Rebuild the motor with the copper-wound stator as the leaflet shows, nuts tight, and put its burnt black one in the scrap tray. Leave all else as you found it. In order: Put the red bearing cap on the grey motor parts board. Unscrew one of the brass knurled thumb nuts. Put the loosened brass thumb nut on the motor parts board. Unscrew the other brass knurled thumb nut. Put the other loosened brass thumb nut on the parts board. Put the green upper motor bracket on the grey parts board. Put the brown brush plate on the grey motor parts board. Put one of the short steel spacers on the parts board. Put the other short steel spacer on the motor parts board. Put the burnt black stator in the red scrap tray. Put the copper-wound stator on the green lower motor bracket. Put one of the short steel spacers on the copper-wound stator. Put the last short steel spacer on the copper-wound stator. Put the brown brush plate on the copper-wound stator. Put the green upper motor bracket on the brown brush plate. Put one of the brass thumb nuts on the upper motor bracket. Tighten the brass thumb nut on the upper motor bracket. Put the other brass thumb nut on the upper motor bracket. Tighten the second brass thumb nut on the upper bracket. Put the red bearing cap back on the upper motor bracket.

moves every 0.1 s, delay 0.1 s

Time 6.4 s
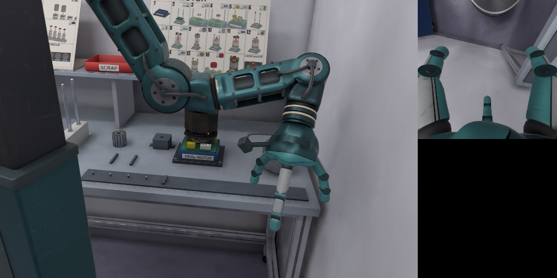C525 R542593383500600500539500592148t500416653i573542653m427542653e483543402

hold
R500498500500497500500t500506500i495497500m505497500
R501496500500492500500t500512500i490494500m510494500
R502493499501487500500t500511500i490494500m510494500
R503490498501484500500t500509500i491495500m509495500
R505487497500482499500t500506500i491495500m509495500
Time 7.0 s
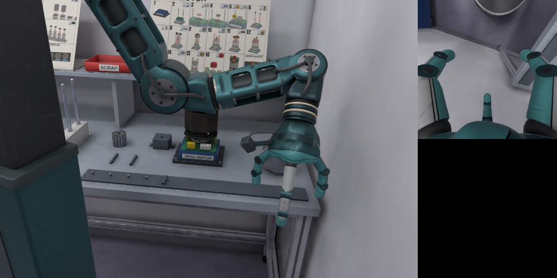C525 R542591383500600501527499596128t500427653i563536653m437536653e482544402

R506486496499482499500t500505500i491495500m509495500
R507483495499482500500t500505500i491495500m509495500
R509480494499482500500t500507500i491495500m509495500
R511476494500481500500t500508500i491495500m509495500
R513474494500482500500t500508500i490494500m510494500
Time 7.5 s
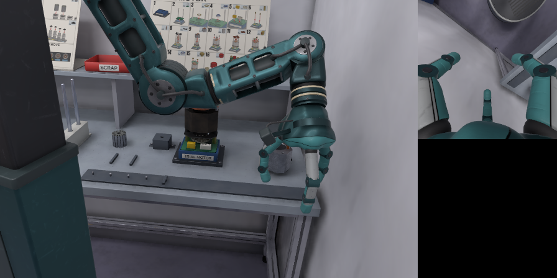C525 R546582380500600500494500600102t500437653i550529653m450529653e482544402

R514471494500482500500t500508500i490494500m510494500
R514468494500482500500t500508500i490494500m510494500
R514466493501482500500t500508500i490494500m510494500
R513466493500482500500t500508500i490494500m510494500
R510472494500485500500t500511500i495497500m505497500
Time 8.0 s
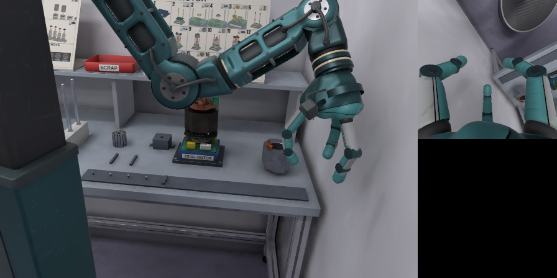C525 R553566377500600500462499593071t500450653i535520653m465520653e488540400

R506480496500489500500t500512500i496498500m504498500
R503488498500493500500
Rt500510497i485491495m515491495
Rt500503500i499500500m501500500
Rt500502500i502501500m498501500
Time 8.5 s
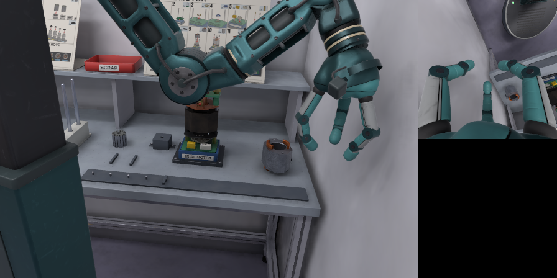C525 R556558376500600500449500586044t500465652i524514651m476514651e493537398

hold
R500497500
R500490500e500491500
R500481500e500482500
R500475500e500477500
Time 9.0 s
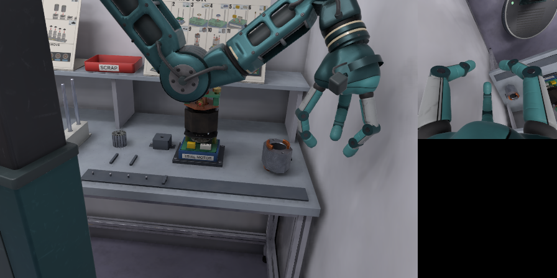C525 R556555376500600500449500586052t500466652i529517652m471517652e493536398

R499475500e501477500
R500477500e500478500
R500484500e497480501
hold
hold
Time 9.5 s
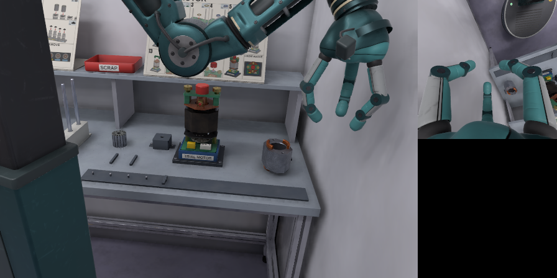C525 R556545376500600500449500586052t500466652i529517652m471517652e493524398

hold
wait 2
R500499500
B500500505
B500500513
B499500523
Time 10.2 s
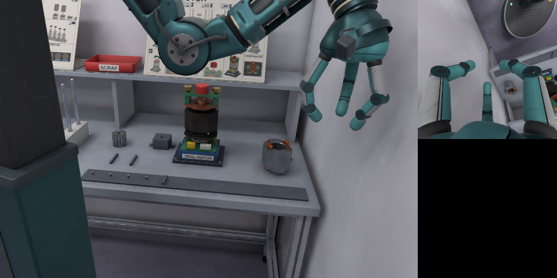C525 R556545376500600500449500586052t500466652i529517652m471517652e492523398

R500500501 B499500532
B499500541
B499500549
R500500501 B498500556
B498500562
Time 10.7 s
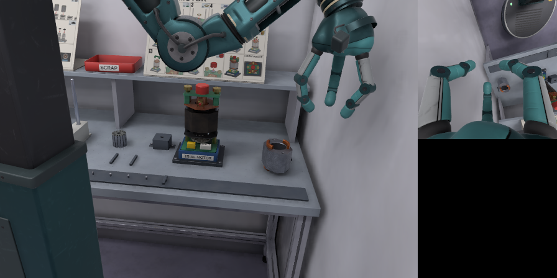C525 R556545391500600500439500579052t500466652i529517652m471517652e490523405

R499499501 B498500569
B498500574
B498500578
B498500581
B498500585
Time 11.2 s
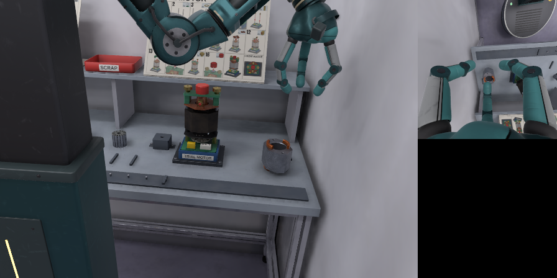C525 R551545420500600500421500562052t500466652i529517652m471517652e484523417

R500500500 B497500587
B497500587
R500500500 B497500587
B498500585
B498500583
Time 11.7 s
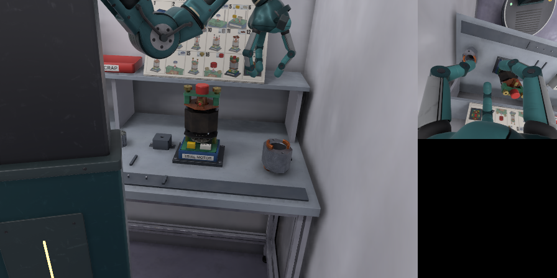C525 R534545453500600500406500535052t500466652i529517652m471517652e471523430

B498500579
B498500575
B498500570
B498500564
B498500557
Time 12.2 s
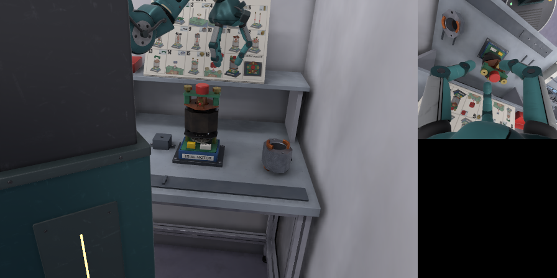C525 R511545477500600500400500507052t500466652i529517652m471517652e457523437

B498500549
R501500499 B499500542
B499500533
B499500525
B499500515
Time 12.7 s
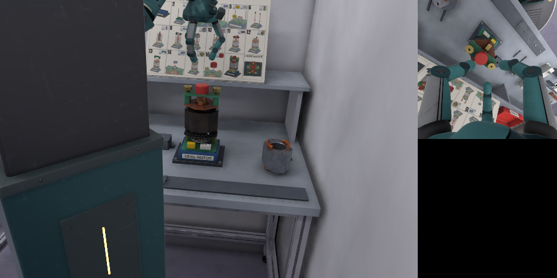C525 R495545488500600500400500490052t500466652i529517652m471517652e448523440

R501500499
hold
hold
hold
hold
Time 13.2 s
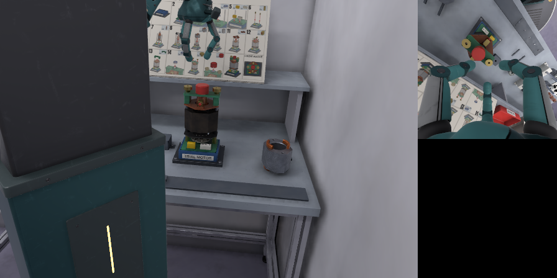C525 R492545489500600500401500488052t500466652i529517652m471517652e447523440

R501504501500498500500
R503509502500495500500
R506518504500491500500
R508524506500488500500
R508526506500486500500
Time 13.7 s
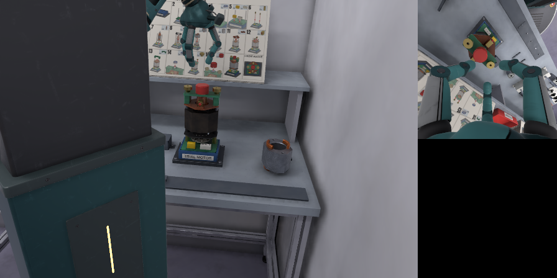C525 R494550491500600499402500479052t500466652i529517652m471517652e447524439

R506523506501486500500
R503518504501488500500
R502512502501490499500
R501506500
R500502499500498500500
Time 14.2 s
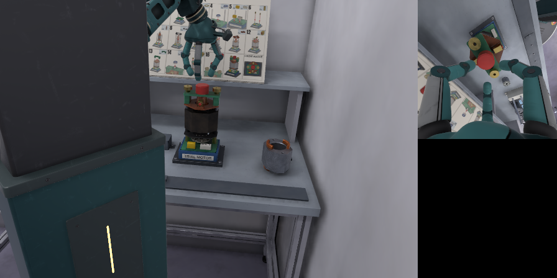C525 R496559493500600500409500460052t500466652i529517652m471517652e446526435

hold
hold
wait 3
R501504500
R503510500500501500500
R505517499
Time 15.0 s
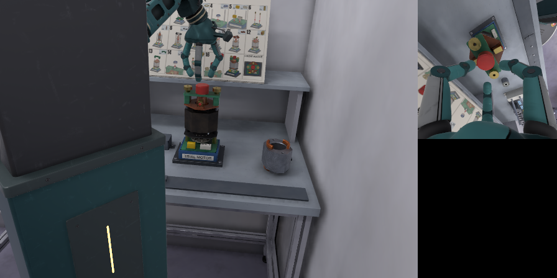C525 R496560493500600500409500458052t500466652i529517652m471517652e446527434

R505520499500501500500
R503518499
R501512500
R500506500
hold
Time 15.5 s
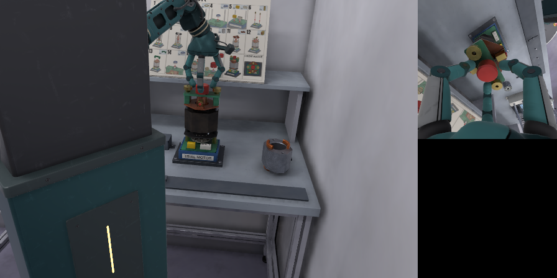C525 R498569492500600499409499459052t500466652i529517652m471517652e446528433

R500500500
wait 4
Rt500505500i496498500m504498500
hold
Rt500505500i496498500m504498500
Rt500505500i496498500m504498500
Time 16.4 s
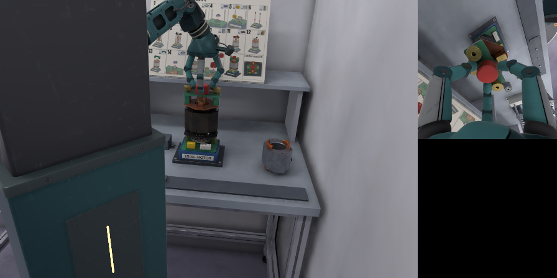C525 R498569493500600499409500459044t500470652i527515652m474515652e446528433

Rt500505500i496498500m504498500
Rt500500501i496498500m504498500
R500500500t500501500i499500500m501500500
Rt500516493i481489491m518489491
Rt500531484i465480477m534480477
Rt500539475i456475462m543475462
R500497500t500537476i457475463m542475464
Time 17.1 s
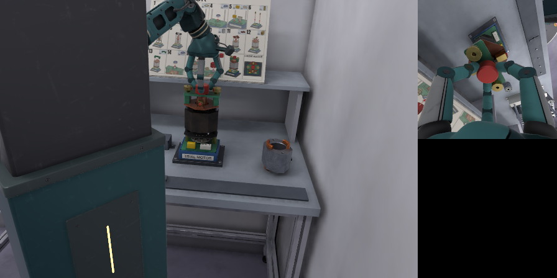C525 R498569493500600499409500459036t500474652i523513652m478513652e446528433

R500492499
R500486499t500536477m542476465
R500485500t500535478
R499483500
R498480500
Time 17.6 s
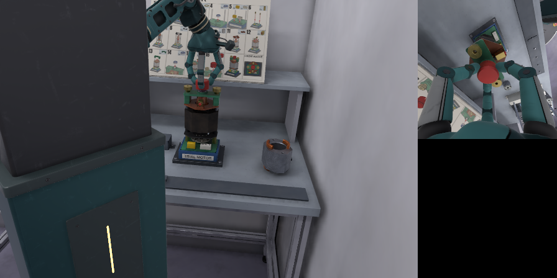C525 R498566492500600500409500459034t500476651i523513652m478513651e447527434

R487483499
R468489498
R452499497500501500500
R446507496500502500500
R448518495499503500500
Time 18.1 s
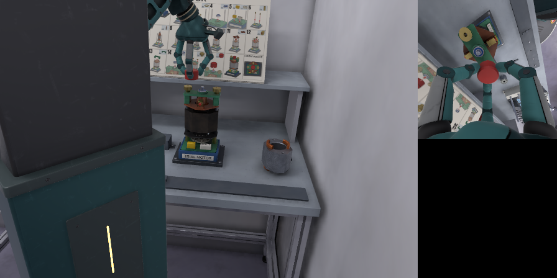C525 R487558492500600500409500460034t500476651i523513652m478513651e441529433

R453529495499503500500
R462539495500504501500
R471546495500506501500
R479551495500507501500
R485554495500507500500
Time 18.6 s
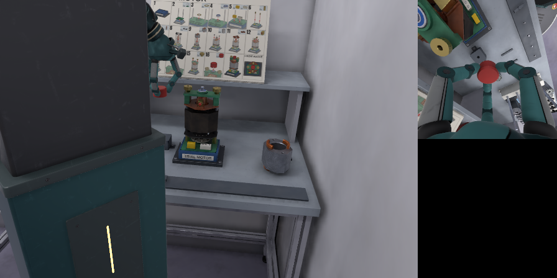C525 R465574489500600499406500466034t500476651i523513652m478513651e429536423

R491556495500507500500
R495556495500507500500
R496556495501507500500
R495555496501507500500
R494550497500506500500
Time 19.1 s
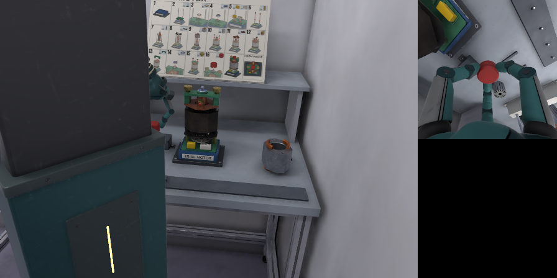C525 R460603486500600499402500478034t500476651i523513652m478513651e427537419

R495541499500504500500
R497530500
R499519499
R499509499
R500503500
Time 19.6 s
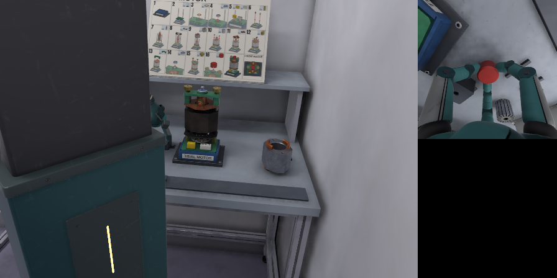C525 R458622485500600499401499484034t500476651i523513652m478513651e428535425

hold
R500501500t500535479m542477466
Rm542477466
Rm542477466
Rm543477466
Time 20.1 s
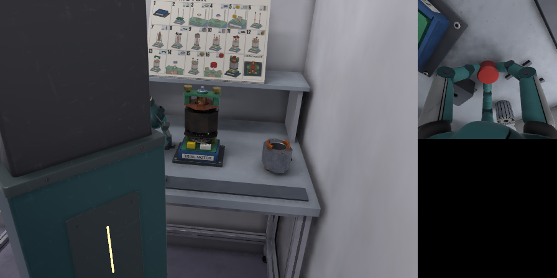C525 R458623485500600499401500484034t500476651i523513651m478513651e428535426

Ri456475463m543477466
Ri456475463m543477466
Rt500519492i474486486m525487487
R500502500t500501500i499500500m501500500
Rt500499500i501500500m499500500
Rt500499500i501500500m499501500
Rt500499500i501500500m499501500
Rt500498500i501501500m499501500
Rt500494500i504502500m495503500
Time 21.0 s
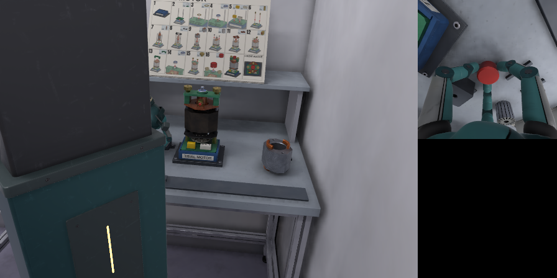C525 R458623485500600499401500484040t500473652i526515652m475514652e428535426

Rt500493500i505503500
R500496500t500495500i503502500
R500491500
R501481498500502500500
R501470493500505500500t500500501m499500501
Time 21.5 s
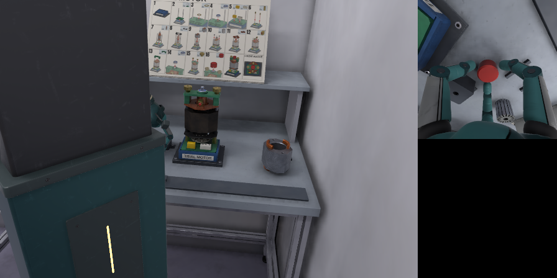C525 R458621485500600500401500484052t500466652i530517652m471517652e427535425

R503461485500509500500
R507458477500514500500
R513457471500517500500
R518457470499518500500
R524458473499517500500
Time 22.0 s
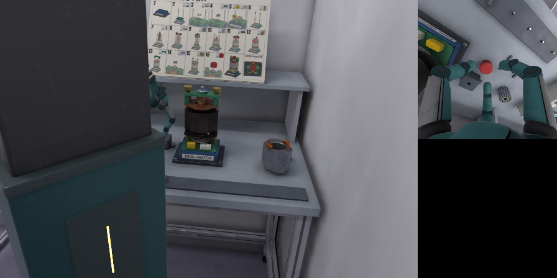C525 R462601475500600501400500506052t500466653i530517652m470517653e426538414

R529459477499516500500
R533460480499515500500
R537460484499514500500
R540461490500513500500
R541463495500513500500
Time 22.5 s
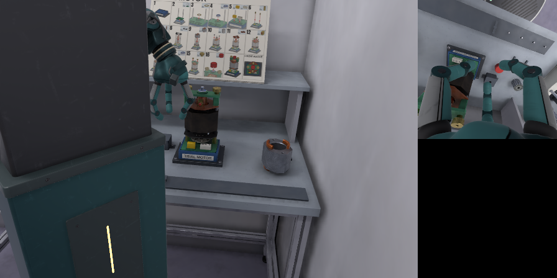C525 R479579465500600500405500533052t500466653i530517652m470517653e430538414

R543465503499514500500
R545468510499515500500
R543473518499516500500
R538480525500518500500
R530487531500519499500
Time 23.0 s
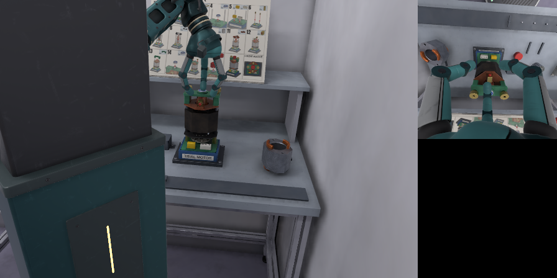C525 R500563470499600500418499557052t500466653i530517652m470517653e446529429

R523494533500519499500
R515500534500519500500
R509505533500519500500
R504507528500517500500
R501508521500513500500
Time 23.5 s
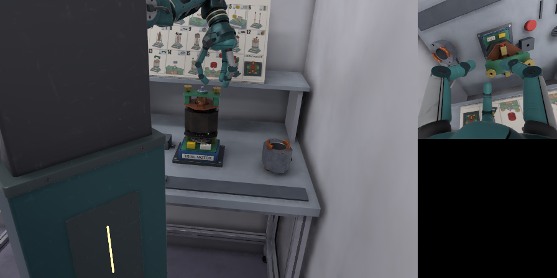C525 R510562487499600500441500581052t500466653i530517652m470517653e460511447

R499507512500508500500
hold
hold
R500500500
hold
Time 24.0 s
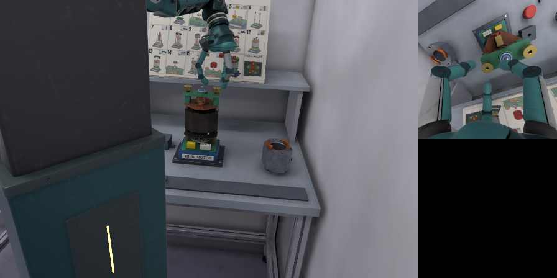C525 R509564491499600500450500586052t500466653i530517652m470517653e462503453

R500500500
R500503500t500506500i496498500m505497500
R500508500
R499511500t500506500m505497500
R499512499t500504500i496498501m504498500
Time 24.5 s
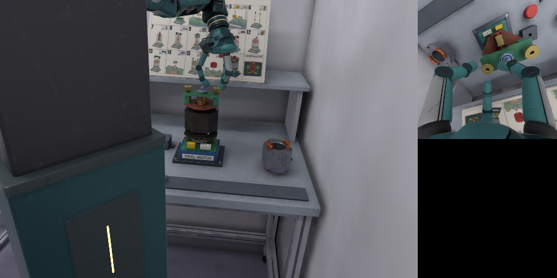C525 R510566491499600500449500586043t500471653i527515652m474515653e462502454

R500509500t500503499i498499500m503498499
R500504500t500508497i491495497m509495496
R500501500t500500499i498499500m501500500
Rt500498501
hold
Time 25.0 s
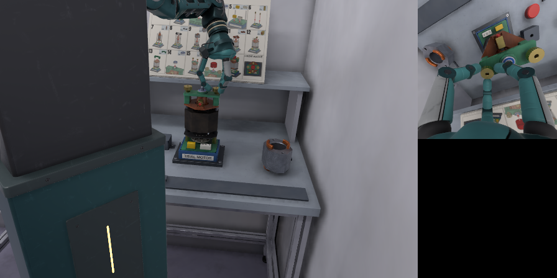C525 R509569491499600500449500586031t500476651i521512652m480512651e463502454

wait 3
Rt500506500i496497500m504498500
hold
Rt500506500i495497500m504497500
Rt500506500i495497500m504497500
Rt500506500i495497500m504497500
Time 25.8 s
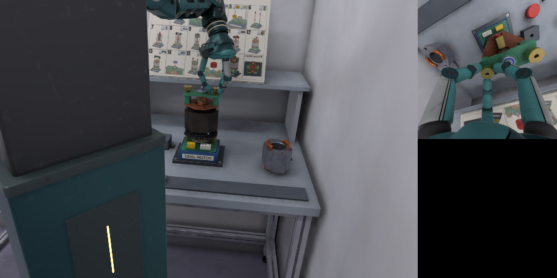C525 R509569491499600500449500586027t500479653i519511653m480511653e463502454

Rt500500499i499500500m505497500
Rt500509496i490494495m510494495
Rt500523487i472484480m527485481
Rt500530482i465480472m533481473
Rt500528483i467481474m532482475
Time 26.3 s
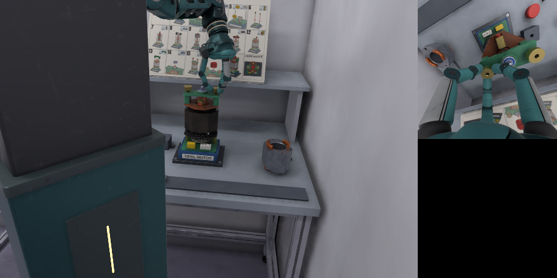C525 R509569491499600500449500586019t500482652i516509652m484509652e463502454

R500499500500488499500
R500499500501467500500
R499499500501451500500
R499499500500444500500t500528483i465480472m533481473
R499499500500441499500
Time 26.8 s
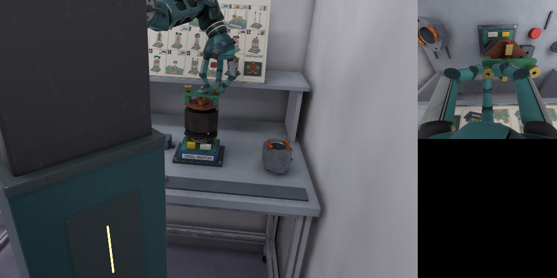C525 R510570491499600500415499552019t500483652i515509652m485509652e458512448

R499499500500441499500t500532480i462478467m537479468
R499499500501441499500t500534476i459476461m540477463
R499499499501441500500t500536474i458475458m541476460
R500499499501452500500
R500499499500474500500
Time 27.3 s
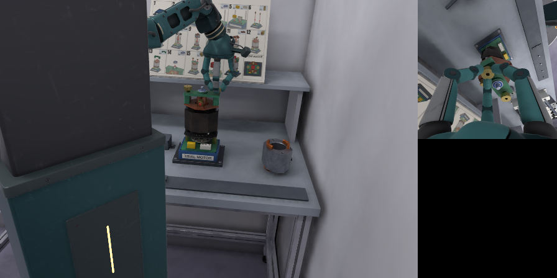C525 R510570491500600499412500453018t500484652i515509652m485509652e452524435

R500499499500492500500
hold
Rt500534477i459476462m540477463
Rt500529482i464479470m535480471
Rt500526485i467481474m532482475
R499498499m532482475
hold
Rt500528483i465480472m534481473
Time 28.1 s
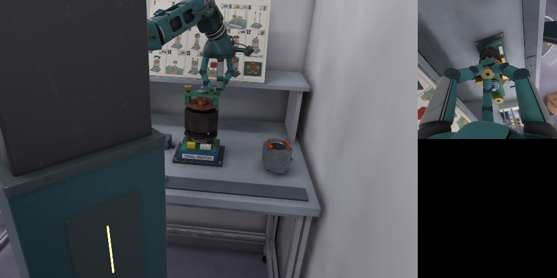C525 R510570491500600499419500441019t500483652i515509652m484509652e453525433

hold
Rt500526484i467481474m532482475
Rt500523487i471483479m529484479
R499499498t500509496i488493494m512493494
Rt500499500i500500501m500500501
Rt500499500i501501500m499500500
Rt500499499m499501499
Rt500499499i502501499m499501499
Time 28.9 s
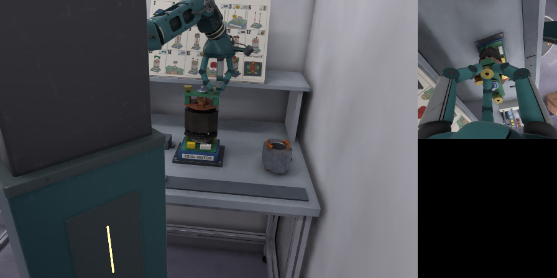C525 R509569491500600500419500441023t500480653i517510653m482510653e453525432

Rt500496499i504503499m496502499
Rt500495500i505503500m496503500
R500498500m497502500
R500492500
R500485501
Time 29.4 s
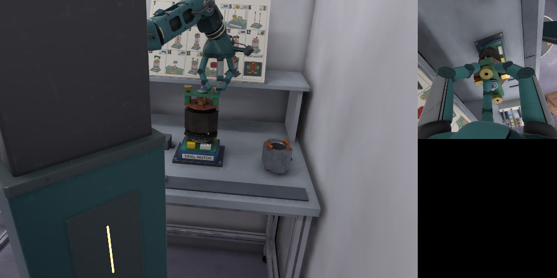C525 R509569491500600499419500441034t500475652i521512652m478513652e453525432

R500487501
hold
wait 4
R500500501
hold
hold
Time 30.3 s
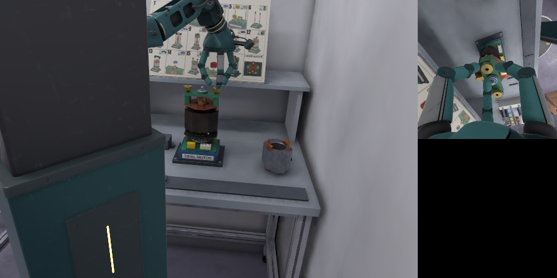C525 R509565491500600499419500441034t500474652i522513652m478513652e453525433

hold
R500500500500518500500t500504500i496498500m504498500
R500500500500537500500t500510500i491495500m509495500
R500500500500547500500t500503499i495497498m505497498
R500500500500547500500t500516493i480488489m520488489
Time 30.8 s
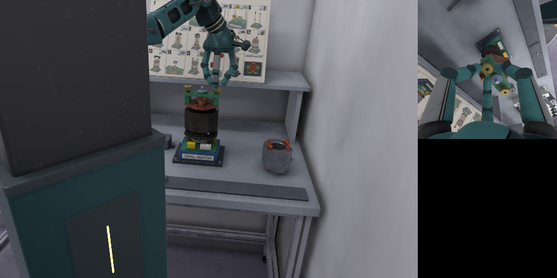C525 R509565491500600500404500471023t500481652i517510652m483510652e453523435

R500500501500547500500t500503500i498499500m502499500
R500500501500547500500t500500502
R500500500499547500500t500497504i505503505m495503505
R500499500499547500500t500508497i490494495m510494495
R500499500500547500500t500523487i473484480m527484480
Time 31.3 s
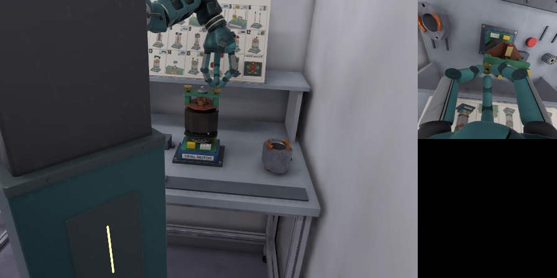C525 R509565491499600500415500552013t500485652i513507652m487507652e456515446

R500501500500544500500t500503499i497498499m503498499
R501506500500529500500t500494503i507504504m493504504
R500511500500508500500
R499510500500479500500t500496502
R499508501500455500500i504502502
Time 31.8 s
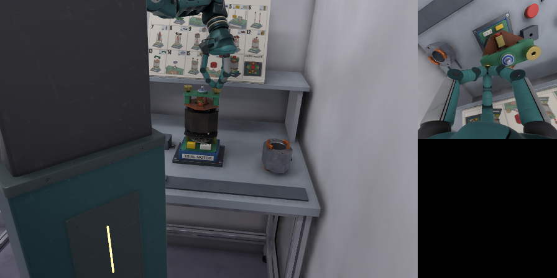C525 R510567491500600500447500585005t500489650i509505650m491505650e462502453

R499508501500442501500t500495503i504502503m496502503
R499508500500439501500t500494503i505503503m495503503
R499508500500440500500t500494503
R499508500500440499500t500493504i506504503m494503503
R499508500500440500500t500492505i507504504m494504504
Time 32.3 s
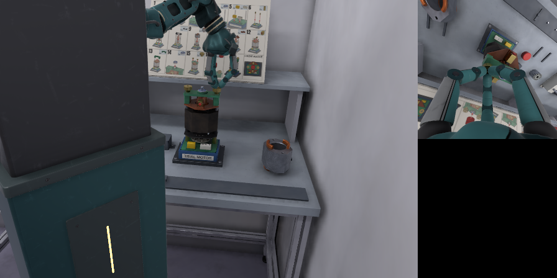C525 R510566491500600500400500503005t500489650i509505651m491505651e454519442

R499507499500443500500m493504504
R500502499500463500500t500491504i507504504m493504504
R500498500500488500500t500490504i507504504
R500497500500519500500t500495502i507504503m494504503
R499498501500543500500t500503498i500500499
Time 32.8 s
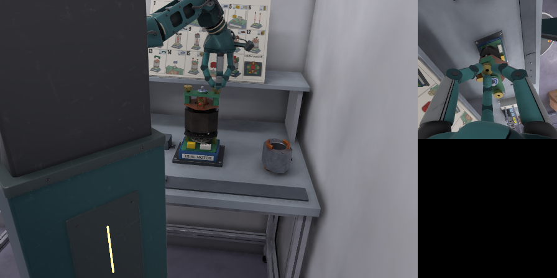C525 R509566491499600499415499447020t500480655i516509655m486508654e453524433

R499499500500556499500t500505498i496498498m502499499
R500499500500559499500t500504498m504498498
R500499501500559500500t500502499i497498499
R501499501500559500500
R501500501499558500500m501499499
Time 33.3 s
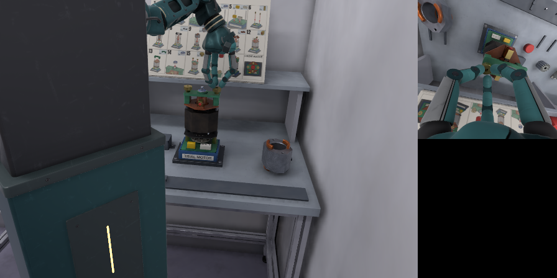C525 R509565491499600500409499541014t500485653i513508653m486508653e455517444

R501501501499555500500
R500504500500536500500
R500508499500511500500
R499508499500479500500
R500508499500455500500
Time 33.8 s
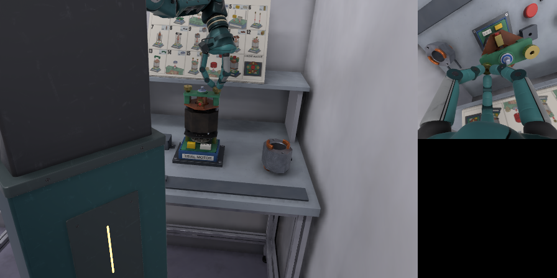C525 R509566492500600500447499585012t500486653i512507652m487507653e462502453

R500507499500443500500
R501507499500440499500i502501501
R502507499500439499500
R502507499500439499500i502501502
R501507499500440499500i502501502
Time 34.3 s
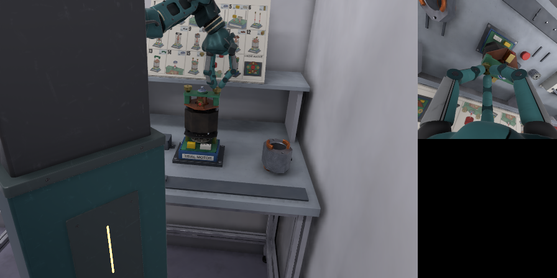C525 R509566491499600500401499513011t500486652i512507651m487507653e454519442

R502505500501444499500
R502501500501463499500i502501503
R502497500501487499500i503502503
R502497501501519500500
R500498501500544500500i501500500
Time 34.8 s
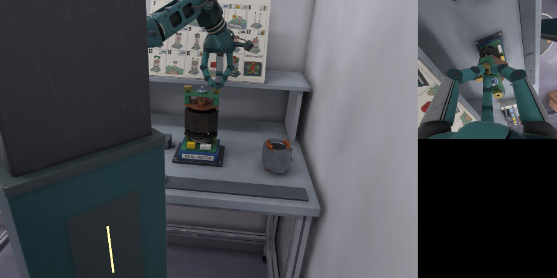C525 R510566491500600499416499446013t500486652i513508654m487507653e453524434

R499499500500556499500i499499499
R499499500500558499500
R500499501500559500500
R501499501500559500500
R501500501500559500500
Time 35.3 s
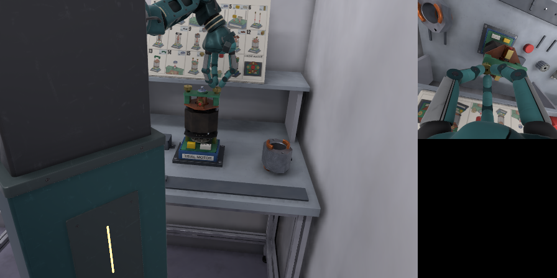C525 R509565491499600500409499542013t500486652i513507653m487507653e455517444

R501501501500555500500
R501504500499535500500
R500508499499510500500
R499508499500479500500
R499508500501455500500
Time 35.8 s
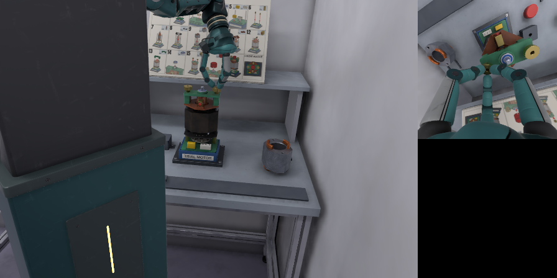C525 R509566492499600500447500585012t500486652i512507652m487507653e462502454

R500507499500443500500
R501507499500440499500
R501507499500439499500
R501507499500439499500i502501502
R501507499500440499500
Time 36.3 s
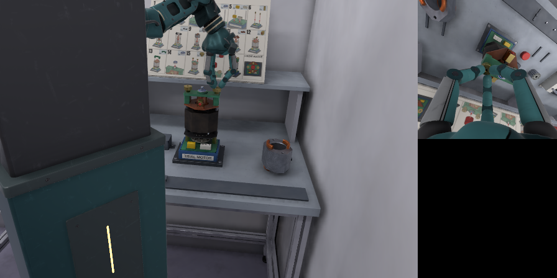C525 R509566491499600499400499502011t500486652i511506651m487507653e454519442

R502506500501444499500
R502501500501463499500i503502502
R502497501501484499500i503502503
R502497501
Ri501500500
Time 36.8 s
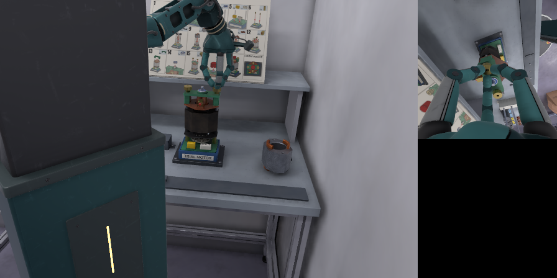C525 R509566491500600499418499442013t500486652i514508654m487507653e453524433

R499498499i498499499
R499498499
R500499500500504500500i499499499
R500501500500523500500
R500501501500544500500
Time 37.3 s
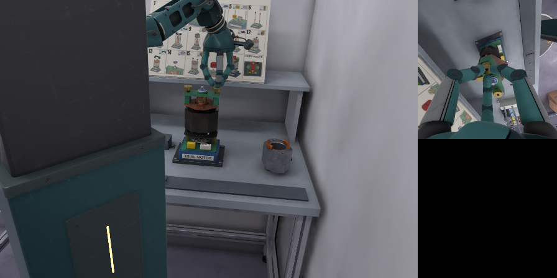C525 R509565491500600499416500446012t500486652i512507653m487507653e453524433

R500500501500556500500
R500499501500559500500
R500499501500559500500
R500500500500559500500
R501500500500559500500
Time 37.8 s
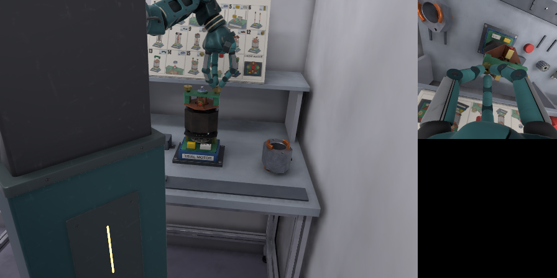C525 R509565491499600500409499541012t500486652i512507652m487507653e455517444

R501501500499555500500
R501504500499535500500
R500508500500510500500
R499508500500479500500
R499507500500455500500
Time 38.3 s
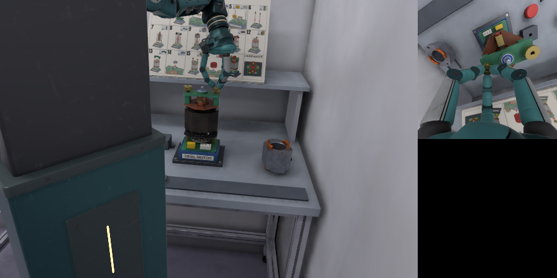C525 R510566492500600500447500585012t500486652i512507651m487507653e462502453

R500507499500443500500
R500507499500440500500i502501502
R500507499500439500500
R500507499500440499500
R501507499500440499500i503502503
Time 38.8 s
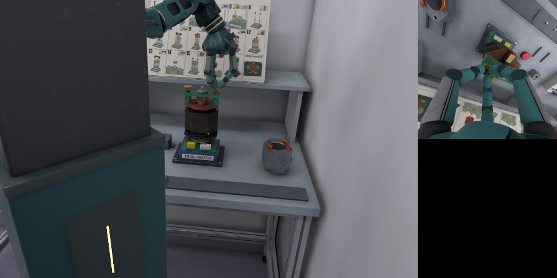C525 R509566491499600499400499502011t500485652i511506651m487507653e454519442

R501506500501444499500t500501500
R501501500501463499500
R501497500501488499500i504502503
R502497500500519500500
R500498500500543500500
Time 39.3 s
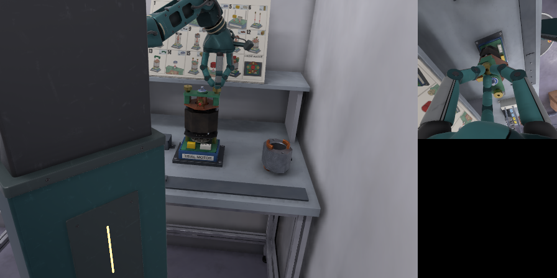C525 R509566491500600499415499447013t500486652i513508654m487507653e453525434

R499498501500556500500t500499500i499500499
R499499501500558499500
R501499501500559499500i498499498
R501500501500559500500
R501500501500559500500
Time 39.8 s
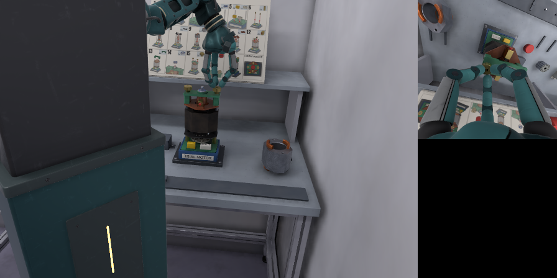C525 R509565491499600500409500541013t500485652i513507653m487507653e455517444

R501501500500555500500
R500504499500535500500
R499508499500510500500
R499508500500479500500
R500507500500455500500
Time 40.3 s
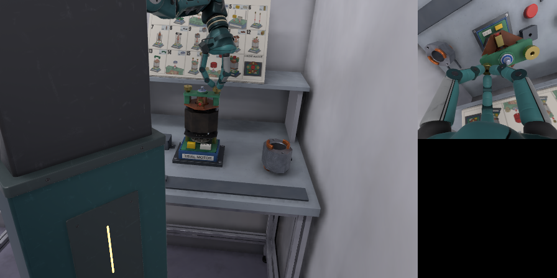C525 R509566491500600500447499585012t500485652i511507651m488507652e462503453

R500506500500443500500i501501502
R500506500500440500500t500501500
R500506500500439499500i502501503
R500507500500439499500
R500507500500440499500i503502503
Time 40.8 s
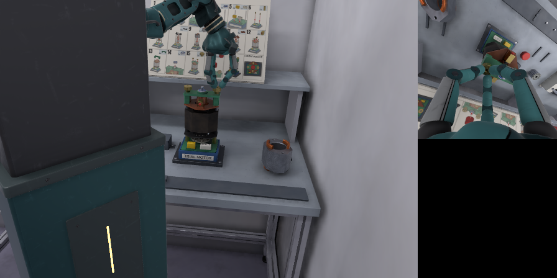C525 R509566491499600499400499502011t500486652i511506651m488507652e454519442

R501506500501444499500
R501501501501463499500
R501497501501488499500i505503503
R501497501501519500500
R501498500500544500500
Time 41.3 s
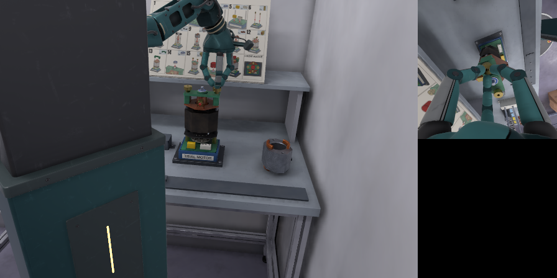C525 R509565491500600499416499446013t500486652i513508654m488507652e453524434

R500499500500556500500i499499499
R499499500500559499500
R500499501500559499500
R501499501500559500500
R501500501500558500500i499499499
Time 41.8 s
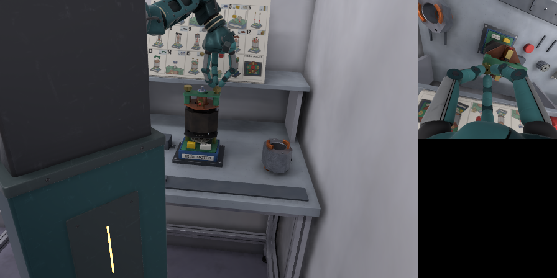C525 R509565491499600500409500541013t500486652i513508653m488507652e455517444

R501501500500555500500
R501504500499535500500
R500508499499510500500
R499508500500479500500
R499507500501456500500
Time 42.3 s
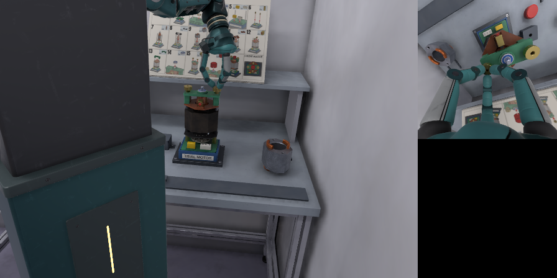C525 R510566492500600500447500585011t500486652i512507651m488507652e462502454

R500507499500443500500i501501502
R500507499500440500500
R500507499500439499500
R500507499500439499500i502501502
R500507500500440499500t500499500i503502503
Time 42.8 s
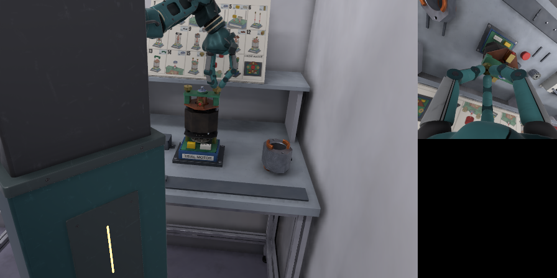C525 R509566491499600500400499503011t500486652i511506651m488507652e454519442

R501506500500444499500
R501501500501463499500
R501497500501484500500i504502503
R501497501
R501498500t500501500i504502502
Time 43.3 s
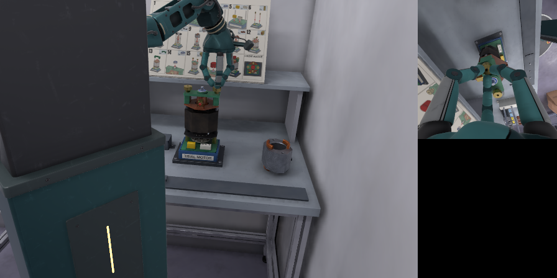C525 R509565491499600499418499443013t500485652i513507653m488507652e453524433

Ri500500499
Ri498499498
hold
hold
R500500501500523500500
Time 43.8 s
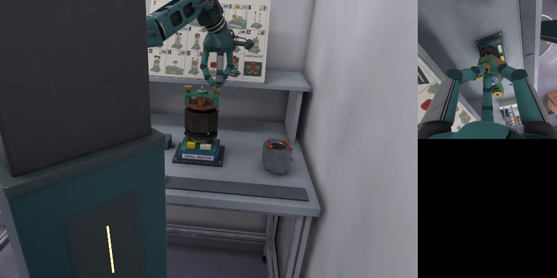C525 R509565491500600500418499442012t500486652i513507652m488507652e453524433

R500500501500546500500
R500500501500558500500
R500500500499559500500
R500499501499559500500
R500499501500559499500
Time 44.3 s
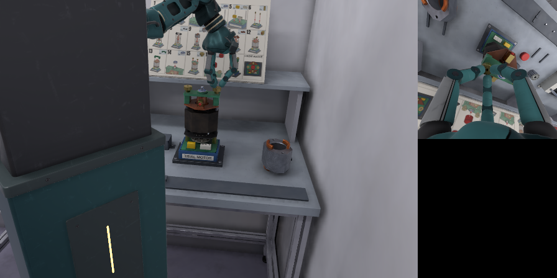C525 R509565491499600500402499522012t500486652i512507652m488507652e454519441

R501500501500558499500
R501501500500554500500
R501504499500536500500
R500509499500511500500
R499508500500479500500
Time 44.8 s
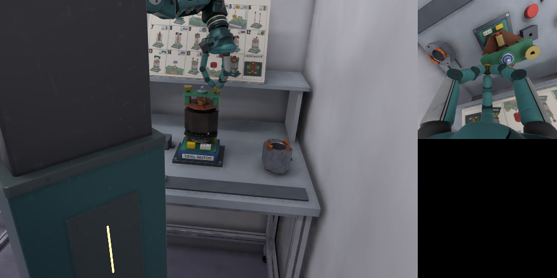C525 R510566491500600500450500587012t500486652i512507652m488507652e462503453

R499507500500455500500
R500507500499443500500i501501502
R500507500499440500500
R500507500500439500500
R500507499501439500500i502501503
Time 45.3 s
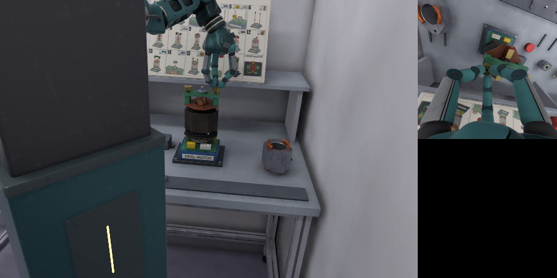C525 R509566491499600499403499524011t500486652i511506651m488507652e455516445

R501507500501440499500i503502503
R501506500501444499500
R501501500501463499500
R501497501501488499500i504502503
R501497501500519500500i505503503
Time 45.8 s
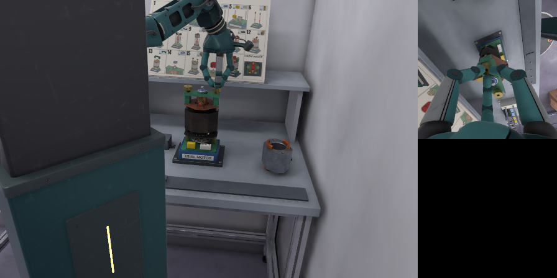C525 R509566491499600499417499444011t500486652i511506652m488507652e453524434

R500498500500543500500
R500499500500556499500i500500499
R500499500500559499500i498499498
R500499501500559500500
R501500501500558500500
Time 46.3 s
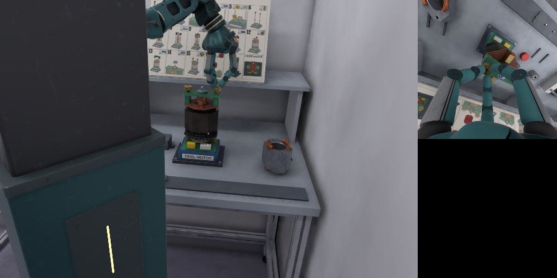C525 R509565491499600500402499522013t500486652i513508653m488507652e454519441

R501500502500558500500
R501500501500555500500
R500504499499536499500
R499509499499511500500
R499508500500479500500
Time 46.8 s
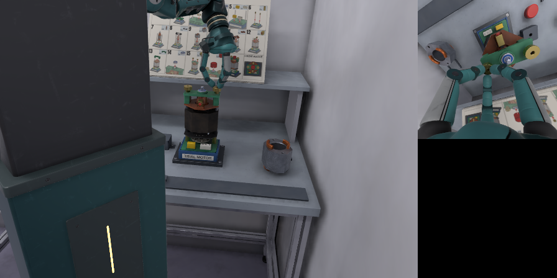C525 R510566491500600500449500586012t500486652i513507652m488507652e462503453

R500507500501455500500
R500507500500443500500
R500507500500440500500i501501502
R500507500500439500500
R500507500500439499500i502501503
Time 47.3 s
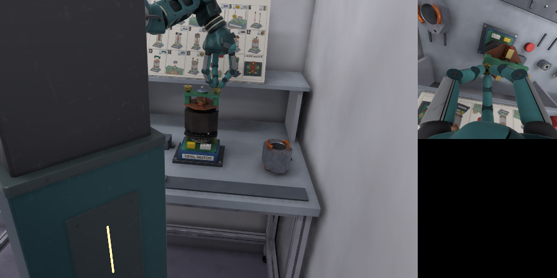C525 R509566491499600500403499524011t500486652i511507651m488507652e456516445

R500507500500440499500
R501506500501444499500
R501501500501463499500i503502503
R501497501501488499500i504502503
R501497501501519500500
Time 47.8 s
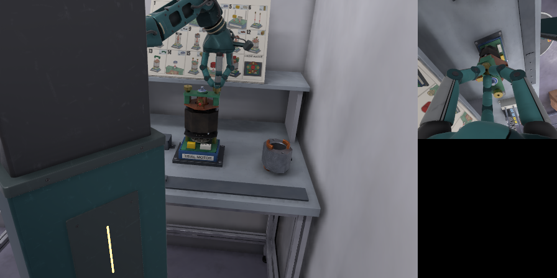C525 R509566491500600499417499444011t500486652i511506652m488507652e453524434

R501498500501543500500i504502502
R500499500500556500500i500500499
R499499501500559499500i499499498
R500499501500559499500i498499498
R501500501500558500500
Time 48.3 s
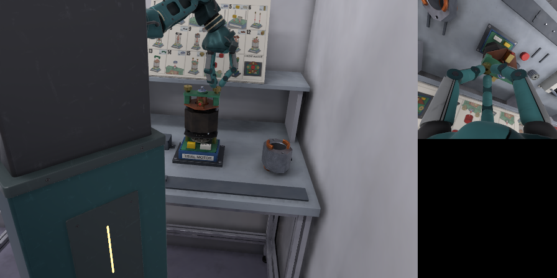C525 R509565491499600500402500522013t500486652i513508653m488507652e454519441

R501500501500558500500
R501501500500555500500
R501504499499536500500
R500508499499511500500
R499508500500479500500
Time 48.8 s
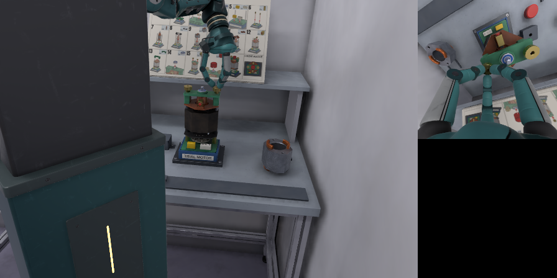C525 R510566491500600500450500587012t500486652i512507652m488507652e462503453

R499507500501455500500
R500507500500442500500
R500507500500440500500i502501502
R500507500500439500500
R500507500500440499500i502501503
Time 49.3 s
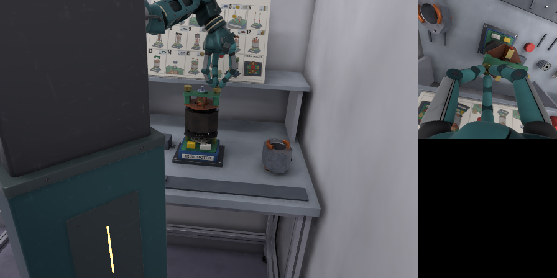C525 R509566491499600500403499524011t500486652i511506651m488507652e455516444

R500507500500440499500
R501506500501444499500i503502503
R501502500501463499500
R501497501501484499500
R501497501i505503503
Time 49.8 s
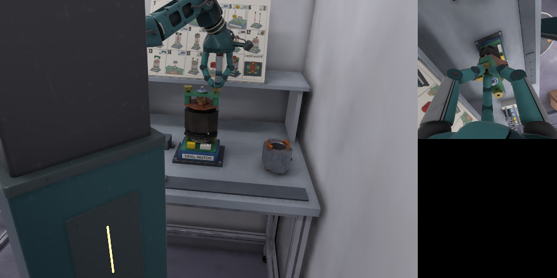C525 R509566491500600499417499444011t500486652i511506652m488507652e453524434

R501498500i503502502
Ri500500499
Ri498499498
hold
hold
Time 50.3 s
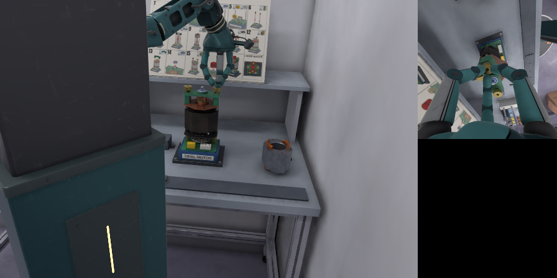C525 R509565491500600500418500443013t500486652i513508653m488507652e453525433

R500500501500523501500
R500500500500546501500
R500500501500557500500
R499500501499558499500
R500500501499559500500
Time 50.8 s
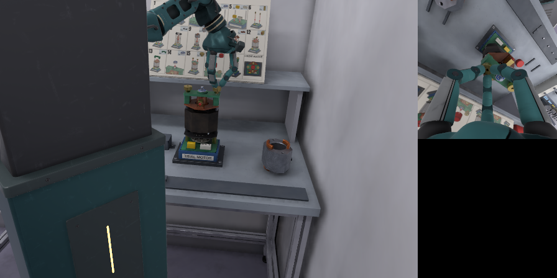C525 R509565491499600500401499490012t500486652i513507652m488507652e453522438

R501500501500559500500
R501500500500559500500
R501500500500555500500
R501504499499536500500
R500508499499510500500
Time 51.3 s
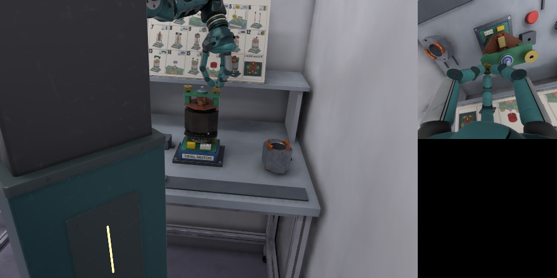C525 R510565491499600500446499584012t500486652i513507652m488507652e461506452

R499508500500479500500
R499507500501455500500
R499507500500443500500
R500507500500440499500i502501502
R500507499500440499500
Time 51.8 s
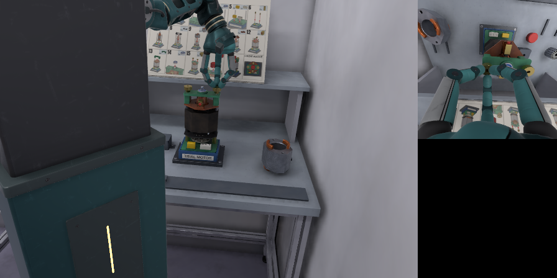C525 R509566492499600500410499543011t500486652i511506651m488507652e457513447

R500507499500440499500i502501503
R500507500500439500500
R501506500500443500500i503502503
R501502500501463499500
R501497500501488499500i504502503
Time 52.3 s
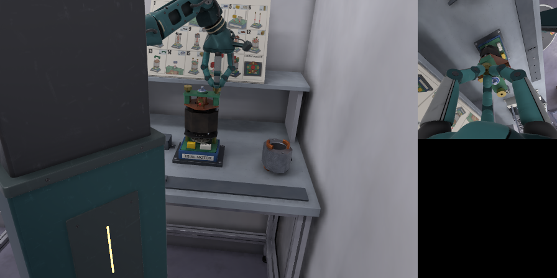C525 R509566491499600499415499448011t500486652i511506651m488507652e453523435

R501497501501519500500
R501498501500543500500i504502502
R500499500500556499500i500500499
R500499500500559499500i499499498
R500500501500559499500
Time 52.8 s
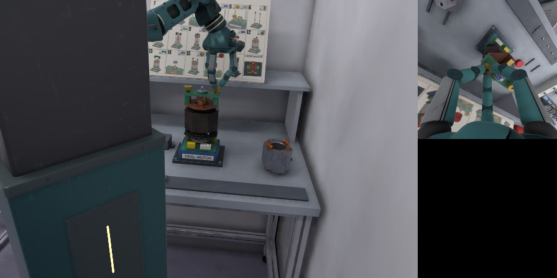C525 R509565491499600499400499501013t500486652i514508654m488507652e453521439

R501500501500559500500
R501500501500558500500
R501500500500555500500
R500504500499536500500
R499508499499511500500
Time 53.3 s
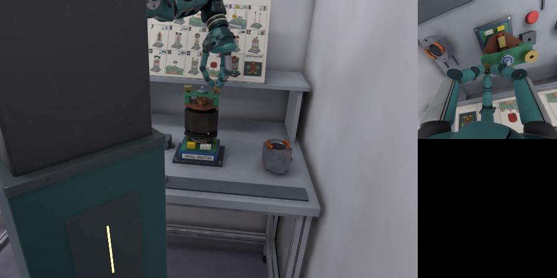C525 R510565491500600500447499585012t500486652i513507652m488507652e461506452

R499508500500479500500
R499507500501455500500i500500501
R500500500500510500500t500499500i501501502
Ri502501502
hold
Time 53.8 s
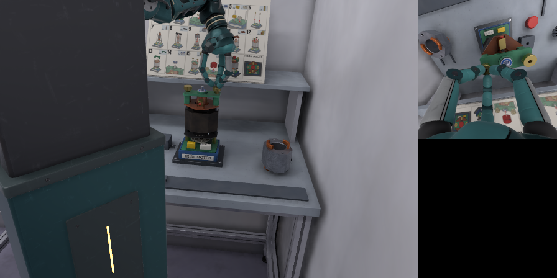C525 R509565491499600501444499583012t500486652i512507652m487507653e460507451

hold
R499500500500500500500
Rt500501500i499499500
R500500500500501500500
R501502500
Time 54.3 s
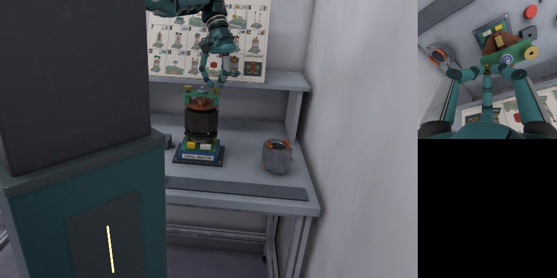C525 R509566491499600500450500586013t500485652i513508653m487507653e462502454

R500505500
R499506499500492499500
R499506499501470499500
R499507499500451500500
R499506499500442500500
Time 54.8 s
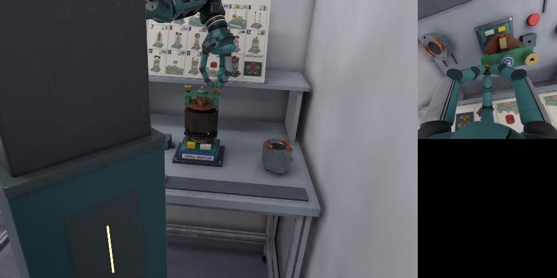C525 R509566491500600501430499571012t500486652i513507652m487507652e460506451

R499506499499440500500m501500500
R500506499500440499500
R500506499500440499500
R500506499500440500500
R500504500500449500500
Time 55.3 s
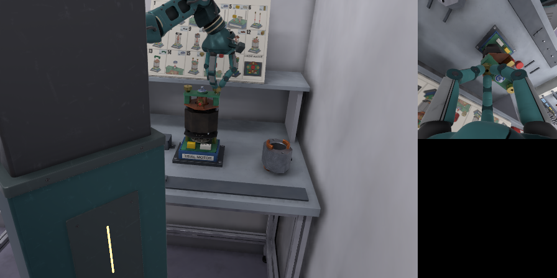C525 R509566491500600500403500475012t500486652i512507652m487507652e453522438

R500500500500470500500
R500497500500498500500
R500497500500528500500t500500501
R500497501500549500500
R500499500500557499500t500499500
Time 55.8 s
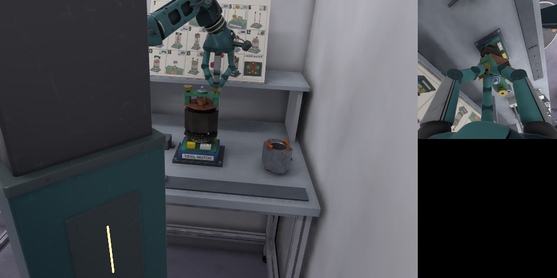C525 R509565491499600500406499466012t500486653i513507653m488507652e453524435

R500499500500559499500t500500499
R500500501500559500500
R501500501500559500500
R501500501500558500500
R500501500499550500500
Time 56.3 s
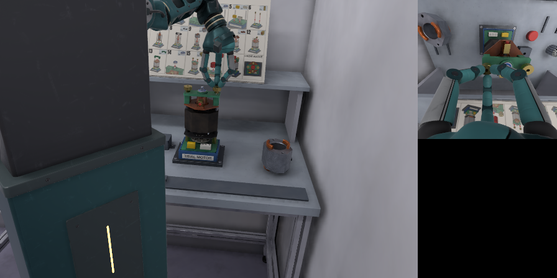C525 R509565491500600500423500564012t500486652i512507653m488507652e457513447

R500505499499529500500
R500508499500501500500
R499508499500471500500
R499507499500450500500m498501501
R499507499499441500500m497501502
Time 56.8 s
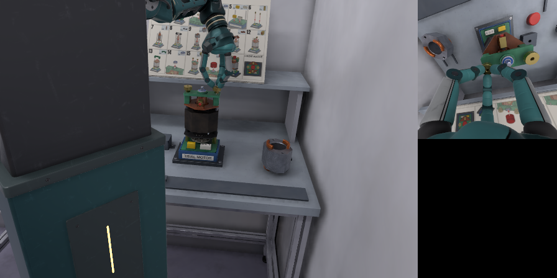C525 R509566492500600501430500572011t500486652i513507653m489506651e460507451

R499507499499439500500
R499507499499440500500m497502502
R499507498500440500500
R500507498500440499500m496502503
R500505499500448499500m495503503
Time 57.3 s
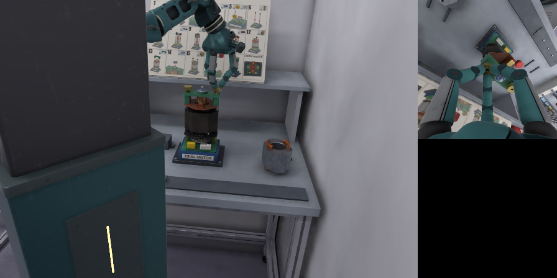C525 R509566491499600500403499476011t500486652i513507653m489506651e453522438

R500500499500470499500
R500497499500497499500m495503503
R500497500500527500500m495503503
R500498501500548500500m499500500
R500499501500557499500m502499499
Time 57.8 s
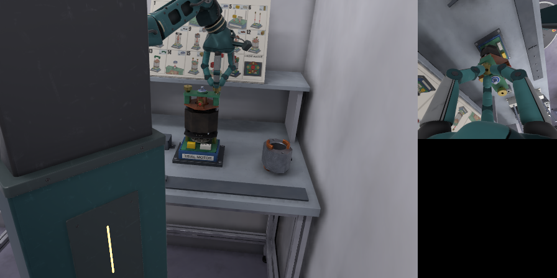C525 R509565491499600499410499457014t500486652i513507653m485509654e453524435

R500500500500559499500
R500500501500559499500m502499499
R501500501500559500500
R501499501500559500500
R501501500500550500500
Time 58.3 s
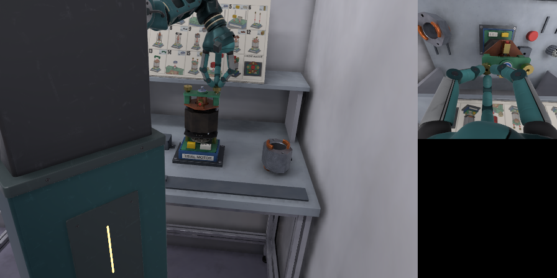C525 R509565491500600500423500564013t500486652i513507653m487507653e457513447

R500505499499529500500
R499509499500501500500
R499507500500471500500
R499507500500450500500
R499506500500441500500
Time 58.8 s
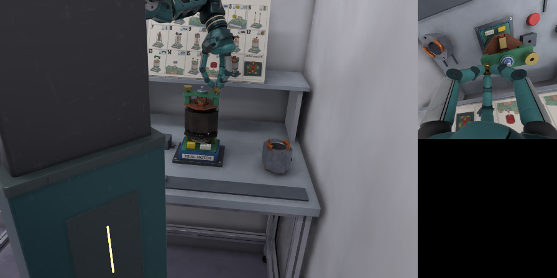C525 R509566491500600500430500572012t500486652i512507652m487507652e460507451

R499506499500439500500
R500506499500439500500
R500506499500440499500t500500501
R500506500500440499500
R500504500500449499500
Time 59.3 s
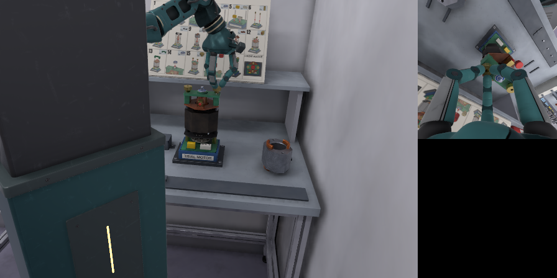C525 R509566491499600500403499476012t500486652i512507652m488507652e453522438

R500500500500470499500
R500497500
R500497500501497500500
hold
hold
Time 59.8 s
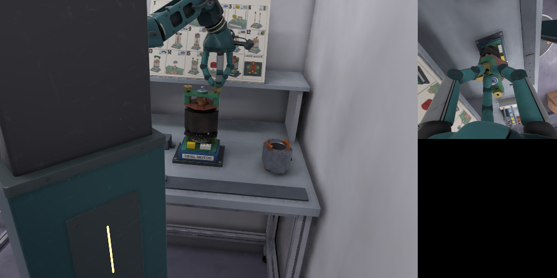C525 R509565491500600500418500442013t500485653i512507653m487507653e453525433

hold
hold
R500500501500523500500
R499500501499546500500
R499499501499558500500
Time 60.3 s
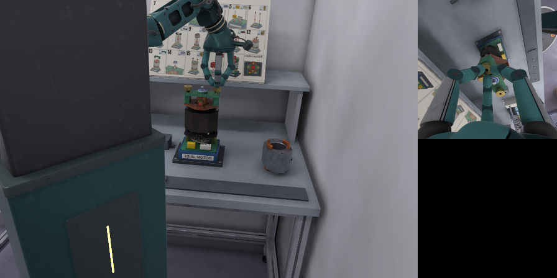C525 R509565491499600500408500460013t500485653i512507653m487507653e453524434

R500500501500559500500
R501500501500559499500
R501500500500559500500
R500499501500559500500
R500500500499555500500
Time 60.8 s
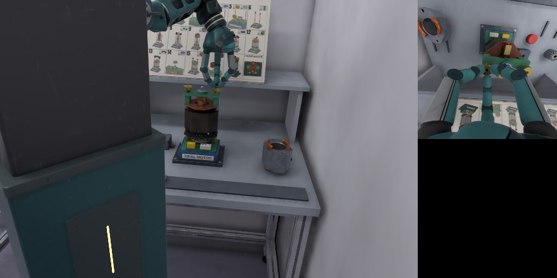C525 R509565491500600501419499559013t500485653i512507653m487507653e456514446

R500504500499535500500
R500508499500510500500
R500508500500479500500
R499507500500455500500t500500499
R499507500500443500500
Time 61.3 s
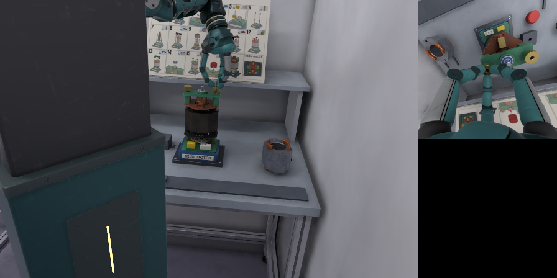C525 R509566491500600500441500581013t500486653i513507653m487507652e461506452

R500507500500440500500
R500506500499440500500
R500506499500439499500
R500506499500439499500
R500505499500444499500
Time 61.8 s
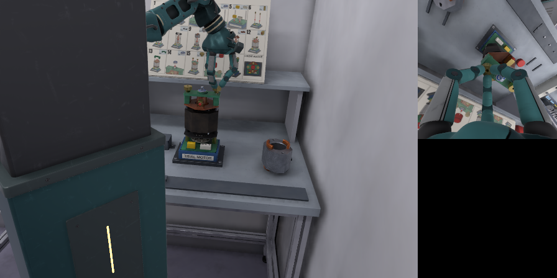C525 R509566491499600500402499481012t500486652i513507652m488507652e453521439

R500501500500463499500t500501501
R500497500501488500500
R500497500501519500500
R500498500500544500500
R499498501500556500500
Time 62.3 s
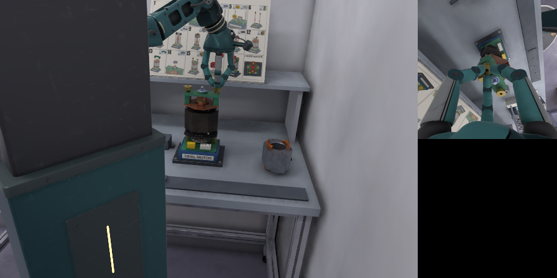C525 R509565491499600500408499460012t500486653i513507653m487507653e453524434

R500499501500558499500t500499500
R500500501500558499500
R501500501500559500500
R501499501500559500500
R501500500499555500500
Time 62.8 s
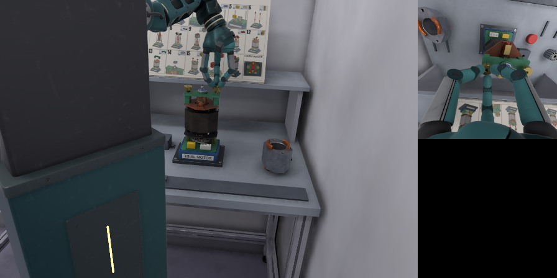C525 R509565491500600501419499559013t500485653i512507653m487507653e456514446

R500504499499536500500
R500508499500511500500
R499508500500479500500
R499507500500455500500
R499507500500442500500t500500499
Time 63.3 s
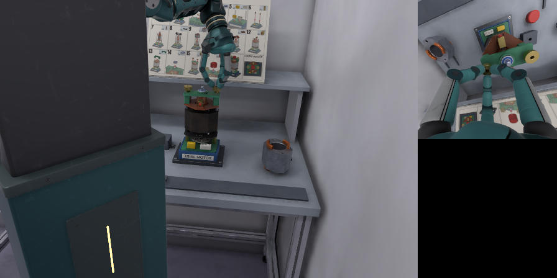C525 R509566491500600500441500581013t500485653i513507652m487507652e461506452

R499507500499440500500
R500506500499440500500
R500506500500439500500t500501500
R500506499500439500500
R500505499501444499500t500502499i496498498m504498498
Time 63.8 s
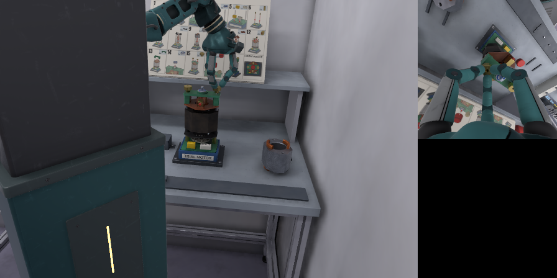C525 R509566491499600500402499481012t500485652i512507652m488507652e453521439

R500501500501463499500t500506497i491495495m509495495
R500497500501488499500t500509496i488493494m512493494
R500496500500519500500i487493493m512493493
R500496500500544500500i488493494m511493494
R500497500500556499500i489494494
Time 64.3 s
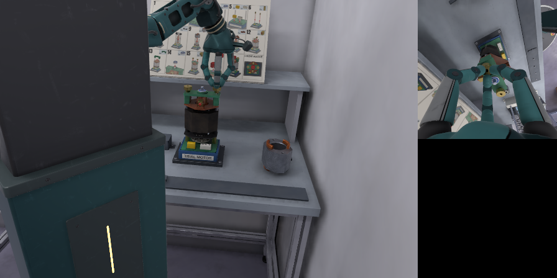C525 R509566491499600500412499452010t500487652i512507652m488507652e453524434

R500497500500559499500t500505497i492495495m508495495
R500497500500559499500t500503498i494496496m506496496
R500497500500559500500t500502499i495497498m505497498
R501497500500559500500i496498498m504498498
R501498500500555500500t500503499i495497497m506497497
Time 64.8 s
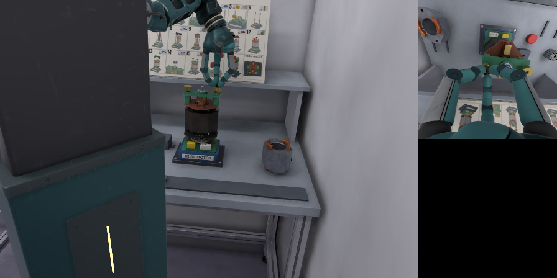C525 R509565491499600500414499550010t500487651i511506652m488507652e456514446

R500504499499535500500t500498501i504502501m497502501
R500509499499510500500t500497502i505503502
R499508500500479500500
R499506500501455500500m496502503
R499506500500443500500i504502503m495503503
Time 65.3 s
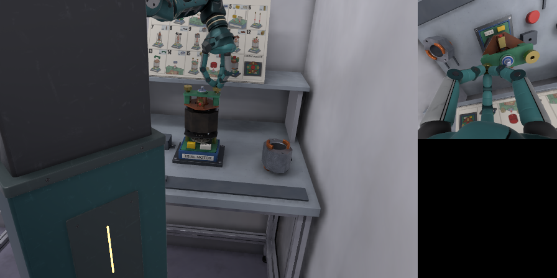C525 R509566491500600500434500575007t500487652i509505650m491505650e461505452

R499506500500440500500i505503503m495503503
R499506500500439500500t500498501i505503503m494503503
R499506500500439500500i506503504m493504504
R499507499500440499500i506504504
R499506499500444499500i507504504m492504504
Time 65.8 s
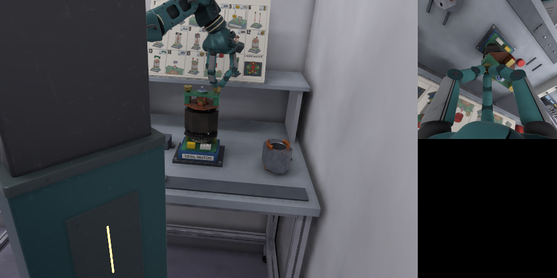C525 R509565491499600500402499481008t500486652i510506651m490505651e453521439

R499502499500463499500m492505504
R499498499500484500500t500499500i508505504
R499498499m492505504
R500498500t500501499m499500500
Rt500501500i498499499m504498498
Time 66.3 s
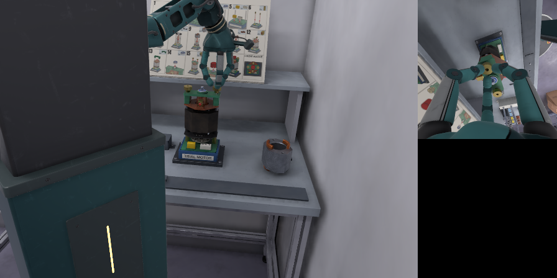C525 R509565491499600500418499442019t500485653i516509655m483510655e453525433

Ri496498498
Ri496497498
Rm502499499
R500501500500512500500t500495500i503502499m497502499
R500501500500534500500t500489500i509505500m491505500
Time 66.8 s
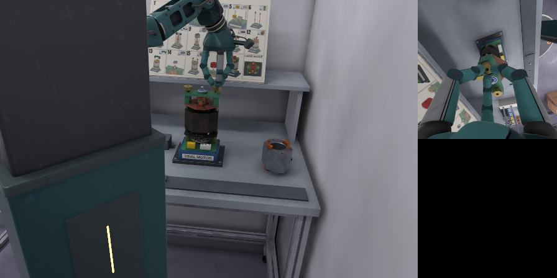C525 R509565491500600500418500443013t500486653i513508653m487508653e453525433

R499500500500552500500m491505500
R500499501500558500500i506503500
R500500501499559500500
R501500501499559500500
R501499501500559499500
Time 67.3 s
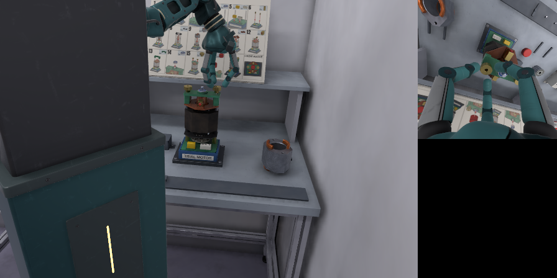C525 R509565491499600500402499521033t500475653i522512653m478512653e454518442

R501499501500558499500
R500501500499546500500
R500505499499524500500
R499509499500507500500
R499510500
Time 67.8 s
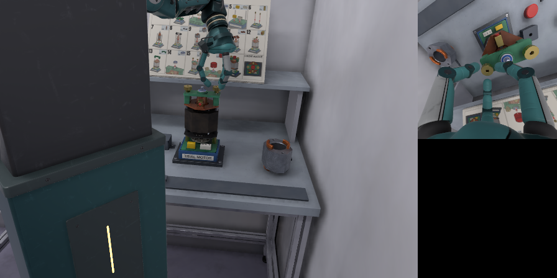C525 R509566491500600499451501587034t500475653i522513653m478513653e462503453

R500508500
hold
R500501500
hold
hold
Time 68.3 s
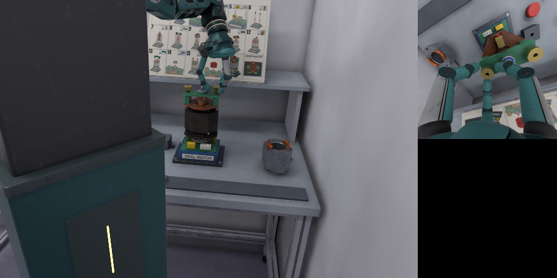C525 R509569491500600500451500587034t500475653i522513653m478513653e462503453

hold
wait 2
Rt500506500i495497500m505497500
hold
Rt500506500
Rt500506500i495497500m505497500
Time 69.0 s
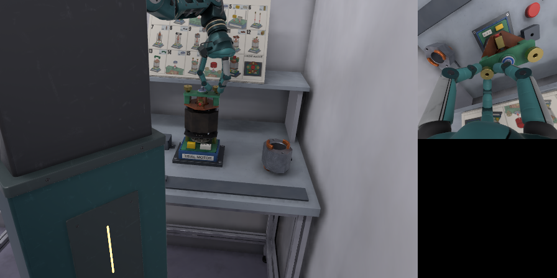C525 R509569491500600500450500587025t500480653i518510653m482511653e462503453

Rt500501500i495497500m501500500
Rt500502499i499499499m502499499
Rt500507497i493496496m508495496
Rt500512494i489494493m513492493
R500500500500488500500t500512495i488493494
R500500500500465500500
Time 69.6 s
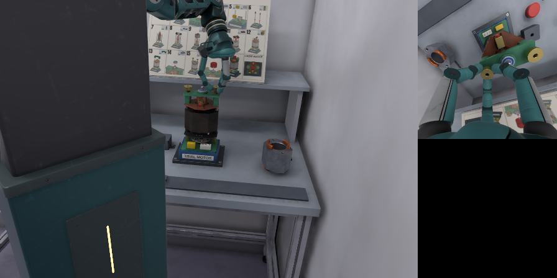C525 R509569491500600500450500587021t500481653i516509652m483510653e462503453

R500499501500448500500
R499499500500442500500t500511495i488493494m512493494
R499500500500441500500t500513494i487492493m514492493
R500500500501441500500t500514494i485491492m516491492
R499500500501441500500t500515493i485491491m517490491
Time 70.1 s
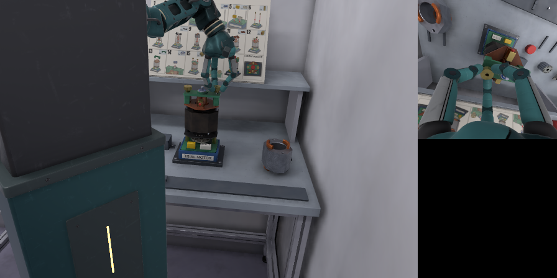C525 R509569491500600499402500522020t500482653i515509652m483510652e454519442

R499500500501441500500m516490491
R499498500501454499500m516490491
R499495500501476499500
R499495500
Rt500512494i487492493m514491492
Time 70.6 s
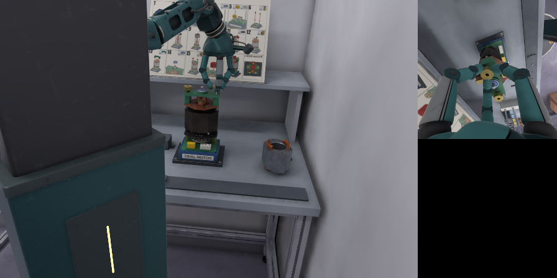C525 R509568491500600500418501442020t500482653i515509652m484509652e452525432

Rt500510495i490494495m511493494
Rt500511495m511493494
Rm511492494
Rm512492494
hold
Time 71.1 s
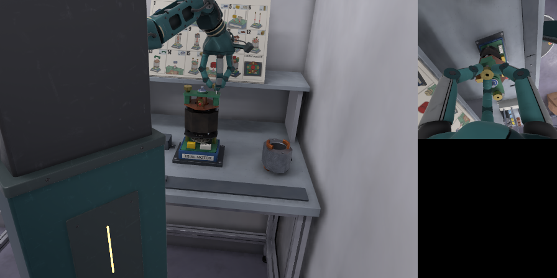C525 R509567491500600500419500442020t500482653i515509652m483510652e453525432

hold
R500494498
R500488494500502500500
R501485480500506500500
R503488465499511500500
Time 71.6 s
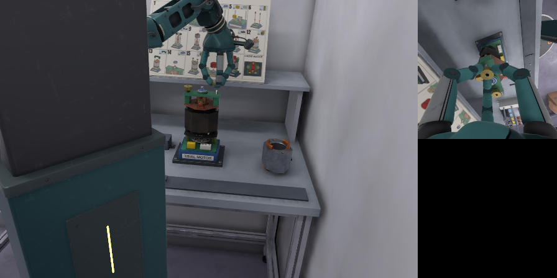C525 R509564490500600501418501443020t500482653i515509652m483510652e453525432

R506498454500514500500m512492494
R508511450500515501500t500512495i488493494m513491493
R509525453500515501500t500513494i487492493m515490492
R511534459499513500500t500514494i485491492m516489491
R511542465499511500500t500510496i490494495m512492494
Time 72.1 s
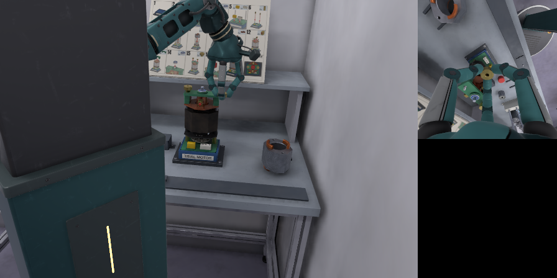C525 R513569467500600501406500465020t500482653i515509652m483510652e450531421

R510545469499509500500m511492494
R509548473500507499500t500512495i488493494m513491493
R509549475500506499500t500513494i487492493m515490492
R507550475500505500500t500515493i485491492m516489491
R507549476500504500500m516489491
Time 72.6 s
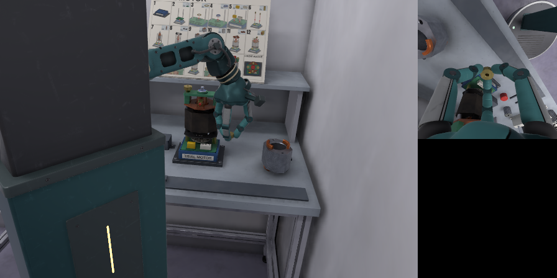C525 R519593452500600500402500479020t500482653i515509652m483510652e446535413

R504549476500504499500m516489491
R502547477500503499500m516489491
R499541482m516488491
R499533490500501499500m516488491
R499522496m516488491
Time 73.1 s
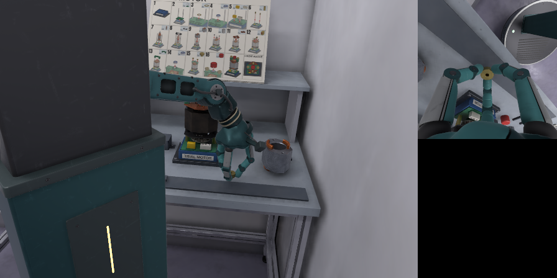C525 R520617441499600500401499484020t500482653i515509652m483510652e448535410

R500513499m516488491
R500505500t500512494i488493493m514490492
Rt500510495i490494495m511491494
Rm511491494
Rm511491494
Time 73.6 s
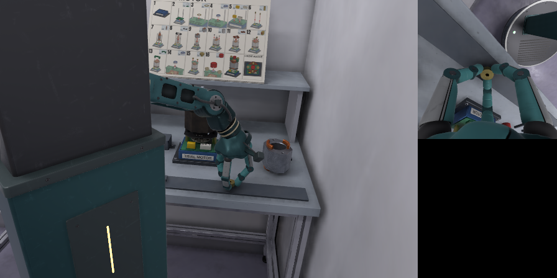C525 R520622440500600500401500484020t500482653i515509652m483510652e451534411

Rm511491494
Rm511491494
Rm511491494
Rm511491494
R500500500t500508497i492495497m508493496
Rt500503499i497498499m503498499
R500501500t500499500i501500500m499500500
Rt500499500m499501500
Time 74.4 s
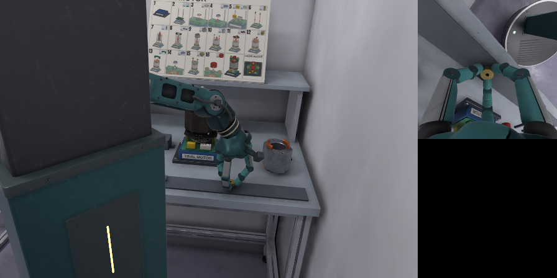C525 R520622440500600500401500484022t500481653i516509653m483510653e451534411

Rt500498500i502501500m499501500
Rt500498500i502501500m498501500
Rt500494500i505503500m495503500
Ri505503500
R500498500m497502500
R500493500
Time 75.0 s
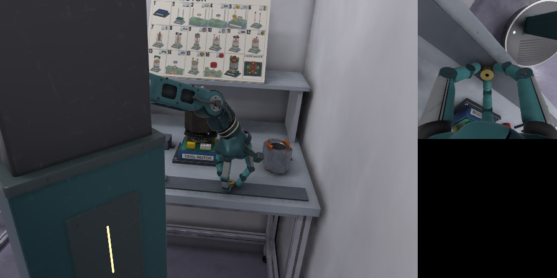C525 R520622440500600500401500484033t500475653i520512652m478513653e451534411

R500487501
R498476504500502500500
R494466509500504500500
R490459517500508500500
R485456524500512501500
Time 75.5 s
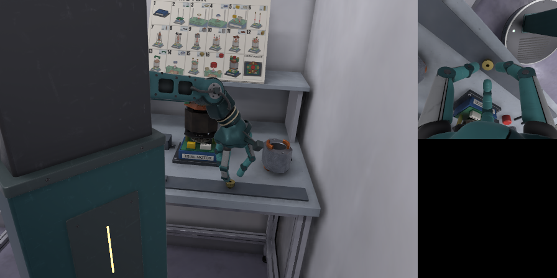C525 R519612442501600500401501487036t500474653i522513653m477513653e446535410

R483455527500514501500
R481455526500514501500
R481454525499514501500
R480454523499513501500
R480454523500512500500
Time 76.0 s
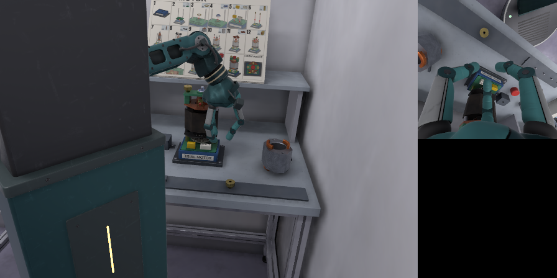C525 R510589455500600500401500510036t500474653i522513653m477513653e442536414

R479454524500511500500
R478457527500511501500
R478461532500511501500
R477469538499511501500
R478477544499511501500
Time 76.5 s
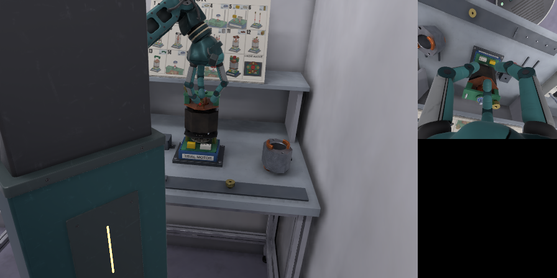C525 R499567468501600501405501530036t500474653i522513653m477513653e443532424

R479489548500511501500
R480499549500511501500
R485512539500509501500
R490520527500506500500
R496521513
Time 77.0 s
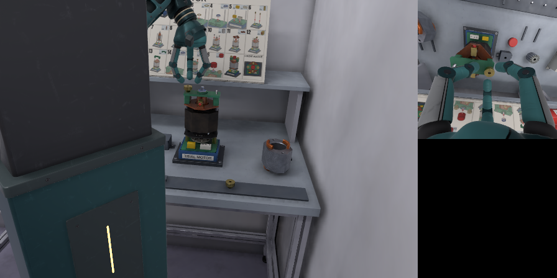C525 R488563490500600500412500548036t500474653i522513653m477513653e444523442

R499515504
R500508499
hold
hold
hold
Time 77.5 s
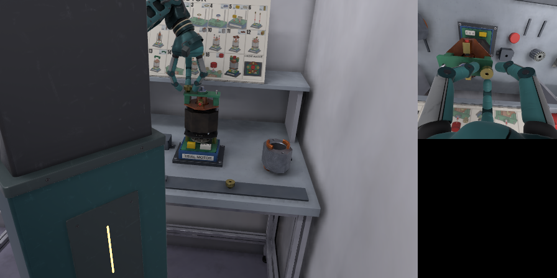C525 R487569494500600500413500550036t500474653i522513653m477513653e443522444

hold
hold
hold
R500500500t500506500i495497500m505497500
R501500500
Rt500506500m505497500
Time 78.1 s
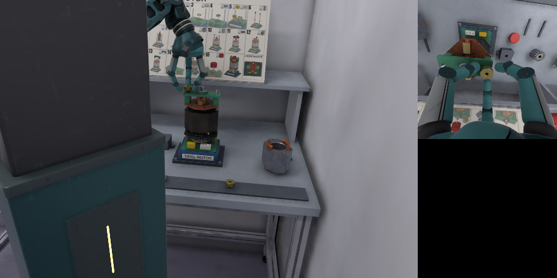C525 R487569494500600500413500550031t500476653i520512653m479512653e443522444

Rt500506500i495497500m505497500
Rt500506500i495497500m505497500
Rt500501499i499500499m503498499
Rt500516492i482489489m519489489
Rt500529481i466480473m534480472
Rt500538472i457475458m543475457
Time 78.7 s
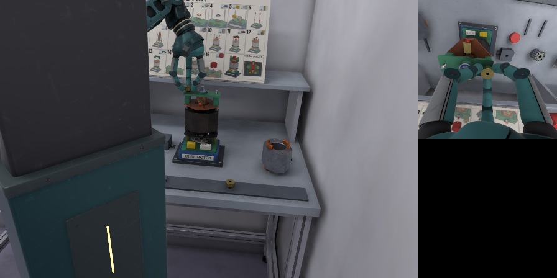C525 R487569494500600500413500550021t500481653i516509652m484509653e444522444

Ri458476460
R500499500500488500500m542476459
R500499501500465500500t500536474
R500499501501448500500
R499499500501442500500
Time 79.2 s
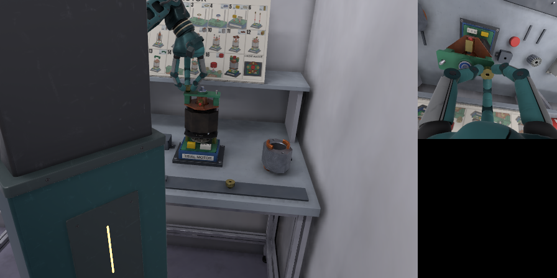C525 R487570493500600499405500531018t500483652i515508652m485509652e442524441

R499499500501441500500
R499499500500441500500
R499499500501454499500
R499499500501476499500
hold
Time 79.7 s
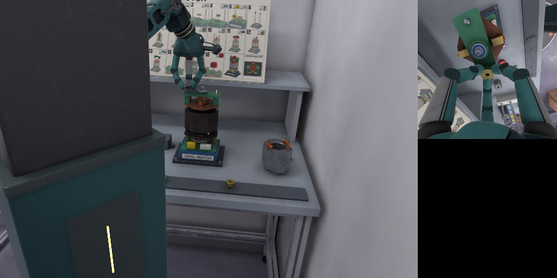C525 R487570494500600499418499443018t500483652i515508652m484509652e441531429

hold
hold
Rt500520489i476486484m525485483
R499500500t500499500i499500500m501500500
Ri501500500m499500500
Rt500499500i501500500m499501500
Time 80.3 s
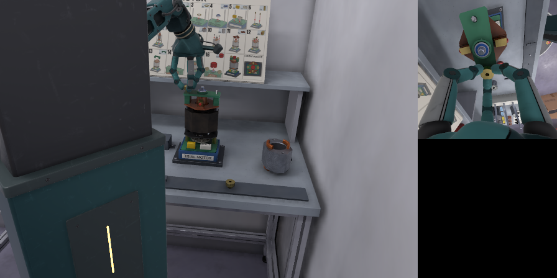C525 R487570494500600500426500433020t500482652i515509652m484509652e441532428

Rt500499499i501500499m499501499
Rt500498499i501501499m498501499
R500500500t500495500i505503500m495503500
R500498500t500495500i505503500m496502500
R500491500
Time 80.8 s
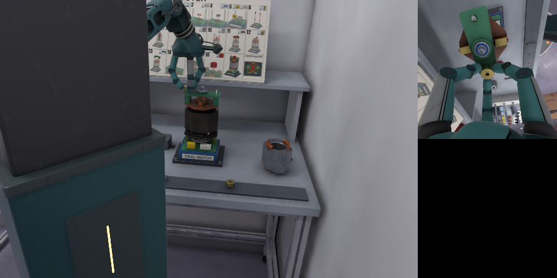C525 R487570494500600500425500433030t500477652i520511652m480512652e441532428

R500485500t500499500i501501500
R500488500
hold
R500499499
hold
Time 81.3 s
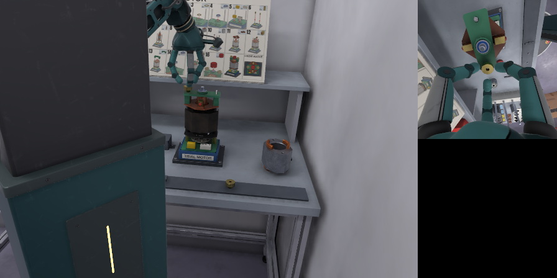C525 R487565494500600500425500433034t500475652i522513652m478513652e441531429

R500500500500503500500t500502501i499499501m501499501
R500500500500517500500t500507501i494496501m506496501
R500500500500533500500t500506500i495497500m505497500
R500500500500542500500t500511496i486492494m514492494
R500500501500544500500t500503500i498499500m502499500
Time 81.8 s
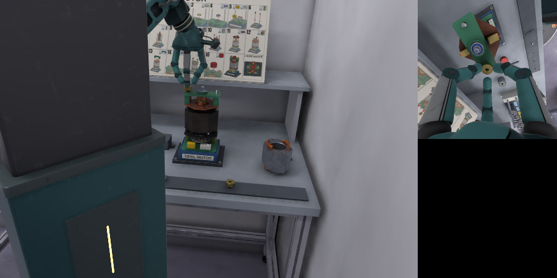C525 R487565493500600500409500459023t500481653i517510653m483510653e441530431

R500500501499544500500t500504501i497499501m503498501
R500500501499544500500t500501500i499500500m501499500
R500500501500544500500t500518490i478487486m522487486
R500501500500541500500t500501500i499500500m501500500
R500506500500526500500t500505498i494497497m506496497
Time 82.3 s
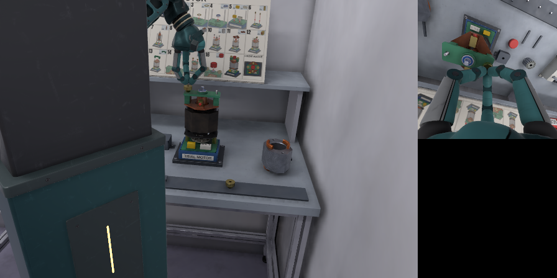C525 R487565494500600500407500536000t500492648i506504648m494503648e442524441

R500510500500507501500t500498501i502501501m499501501
R500509500500479501500t500496502i505503503m495503503
R499507500500455501500t500493504
R498507500500442500500t500496502i502501501m499501501
R499507500500440500500t500501500i496497498m505497498
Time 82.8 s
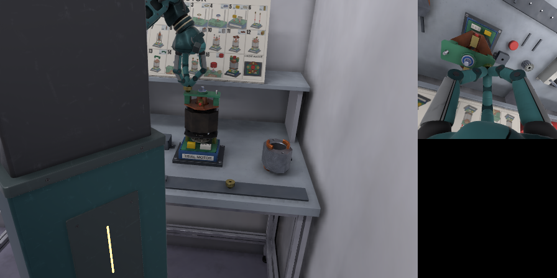C525 R487567494500600500401500513002t500491649i508505650m492505650e442525440

R499507500500440500500t500504498i492495495m509495495
R500506500500443500500i492495496
R499500500500463500500m507496496
R499495500500488500500i495497497m506497497
R499495500500519500500t500502499i495497497m505497497
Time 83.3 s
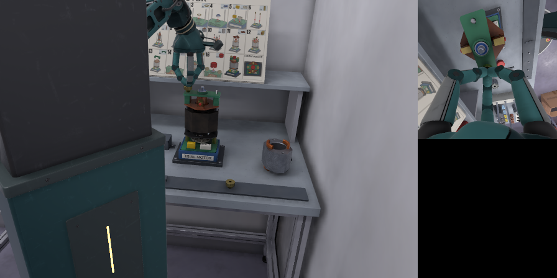C525 R487567493500600500423500436000t500492649i507504649m494504649e441531429

R500496500500543500500t500494503i506503503m494504503
R500499500500556500500
R500499501500559500500t500495503i505503503
R500500501500559500500
R500500502500555500500
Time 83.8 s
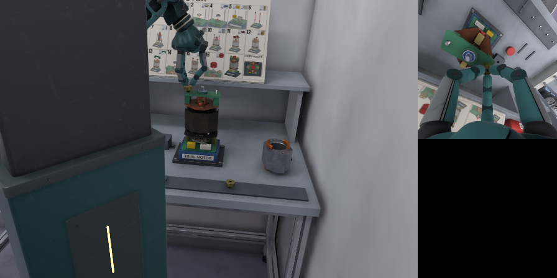C525 R487566493499600500400499500010t500486652i511507652m489507652e441527437

R501505501500535499500
R501510500500510499500
R500509499500479500500
R500509500500455501500
R501508500500443500500i502501502
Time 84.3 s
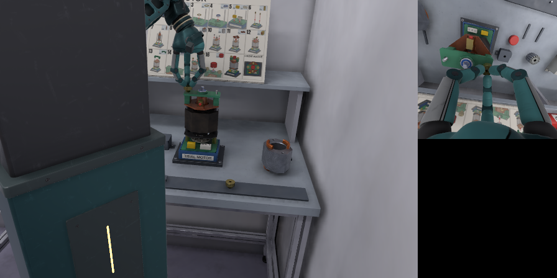C525 R487566494500600501405500532011t500485653i511506651m487507652e443523443

R501508500500440500500i502501503
R501508500500440500500i503502503
R501507501500443500500m500500501
R501502501501463499500t500501500i504502503
R501497501501488499500
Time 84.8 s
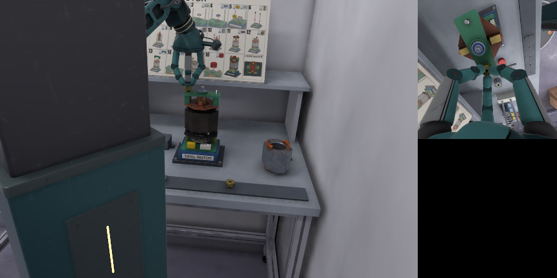C525 R487566493499600499417499445011t500485652i511506651m487507652e441530431

R501497501501519500500i504503504
R500498500501543500500
R499499500500556500500i500500499m500500499
R500499501500558500500i498499498
R500499501500559500500t500499500i498499498
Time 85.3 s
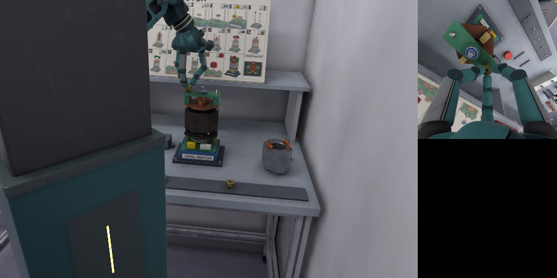C525 R487566493499600500401499490013t500486652i514508654m488507653e441528434

R501500501500555499500
R501504501500536499500
R501508500500510500500
R499508500500479500500
R500507500500455500500
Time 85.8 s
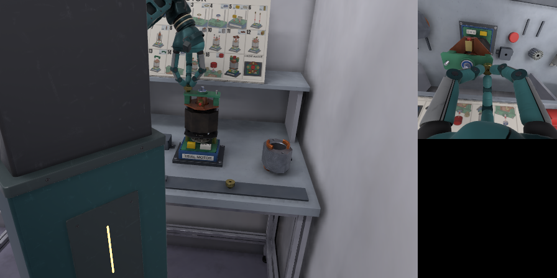C525 R487566494500600500413500549013t500485652i513507652m487507652e444522444

R501507500500442500500
R502506501500440500500t500501500
R501506501500440500500i502501502
R501505501501444499500
R501501501501463499500i502501503
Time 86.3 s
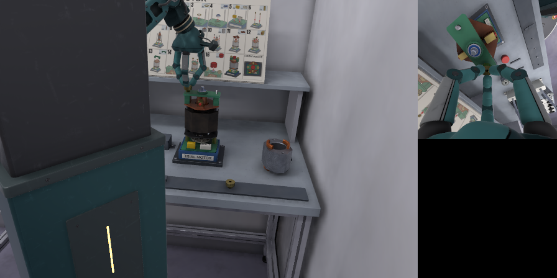C525 R487566493499600499408499462012t500486652i511506651m487507652e441529433

R501497501501488500500i503502503
R501497501501519500500
R500497501501543500500i500500499
R499499501500555500500
R500499501500558500500
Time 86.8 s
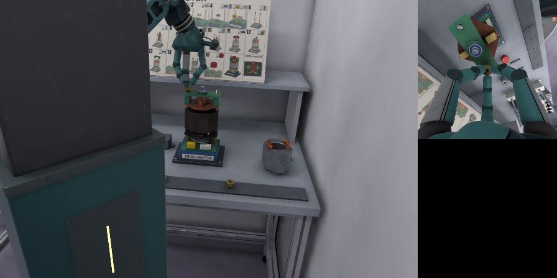C525 R487565493499600500405499469013t500486652i513508653m487507652e441530432

R500499501500559499500
R501500501500555499500
R501505501500535499500
R501509500500510500500
R499507499500479500500
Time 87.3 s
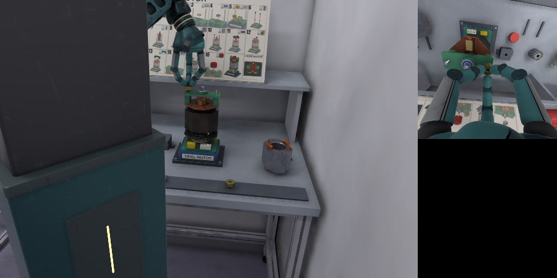C525 R487566494500600500413500549012t500486652i512507652m487507652e444522444

R499507500500455500500
R500506500500443500500
R501506500500440500500i502501502
R501506500500440500500i502501503
R501505501500444500500
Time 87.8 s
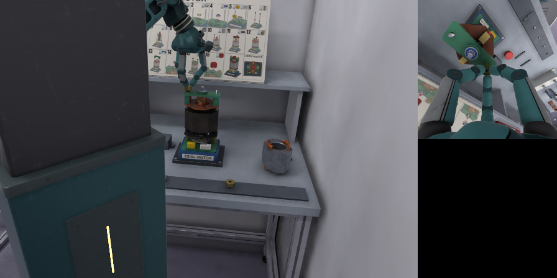C525 R487566493499600500404499471011t500486652i511506651m487507652e441528435

R501501501501463500500i503502503
R500497501501484500500
R501497501i504502503
Ri502501501
Ri500500499
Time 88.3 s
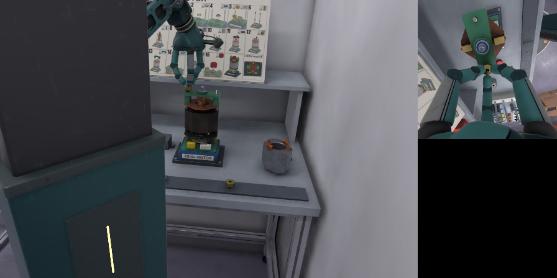C525 R487566494499600499425499434013t500486652i514508654m487507652e442531430

R499499499i499499498
hold
hold
R500500501500523500500
R500500501500546500500
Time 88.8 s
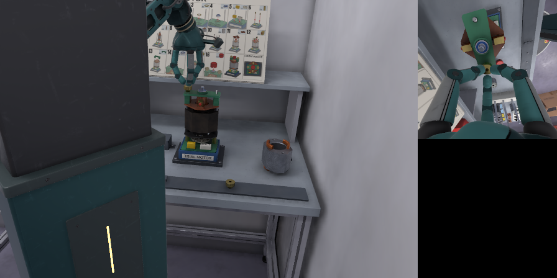C525 R487565493499600499424499435012t500486652i513507652m487507652e442531430

R500500501500557499500
R500500500500558499500
R500500501500559500500
R500500501500555500500
R501504501500536500500
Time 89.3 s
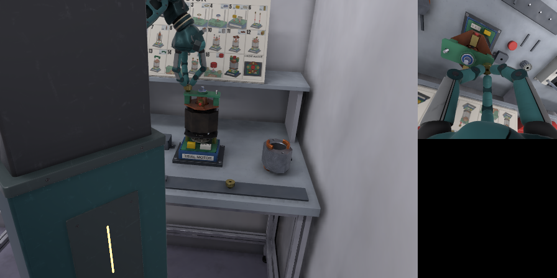C525 R487565494499600501405499530012t500486652i513507652m487507652e442525440

R501508500499511500500
R500507500500479500500
R500507500500455500500i500500501
R500506500500442500500i500500502
R500506500500440500500
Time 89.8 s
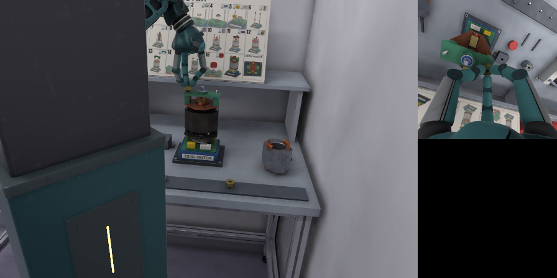C525 R487566493500600500401500513012t500486652i513507652m487508652e442525440

R500506500500439500500t500499501
R500505501500443500500
R500501501501463500500m501499501
R500497501501488500500
R500496501501519500500t500499500
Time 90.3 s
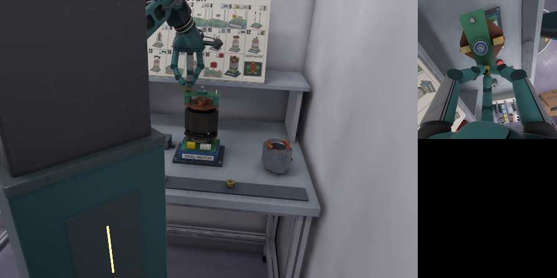C525 R487566493499600499424499435012t500486653i512507653m487507653e442530430

R500497501500543500500
R499499500500556500500m500500499
R500499500500542499500
R501499501500519499500
hold
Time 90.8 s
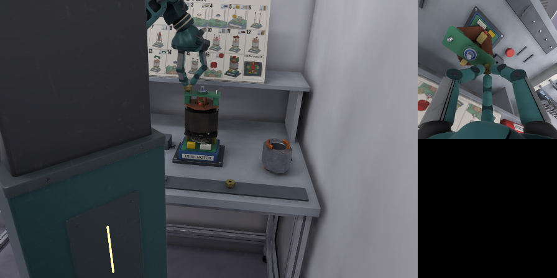C525 R487565493500600500400500495012t500485653i512507653m488507652e441527436

hold
hold
R499500500500516500500
R499499500500532500500
R500499500500539499500
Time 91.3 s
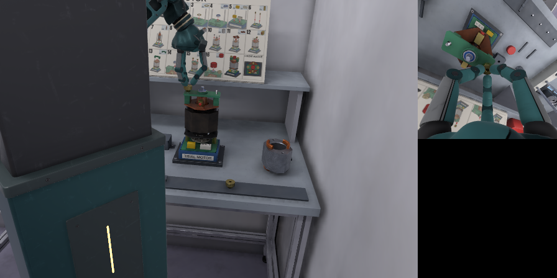C525 R487565493499600500401499510012t500485653i512507653m488507652e442526438

R500501500500536500500
R500505500500524500500
R500509500500506500500
R500507500500478500500i500500499
R500506500500455500500t500501500
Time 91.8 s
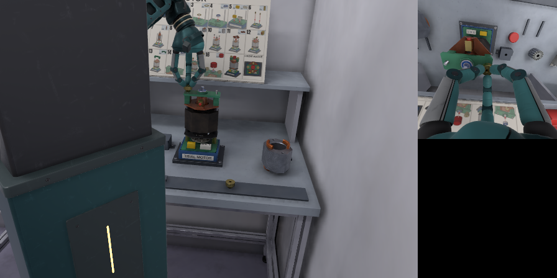C525 R487566494500600501411500546013t500485653i512507652m488507652e444522444

R500505500499443500500t500501500
R500505500499440500500
R500505500500440500500i500500501
R500504500501444500500m500500501
R500500500501463499500
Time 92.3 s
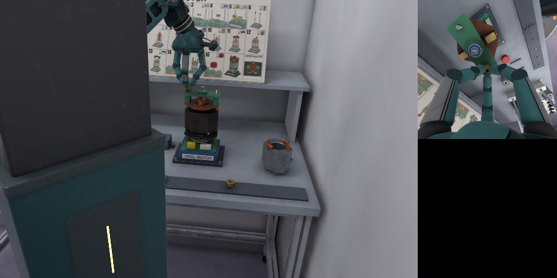C525 R487566494499600499408499461012t500485652i512507652m487507652e441529433

R500496500501488499500t500501500
R500496500500519500500
R500497500500543500500
R500499500500556500500
R500499501500559500500
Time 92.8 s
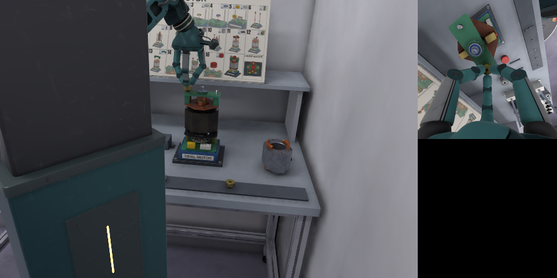C525 R487565493500600500405500469012t500486653i512507653m487507653e441530432

R500500501500559500500
R501501502500555500500
R501504501500535499500t500499500
R501508500499510499500
R499507499500479500500
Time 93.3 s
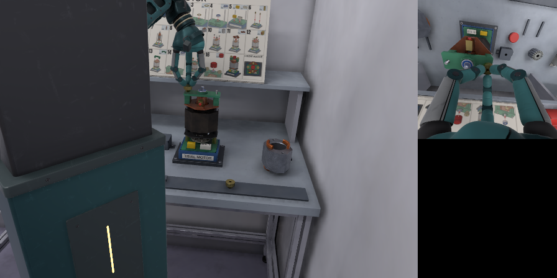C525 R487566494500600500413500549012t500486653i512507652m487507653e444522444

R500507500500455501500
R501506500500443500500
R501506500500440500500i503501502
R501506500500439500500
R501505501501443499500i503502502m500500499
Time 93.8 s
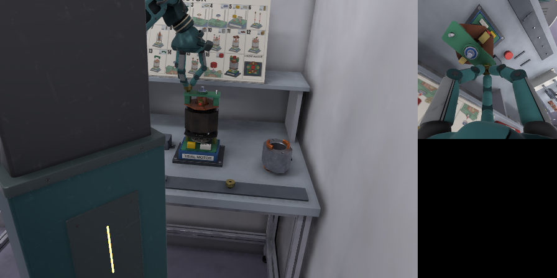C525 R487566493499600499402499481011t500485652i511506651m488507653e441528435

R501501501501463499500t500501500
R501497501501488499500i504502502
R501496501501519500500i504502502
R500498500501544500500i502501501m500500501
R499499500500556500500t500499500i499500500
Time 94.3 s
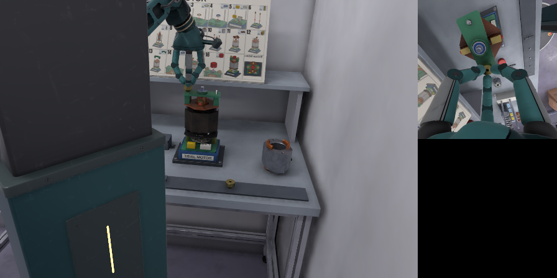C525 R487565493499600499413499450013t500486652i514508653m488507652e441530430

R499499501500558500500
R500499502500559499500
R501500501500555499500
R501504501500536500500
R501508500500510500500
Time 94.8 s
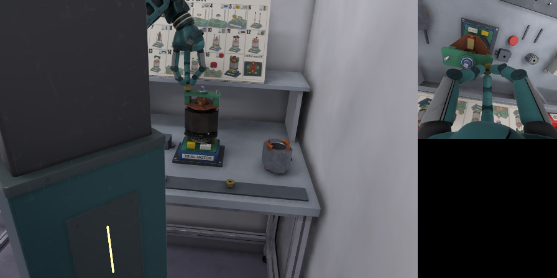C525 R487565493500600500411500546013t500485652i513508653m488507653e443523442

R500507499500479500500
R499506499500455500500i499499500
R500506499500443500500
R500506499499440500500
R500506499500439500500
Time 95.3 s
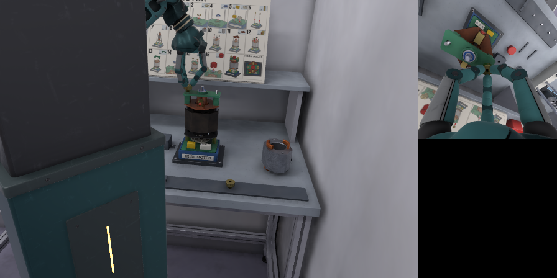C525 R487566494499600500400499492013t500485652i513507652m488507653e441527437

R500505500500443499500t500501500
R500500500501463499500
R500496500501488499500
R501496500500519500500
R500498500500544500500
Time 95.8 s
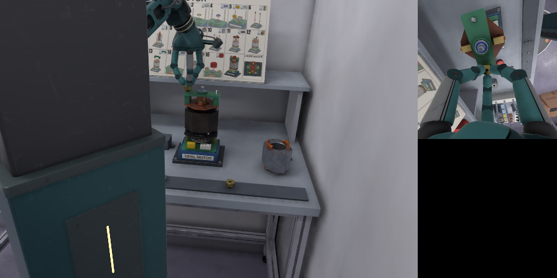C525 R487565493500600500422500437012t500486652i512507653m488507653e441531429

R499499501500556500500
R500499501500559500500
R501499501500559500500
R501500501500555499500
R501504501500535499500
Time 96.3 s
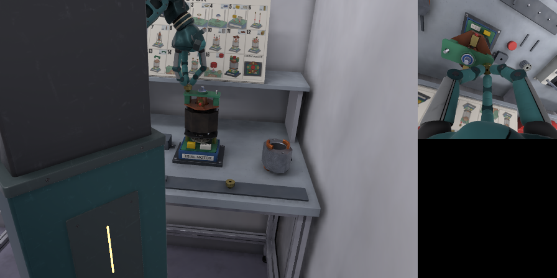C525 R487565493499600500405499531012t500486652i512507653m488507653e442525440

R500508500500510500500
R499508500500479500500
R499507500500455500500
R500506500500443500500i502501501
R501506500500440500500
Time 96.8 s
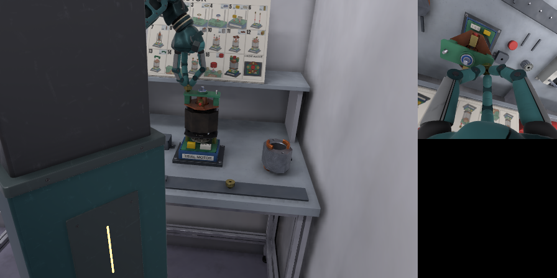C525 R487566493500600500401500512010t500486652i510506651m488507653e442525440

R501506500500440500500t500499500i503502502m500500499
R501505500500443499500
R501501500501463499500i503502503
R501496501501484500500i504502503
R501496501501496500500i505503503
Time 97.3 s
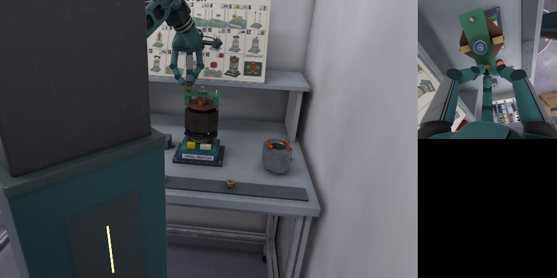C525 R487566493500600499424499435011t500486652i511506652m488507652e441531430

Ri502501501
Ri499500499
Rm500500501
hold
hold
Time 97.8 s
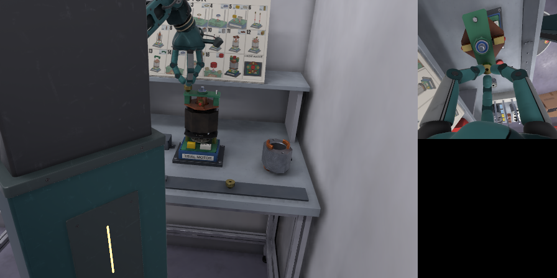C525 R487565493500600500425500434013t500485652i513508653m488507652e441531429

R500500501500523500500
R500500501500546500500
R500500501500558500500
R500500501500559500500
R500499501500559500500
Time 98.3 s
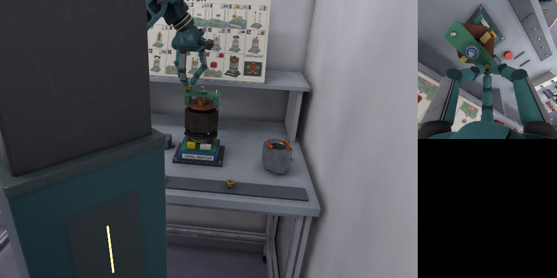C525 R487565493499600500401499489013t500485652i513507653m488507653e441528434

R500500501499555500500
R501504500499535500500
R501508500500510500500
R500507500500479500500
R499506499500455500500
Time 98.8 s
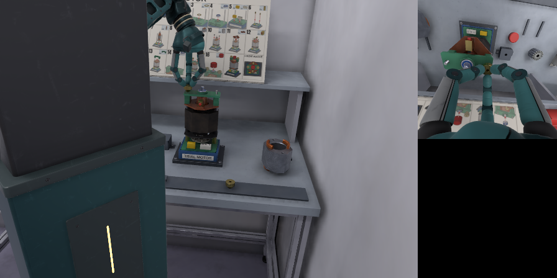C525 R487566494500600501411500546013t500485652i513508652m488507652e444522444

R499506499500443500500i499499500
R500505499500440500500t500501500
R500505499500440500500
R500504499500444499500m499501500
R500500499500463499500i499499500
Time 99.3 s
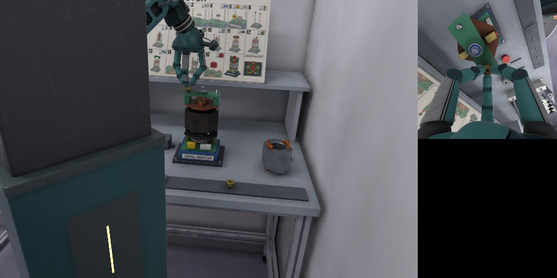C525 R487566494499600500412499452012t500486652i513508652m488507652e441529432

R500496499500488499500
R500496500501519500500
R500497501501543500500
R500499501500556500500
R500499501500559500500m501500500
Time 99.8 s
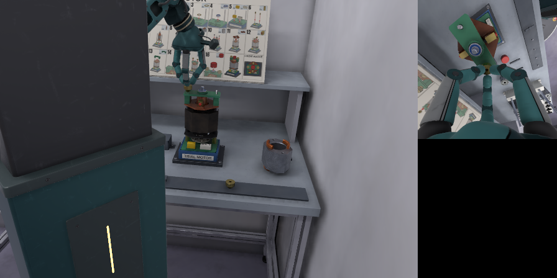C525 R487565493499600500409499459012t500486652i512507652m487507652e441530432

R500500501500559500500
R501500501500555499500
R501504501499535499500
R500508500499510500500
R499507500500479500500
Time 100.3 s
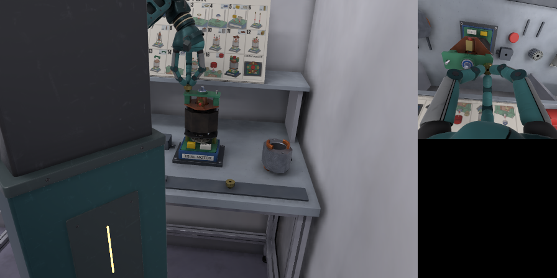C525 R487566494500600500413500550011t500486652i512507652m487507652e444522444

R499506500500455500500i501501501
R500506500500442500500i502501502
R501506500500440500500t500499500
R501506500500440500500i503502502
R501505500500444500500i504502503
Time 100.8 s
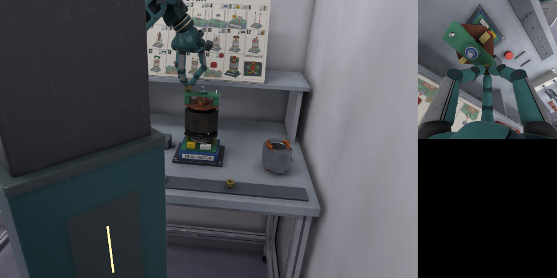C525 R487566493500600499404500471011t500486652i510506651m488507652e441528435

R501500500501463500500
R500496501501488500500
R500496501501519500500i505503503
R500498500500543500500i502501501
R500499500500555499500i499500499
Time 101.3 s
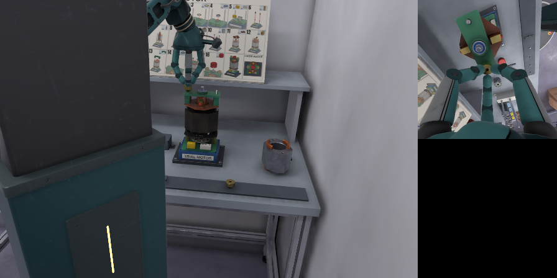C525 R487565493499600499417499444013t500485652i514508654m488507652e441530431

R500499501500558499500
R500499501500559499500i498499499
R501500501500555500500
R501505501500536500500
R501508500500511500500
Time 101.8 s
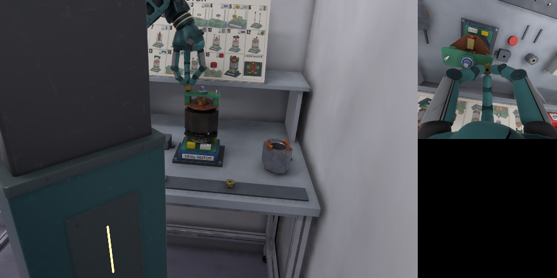C525 R487565494500600500411500546013t500485652i512507653m488507652e443523442

R499507500500479500500
R499507500500455500500
R500506500500442500500
R502506500500440500500t500501500i502501502
R502506500501440500500i503502502
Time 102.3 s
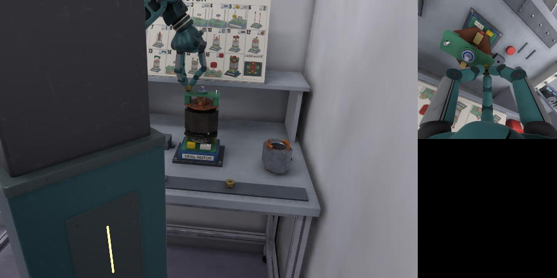C525 R487566493499600499400499491011t500485652i510506651m487507652e441526438

R501505501501443499500
R501501501501463499500
R501497501501488499500i504502503
R501496501501519500500
R500497501500543500500
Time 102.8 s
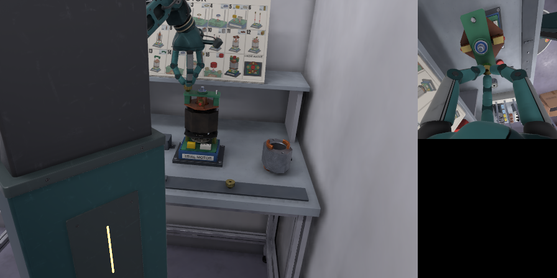C525 R487565493500600499422500438013t500486652i513508653m487507652e441531430

R499499501500556500500i499500499
R499499500500559499500
R500499501500559499500
R501500501500554500500
R502504501500535500500
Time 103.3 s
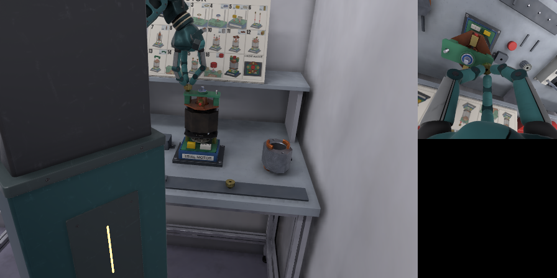C525 R487565493500600500405500531012t500486652i513507653m488507652e442525440

R501508500500510500500
R499507500500479500500
R499505499500455500500i499499500
R499505499500443500500
R500505499500440500500
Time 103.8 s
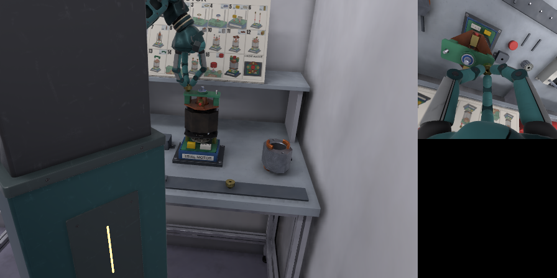C525 R487566494500600500401500512012t500486652i513507652m488507652e442525440

R500505499500440500500
R500504499500444499500
R500500500501463499500t500499500
R500496500
R500496500501496500500
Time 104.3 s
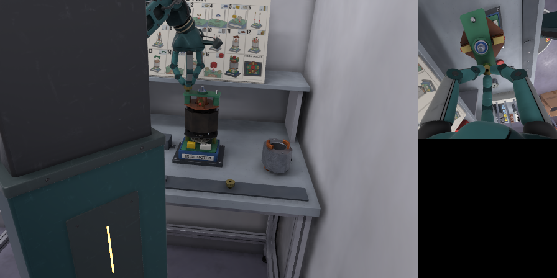C525 R487566493500600499423500436012t500486652i512507652m488507652e441531430

R500497500
Rt500501500
hold
R500499500500504500500
R500500500499523500500
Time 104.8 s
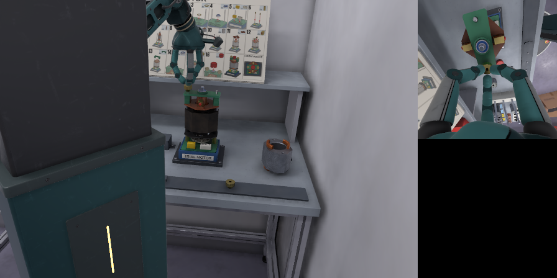C525 R487565493500600500425500433012t500486652i512507652m488507652e441531429

R500501501499544500500
R500500501500556500500
R500499501500559500500
R500499501500559500500
R500501501500554499500
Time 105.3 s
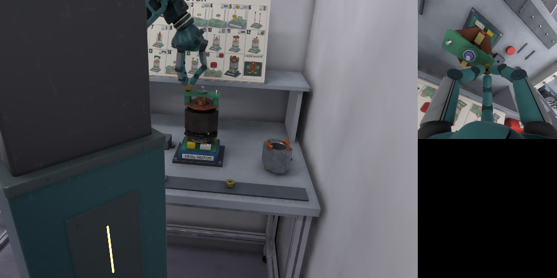C525 R487565493499600500401499511012t500486652i512507652m488507652e442527437

R501505500500535499500
R501508500499510500500
R500507500500479500500
R499507500500455500500
R500507499500443500500
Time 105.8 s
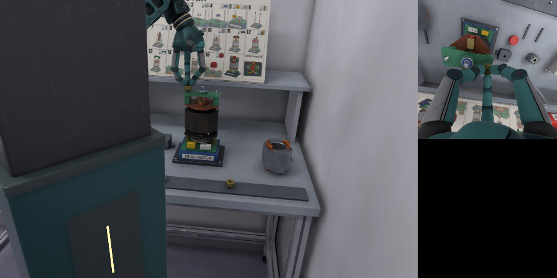C525 R487566494500600500408500540011t500486652i512507652m488507652e443523443

R500506500499440500500
R500506500500440500500m499501501
R500505500500444500500i501501501
R501501500501463499500i501501502m498501502
R501497500501488499500
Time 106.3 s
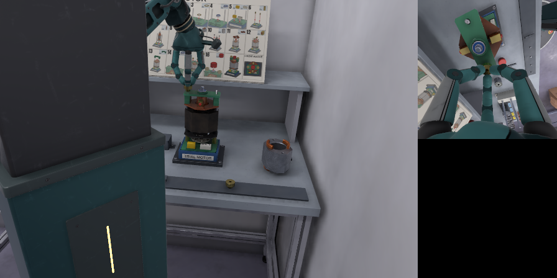C525 R487566493499600499417499445011t500486652i512507652m489507652e441530431

R500497500501519500500
R500498500500543500500
R500499501500555500500i499500499m500500499
R500499501500558499500
R500499501500559499500
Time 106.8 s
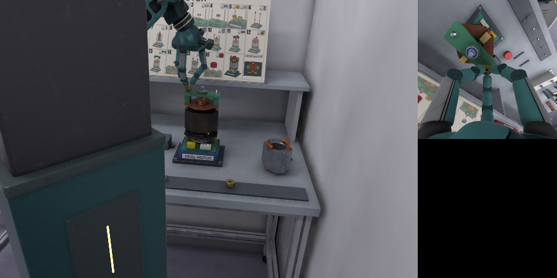C525 R487565493499600500401499489013t500486652i513507653m487507653e441528434

R500500501500555500500
R501504501500535500500
R501508500500510500500
R500507500500479500500
R499507500500456500500
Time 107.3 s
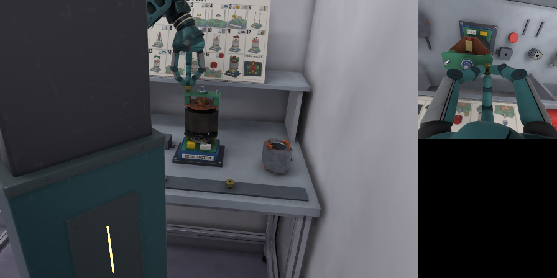C525 R487566494500600500411500546012t500486652i512507651m487507652e444522444

R500506500500443500500
R501506500500440500500i502501502
R501506500500439500500
R501505500501443499500
R501501501501463499500i503502503
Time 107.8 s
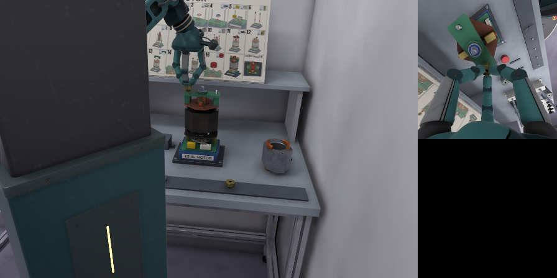C525 R487566493499600499412499452011t500486652i511506651m487507652e441529433

R501496501501488500500
R501496501501519500500i504502503
R500498500500544500500i501501501
R499499501500556500500i499500499
R500499501500558499500
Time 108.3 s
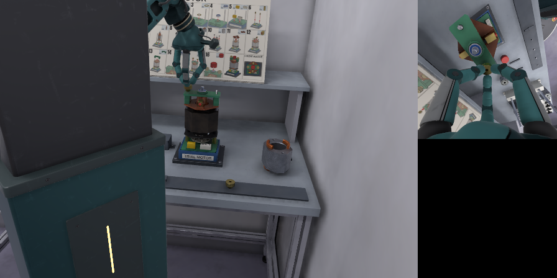C525 R487565493499600499409499459013t500486652i514508654m487507652e441530432

R500499501500559499500
R501500501500555500500
R501504501500536500500
R501509500500510500500
R499507500500479500500
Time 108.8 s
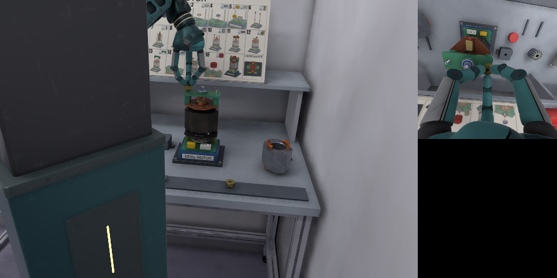C525 R487565494500600500413500550012t500486652i512507652m487507652e444522444

R499507500500455500500
R500506500500443500500
R501506500500440500500
R501506500501439500500
R501505501501443499500i503501502
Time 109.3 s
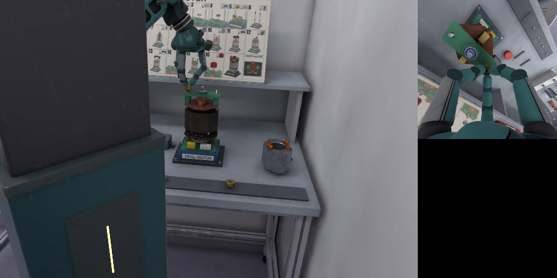C525 R487566493499600499404499471011t500486652i511506651m487507652e441528435

R501500501501463499500
R501496501501488499500t500499500i503502503
R501496501501519500500
R500498501500543500500i500500501
R499499501500556500500i499499499
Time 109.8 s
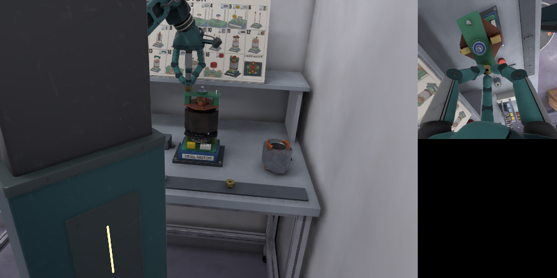C525 R487565493499600499413499451014t500485652i514508654m487507652e441530430

R499499501500559500500t500501500
R500499501500559499500
R501500501500554499500
R501505501500535499500
R501508500500510500500
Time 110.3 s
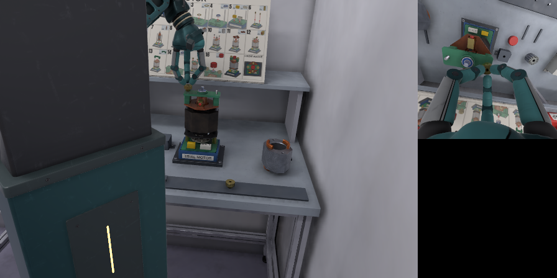C525 R487565494500600500411500545012t500486652i513507653m487507652e443523442

R500507499500479501500
R500507500500455501500
R501506500500443500500
R501506500500440499500
R501506500501440499500t500499500i502501502
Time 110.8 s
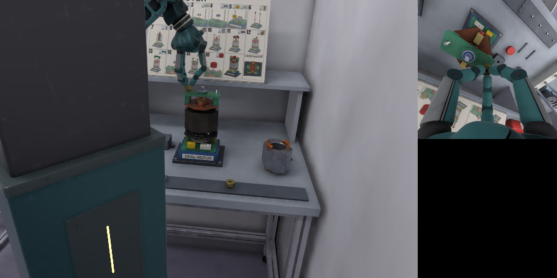C525 R487566493499600499400499502011t500486652i511506651m487507652e442526438

R501505501501443500500
R501500501501463500500i503502502m501500500
R501496502501484500500t500500501i503502503
R501496502
Ri499500500
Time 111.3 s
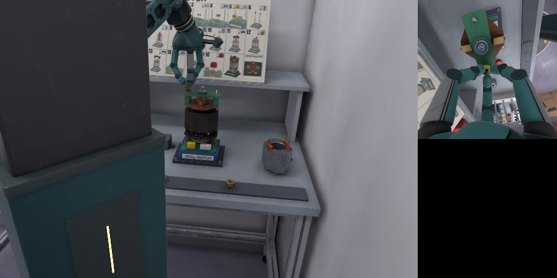C525 R487565494500600499425499434013t500485653i513508653m488507652e442531430

hold
hold
hold
R500500500500523500500
R500500500500546500500
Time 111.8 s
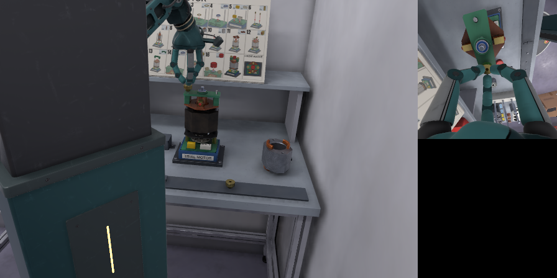C525 R487565493500600500426500433012t500486653i513507653m488507652e442531430

R500500501500558499500
R500500501500559500500
R500499501500559500500
R500500501500555500500
R501504501499536499500
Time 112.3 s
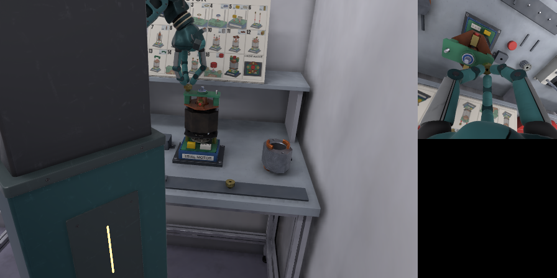C525 R487565493500600501405499530012t500486653i512507653m488507652e442525440

R501508500499510500500
R499507500500479500500
R499506499500455500500
R499506499500442500500i499499499m499501501
R500506499499440500500t500500499
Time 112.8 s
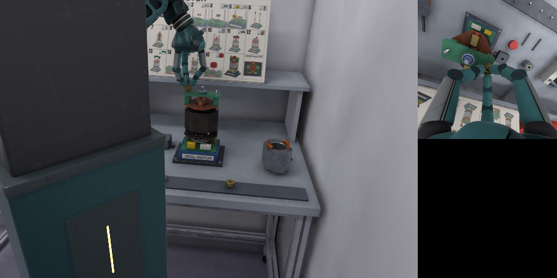C525 R487566494500600500401500512012t500486653i513507653m489506651e442525440

R500506499499440500500m498501502
R500505499500444500500
R500500499501463499500m497502503
R501496499500488499500
R500496499500519500500m496502502
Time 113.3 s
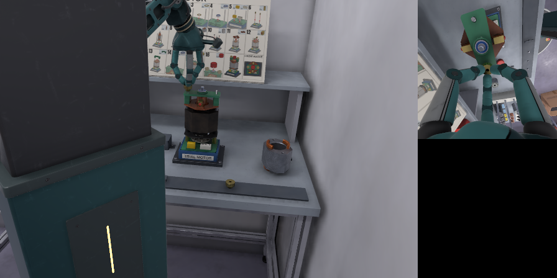C525 R487565494500600500424500435012t500486652i513507652m488507652e441531430

R500498500500543500500m498501500
R499499501500555500500m501500499
R500499501500558499500
R500500501500559499500
R501501501500555500500
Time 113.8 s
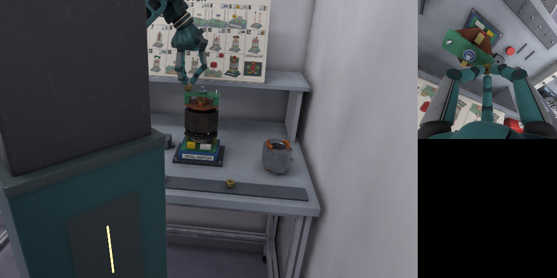C525 R487565493500600500401500510013t500486652i512507652m487508653e441527437

R501504501500536500500
R501508500500510500500
R499507500500479500500
R500506500500455500500i500500501
R500506500500443500500
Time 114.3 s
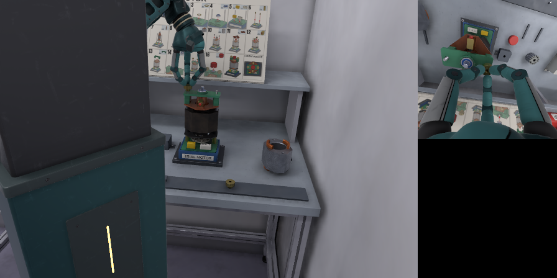C525 R487566494500600500405500532012t500486652i511506651m487507653e443523443

R501505500500440500500i502501503
R501505500500440500500t500500501
R501505500501443499500m501500500
R501501501501463499500i503502503
R501497501501488499500i504502503
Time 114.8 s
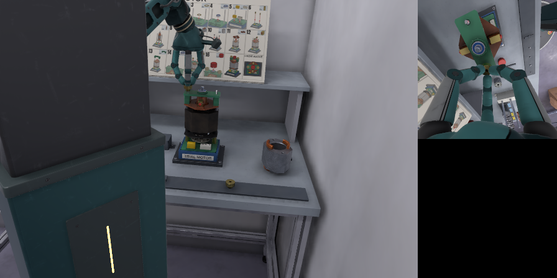C525 R487565493500600499421499438011t500486653i510506652m487507653e441530431

R501496501501519500500
R500498501501543500500i502501501
R499499501500555500500i499500499
R499499501500558500500
R500499501500559499500
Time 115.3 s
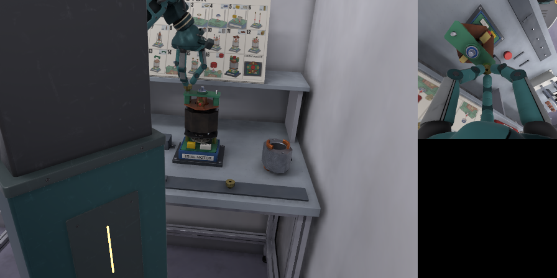C525 R487565493499600499402499479013t500486653i513508654m488507653e441528435

R501500501500555499500i500500499
R501504501500536499500
R501508500500511500500
R500507499500479501500
R500506499500455501500i500500501
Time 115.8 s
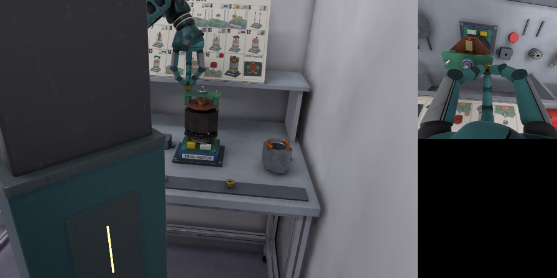C525 R487565494500600500412500547012t500486653i512507651m488507653e444522444

R500506500500442500500
R500506500500440499500t500500499
R500506500500440499500t500501499i501501502
R501505500501443500500i502501502
R501500500501463500500
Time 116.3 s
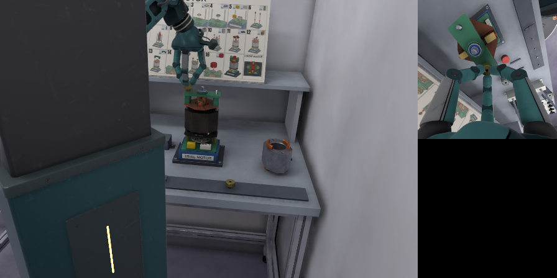C525 R487566493500600499412499452011t500485652i511506651m488507653e441529433

R501496501501488500500i503502503
R500496501501519500500
R500498501500543500500i501500500
R499499500500556499500i499499499
R500499501500559499500
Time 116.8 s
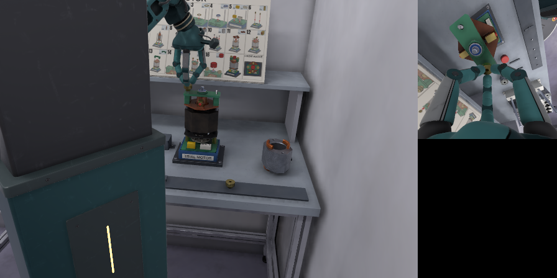C525 R487565493499600499405499469013t500486652i513508653m488507653e441530432

R500499501500559499500
R501500501500555500500
R501504501500535500500
R501508500500510500500
R499507500500479500500
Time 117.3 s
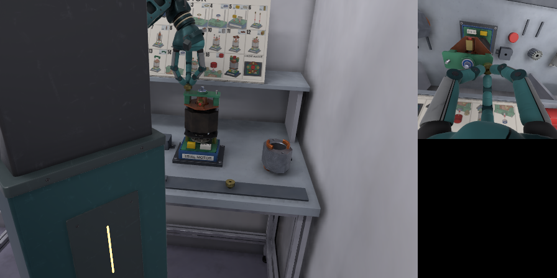C525 R487565494500600500413500549012t500486652i513507653m488507653e444522444

R499506499500455500500
R500505499500443500500
R500505499500440500500
R500505500500440500500t500499500
R500504500500443499500t500499501m499500500
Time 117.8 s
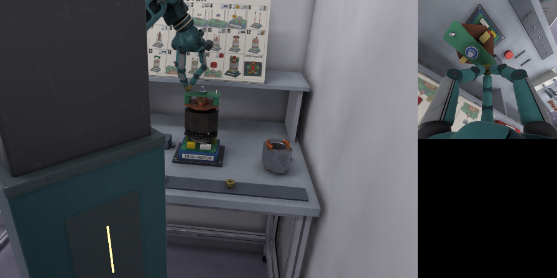C525 R487566494499600500404499471012t500486652i512507652m488507652e441528435

R501500500501463499500
R501496500501484499500
R500496500
R500497500
hold
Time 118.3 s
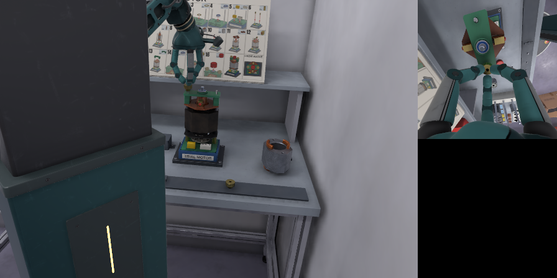C525 R487565494500600500425500434013t500485653i513507653m487507652e441531429

R500499500
R500500500500504500500
R500500501500523501500
R500500501500544501500
R500500501500556500500
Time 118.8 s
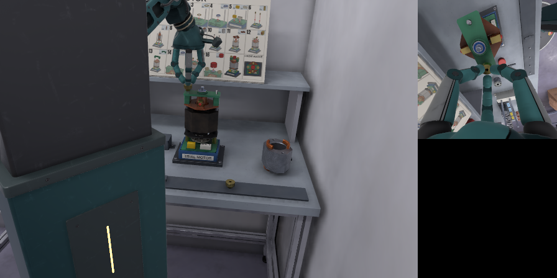C525 R487564493499600500413499451013t500485653i513507653m487507652e441530430

R500500501499559499500
R500499501499559500500
R500500501500555500500
R501504500500535499500
R500508500500510499500
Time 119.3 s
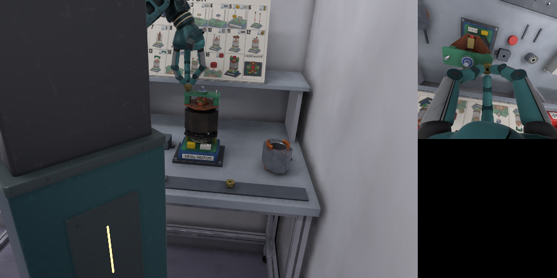C525 R487564494499600500408499539013t500485653i513507653m487507652e443523443

R499507500500479500500
R499507500500455501500t500501499
R501506500500443500500
R501506500500440500500i502501502
R501506500500440500500
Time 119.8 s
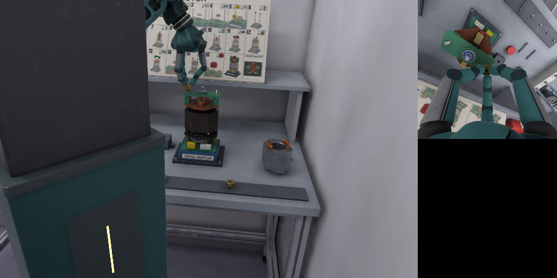C525 R487565493499600500400499492011t500485652i511506651m487507652e442526438

R501505501501443499500i503502502
R501500501501463499500
R501496501501484500500i504502503
R501496501501496500500
Ri501500500
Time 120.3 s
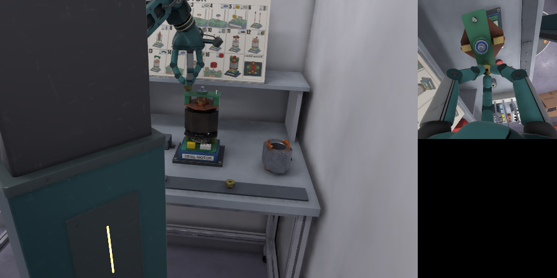C525 R487565493500600499425499434013t500486652i514508653m487507652e442531430

Ri499499499
hold
hold
hold
R500500501500523500500t500494500i505503499m495503500
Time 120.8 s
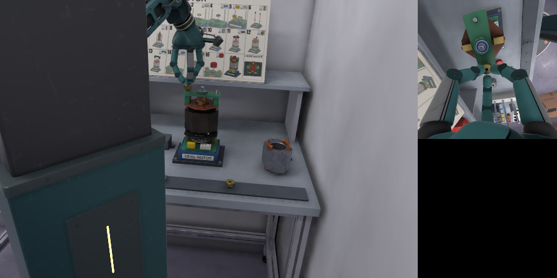C525 R487564493500600500425500433013t500486652i513508653m487507652e442531429

R500500501500546500500t500489500i509505499m491505500
R500499501500558500500i508505500
R500500501500559500500
R500500501500559500500
R500500501499555500500
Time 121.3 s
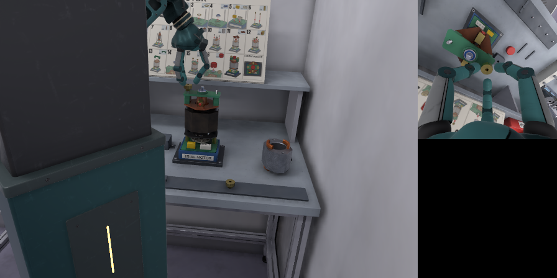C525 R487564493499600500401499510033t500475652i521512652m479512652e441527437

R501503500499535500500
R501507500500514499500
R500510499
R499509500500500500500
R499506500
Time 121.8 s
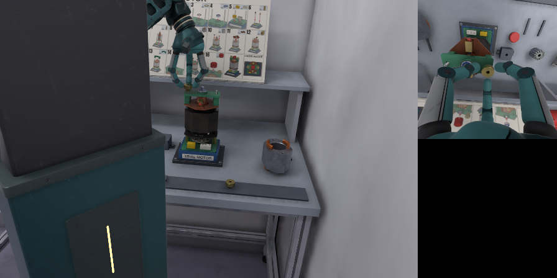C525 R487567493500600500414500550033t500475652i521512652m478512652e444522444

hold
hold
hold
hold
hold
hold
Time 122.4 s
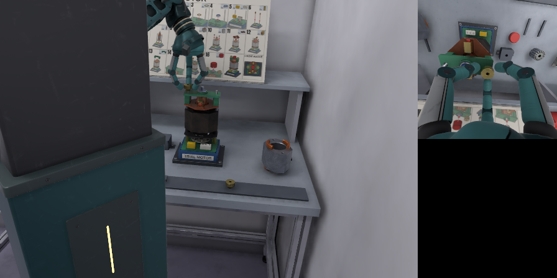C525 R487568494500600500414500550033t500475652i521512652m478512652e444522444

Rt500504500i496498500m504498500
hold
Rt500504500i496497500m504498500
Rt500504500i496497500m504497500
Rt500504500i496497500m504497500
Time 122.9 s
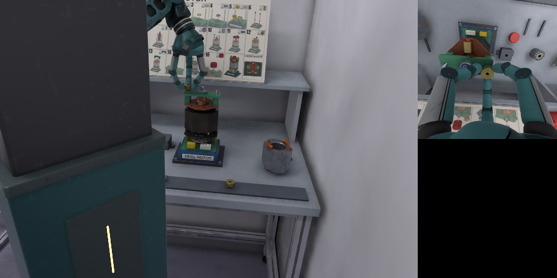C525 R487568494500600500413500550025t500479652i518510653m482510653e444522444

Rt500504501i499500500m501500500
Rt500503498i494497497m506496497
Rt500508496i488493493m512493493
Rt500512493i483490490m518490490
hold
R500499500500487500500m516491491
R500499500500465500500
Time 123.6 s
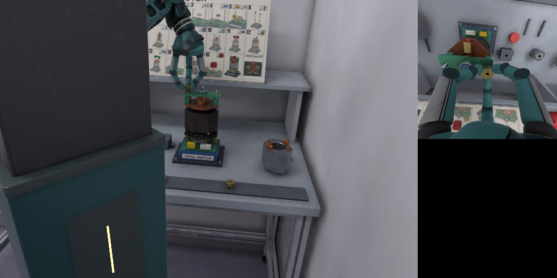C525 R487569494500600500413500550020t500482652i516509652m484509652e444522444

R499499500500448500500
R500499499501443500500
R500500499501442500500
R500500499500441499500
R500498500500454499500
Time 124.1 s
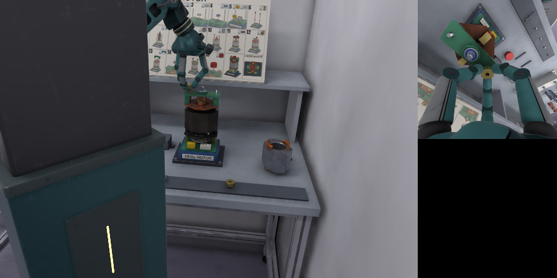C525 R487568494499600500405499470020t500482652i516509652m484509652e441529433

R500495500501476500500
R500495500
hold
hold
hold
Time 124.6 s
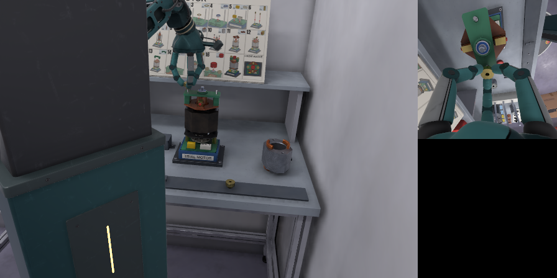C525 R487567494500600500426500433020t500482652i516509652m484509652e441531429

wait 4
R500494499
R501487495500501500500
R504483482500505500500
R508485468499509500500
R513496457499512500500
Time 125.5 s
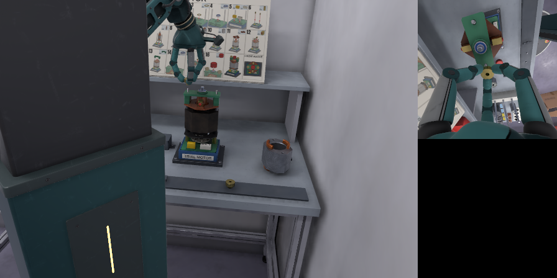C525 R488563491500600500424500435020t500482652i516509652m484509652e442531428

R517510454500513500500
R518525457500512500500
R518536465500510500500
R517544473499508500500
R517548480499506500500
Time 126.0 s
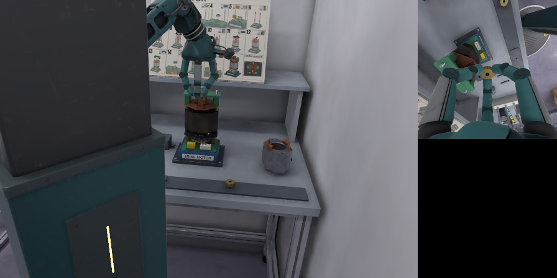C525 R496570470499600500412500452020t500482651i516509652m484509652e439536416

R516550484500504499500
R515551487500503499500
R513552490500502499500
R514551492
R513552494
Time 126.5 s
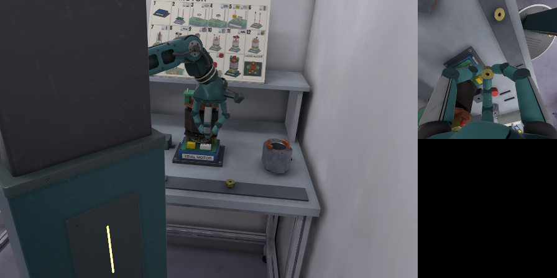C525 R505596462499600500409499459020t500482651i516509652m484509652e439537412

R512550495
R508543497
R505533499
R502522500
R500512500
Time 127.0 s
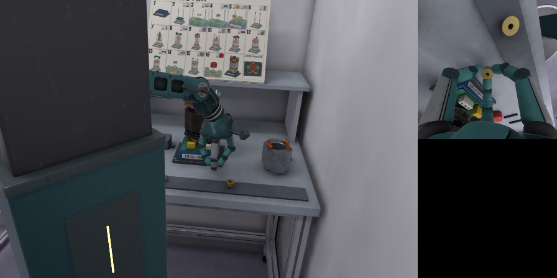C525 R510619459500600500409499459020t500482651i516509652m484509652e446534416

R500505500
hold
hold
hold
hold
R499501500t500506497i492496496m508495496
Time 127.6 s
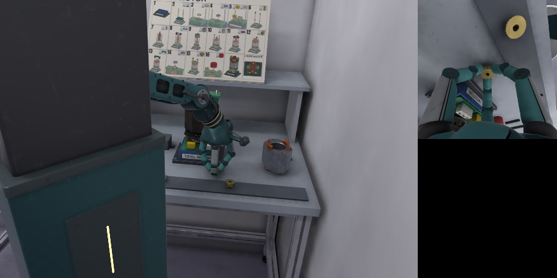C525 R510623459500600500409500459020t500482652i516509652m484509652e448533417

Rt500499500i499500500m501500500
Ri501500500m499500500
R500501500t500499500i501501500m499501500
Rt500498500i502501500m498501500
Rt500497500i502501500m498501500
R500499500t500491500i508505500m492505500
R500498500t500486500i512507500m488507500
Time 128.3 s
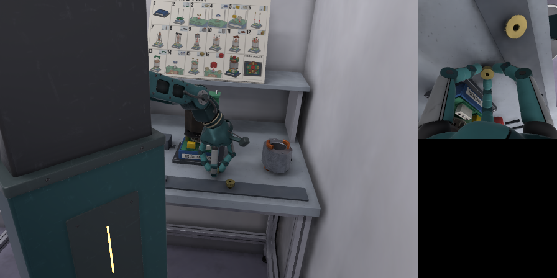C525 R510623459500600500409500459026t500478652i518511652m481511652e448533417

R500494500t500482501i516509500m485509500
R500488500t500482500i517510500m484509500
R499476501t500485500i514508500m486508500
R497465503t500491500
R494456504
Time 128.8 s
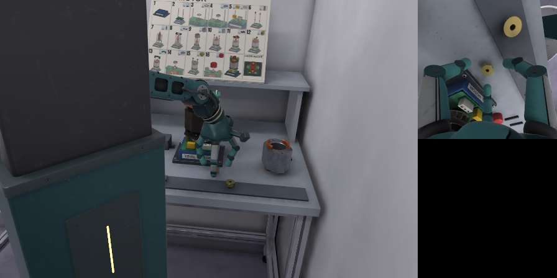C525 R510618460500600500409500459072t500455652i538522652m462522653e446534415

R492451505
R491448505
R490447505
R490447506
R490448507
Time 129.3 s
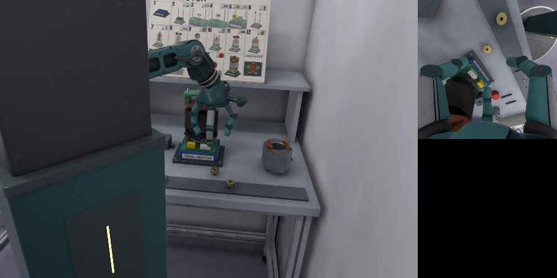C525 R506593462501600500409501459081t500451652i542524652m458524653e439537411

R491449511
R491451517
R492455526500499501500
R494461534
R496472542
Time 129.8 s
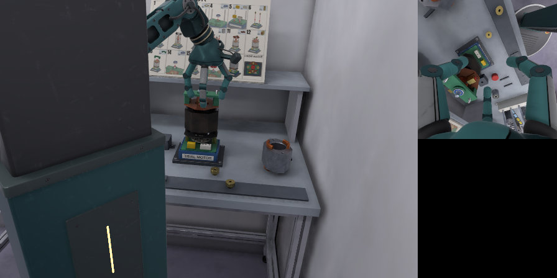C525 R500567469500600500409501459081t500451652i542524652m458524653e442535418

R497485548
R498501549500501500500
R499515544500501500500
R499527528
R500532511
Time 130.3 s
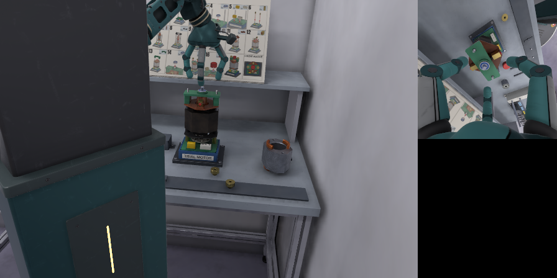C525 R499562492500600499409500459081t500451652i542524652m458524653e447527434

R500527501
R500518498
R500508499
hold
hold
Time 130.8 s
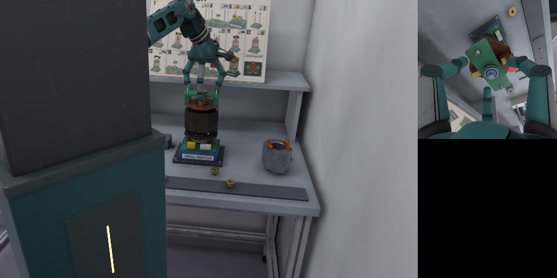C525 R498574495500600500409500459081t500451652i542524652m458524653e446527434

R500500500
hold
hold
hold
hold
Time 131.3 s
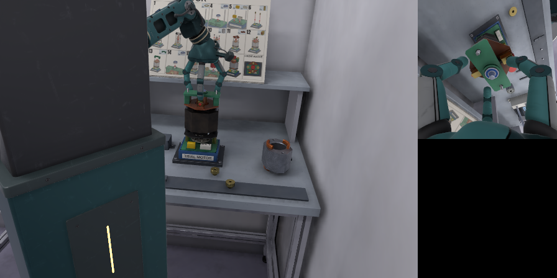C525 R498574495500600500409500459081t500451652i542524652m458524653e446527434

R500501500
hold
hold
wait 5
Rt500512500i486492500m511494500
hold
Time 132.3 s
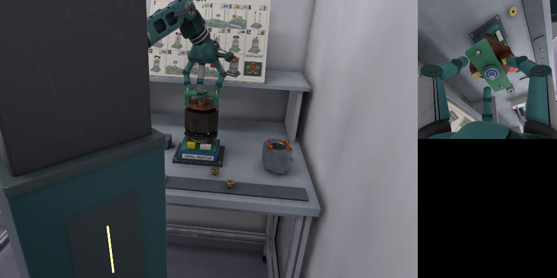C525 R499574495500600500409500459081t500451652i542524652m458524653e446527434

Rt500510500
Ri495497500
Rt500504499i494496499m503498499
Rt500505499i491495498m504498499
Rt500506499i488493497m505497499
Rt500507499i486492496m506497499
Ri484491495
Ri483490494m506496499
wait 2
R500497500
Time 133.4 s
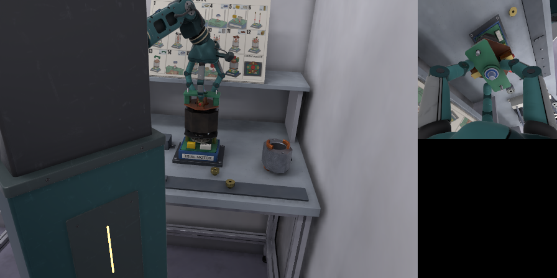C525 R499574495500600500409500459056t500463653i531518653m468519653e446527434

R500495500
R501495500
hold
hold
hold
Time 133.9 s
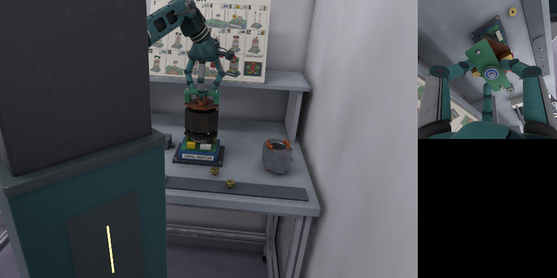C525 R499573495500600500409500459056t500463653i531518653m468519653e446527434

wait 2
R500494500
R500488500
R500478500
R499470499
R495465493500501500500
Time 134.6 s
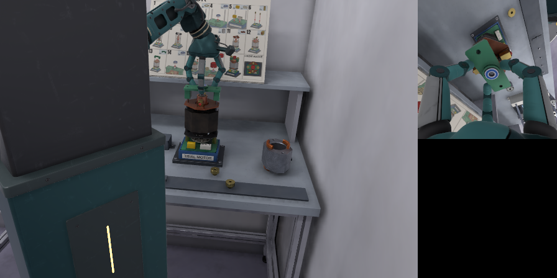C525 R499570495500600500409500459056t500463653i531518653m468519653e447527434

R490466485500503500500
R482477473499506500500
R476491463499509500500
R475509459499511501500
R478523461500512501500
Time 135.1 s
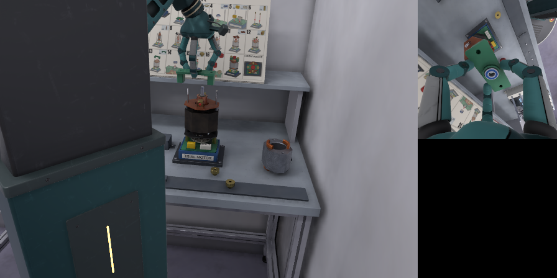C525 R493555485501600500406501466056t500463653i531518653m468519653e444530431

R482536468499512500500
R486543475499510500500
R490547483499509500500
R492550487499509500500
R492551492500509500500
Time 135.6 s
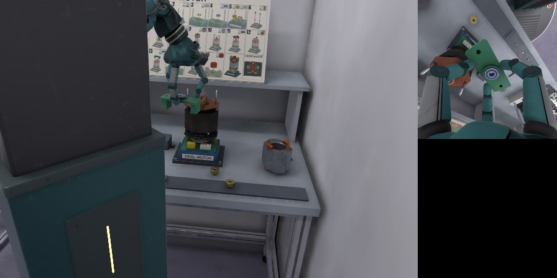C525 R484573469500600500401500485056t500463653i531518653m468518653e433537415

R492551495500508500500
R492551499500508500500
R491550502500508500500
R490548504500509499500
R489544505500508499500
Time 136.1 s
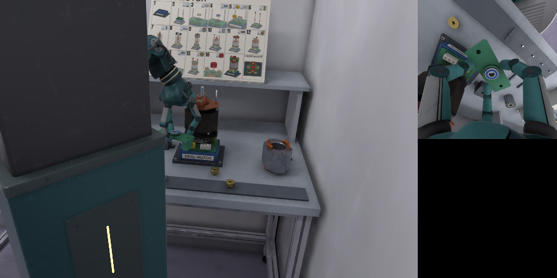C525 R481597467500600499400500499056t500463653i531518653m468518653e429539411

R490536505500506500500
R492527503500504500500
R496517502
R499510500
R500504500
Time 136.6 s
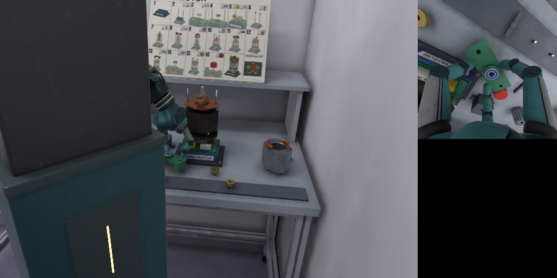C525 R476617469501600499400501510056t500463653i531518653m468518653e430537416

R500501500
hold
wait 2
R500501500t500499500i499499500m500500499
Rt500499500i499500500m501500500
Ri501500500m499500500
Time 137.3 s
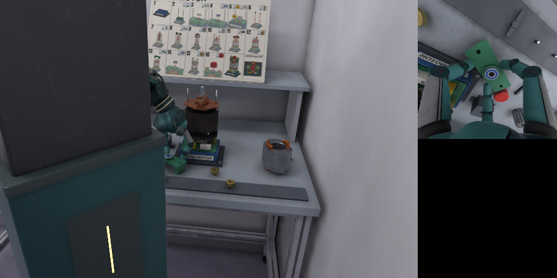C525 R476619469501600499400501510057t500463653i531518653m468519653e431537416

Rt500499500i501500500m499501501
Rt500498500i501501500m498501500
Rt500497500i502501500m497502500
Rt500491500i508505499m492505500
R500498499t500487500i512507499m488507500
R500494500t500484499i514508499m486508499
R500488500t500484500i515509500m485508500
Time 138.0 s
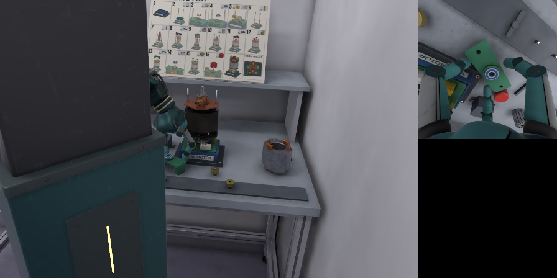C525 R476619469501600499400501510076t500453653i539523653m460523653e431537416

R501476500t500484500i515509500m486508500
R502464499500498500500
R505455497500495500500
R507450495500493500500
R509447495500492500500
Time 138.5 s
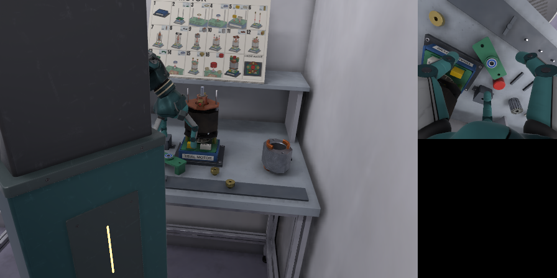C525 R477604469501600499400501507117t500433653i558533653m442533653e429538412

R510446497500492500500
R511447501500492501500
R513448505500492501500
R516450512500491500500
R519454518499489500500
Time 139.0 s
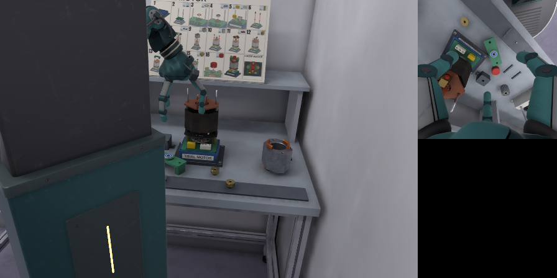C525 R482577468500600500400500493118t500433653i558534653m442533653e431538413

R523464528500487500500
R526476537500485500500
R527492542500484500500
R525507542500485500500
R517524530501490500500
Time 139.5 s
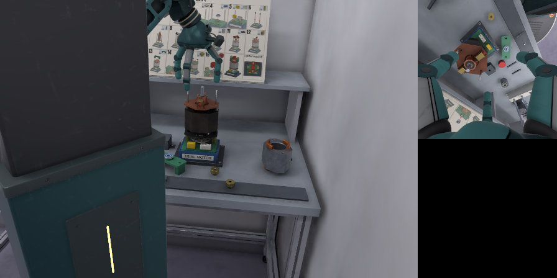C525 R494561484500600499405500469118t500433653i558534653m442533653e443531429

R509535515501495500500
R502540504
R499538500
R499529499
R500518500
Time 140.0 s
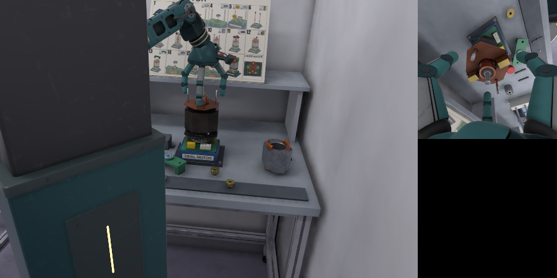C525 R499575492500600499409499460118t500433653i558534653m442533653e445528432

R500508500
hold
hold
hold
R500500500
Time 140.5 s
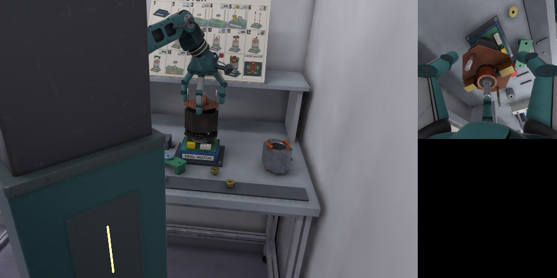C525 R498582492500600500408500460118t500433653i558534653m442533653e445529431

hold
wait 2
R500500500500499500500
R499501501
hold
R500500500
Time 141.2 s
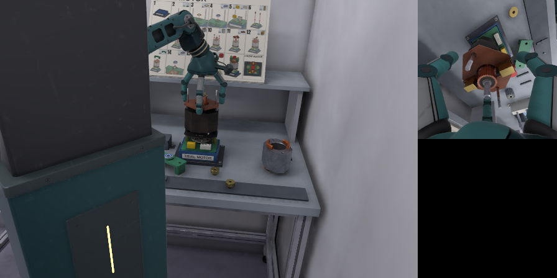C525 R498582492500600500409500459118t500433653i558534653m442533653e445529431

hold
hold
R500500500
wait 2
Rt500504500i498499500m501499500
Rt500507500i496498500m503498500
Rt500506500
Rt500503500i496498500m503498500
Ri496498500m503498500
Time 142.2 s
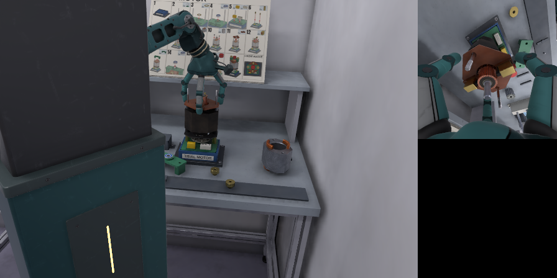C525 R498582492500600500409500459110t500439653i555532653m444532653e445529431

Ri496498500m503498500
Rt500501500i496498500m503498500
Rt500503500i496498500m503498500
Rt500503500i496498500m504498500
Rt500503500i500500499
Rt500503500m499500500
Rt500506500i490494500m509495500
Rt500514499i479488498m520489498
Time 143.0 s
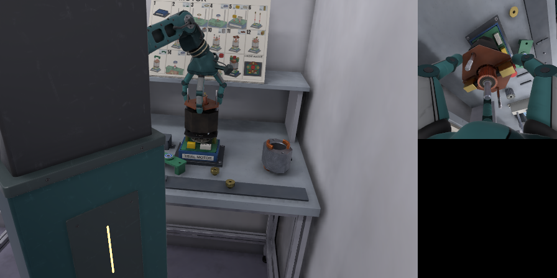C525 R498582492500600500409500459100t500442653i551529652m449529653e445529431

Rt500520498i471483495m529484495
Rt500520498
R500499500
Rm526486496
R500496500
R500494500i471483495
R500495500
hold
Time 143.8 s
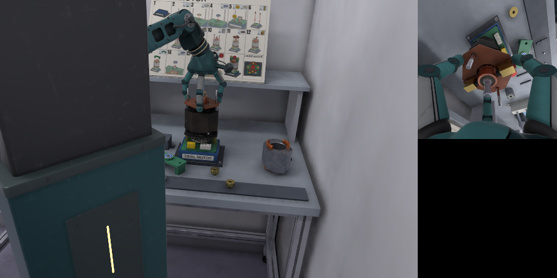C525 R498581492500600500409500459096t500444653i550529652m451528653e445529431

hold
R500495500
R500490500m526486496
R500481500m526486496
R499473499m526487496
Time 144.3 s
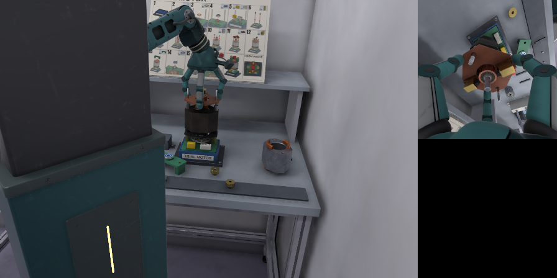C525 R498578492500600500409500459096t500444653i550529652m451528653e445529431

R499466499m526487496
R499465497m527487496
R497470484500504500500m527487496
R494477468500509500500m527487496
R492488456499514500500m527487496
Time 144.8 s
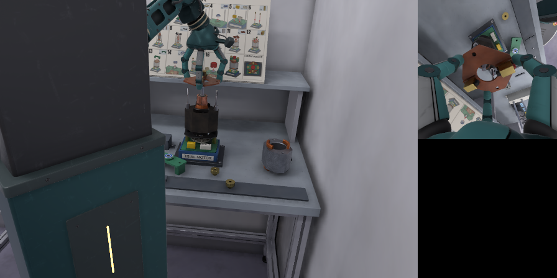C525 R498562488501600500407501462096t500444653i550529652m451528653e446528432

R493497452499516501500m527487495
R495508452499516501500m527487495
R497516453500517500500m527487496
R498523457499517500500m527488496
R499528461499517500500m527488496
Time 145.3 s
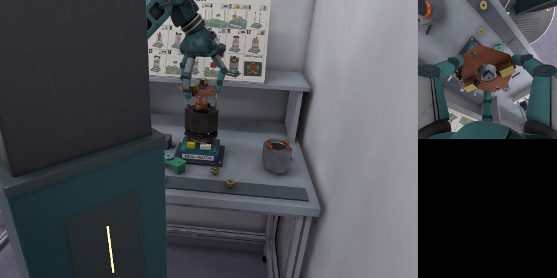C525 R495563467500600500401500487096t500444653i550529652m452528653e440535419

R501534465499517500500m527488496
R501538468500517500500m527488496
R501541472500516500500m527488496
R501543476499516500500m527488496
R501544480499516500500m527488496
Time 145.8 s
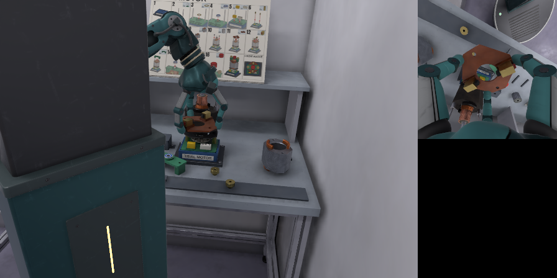C525 R496583448500600500402500520096t500444653i550529652m451528653e433539407

R501545484500515499500m527488496
R499547487500515499500m527489496
R497548491499515499500m527489496
R495546496499515499500m527489496
R493543499500515500500m528489496
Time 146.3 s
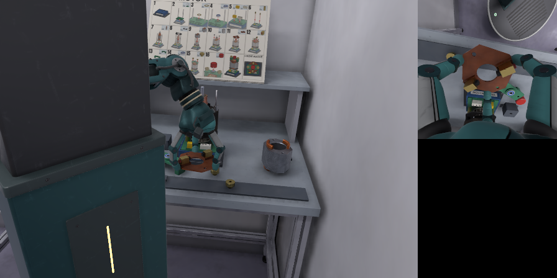C525 R496608440500600499411501546096t500444653i550529652m451528653e431539405

R492535502500512500500m528489496
R493527503500507499500m528489496
R496517502500503499500m528489496
R498510500m528489496
R500504500m528489496
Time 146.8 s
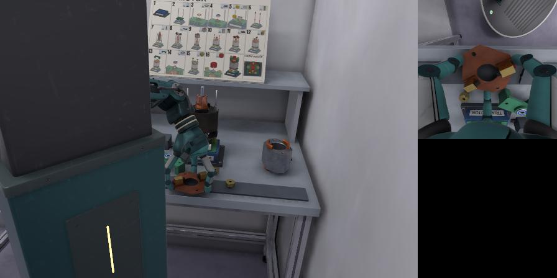C525 R493623441501600499419502558096t500444653i550529652m452528653e435538410

Rm528490496
Rm528490496
Rm528490496
Rm528490496
Rm528490496
Rm528490496
Rm528490496
R500500500t500514499i478487498m521492498
R500501500t500505500i492496500m507497500
Rt500499500i501500500m499500500
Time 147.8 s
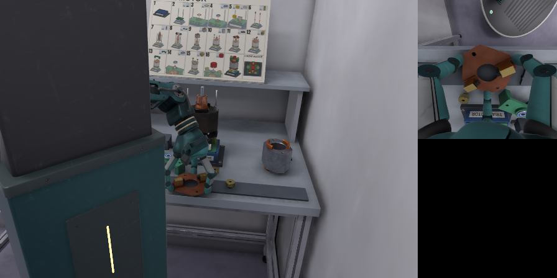C525 R493623441501600499419502558097t500444653i550529652m451528653e435538410

Rt500499500m499501500
Rt500498500i501501500m499501500
Rt500498500i501501500m498501500
Rt500494500i504503500m495503500
Rt500491500i508504500m492504500
R500499500t500493500i506503500
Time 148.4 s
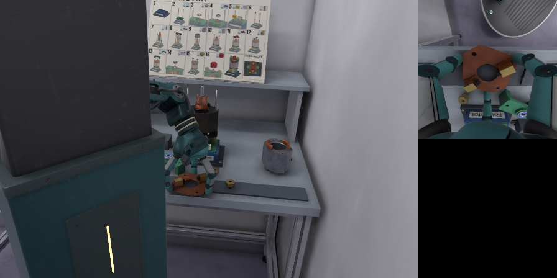C525 R493624441501600499419502558105t500440653i553531652m448530653e435538410

R500496500
R500492500
R499485500
R499481500
R500483499
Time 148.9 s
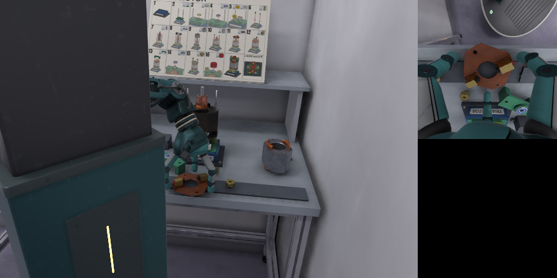C525 R493620441501600499419502558118t500433653i558534652m442534653e434538409

R500488500
R500494500
hold
hold
R500493501t500506500i497498500m502499500
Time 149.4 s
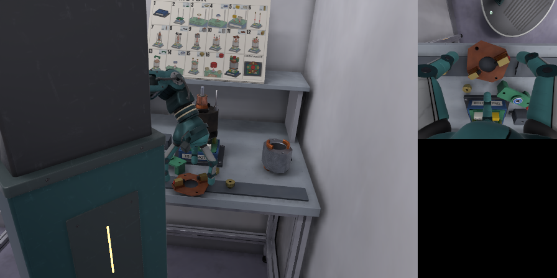C525 R493615441501600499419502558118t500433653i558534652m442534653e433539408

R502485503500499500500t500511500i492495500m507496500
R505472509500496500500t500513500i489494500m510494500
R508461514500493501500t500508500i489494500m510494500
R510452518500491501500i489494500m510494500
R510448518500489500500t500502500i489494500m510494500
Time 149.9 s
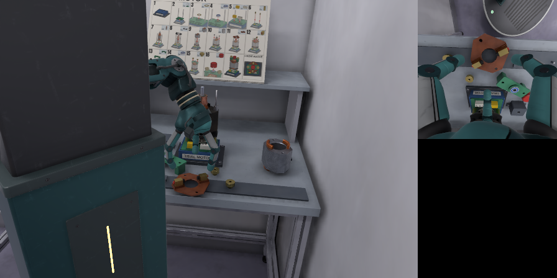C525 R494604444501600499416501554095t500445653i549528652m450529653e433539408

R509446518501489500500t500504500i489494500m510494500
R509446518501489501500t500506500i490494500m510494500
R509448521500489501500t500510500i490494500m510494500
R509451526500489500500t500512500i490494500m511494500
R511456533500489500500t500512500i490494500m511494500
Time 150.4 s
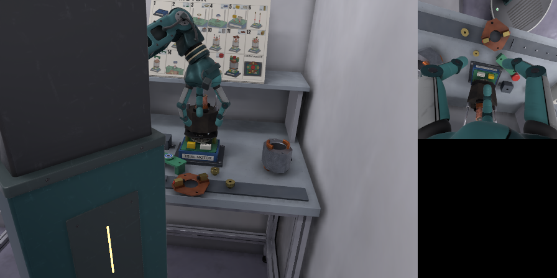C525 R499577454500600500407500537068t500452653i533519652m465520653e439536415

R513463540500489500500t500513500i490494500m511494500
R515474547500490501500t500513500i491495500m510494500
R515485552500490500500t500513500i496498500m505497500
R516498554500491500500t500506500
R514510551501492500500t500504498i494496498m507496497
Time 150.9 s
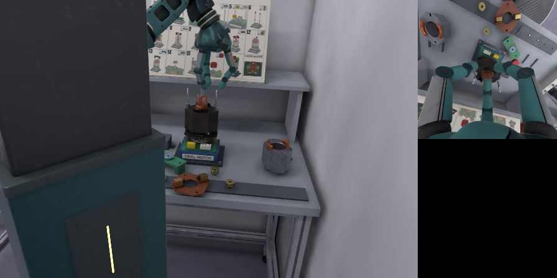C525 R505560476500600499402500519033t500473653i520512652m479512653e450527432

R510526535501495500500t500503500i498499500m502499500
R505538518t500503499i498499499m503498499
R501544505t500506499i496498498m505497498
R500541500t500501500i501500500m500500501
R500532498t500502499i497498499m503498499
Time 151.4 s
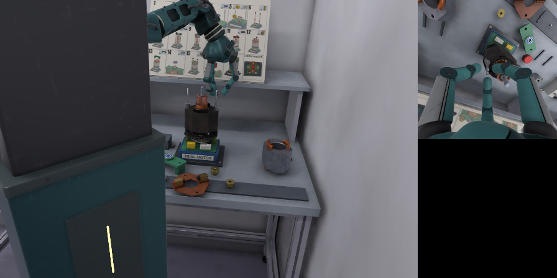C525 R510572492500600499401500511025t500478652i517510652m483510652e453520441

R500521499t500498501i503502502m496502502
R500510500t500499501
Rm497502501
hold
hold
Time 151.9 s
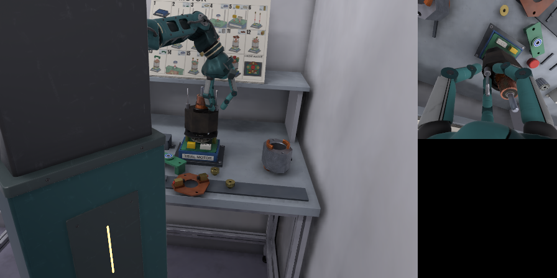C525 R510584491500600500401500511026t500479653i518511652m482510653e453520440

hold
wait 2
Rt500505500i496498500m504497500
hold
Rt500505500i495497500m505497500
Rt500505500i495497500m505497500
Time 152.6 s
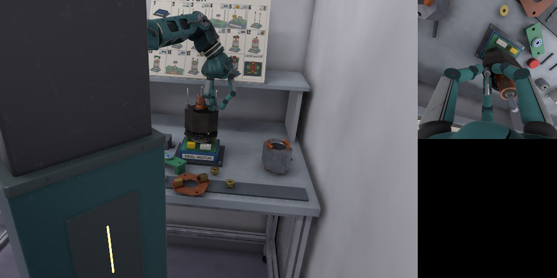C525 R509583491500600500401500511019t500483653i516509653m485509653e453520440

Rt500505500i495497500m505497500
Rt500505500i495497500m505497500
Rt500502499i498499499m502499499
Rt500504497i494497496m506496496
Rt500508495i490494493m510494493
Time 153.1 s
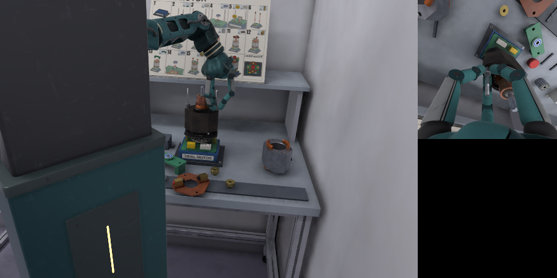C525 R509583491500600500401500511011t500487653i512507654m488507654e453520440

Rt500509495i489493493m512493493
R500497500
R500491500m511494494
R500482500
R500471499
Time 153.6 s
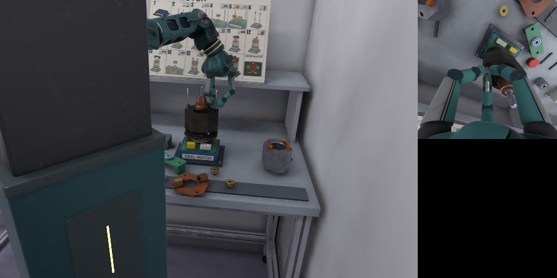C525 R509582491500600500401500511009t500487652i511506652m489506652e453520440

R499464499
R498461497
R490465489
R476474476500502500500
R464486468500504500500
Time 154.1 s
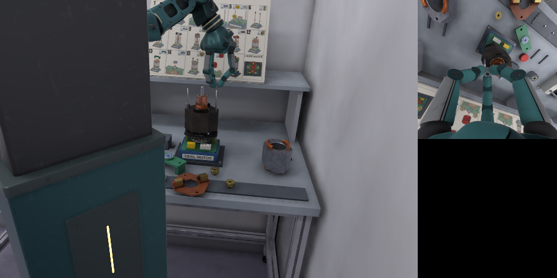C525 R507564488500600500401500511009t500487652i511506652m489506652e452521439

R458497465499504500500
R457509468499504501500
R457521474499505501500
R460531479500505501500
R462537484500504501500
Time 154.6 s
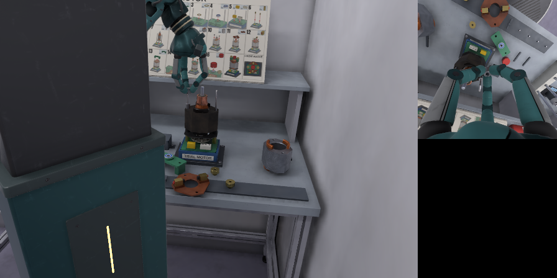C525 R486567472500600500402500519009t500487652i511506652m489506652e439533425

R464541488500504500500
R466543492499504500500
R469545495499504500500
R471547497500504501500
R471547499501505501500
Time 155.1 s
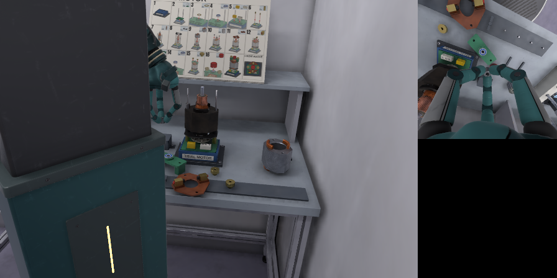C525 R469589467501600499403501526009t500487652i511506652m489506652e428539412

R471547499500505500500
R472546499500505500500
R473547498500505500500
R478543498501504501500
R487537498
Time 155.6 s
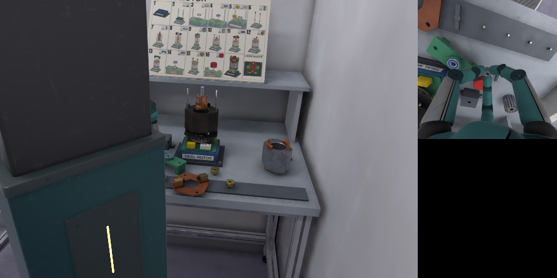C525 R454613466501600499406501534009t500487652i511506652m489506652e424539410

R495527499500501500500i491494495m511493494
R499517500500501500500
R500508500
R500503500
hold
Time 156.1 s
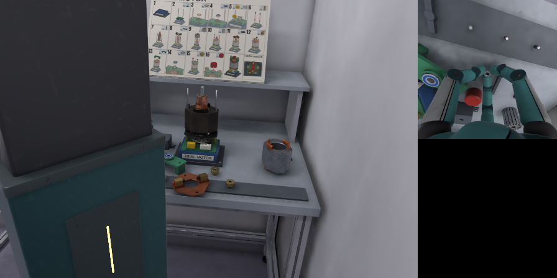C525 R452624465500600500407500536009t500487652i511506652m489506652e424539413

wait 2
Ri490494495m510493494
Rm510493494
Rm510493493
Ri490493494m510493493
Rt500504498i495497497m505496497
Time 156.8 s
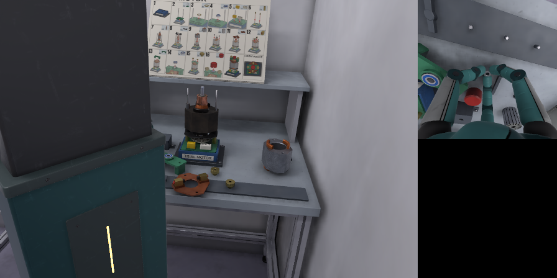C525 R452624466500600500407500536009t500487652i511507652m489506652e424539413

R500501500t500501500i499500500m500500501
Rt500499500i501501500m499500500
Rt500498500i501501500m499501500
Rt500498500i502501500m498501500
Rt500497500i502501500m498501500
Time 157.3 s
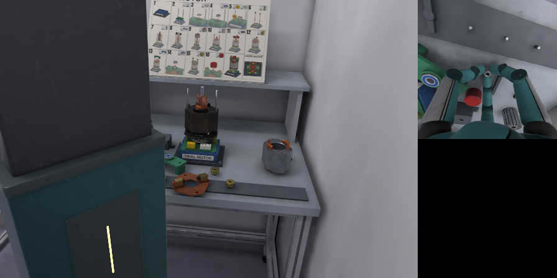C525 R452624465500600500407500536013t500485652i513507652m487507652e424539413

Rt500494500i505503500m494503500
hold
R500496500
R500491500
R500482501500498500500
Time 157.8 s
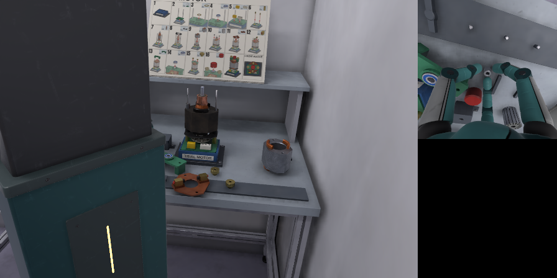C525 R452623466500600500407500536025t500479652i518510652m482510652e424539413

R502472503500495500500
R504462505500490500500
R506457508500485500500
R508454510500482500500
R510452512500481500500
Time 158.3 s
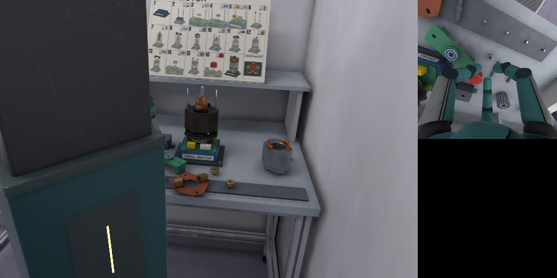C525 R454606468500600500402500520026t500479652i518510652m482511652e423539408

R512451514500481500500
R514450514500481500500
R517450515500482500500
R519452516500482500500
R523455518500482499500
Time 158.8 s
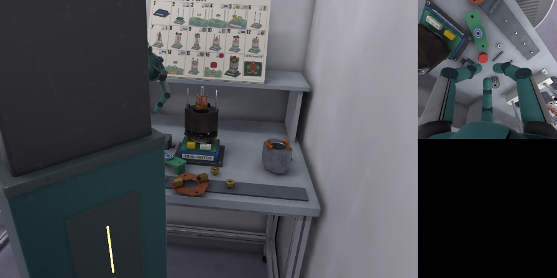C525 R461580476500600500401500487026t500479652i518510652m482511652e425539411

R527460519499481499500
R531467521499481500500
R535474523500481500500
R539486524500482500500
R541500524500482500500
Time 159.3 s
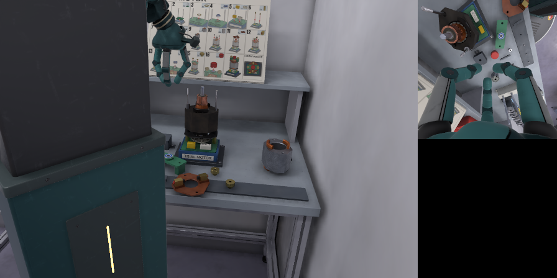C525 R476562487500600500411500455026t500479652i518510652m482511652e434534424

R534516519501486500500
R518532510501493499500
R504541503
R498542500
R498534499
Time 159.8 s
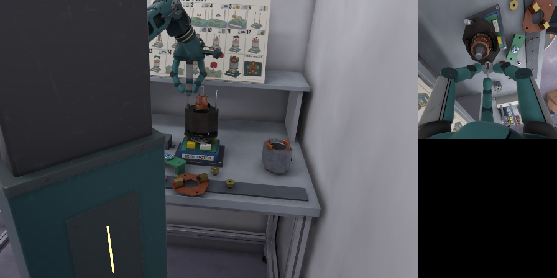C525 R487575494500600499419500441026t500479652i518510652m482511652e440531429

R499523499
R500513499
R500506500
hold
hold
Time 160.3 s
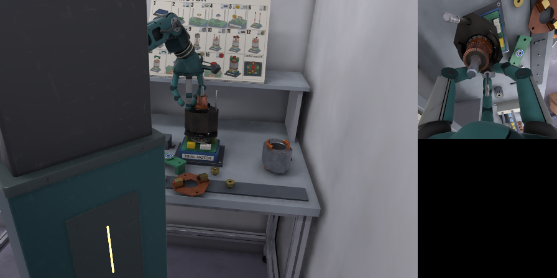C525 R487584493500600500419500442026t500479652i518510652m482511652e439532427

hold
hold
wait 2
Rt500505500i496498500m504497500
hold
Rt500505500i496498500m504497500
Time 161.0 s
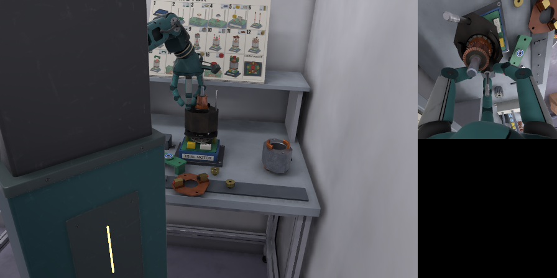C525 R487584494500600500419500442024t500480652i518510652m482510653e439532427

Rt500505500i496497500m505497500
Rt500505500i496497500m505497500
Rt500505500i496497500m505497500
Rt500501499i499499499m502499499
Rt500503498i495497497m506497497
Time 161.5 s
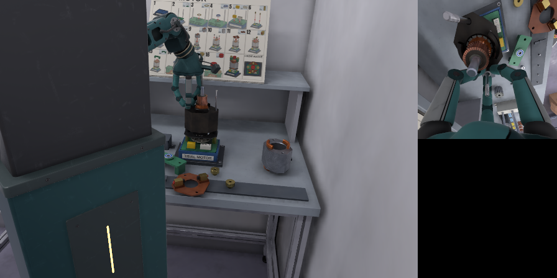C525 R487583494500600500419500442011t500487653i513507653m488507653e439532427

Rt500507496i490494494m510494494
Rt500509496i489493494m512493493
R500496500
R500491500
R500480500
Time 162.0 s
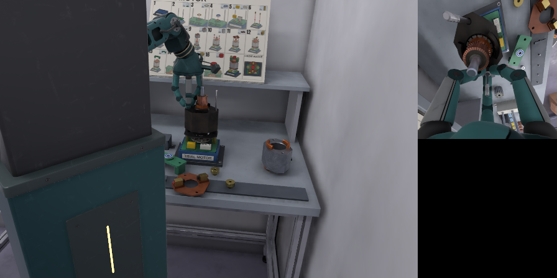C525 R487583493500600500419500442009t500488652i511507652m489506653e439532427

R500469500
R498462500
R495460499
R482471496500498501500
R463491492499497501500
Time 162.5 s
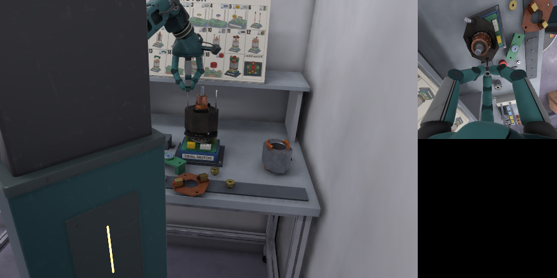C525 R487568493501600500419501442009t500487652i511507652m489506652e440531429

R452512489499497500500
R452527489
R458538491500499500500
R465544493
R470548494
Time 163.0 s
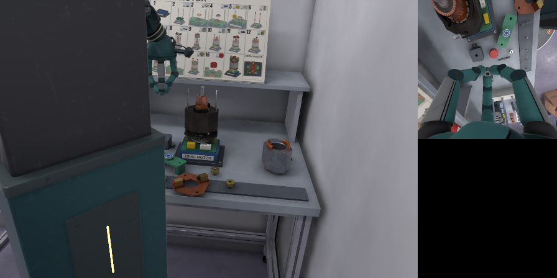C525 R466574488501600500421501439009t500487652i511507652m489506652e429537419

R473550494500500501500
R473551495
R473550497
R472550498
R472549499501499500500
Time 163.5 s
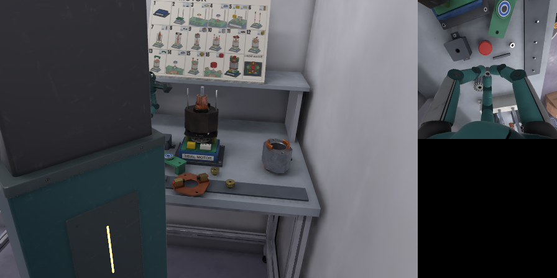C525 R451600485500600499421500438009t500487652i511507652m489506652e424539410

R476545499
R482539500500499500500
R490528500
R496518500
R499509500
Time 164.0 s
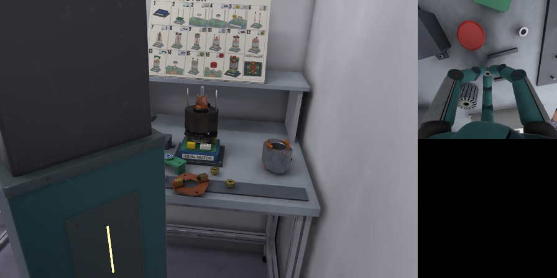C525 R441620485501600500422500437009t500487652i511507652m489506652e422539413

R500503500
hold
hold
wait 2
R500501500t500504498i495497497m505497497
Rt500499500i499500500m501500500
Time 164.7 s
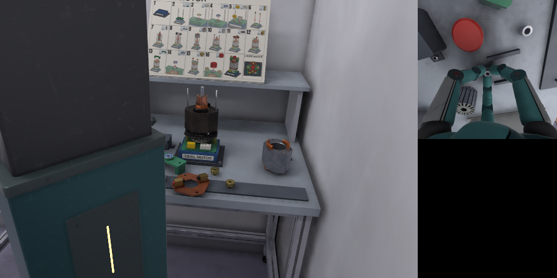C525 R440624485500600500422500437009t500487652i511507652m489506652e422538414

Ri501500500m499500500
R500501500t500498500i501501500m499501500
Rt500498500i502501500m498501500
Rt500497500i502501500m498501500
Rt500492500i507504500m493504500
R500498500t500487500i512507500m488507500
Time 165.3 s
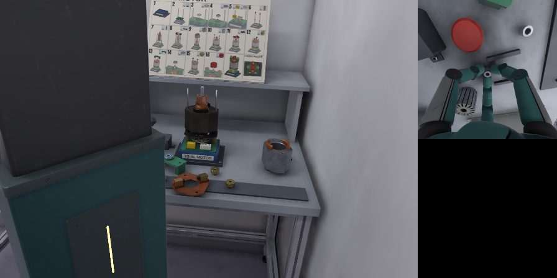C525 R440624485500600500422500437015t500484653i514508652m487508653e422538414

R500494500t500484500i515509500m485509500
R500488499500499500500t500483500i516510500m484509500
R503476496500496500500t500482500i517510500m484509500
R506466491500494500500t500482500i517510500m483510500
R509457486500493500500t500482500i517510500m483510500
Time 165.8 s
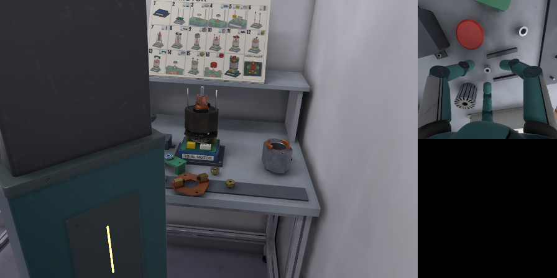C525 R441619484500600500424500436060t500461653i533519653m468519653e422539411

R511452483500494500500t500484500i514508500m485509500
R513449484500499500500
R514449488500504500500
R516449493499508500500
R519449496499510500500
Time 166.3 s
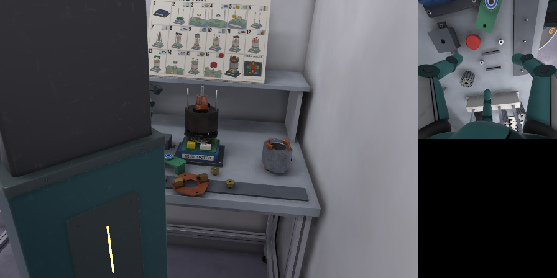C525 R446594477500600501427501432103t500440653i551530653m448530653e421540400

R523450501499513500500
R526453504499514500500
R532456508499515500500
R537462511500514500500
R543470515500512500500
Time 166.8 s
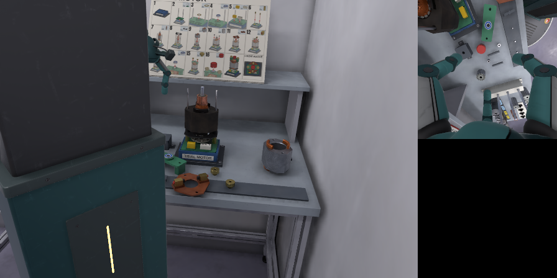C525 R459569478500600500413500450104t500440653i552530653m448530653e426539412

R547479517499510500500
R550488519499506500500
R550496520500503499500
R550504520500500499500
R547512518500498499500
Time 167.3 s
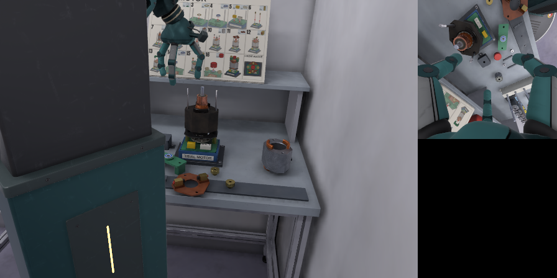C525 R483560487499600499407499463104t500440653i552530653m448530653e439532429

R536524513501496499500
R522534508
R509541504501498499500
R502544502
R499544500
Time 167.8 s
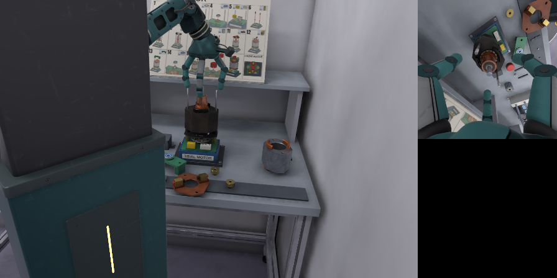C525 R499572494500600499408500460104t500440653i552530653m448530653e446527433

R498539500
R499529500
R499518500
R500508500
hold
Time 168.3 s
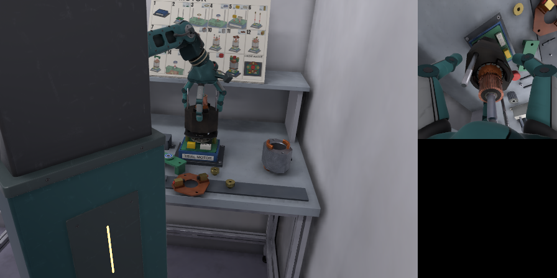C525 R499589494500600499409500459104t500440653i552530653m448530653e445528432

hold
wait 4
Rt500506500i496498500m503498500
hold
Ri496498500
Ri496498500m503498500
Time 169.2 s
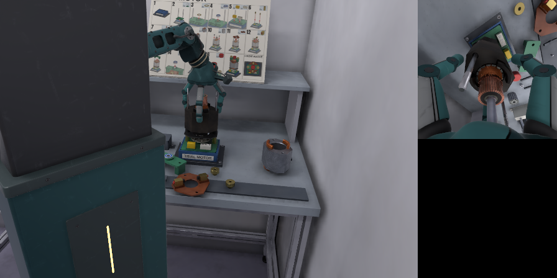C525 R499590494501600500409500459098t500444653i550529653m450529653e445528432

Ri496498500m504498500
Rt500501500i496498500
Rt500503500i496498500m504498500
Rt500504500i496498500m504498500
Rt500505500i496498500m504498500
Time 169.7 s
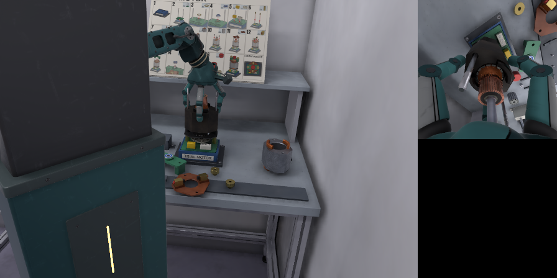C525 R499590494501600500409500459088t500447653i544525653m455526653e445528432

Rt500505500i499500500m504498500
Rt500500499m500500499
Rt500516497i479488495m520488495
Rt500532491i460477484m539478485
Rt500543484i449470471m551471473
R499498500t500541485i449471472
R499494500m549472474
R499485500
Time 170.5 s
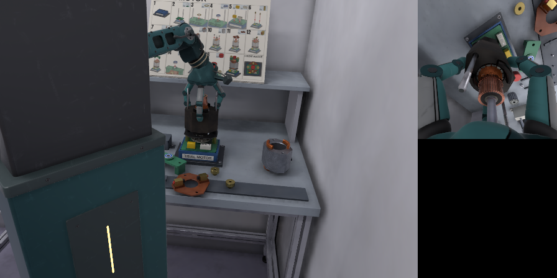C525 R499590494501600500409500459079t500453652i542524652m459524652e445528432

R500474500
R500461500
R500452499
R500442499
R501443500
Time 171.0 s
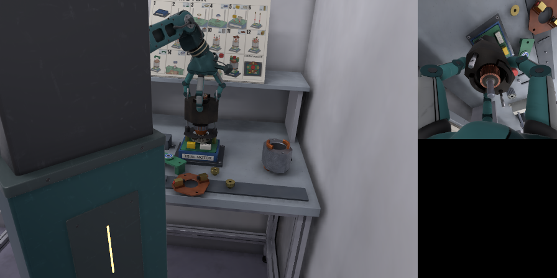C525 R498580494500600500409500459079t500453652i542524652m459524652e445529432

R501447500
R500452500
R498453501500499500500
R493455502500498500500
R482461507500496500500
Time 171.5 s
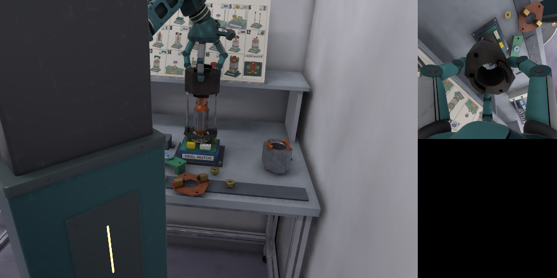C525 R498557494500600500409500459079t500453652i542524652m459524652e448525436

R467471514500492500500
R455478519500489500500
R449481520500488500500
R448482519500489500500
R449482518500489500500
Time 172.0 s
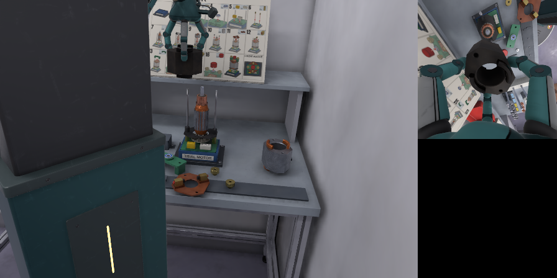C525 R482545501500600500416500446079t500453652i542524652m459524652e442524442

R450482518500489500500
R451483519500489500500
R451484520500490500500
R451485522501490500500
R452486524501489501500
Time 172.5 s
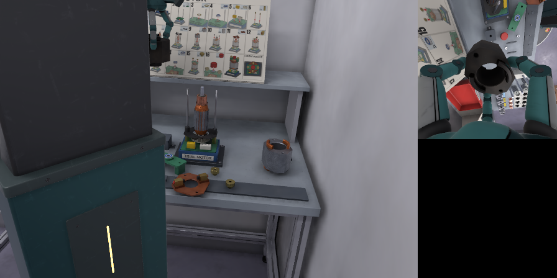C525 R455540511501600500427500431079t500453652i542524652m459524652e431522448

R453487526500488501500
R456487530500488500500
R459489534500488500500
R463491538501487500500
R467493541501486500500
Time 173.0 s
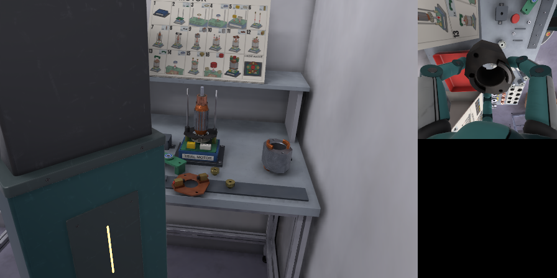C525 R432537526501600499443500418079t500453652i542524652m459524652e421515456

R472495542501485500500
R477497542501485500500
R483501537501487500500
R488503529501490500500
R493504518501493500500
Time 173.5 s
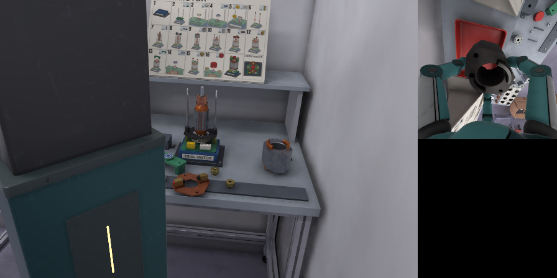C525 R417540548501600499466500406079t500453652i542524652m459524652e415501468

R498502509
R500498502
hold
R502491498501500500500
hold
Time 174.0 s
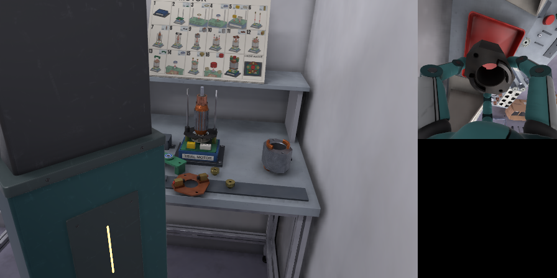C525 R414545554501600500472500404079t500453652i542524652m459524652e414495471

hold
R500495498
R500499497
R500506497
R500510497
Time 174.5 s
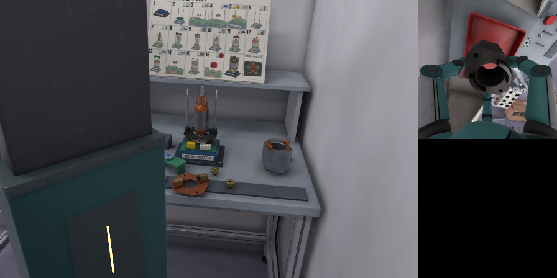C525 R415545554500600500472500404079t500453652i542524652m459524652e415496471

R500511498
R500509498
R500505498
R500500498
R500495498
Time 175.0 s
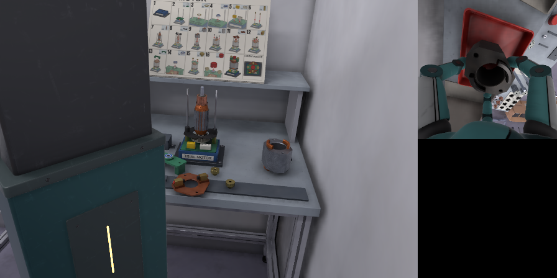C525 R415555554500600500472500404079t500453652i542524652m459524652e415497470

R500494497
hold
hold
hold
R501500497t500522495i472484492m527484492
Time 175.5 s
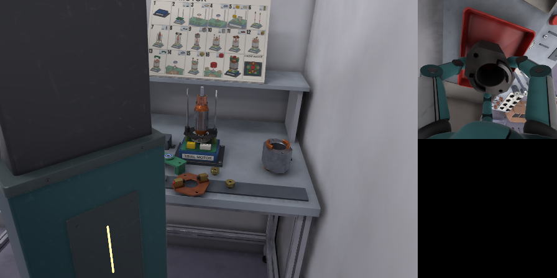C525 R414555554501600500472500404079t500453652i542524652m459524652e415497470

Rt500501500i500500501m500500501
R501500497t500499500i501500500m499500500
Rt500499500i501501500m499501500
Rt500499500i501501500
Rt500498500i502501500m499501500
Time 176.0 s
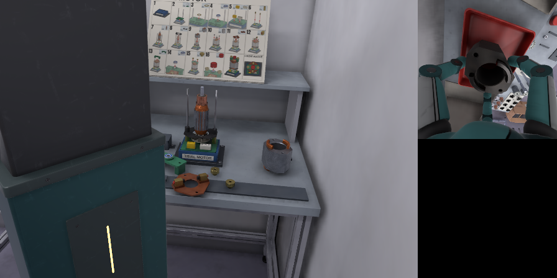C525 R415554554501600501472501404085t500450652i544526653m456525653e415496471

Rt500492500i506504500m493504500
R500500498t500488500i508504500m490506500
R500494499m492505500
R499487499t500497501m497502500
R497477496500499500500
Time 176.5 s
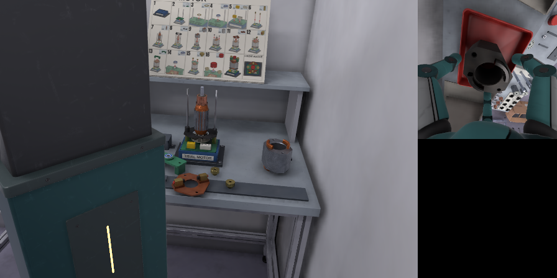C525 R415553553501600500472501404105t500438652i552530653m447530653e415496470

R494470490t500502500
R485472475500498500500
R477481460499497500500
R472488451499496500500
R471491450499496500500
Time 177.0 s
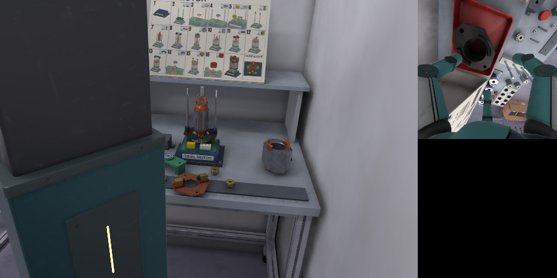C525 R408541541501600501475501403104t500440652i552530653m447530653e412506464

R470495450499495500500
R471498451499494500500
R471502451499494500500
R471505452499494500500
R470509452498494500500
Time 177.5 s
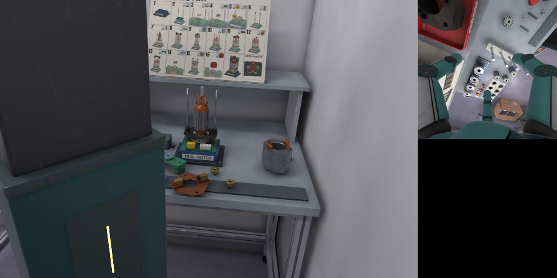C525 R394540516501600502484502401104t500440652i552530653m447530653e406521448

R470511452498493500500
R470513452499493500500
R471513453499493500500
R471512453499494500500
R471511453499495501500
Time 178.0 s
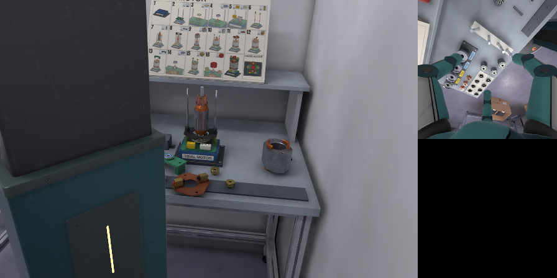C525 R379545491501600501496501400104t500440652i552530653m447530653e402531431

R471510452499495501500
R471508452499495500500
R471506452499496500500
R471506452499496500500
R471506452499496500500
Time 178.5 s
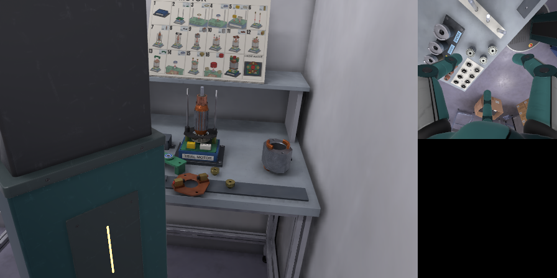C525 R365550466500600501504501400104t500440652i552530653m447530653e401536415

R472506452500496500500
R474507455500497501500
R476508460499497501500
R482507471
R489505482499498500500
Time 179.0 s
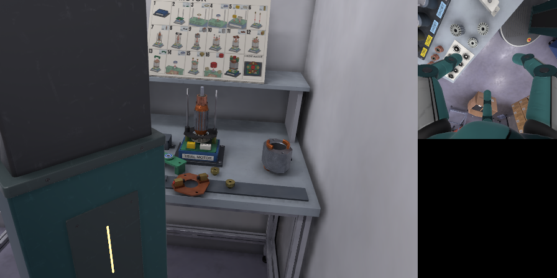C525 R353553444500600501510501401104t500440652i552530653m447530653e401538405

R495503492
hold
hold
hold
B500500499
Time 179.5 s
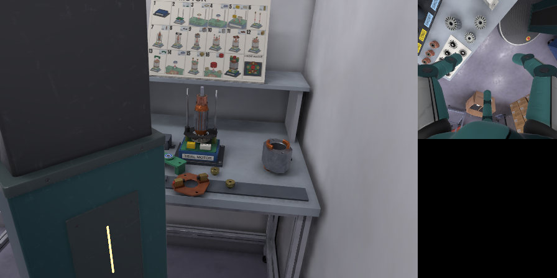C525 R350554439500600500512500401104t500440652i552530653m447530653e400538403

B500500495
B500500489
B500500482
B500500475
B500500469
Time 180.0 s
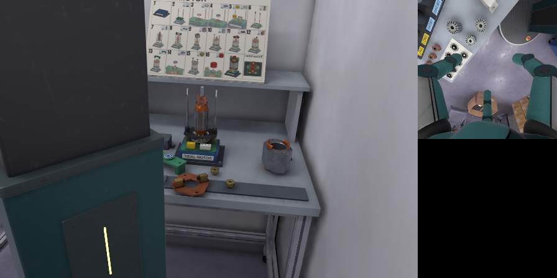C525 R352554442500600500508500400104t500440652i552530653m447530653e401538404

B500500464
R501500500 B500500459
B500500454
B500500448
R500500501 B500500443
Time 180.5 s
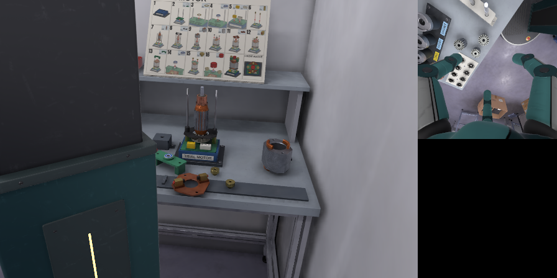C525 R362554453500600500494500400104t500440652i552530653m447530653e405538408

B500500438
R500500501500501500500 B500500434
R501500500 B500500430
B500500427
B500500423
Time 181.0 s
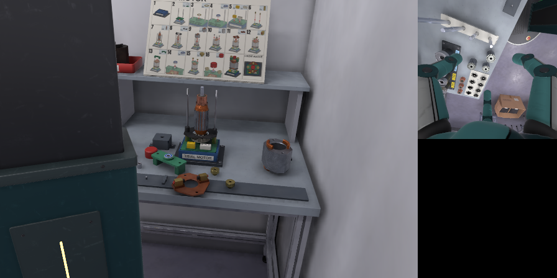C525 R381554468500600500470500405104t500440652i552530653m447530653e411538415

B500500420
B500500417
B500500415
B500500413
B500500411
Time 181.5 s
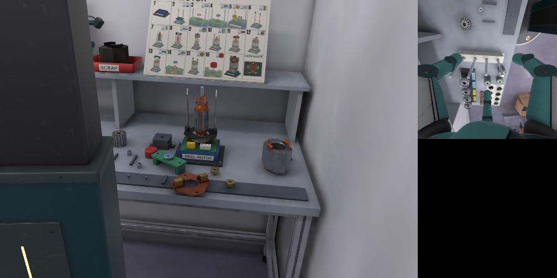C525 R406554479500600500446500416104t500440652i552530653m447530653e422538420

B500500410
B500500409
B500500409
B500500410
B500500410
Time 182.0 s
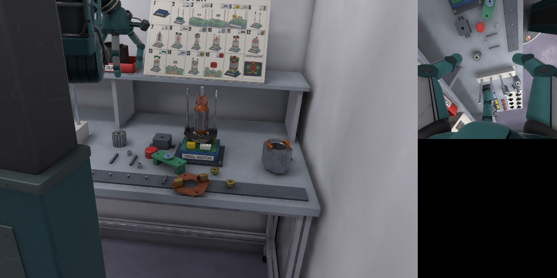C525 R442554483500600500420500440104t500440652i552530653m447530653e435538422

B500500411
B500500413
B500500415
B500500417
B500500419
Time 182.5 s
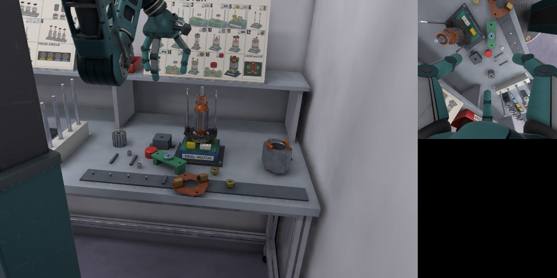C525 R473554476500600500406500467104t500440652i552530653m447530653e447538420

B500500423
B500500427
B500500431
B500500434
B500500439
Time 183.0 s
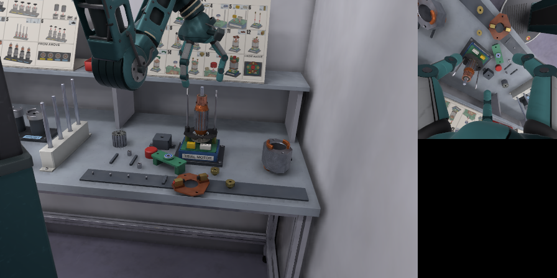C525 R497554463500600500400500493104t500440652i552530653m447530653e457538415

B500500444
B500500449
B500500454
B500500459
R499500501 B500500465
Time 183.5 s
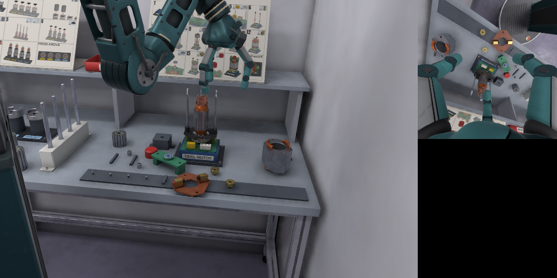C525 R511554449500600500401500512104t500440652i552530653m447530653e464538409

B500500471
B500500477
B500500483
R500500501500499500500 B500500489
hold
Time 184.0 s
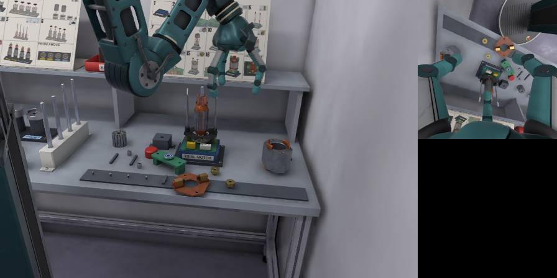C525 R516554442500600500402500521104t500440652i552530653m447530653e466538406

B508500500
B522500501
B539500502
R506502502 B551500502
B557500502
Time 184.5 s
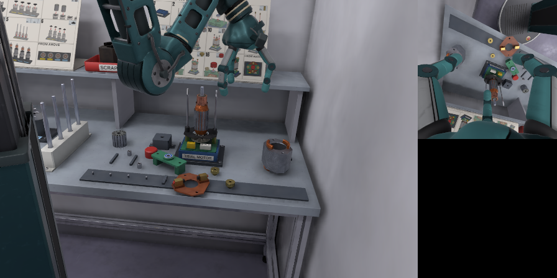C525 R525554446501600500402501521104t500440652i552530653m447530653e474538410

B555500502
B547500502
R495498498 B533500501
B516500500
hold
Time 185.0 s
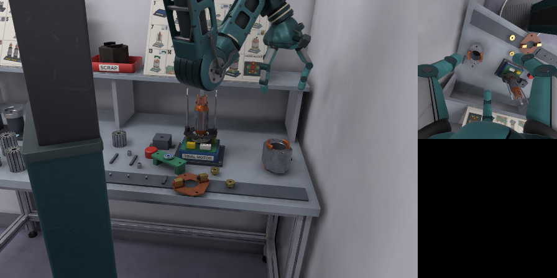C525 R548555458499600500402500520104t500440652i552530653m447530653e497538421

hold
hold
hold
hold
hold
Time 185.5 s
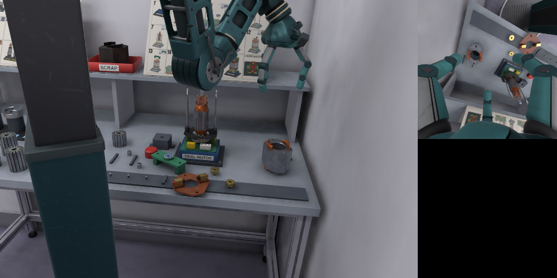C525 R547554457500600500402500520104t500440652i552530653m447530653e497538421

hold
hold
R501504502500502500500
R504511506500505500500
R509523512500510500500
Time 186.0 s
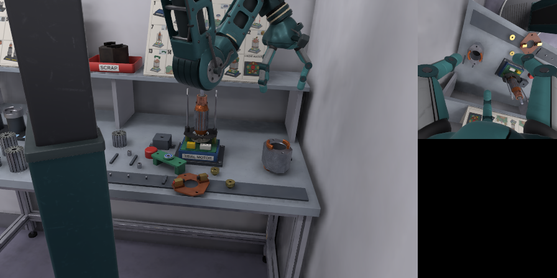C525 R547555458500600500402500522104t500440652i552530653m447530653e497538421

R511533517500514500500
R513540520500517500500
R514542520500518500500
R513541518500519500500
R512538515501519499500
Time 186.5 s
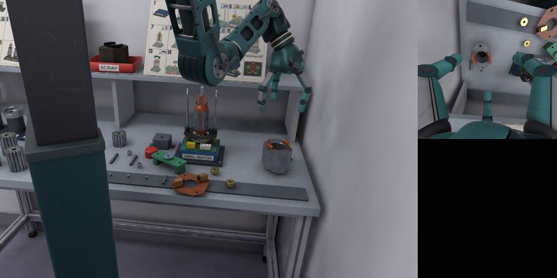C525 R554574467499600499412500547104t500440652i552530653m447530653e499536425

R510535510501519499500
R508533507500518500500
R506532506500518500500
R504532506500517500500
R503526504500513499500
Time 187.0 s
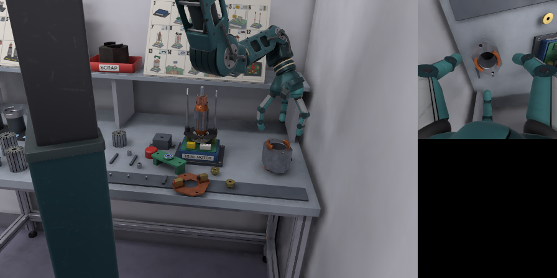C525 R558592472500600499432500574104t500440652i552530653m447530653e505533432

R503517503501508499500
R501508502501504500500
R500503501
hold
hold
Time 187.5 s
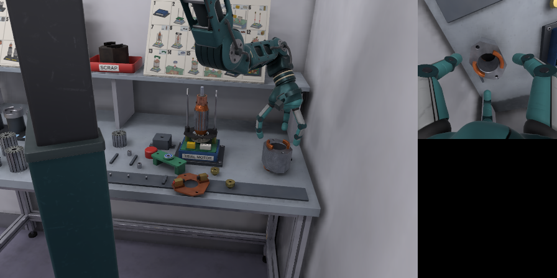C525 R559598473500600500441500580104t500440652i552530653m447530653e508531436

hold
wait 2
R500504499
R501509499
R501517500
R502522500
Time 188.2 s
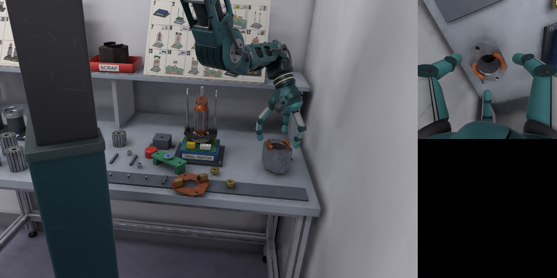C525 R559600473500600500440500580104t500440652i552530653m447530653e508530436

R501521500
R501517500
R500513500
R500509500
R500505500
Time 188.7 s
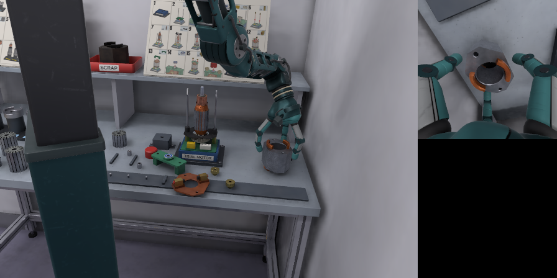C525 R559610473500600500440500580104t500440652i552530653m447530653e511528439

hold
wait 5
Rt500504500i496498500m504498500
hold
Rt500504500m504498500
Ri496498500m504498500
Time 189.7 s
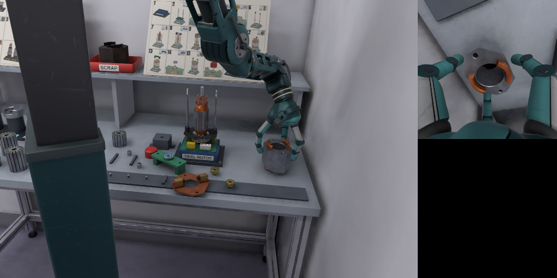C525 R559611473500600500440500580097t500443652i549528653m451528653e511528439

Rt500502500i496498500m504498500
Rt500502500i496498500m504498500
Rt500504500i496498500m504498500
Rt500505500i496498500m504498500
Rt500505500i496498500m504498500
Rt500505500i500500499m504498500
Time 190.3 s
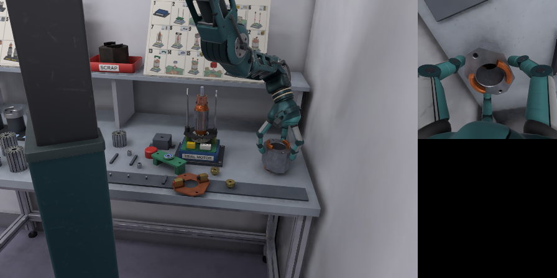C525 R559611473500600500440500580086t500448652i544525653m456526653e511528439

Rt500501500m501500500
Rt500516498i479488496m520488496
Rt500532492i460477485m539478485
Rt500543484i449470473m551471472
R500497500
R499491500m549472473
R498483502500496500500t500540485
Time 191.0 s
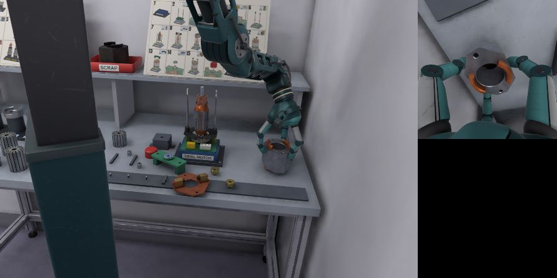C525 R559611473500600500440500580079t500453652i542524652m459524652e511528439

R496473505500489499500m549472473
R494465507501484499500
R491459506500482500500
R490460506500482500500
R491462508501482499500
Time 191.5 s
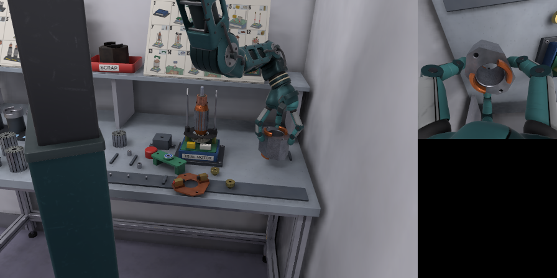C525 R556599475500600499424500565079t500453652i542524652m459524652e505532434

R490466507501482500500
R489465509501481500500
R487463510500481500500
R484461510500482500500
R484459511501482500500
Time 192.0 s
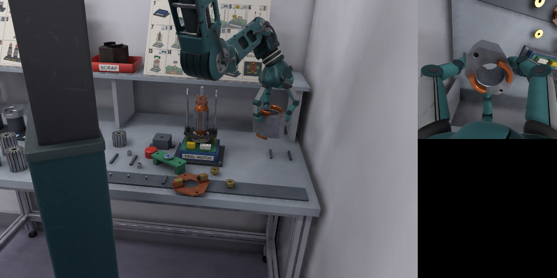C525 R550583479500600499407500536079t500453652i542524652m459524652e500535430

R484460511501481500500
R485462510500481500500
R485463510500482500500
R487467508500484500500
R490474506501487500500
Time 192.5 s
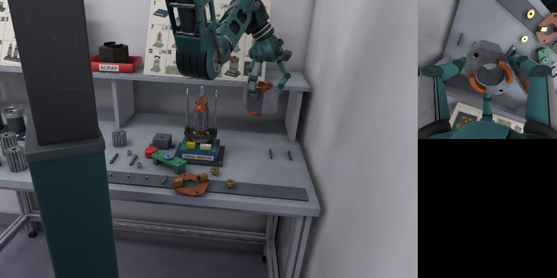C525 R543568484500600499400500507079t500453652i542524652m459524652e497535431

R494483503500492500500
hold
hold
hold
B497500500
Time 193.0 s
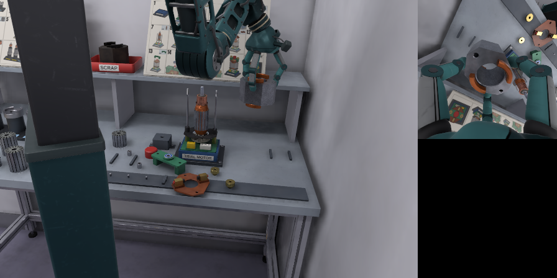C525 R540563486500600500400500494079t500453652i542524652m459524652e497535432

B486500498
B471500496
B457500493
B447500492
R493491496 B440501491
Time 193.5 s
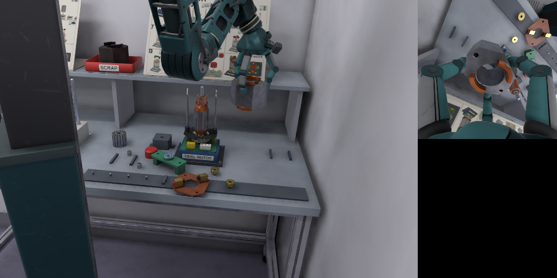C525 R531564481500600499400500495079t500453652i542524652m459524652e488535427

B437501490
B440501491
B447500494
B458500495
B470500496
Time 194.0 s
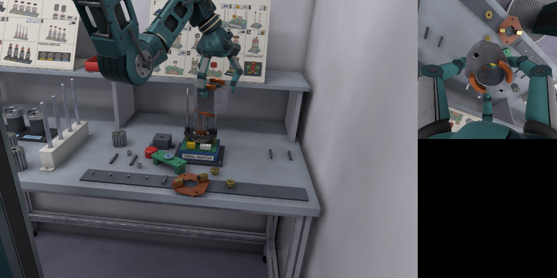C525 R504563465501600500400501498079t500453652i542524652m459524652e461535414

R502495500 B485500497
hold
hold
hold
hold
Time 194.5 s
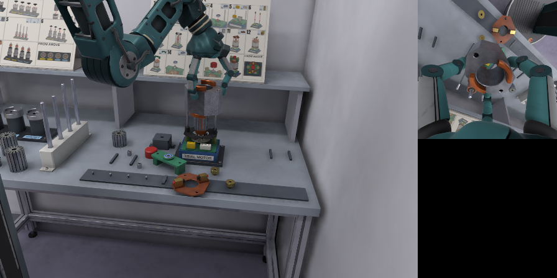C525 R501563463500600500400500499079t500453652i542524652m459524652e454535410

hold
hold
hold
hold
hold
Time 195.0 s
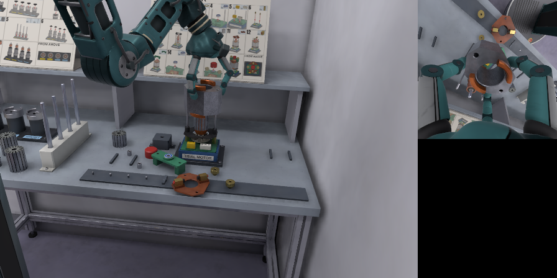C525 R500563463500600500400500499079t500453652i542524652m459524652e454535411

R499491501
R497487503500498500500
R496481508500496500500
R496477513500495500500
R496473521500492500500
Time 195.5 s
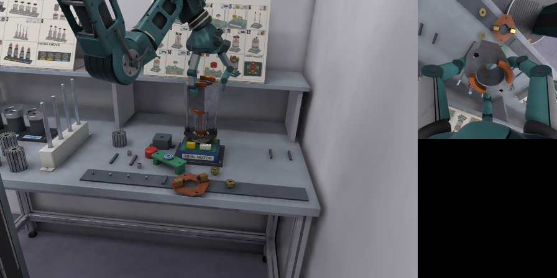C525 R499560466500600500400500495079t500453652i542524652m459524652e455534412

R495471528500489500500
R494470536500487500500
R493473541500486500500
R494481542500487500500
R494489539500488500500
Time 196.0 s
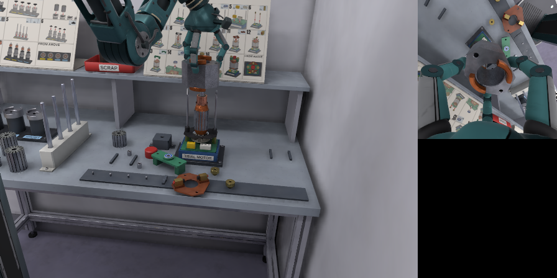C525 R497550481500600499403500477079t500453652i542524652m459524652e457527425

R496494532501490500500
R497497525501492500500
R498497515501495500500
R498496508501496500500
R499494502
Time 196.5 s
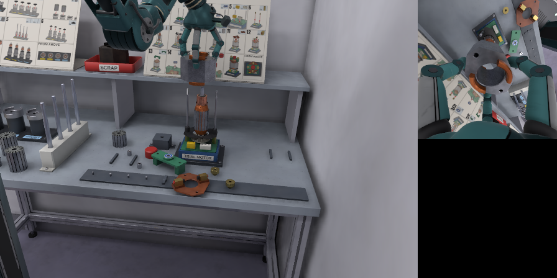C525 R495551497500600499408500461079t500453652i542524652m459524652e458522434

hold
hold
hold
hold
hold
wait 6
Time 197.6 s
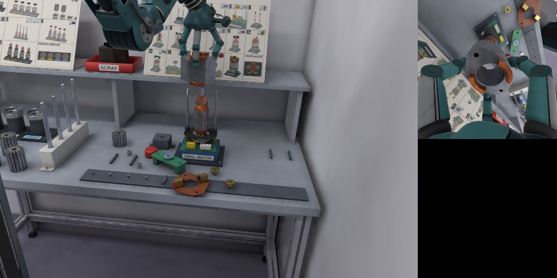C525 R495551498500600500408500460079t500453652i542524652m459524652e458521434

hold
R503493493
R507495488499500500500
R508503487
R505511490
R502512494
R500507498
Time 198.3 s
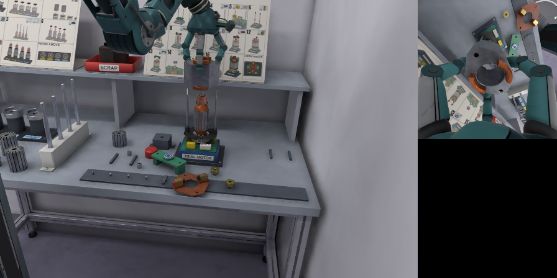C525 R498553494500600499409500460079t500453652i542524652m459524652e459523431

R499502500
R498500499
R499497498
hold
hold
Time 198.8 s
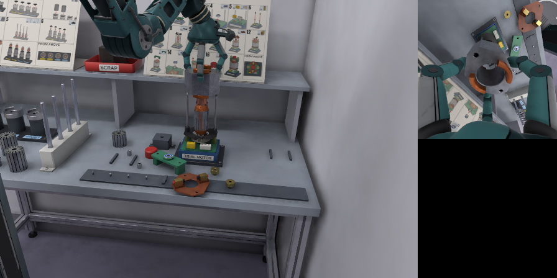C525 R498560494500600499409499460079t500453652i542524652m459524652e458525430

hold
hold
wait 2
R498491497
R497491497
hold
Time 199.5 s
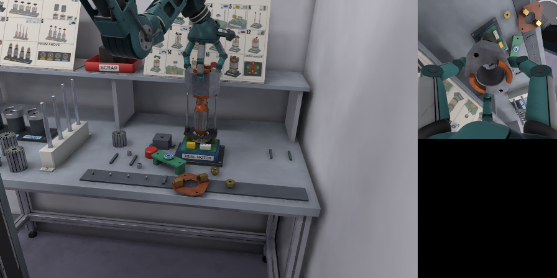C525 R498559494500600499408500460079t500453652i542524652m459524652e458525429

hold
hold
R498498498
R499504498
R499512497
R499518498
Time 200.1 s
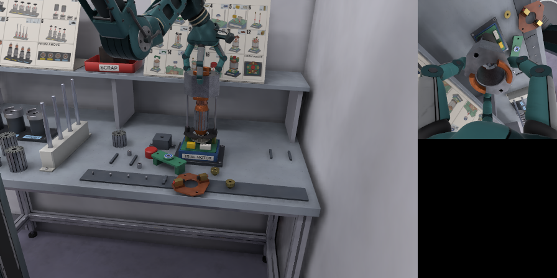C525 R498562494500600499409500460079t500453652i542524652m459524652e458525429

R498521498
R498521498
R498521498
R498521497
R498521497500501500500
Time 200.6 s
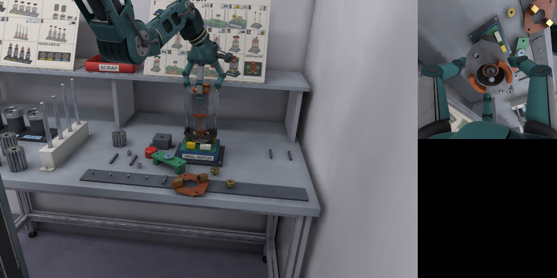C525 R498575494500600499409500459079t500453652i542524652m459524652e457527426

R498521498
R498519498
R498515498
R498508497
R498502498
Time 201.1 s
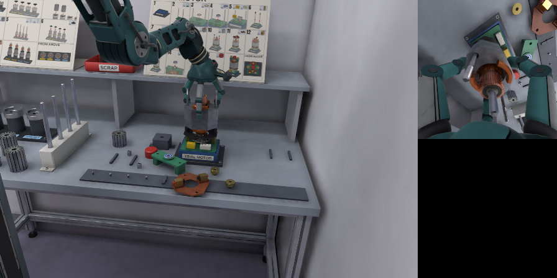C525 R498588494500600499408500460079t500453652i542524652m459524652e457528425

R498497498
hold
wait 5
R498498497t500522495i472484492m528484492
R498499497t500501500i500500501m500500501
Rt500499500i501500500m499500500
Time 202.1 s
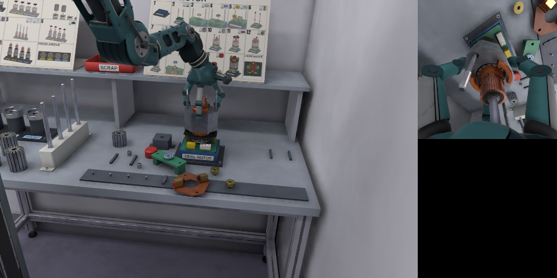C525 R498590494500600499408500460079t500453652i542524652m459524652e457527426

Rt500499500i501501500m499501500
Rt500499500i501501500m499501500
R499501498t500499500i502501500m498501500
Rt500493500i506504500m493504500
R499499498t500489500i508504500m491505500
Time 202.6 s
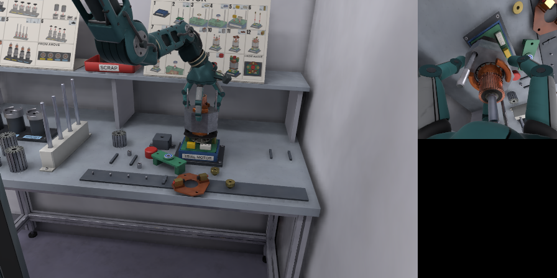C525 R498590494500600499408500460086t500448652i545526653m456525653e457527426

R500494499
R500486500t500496500i503502500
R500473500
R500461500t500501500
R500454500t500501500
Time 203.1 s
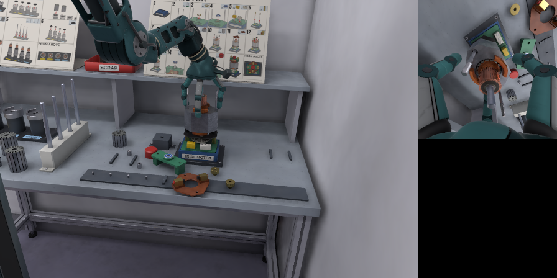C525 R498584493500600499408500460105t500438652i552530653m448530653e457528425

R500453500
R500464499
R500477500
R500490500
hold
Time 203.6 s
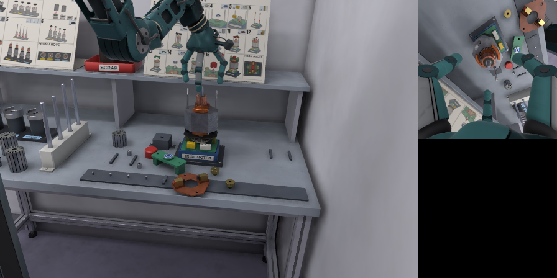C525 R498565493500600499408500460104t500439652i552530653m448530653e458526428

hold
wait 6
R501501501
hold
hold
hold
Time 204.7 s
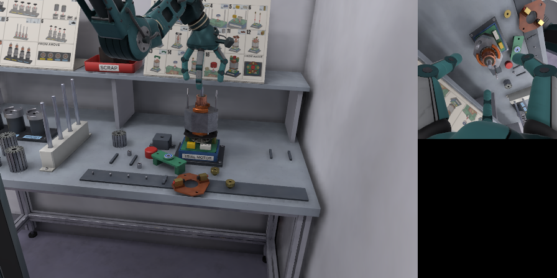C525 R498564493500600499408500460104t500439652i552530653m448530653e458525428

R495497500t500503500i498499500m502499500
R488493500500499500500t500509500i493496500m507496500
R475490499500498500500t500512500i490494500m509495500
R463489498500496500500i490494500m509495500
R453494495500495500500t500506500i490494500m510494500
R448501492500495500500t500508500i490494500m510494500
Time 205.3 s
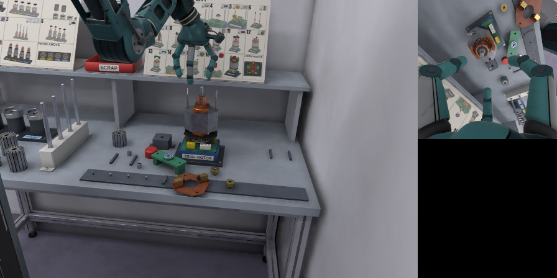C525 R489561493500600499409500458084t500450652i543525653m455526653e454527427

R449511489500494500500t500511500i489494500m510494500
R453521488500494500500t500512500i489494500m511494500
R458531487500494501500t500512500i489494500m511493500
R463538488500495501500t500512500i489494500m512493500
R468543490500496500500t500512500i490494500m511494499
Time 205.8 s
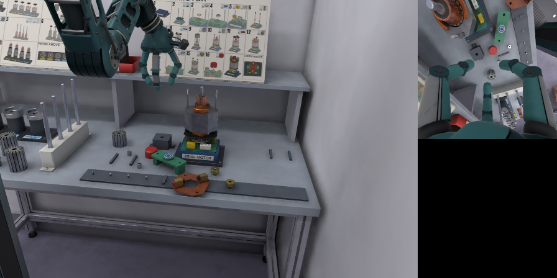C525 R464568487501600500414501448051t500465653i528516653m471517653e443534417

R471546492500496500500t500507500i495497499m506497499
R473548495500496501500t500505500i496498500m504498500
R475549497t500502499i496498499m504498499
R477549500501498500500t500505498i492495497m508495497
R478549502t500501499i498499499m502499499
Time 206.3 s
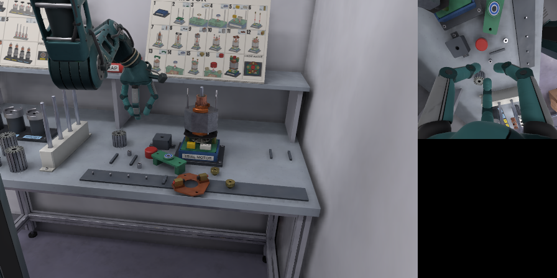C525 R450589483501600499418500443029t500477653i519511653m480511653e438537408

R481546504t500504499i496498498m504498498
R485542504t500498501i503502501m498501501
R491531503t500499502i504502502m497502502
R496520501500499501500t500499501i504502502
R499509501
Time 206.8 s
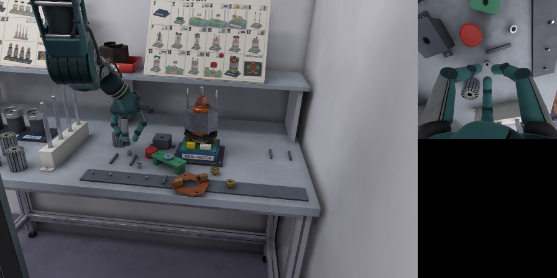C525 R440614484501600500419501442023t500479652i516509651m484509652e435535412

R501503499500500500500
hold
R500499500
hold
hold
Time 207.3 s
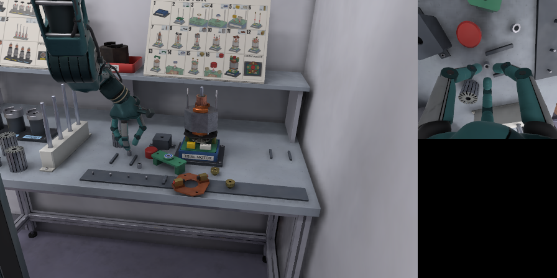C525 R440616485501600500419500441025t500479652i518510653m482510653e435535413

hold
R500504500
R501508500
R501512501
R500513502
R500512501
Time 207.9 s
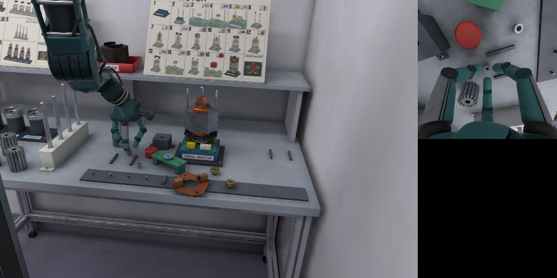C525 R440619485501600500419500441025t500479652i518510653m482510653e435534415

R500510500
hold
R500502499
hold
hold
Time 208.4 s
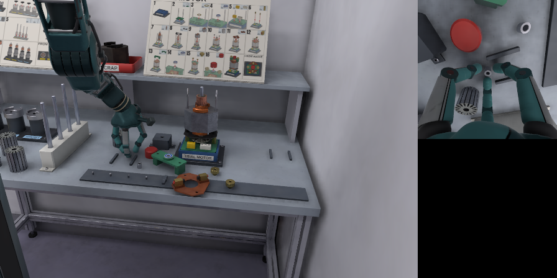C525 R440623485501600500419500441025t500479652i518511653m482510653e434533418

hold
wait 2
Rt500504500i496497500m505497500
hold
Rt500504501i495497500m505497500
Rt500504500i495497499m505497499
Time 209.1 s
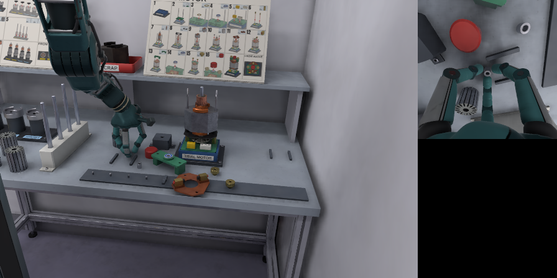C525 R440623485501600500419500441019t500482652i516509653m485509653e434533418

Rt500505500i495497500m505497500
Rt500506500i496497500m505497500
Rt500501499i498499499m502499499
R501500499t500504497i494497496m506496496
Rt500507495i490494493m510494493
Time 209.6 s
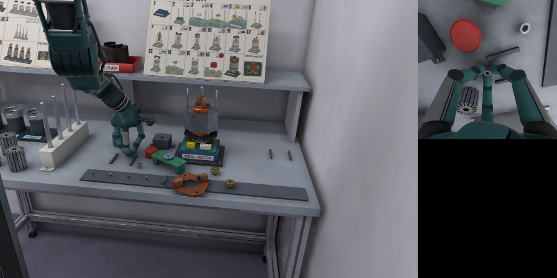C525 R440623485501600500419500441011t500485653i512507653m489507653e434533418

R500500500t500509496i489494494m511494493
R500497500
R500491500
R504481500
R512469501
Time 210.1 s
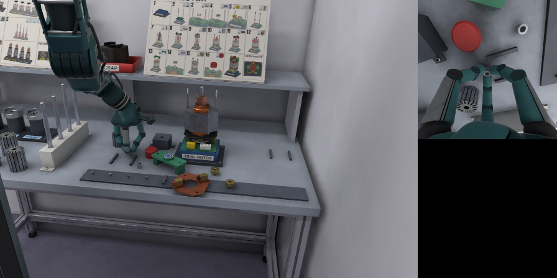C525 R440621485501600500419500441009t500486652i511506652m490506652e435534417

R520460501
R525454503
R527452504
R527451505500499500500
R526451506
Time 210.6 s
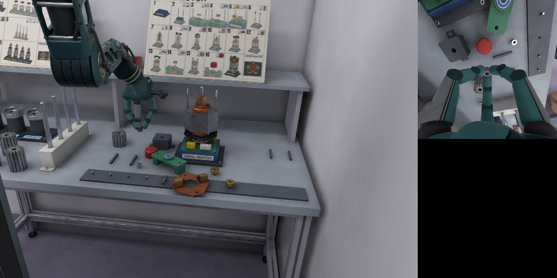C525 R450602486500600500419500441009t500486652i511506652m490506652e438536410

R525451507
R526451507
R528452507
R532455508
R536460508
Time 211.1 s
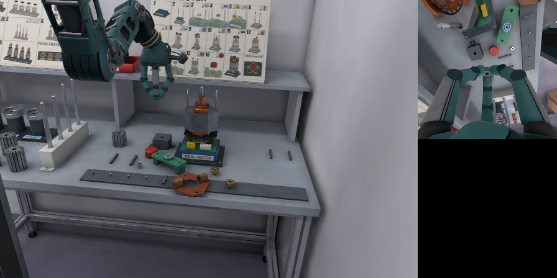C525 R465574490500600500419500441009t500486652i511506652m490506652e443534415

R541469507
R543480506
R538491504500501500500
R526499502
R514503501
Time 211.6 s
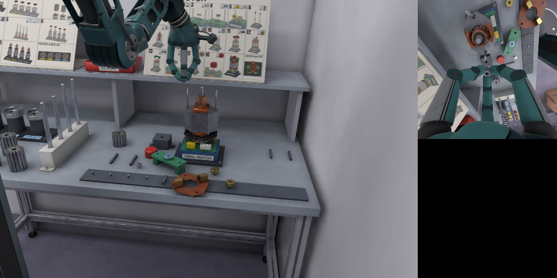C525 R485562493500600500419500441009t500486652i511506652m490506652e452529424

R505502500500500499500
hold
R499500500
hold
hold
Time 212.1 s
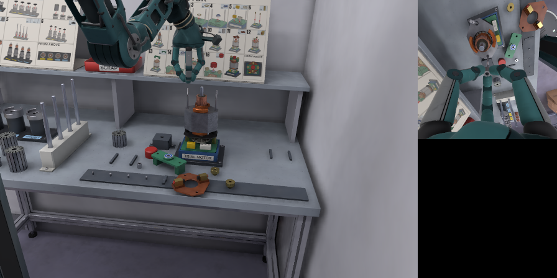C525 R487563494501600500419500441009t500486652i511506652m490506652e453529425

hold
hold
R500505499
R499509499
R499511499
R500510500
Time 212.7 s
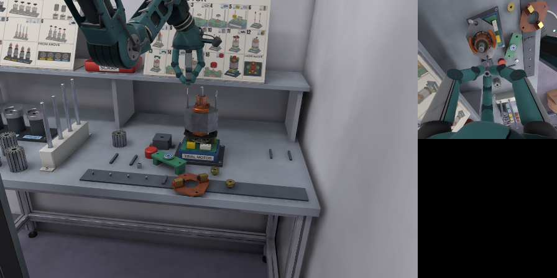C525 R487565493501600500419500441009t500486652i511506652m490506652e453529424

R500509499
R500506500
R500503500
R500501500
hold
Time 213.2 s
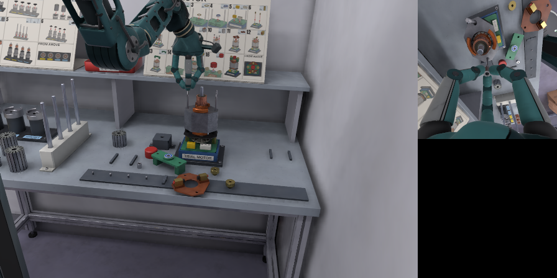C525 R487569494501600500419500441009t500486652i511506652m490506652e453530423

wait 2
R500506500
R500512500
R500520499
R500524500
R500525500
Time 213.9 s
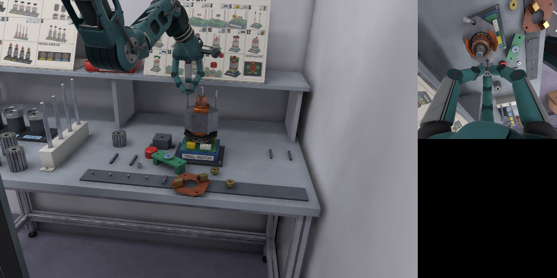C525 R487573493501600500419500441009t500486652i511506652m490506652e452530422

R500522500
R500516500
R500510500
R500504500
hold
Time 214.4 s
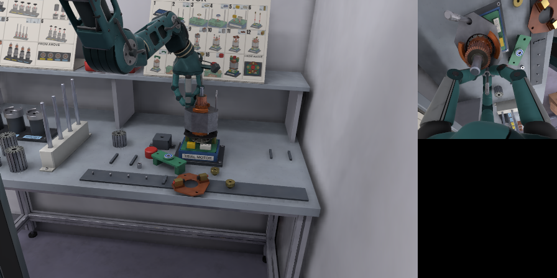C525 R487583494501600500419500441009t500486652i511506652m490506652e452531421

hold
hold
R500500500
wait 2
R500500500t500504498i495497497m505497497
R500501500t500499500i499500500m501500500
Ri501500500m499500500
Rt500498500i501501500m499501500
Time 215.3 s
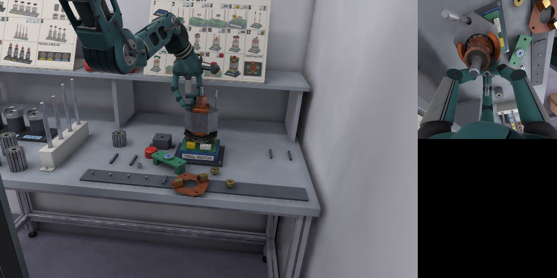C525 R487584494501600500419501441011t500485653i512507652m489506652e452531421

Rt500498500i502501500m498501500
Rt500497500i503501500m498501500
R500500500t500495500i505503500m494503500
R500498500i505503500
R500494500
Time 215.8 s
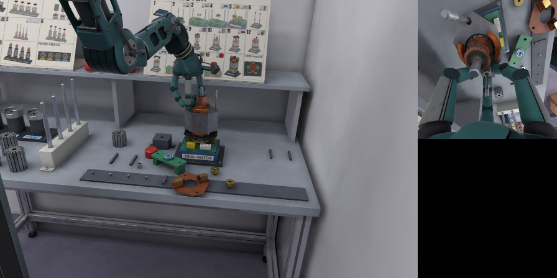C525 R487584493501600500419500441020t500480653i515509652m485509652e452531421

R500488500
R500477500
R500466500
R498457498500501500500
R493456494500502500500
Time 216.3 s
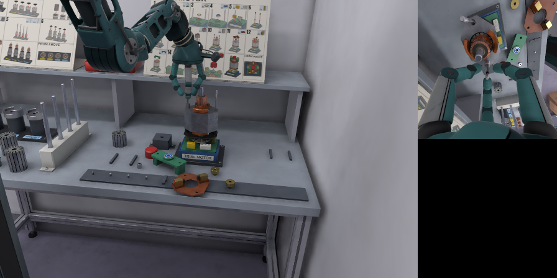C525 R487573493501600500419501442026t500479653i518511652m482510652e452531421

R480468484500507500500
R467485474499512501500
R461504469499516501500
R462518470499517500500
R467531472499518500500
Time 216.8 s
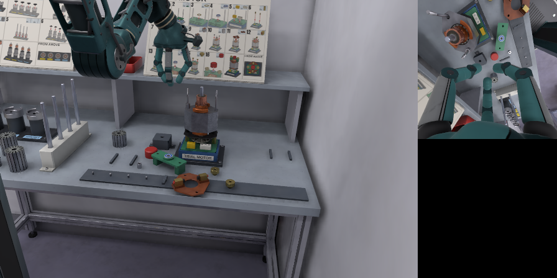C525 R474564482501600501410501457026t500479653i518511652m482510652e447533417

R472538476499518500500
R477544481500517501500
R480547484500516501500
R483549486500516500500
R484549488499517500500
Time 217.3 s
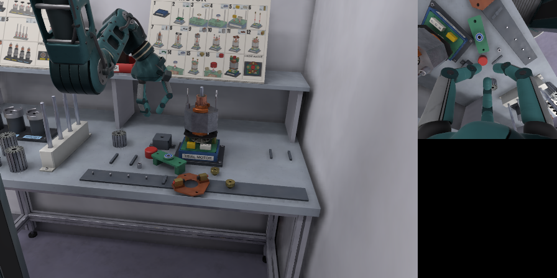C525 R461585471500600500401500487026t500479653i518511652m482510652e441538405

R484549490500517500500
R485549491500517500500
R486546492500515500500
R488540494500512501500
R492529496501508501500
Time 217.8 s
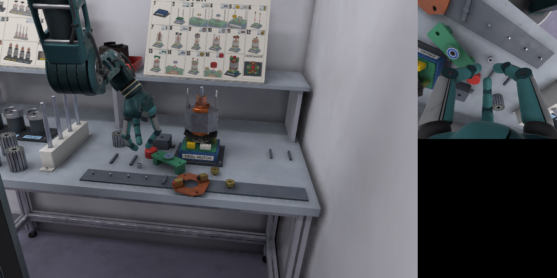C525 R453610466501600499401501515026t500479653i518511652m482510652e439538404

R496518498
R499508499
hold
hold
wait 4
R501504501
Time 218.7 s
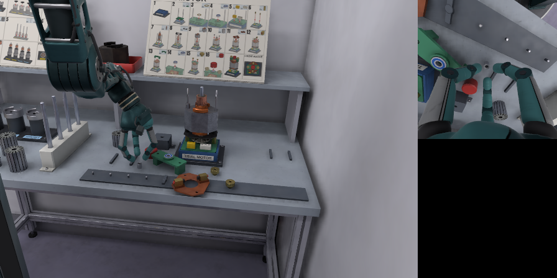C525 R452616465500600500402500520026t500479653i518511652m482510652e438537406

R501509501
R501512501
R501513501
R501512500
R500510500
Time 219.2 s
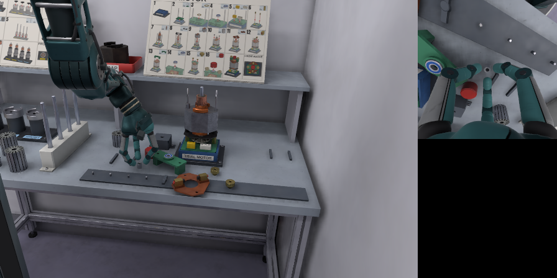C525 R452620466500600500402500520026t500479653i518511652m482510652e438537409

R500505500
hold
hold
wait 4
Rt500505500i496498500m504497500
R500500499
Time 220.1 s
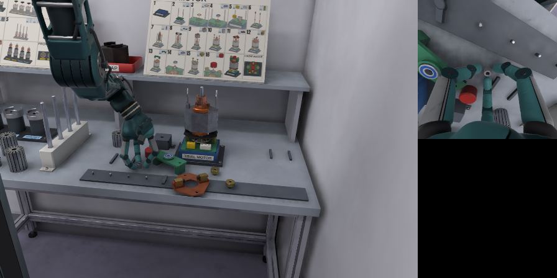C525 R452623466500600500402500520026t500479653i518511652m482510652e438536410

Rt500505500i496498500m504497500
Rt500505500i496497500m505497500
Rt500505500i496498500m505497500
Rt500505500i496497500m505497500
Rt500501499i499499499m502499499
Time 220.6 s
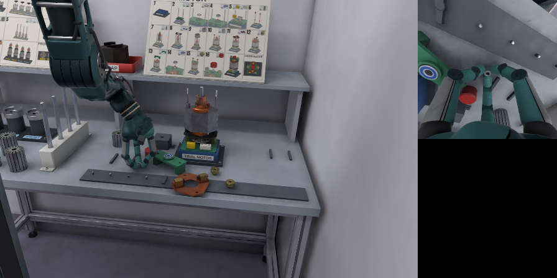C525 R452623465500600500402500520012t500486653i513508653m488507653e438536410

Rt500504498i494497497m506497497
Rt500507496i490494494m510494494
Rt500509496i489493494m512493493
R500497500
R500491500t500508496
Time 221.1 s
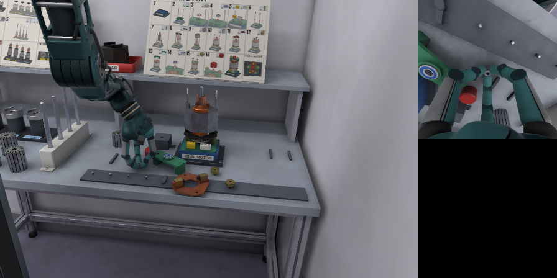C525 R452623465500600500402500520009t500487652i512507652m489506653e438536410

R505480502
R512467505500499500500
R520458506500498500500
R525453506499497500500
R528451505
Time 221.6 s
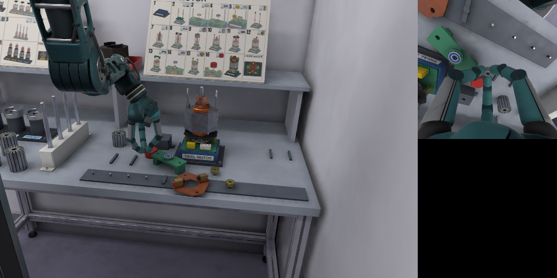C525 R458608467500600500402500518009t500488652i512507652m489506653e440537406

R528450504500498500500
R529451503500498499500
R530451502500498499500
R532452504
R533454506500498500500
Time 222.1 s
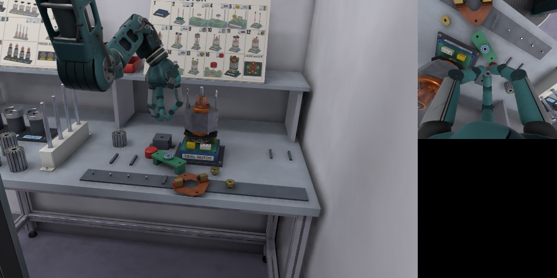C525 R473583470500600500401500514009t500488652i512507652m489506653e443537407

R536458510
R540463514499498500500
R543470521
R545478527500499499500
R543487530500498499500
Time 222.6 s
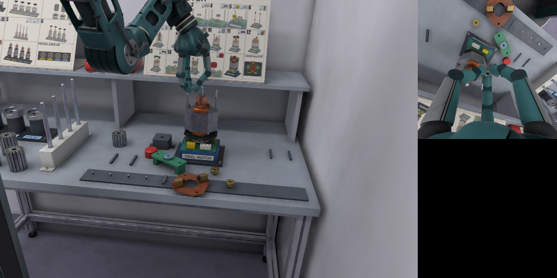C525 R493564477500600499401500512009t500488652i512507652m489506653e453531420

R540496531
R532502527
R521506520501499500500
R509506511
R503503504
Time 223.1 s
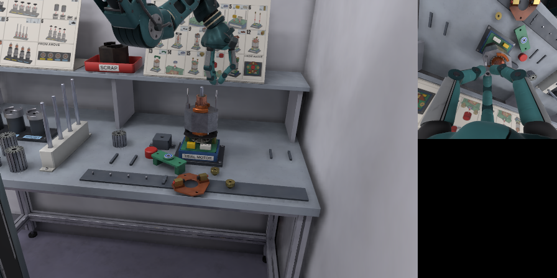C525 R509563491500600499400500509009t500488652i512507652m489506653e463520434

hold
hold
hold
hold
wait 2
R500504500
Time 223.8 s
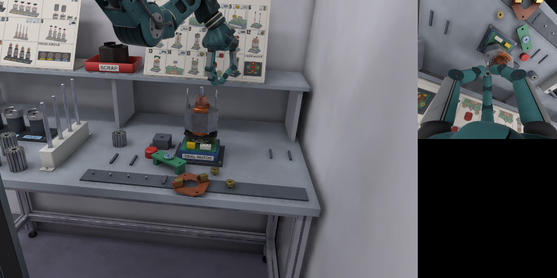C525 R509563491500600500400500509009t500488652i512507652m489506653e464519435

R500509500
R500511500
R500510501
R500508501
R500506500
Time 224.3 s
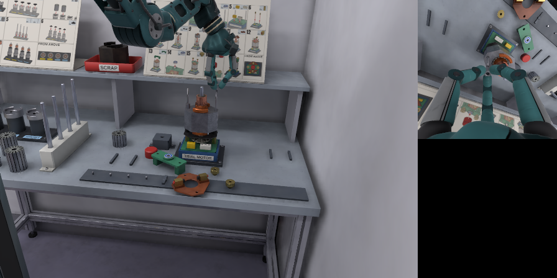C525 R509567491500600500400500509009t500488652i512507652m489506653e464519434

R500503499
hold
R500500500
hold
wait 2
R500505500
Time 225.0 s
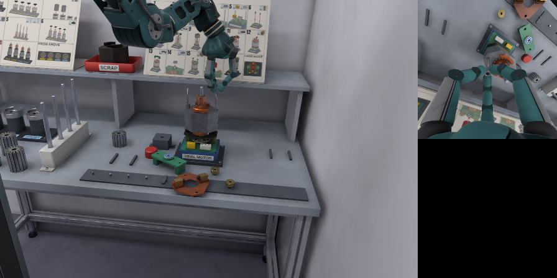C525 R509569492500600500400500509009t500488652i512507652m489506653e464520434

R500512500
R500520500
R500525500
R500526500
R500522500
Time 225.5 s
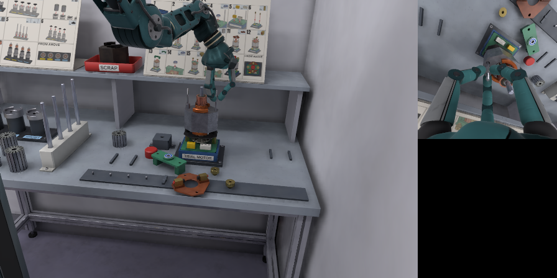C525 R509578492500600500400500509009t500488652i512507652m489506652e463520434

R500515500
R500509500
R500505500
hold
hold
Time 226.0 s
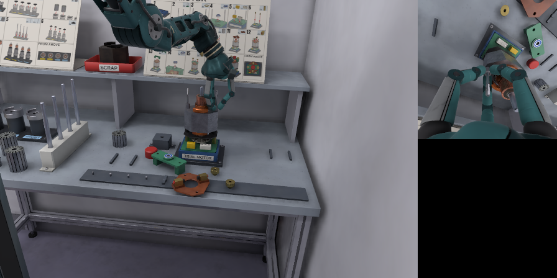C525 R509584492500600500400500509009t500488652i512507652m490506652e464520434

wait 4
Rt500504498i495496497m506497497
R500501500t500501500i499500500m501500500
Rt500499500i501500500m499500500
Rt500498500i501501500m499501500
Rt500498500i502501500m498501500
Rt500497500i502501500m498501500
Rt500494500i506503500m494504500
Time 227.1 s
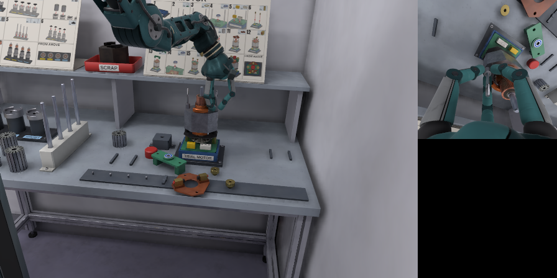C525 R509584492500600500400500509014t500485653i514508653m487507653e464520434

R500498499i504502500
R500494499
R500489500
R500480500t500499500
R500471500
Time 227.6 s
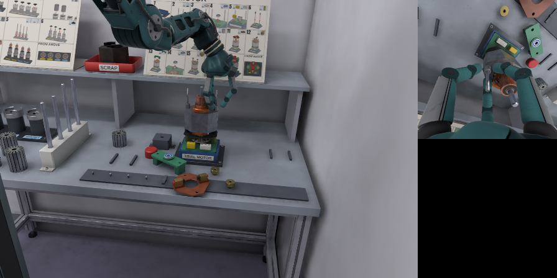C525 R509581491500600500400500509025t500479653i518510653m482511653e463520434

R500466500
R500465500
R500473500
R500483500
R500492500
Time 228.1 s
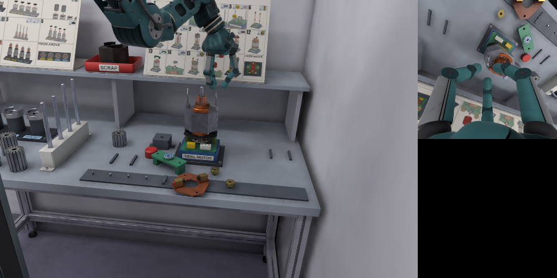C525 R509566491500600500400500509026t500479653i518510653m482511653e464519434

hold
hold
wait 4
R499496495t500495500i505503500m496503500
R497491488500501500500t500489500i510505500m491505500
R494487474t500485500i514508500m487508500
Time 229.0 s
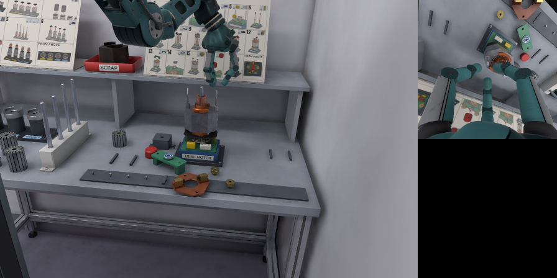C525 R509564491500600500400500509028t500478653i519511653m481511653e464519434

R492487461500502500500t500483500i515509500m484509500
R489493450500504500500t500483500i516509500m484510500
R487502446499506500500t500482500i516509500m483510500
R487516448499509500500t500482500i517510500m484510500
R487528454499511500500t500482500i517510500m484510500
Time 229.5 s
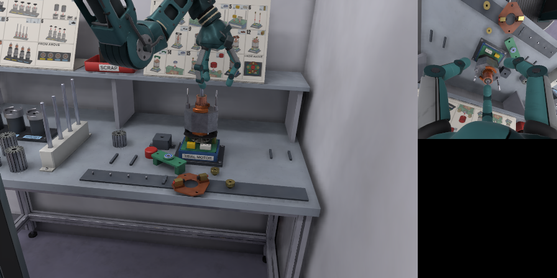C525 R505560471501600500401501515077t500452653i540523653m460523653e459530420

R488540462499512501500t500486499i513508499m487507499
R488547468500513501500
R488551474500514500500t500497500
R488552479500514500500t500499500
R488553481499514500500
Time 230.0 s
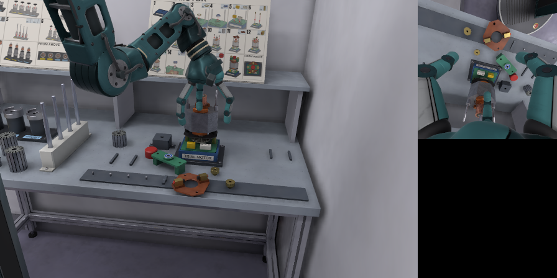C525 R499580451500600500407500536117t500433652i558533652m443533652e450538402

R488552482500514500500
R488549483500512500500
R489545485500510500500
R492534490500506500500
R496522494500503500500
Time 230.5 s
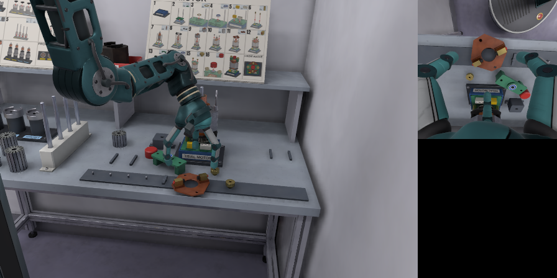C525 R493606442500600499417500556117t500433652i558533652m442533652e446539396

R499510498
hold
hold
hold
hold
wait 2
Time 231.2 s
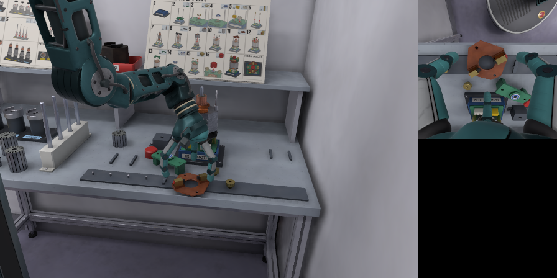C525 R492612441500600499419500558117t500433652i558533652m442533652e446539395

R500507501
R501514501
R501521501
R501523501
R501520501
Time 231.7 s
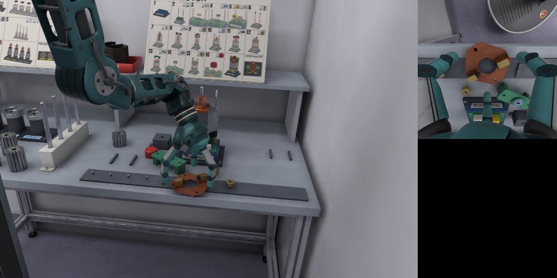C525 R493618441500600499419500558117t500433652i558533652m442533652e447539397

R500514500
R500508499
hold
hold
hold
hold
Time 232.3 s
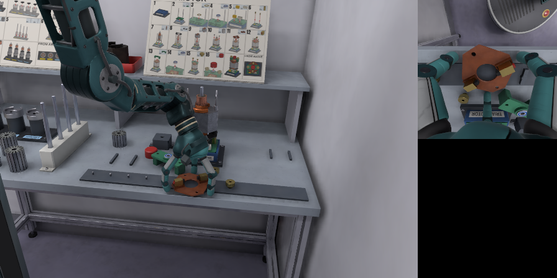C525 R493623441500600499419500558117t500433652i558533652m442533652e449538399

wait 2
Rt500506500i495497500m505497500
hold
Ri495497500m505497500
Ri495497500m505497500
Rt500501500i495497500m505497500
Rt500502500i495497500m505497500
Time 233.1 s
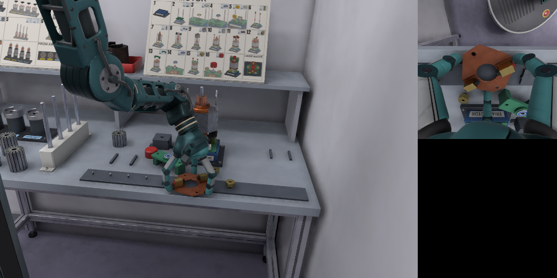C525 R493623441500600499419500558105t500439652i552530652m448530652e449538399

Rt500503500i499500500m501500500
Rt500504500
Rt500499500i499499500m501499500
Rt500507500i488493500m512493500
Rt500515500i477487498m522487498
Rt500522498i471483495m529483495
hold
Ri471483495
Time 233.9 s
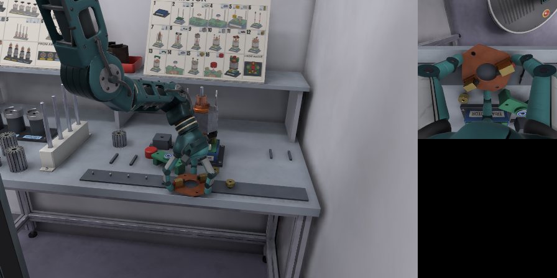C525 R493623441500600499419500558096t500443652i550529652m452528652e449538399

R500499500
R500496500
R500495500m527485495
hold
R500499500
hold
R500499500
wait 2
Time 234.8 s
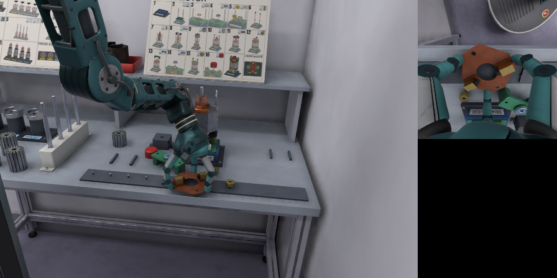C525 R493622441500600499419500558096t500443652i550529652m452528653e448539399

R500496500
R500491500
R501483501500498500500
R501475503500496500500
R502466506500491500500
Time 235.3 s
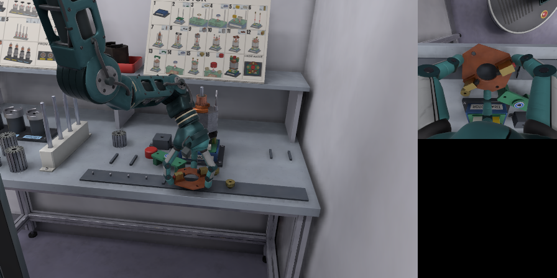C525 R493617441500600499418500557096t500443652i550529652m452528653e448539397

R503459509500486500500i471483495m527486495
R503455509500483499500m527486495
R502454509500483499500m527486495
R501454510500484500500m527486495
R500454512500484500500m527486495
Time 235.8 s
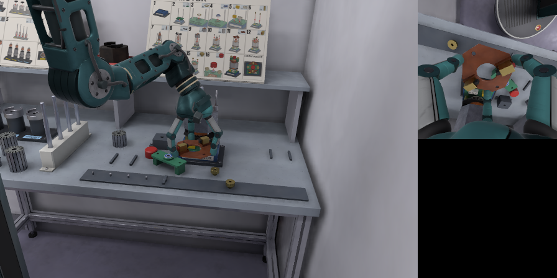C525 R494595446501600500406501534096t500443652i550529652m452528652e445540394

R500455515500484500500m528486495
R500456519500485500500m528486495
R501459524499485500500m528486495
R501462528499484500500m528486495
R502468533500483500500m528486495
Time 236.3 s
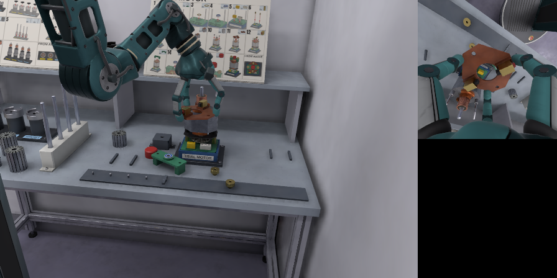C525 R494573455501600499400501507096t500443652i550529652m452528653e448538400

R503473538500483500500m528487495
R505479542500483500500m528487495
R505485544500483500500m528487495
R506493545501484500500m528487495
R506498543501486500500m528487495
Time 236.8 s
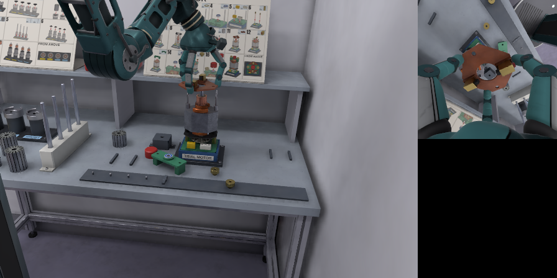C525 R495561476502600499403501476096t500443652i550529652m452528653e454533416

R506503537501488500500m528487495
R505506529501491500500m528487495
R503507519500494500500m528487495
R502505510500497500500m528487495
R501503504m528487495
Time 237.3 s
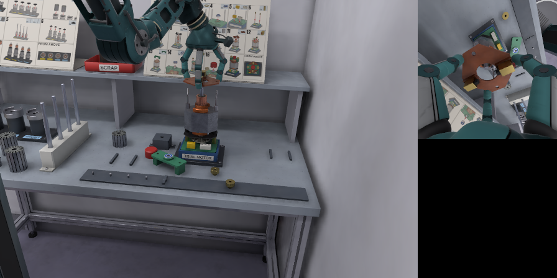C525 R498563491501600499408501461096t500443652i550529652m452528653e457527427

Rm528487495
R500500500501500500500m528487495
Rm528488495
Rm528488495
Rm528488495
Rm528488495
Rm528488495
Rm528488495
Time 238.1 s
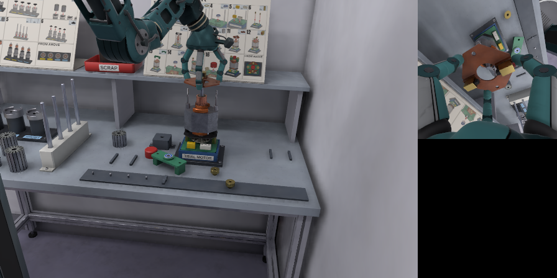C525 R498564492501600500408501460096t500443652i550529652m452528653e457527427

Rm528488495
R500500500m529488495
R500505500m529488495
R500510500m529488495
R500512499m529488495
R501511500m529488495
R501509500m529488495
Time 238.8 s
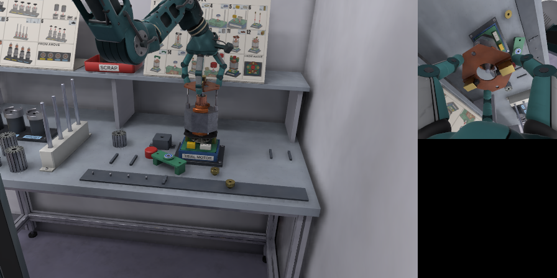C525 R498568492501600500408501460096t500443652i550529652m452528653e457527426

R500507500m529489495
Rm529489495
R500501500i472483495m529489495
Ri472483495m529489495
Ri472483495m529489495
Ri472483495m529489495
Ri472483495m529489495
Ri472483495m529489495
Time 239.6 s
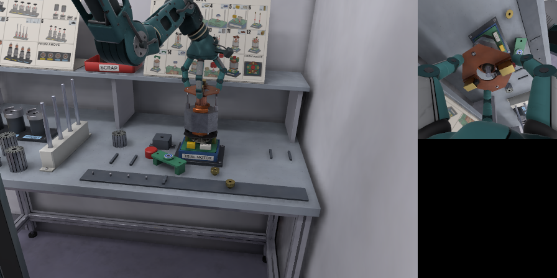C525 R498571492501600500408501460096t500443652i550529652m452528653e457527426

Ri472483495m529489495
R500500500i472483495m528489495
R500503500i472483495m528489495
R500508500t501519498i471483495m528489495
R499515499t501519498m528489495
R499520499t501519498m528489495
R500520500t501519498i472483495m528489495
R500516500t501519498i472483495m528489495
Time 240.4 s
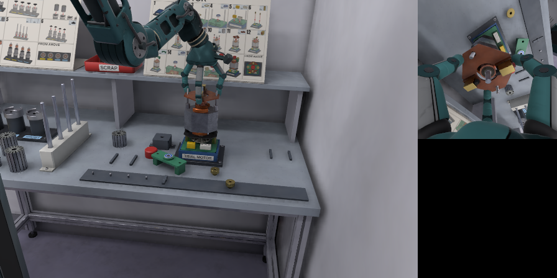C525 R498576492501600500408501460096t500443652i550529652m452528652e456528425

R500511500t501519498i471483495m528490495
R500507499t501519498i471482495m528490495
R500503500t501519498i472483495m528490495
Rt501519498i472483495m528490495
Rt501519498i472483495m528490495
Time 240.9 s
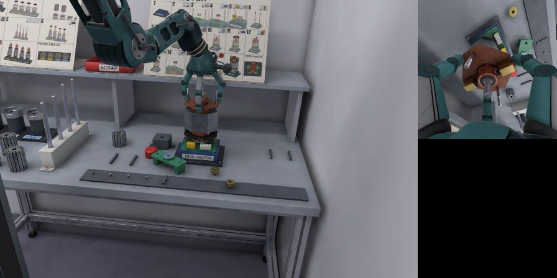C525 R498582492501600500408501460096t500443652i550529652m452528652e456528424

Rt501519498i472483495m528490495
Rt501519498i472483495m528490495
Rt501519498i471483495m528490495
Rt501519498i472482495m528490495
Rt501519498i472483495m528490495
Rt501519498i472483495m528490495
Rt501519498i472483495m528490495
Rt501514499i478487497m521492497
R500500500t500505500i493495500m507497500
R500501500t500499500i501500500m499500500
Rt500499500
Rt500498500i501501500m499501500
Rt500498500i501501500m498501500
Rt500495500i504503500m495503500
Rt500492500i508504500m491505500
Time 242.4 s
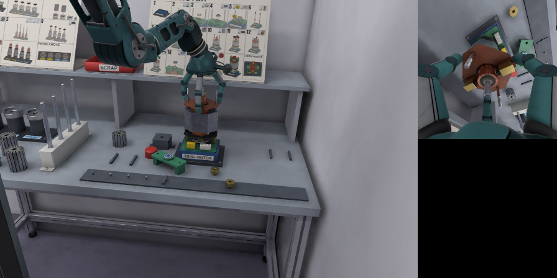C525 R498582492501600500408501460102t500440652i552530652m450529652e456528424

R500498499i506503500m493504500
R500495499
R500491500t500499500
R500482500
R500473500
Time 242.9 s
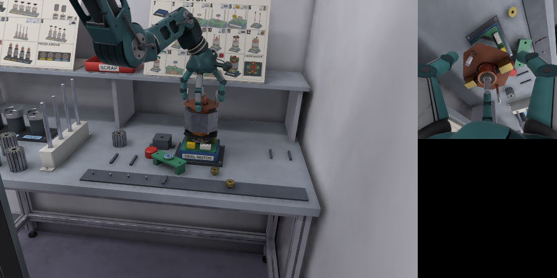C525 R498580492501600500408501460118t500433653i558534652m442533653e456528424

R500468500
R500469500499500500500
R500475500
R500484500
R500493500
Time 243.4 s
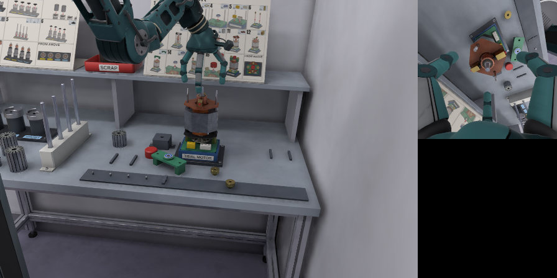C525 R498565492501600500408501460118t500433653i558534652m442534653e457527427

hold
hold
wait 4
R498495496500501500500t500506500i494497500m505497500
R494491491500503500500t500512500i489494500m509495500
R485489480500507500500t500512500i489493500m510494500
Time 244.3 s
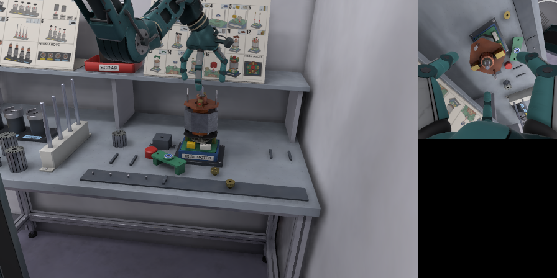C525 R498564492501600499408501460116t500434653i557533652m443533653e457527427

R477492468500511500500i489494500m510494500
R472503461500515500500t500504500i495497500m504498500
R471516459500517500500t500503500i496498500m504498500
R475531465499517500500t500505500m504498500
R480542473499516501500t500506499i486492498m515491498
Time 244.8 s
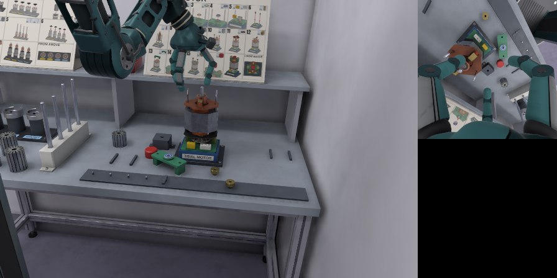C525 R487563476502600500402502480089t500446653i544526652m454527653e450534416

R485551484500513501500t500501500i499499500m501499500
R489555491500511501500t500509499i491495499m509495499
R491556497500509500500t500500501i506503501m495503500
R491555501500507500500t500499500m496502500
R491552504500506500500
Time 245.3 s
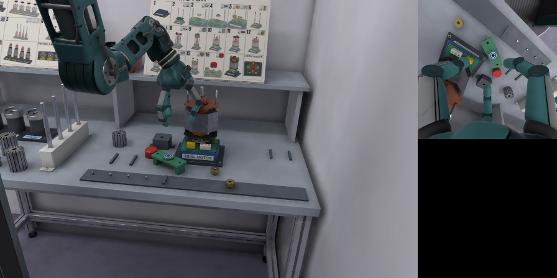C525 R479589468501600500400501503071t500455652i537521652m463521652e445538405

R491546505501505501500
R493534503
R496521502500501500500
R499509501
hold
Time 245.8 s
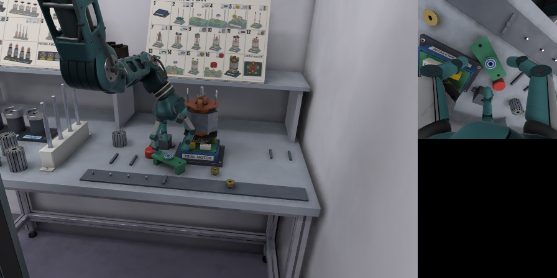C525 R475610469500600500400500510082t500451652i542524652m458524652e445537408

R500500500
hold
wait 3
R501504500
R501510500
R501514500
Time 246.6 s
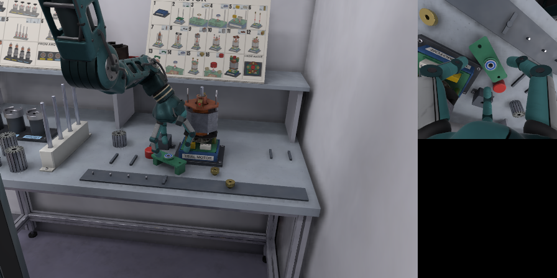C525 R476611469500600499400501510082t500451652i542525652m458524652e445536409

R501516500
R501515500
R500511499
R500506500
R500502500
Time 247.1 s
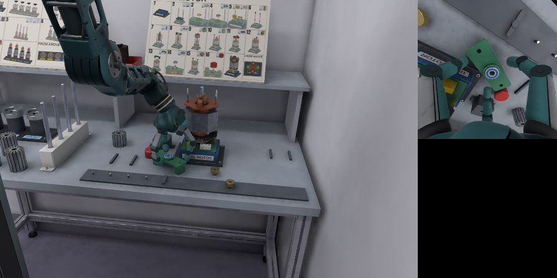C525 R476618469500600499400501510082t500451652i542525652m458524652e445536411

hold
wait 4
Rt500513500i486492500m510494500
hold
Rt500510500
hold
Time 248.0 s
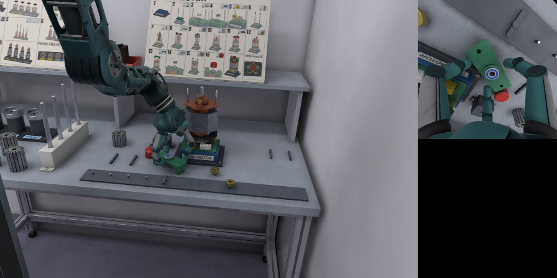C525 R476618469501600499400501510064t500460652i534519653m464521652e446535412

Rt500502500i493496499m504498500
Rt500504500i490495499m505497500
Rt500505500i488493498m506496500
Ri486492497m507496500
Rt500505499i484491495m508496499
Rt500505498i482490493
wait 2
R500497500
R500495500
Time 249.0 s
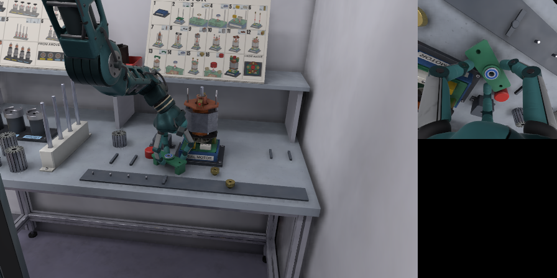C525 R476618469500600499400500510056t500463652i530518653m468519653e446535412

R500496500
R499498500
hold
hold
hold
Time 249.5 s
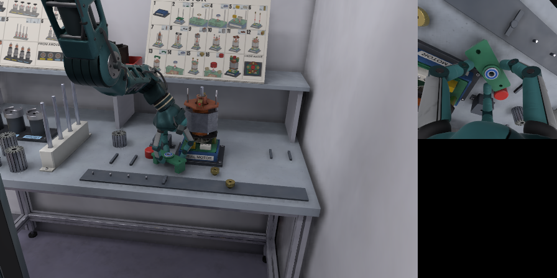C525 R476617469500600499400501510056t500463652i530518653m468519654e445536411

R501495500
R501488500
R502478500500499500500
R503469500500497500500
R505459499500494500500
R506452499499492500500
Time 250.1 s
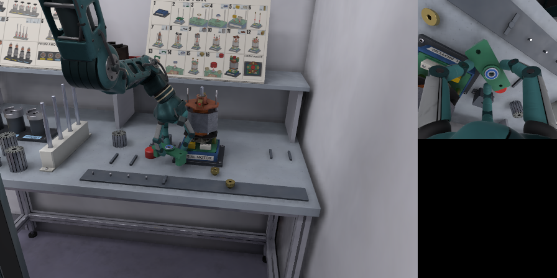C525 R476609469501600500400501508056t500463652i530518653m468519654e445537408

R506449498499491500500
R507448500499491500500
R508449501499490500500
R509449504499490500500
R511450508499490500500
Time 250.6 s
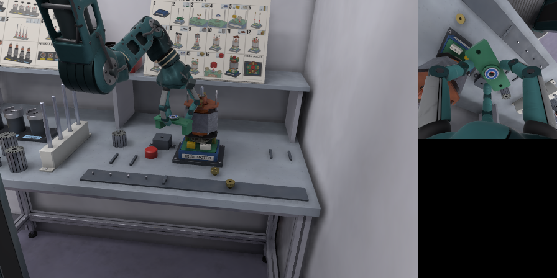C525 R480583469501600499400501492056t500463652i530518653m468519654e445537406

R513451512499490500500
R517456518499490500500
R521461525499489501500
R524471533500488501500
R526483537500489500500
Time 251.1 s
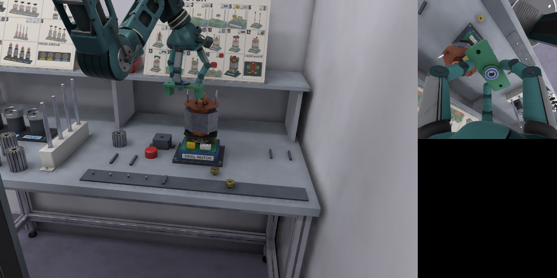C525 R487560477501600497403500474056t500463652i530518653m468519654e451532418

R523495535500491500500
R519503529500493500500
R512507520501496500500
R507506511501498500500
R503503505
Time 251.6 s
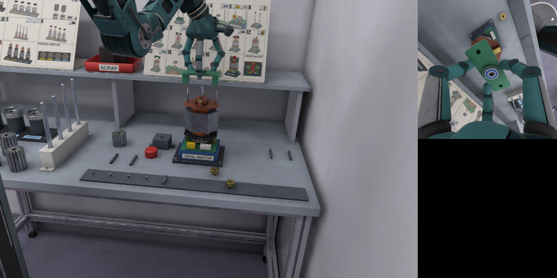C525 R498557493500600497408499460056t500463652i530518653m468519654e458524431

hold
hold
hold
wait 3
R500505499501500500500
R500509499502500500500
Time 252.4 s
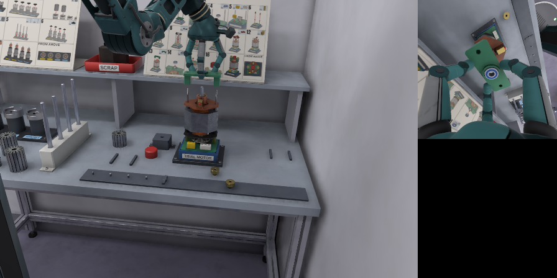C525 R498558494500600497409499459056t500463652i530518653m468519654e459523431

R500511499
R500508500
R500507500
R500506500
hold
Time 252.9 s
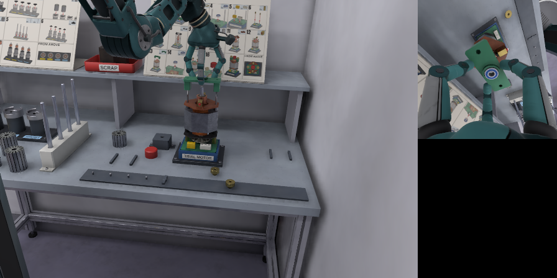C525 R498563494500600499409500459056t500463652i530518653m468519654e458525429

R500501500t500500501i497498498m501500498
Ri496497497m501500497
Ri494496497m501499496
Rt500502499i491495496m502499497
Rt500503498i488493497m503498499
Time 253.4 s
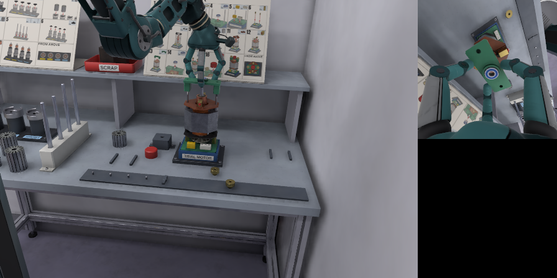C525 R499564494500600499409500459058t500462653i531518652m467519651e458525429

Rt500503497i486492496m504498501
hold
hold
R500503500t500501501i497499500m501499501
R500508500t500501502i496498500m502499501
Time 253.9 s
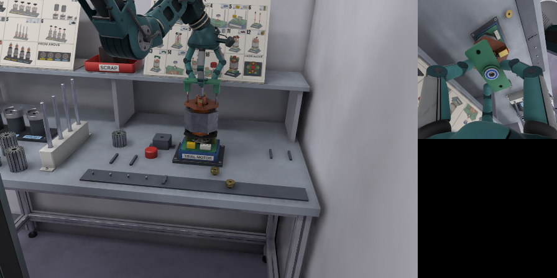C525 R498564494500600499409500459057t500463651i531518652m467519652e458525429

R500512499t500502503i493496500m503498501
R500514499t500503503i490494499m504498501
R500514499i488493497m505497499
R500513500t500504499i486492495
R500511500
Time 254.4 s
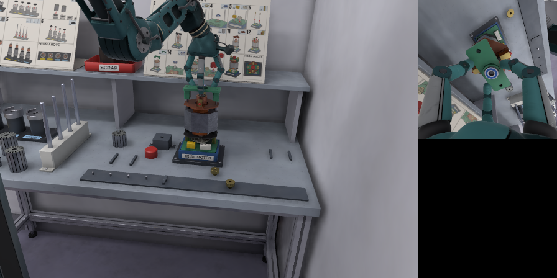C525 R498570494500600499409500459057t500463655i531518654m468519654e458526428

R500508500
Rt500500497i497498498m500500499
Rt500500495i495497497m501500498
Rt500501494i493496496m501499497
Ri490495495m502499497
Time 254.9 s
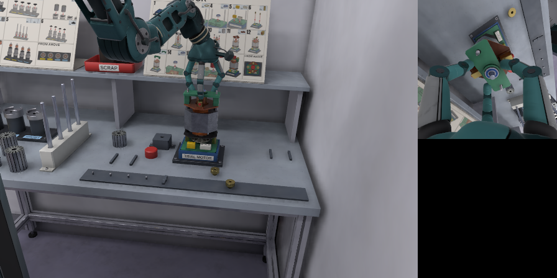C525 R498573494500600499409500459058t500462652i532518653m467519653e457526427

Rt500502499i488493495m503498498
Rt500503503i486492495
R500499500
hold
hold
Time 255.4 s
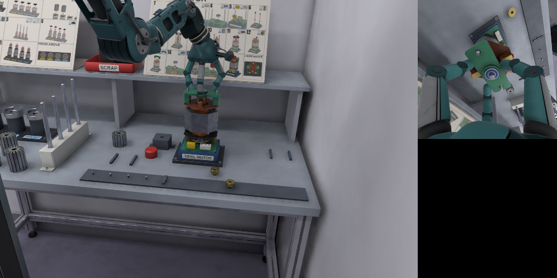C525 R498573494500600499409500459057t500462652i531518651m467519651e457526427

hold
hold
R500501499
R500502499
R500502500
hold
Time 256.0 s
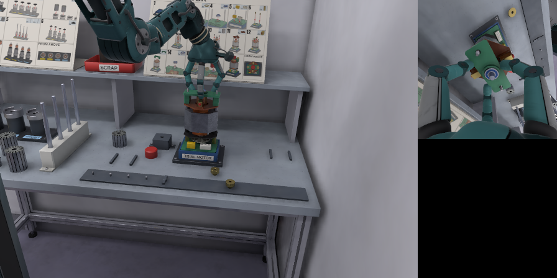C525 R499574494500600499409500459057t500463652i531518651m467519651e457526427

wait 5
R500501500t500501500i499499501m500500501
Rt500501500i499500500m501500500
R500502499t500499500i501500500m499500500
R500502499t500498500i501500499m498501499
Rt500497500i501501500
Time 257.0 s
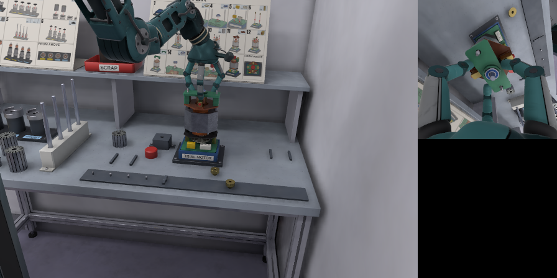C525 R498574494500600499409500459059t500462652i532519652m467519651e457526427

Rt500496500i502501500m497502500
R500500500t500490500i510506501m491505501
R500499500t500489500i513507501m491505502
R500495500t500493500i513508500
R500491500t500498500i510506500m498501501
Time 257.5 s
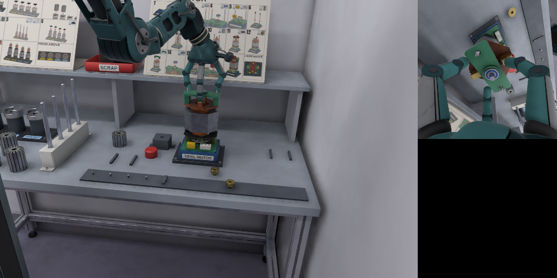C525 R498574494500600499409500459080t500451652i541524652m458524652e457526427

R500483500i501501500
R500477500i497498500
R500479500
R500485500
R500493500
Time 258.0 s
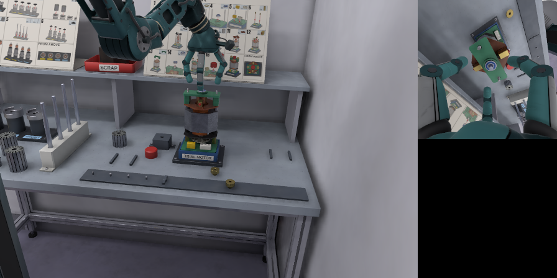C525 R498566494500600500409500459083t500450652i544525652m457525653e458525428

hold
hold
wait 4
R500497495t500506500i495497500m505497500
R501493489t500511500i490494500m510494500
R502491476t500512500i490494500m510494500
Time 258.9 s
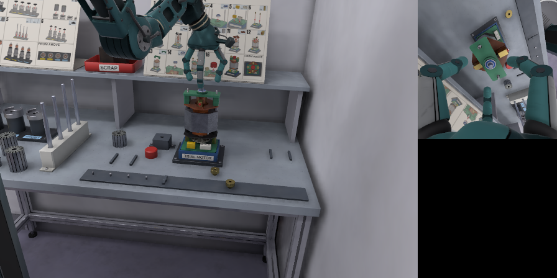C525 R498564494500600499409500459081t500452652i542524652m458524653e458525429

R503491465500499500500t500512500i490494500m511494500
R505499455t500512500i490494500m511494500
R507509452500498500500t500510500i490494500m510494500
R508524457500497500500t500503499i496498499m504498499
R508537467500496500500t500508498i490494497m511494496
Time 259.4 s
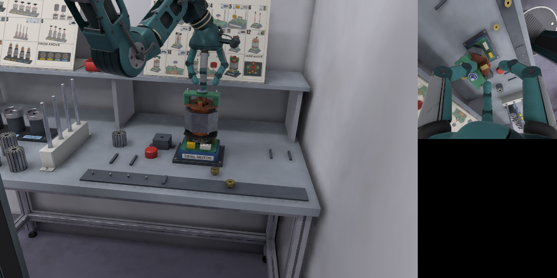C525 R501562476500600500409500458044t500471652i527516652m474515653e457532415

R509546477499495500500t500502500i498499500m502499500
R509550484499494500500t500505499i494497499m507496498
R509552489500493500500t500498501i502501502m497502502
R508552491501493500500
R508551492501492499500
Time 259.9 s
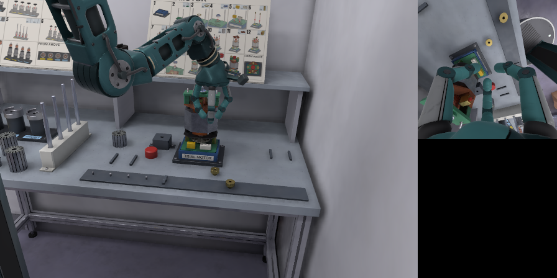C525 R506585464500600499414499449030t500476651i521512651m481511651e453537402

R508551491501492499500
R506548492501493499500
R505542493501494500500
R503530496
R502519498
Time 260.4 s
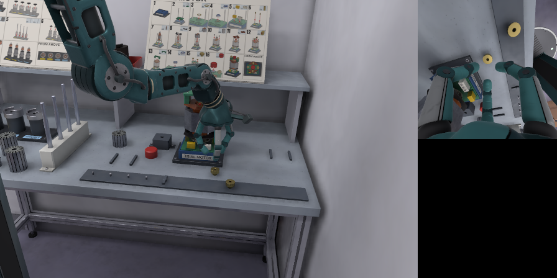C525 R509611460500600500421500439036t500474652i523513653m477513653e454538400

R500509499500499499500
hold
hold
hold
hold
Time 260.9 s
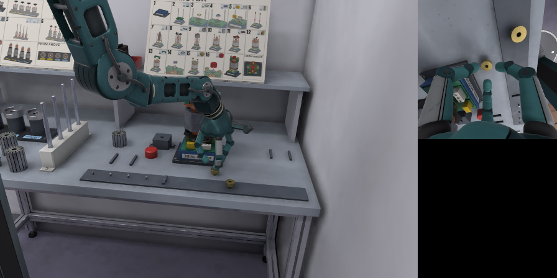C525 R509616459501600500422501437036t500474652i523513653m477513653e454537401

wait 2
R501504500
R501508501
R502512501
R501513501
R501513500
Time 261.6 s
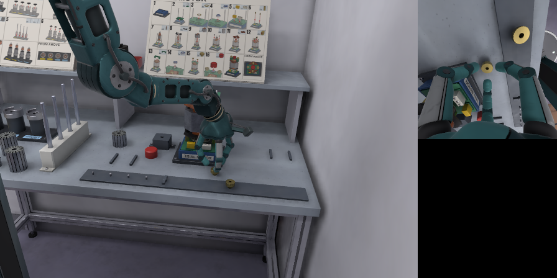C525 R510619459501600500422501437036t500474652i523513653m477513653e456537402

R500510500
R500505500
hold
hold
hold
hold
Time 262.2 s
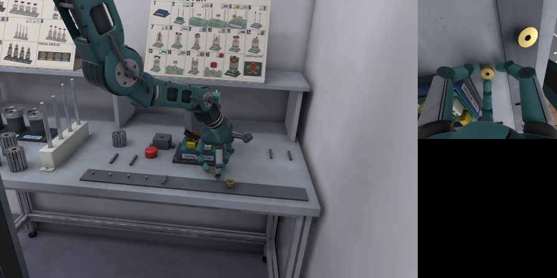C525 R510623460501600500422501437036t500474652i523513653m477513653e457536404

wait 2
Rt500504500i495497500m504497500
hold
Rt500504500m505497500
Rt500504500i495497500m505497500
Rt500504500i495497500m505497500
Rt500504501i495497500m505497500
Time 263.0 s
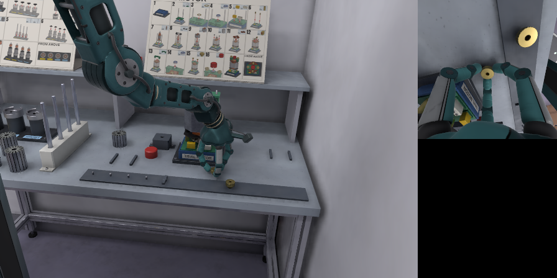C525 R510623459501600500422501437024t500479652i517510653m483510653e457536403

Rt500501500i498499499m502499499
Rt500506497i490494495m510494495
Rt500512493i483490489m517490489
Rt500516491i478488486m521488486
R500496500t500515492i479488487m521488487
R500490500m520489488
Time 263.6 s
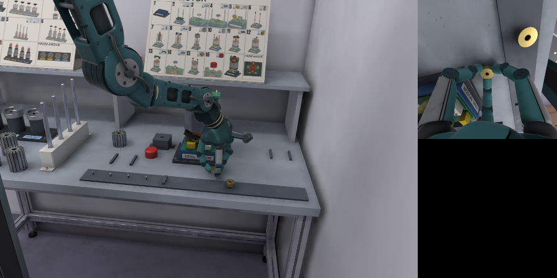C525 R510623459500600500422500437020t500481652i515509652m485509652e457536403

R498479502
R494466505500499500500
R489455506
R485449506
R482447506
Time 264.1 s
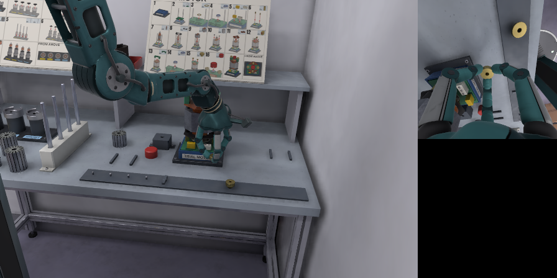C525 R508609461501600500423501436020t500481651i515509652m485509652e453538400

R482446507
R483446509
R484447512499499501500
R484448517499497501500
R483450523500495500500
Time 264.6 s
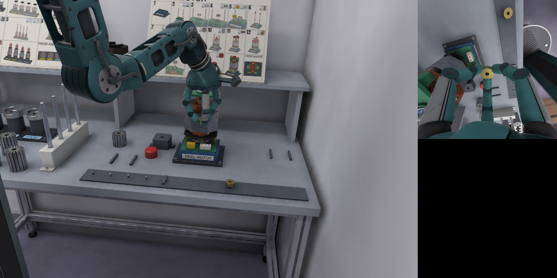C525 R499582465501600500423501436019t500481651i515509652m485509652e450538399

R483455531500492500500
R483462539500489501500
R485474544500487501500
R488488546500486500500
R491500539500487500500
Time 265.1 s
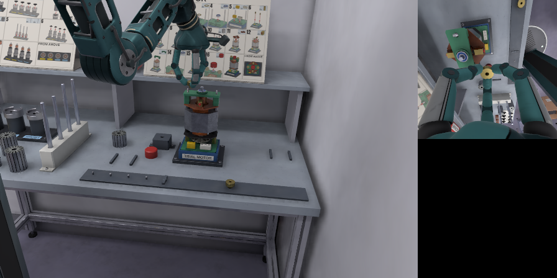C525 R490562479501600501432501427019t500481651i515509652m485509652e453534414

R495506527500491500500
R498507513500495500500
hold
hold
hold
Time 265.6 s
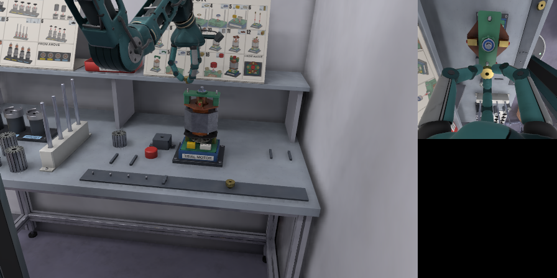C525 R487563493501600499445500416019t500481651i515509652m485509652e455530422

R500500500
hold
hold
hold
R500503500
R500507500
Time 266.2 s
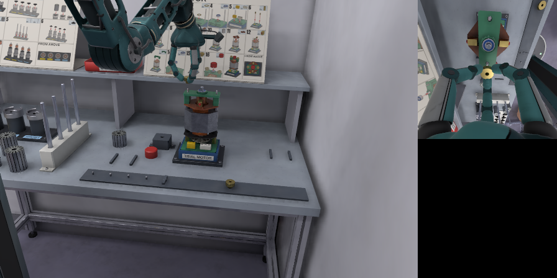C525 R487563493501600500445500416019t500481651i515509652m485509652e454530422

R500510499
R500509500
R500508500
R500506500
R500506499
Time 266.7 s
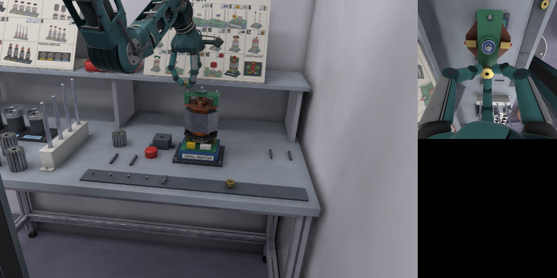C525 R487567493501600500445500416019t500481651i515509652m485509652e454531421

R500505499500504500500
R500504500500521501500i480487487m519489489
R500501500500540501500
R500501500500552500500
R500501500500554499500
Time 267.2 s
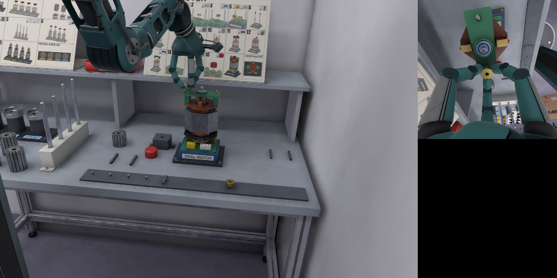C525 R487569493500600500424500435019t500481651i515509652m485509652e453530422

R500501500500554500500
R500501500500554500500
R500501500499554500500
R500500500499551500500
R501500499500533500500
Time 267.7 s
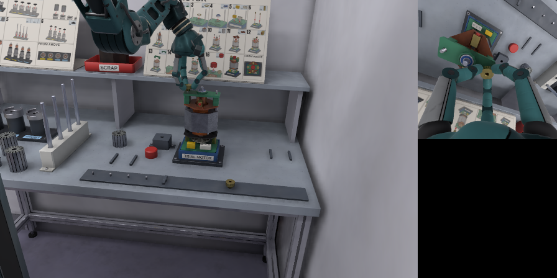C525 R487569493500600500403500525019t500481651i515509652m485509652e453522435

R501500499500513500500
hold
hold
hold
Ri480487488
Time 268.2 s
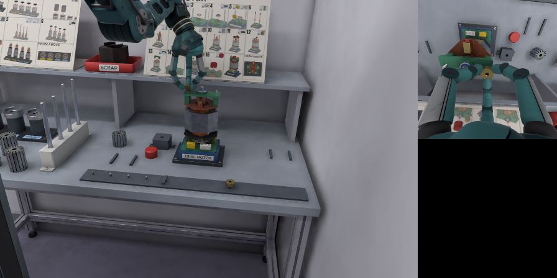C525 R487569494501600500415501552020t500481651i515509652m485509652e455518439

Ri480487488
Ri480487488
Ri480487487
Ri480487487
Rt500511495i485490491m515491492
R500501499t500504499i495496498m505497498
Rt500499500i501500500m499500500
R500502499t500499500
Rt500498500i501501500m499501500
Rt500498500i502501500m499501500
Rt500496500i503502500m498501500
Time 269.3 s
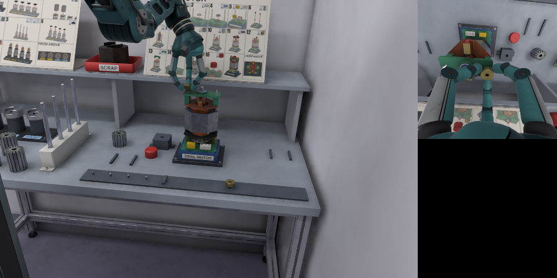C525 R487569493501600500415501552025t500479652i517510653m482511653e455518439

R500499500t500498500m498501499
R500497500
R500490501i502501500m498501500
R501483501t500499500i502501500m498501500
R501486501
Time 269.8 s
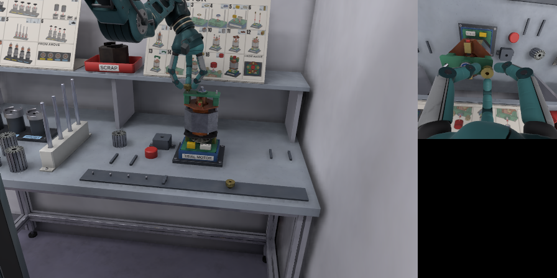C525 R487567493500600500415501552030t500477652i520512653m480512652e455518439

Rt500498501
hold
hold
R500500500500479500500t500505500i495497500m504498500
R500500500500457500500t500511500i491495500m509495500
R499500499500446500500t500510496i488493494m511494495
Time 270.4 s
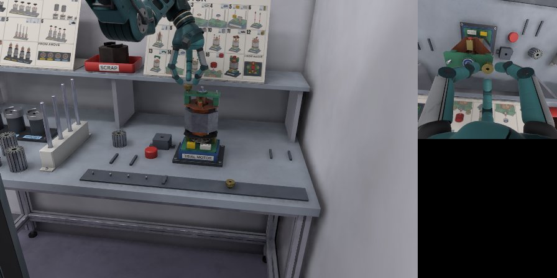C525 R487564494500600500410500543032t500476653i521512653m479512652e454519439

R500500499500446500500t500501500i498499500m501500500
R501500499500447500500t500502501i498499501m502499501
R501500499501447500500t500507497i492495496m508495496
R500500500501446500500t500524487i473484480m528484481
R500501500501449499500t500500501i501500501m500500501
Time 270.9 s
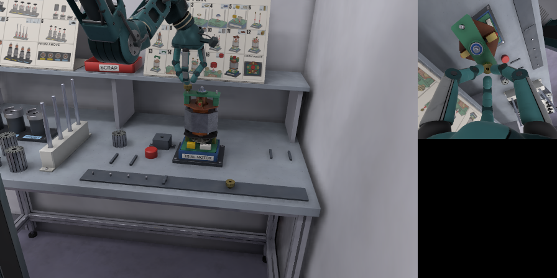C525 R487564494500600499408500460016t500484653i513508652m485508652e453528426

R501505500501468499500t500505498i492495496m507496496
R500510499500491500500t500494504i507504505m494504505
R499508499499519501500
R499504499499541501500i506503503
R500505499499552500500t500494503i505503503
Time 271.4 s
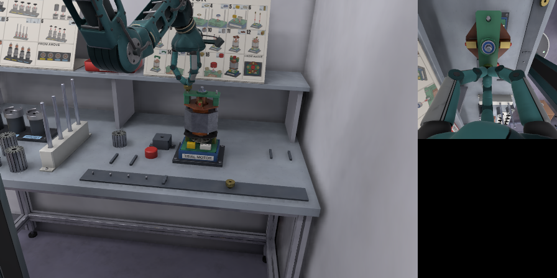C525 R487566494500600501437501423003t500491650i508505650m491505650e454530422

R500506500499555500500t500494503i505503503m495503503
R500506500499556500500t500493503i506503503
R500506500499556501500t500492503m494504503
R500506500499555500500i507504503m493504503
R500505500499552500500t500491504i507504504
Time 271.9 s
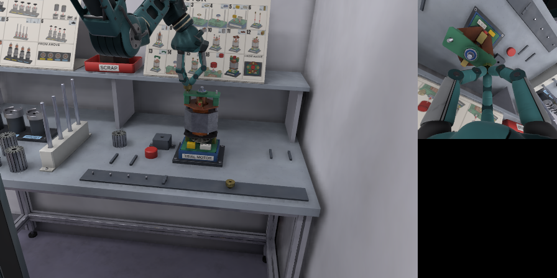C525 R487566494500600501400500505005t500489651i509505651m491505651e453524433

R501501499499534500500t500491504i508504504m493504504
R501497499498511500500t500491504m493504504
R500497499499482500500t500498501i507504504m499500501
R499497499500460500500t500504498m503498498
R499499497500449500500t500505498i499500499
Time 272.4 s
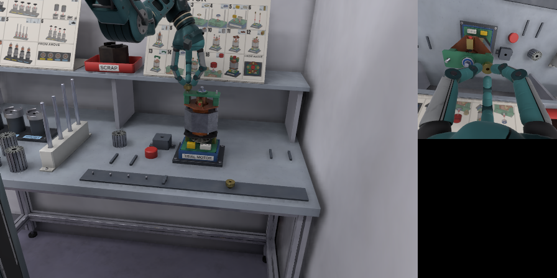C525 R487565494500600500409500541021t500480655i516509654m484509655e454519438

R500499498500447499500i496498497
R501500499500447499500
R501500500500446500500t500501500i497498499
R501500500500446500500
R501501500501450500500
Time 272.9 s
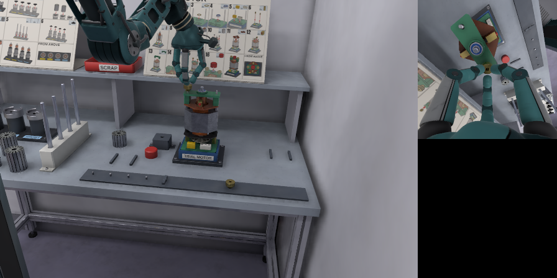C525 R487564494500600499413500451014t500485653i513508653m487508653e453528426

R501505499501468500500
R500509499500491500500
R499507500500519500500
R499507500499541500500
R499507500499552501500m501500500
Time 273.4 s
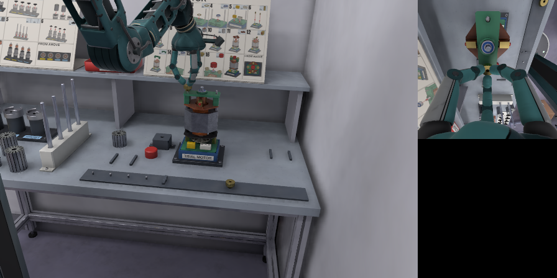C525 R487565493501600501436501423012t500486653i512507652m487507652e454530422

R499507500499555501500i501501501
R500507501499556500500
R500507501499556500500m501500501
R500507501499555500500
R500506501499552500500
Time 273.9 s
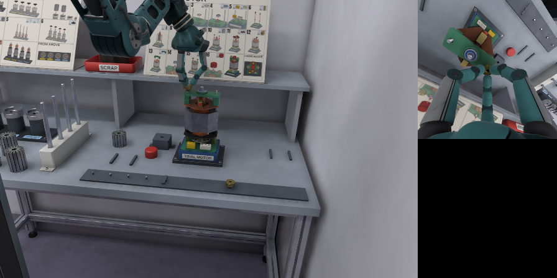C525 R487565493500600501400500505012t500486653i512507652m488507652e453524433

R500502500498534499500i502501501
R500498500498511499500
R500497500499483500500
R500497499500461500500m499501501
R500498497500449499500i499500500
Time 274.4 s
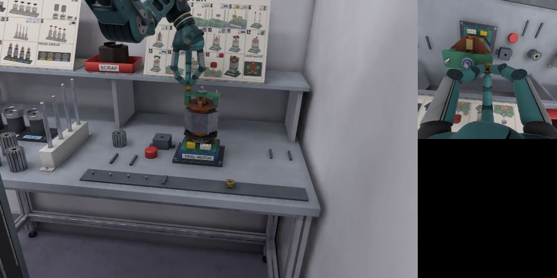C525 R487565494500600500412500547012t500486653i513507652m489507653e454519439

R500499498500446499500m499500500
R500500499500446500500
R500500500500446500500
R501500500501447500500
R501501500501450500500
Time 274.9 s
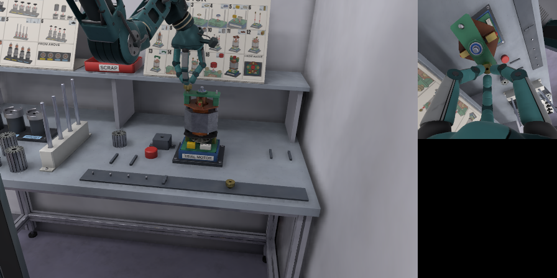C525 R487564493500600499413500451012t500486653i513507653m488507653e453528426

R501505499501468499500
R500509499500490500500
R499508500500519500500
R500507499499541501500
R501506500499553500500
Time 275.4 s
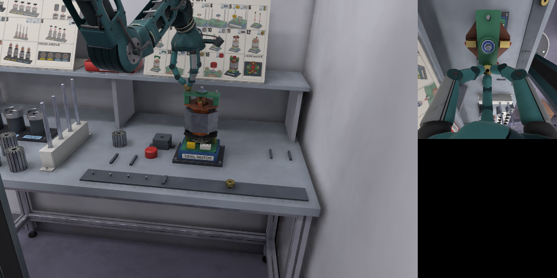C525 R487566493500600501437501423012t500486653i513507653m489506651e454530422

R501506501499555500500
R501506500499555500500m497502502
R501506500499556500500
R501506500498556500500m496502502
R501505500498552500500
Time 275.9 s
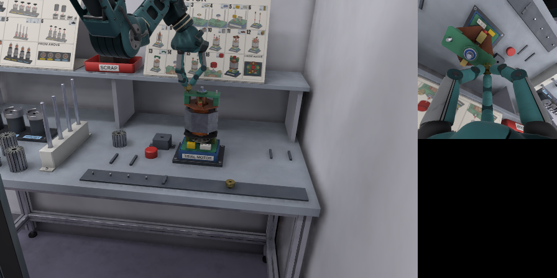C525 R487566494500600501400500505011t500486653i512507652m489506651e453524432

R501501499498534500500m496503503
R501497499499515500500m495503503
R501496499
hold
Rm501500500
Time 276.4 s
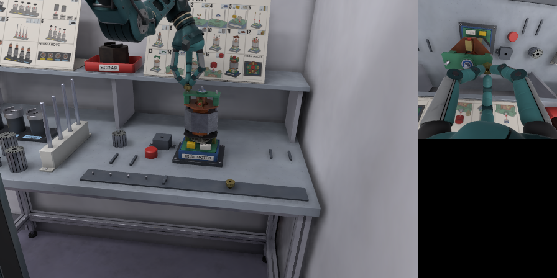C525 R487565494500600500414500552014t500486653i513507653m486508654e455518440

Rm502499499
R500500500500497499500
R500500501500479499500m502499499
R500500500500459500500
R500500499500449500500
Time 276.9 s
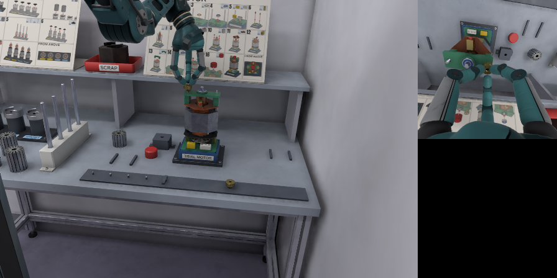C525 R487565494500600500409500542013t500485653i513507653m487508653e454519438

R500500498500447500500
R500500499500446499500
R501500499500446499500
R501500500500446500500
R501501500501450500500
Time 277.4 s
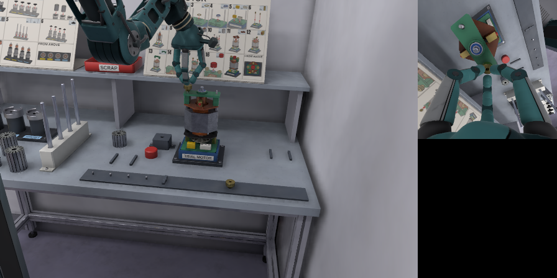C525 R487565493501600500413500451013t500486653i513507653m487507653e453528426

R501505500501468500500
R500509499500491500500
R499507499500519500500
R499507499499541501500
R500507500499552501500
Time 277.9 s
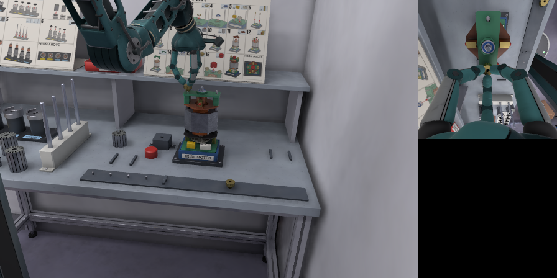C525 R487565493501600501436501423012t500486653i512507652m488507652e454530422

R500507501499555500500
R500507501499556500500m499501501
R500507501499556500500
R500507501499556500500i502501502
R501506501498552500500
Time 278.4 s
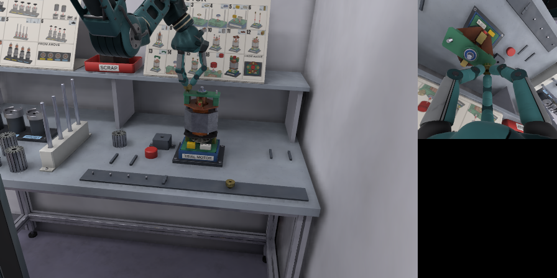C525 R487566493500600501400500505011t500486653i511507651m489507652e453524433

R501501500498534500500m498501502
R501497500499511499500
R500497500500482499500m497501502
R500498500500460500500i502501501m499501500
R499499498500449500500i500500499m500500499
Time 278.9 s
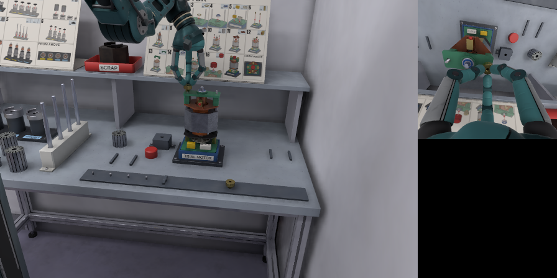C525 R487565494500600500409500541013t500486653i513507653m487508653e454519438

R500499498500447499500
R500499498500447499500
R501500500500446499500
R501501500500446500500
R501501500501450500500
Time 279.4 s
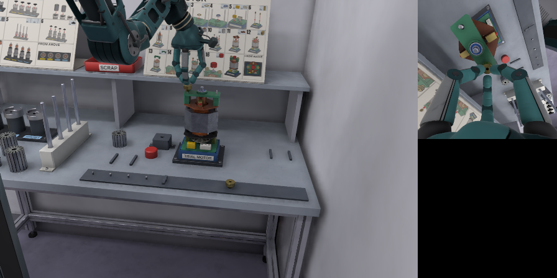C525 R487564494500600500413500451013t500486653i513507652m487507652e453528426

R501504499501468500500
R500509499500491500500
R499508500500519500500
R500506500499541500500m500500501
R501506500499552500500
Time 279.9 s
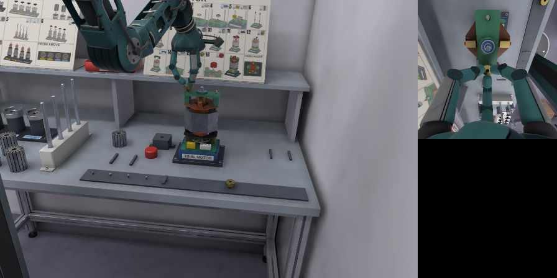C525 R487566493500600501436501423012t500486653i513507652m488507651e454530422

R501506500499555500500m498501502
R501506500499556500500i499500500
R501506500499556500500
R501506500499555500500t500500499m497502503
R501505500498552500500
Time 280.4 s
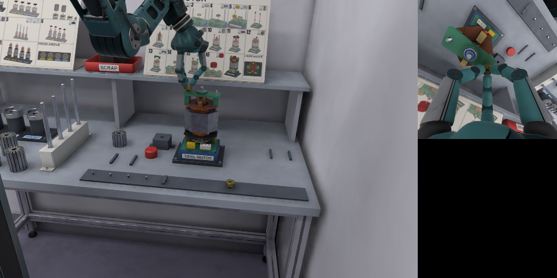C525 R487566494500600501400500505011t500485653i513507652m489506651e453524432

R501501499498534500500
R501497499498511500500t500501500m496503503
R501496499499483499500m495503503
R501497499500461499500
R500499498500449500500m500500499
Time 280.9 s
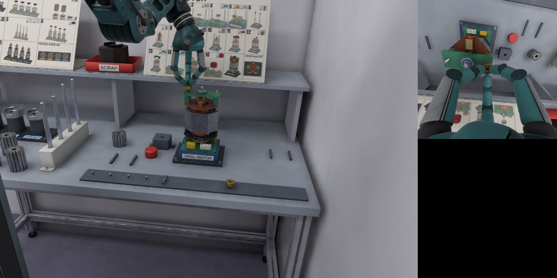C525 R487565494500600500409500542013t500486652i512507652m486508654e454519438

R500499498500446500500m502499498
R500500499500446499500
R500500500500446499500
R501500500500447500500
R501501499501450500500
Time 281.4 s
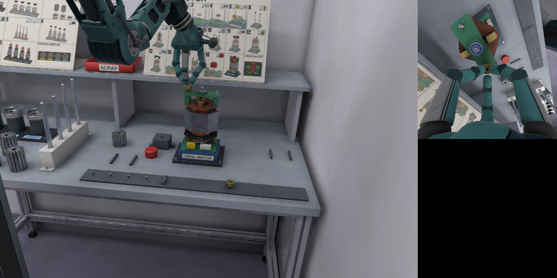C525 R487565494500600500413500451012t500486652i512507652m487507652e453528426

R501505499501468500500
R500509499500490500500
R500507500500519500500
R499507500499541500500
R499507501499552501500
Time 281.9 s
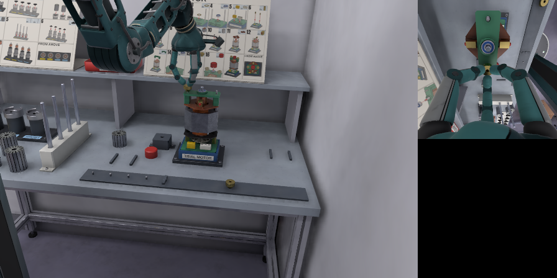C525 R487566493501600501437501423012t500486652i512507652m487507652e454530422

R500507501499555501500i501501501m500500501
R500506501499556500500
R500506501499556499500i501501502m500500502
R500506501499556500500
R500506500499552500500
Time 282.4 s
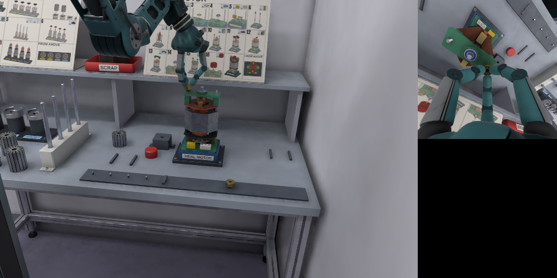C525 R487566493500600501400500505011t500486652i512507652m488507652e453524433

R501502500499534500500
R500498500
R500497500m498501501
R500498500499501499500
R500498499m499500500
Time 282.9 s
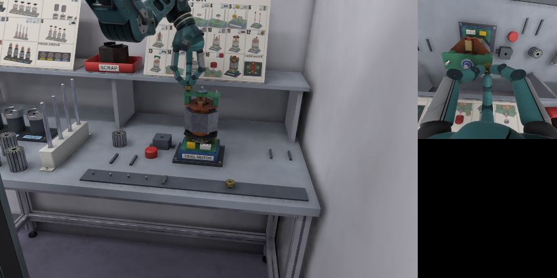C525 R487565494500600500414500551012t500486652i513507653m488507653e455518440

Ri500500499m500500499
R500499500500497500500
R500501500500479500500
R500501500500459500500
R500500499500449500500
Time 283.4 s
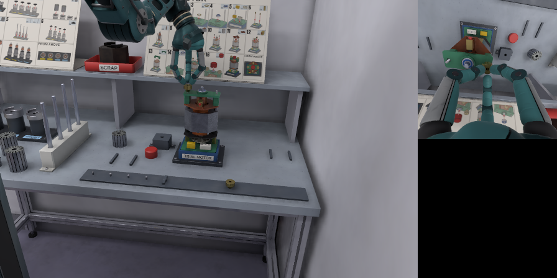C525 R487565494500600500409500542012t500486652i513507652m487507652e454519439

R500499499500447500500
R501500498501446500500
R501500499501446500500
R501500500501446499500
R500501500500450499500
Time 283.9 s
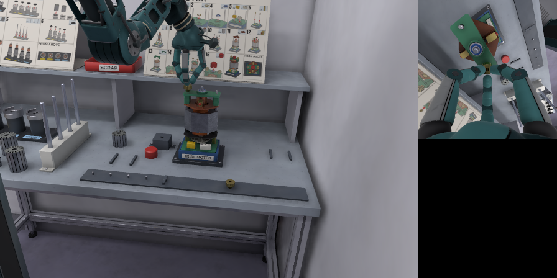C525 R487565493500600500413500451012t500486652i513507652m487507652e453528426

R500505499500468500500
R500509499500491500500
R500508500500519500500
R500507500500541500500
R501506501499552500500
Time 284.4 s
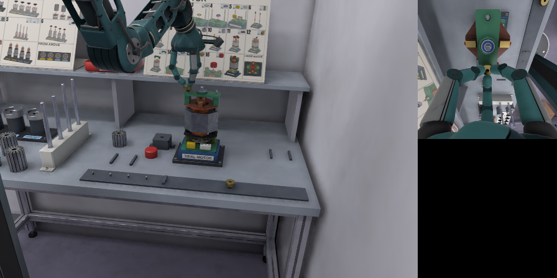C525 R487566493500600501437501423012t500486652i513507652m488507651e454530421

R502506501499555500500t500499500m498501502
R502506500499556500500
R502506500499556500500t500499501m497501503
R502506500498555500500t500502499i496498498m501499500
R502505500498552500500t500507497i490494495m507496497
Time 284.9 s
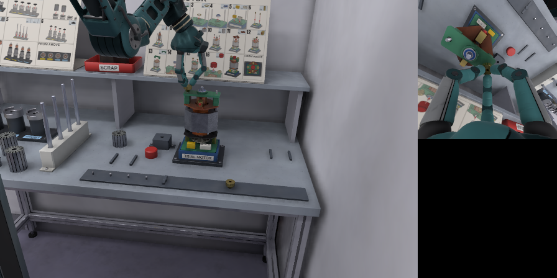C525 R487566494500600501400500505011t500486652i513507652m489506651e453524432

R502500499498535499500t500511494i485491491m512493493
R501496499499512499500t500511495i486492492m511494494
R501495499500482499500t500509496i487492493m505497497
R501495500500460499500t500508497i489494494m499500500
R501495500500449499500t500505498i492495496m497502502
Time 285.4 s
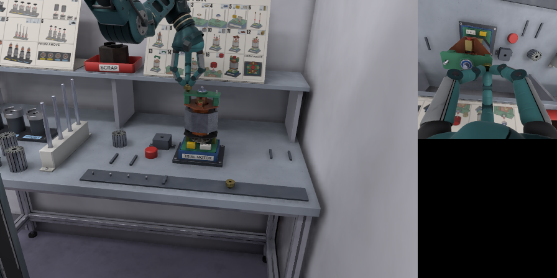C525 R487566494499600500409500542002t500488652i512507652m498501646e454520438

R500498500500446499500t500496502i503502502m490506506
R501501499500446500500
R501501499500446500500
R501500499501446500500
R500501499501450499500
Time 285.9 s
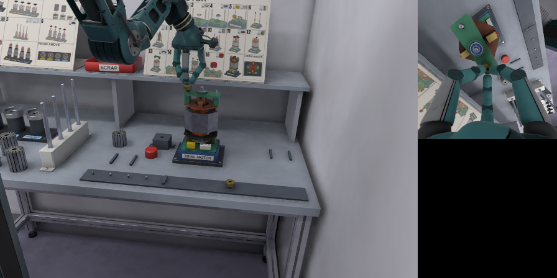C525 R487565494500600499413500451011t500486653i511507652m488507652e453528426

R500505499501468499500
R500509500500491500500
R500507500500519501500
R500507500499541501500
R500507501499552501500
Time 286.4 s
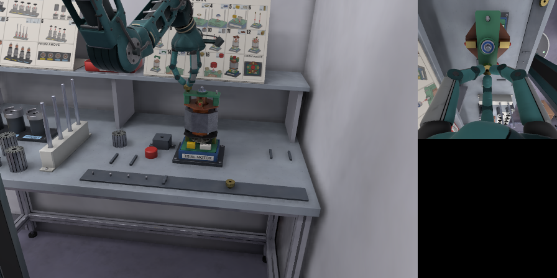C525 R487566493500600501437501423012t500486653i512507652m488507652e454530421

R500507501499555500500i501501501
R500507501499556500500
R500507501499556500500
R500507501499556500500i502501501
R500506501499552500500
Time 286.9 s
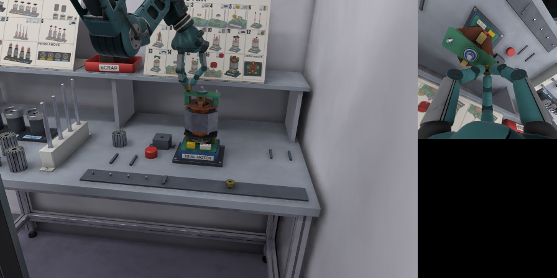C525 R487566493500600501400500505011t500486653i512507652m488507652e453524433

R500501501498534499500
R501497500498511499500i502501502m499501502
R500497500499482500500
R500497499500460500500
R499498498500449499500i499499499m501500499
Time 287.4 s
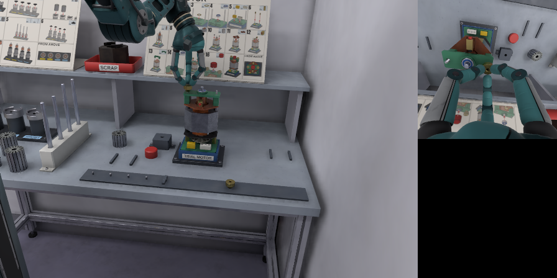C525 R487565494500600500409500541014t500486653i514508653m487508653e454519438

R500499498501447499500
R501500499500447500500
R501500500500446500500
R501500500500446500500
R501501499501450500500
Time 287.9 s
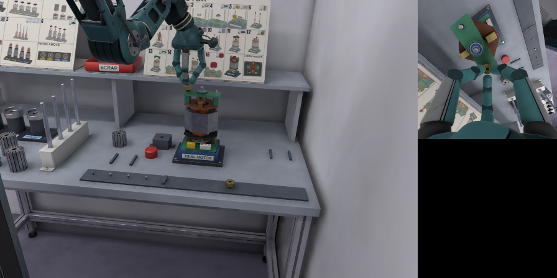C525 R487565494500600499413500451012t500486653i513507652m488507652e453528426

R501505499501468500500
R500509499501491500500
R499508500500519500500
R500507500499541500500
R500506501499552500500m498501502
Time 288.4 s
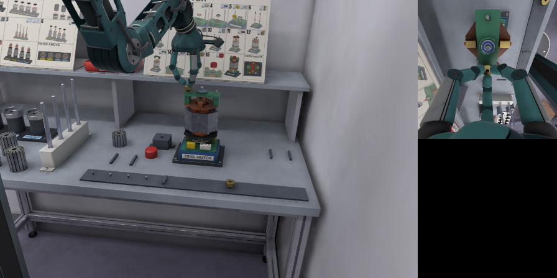C525 R487566493500600501436501423011t500486653i513507652m489506651e454530421

R501506501499555500500
R501506500499556500500t500500499
R501506500499556500500m496502503
R501506500498556500500
R501505500498552500500
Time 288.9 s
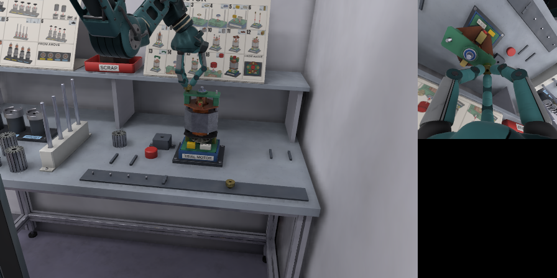C525 R487566494500600501400500505011t500485652i513507652m490506651e453524432

R501500499498534500500t500501500m495503503
R501496499i499500501m494503504
R501496499499504499500m494503504
hold
Rm501499499
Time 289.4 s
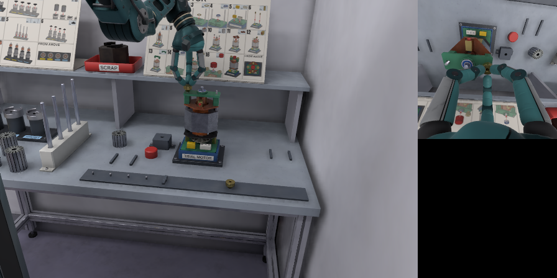C525 R487565494500600500414500552014t500486652i512507653m485508654e455518440

R500499500500500500500m503498498
R500500500500497500500
R501500501500479500500i500500499
R500500500500459500500
R500500499500448500500
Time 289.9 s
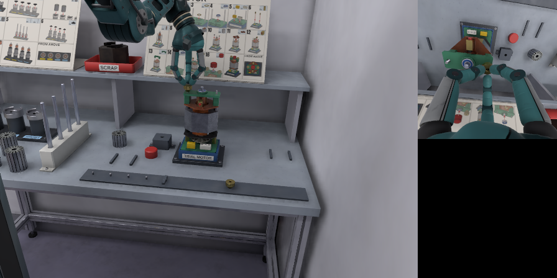C525 R487565494500600500412500548012t500486652i512507653m487507653e454519439

R500500498500446500500
R500500499501446500500
R500500499501446500500
R501500500500447499500
R501501500500450499500
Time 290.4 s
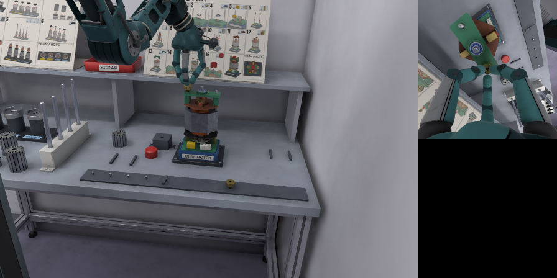C525 R487565494500600500413500451012t500486652i512507652m487507653e453528425

R501505500501468500500
R500509499501491500500
R499508499500519500500
R500507499499541501500
R501507500499552501500i501501501
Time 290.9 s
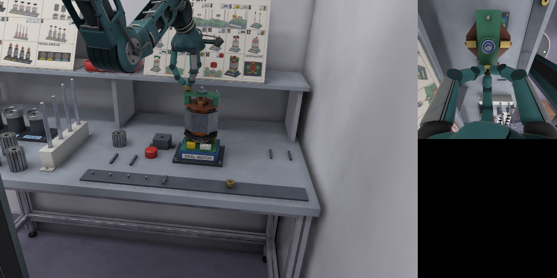C525 R487566493501600501436501423010t500486652i511507652m488507652e454530421

R501506501499555500500m498501501
R501506501498556500500i502501502
R501506500499556500500i503502502
R501506500499556500500
R501505500499552499500m497502502
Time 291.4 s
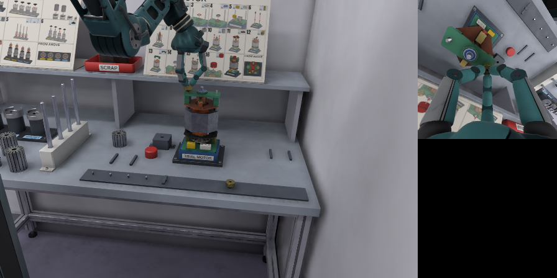C525 R487566493499600501400499505010t500486652i511506651m489506651e453524432

R501501500498534499500
R501497500498511499500i504502503
R501496500499483500500i504503503
R500497499500460500500
R500499498500449500500i499500500m501500500
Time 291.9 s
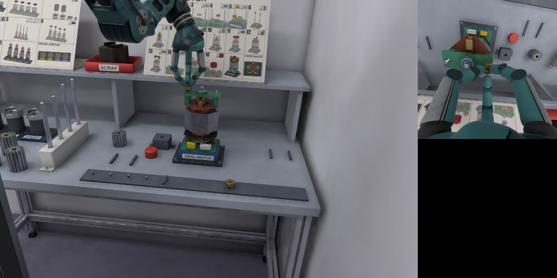C525 R487565494500600500409500542014t500486652i514508654m486508653e454519438

R500499498500447499500i498499498m501499499
R500500499500446499500
R500500500500446500500
R501500500500446500500
R501501499501450500500
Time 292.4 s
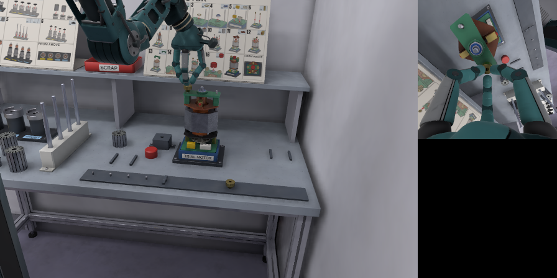C525 R487565494500600499413500451012t500486652i512507652m487507652e453528426

R501505499501468500500
R500509499501491500500
R499507500500519500500
R500506500499541500500
R501506501499552500500m499501502
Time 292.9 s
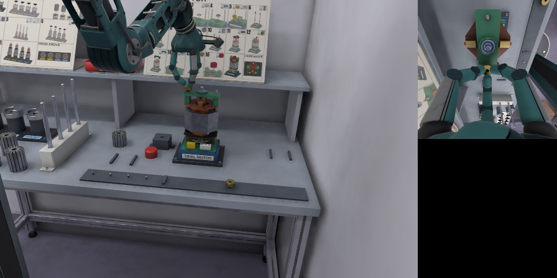C525 R487566493500600501437501423011t500486652i513507652m489507651e454530421

R501506501499555500500
R501505501499556500500t500499501m498501503
R502505500499556500500m497502503
R502506500499556500500m496502503
R502505499498552500500
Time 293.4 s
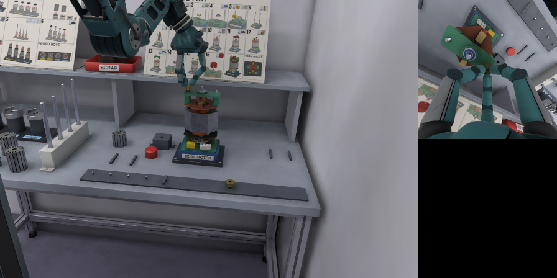C525 R487566494500600501400500495010t500486652i513507652m490506651e453524432

R502501499498534499500m495503503
R501497499498511499500
R501496499499483500500m495503503
R501497499500460500500
R500499498500449499500m501500499
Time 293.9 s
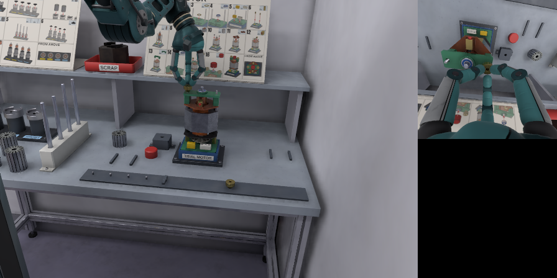C525 R487565494500600500409500542014t500486653i513507652m486508654e454519438

R499499498500447499500m502499498
R500500499500446500500
R501500500500446500500
R501500500500446500500
R501501500501450499500
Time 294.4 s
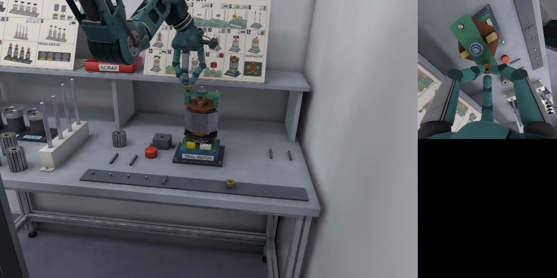C525 R487565493500600500408500460013t500485653i513507652m487507652e453528426

R501505499501468499500
R500509499500491500500
R499507500500519501500
R500506500499541501500m500500501
R501506500499552500500m499501502
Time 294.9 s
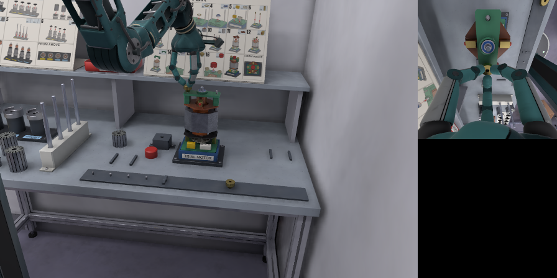C525 R487566493500600501437501423012t500485653i513507652m489507651e454530421

R501506501499555500500t500501499
R501506500499556500500
R501506500499556500500m497502503
R501506500498556500500i499500501
R501505500498552500500
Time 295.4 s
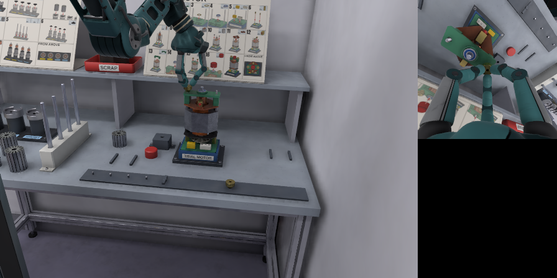C525 R487566494499600501400499505011t500486652i513507652m489506651e453524432

R501500499498534499500m496503504
R501497499m495503504
R501496499499504499500
Ri500500499m495503502
Rm500500499
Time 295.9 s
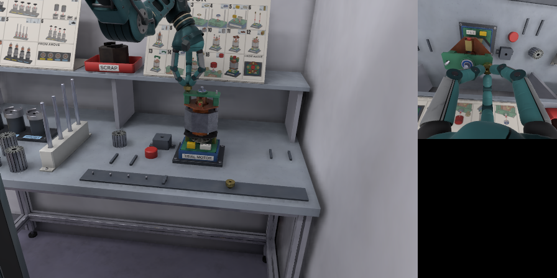C525 R487565494500600500414500551013t500486652i512507653m486508654e455518440

Rm502499498
R500500500500497500500
R500500501500479500500
R500500500500459500500
R500500499500448500500
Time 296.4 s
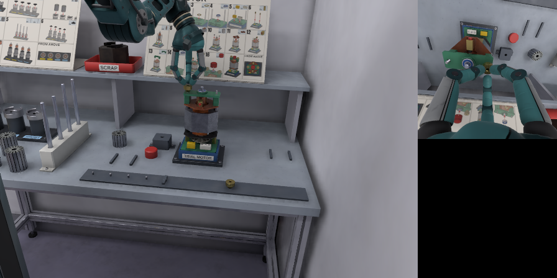C525 R487565494500600500409500542012t500486652i512507652m487508653e454519438

R500500498500446500500
R500500499500446500500
R500500499500446500500
R501500500501447500500
R501501500501450499500
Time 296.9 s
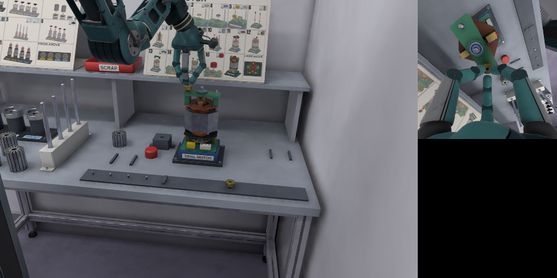C525 R487565494500600499409500460012t500486652i512507652m487508653e453528426

R501505500501468499500
R500509499500491500500
R499508499500519501500
R499506499499541501500m501499499
R499506500499552501500
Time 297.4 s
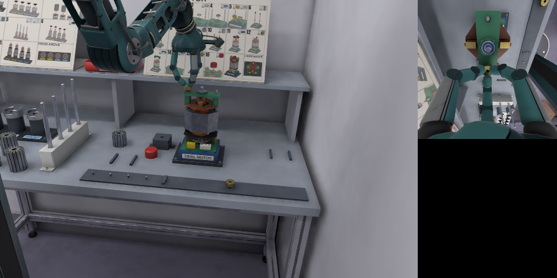C525 R487566493500600501436501423012t500486652i511507651m487508653e454530421

R499506501499555500500i502501502
R499506501499556500500
R499506501499556500500i502501503m502499500
R500506501499555500500
R500505501499552500500i503502503
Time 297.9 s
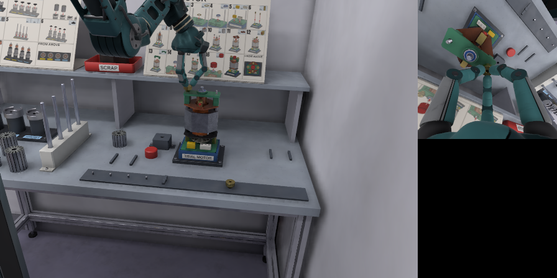C525 R487566493500600500400500505012t500486652i511506651m487508653e453524433

R500501501499534499500i503502503
R500497501499511499500m502499499
R500497501500482500500m502499499
R500498500500460500500i503502502
R499499498500449499500i500500499m499500500
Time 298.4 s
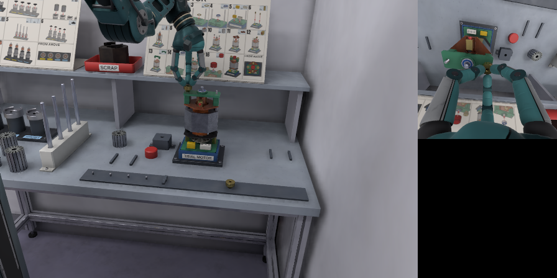C525 R487565494500600500409500541012t500486652i513508654m488507652e454519438

R499498498500447499500i499499498
R501499499500447500500
R501500500500446500500
R501501500501446500500
R501501499501450499500
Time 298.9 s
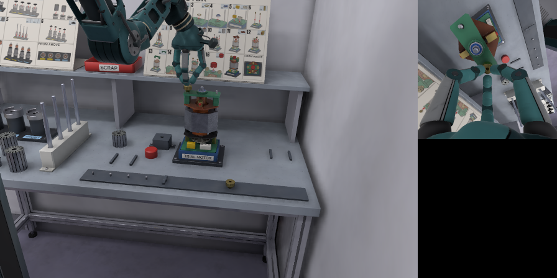C525 R487565494500600499408500460012t500486652i513507652m488507652e453528426

R501504499501468499500
R500509499500490500500
R499508500500519501500
R500506500499541501500
R501506501499552500500m498501502
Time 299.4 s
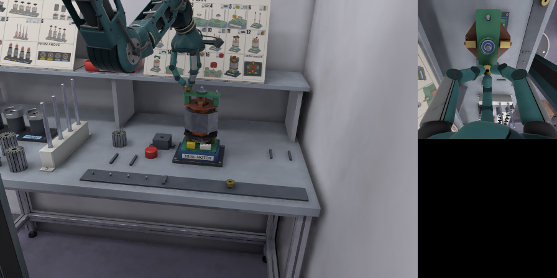C525 R487566493500600501437501423011t500486652i513507652m489506651e454530421

R501505501499555500500
R501505500499556500500t500499501m497502503
R501505500499556500500i499500501
R501506500498556500500m496502503
R501505500498552499500
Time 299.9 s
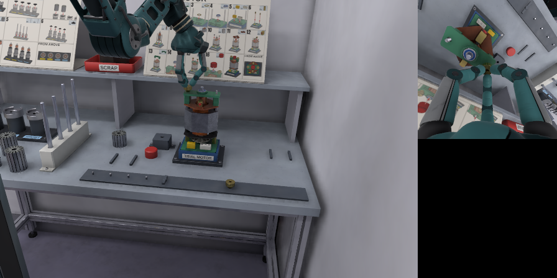C525 R487566494499600501400499495011t500486652i513507652m490506651e453524432

R502501499498534499500m495503504
R501497499499511499500i499500500
R501496499499483500500m494503503
R501498500500460500500
R500499499500449500500m501500499
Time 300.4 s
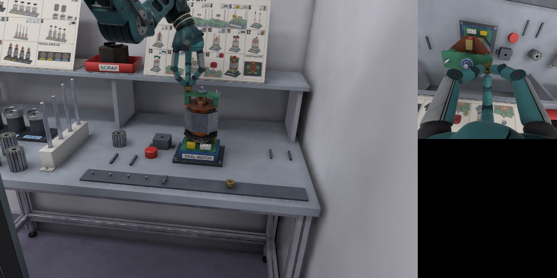C525 R487565494500600500409500542014t500485653i512507653m486508654e454519438

R500499498500446499500m503498498
R500499499500446499500
R500500499500447499500
R501500500500447500500
R501501500501450500500
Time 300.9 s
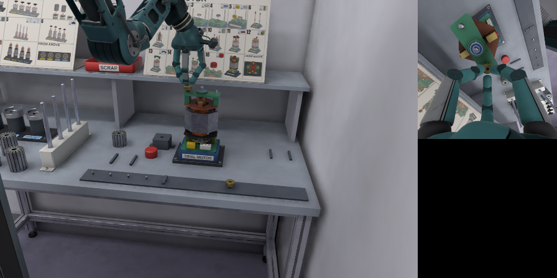C525 R487565494500600500413500451013t500485653i512507653m487507653e453528426

R501505500501467500500
R500509499500491500500
R499508499500519500500
R499507499499541501500i501500500
R499507500499552501500
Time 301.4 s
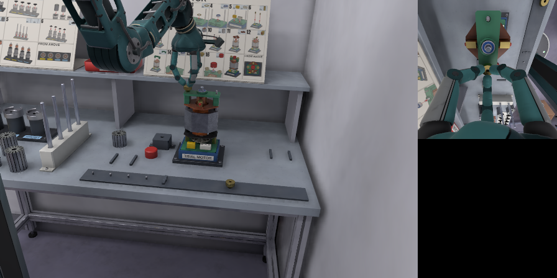C525 R487566493501600501436501423012t500485653i511506652m488507652e454530421

R500507501499555500500
R500506501499556500500i502501501
R501506500499556500500i502501501
R501506500499556500500i503502502m498501502
R501505500498552500500
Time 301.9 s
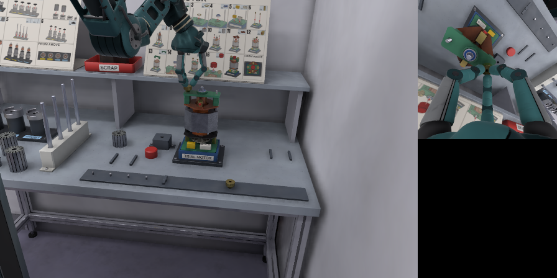C525 R487566493500600501400500505011t500485653i511506651m489506652e453524432

R501501500498534499500
R500497500499515499500m497502502
R500496499i503502502
Ri502501501
Ri499500500m500500499
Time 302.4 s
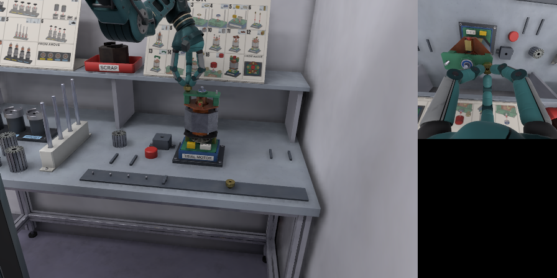C525 R487565494500600500414500552014t500485653i514508653m487508653e455518440

hold
R500500500499497500500i498499499m501499499
R500500501500479500500
R500500501500459500500
R500500499500448500500
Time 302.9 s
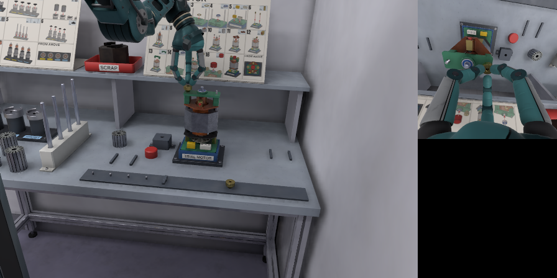C525 R487565494500600500409500542013t500485653i513507653m487507652e454519438

R500500498500446500500
R501500498500446500500
R501500499501446500500
R501500500501447500500
R500501500501450499500
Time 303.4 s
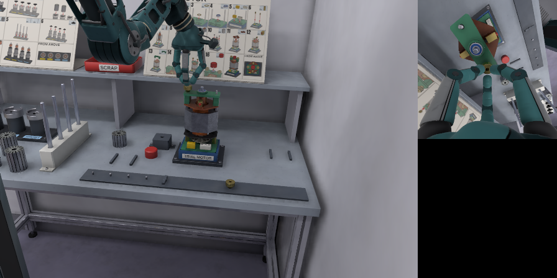C525 R487565493500600500413500451013t500485653i512507653m488507652e453528426

R500506500501468499500
R500511499500490500500
R500509499500519501500
R500509500499541501500
R499509501499553501500m500500501
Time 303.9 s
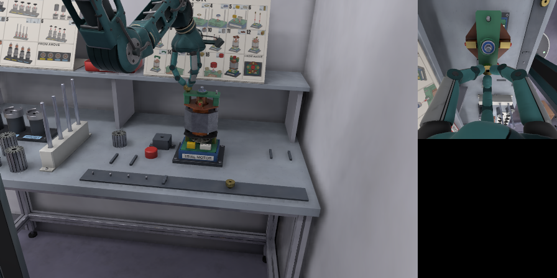C525 R487566493500600501437501423012t500485653i511507652m488507652e454530421

R499508501499555500500i501501501
R500508501499555500500
R500508501498555500500i501501502
R500508500498556500500m499501502
R500507500499553500500
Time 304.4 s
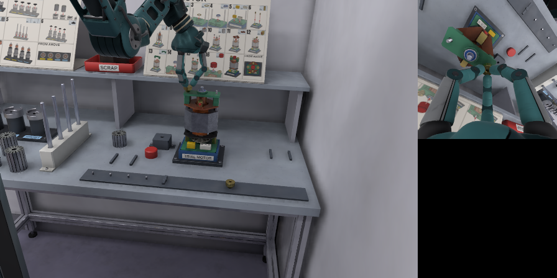C525 R487566493500600501400500505011t500485653i512507651m488507652e453524432

R500502500499535500500i502501502
R500498500499511500500m498501502
R500497500499482500500
R500497500500460499500
R500498498500449499500m500500499
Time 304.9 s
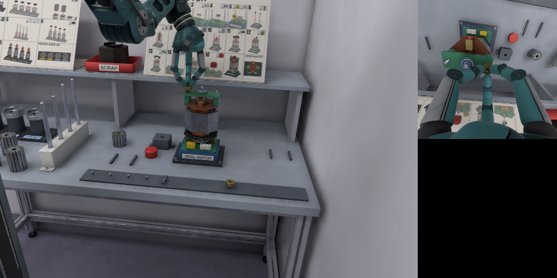C525 R487566494500600500412500548012t500485653i513507653m488507653e454519438

R500499498500447499500i499500499
R500500499500446499500
R500500500500446500500
R501500500500446500500
R501501500501450500500
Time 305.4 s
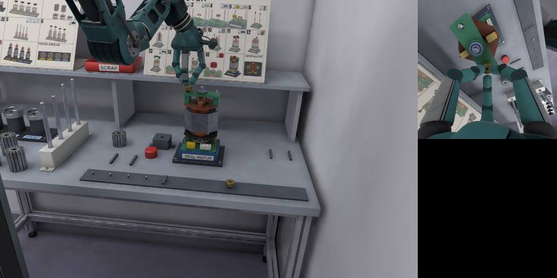C525 R487565494500600500413500451012t500485653i512507652m488507653e453528425

R501506499501468499500
R500511499500491500500
R500509499500519500500
R500509499499541501500
R500509500499552501500
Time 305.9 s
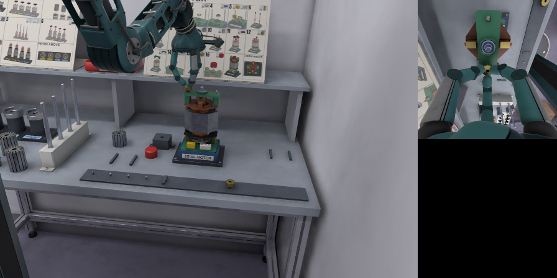C525 R487566493501600501437501423012t500485653i512507652m488507652e454530421

R500508501499555501500
R500508501499556500500i501501502
R500508501499556500500m499500502
R500508501498556500500i502501502
R500507501498552500500
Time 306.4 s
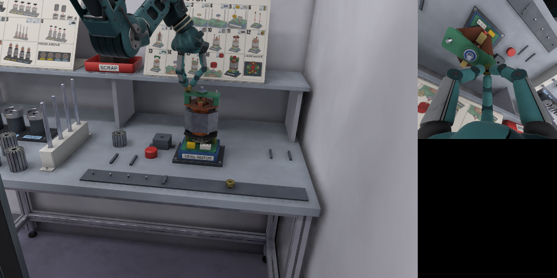C525 R487566493500600501400500495011t500485653i512507651m488507651e453524432

R500502500498534499500i502501502
R500497500499511499500i502501502m498501502
R500497500499483500500
R500497499500460500500i502501501
R500499498500449500500i500500499m500500499
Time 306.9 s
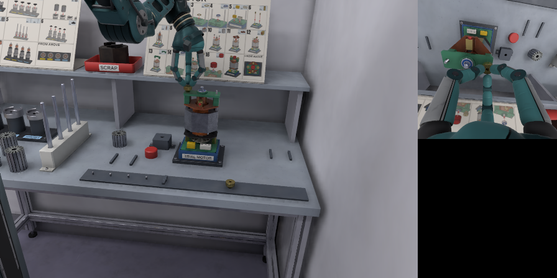C525 R487566494500600500409500542013t500485653i513507653m487507653e454519438

R500499498500446499500
R501500499500446499500
R501500500500446500500
R501500500500447500500
R500501500501450500500
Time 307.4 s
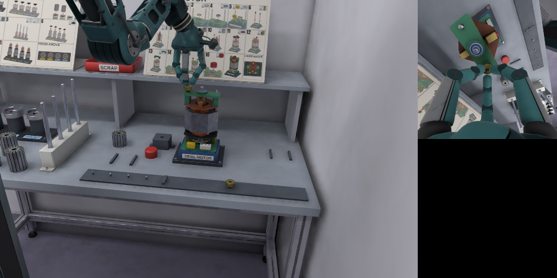C525 R487565494500600499413500451013t500485653i513507652m488507652e453528426

R500506499501468500500
R500510499501491500500
R500509499500519500500
R500508499499541500500i499499500
R501508500499552500500
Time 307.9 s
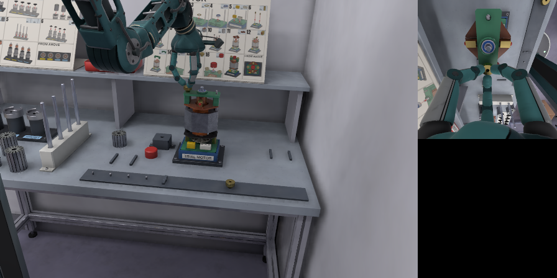C525 R487566493500600501437501423012t500485653i513508652m489507651e454530421

R501508501499555500500t500501499m498501502
R501507500499556501500
R501507500498556501500m497502503
R501507500498556500500t500501500i498499500
R501506500498552499500
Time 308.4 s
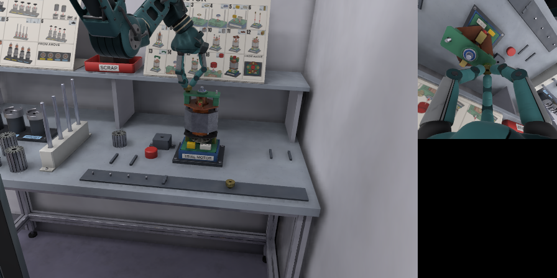C525 R487567494499600501400499505012t500486652i513507652m489506651e453524432

R501501499498534499500m496502503
R501497499498515500500m496502504
R502496499499504500500m495503503
Ri501500500
Rm500500499
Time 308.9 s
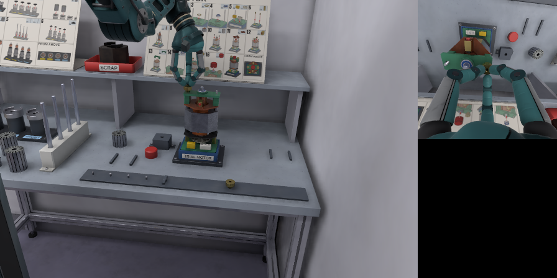C525 R487566494500600500414500552012t500486652i511507652m486508654e455518440

Rt500499500m502499498
R500499500500497500500t500497500i503501500m501500498
R500500501500479500500t500492500i507504500m495503499
R500501500500459500500t500489500i510506500m491505500
R500500499500448499500t500492500
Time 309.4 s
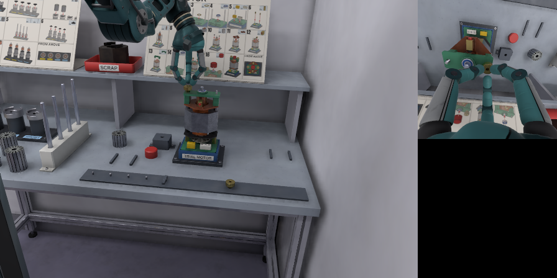C525 R487565494500600500409500542017t500483652i514508652m486508652e454519438

R500499498500446499500i505503500
R500500499500447500500
R500501499500447500500
R501500500501446500500
R501500500501450500500
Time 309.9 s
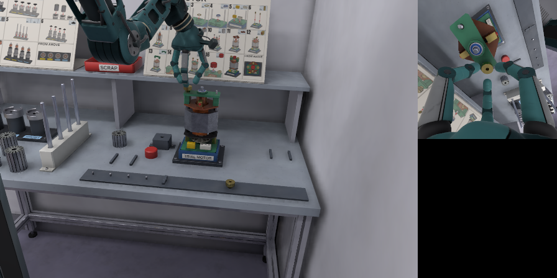C525 R487565494500600499413500452034t500475652i522513652m478513653e453528426

R501504500501468500500
R500508499500487500500
R499510499
R500509499
R500506500
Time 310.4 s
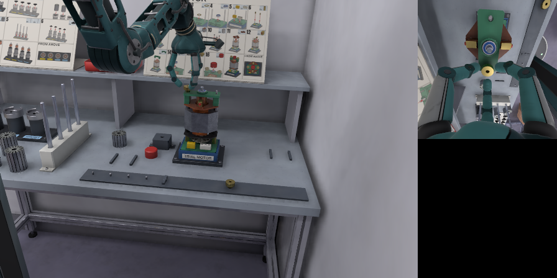C525 R487568494500600500445500416034t500475652i522513652m478513653e454531420

hold
hold
hold
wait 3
Rt500505500i496498500m505497500
hold
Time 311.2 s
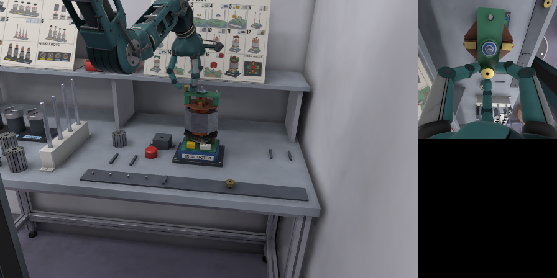C525 R487569494500600500445500417034t500475652i522513652m478513653e454531420

Rt500505500i496498500m505497500
Rt500505500i496498500m505497500
Rt500505500i496498500m505497499
Rt500499500i496498500m501500499
Rt500506497i492495496m509495495
Rt500518490i478487486m524486485
Rt500524487i473484481m529483480
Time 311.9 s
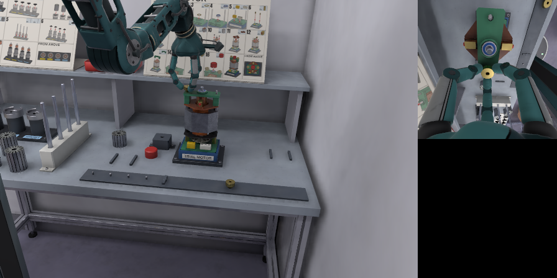C525 R487569494500600500445500417022t500481653i517510653m483510653e454531420

Rt500522488i474485482
R500500499500511500500
R499500499500532500500
R499500499500548500500
R499500499500553500500t500522487i473484480m529483479
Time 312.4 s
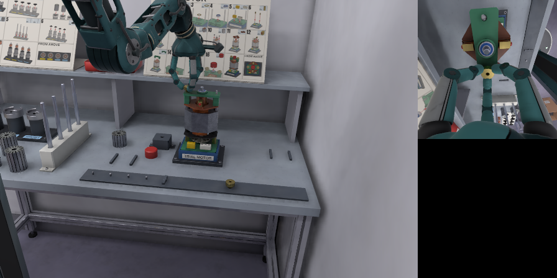C525 R487569494500600500430500429019t500483652i516509652m484509652e453530421

R499500500500554500500t500525485i470482477m532481476
R499500500499554500500t500528483i467481474m535479472
R499500500499555500500t500529482i465480472m537479470
R499499500499555500500
R499499500499543500500
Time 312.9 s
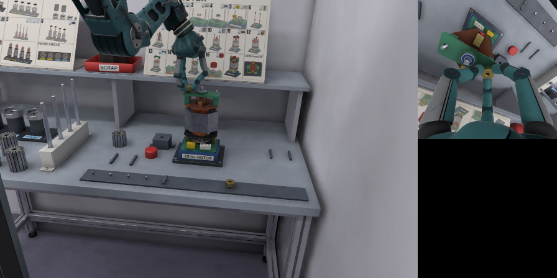C525 R487569493500600500401500516018t500483651i516509652m485509652e453523433

R500499500499522500500
R500499500500507500500
hold
hold
Rt500516492i480489488m520488488
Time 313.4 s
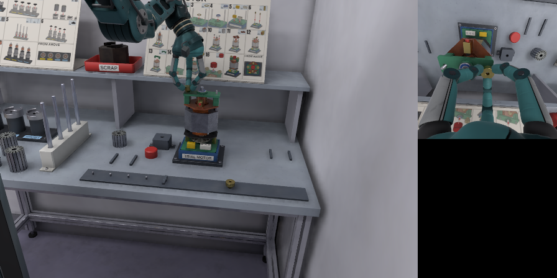C525 R487569494501600500415501552018t500483652i516509652m485509652e455518439

R500500500t500499500i499500500m501500500
Ri501500500m499500500
Rt500499500i501501500m499501500
Rt500499499i501501499m499501499
R500500499500497500500t500498499i502501499m499501499
R499500500500479500500t500497500i502501500m498501500
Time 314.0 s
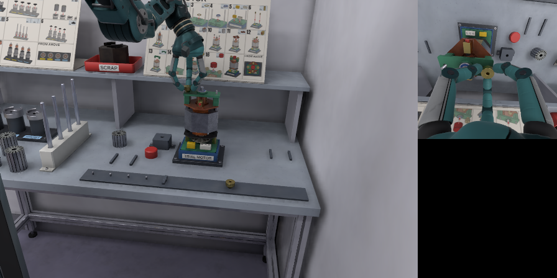C525 R487569494500600500414500552024t500480652i518511652m483510652e455518440

R499500500500459500500t500498500i502501500m498501500
R499500499500448500500m497502500
R500499498500446500500t500499500
R501499499500446500500t500499501i501500501
R501500500501446500500t500498501
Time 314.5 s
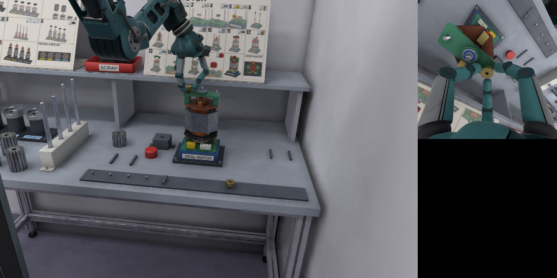C525 R487569493500600499402500478030t500477652i520512652m479512652e452526430

R501501500501446500500
R501500499501450499500
R501499499501468499500
hold
R499501500500498500500
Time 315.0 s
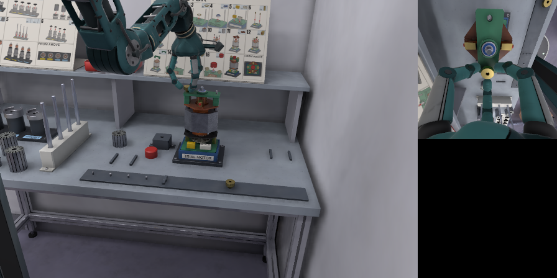C525 R487569494501600501445501417032t500476652i521512653m479512652e454531420

hold
R500500500t500503500i497498500m502499501
Rt500505500i495497500m503498501
Rt500505500m504498500
Rt500505500i495497500m505497500
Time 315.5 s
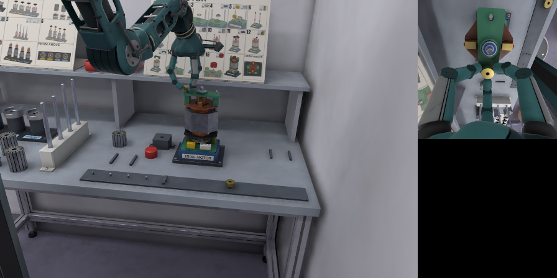C525 R487569494501600501445501416026t500479652i518510653m481511653e454531420

Rt500503500i499499500m505497500
R499500500t500501499i498499499m501499499
Rt500512494i483490490m515491491
Rt500522488i472484481m526485482
R500500500500503500500t500523488i471483480m526485482
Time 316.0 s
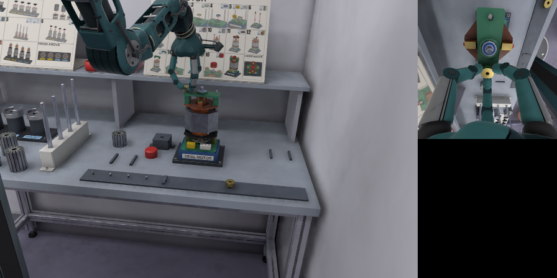C525 R487569493501600500445501417020t500481652i516509653m484509652e454531420

R500500500500519501500i472484481
R500500500500537501500
R499500500500547500500t500525486i470483478m529483479
R499500500499550500500t500527483i467481474m532481475
R499500501499551500500t500530481i465479470m535480471
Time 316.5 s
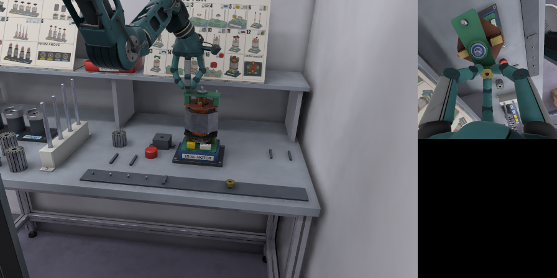C525 R487569493500600500411500454019t500482652i515508652m484509652e452530423

R500499501500551500500
R499499501500550500500
R499499501499547500500t500528482
R499499500499532500500
hold
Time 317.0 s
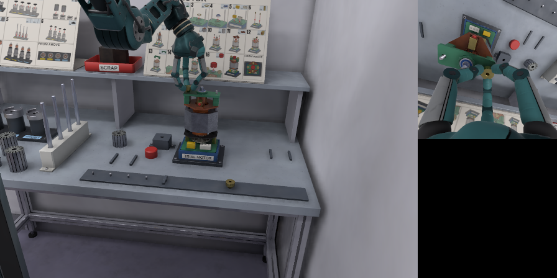C525 R487569494500600500406500535018t500483651i515509652m485509651e453522436

hold
hold
hold
R500499500500509500500
R500499500500515500500
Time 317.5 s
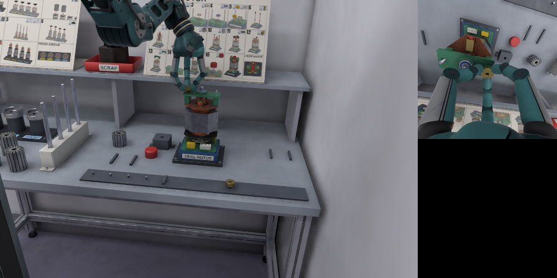C525 R487570494500600499408500540018t500482651i515509652m485509651e454520437

R500499500500512500500
hold
Ri466480472m534480472
R501499500500502500500
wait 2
Rt500516492i481488488m519488488
R501500500t500501500i499500500m501500500
Rt500499500i501500500m499500500
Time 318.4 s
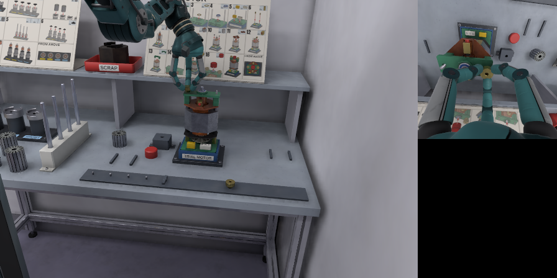C525 R487569494500600499414501551019t500482652i514508652m484509652e455518439

Rt500498500i501501500m499500500
R500501500t500498499i500500499m499500499
Rt500497499i501501499m499501499
Rt500495500i506503499m495503500
R500498500i507504500
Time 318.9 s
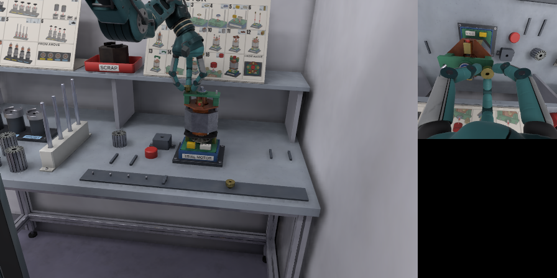C525 R487569494500600499415501552025t500479651i518510652m482510652e455518440

R500494499t500497501i505503500
R501489498i502501501
R507484493500496500500
R516481487500492500500
R527484476500487500500
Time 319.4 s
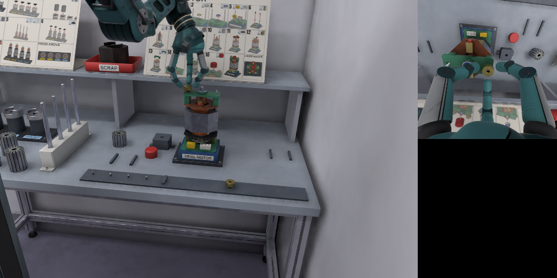C525 R488565493500600499414500550036t500474652i523514653m477513652e455518439

R535489467500484500500
R536496461500482500500
R534502459500482500500
R528512457500483499500
R522520457500484499500
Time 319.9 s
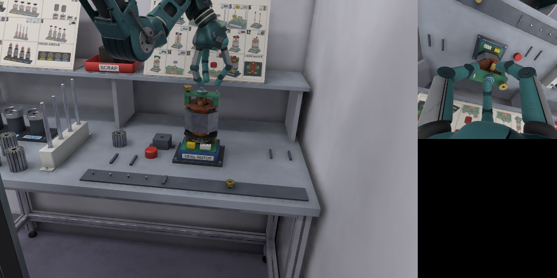C525 R503561479500600500404500528036t500474652i523513653m477513652e460526426

R514529459500485500500
R509535463500485500500
R506541467500486499500
R505543470500486499500
R504546473500485500500
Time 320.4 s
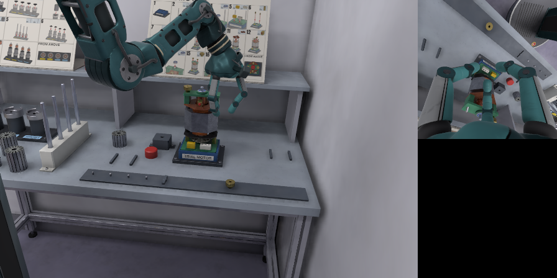C525 R513576457500600500400500497036t500474652i523513653m477513652e456536406

R505547475500484500500
R508548477500484499500
R511547480501483499500
R511545484501484499500
R511540487500487499500
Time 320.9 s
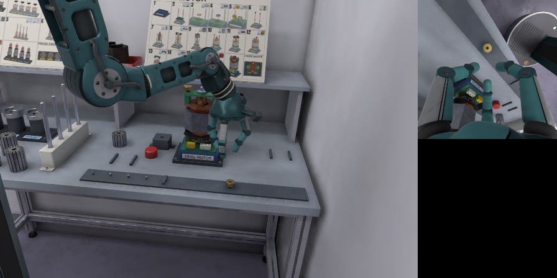C525 R516601444500600500405500469036t500474652i523513653m477513652e451539394

R508529492500492499500
R505518497500496500500
R501508500
R500502500
hold
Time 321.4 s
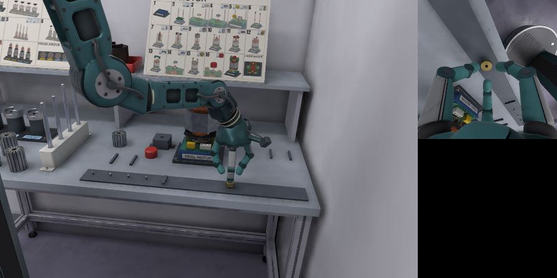C525 R520614440500600499410500456036t500474652i523513653m477513652e453539394

hold
R500500500
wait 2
R501504500
R501508501
R501512501
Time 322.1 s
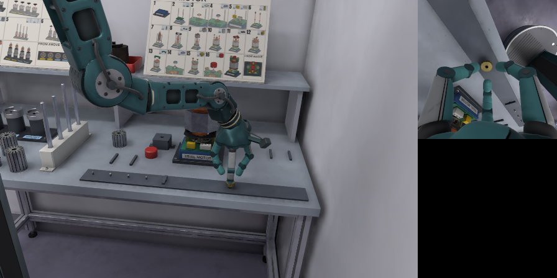C525 R520615440500600500410500456036t500474652i523513653m477513652e454539394

R501514501
R501513500
R500510500
R500505500
hold
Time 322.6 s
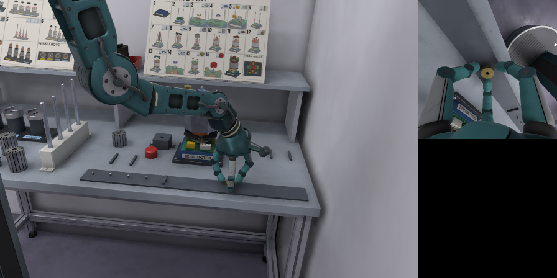C525 R520621441500600500410500457036t500474652i523513653m477513652e456538396

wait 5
Rt500505500i495497500m504498500
hold
Rt500505500i495497500
Rt500505500i495497499m504498500
Rt500505500i495497499m504498500
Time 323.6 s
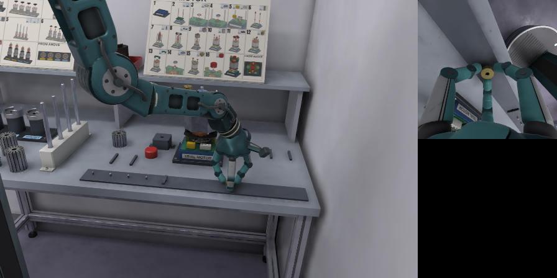C525 R520621441500600500410500456027t500479652i519511653m480511652e456538396

Rt500502500i495497500m504498500
Ri498499499m501499499
Rt500507497i491495495m508495496
Rt500514493i484491490m516491491
Rt500517491i480488487m520489488
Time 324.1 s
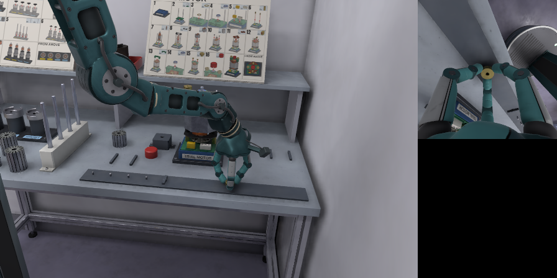C525 R520621441500600500410500456023t500481653i517510653m482510653e456538396

R501497500t500516492i481489488m519489489
R500492500t500510495i487492493m513492493
R500483503
R499472508500499500500
R498463515
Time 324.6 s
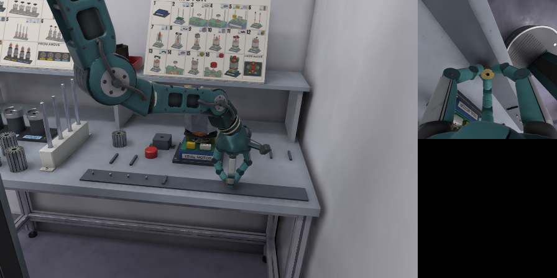C525 R520619441500600500410500457020t500483652i516509652m483510652e455538396

R497458522
R497456526t500512494i485491491m515491492
R497454527500499500500t500514493i483490490m517490490
R496454525t500515492i481489488m519489489
R497454525500498500500t500515493i481489489
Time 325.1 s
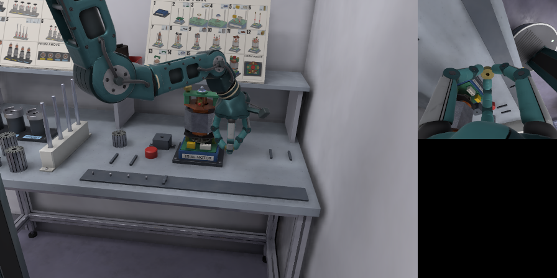C525 R519599451501600500410501456020t500483652i516509652m483510652e455538398

R496455525500497501500
R496455526500496501500
R495456528500495500500
R494458531500493500500
R492463535500491501500
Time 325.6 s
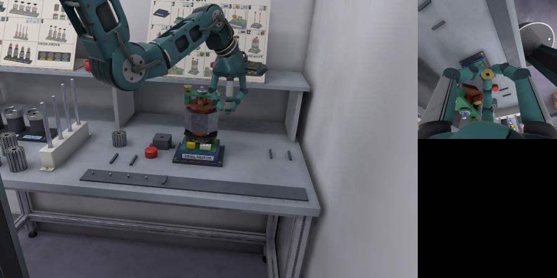C525 R516573465501600500413501450020t500483652i516509652m484509652e460534408

R490470540500489501500
R489481542500489500500
R489492541500488500500
R491501533500490500500t500510495i487492493m513492493
R495507521501494500500t500511495i486492493m514492493
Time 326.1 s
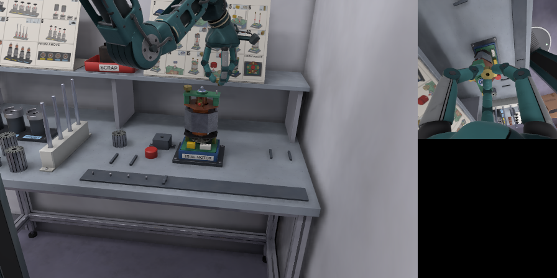C525 R511560485501600500424500435020t500483652i516509652m484509652e464527422

R498507510501497500500t500513494i484490491m516491491
R499503503t500510495i486492493m513492493
R500500500
hold
hold
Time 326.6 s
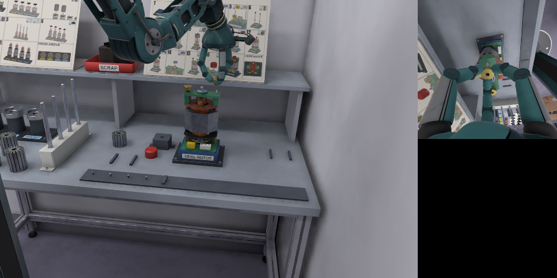C525 R509562491501600500428501430020t500483652i516509652m483510652e464526425

hold
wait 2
R501503500
R501507500
R501510500
R501509501
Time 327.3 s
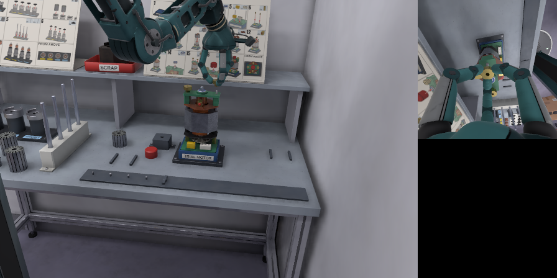C525 R509564491501600500428501430020t500482652i516509652m483510652e464526425

R500508500
R500506500
R500506500
R500505500500504500500
R500504499500523500500
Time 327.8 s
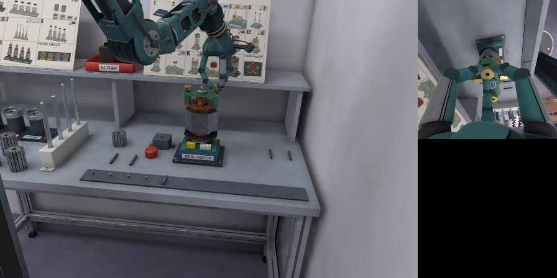C525 R510568491501600500428501431020t500482652i516509652m483510652e464526424

R500501500500544500500
R500501500500556500500t500511495i486491492m514492492
R500501500500559500500t500513494i484490490m516491491
R500501500500559500500t500514493i482489489m518489490
R500501501500559500500t500515493i481489489m519489489
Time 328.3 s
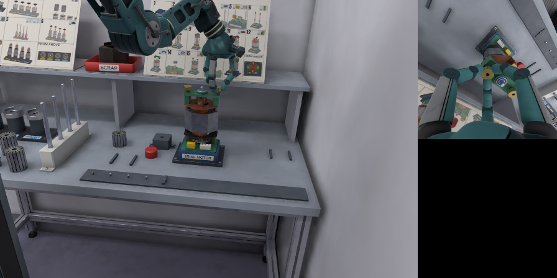C525 R510569491500600500400500496020t500483652i515509652m483510652e463522432

R500501501500559501500
R501500501500555500500
R501500500499535500500
R501500500499514500500
hold
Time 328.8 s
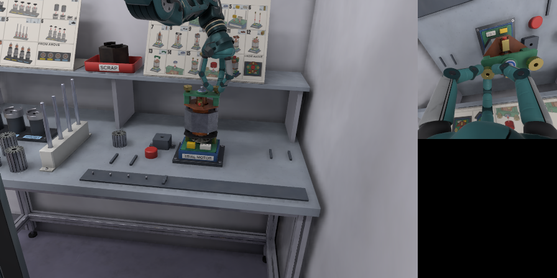C525 R509569491501600499436501577019t500483652i516509652m484509651e469506446

hold
Rt500512494i483490490m516491491
Rt500509496i486492493m513492494
Rt500510496i485491492m514492493
Rt500512494i483490490m516491491
Rt500514494i481489489m518489490
Rt500515493i480488488m519489489
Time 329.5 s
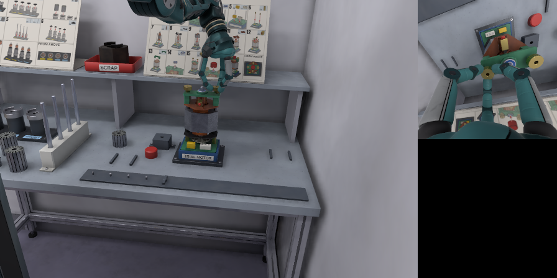C525 R510569491500600499438501578020t500483652i516509652m484509652e470505446

Rt500509496i487492493m512493494
R500501501t500503499i495497498m504498498
R500502501t500499500i501500500m499500500
Rt500499500m499501500
Rt500498500i501501500m498501500
Rt500498500i502501500m498501500
Rt500496500i503502500m497502500
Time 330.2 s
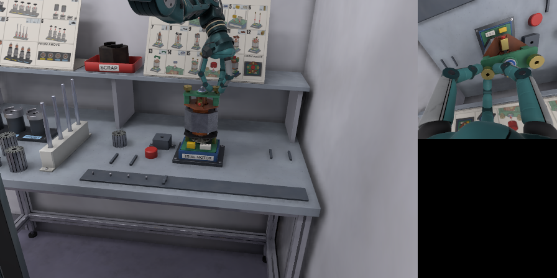C525 R510569491500600499438501578025t500480652i518510652m482511652e470505446

R500500500i503502500m498501500
R500497499t500497500
R500489499t500498500
R500483500t500498500m499501501
R500487500
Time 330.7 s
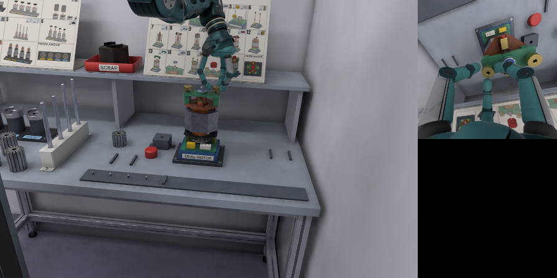C525 R510566491500600499438501578032t500476652i521512653m479512652e470505446

hold
hold
R500500500
R500500500501497500500t500503500i497499500m503498500
R500500500501482500500t500508500i493496500m508495500
R500500500500465500500t500510500i496497500m505497500
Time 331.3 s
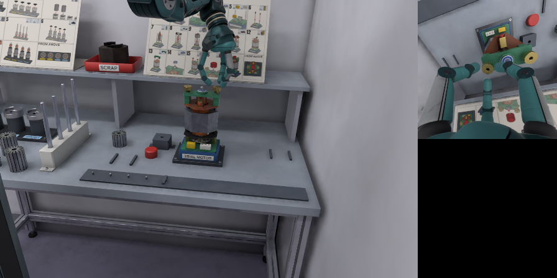C525 R510564491500600499438501578033t500475652i521512653m478512653e469506446

R499500500500455500500t500505500i495497500m505497500
R499500499500453500500t500501500i498499499m502499499
R500500499500453500500t500508496i488493494m513492494
R501500499500453499500t500502500i498499500m503499500
R501500499500453499500t500506497i493496496m508496496
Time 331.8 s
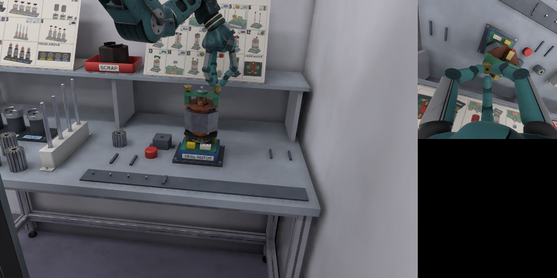C525 R509564491500600500401500515014t500485652i513508651m487507652e464518436

R500500499500453500500t500513493i484491490m516491489
R500500500500453500500t500501500i499500500m501499500
R500501500501457500500t500504498i493496497m507496496
R500505500501472500500t500499501i499500500m501499500
R500510499500493500500t500495503i505503503m494503503
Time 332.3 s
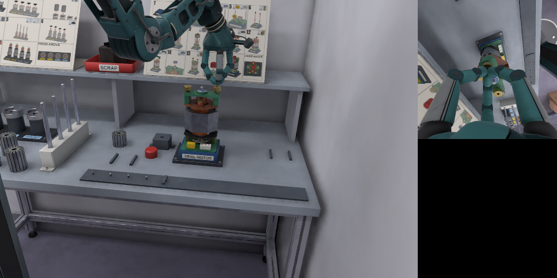C525 R509564491500600500422500438000t500491650i507504649m493504649e464525426

R500508499499521500500
R499505499499545501500
R500505499499557501500t500494503i504503503m495503503
R500506500499560500500t500494503i504503503m495503503
R500506500499560500500t500493503i505503503m494503503
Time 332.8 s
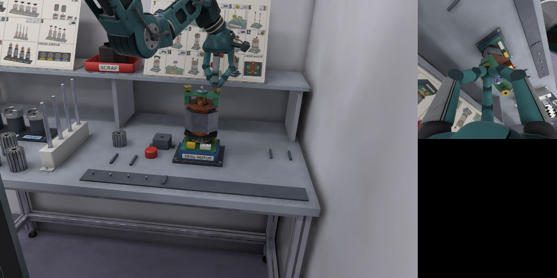C525 R509566491500600501403500474005t500489651i510506651m491505651e463523430

R500506500499560500500
R500506500499560501500t500492503i506503503m493504503
R500505500499557501500t500491504i506504504
R501501499498537500500i507504504m493504504
R501497498498512500500t500492504m493504503
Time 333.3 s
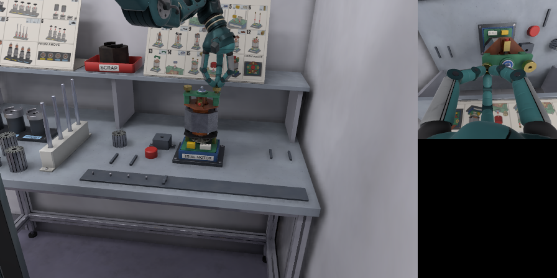C525 R509565492500600501428499569008t500488651i510506651m489506652e468508444

R500497499499481500500t500498501i507504503m501500500
R499498499500457500500t500504498m503498498
R498499498500444499500t500505498i499500499m504498498
R499499498500441499500i496498498
R500500498500441499500
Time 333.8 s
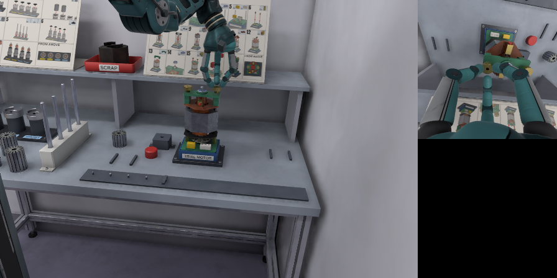C525 R509565492500600500407500538018t500484653i517510655m486508653e465515439

R501500499500441500500i497498499
R501500499500442500500
R501500500500446499500
R501505499501465499500
R501509499501489500500
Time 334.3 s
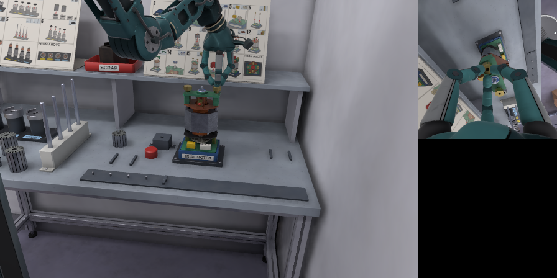C525 R509565491500600500420500440013t500485653i513507653m487507653e464525426

R500508499500520501500
R499507500499545501500
R499507501499557501500m502499499
R499507502499560501500i502501501
R499507502499561500500i502501502
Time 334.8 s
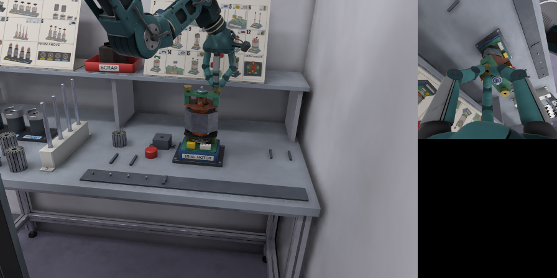C525 R510566491500600500404500474013t500485653i511506651m486508653e463523429

R500506502499561500500i502501502m503498500
R500506502499560500500i502501502m503498499
R501505501499556500500
R501501500499537499500i502501503
R501497500499512499500
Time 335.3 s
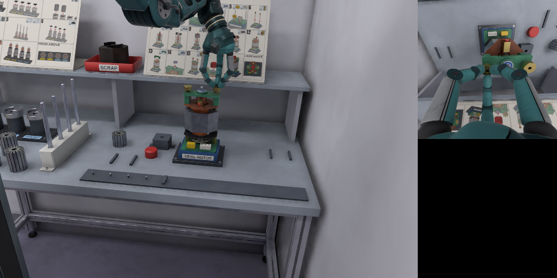C525 R509566491499600501428499569012t500485653i512507651m487507653e469508444

R500497501499481499500i502501502
R500498500499457500500m501500500
R499499498500445500500i499500499m499501501
R500498497500442499500
R500499498500441499500
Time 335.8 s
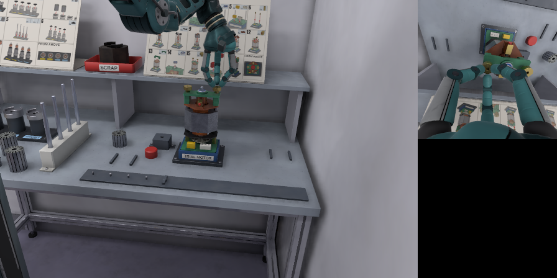C525 R509565492499600500407499538012t500485653i514508654m489507652e466515439

R501500499500441499500
R501501500500441500500
R500501500500445500500
R501505499501465499500
R500509499501490500500
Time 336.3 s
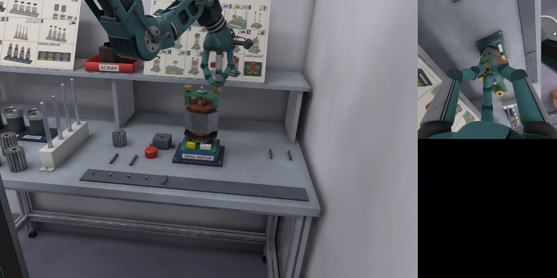C525 R509565491500600499420500440012t500485653i513507653m488507653e464525426

R499508499500521501500
R500507499499545501500
R501507500499557500500i499500499m498501501
R501506501499560500500
R501506500499560500500m497502502
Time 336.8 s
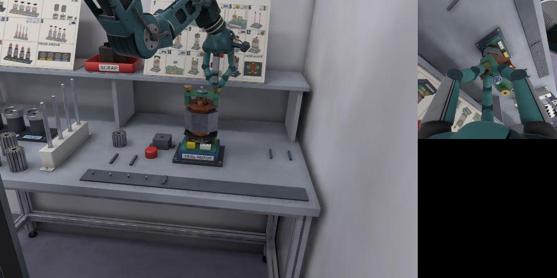C525 R509566491500600501403500474011t500485653i513507653m490506651e463523429

R501506500498561500500
R501506500498561500500m496502503
R501505500498557500500m495503503
R501501499499537500500
R501497499499516500500
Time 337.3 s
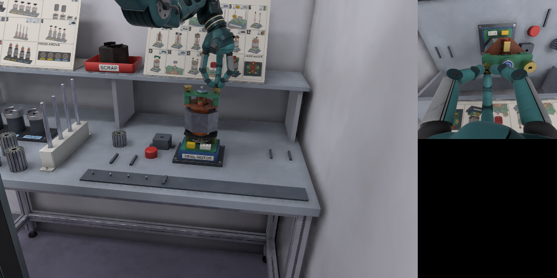C525 R509566492500600501428500569011t500485653i513507652m490506651e468508444

R501496499t500501499m494504503
R501497499499501500500m494503503
R500498498m501500500
Rt500499501m503498499
hold
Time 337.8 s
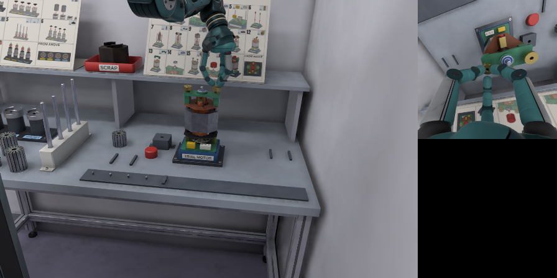C525 R509565491500600500438500578014t500486652i512507652m484509654e470505446

R500500500500496500500m502499499
R500500501500477500500
R500500501500456500500
R499500499500444500500
R499500498500441499500
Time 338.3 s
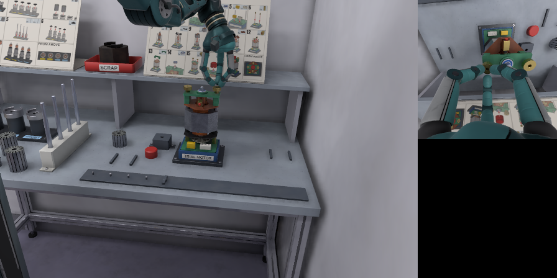C525 R510565492500600500417500556013t500485653i512507652m487507653e467511442

R500500498500441499500
R501500499500442500500
R501500499500442500500
R501501500501445500500
R501505499501465499500
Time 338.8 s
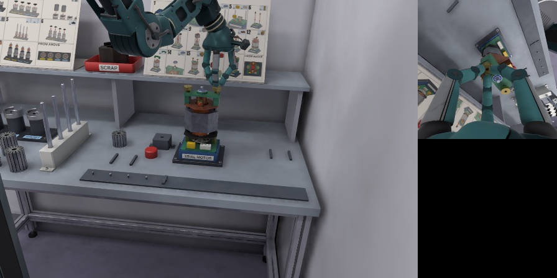C525 R509564491500600499410500456013t500485653i512507652m487507653e463524428

R500509499501490500500
R499508499500521501500
R500507499499544501500i500500501
R500507500499557500500
R500507501499560500500
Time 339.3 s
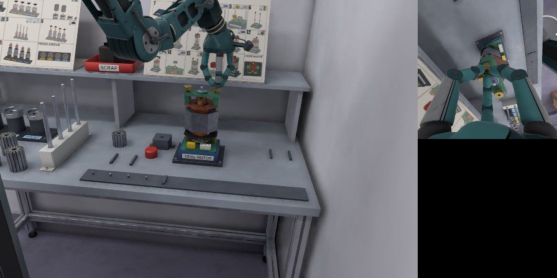C525 R509566491500600501416501446011t500485653i511506651m489507652e463525427

R501507501499561500500i502501502
R501507501499560501500m498501502
R501507501499561500500i503502502
R501506500498557500500
R501501500498537500500t500501499m497502502
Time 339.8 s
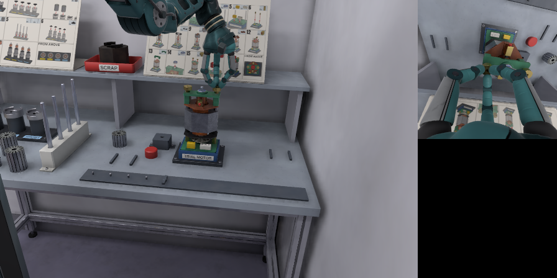C525 R509566491500600501416499554010t500485653i511506652m489506652e467512441

R501497500498512500500
R501497500499481500500i503502502m496502502
R500498499500457500500
R499499497500444499500i499500500m500500499
R499498497500441499500i499499499m501499499
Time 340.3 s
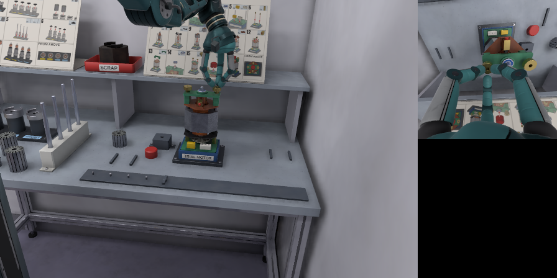C525 R510565492499600500417499556014t500486652i514508653m486508654e467511442

R500499498500441499500
R501500499500442499500
R501501500500442500500
R501501500500445500500
R501505499501465499500
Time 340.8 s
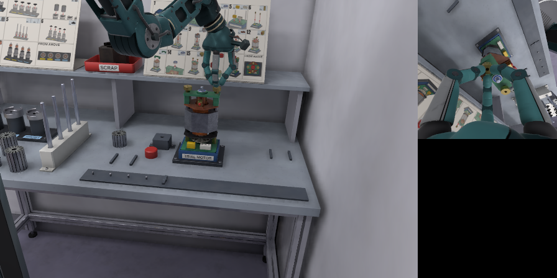C525 R509565491500600500410500456012t500486652i513507652m487508653e463524428

R500509499501490499500
R499508499500521501500
R500507499499544501500
R501506500499557501500
R502506501499560500500m498501502
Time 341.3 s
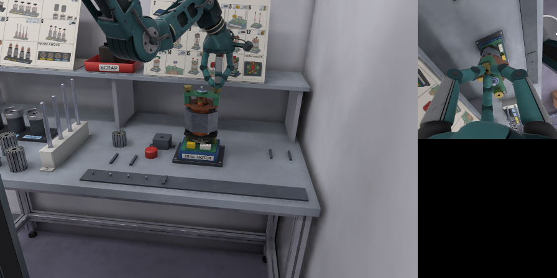C525 R509566491500600501411500455011t500486652i513507653m489506651e463525427

R502506501498561500500t500499501
R502506500498560500500i499499500m497502503
R502506500498561500500
R502505499498557500500m496502503
R502501498498537500500
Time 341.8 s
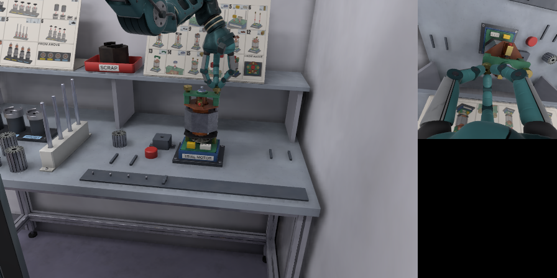C525 R509566492500600501416499554010t500486652i513507653m490506651e467512441

R501497498498512500500m495503504
R501496499499481500500
R501497499500457499500m495503503
R499499497500444499500m500500499
R499499498500441499500m502499498
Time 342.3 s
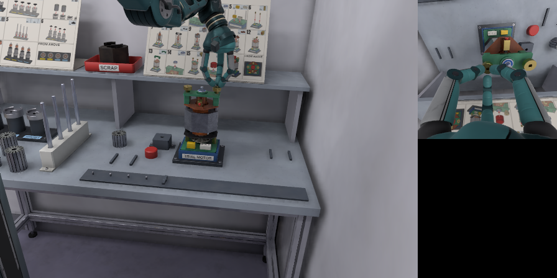C525 R510565492499600500423499564013t500486653i512507653m486508655e467512442

R500500499500441499500
R501500499500442499500
R501500499500442500500
R501501499500445500500
R501505499500465499500
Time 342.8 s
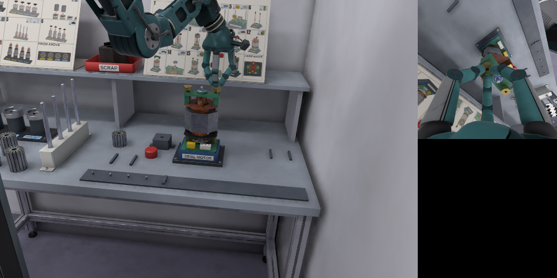C525 R509565491500600500410500456012t500485653i512507653m487508653e463524428

R500509499500490499500
R499508500500521500500
R499508500500544501500i501500500
R500507500499557501500
R501507500499560501500
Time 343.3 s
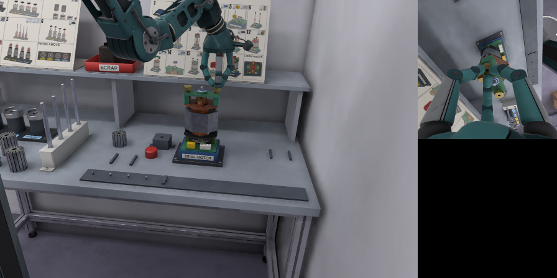C525 R509566491501600501411501455011t500485653i511506652m488507652e463525427

R501507500499561500500i502501501
R500507500498560500500
R501507500498560500500i502501502
R501506500498557500500
R501501499498538500500
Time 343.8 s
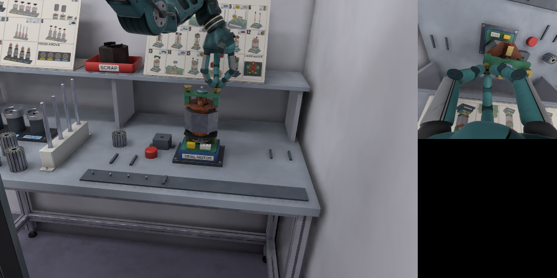C525 R509566491500600501416499554011t500485653i511507651m489507652e467512441

R500497499m498501502
R500496499499504500500i503502502
hold
R500498498i500500499m500500499
hold
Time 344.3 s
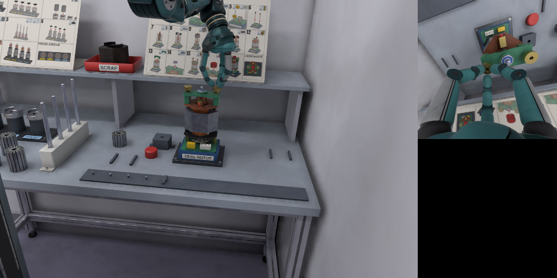C525 R509565491500600500438500579014t500485653i514508653m487508653e470505446

Ri499499499m501500499
hold
R501501501
hold
hold
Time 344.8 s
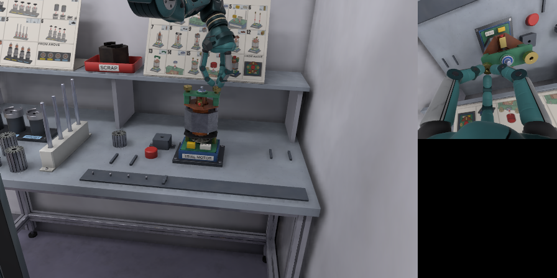C525 R510565491500600499438500579013t500485653i513507652m487507652e470505446

hold
R500500500500477500500
R500500500500453500500
R499501499500442499500
R500500499500441499500
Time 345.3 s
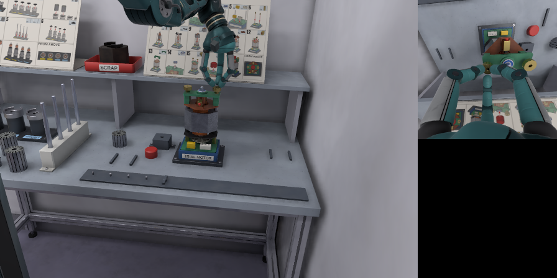C525 R510565492499600500417500556013t500485653i513507652m487507652e467511442

R500500499500441500500
R501500499500441500500
R501500499501442500500
R500501499501446500500
R500505499501465499500
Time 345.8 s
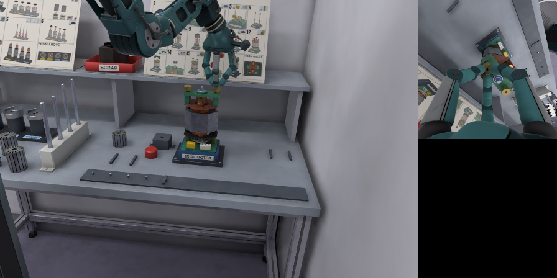C525 R510565491500600500410500456013t500485653i513507652m487507652e463524428

R500509499500490499500
R500508499499520500500
R500508500499544501500
R500507501499557501500m500500501
R500507501499560501500
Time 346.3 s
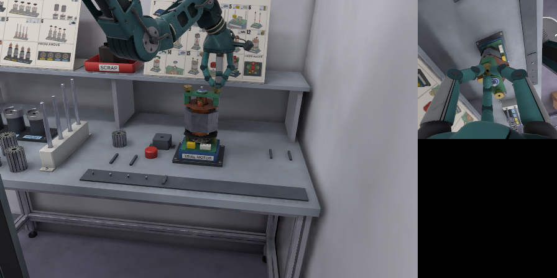C525 R510566491501600501411501454012t500485653i512507651m488507652e463525427

R500507501499561500500i501500502
R500507500499561500500
R500507501499561500500m499501502
R501506501499556500500
R501502500498537500500m498501502
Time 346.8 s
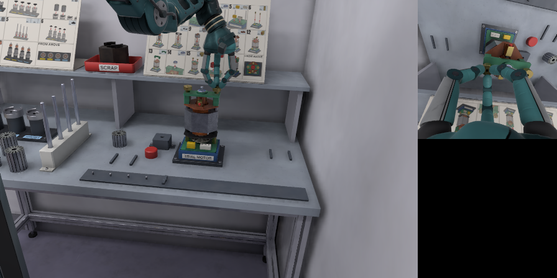C525 R509566491500600501416499554011t500485653i512507652m489507652e467512441

R501498500498512500500i502501502
R501498500499481499500
R500498500500457499500m497502501
R499499497500444499500i501500500m500500499
R499499497500441499500
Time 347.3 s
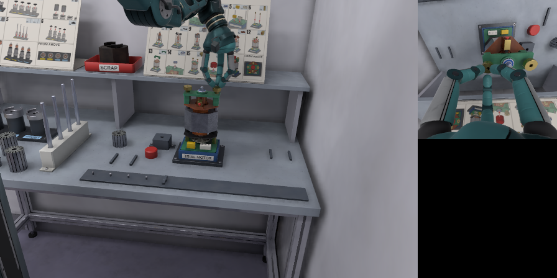C525 R510565492500600500417500556013t500485653i513507653m487508654e467511442

R500499498500441499500i499500499
R501500500500442499500
R501501500500442500500
R501501499500445500500
R501505499500464499500
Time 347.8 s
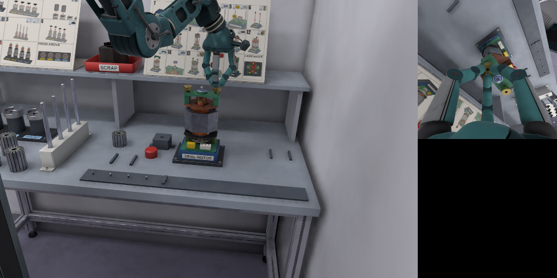C525 R509565492500600500406500466013t500485653i513507653m487507653e463524428

R500509499501490499500
R499508499500521500500
R499508500499545501500
R500507501499557501500
R500507501499560501500
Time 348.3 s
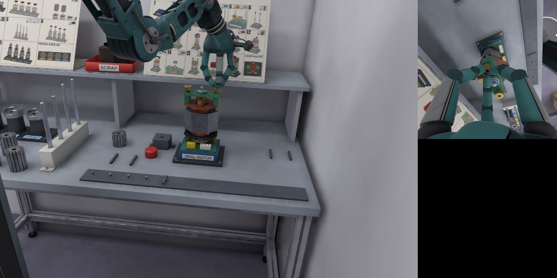C525 R510566491501600501411501455011t500485653i511507652m488507652e463525427

R500507501499560500500
R500507501499560500500i501501501
R500507501499561500500i502501502
R500506501499557500500m499501502
R501502501498537500500m498501502
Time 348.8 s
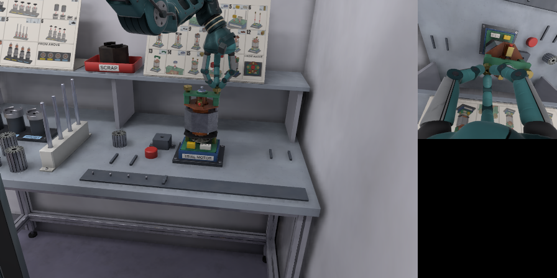C525 R509566491500600501416499554011t500485653i512507651m489507651e467512441

R501497501499512500500
R500497501499481499500m497502502
R500498500500457499500m499501501
R499499497500444499500i500500499m500500499
R499499497500442499500i499500499
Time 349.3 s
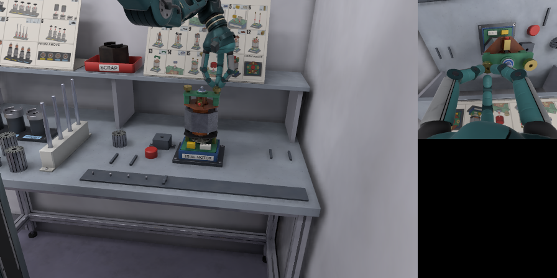C525 R510565492500600500417500556014t500485653i513508653m487508654e467511442

R500499498500441499500
R501500499500441500500
R501501500500442500500
R501501500500446499500
R501505499500464499500
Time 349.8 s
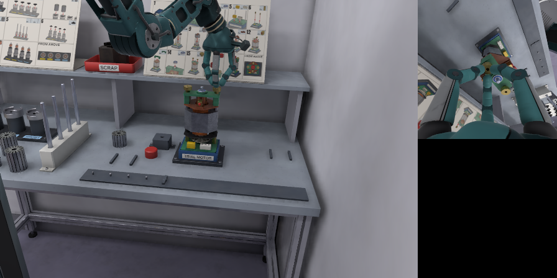C525 R509565491500600500410500456013t500485653i513507652m487507652e463524428

R500509499500489500500
R499508499500521501500
R500507499500545501500
R501506500499557500500m499501502
R501506501499560500500
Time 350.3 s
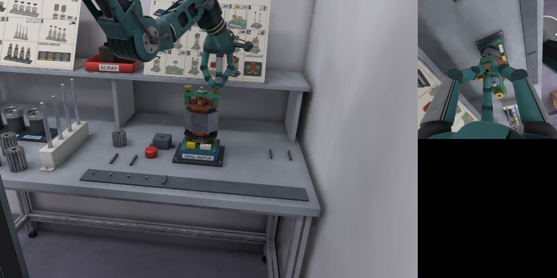C525 R509566491500600501416501446012t500485653i513507652m489507651e463525427

R501506501499561500500
R501506500499561500500t500501499
R501506500498560500500i499499500m497502503
R501505500498556500500m496502503
R501501499498537500500
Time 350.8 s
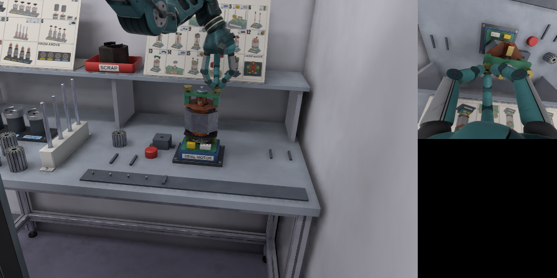C525 R509566491500600501416499554011t500486652i513508652m490506651e467512441

R501497499498516500500i498499500m495503504
R501496499m494503504
hold
R500499498500501500500t500499500i501500500m500500499
Rm502499498
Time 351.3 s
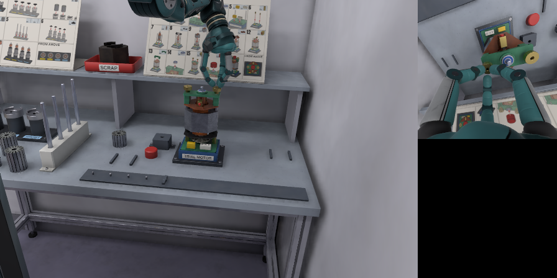C525 R510565492500600500438500578013t500486652i512507653m486508655e470505446

hold
Rm501499499
hold
R500500501500487500500
R500500500500465500500
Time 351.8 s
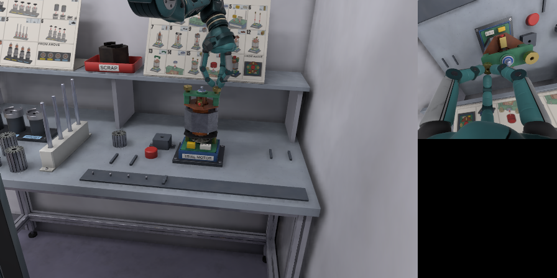C525 R510565491500600500438500579013t500485652i513507653m487507653e470505446

R500500499500448499500
R499499499500443499500
R499499499500442499500
R500500499500441500500
R501501499500441500500
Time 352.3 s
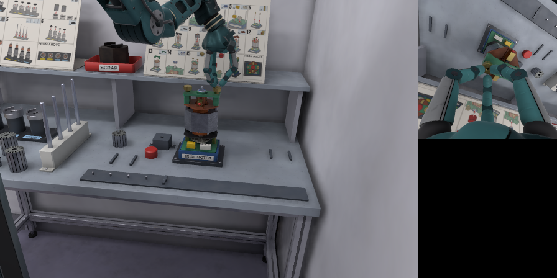C525 R509565492500600500400500507013t500485652i513507653m487507653e464519435

R501500499501441500500
R501503499501454499500
R501507499501476499500
R500509500500506500500
R500508499499534501500
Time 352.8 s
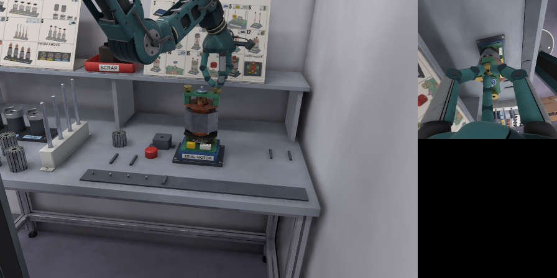C525 R510566491501600501428501431013t500485652i513508653m487507652e464526424

R501507500499552501500
R501506501499559501500
R502506501499561500500i499499500
R502506500498561500500t500503499i495497498m502499500
R502506500498561500500t500507497i489494494m507496496
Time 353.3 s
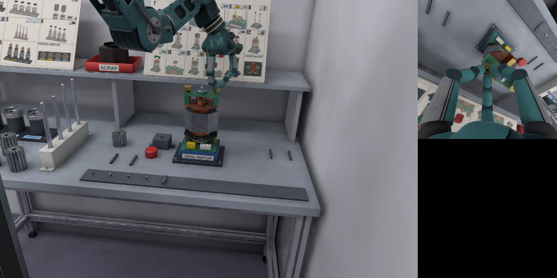C525 R509566491499600501400499505012t500485652i513508653m490506651e464520434

R502506500498561500500t500511494i483490490m513493492
R502503499498548499500t500510495i485491491m511494493
R501498499499526499500m506497497
R502495499499496499500
R502495500500467499500t500509496i486492492m501499500
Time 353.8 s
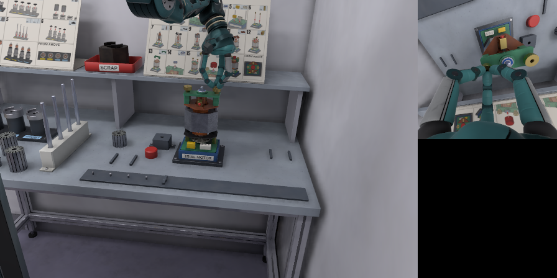C525 R509566491500600500437500578002t500487651i512507652m499501645e470506446

R502495500500449499500t500508496i488493493m500500501
R502496500501442499500t500506497i490494494m498501501
R502496501501441499500t500503498i494496497m495503503
R500501499500442499500t500496502i503502502m490506506
R501501499500442499500
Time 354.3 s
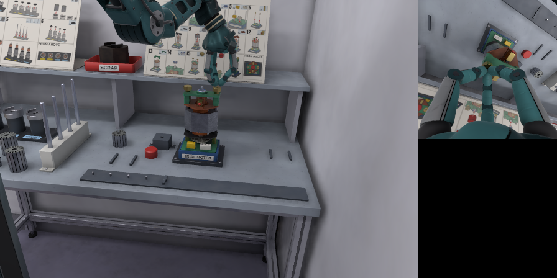C525 R509565491499600500401499517000t500489651i509505651m497502647e464519434

R500501499500441499500t500497502
R501502499501454499500
R501507499501476499500
R500509499500506500500
R500508499499534501500
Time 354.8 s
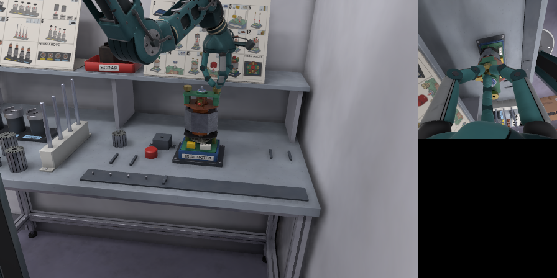C525 R510566491501600501428501431011t500485653i512507652m488507652e464526424

R500508500499552501500i501501501
R500507501499559501500i502501501
R500507501499561500500
R500507501499561500500i502501501
R500507501499561500500i502501502m498501502
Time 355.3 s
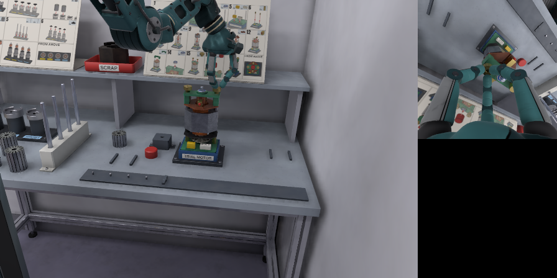C525 R510566491500600501400500505011t500485653i511507652m489507652e464520434

R500507501499560500500i503501502
R501504500498548500500m497502502
R500499500498526500500
R500497500499496500500m496502502
R500497500500467500500i503502502m496502502
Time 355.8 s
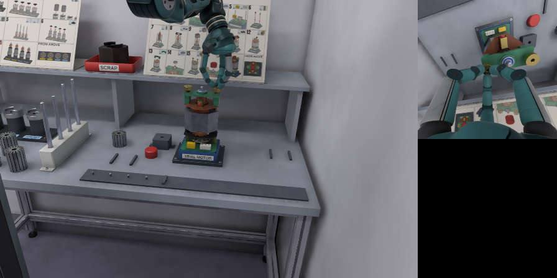C525 R510566491500600500437500578010t500485653i512507652m489506652e470505446

R500498498500449499500i501500500m499500500
R499498497500442499500i499500500
R499499498500441499500i499499499m501499499
R501500499500442499500
R501501500500442499500
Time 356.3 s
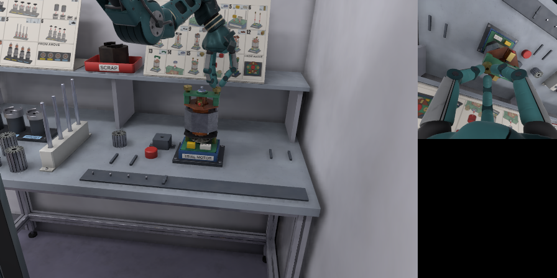C525 R509565491500600500401500517014t500485653i514508653m487508653e464520434

R501501500500442499500
R501503499500454499500
R501507499500476500500
R500508499500505500500
R500508499500534501500
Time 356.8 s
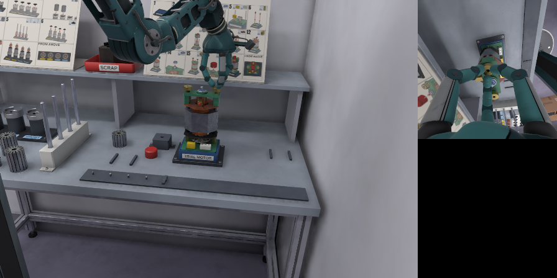C525 R510566491501600500428501431013t500485653i513507652m487507652e464526425

R499508500499552501500
R501506501499559500500
R501506501499561500500i499500500
R501506500499561500500m498501502
R501506500498561500500m498501503
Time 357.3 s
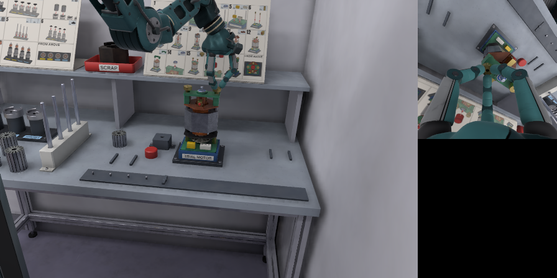C525 R509566491500600501400500505012t500485653i513508652m489506651e464520433

R501506500498560500500m497502503
R501503499498548500500
R501499498498526500500t500501499
R501496498i499499500m495503503
Rm495503503
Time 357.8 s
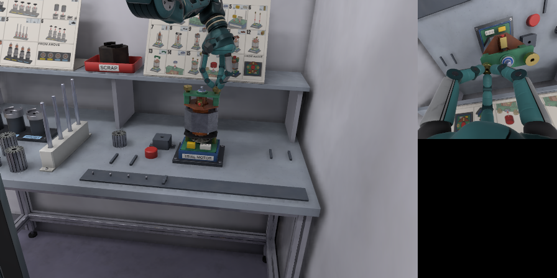C525 R509566492500600500437500578011t500485653i513507652m490506652e470506446

hold
Rt500500501m501500499
Rm502499498
Ri501500500
R500500501500496500500
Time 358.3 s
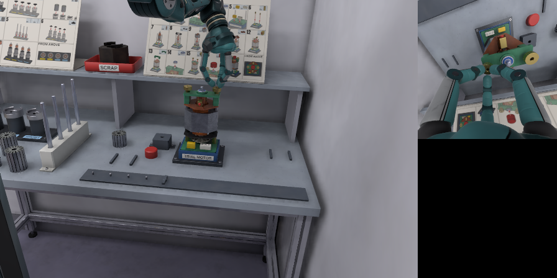C525 R510565491500600499438500578012t500486653i512507652m487508653e470505446

R500500501500477500500
R500500500500456500500
R500500498500444500500
R500500498501442499500
R500500499501441499500
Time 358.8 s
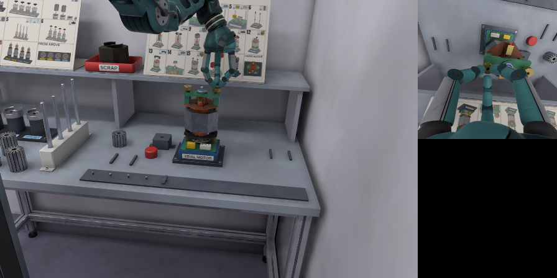C525 R510565492500600499407500538012t500486653i512507652m487507652e466515439

R500500499500441500500
R501500499500441500500
R501501499500446499500
R501505499501465499500
R500509500500490500500
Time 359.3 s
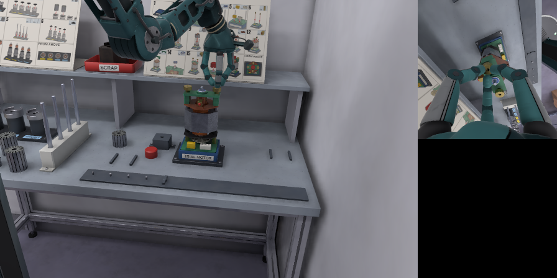C525 R510565491500600500420500440012t500486653i512507652m487507652e464525426

R499508500500521501500
R500507500499544501500m500500501
R501506500499557500500
R501506500499560500500m499501502
R501506500499561500500
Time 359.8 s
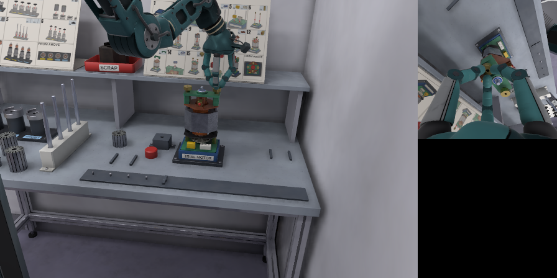C525 R509566491500600501404500474011t500486653i513507652m489507651e463523429

R501506500499561500500t500499499i499499500m498501502
R501506500498560500500m497502503
R501505500498556500500
R501501499498537500500
R500497499498513500500m495503503
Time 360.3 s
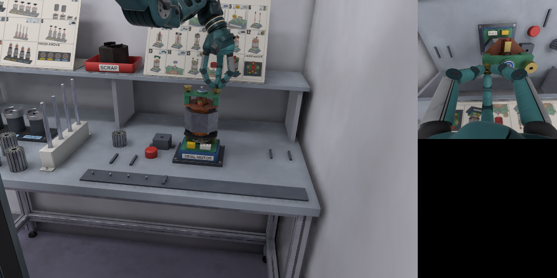C525 R510566492500600501428499569011t500485652i513508653m490506651e469508444

R500497499499481500500t500501501m495503503
R500497499500457499500i498499499
R500499498500444499500i499500500m500500499
R500499498500442499500m502499499
R500500498500441499500i501500500m502499498
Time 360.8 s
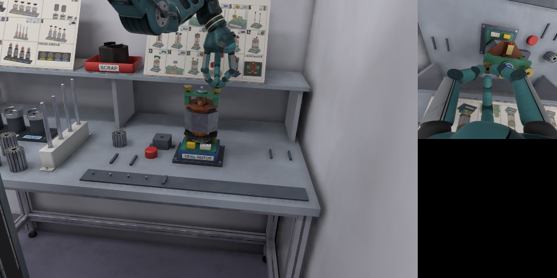C525 R510565492500600500407500537013t500486653i512507652m486508654e465515439

R501500499500441499500
R501500500500441500500
R501501500500446500500
R501505499500465499500
R500509499500490499500
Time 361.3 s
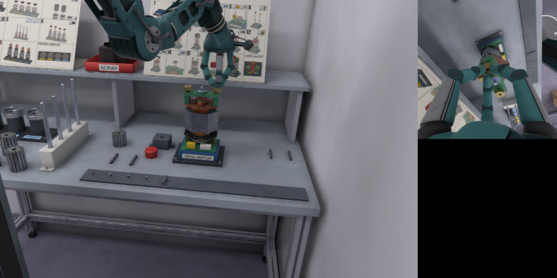C525 R510565492500600500420500440012t500486653i512507652m488507652e464525426

R499508499500521500500
R499507500500544501500m500500501
R499507501499557501500
R500507501499560501500i501501502
R500507501499561500500
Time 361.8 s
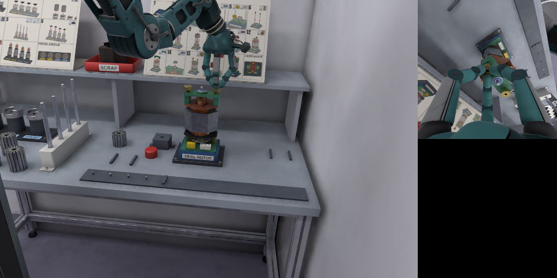C525 R510566491500600501404500474011t500486653i512507651m489507652e463523429

R500507501499561500500m498501502
R500507501499560500500i502501502
R500506501499556500500
R501502501498537500500
R501498501498512500500m497502502
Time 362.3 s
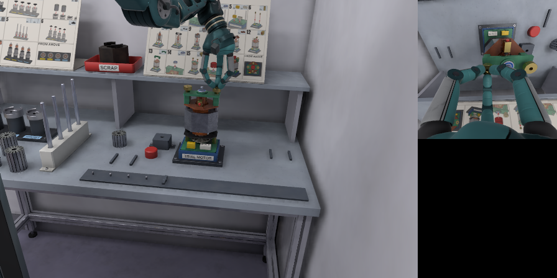C525 R509566491500600501428499569010t500486653i511507652m489506652e468508444

R500497501499481500500i503502502
R499498500500457499500
R499498497500444499500i500500499m500500499
R500499497500441499500
R501499498500441500500i499499499m501499499
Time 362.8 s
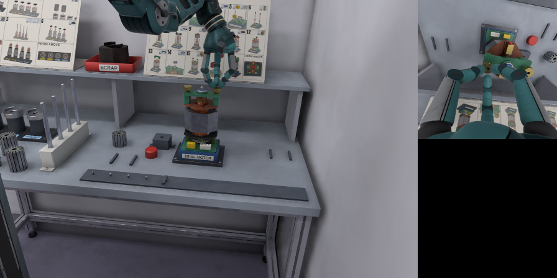C525 R509565492500600500407500537014t500486653i514508653m487508653e465515439

R501501499500442500500
R501501500500442499500
R500501500501445499500
R501505499501464499500
R501510498500490500500
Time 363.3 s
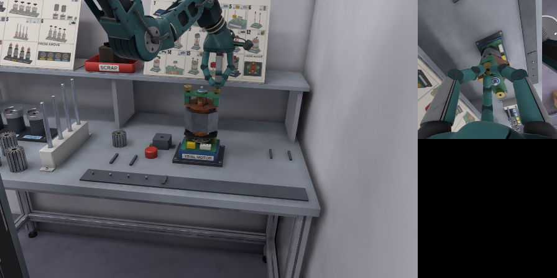C525 R509565492500600500420500440012t500486653i513507652m488507652e464525426

R500510499500521501500
R499509499499545501500
R500509500499557501500
R500509501499560501500
R500509501499560500500i501501502
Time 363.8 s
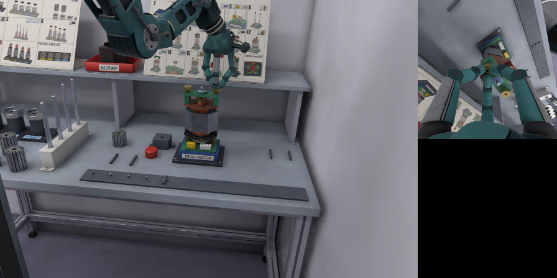C525 R510566491500600501403500474011t500486653i512507651m488507652e463523429

R500509501498560500500m499501502
R500509501498561501500
R501508501498557500500m498501502
R501502500498537500500i502501502
R500498500499516500500
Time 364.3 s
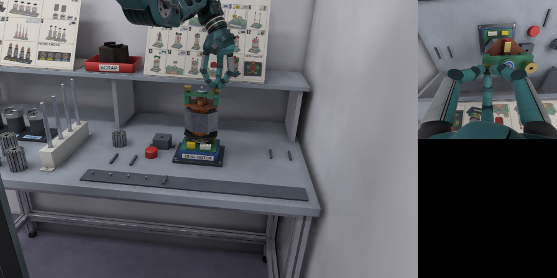C525 R510566491500600501428499569010t500486653i511507652m489506652e469508444

R500497500i503502502m497502502
R500497499
Rm500500499
Ri499500500
Ri499499499
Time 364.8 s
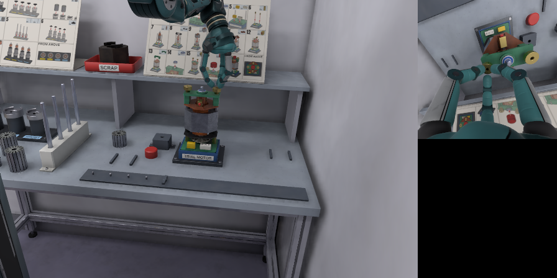C525 R510565491500600500438500579014t500486653i514508654m487508654e470505446

hold
R501501501500487500500
R500500501500465500500
R499500499500448499500
R499500498500443499500
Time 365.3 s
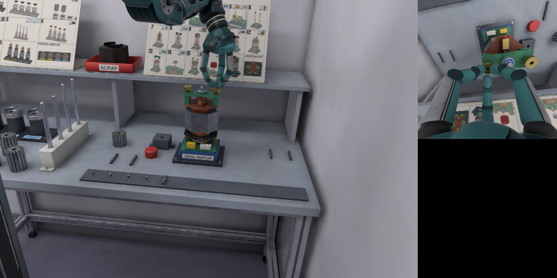C525 R510565492499600500423500563012t500486653i513507653m487507652e468509443

R500500498500442499500
R501500499500441500500
R501500499500441500500
R501500500500441500500
R501503500501454499500
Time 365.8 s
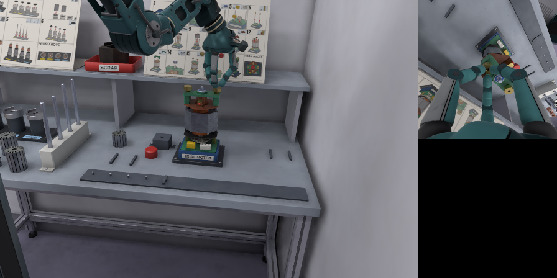C525 R509565491500600500403500476012t500486653i513507653m487507652e463524429

R501509499501476499500
R499511499500506500500
R499509499500534501500
R499509500499553501500
R500509501499559501500m500500501
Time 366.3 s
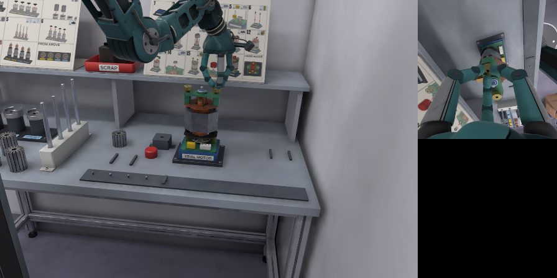C525 R510566491501600501416501446011t500486653i511507652m488507652e463525426

R500509501499560501500
R500509501499561501500i501501502
R500509501498561500500m500500502
R500509501498560500500
R500505501498548500500m499501502
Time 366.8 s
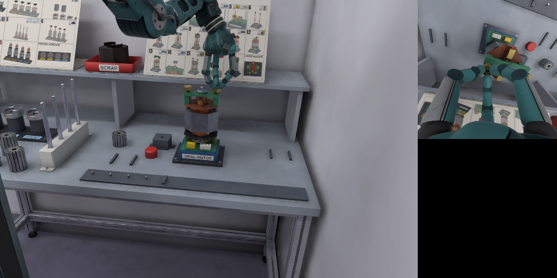C525 R510566491500600501407499536011t500486653i512507651m488507652e466513440

R500499499498526500500
R500497499i503502502m497502502
Ri503502502m496502502
hold
R500498498i500500499m499500500
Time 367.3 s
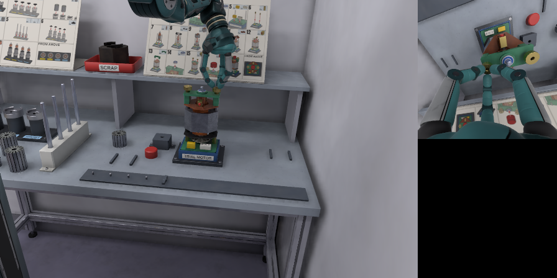C525 R510566492500600500438500578012t500486653i513507653m488507653e470505446

Rm501500499
hold
R500501501500488500500t500495500i503502500m497502499
R500500501500466500500t500490499i508505500m492505499
R500500499500448500500t500489500i509505500m491505500
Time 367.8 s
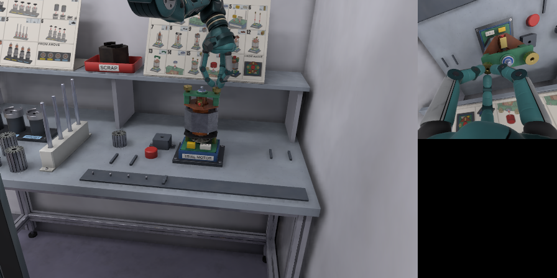C525 R510565491500600499437500578012t500486653i513507652m487507653e469506445

R500499498501442499500t500493500
R499500498501441499500
R500500499500441500500
R501501499500442500500
R501500500500442499500
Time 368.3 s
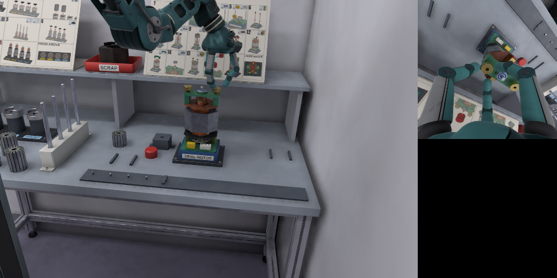C525 R509565491500600500401500486034t500475653i522513652m478512653e463522431

R501502500501454499500
R501505500501476499500
R500509499500493500500
R499510499
R500508500
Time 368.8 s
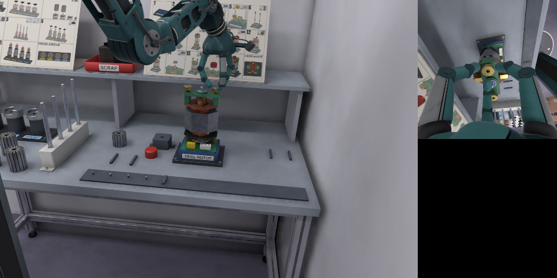C525 R510567491501600500428501430034t500475653i522513652m478512653e464526424

R500505500
hold
R500500499
hold
hold
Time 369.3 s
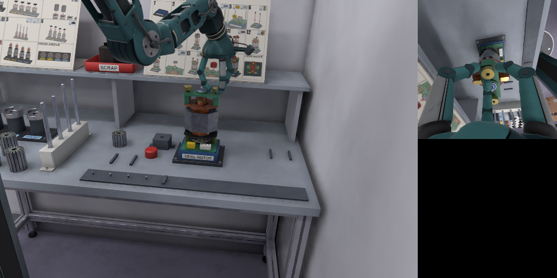C525 R510569491501600500428501430034t500475653i522513652m478512653e464527424

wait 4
R499500499
hold
hold
hold
Rt500506500i496498500m505497500
hold
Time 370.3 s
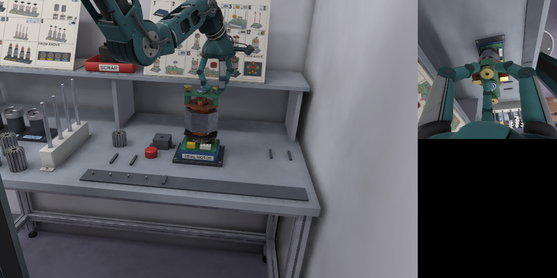C525 R509569491501600500428501431034t500475653i522513652m478512653e463527423

R499499500t500506500i496498500
Rt500506500i496498500m505497500
Rt500501500i496498500m505497500
Rt500500499i496498500m501499499
Rt500509496i493496496m509495495
Rt500522490i479488487m523487486
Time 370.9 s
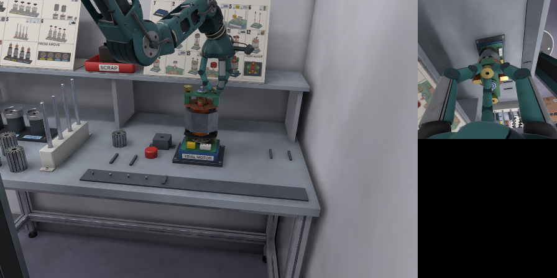C525 R509569491501600500428501431023t500479654i517510653m484509654e463527424

Rt500531483i469482476m533481475
Rt500525487i474485482m528484481
R500500499500512500500m527484481
R500500499500535500500
R500500499500552501500t500526486i473484481m528483480
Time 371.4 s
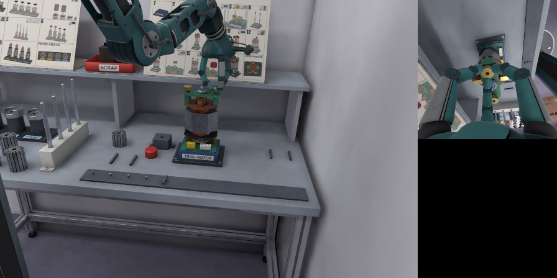C525 R509569491501600500424501435019t500482653i516509652m485508652e463527424

R500500499500558500500t500528483i470482477m531482476
R500500499499559500500t500531481i467480473m534480472
R499500499499560500500t500528483i470482477m531481476
R499500500499559500500t500527484i471483479m530482477
R499500500500559500500t500528484i470482478m531481476
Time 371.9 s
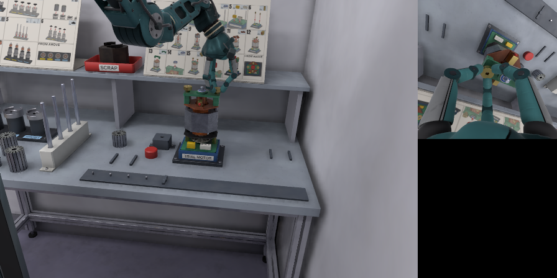C525 R509569491500600500404500527019t500482653i515509651m485509652e464518436

R500499499500547500500t500531481i467481474m534480472
R500499499499525501500t500532480i466480472m536479470
hold
hold
R500499499501500500500
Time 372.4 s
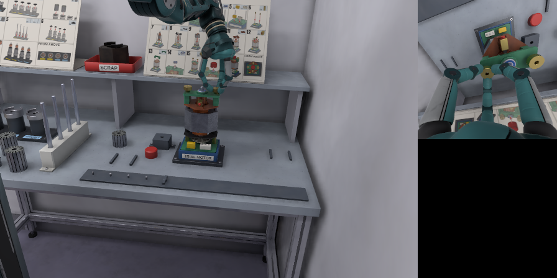C525 R509569491500600499438501579018t500482653i515509651m485509652e470505446

hold
hold
hold
R500500499t500517492i481489489m520488488
Rt500501500i499500500m501500500
Rt500499500i501500500m499500500
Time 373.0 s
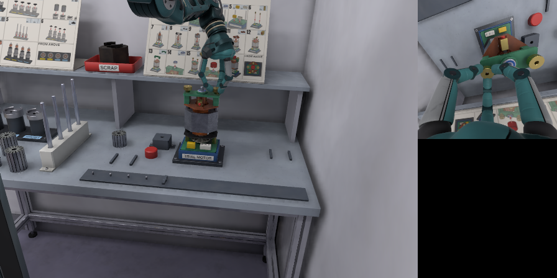C525 R509569491500600500438501578019t500482653i515509652m485509652e470505446

Rt500498500i501501500m499500500
R500501500t500498499i501501499m499500499
R500500500500496500500t500498499i502501499m499501499
R500500500500477500500t500496499i505503500m496502499
R499500500500456500500t500497500
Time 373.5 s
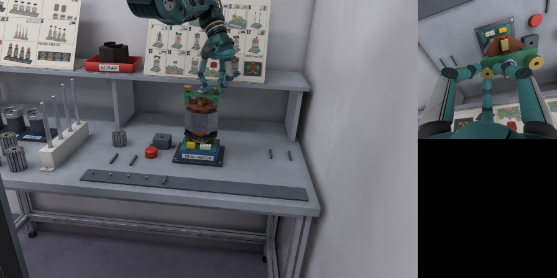C525 R509569491500600500434500575026t500478652i518510651m482511652e469506446

R499500499500444500500i502501501
R500499499500441499500
R500499499500441499500
R500500499500442500500
R501500499500442500500m501500500
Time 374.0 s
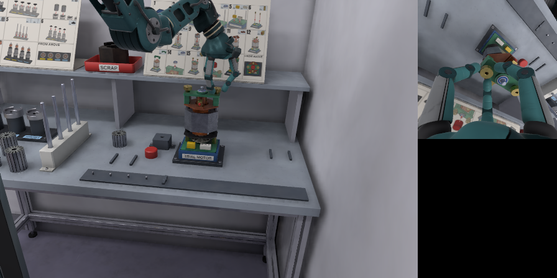C525 R509569491500600499401500486032t500476652i521512652m478512652e463521432

R501500500501445500500
R501500500501464499500
hold
R500500499500498500500
hold
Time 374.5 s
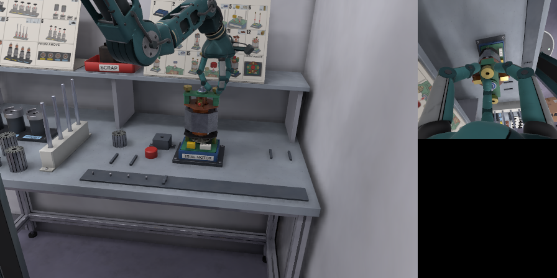C525 R509569491501600500428501430032t500476652i521512652m479512652e463527424

Rt500503500i498499500m501499500
Rt500505500i496498500m503498500
R500500499t500505500
R499500499t500505500i496498500m503498500
Rt500500499i496498500m503498501
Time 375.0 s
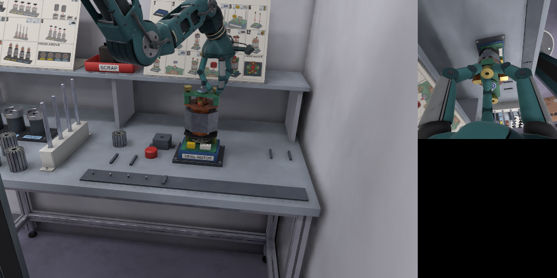C525 R509569491501600500428501431024t500480653i517510652m482510652e463527423

Rt500500499i496498500m503498500
Ri500500499m504498500
Rt500507497i493496496m507496496
Rt500519491i478487486m521488487
Rt500524487i472484481m526485481
R500499500500503500500t500523488m525485483
R500499500500521500500
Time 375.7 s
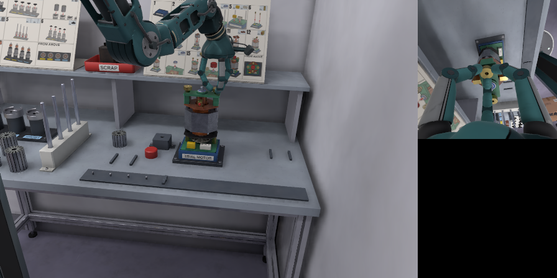C525 R509569491501600500428501431019t500481652i515508652m485508651e463527423

R500499500500541500500i474485482
R500499500500552500500t500524487i473484481m526484481
R500499500500554500500t500527485i470482477m530482477
R500499500500555500500t500529483i468481474m533481474
R500499500500555500500t500530481i467480472m534480471
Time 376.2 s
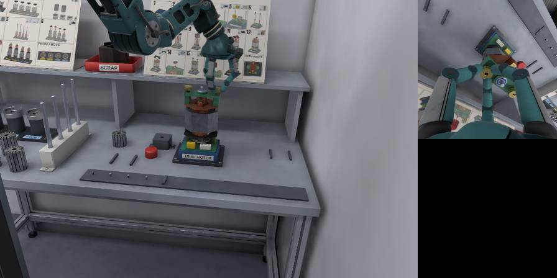C525 R509569491500600500401500489019t500481652i514508651m485509652e463523430

R501499500500555500500i467480472m534480471
R501499500500552500500t500530482m534479472
R501499499499534500500
R500499498499515500500
hold
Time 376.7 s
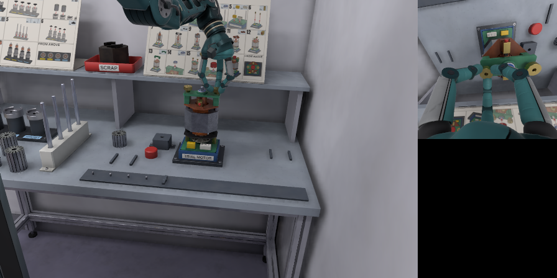C525 R509569491501600499426501568018t500481652i513508651m485509651e468509443

Ri468480473m534479472
hold
Ri468481473m534479471
Ri468480473m534479471
Ri468480473m534479471
R501499499501501501500i468480473m534478471
R502499499501508501500i468480473m534478471
R502499499500513500500i469480474m534478471
R502499498500511500500i469480474m534478471
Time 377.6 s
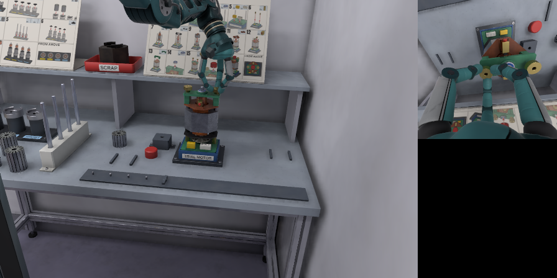C525 R509569491500600499431500572018t500481652i513507651m485509652e468508444

Ri469480474m534478471
Ri469480474m534478471
Ri469480474m534478471
Ri469480474m534478471
Ri469480474m534477471
Ri469480474m534477471
Ri469480474m534477471
R501499498500503500500i469480474m534477471
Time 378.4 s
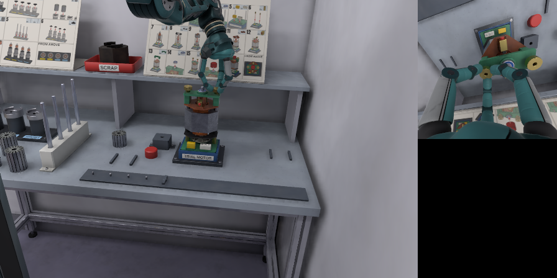C525 R509569491500600499437501578018t500481652i513507651m484509652e469506446

R501499499500509500500i469480474m534477470
R501499498501514500500i469481474m534477470
R502499498501512500500i469481474m534477470
Ri469481474m534476470
Ri469481474m534476470
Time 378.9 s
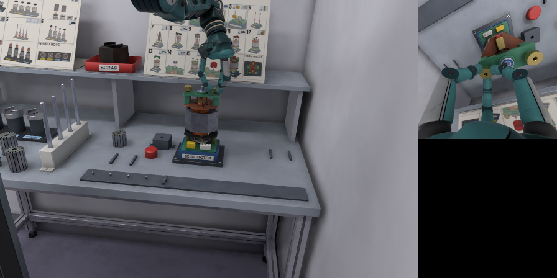C525 R509569491501600499448501585018t500481652i513507651m484509652e471503447

Ri469481474m534476470
Ri469481474m534476470
Ri469481474m534476470
Ri470481474m534476470
Ri470481475m534476470
Rt500524487i476485483m527481480
R501500498t500508497i491494496m510493495
Rt500499500i501500500m500500501
R501501499t500499500m499500500
Rt500498499i501501499m500500499
R501501500t500498500i501501500m500500499
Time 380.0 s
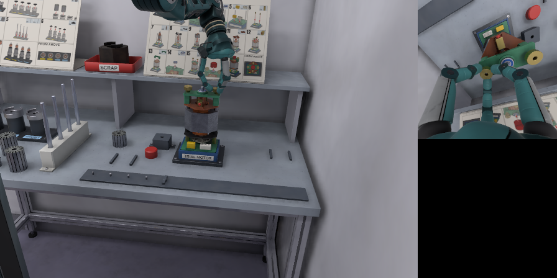C525 R509569491501600499449501586023t500479652i515508652m481511653e471502448

R501500500500496501500t500497500i501501499m500500499
R501500500500477501500t500499500m500500499
R500500500501456500500
R499500499501444500500t500501500
R499499499500442499500
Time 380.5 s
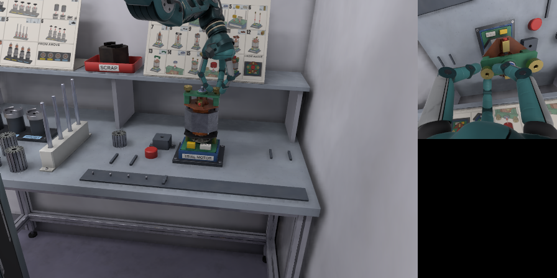C525 R509570491500600500425500566026t500477651i517510651m481511652e468509443

R500500499500442499500
R500500499500446499500i501500500m499501500
R501500499500465499500
hold
Rt500499501i503502501
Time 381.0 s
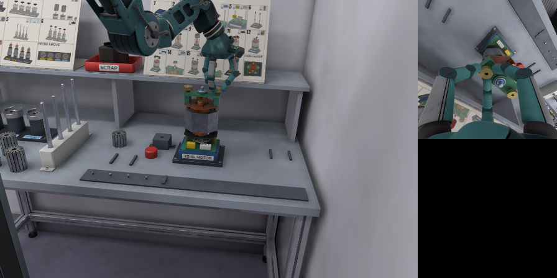C525 R509569491501600500402501482027t500478652i517510651m480511652e462523430

R499500500500500501500m499500501
R500500500t500498501
Rt500499500i502501501
R500500500
hold
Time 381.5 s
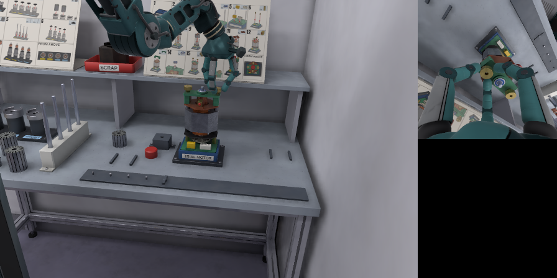C525 R509569491500600500402500480031t500476653i520511652m479512653e463523429

hold
Rt500505500i496498500m505497500
hold
R501500500t500505500i496498500
Rt500499500i496497500m505497500
Ri496498500m501500500
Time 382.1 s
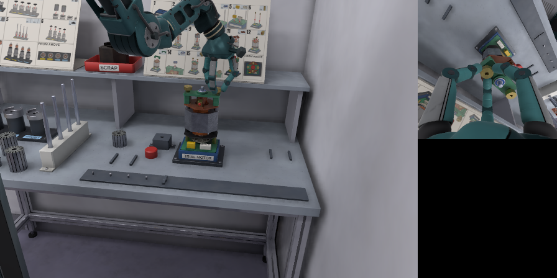C525 R509569491500600500402500480024t500479653i517510652m483510653e463523430

Rt500502499i499499499m503499498
Rt500515494i485491491m517490490
Rt500524488i474485482m527484481
R500500500500512500500t500523488i473485481m528484480
R500500500500534500500i474485482m528484481
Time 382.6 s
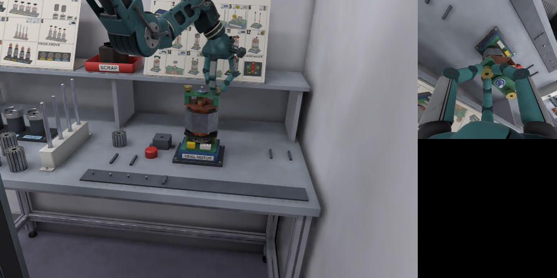C525 R509569491500600500402500481019t500481652i515508652m484509652e463523430

R500500500500552500500t500523487i473484480m529483479
R500500500500558500500t500526485i469482477m531482477
R501499500500547499500t500529483i468482474m535480473
R500499499499525500500t500530481i466480472m535480471
Rm536479470
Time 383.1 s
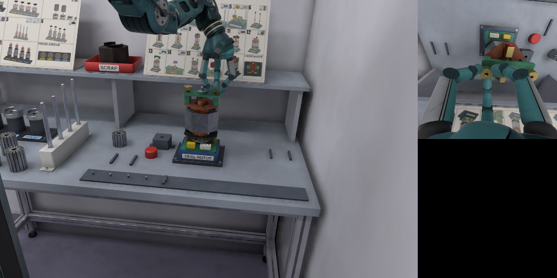C525 R509570491500600500415500553018t500481652i514508651m485509652e466513440

hold
hold
hold
R501499500500509500500
R501499499500515500500
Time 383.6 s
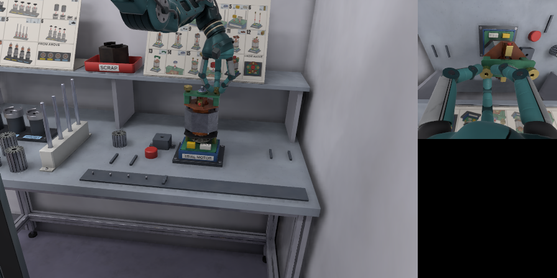C525 R509569491500600500418500558018t500481652i513508651m485509652e467512442

R501499499500513500500t500531481i467482474
hold
Rt500532480m534480471
hold
hold
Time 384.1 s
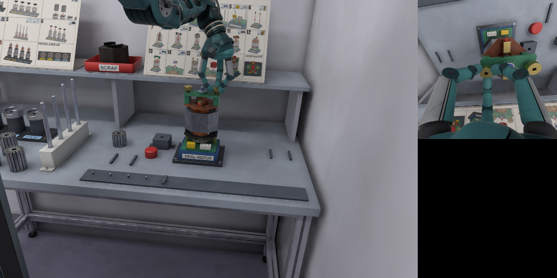C525 R509569492500600500426501568018t500480652i514508651m486508652e468509444

R501500498t500517492i481489489m519489489
Rt500499500i499500500m501500500
Ri501500500m499500500
Rt500498500m499501500
Rt500498500i501500499m499500499
Rt500497500i501501499m499500499
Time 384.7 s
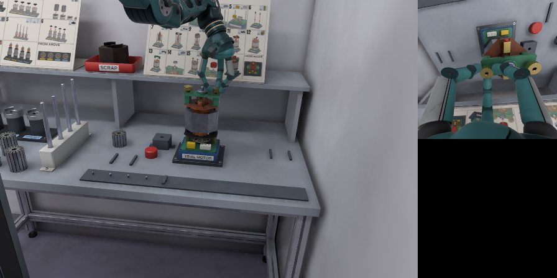C525 R509569491500600500427500568023t500479652i516509652m483510653e468509444

Rt500492500i509505500m492505499
R500499499t500488500i515509500m486508500
R500494499t500491500i513507501
R500488499500499500500i507504501m493504501
R500482494500495500500i501501500m499501500
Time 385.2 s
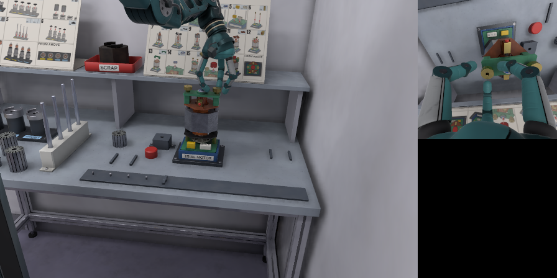C525 R509569491500600499427501569049t500467653i528516652m472516652e468509444

R499479487500490500500
R497482479500486500500
R492488472500483500500
R486495468500481500500
R479500468500481500500
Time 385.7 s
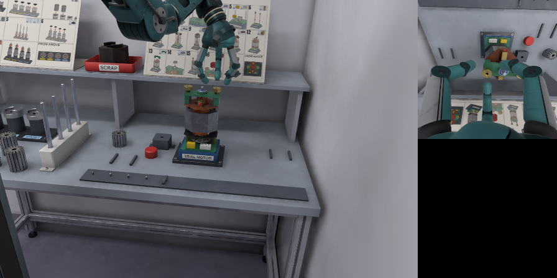C525 R508560483500600500416500554052t500466653i530517652m470517652e465518435

R470507470500481500500
R463515473499482500500
R458522479499483500500
R456527486500485500500
R456532494500486500500
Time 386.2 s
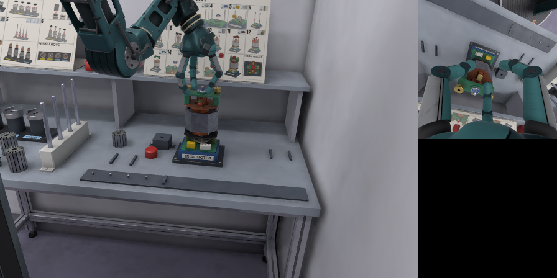C525 R493565468501600500403501524052t500466653i530517652m470517652e453533416

R457535501500486501500
R460537508500486501500
R463539513500486501500
R467540518500485500500
R470541522501483500500
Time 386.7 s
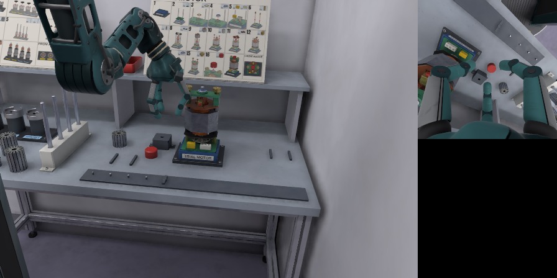C525 R471583469501600499400501498052t500466653i530517652m470517652e443538405

R475541525501482500500
R480542527501482501500
R487541526501483501500
R492538522501485500500
R496529515501490500500
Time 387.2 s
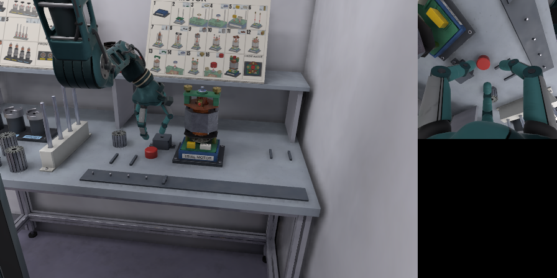C525 R459605481500600499405500468052t500466653i530517652m470517652e440536410

R499518508
R500508502501499500500
hold
hold
R501500500500500500500
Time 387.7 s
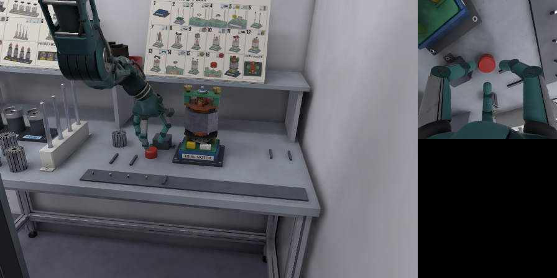C525 R457614485501600500409501459052t500466653i530517652m470517652e440534415

hold
hold
hold
R500505500
R501510501
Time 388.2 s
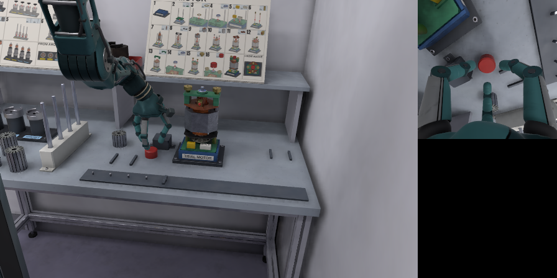C525 R458614485501600500409500459052t500466653i530517652m470517652e440534415

R501515501
R501517501
R501516500
R501512500
R500506500
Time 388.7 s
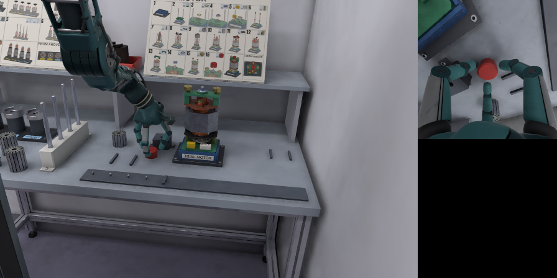C525 R458621485501600500409500459052t500466653i530517652m470517652e440533419

hold
hold
hold
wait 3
Rt500505500i496498500m504498500
R500500499
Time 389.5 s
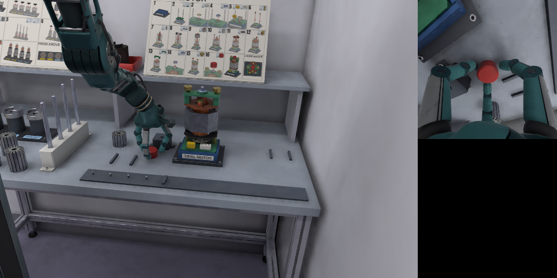C525 R458623485501600500409501459052t500466653i530517652m470517652e440532421

Rt500505500m504498500
Rt500505500i497498500m504498500
Rt500505500i497498500m504498500
Rt500505500i497498500m504498500
Rt500501500i501500500m501500500
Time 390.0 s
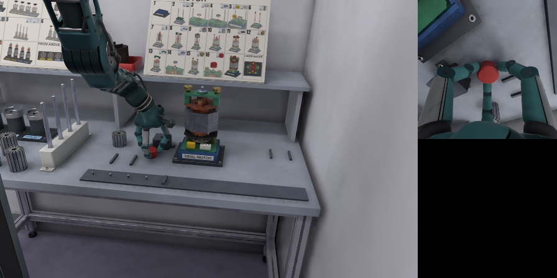C525 R458623485501600500409501459040t500473653i525514652m475514652e440532420

Rt500515493i482490492m518489491
Rt500529484i466480478m535480477
Rt500538475i456475464m544475463
R500497500t500536477
R500492500
R501482501m542476465
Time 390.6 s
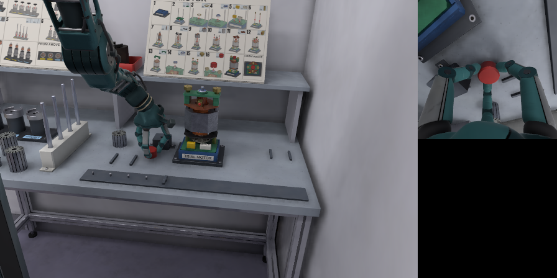C525 R458622485501600500409501459034t500477651i523513651m478513651e440532420

R502469502
R503458502
R503451501
R505448501
R506447501
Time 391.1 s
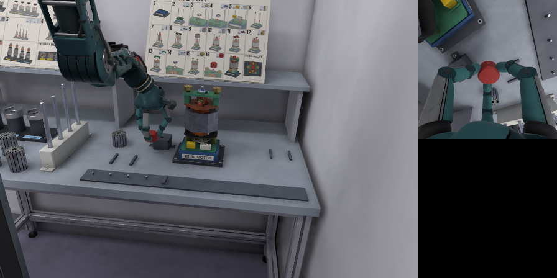C525 R459605486501600500409501459034t500477651i523513651m477513651e441535413

R508448501499499500500
R511448500
R515449501500498500500
R520451501500498500500
R526454502
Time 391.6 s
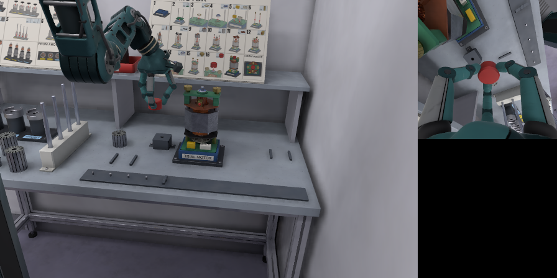C525 R463581486501600500409501458034t500477651i523513651m477513651e442535414

R533459503
R540468505
R546478507t500534478i457476464m543477464
R547488509500501500500i457476464m543477465
R545497509500502500500i457476464m543477465
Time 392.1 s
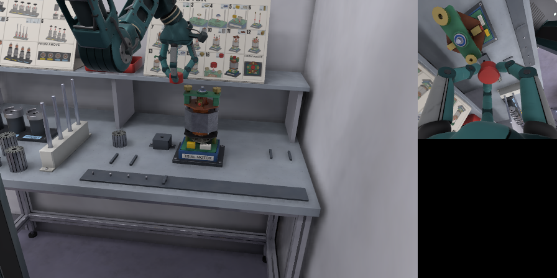C525 R482559488500600500410500457034t500477651i523513651m478513651e450530423

R536503507t500534479i457476464m543477465
R524506505500501499500t500531482i460478469m540479470
R512505503500501499500t500534479i457476464m543477465
R505502501t500530483i461479471m539480472
Rt500524488i466482479m533483479
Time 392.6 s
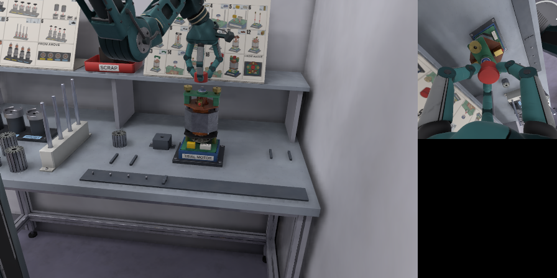C525 R498560492500600499409500459034t500477651i523513651m477513651e458526428

Ri466482479m533483479
Ri466482478m533483479
Ri466482478m533483479
Rt500525487i466482478m534483479
Ri466482478m534483479
Ri466482478m534483479
Ri466482478m534484479
Ri466482478m534484479
R500503500i466482478m534484479
R501509501i466482478m534484479
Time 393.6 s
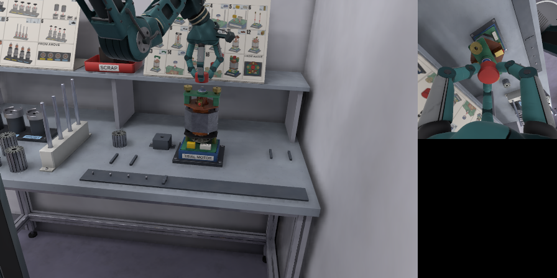C525 R498560492501600500409500459035t500477651i523513651m477513651e458526428

R501515501i466482478m534484479
R502517501i466482478m534484479
R501515501i466482478m534484479
R500512500i466482478m534484479
R500508500i466482478m534484479
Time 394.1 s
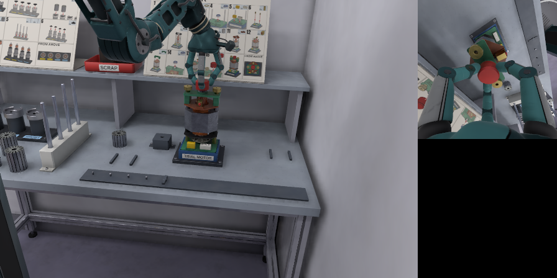C525 R499567493501600500409500459035t500477651i523513651m477513651e458526427

Ri466482478m534484479
R500500500i466482478m534484479
Ri466482478m534484479
Ri466482478m534484479
Ri466483478m534484479
Ri466483478m534484479
Ri466483478m534484479
Ri466483478m534484479
R500501499i466483478m534484479
R500504499i466483478m534485479
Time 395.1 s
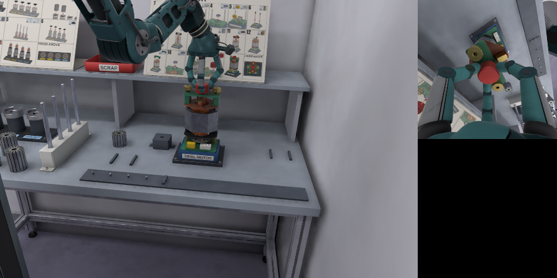C525 R499569493501600500409500459035t500477651i523513651m477513651e457527426

R500507499i466483478m534485479
R499509499t500524488i466483478m534485479
R499512498t500528485i462481473m538482474
R498515498t500531482i459479469m541480470
R498518498t500536477i458476466m542476465
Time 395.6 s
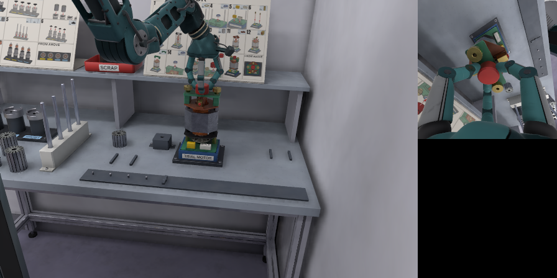C525 R499570493501600501409502459034t500477651i523513651m477513651e457527426

R498519497
R498520497m542476466
Ri458476467
R498518497
R498514497
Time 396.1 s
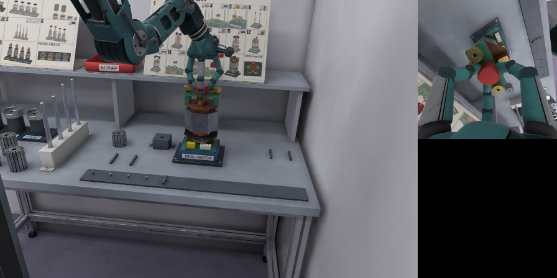C525 R499570493502600502409503459034t500477651i523513650m478513650e457527426

R498510498
R499505499
R499500499
R499497500
R499495500
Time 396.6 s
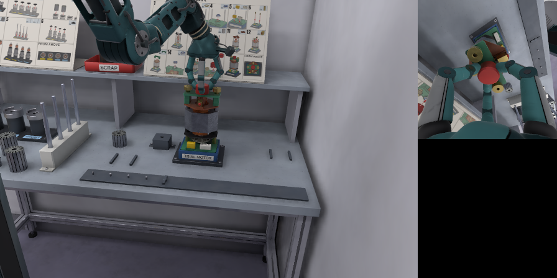C525 R499570493501600500409501459034t500477651i523513651m478513651e457527426

hold
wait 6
Rt500519491i475486487m525486487
R499497500t500499500i499500500m501500500
Ri501500500m499500500
Rt500499500
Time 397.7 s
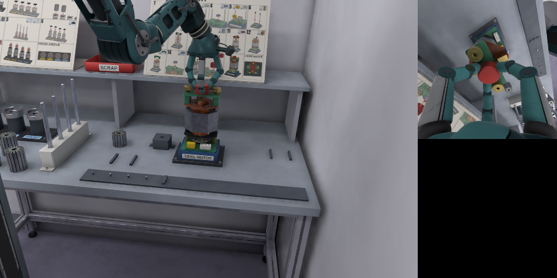C525 R499569493500600500409500459036t500476651i524514652m477513652e457527426

R500499499t500499499i500500499m499500499
R500500499t500498499i501500499m498501499
Rt500490500i507504500m492505500
R500499499t500484501i514508500m487508501
R500494499t500485501i512507501
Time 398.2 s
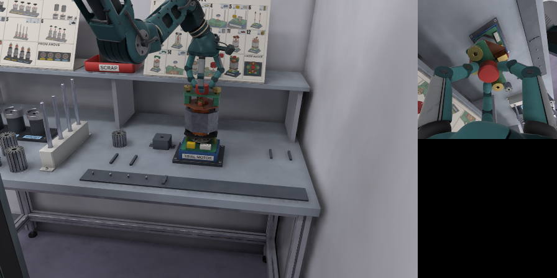C525 R499569493501600500409500459042t500473651i527515651m475515651e457527426

R499488499i507504501
R496477493
R492469486
R488464479
R486466476
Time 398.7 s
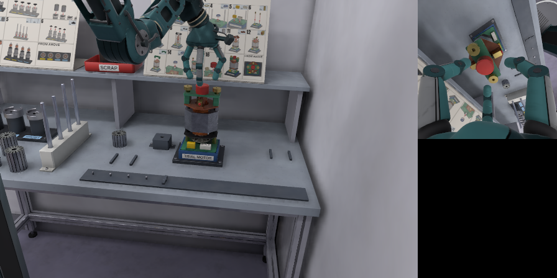C525 R498562491501600500409501459072t500456652i539522653m462522652e457527426

R489474480
R493484487
R497492495
R500498499
hold
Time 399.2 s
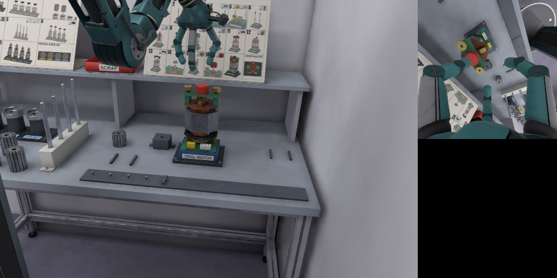C525 R493548482501600500409501459072t500456652i539522653m462522652e456528424

hold
hold
hold
hold
hold
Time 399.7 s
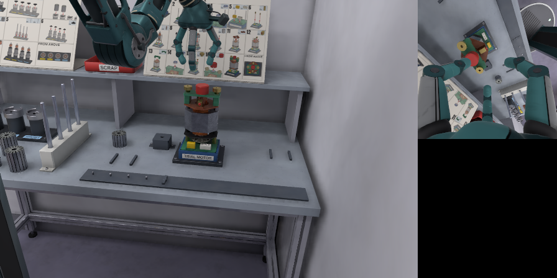C525 R493548482501600500409500459072t500456652i539522653m462522652e456528424

hold
hold
hold
hold
hold
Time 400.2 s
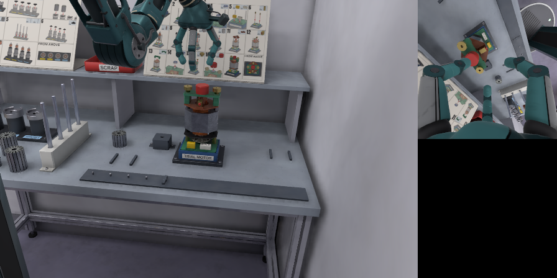C525 R493548482501600500409500459072t500456652i539522653m462522652e456528424

hold
hold
hold
hold
hold
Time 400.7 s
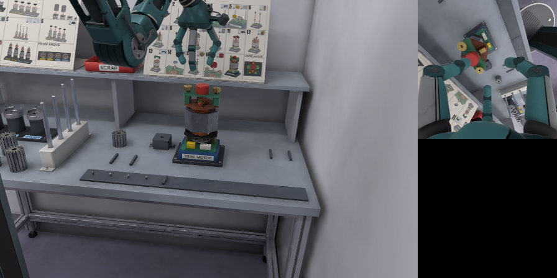C525 R493548482501600500409500459072t500456652i539522653m462522652e456528424

done
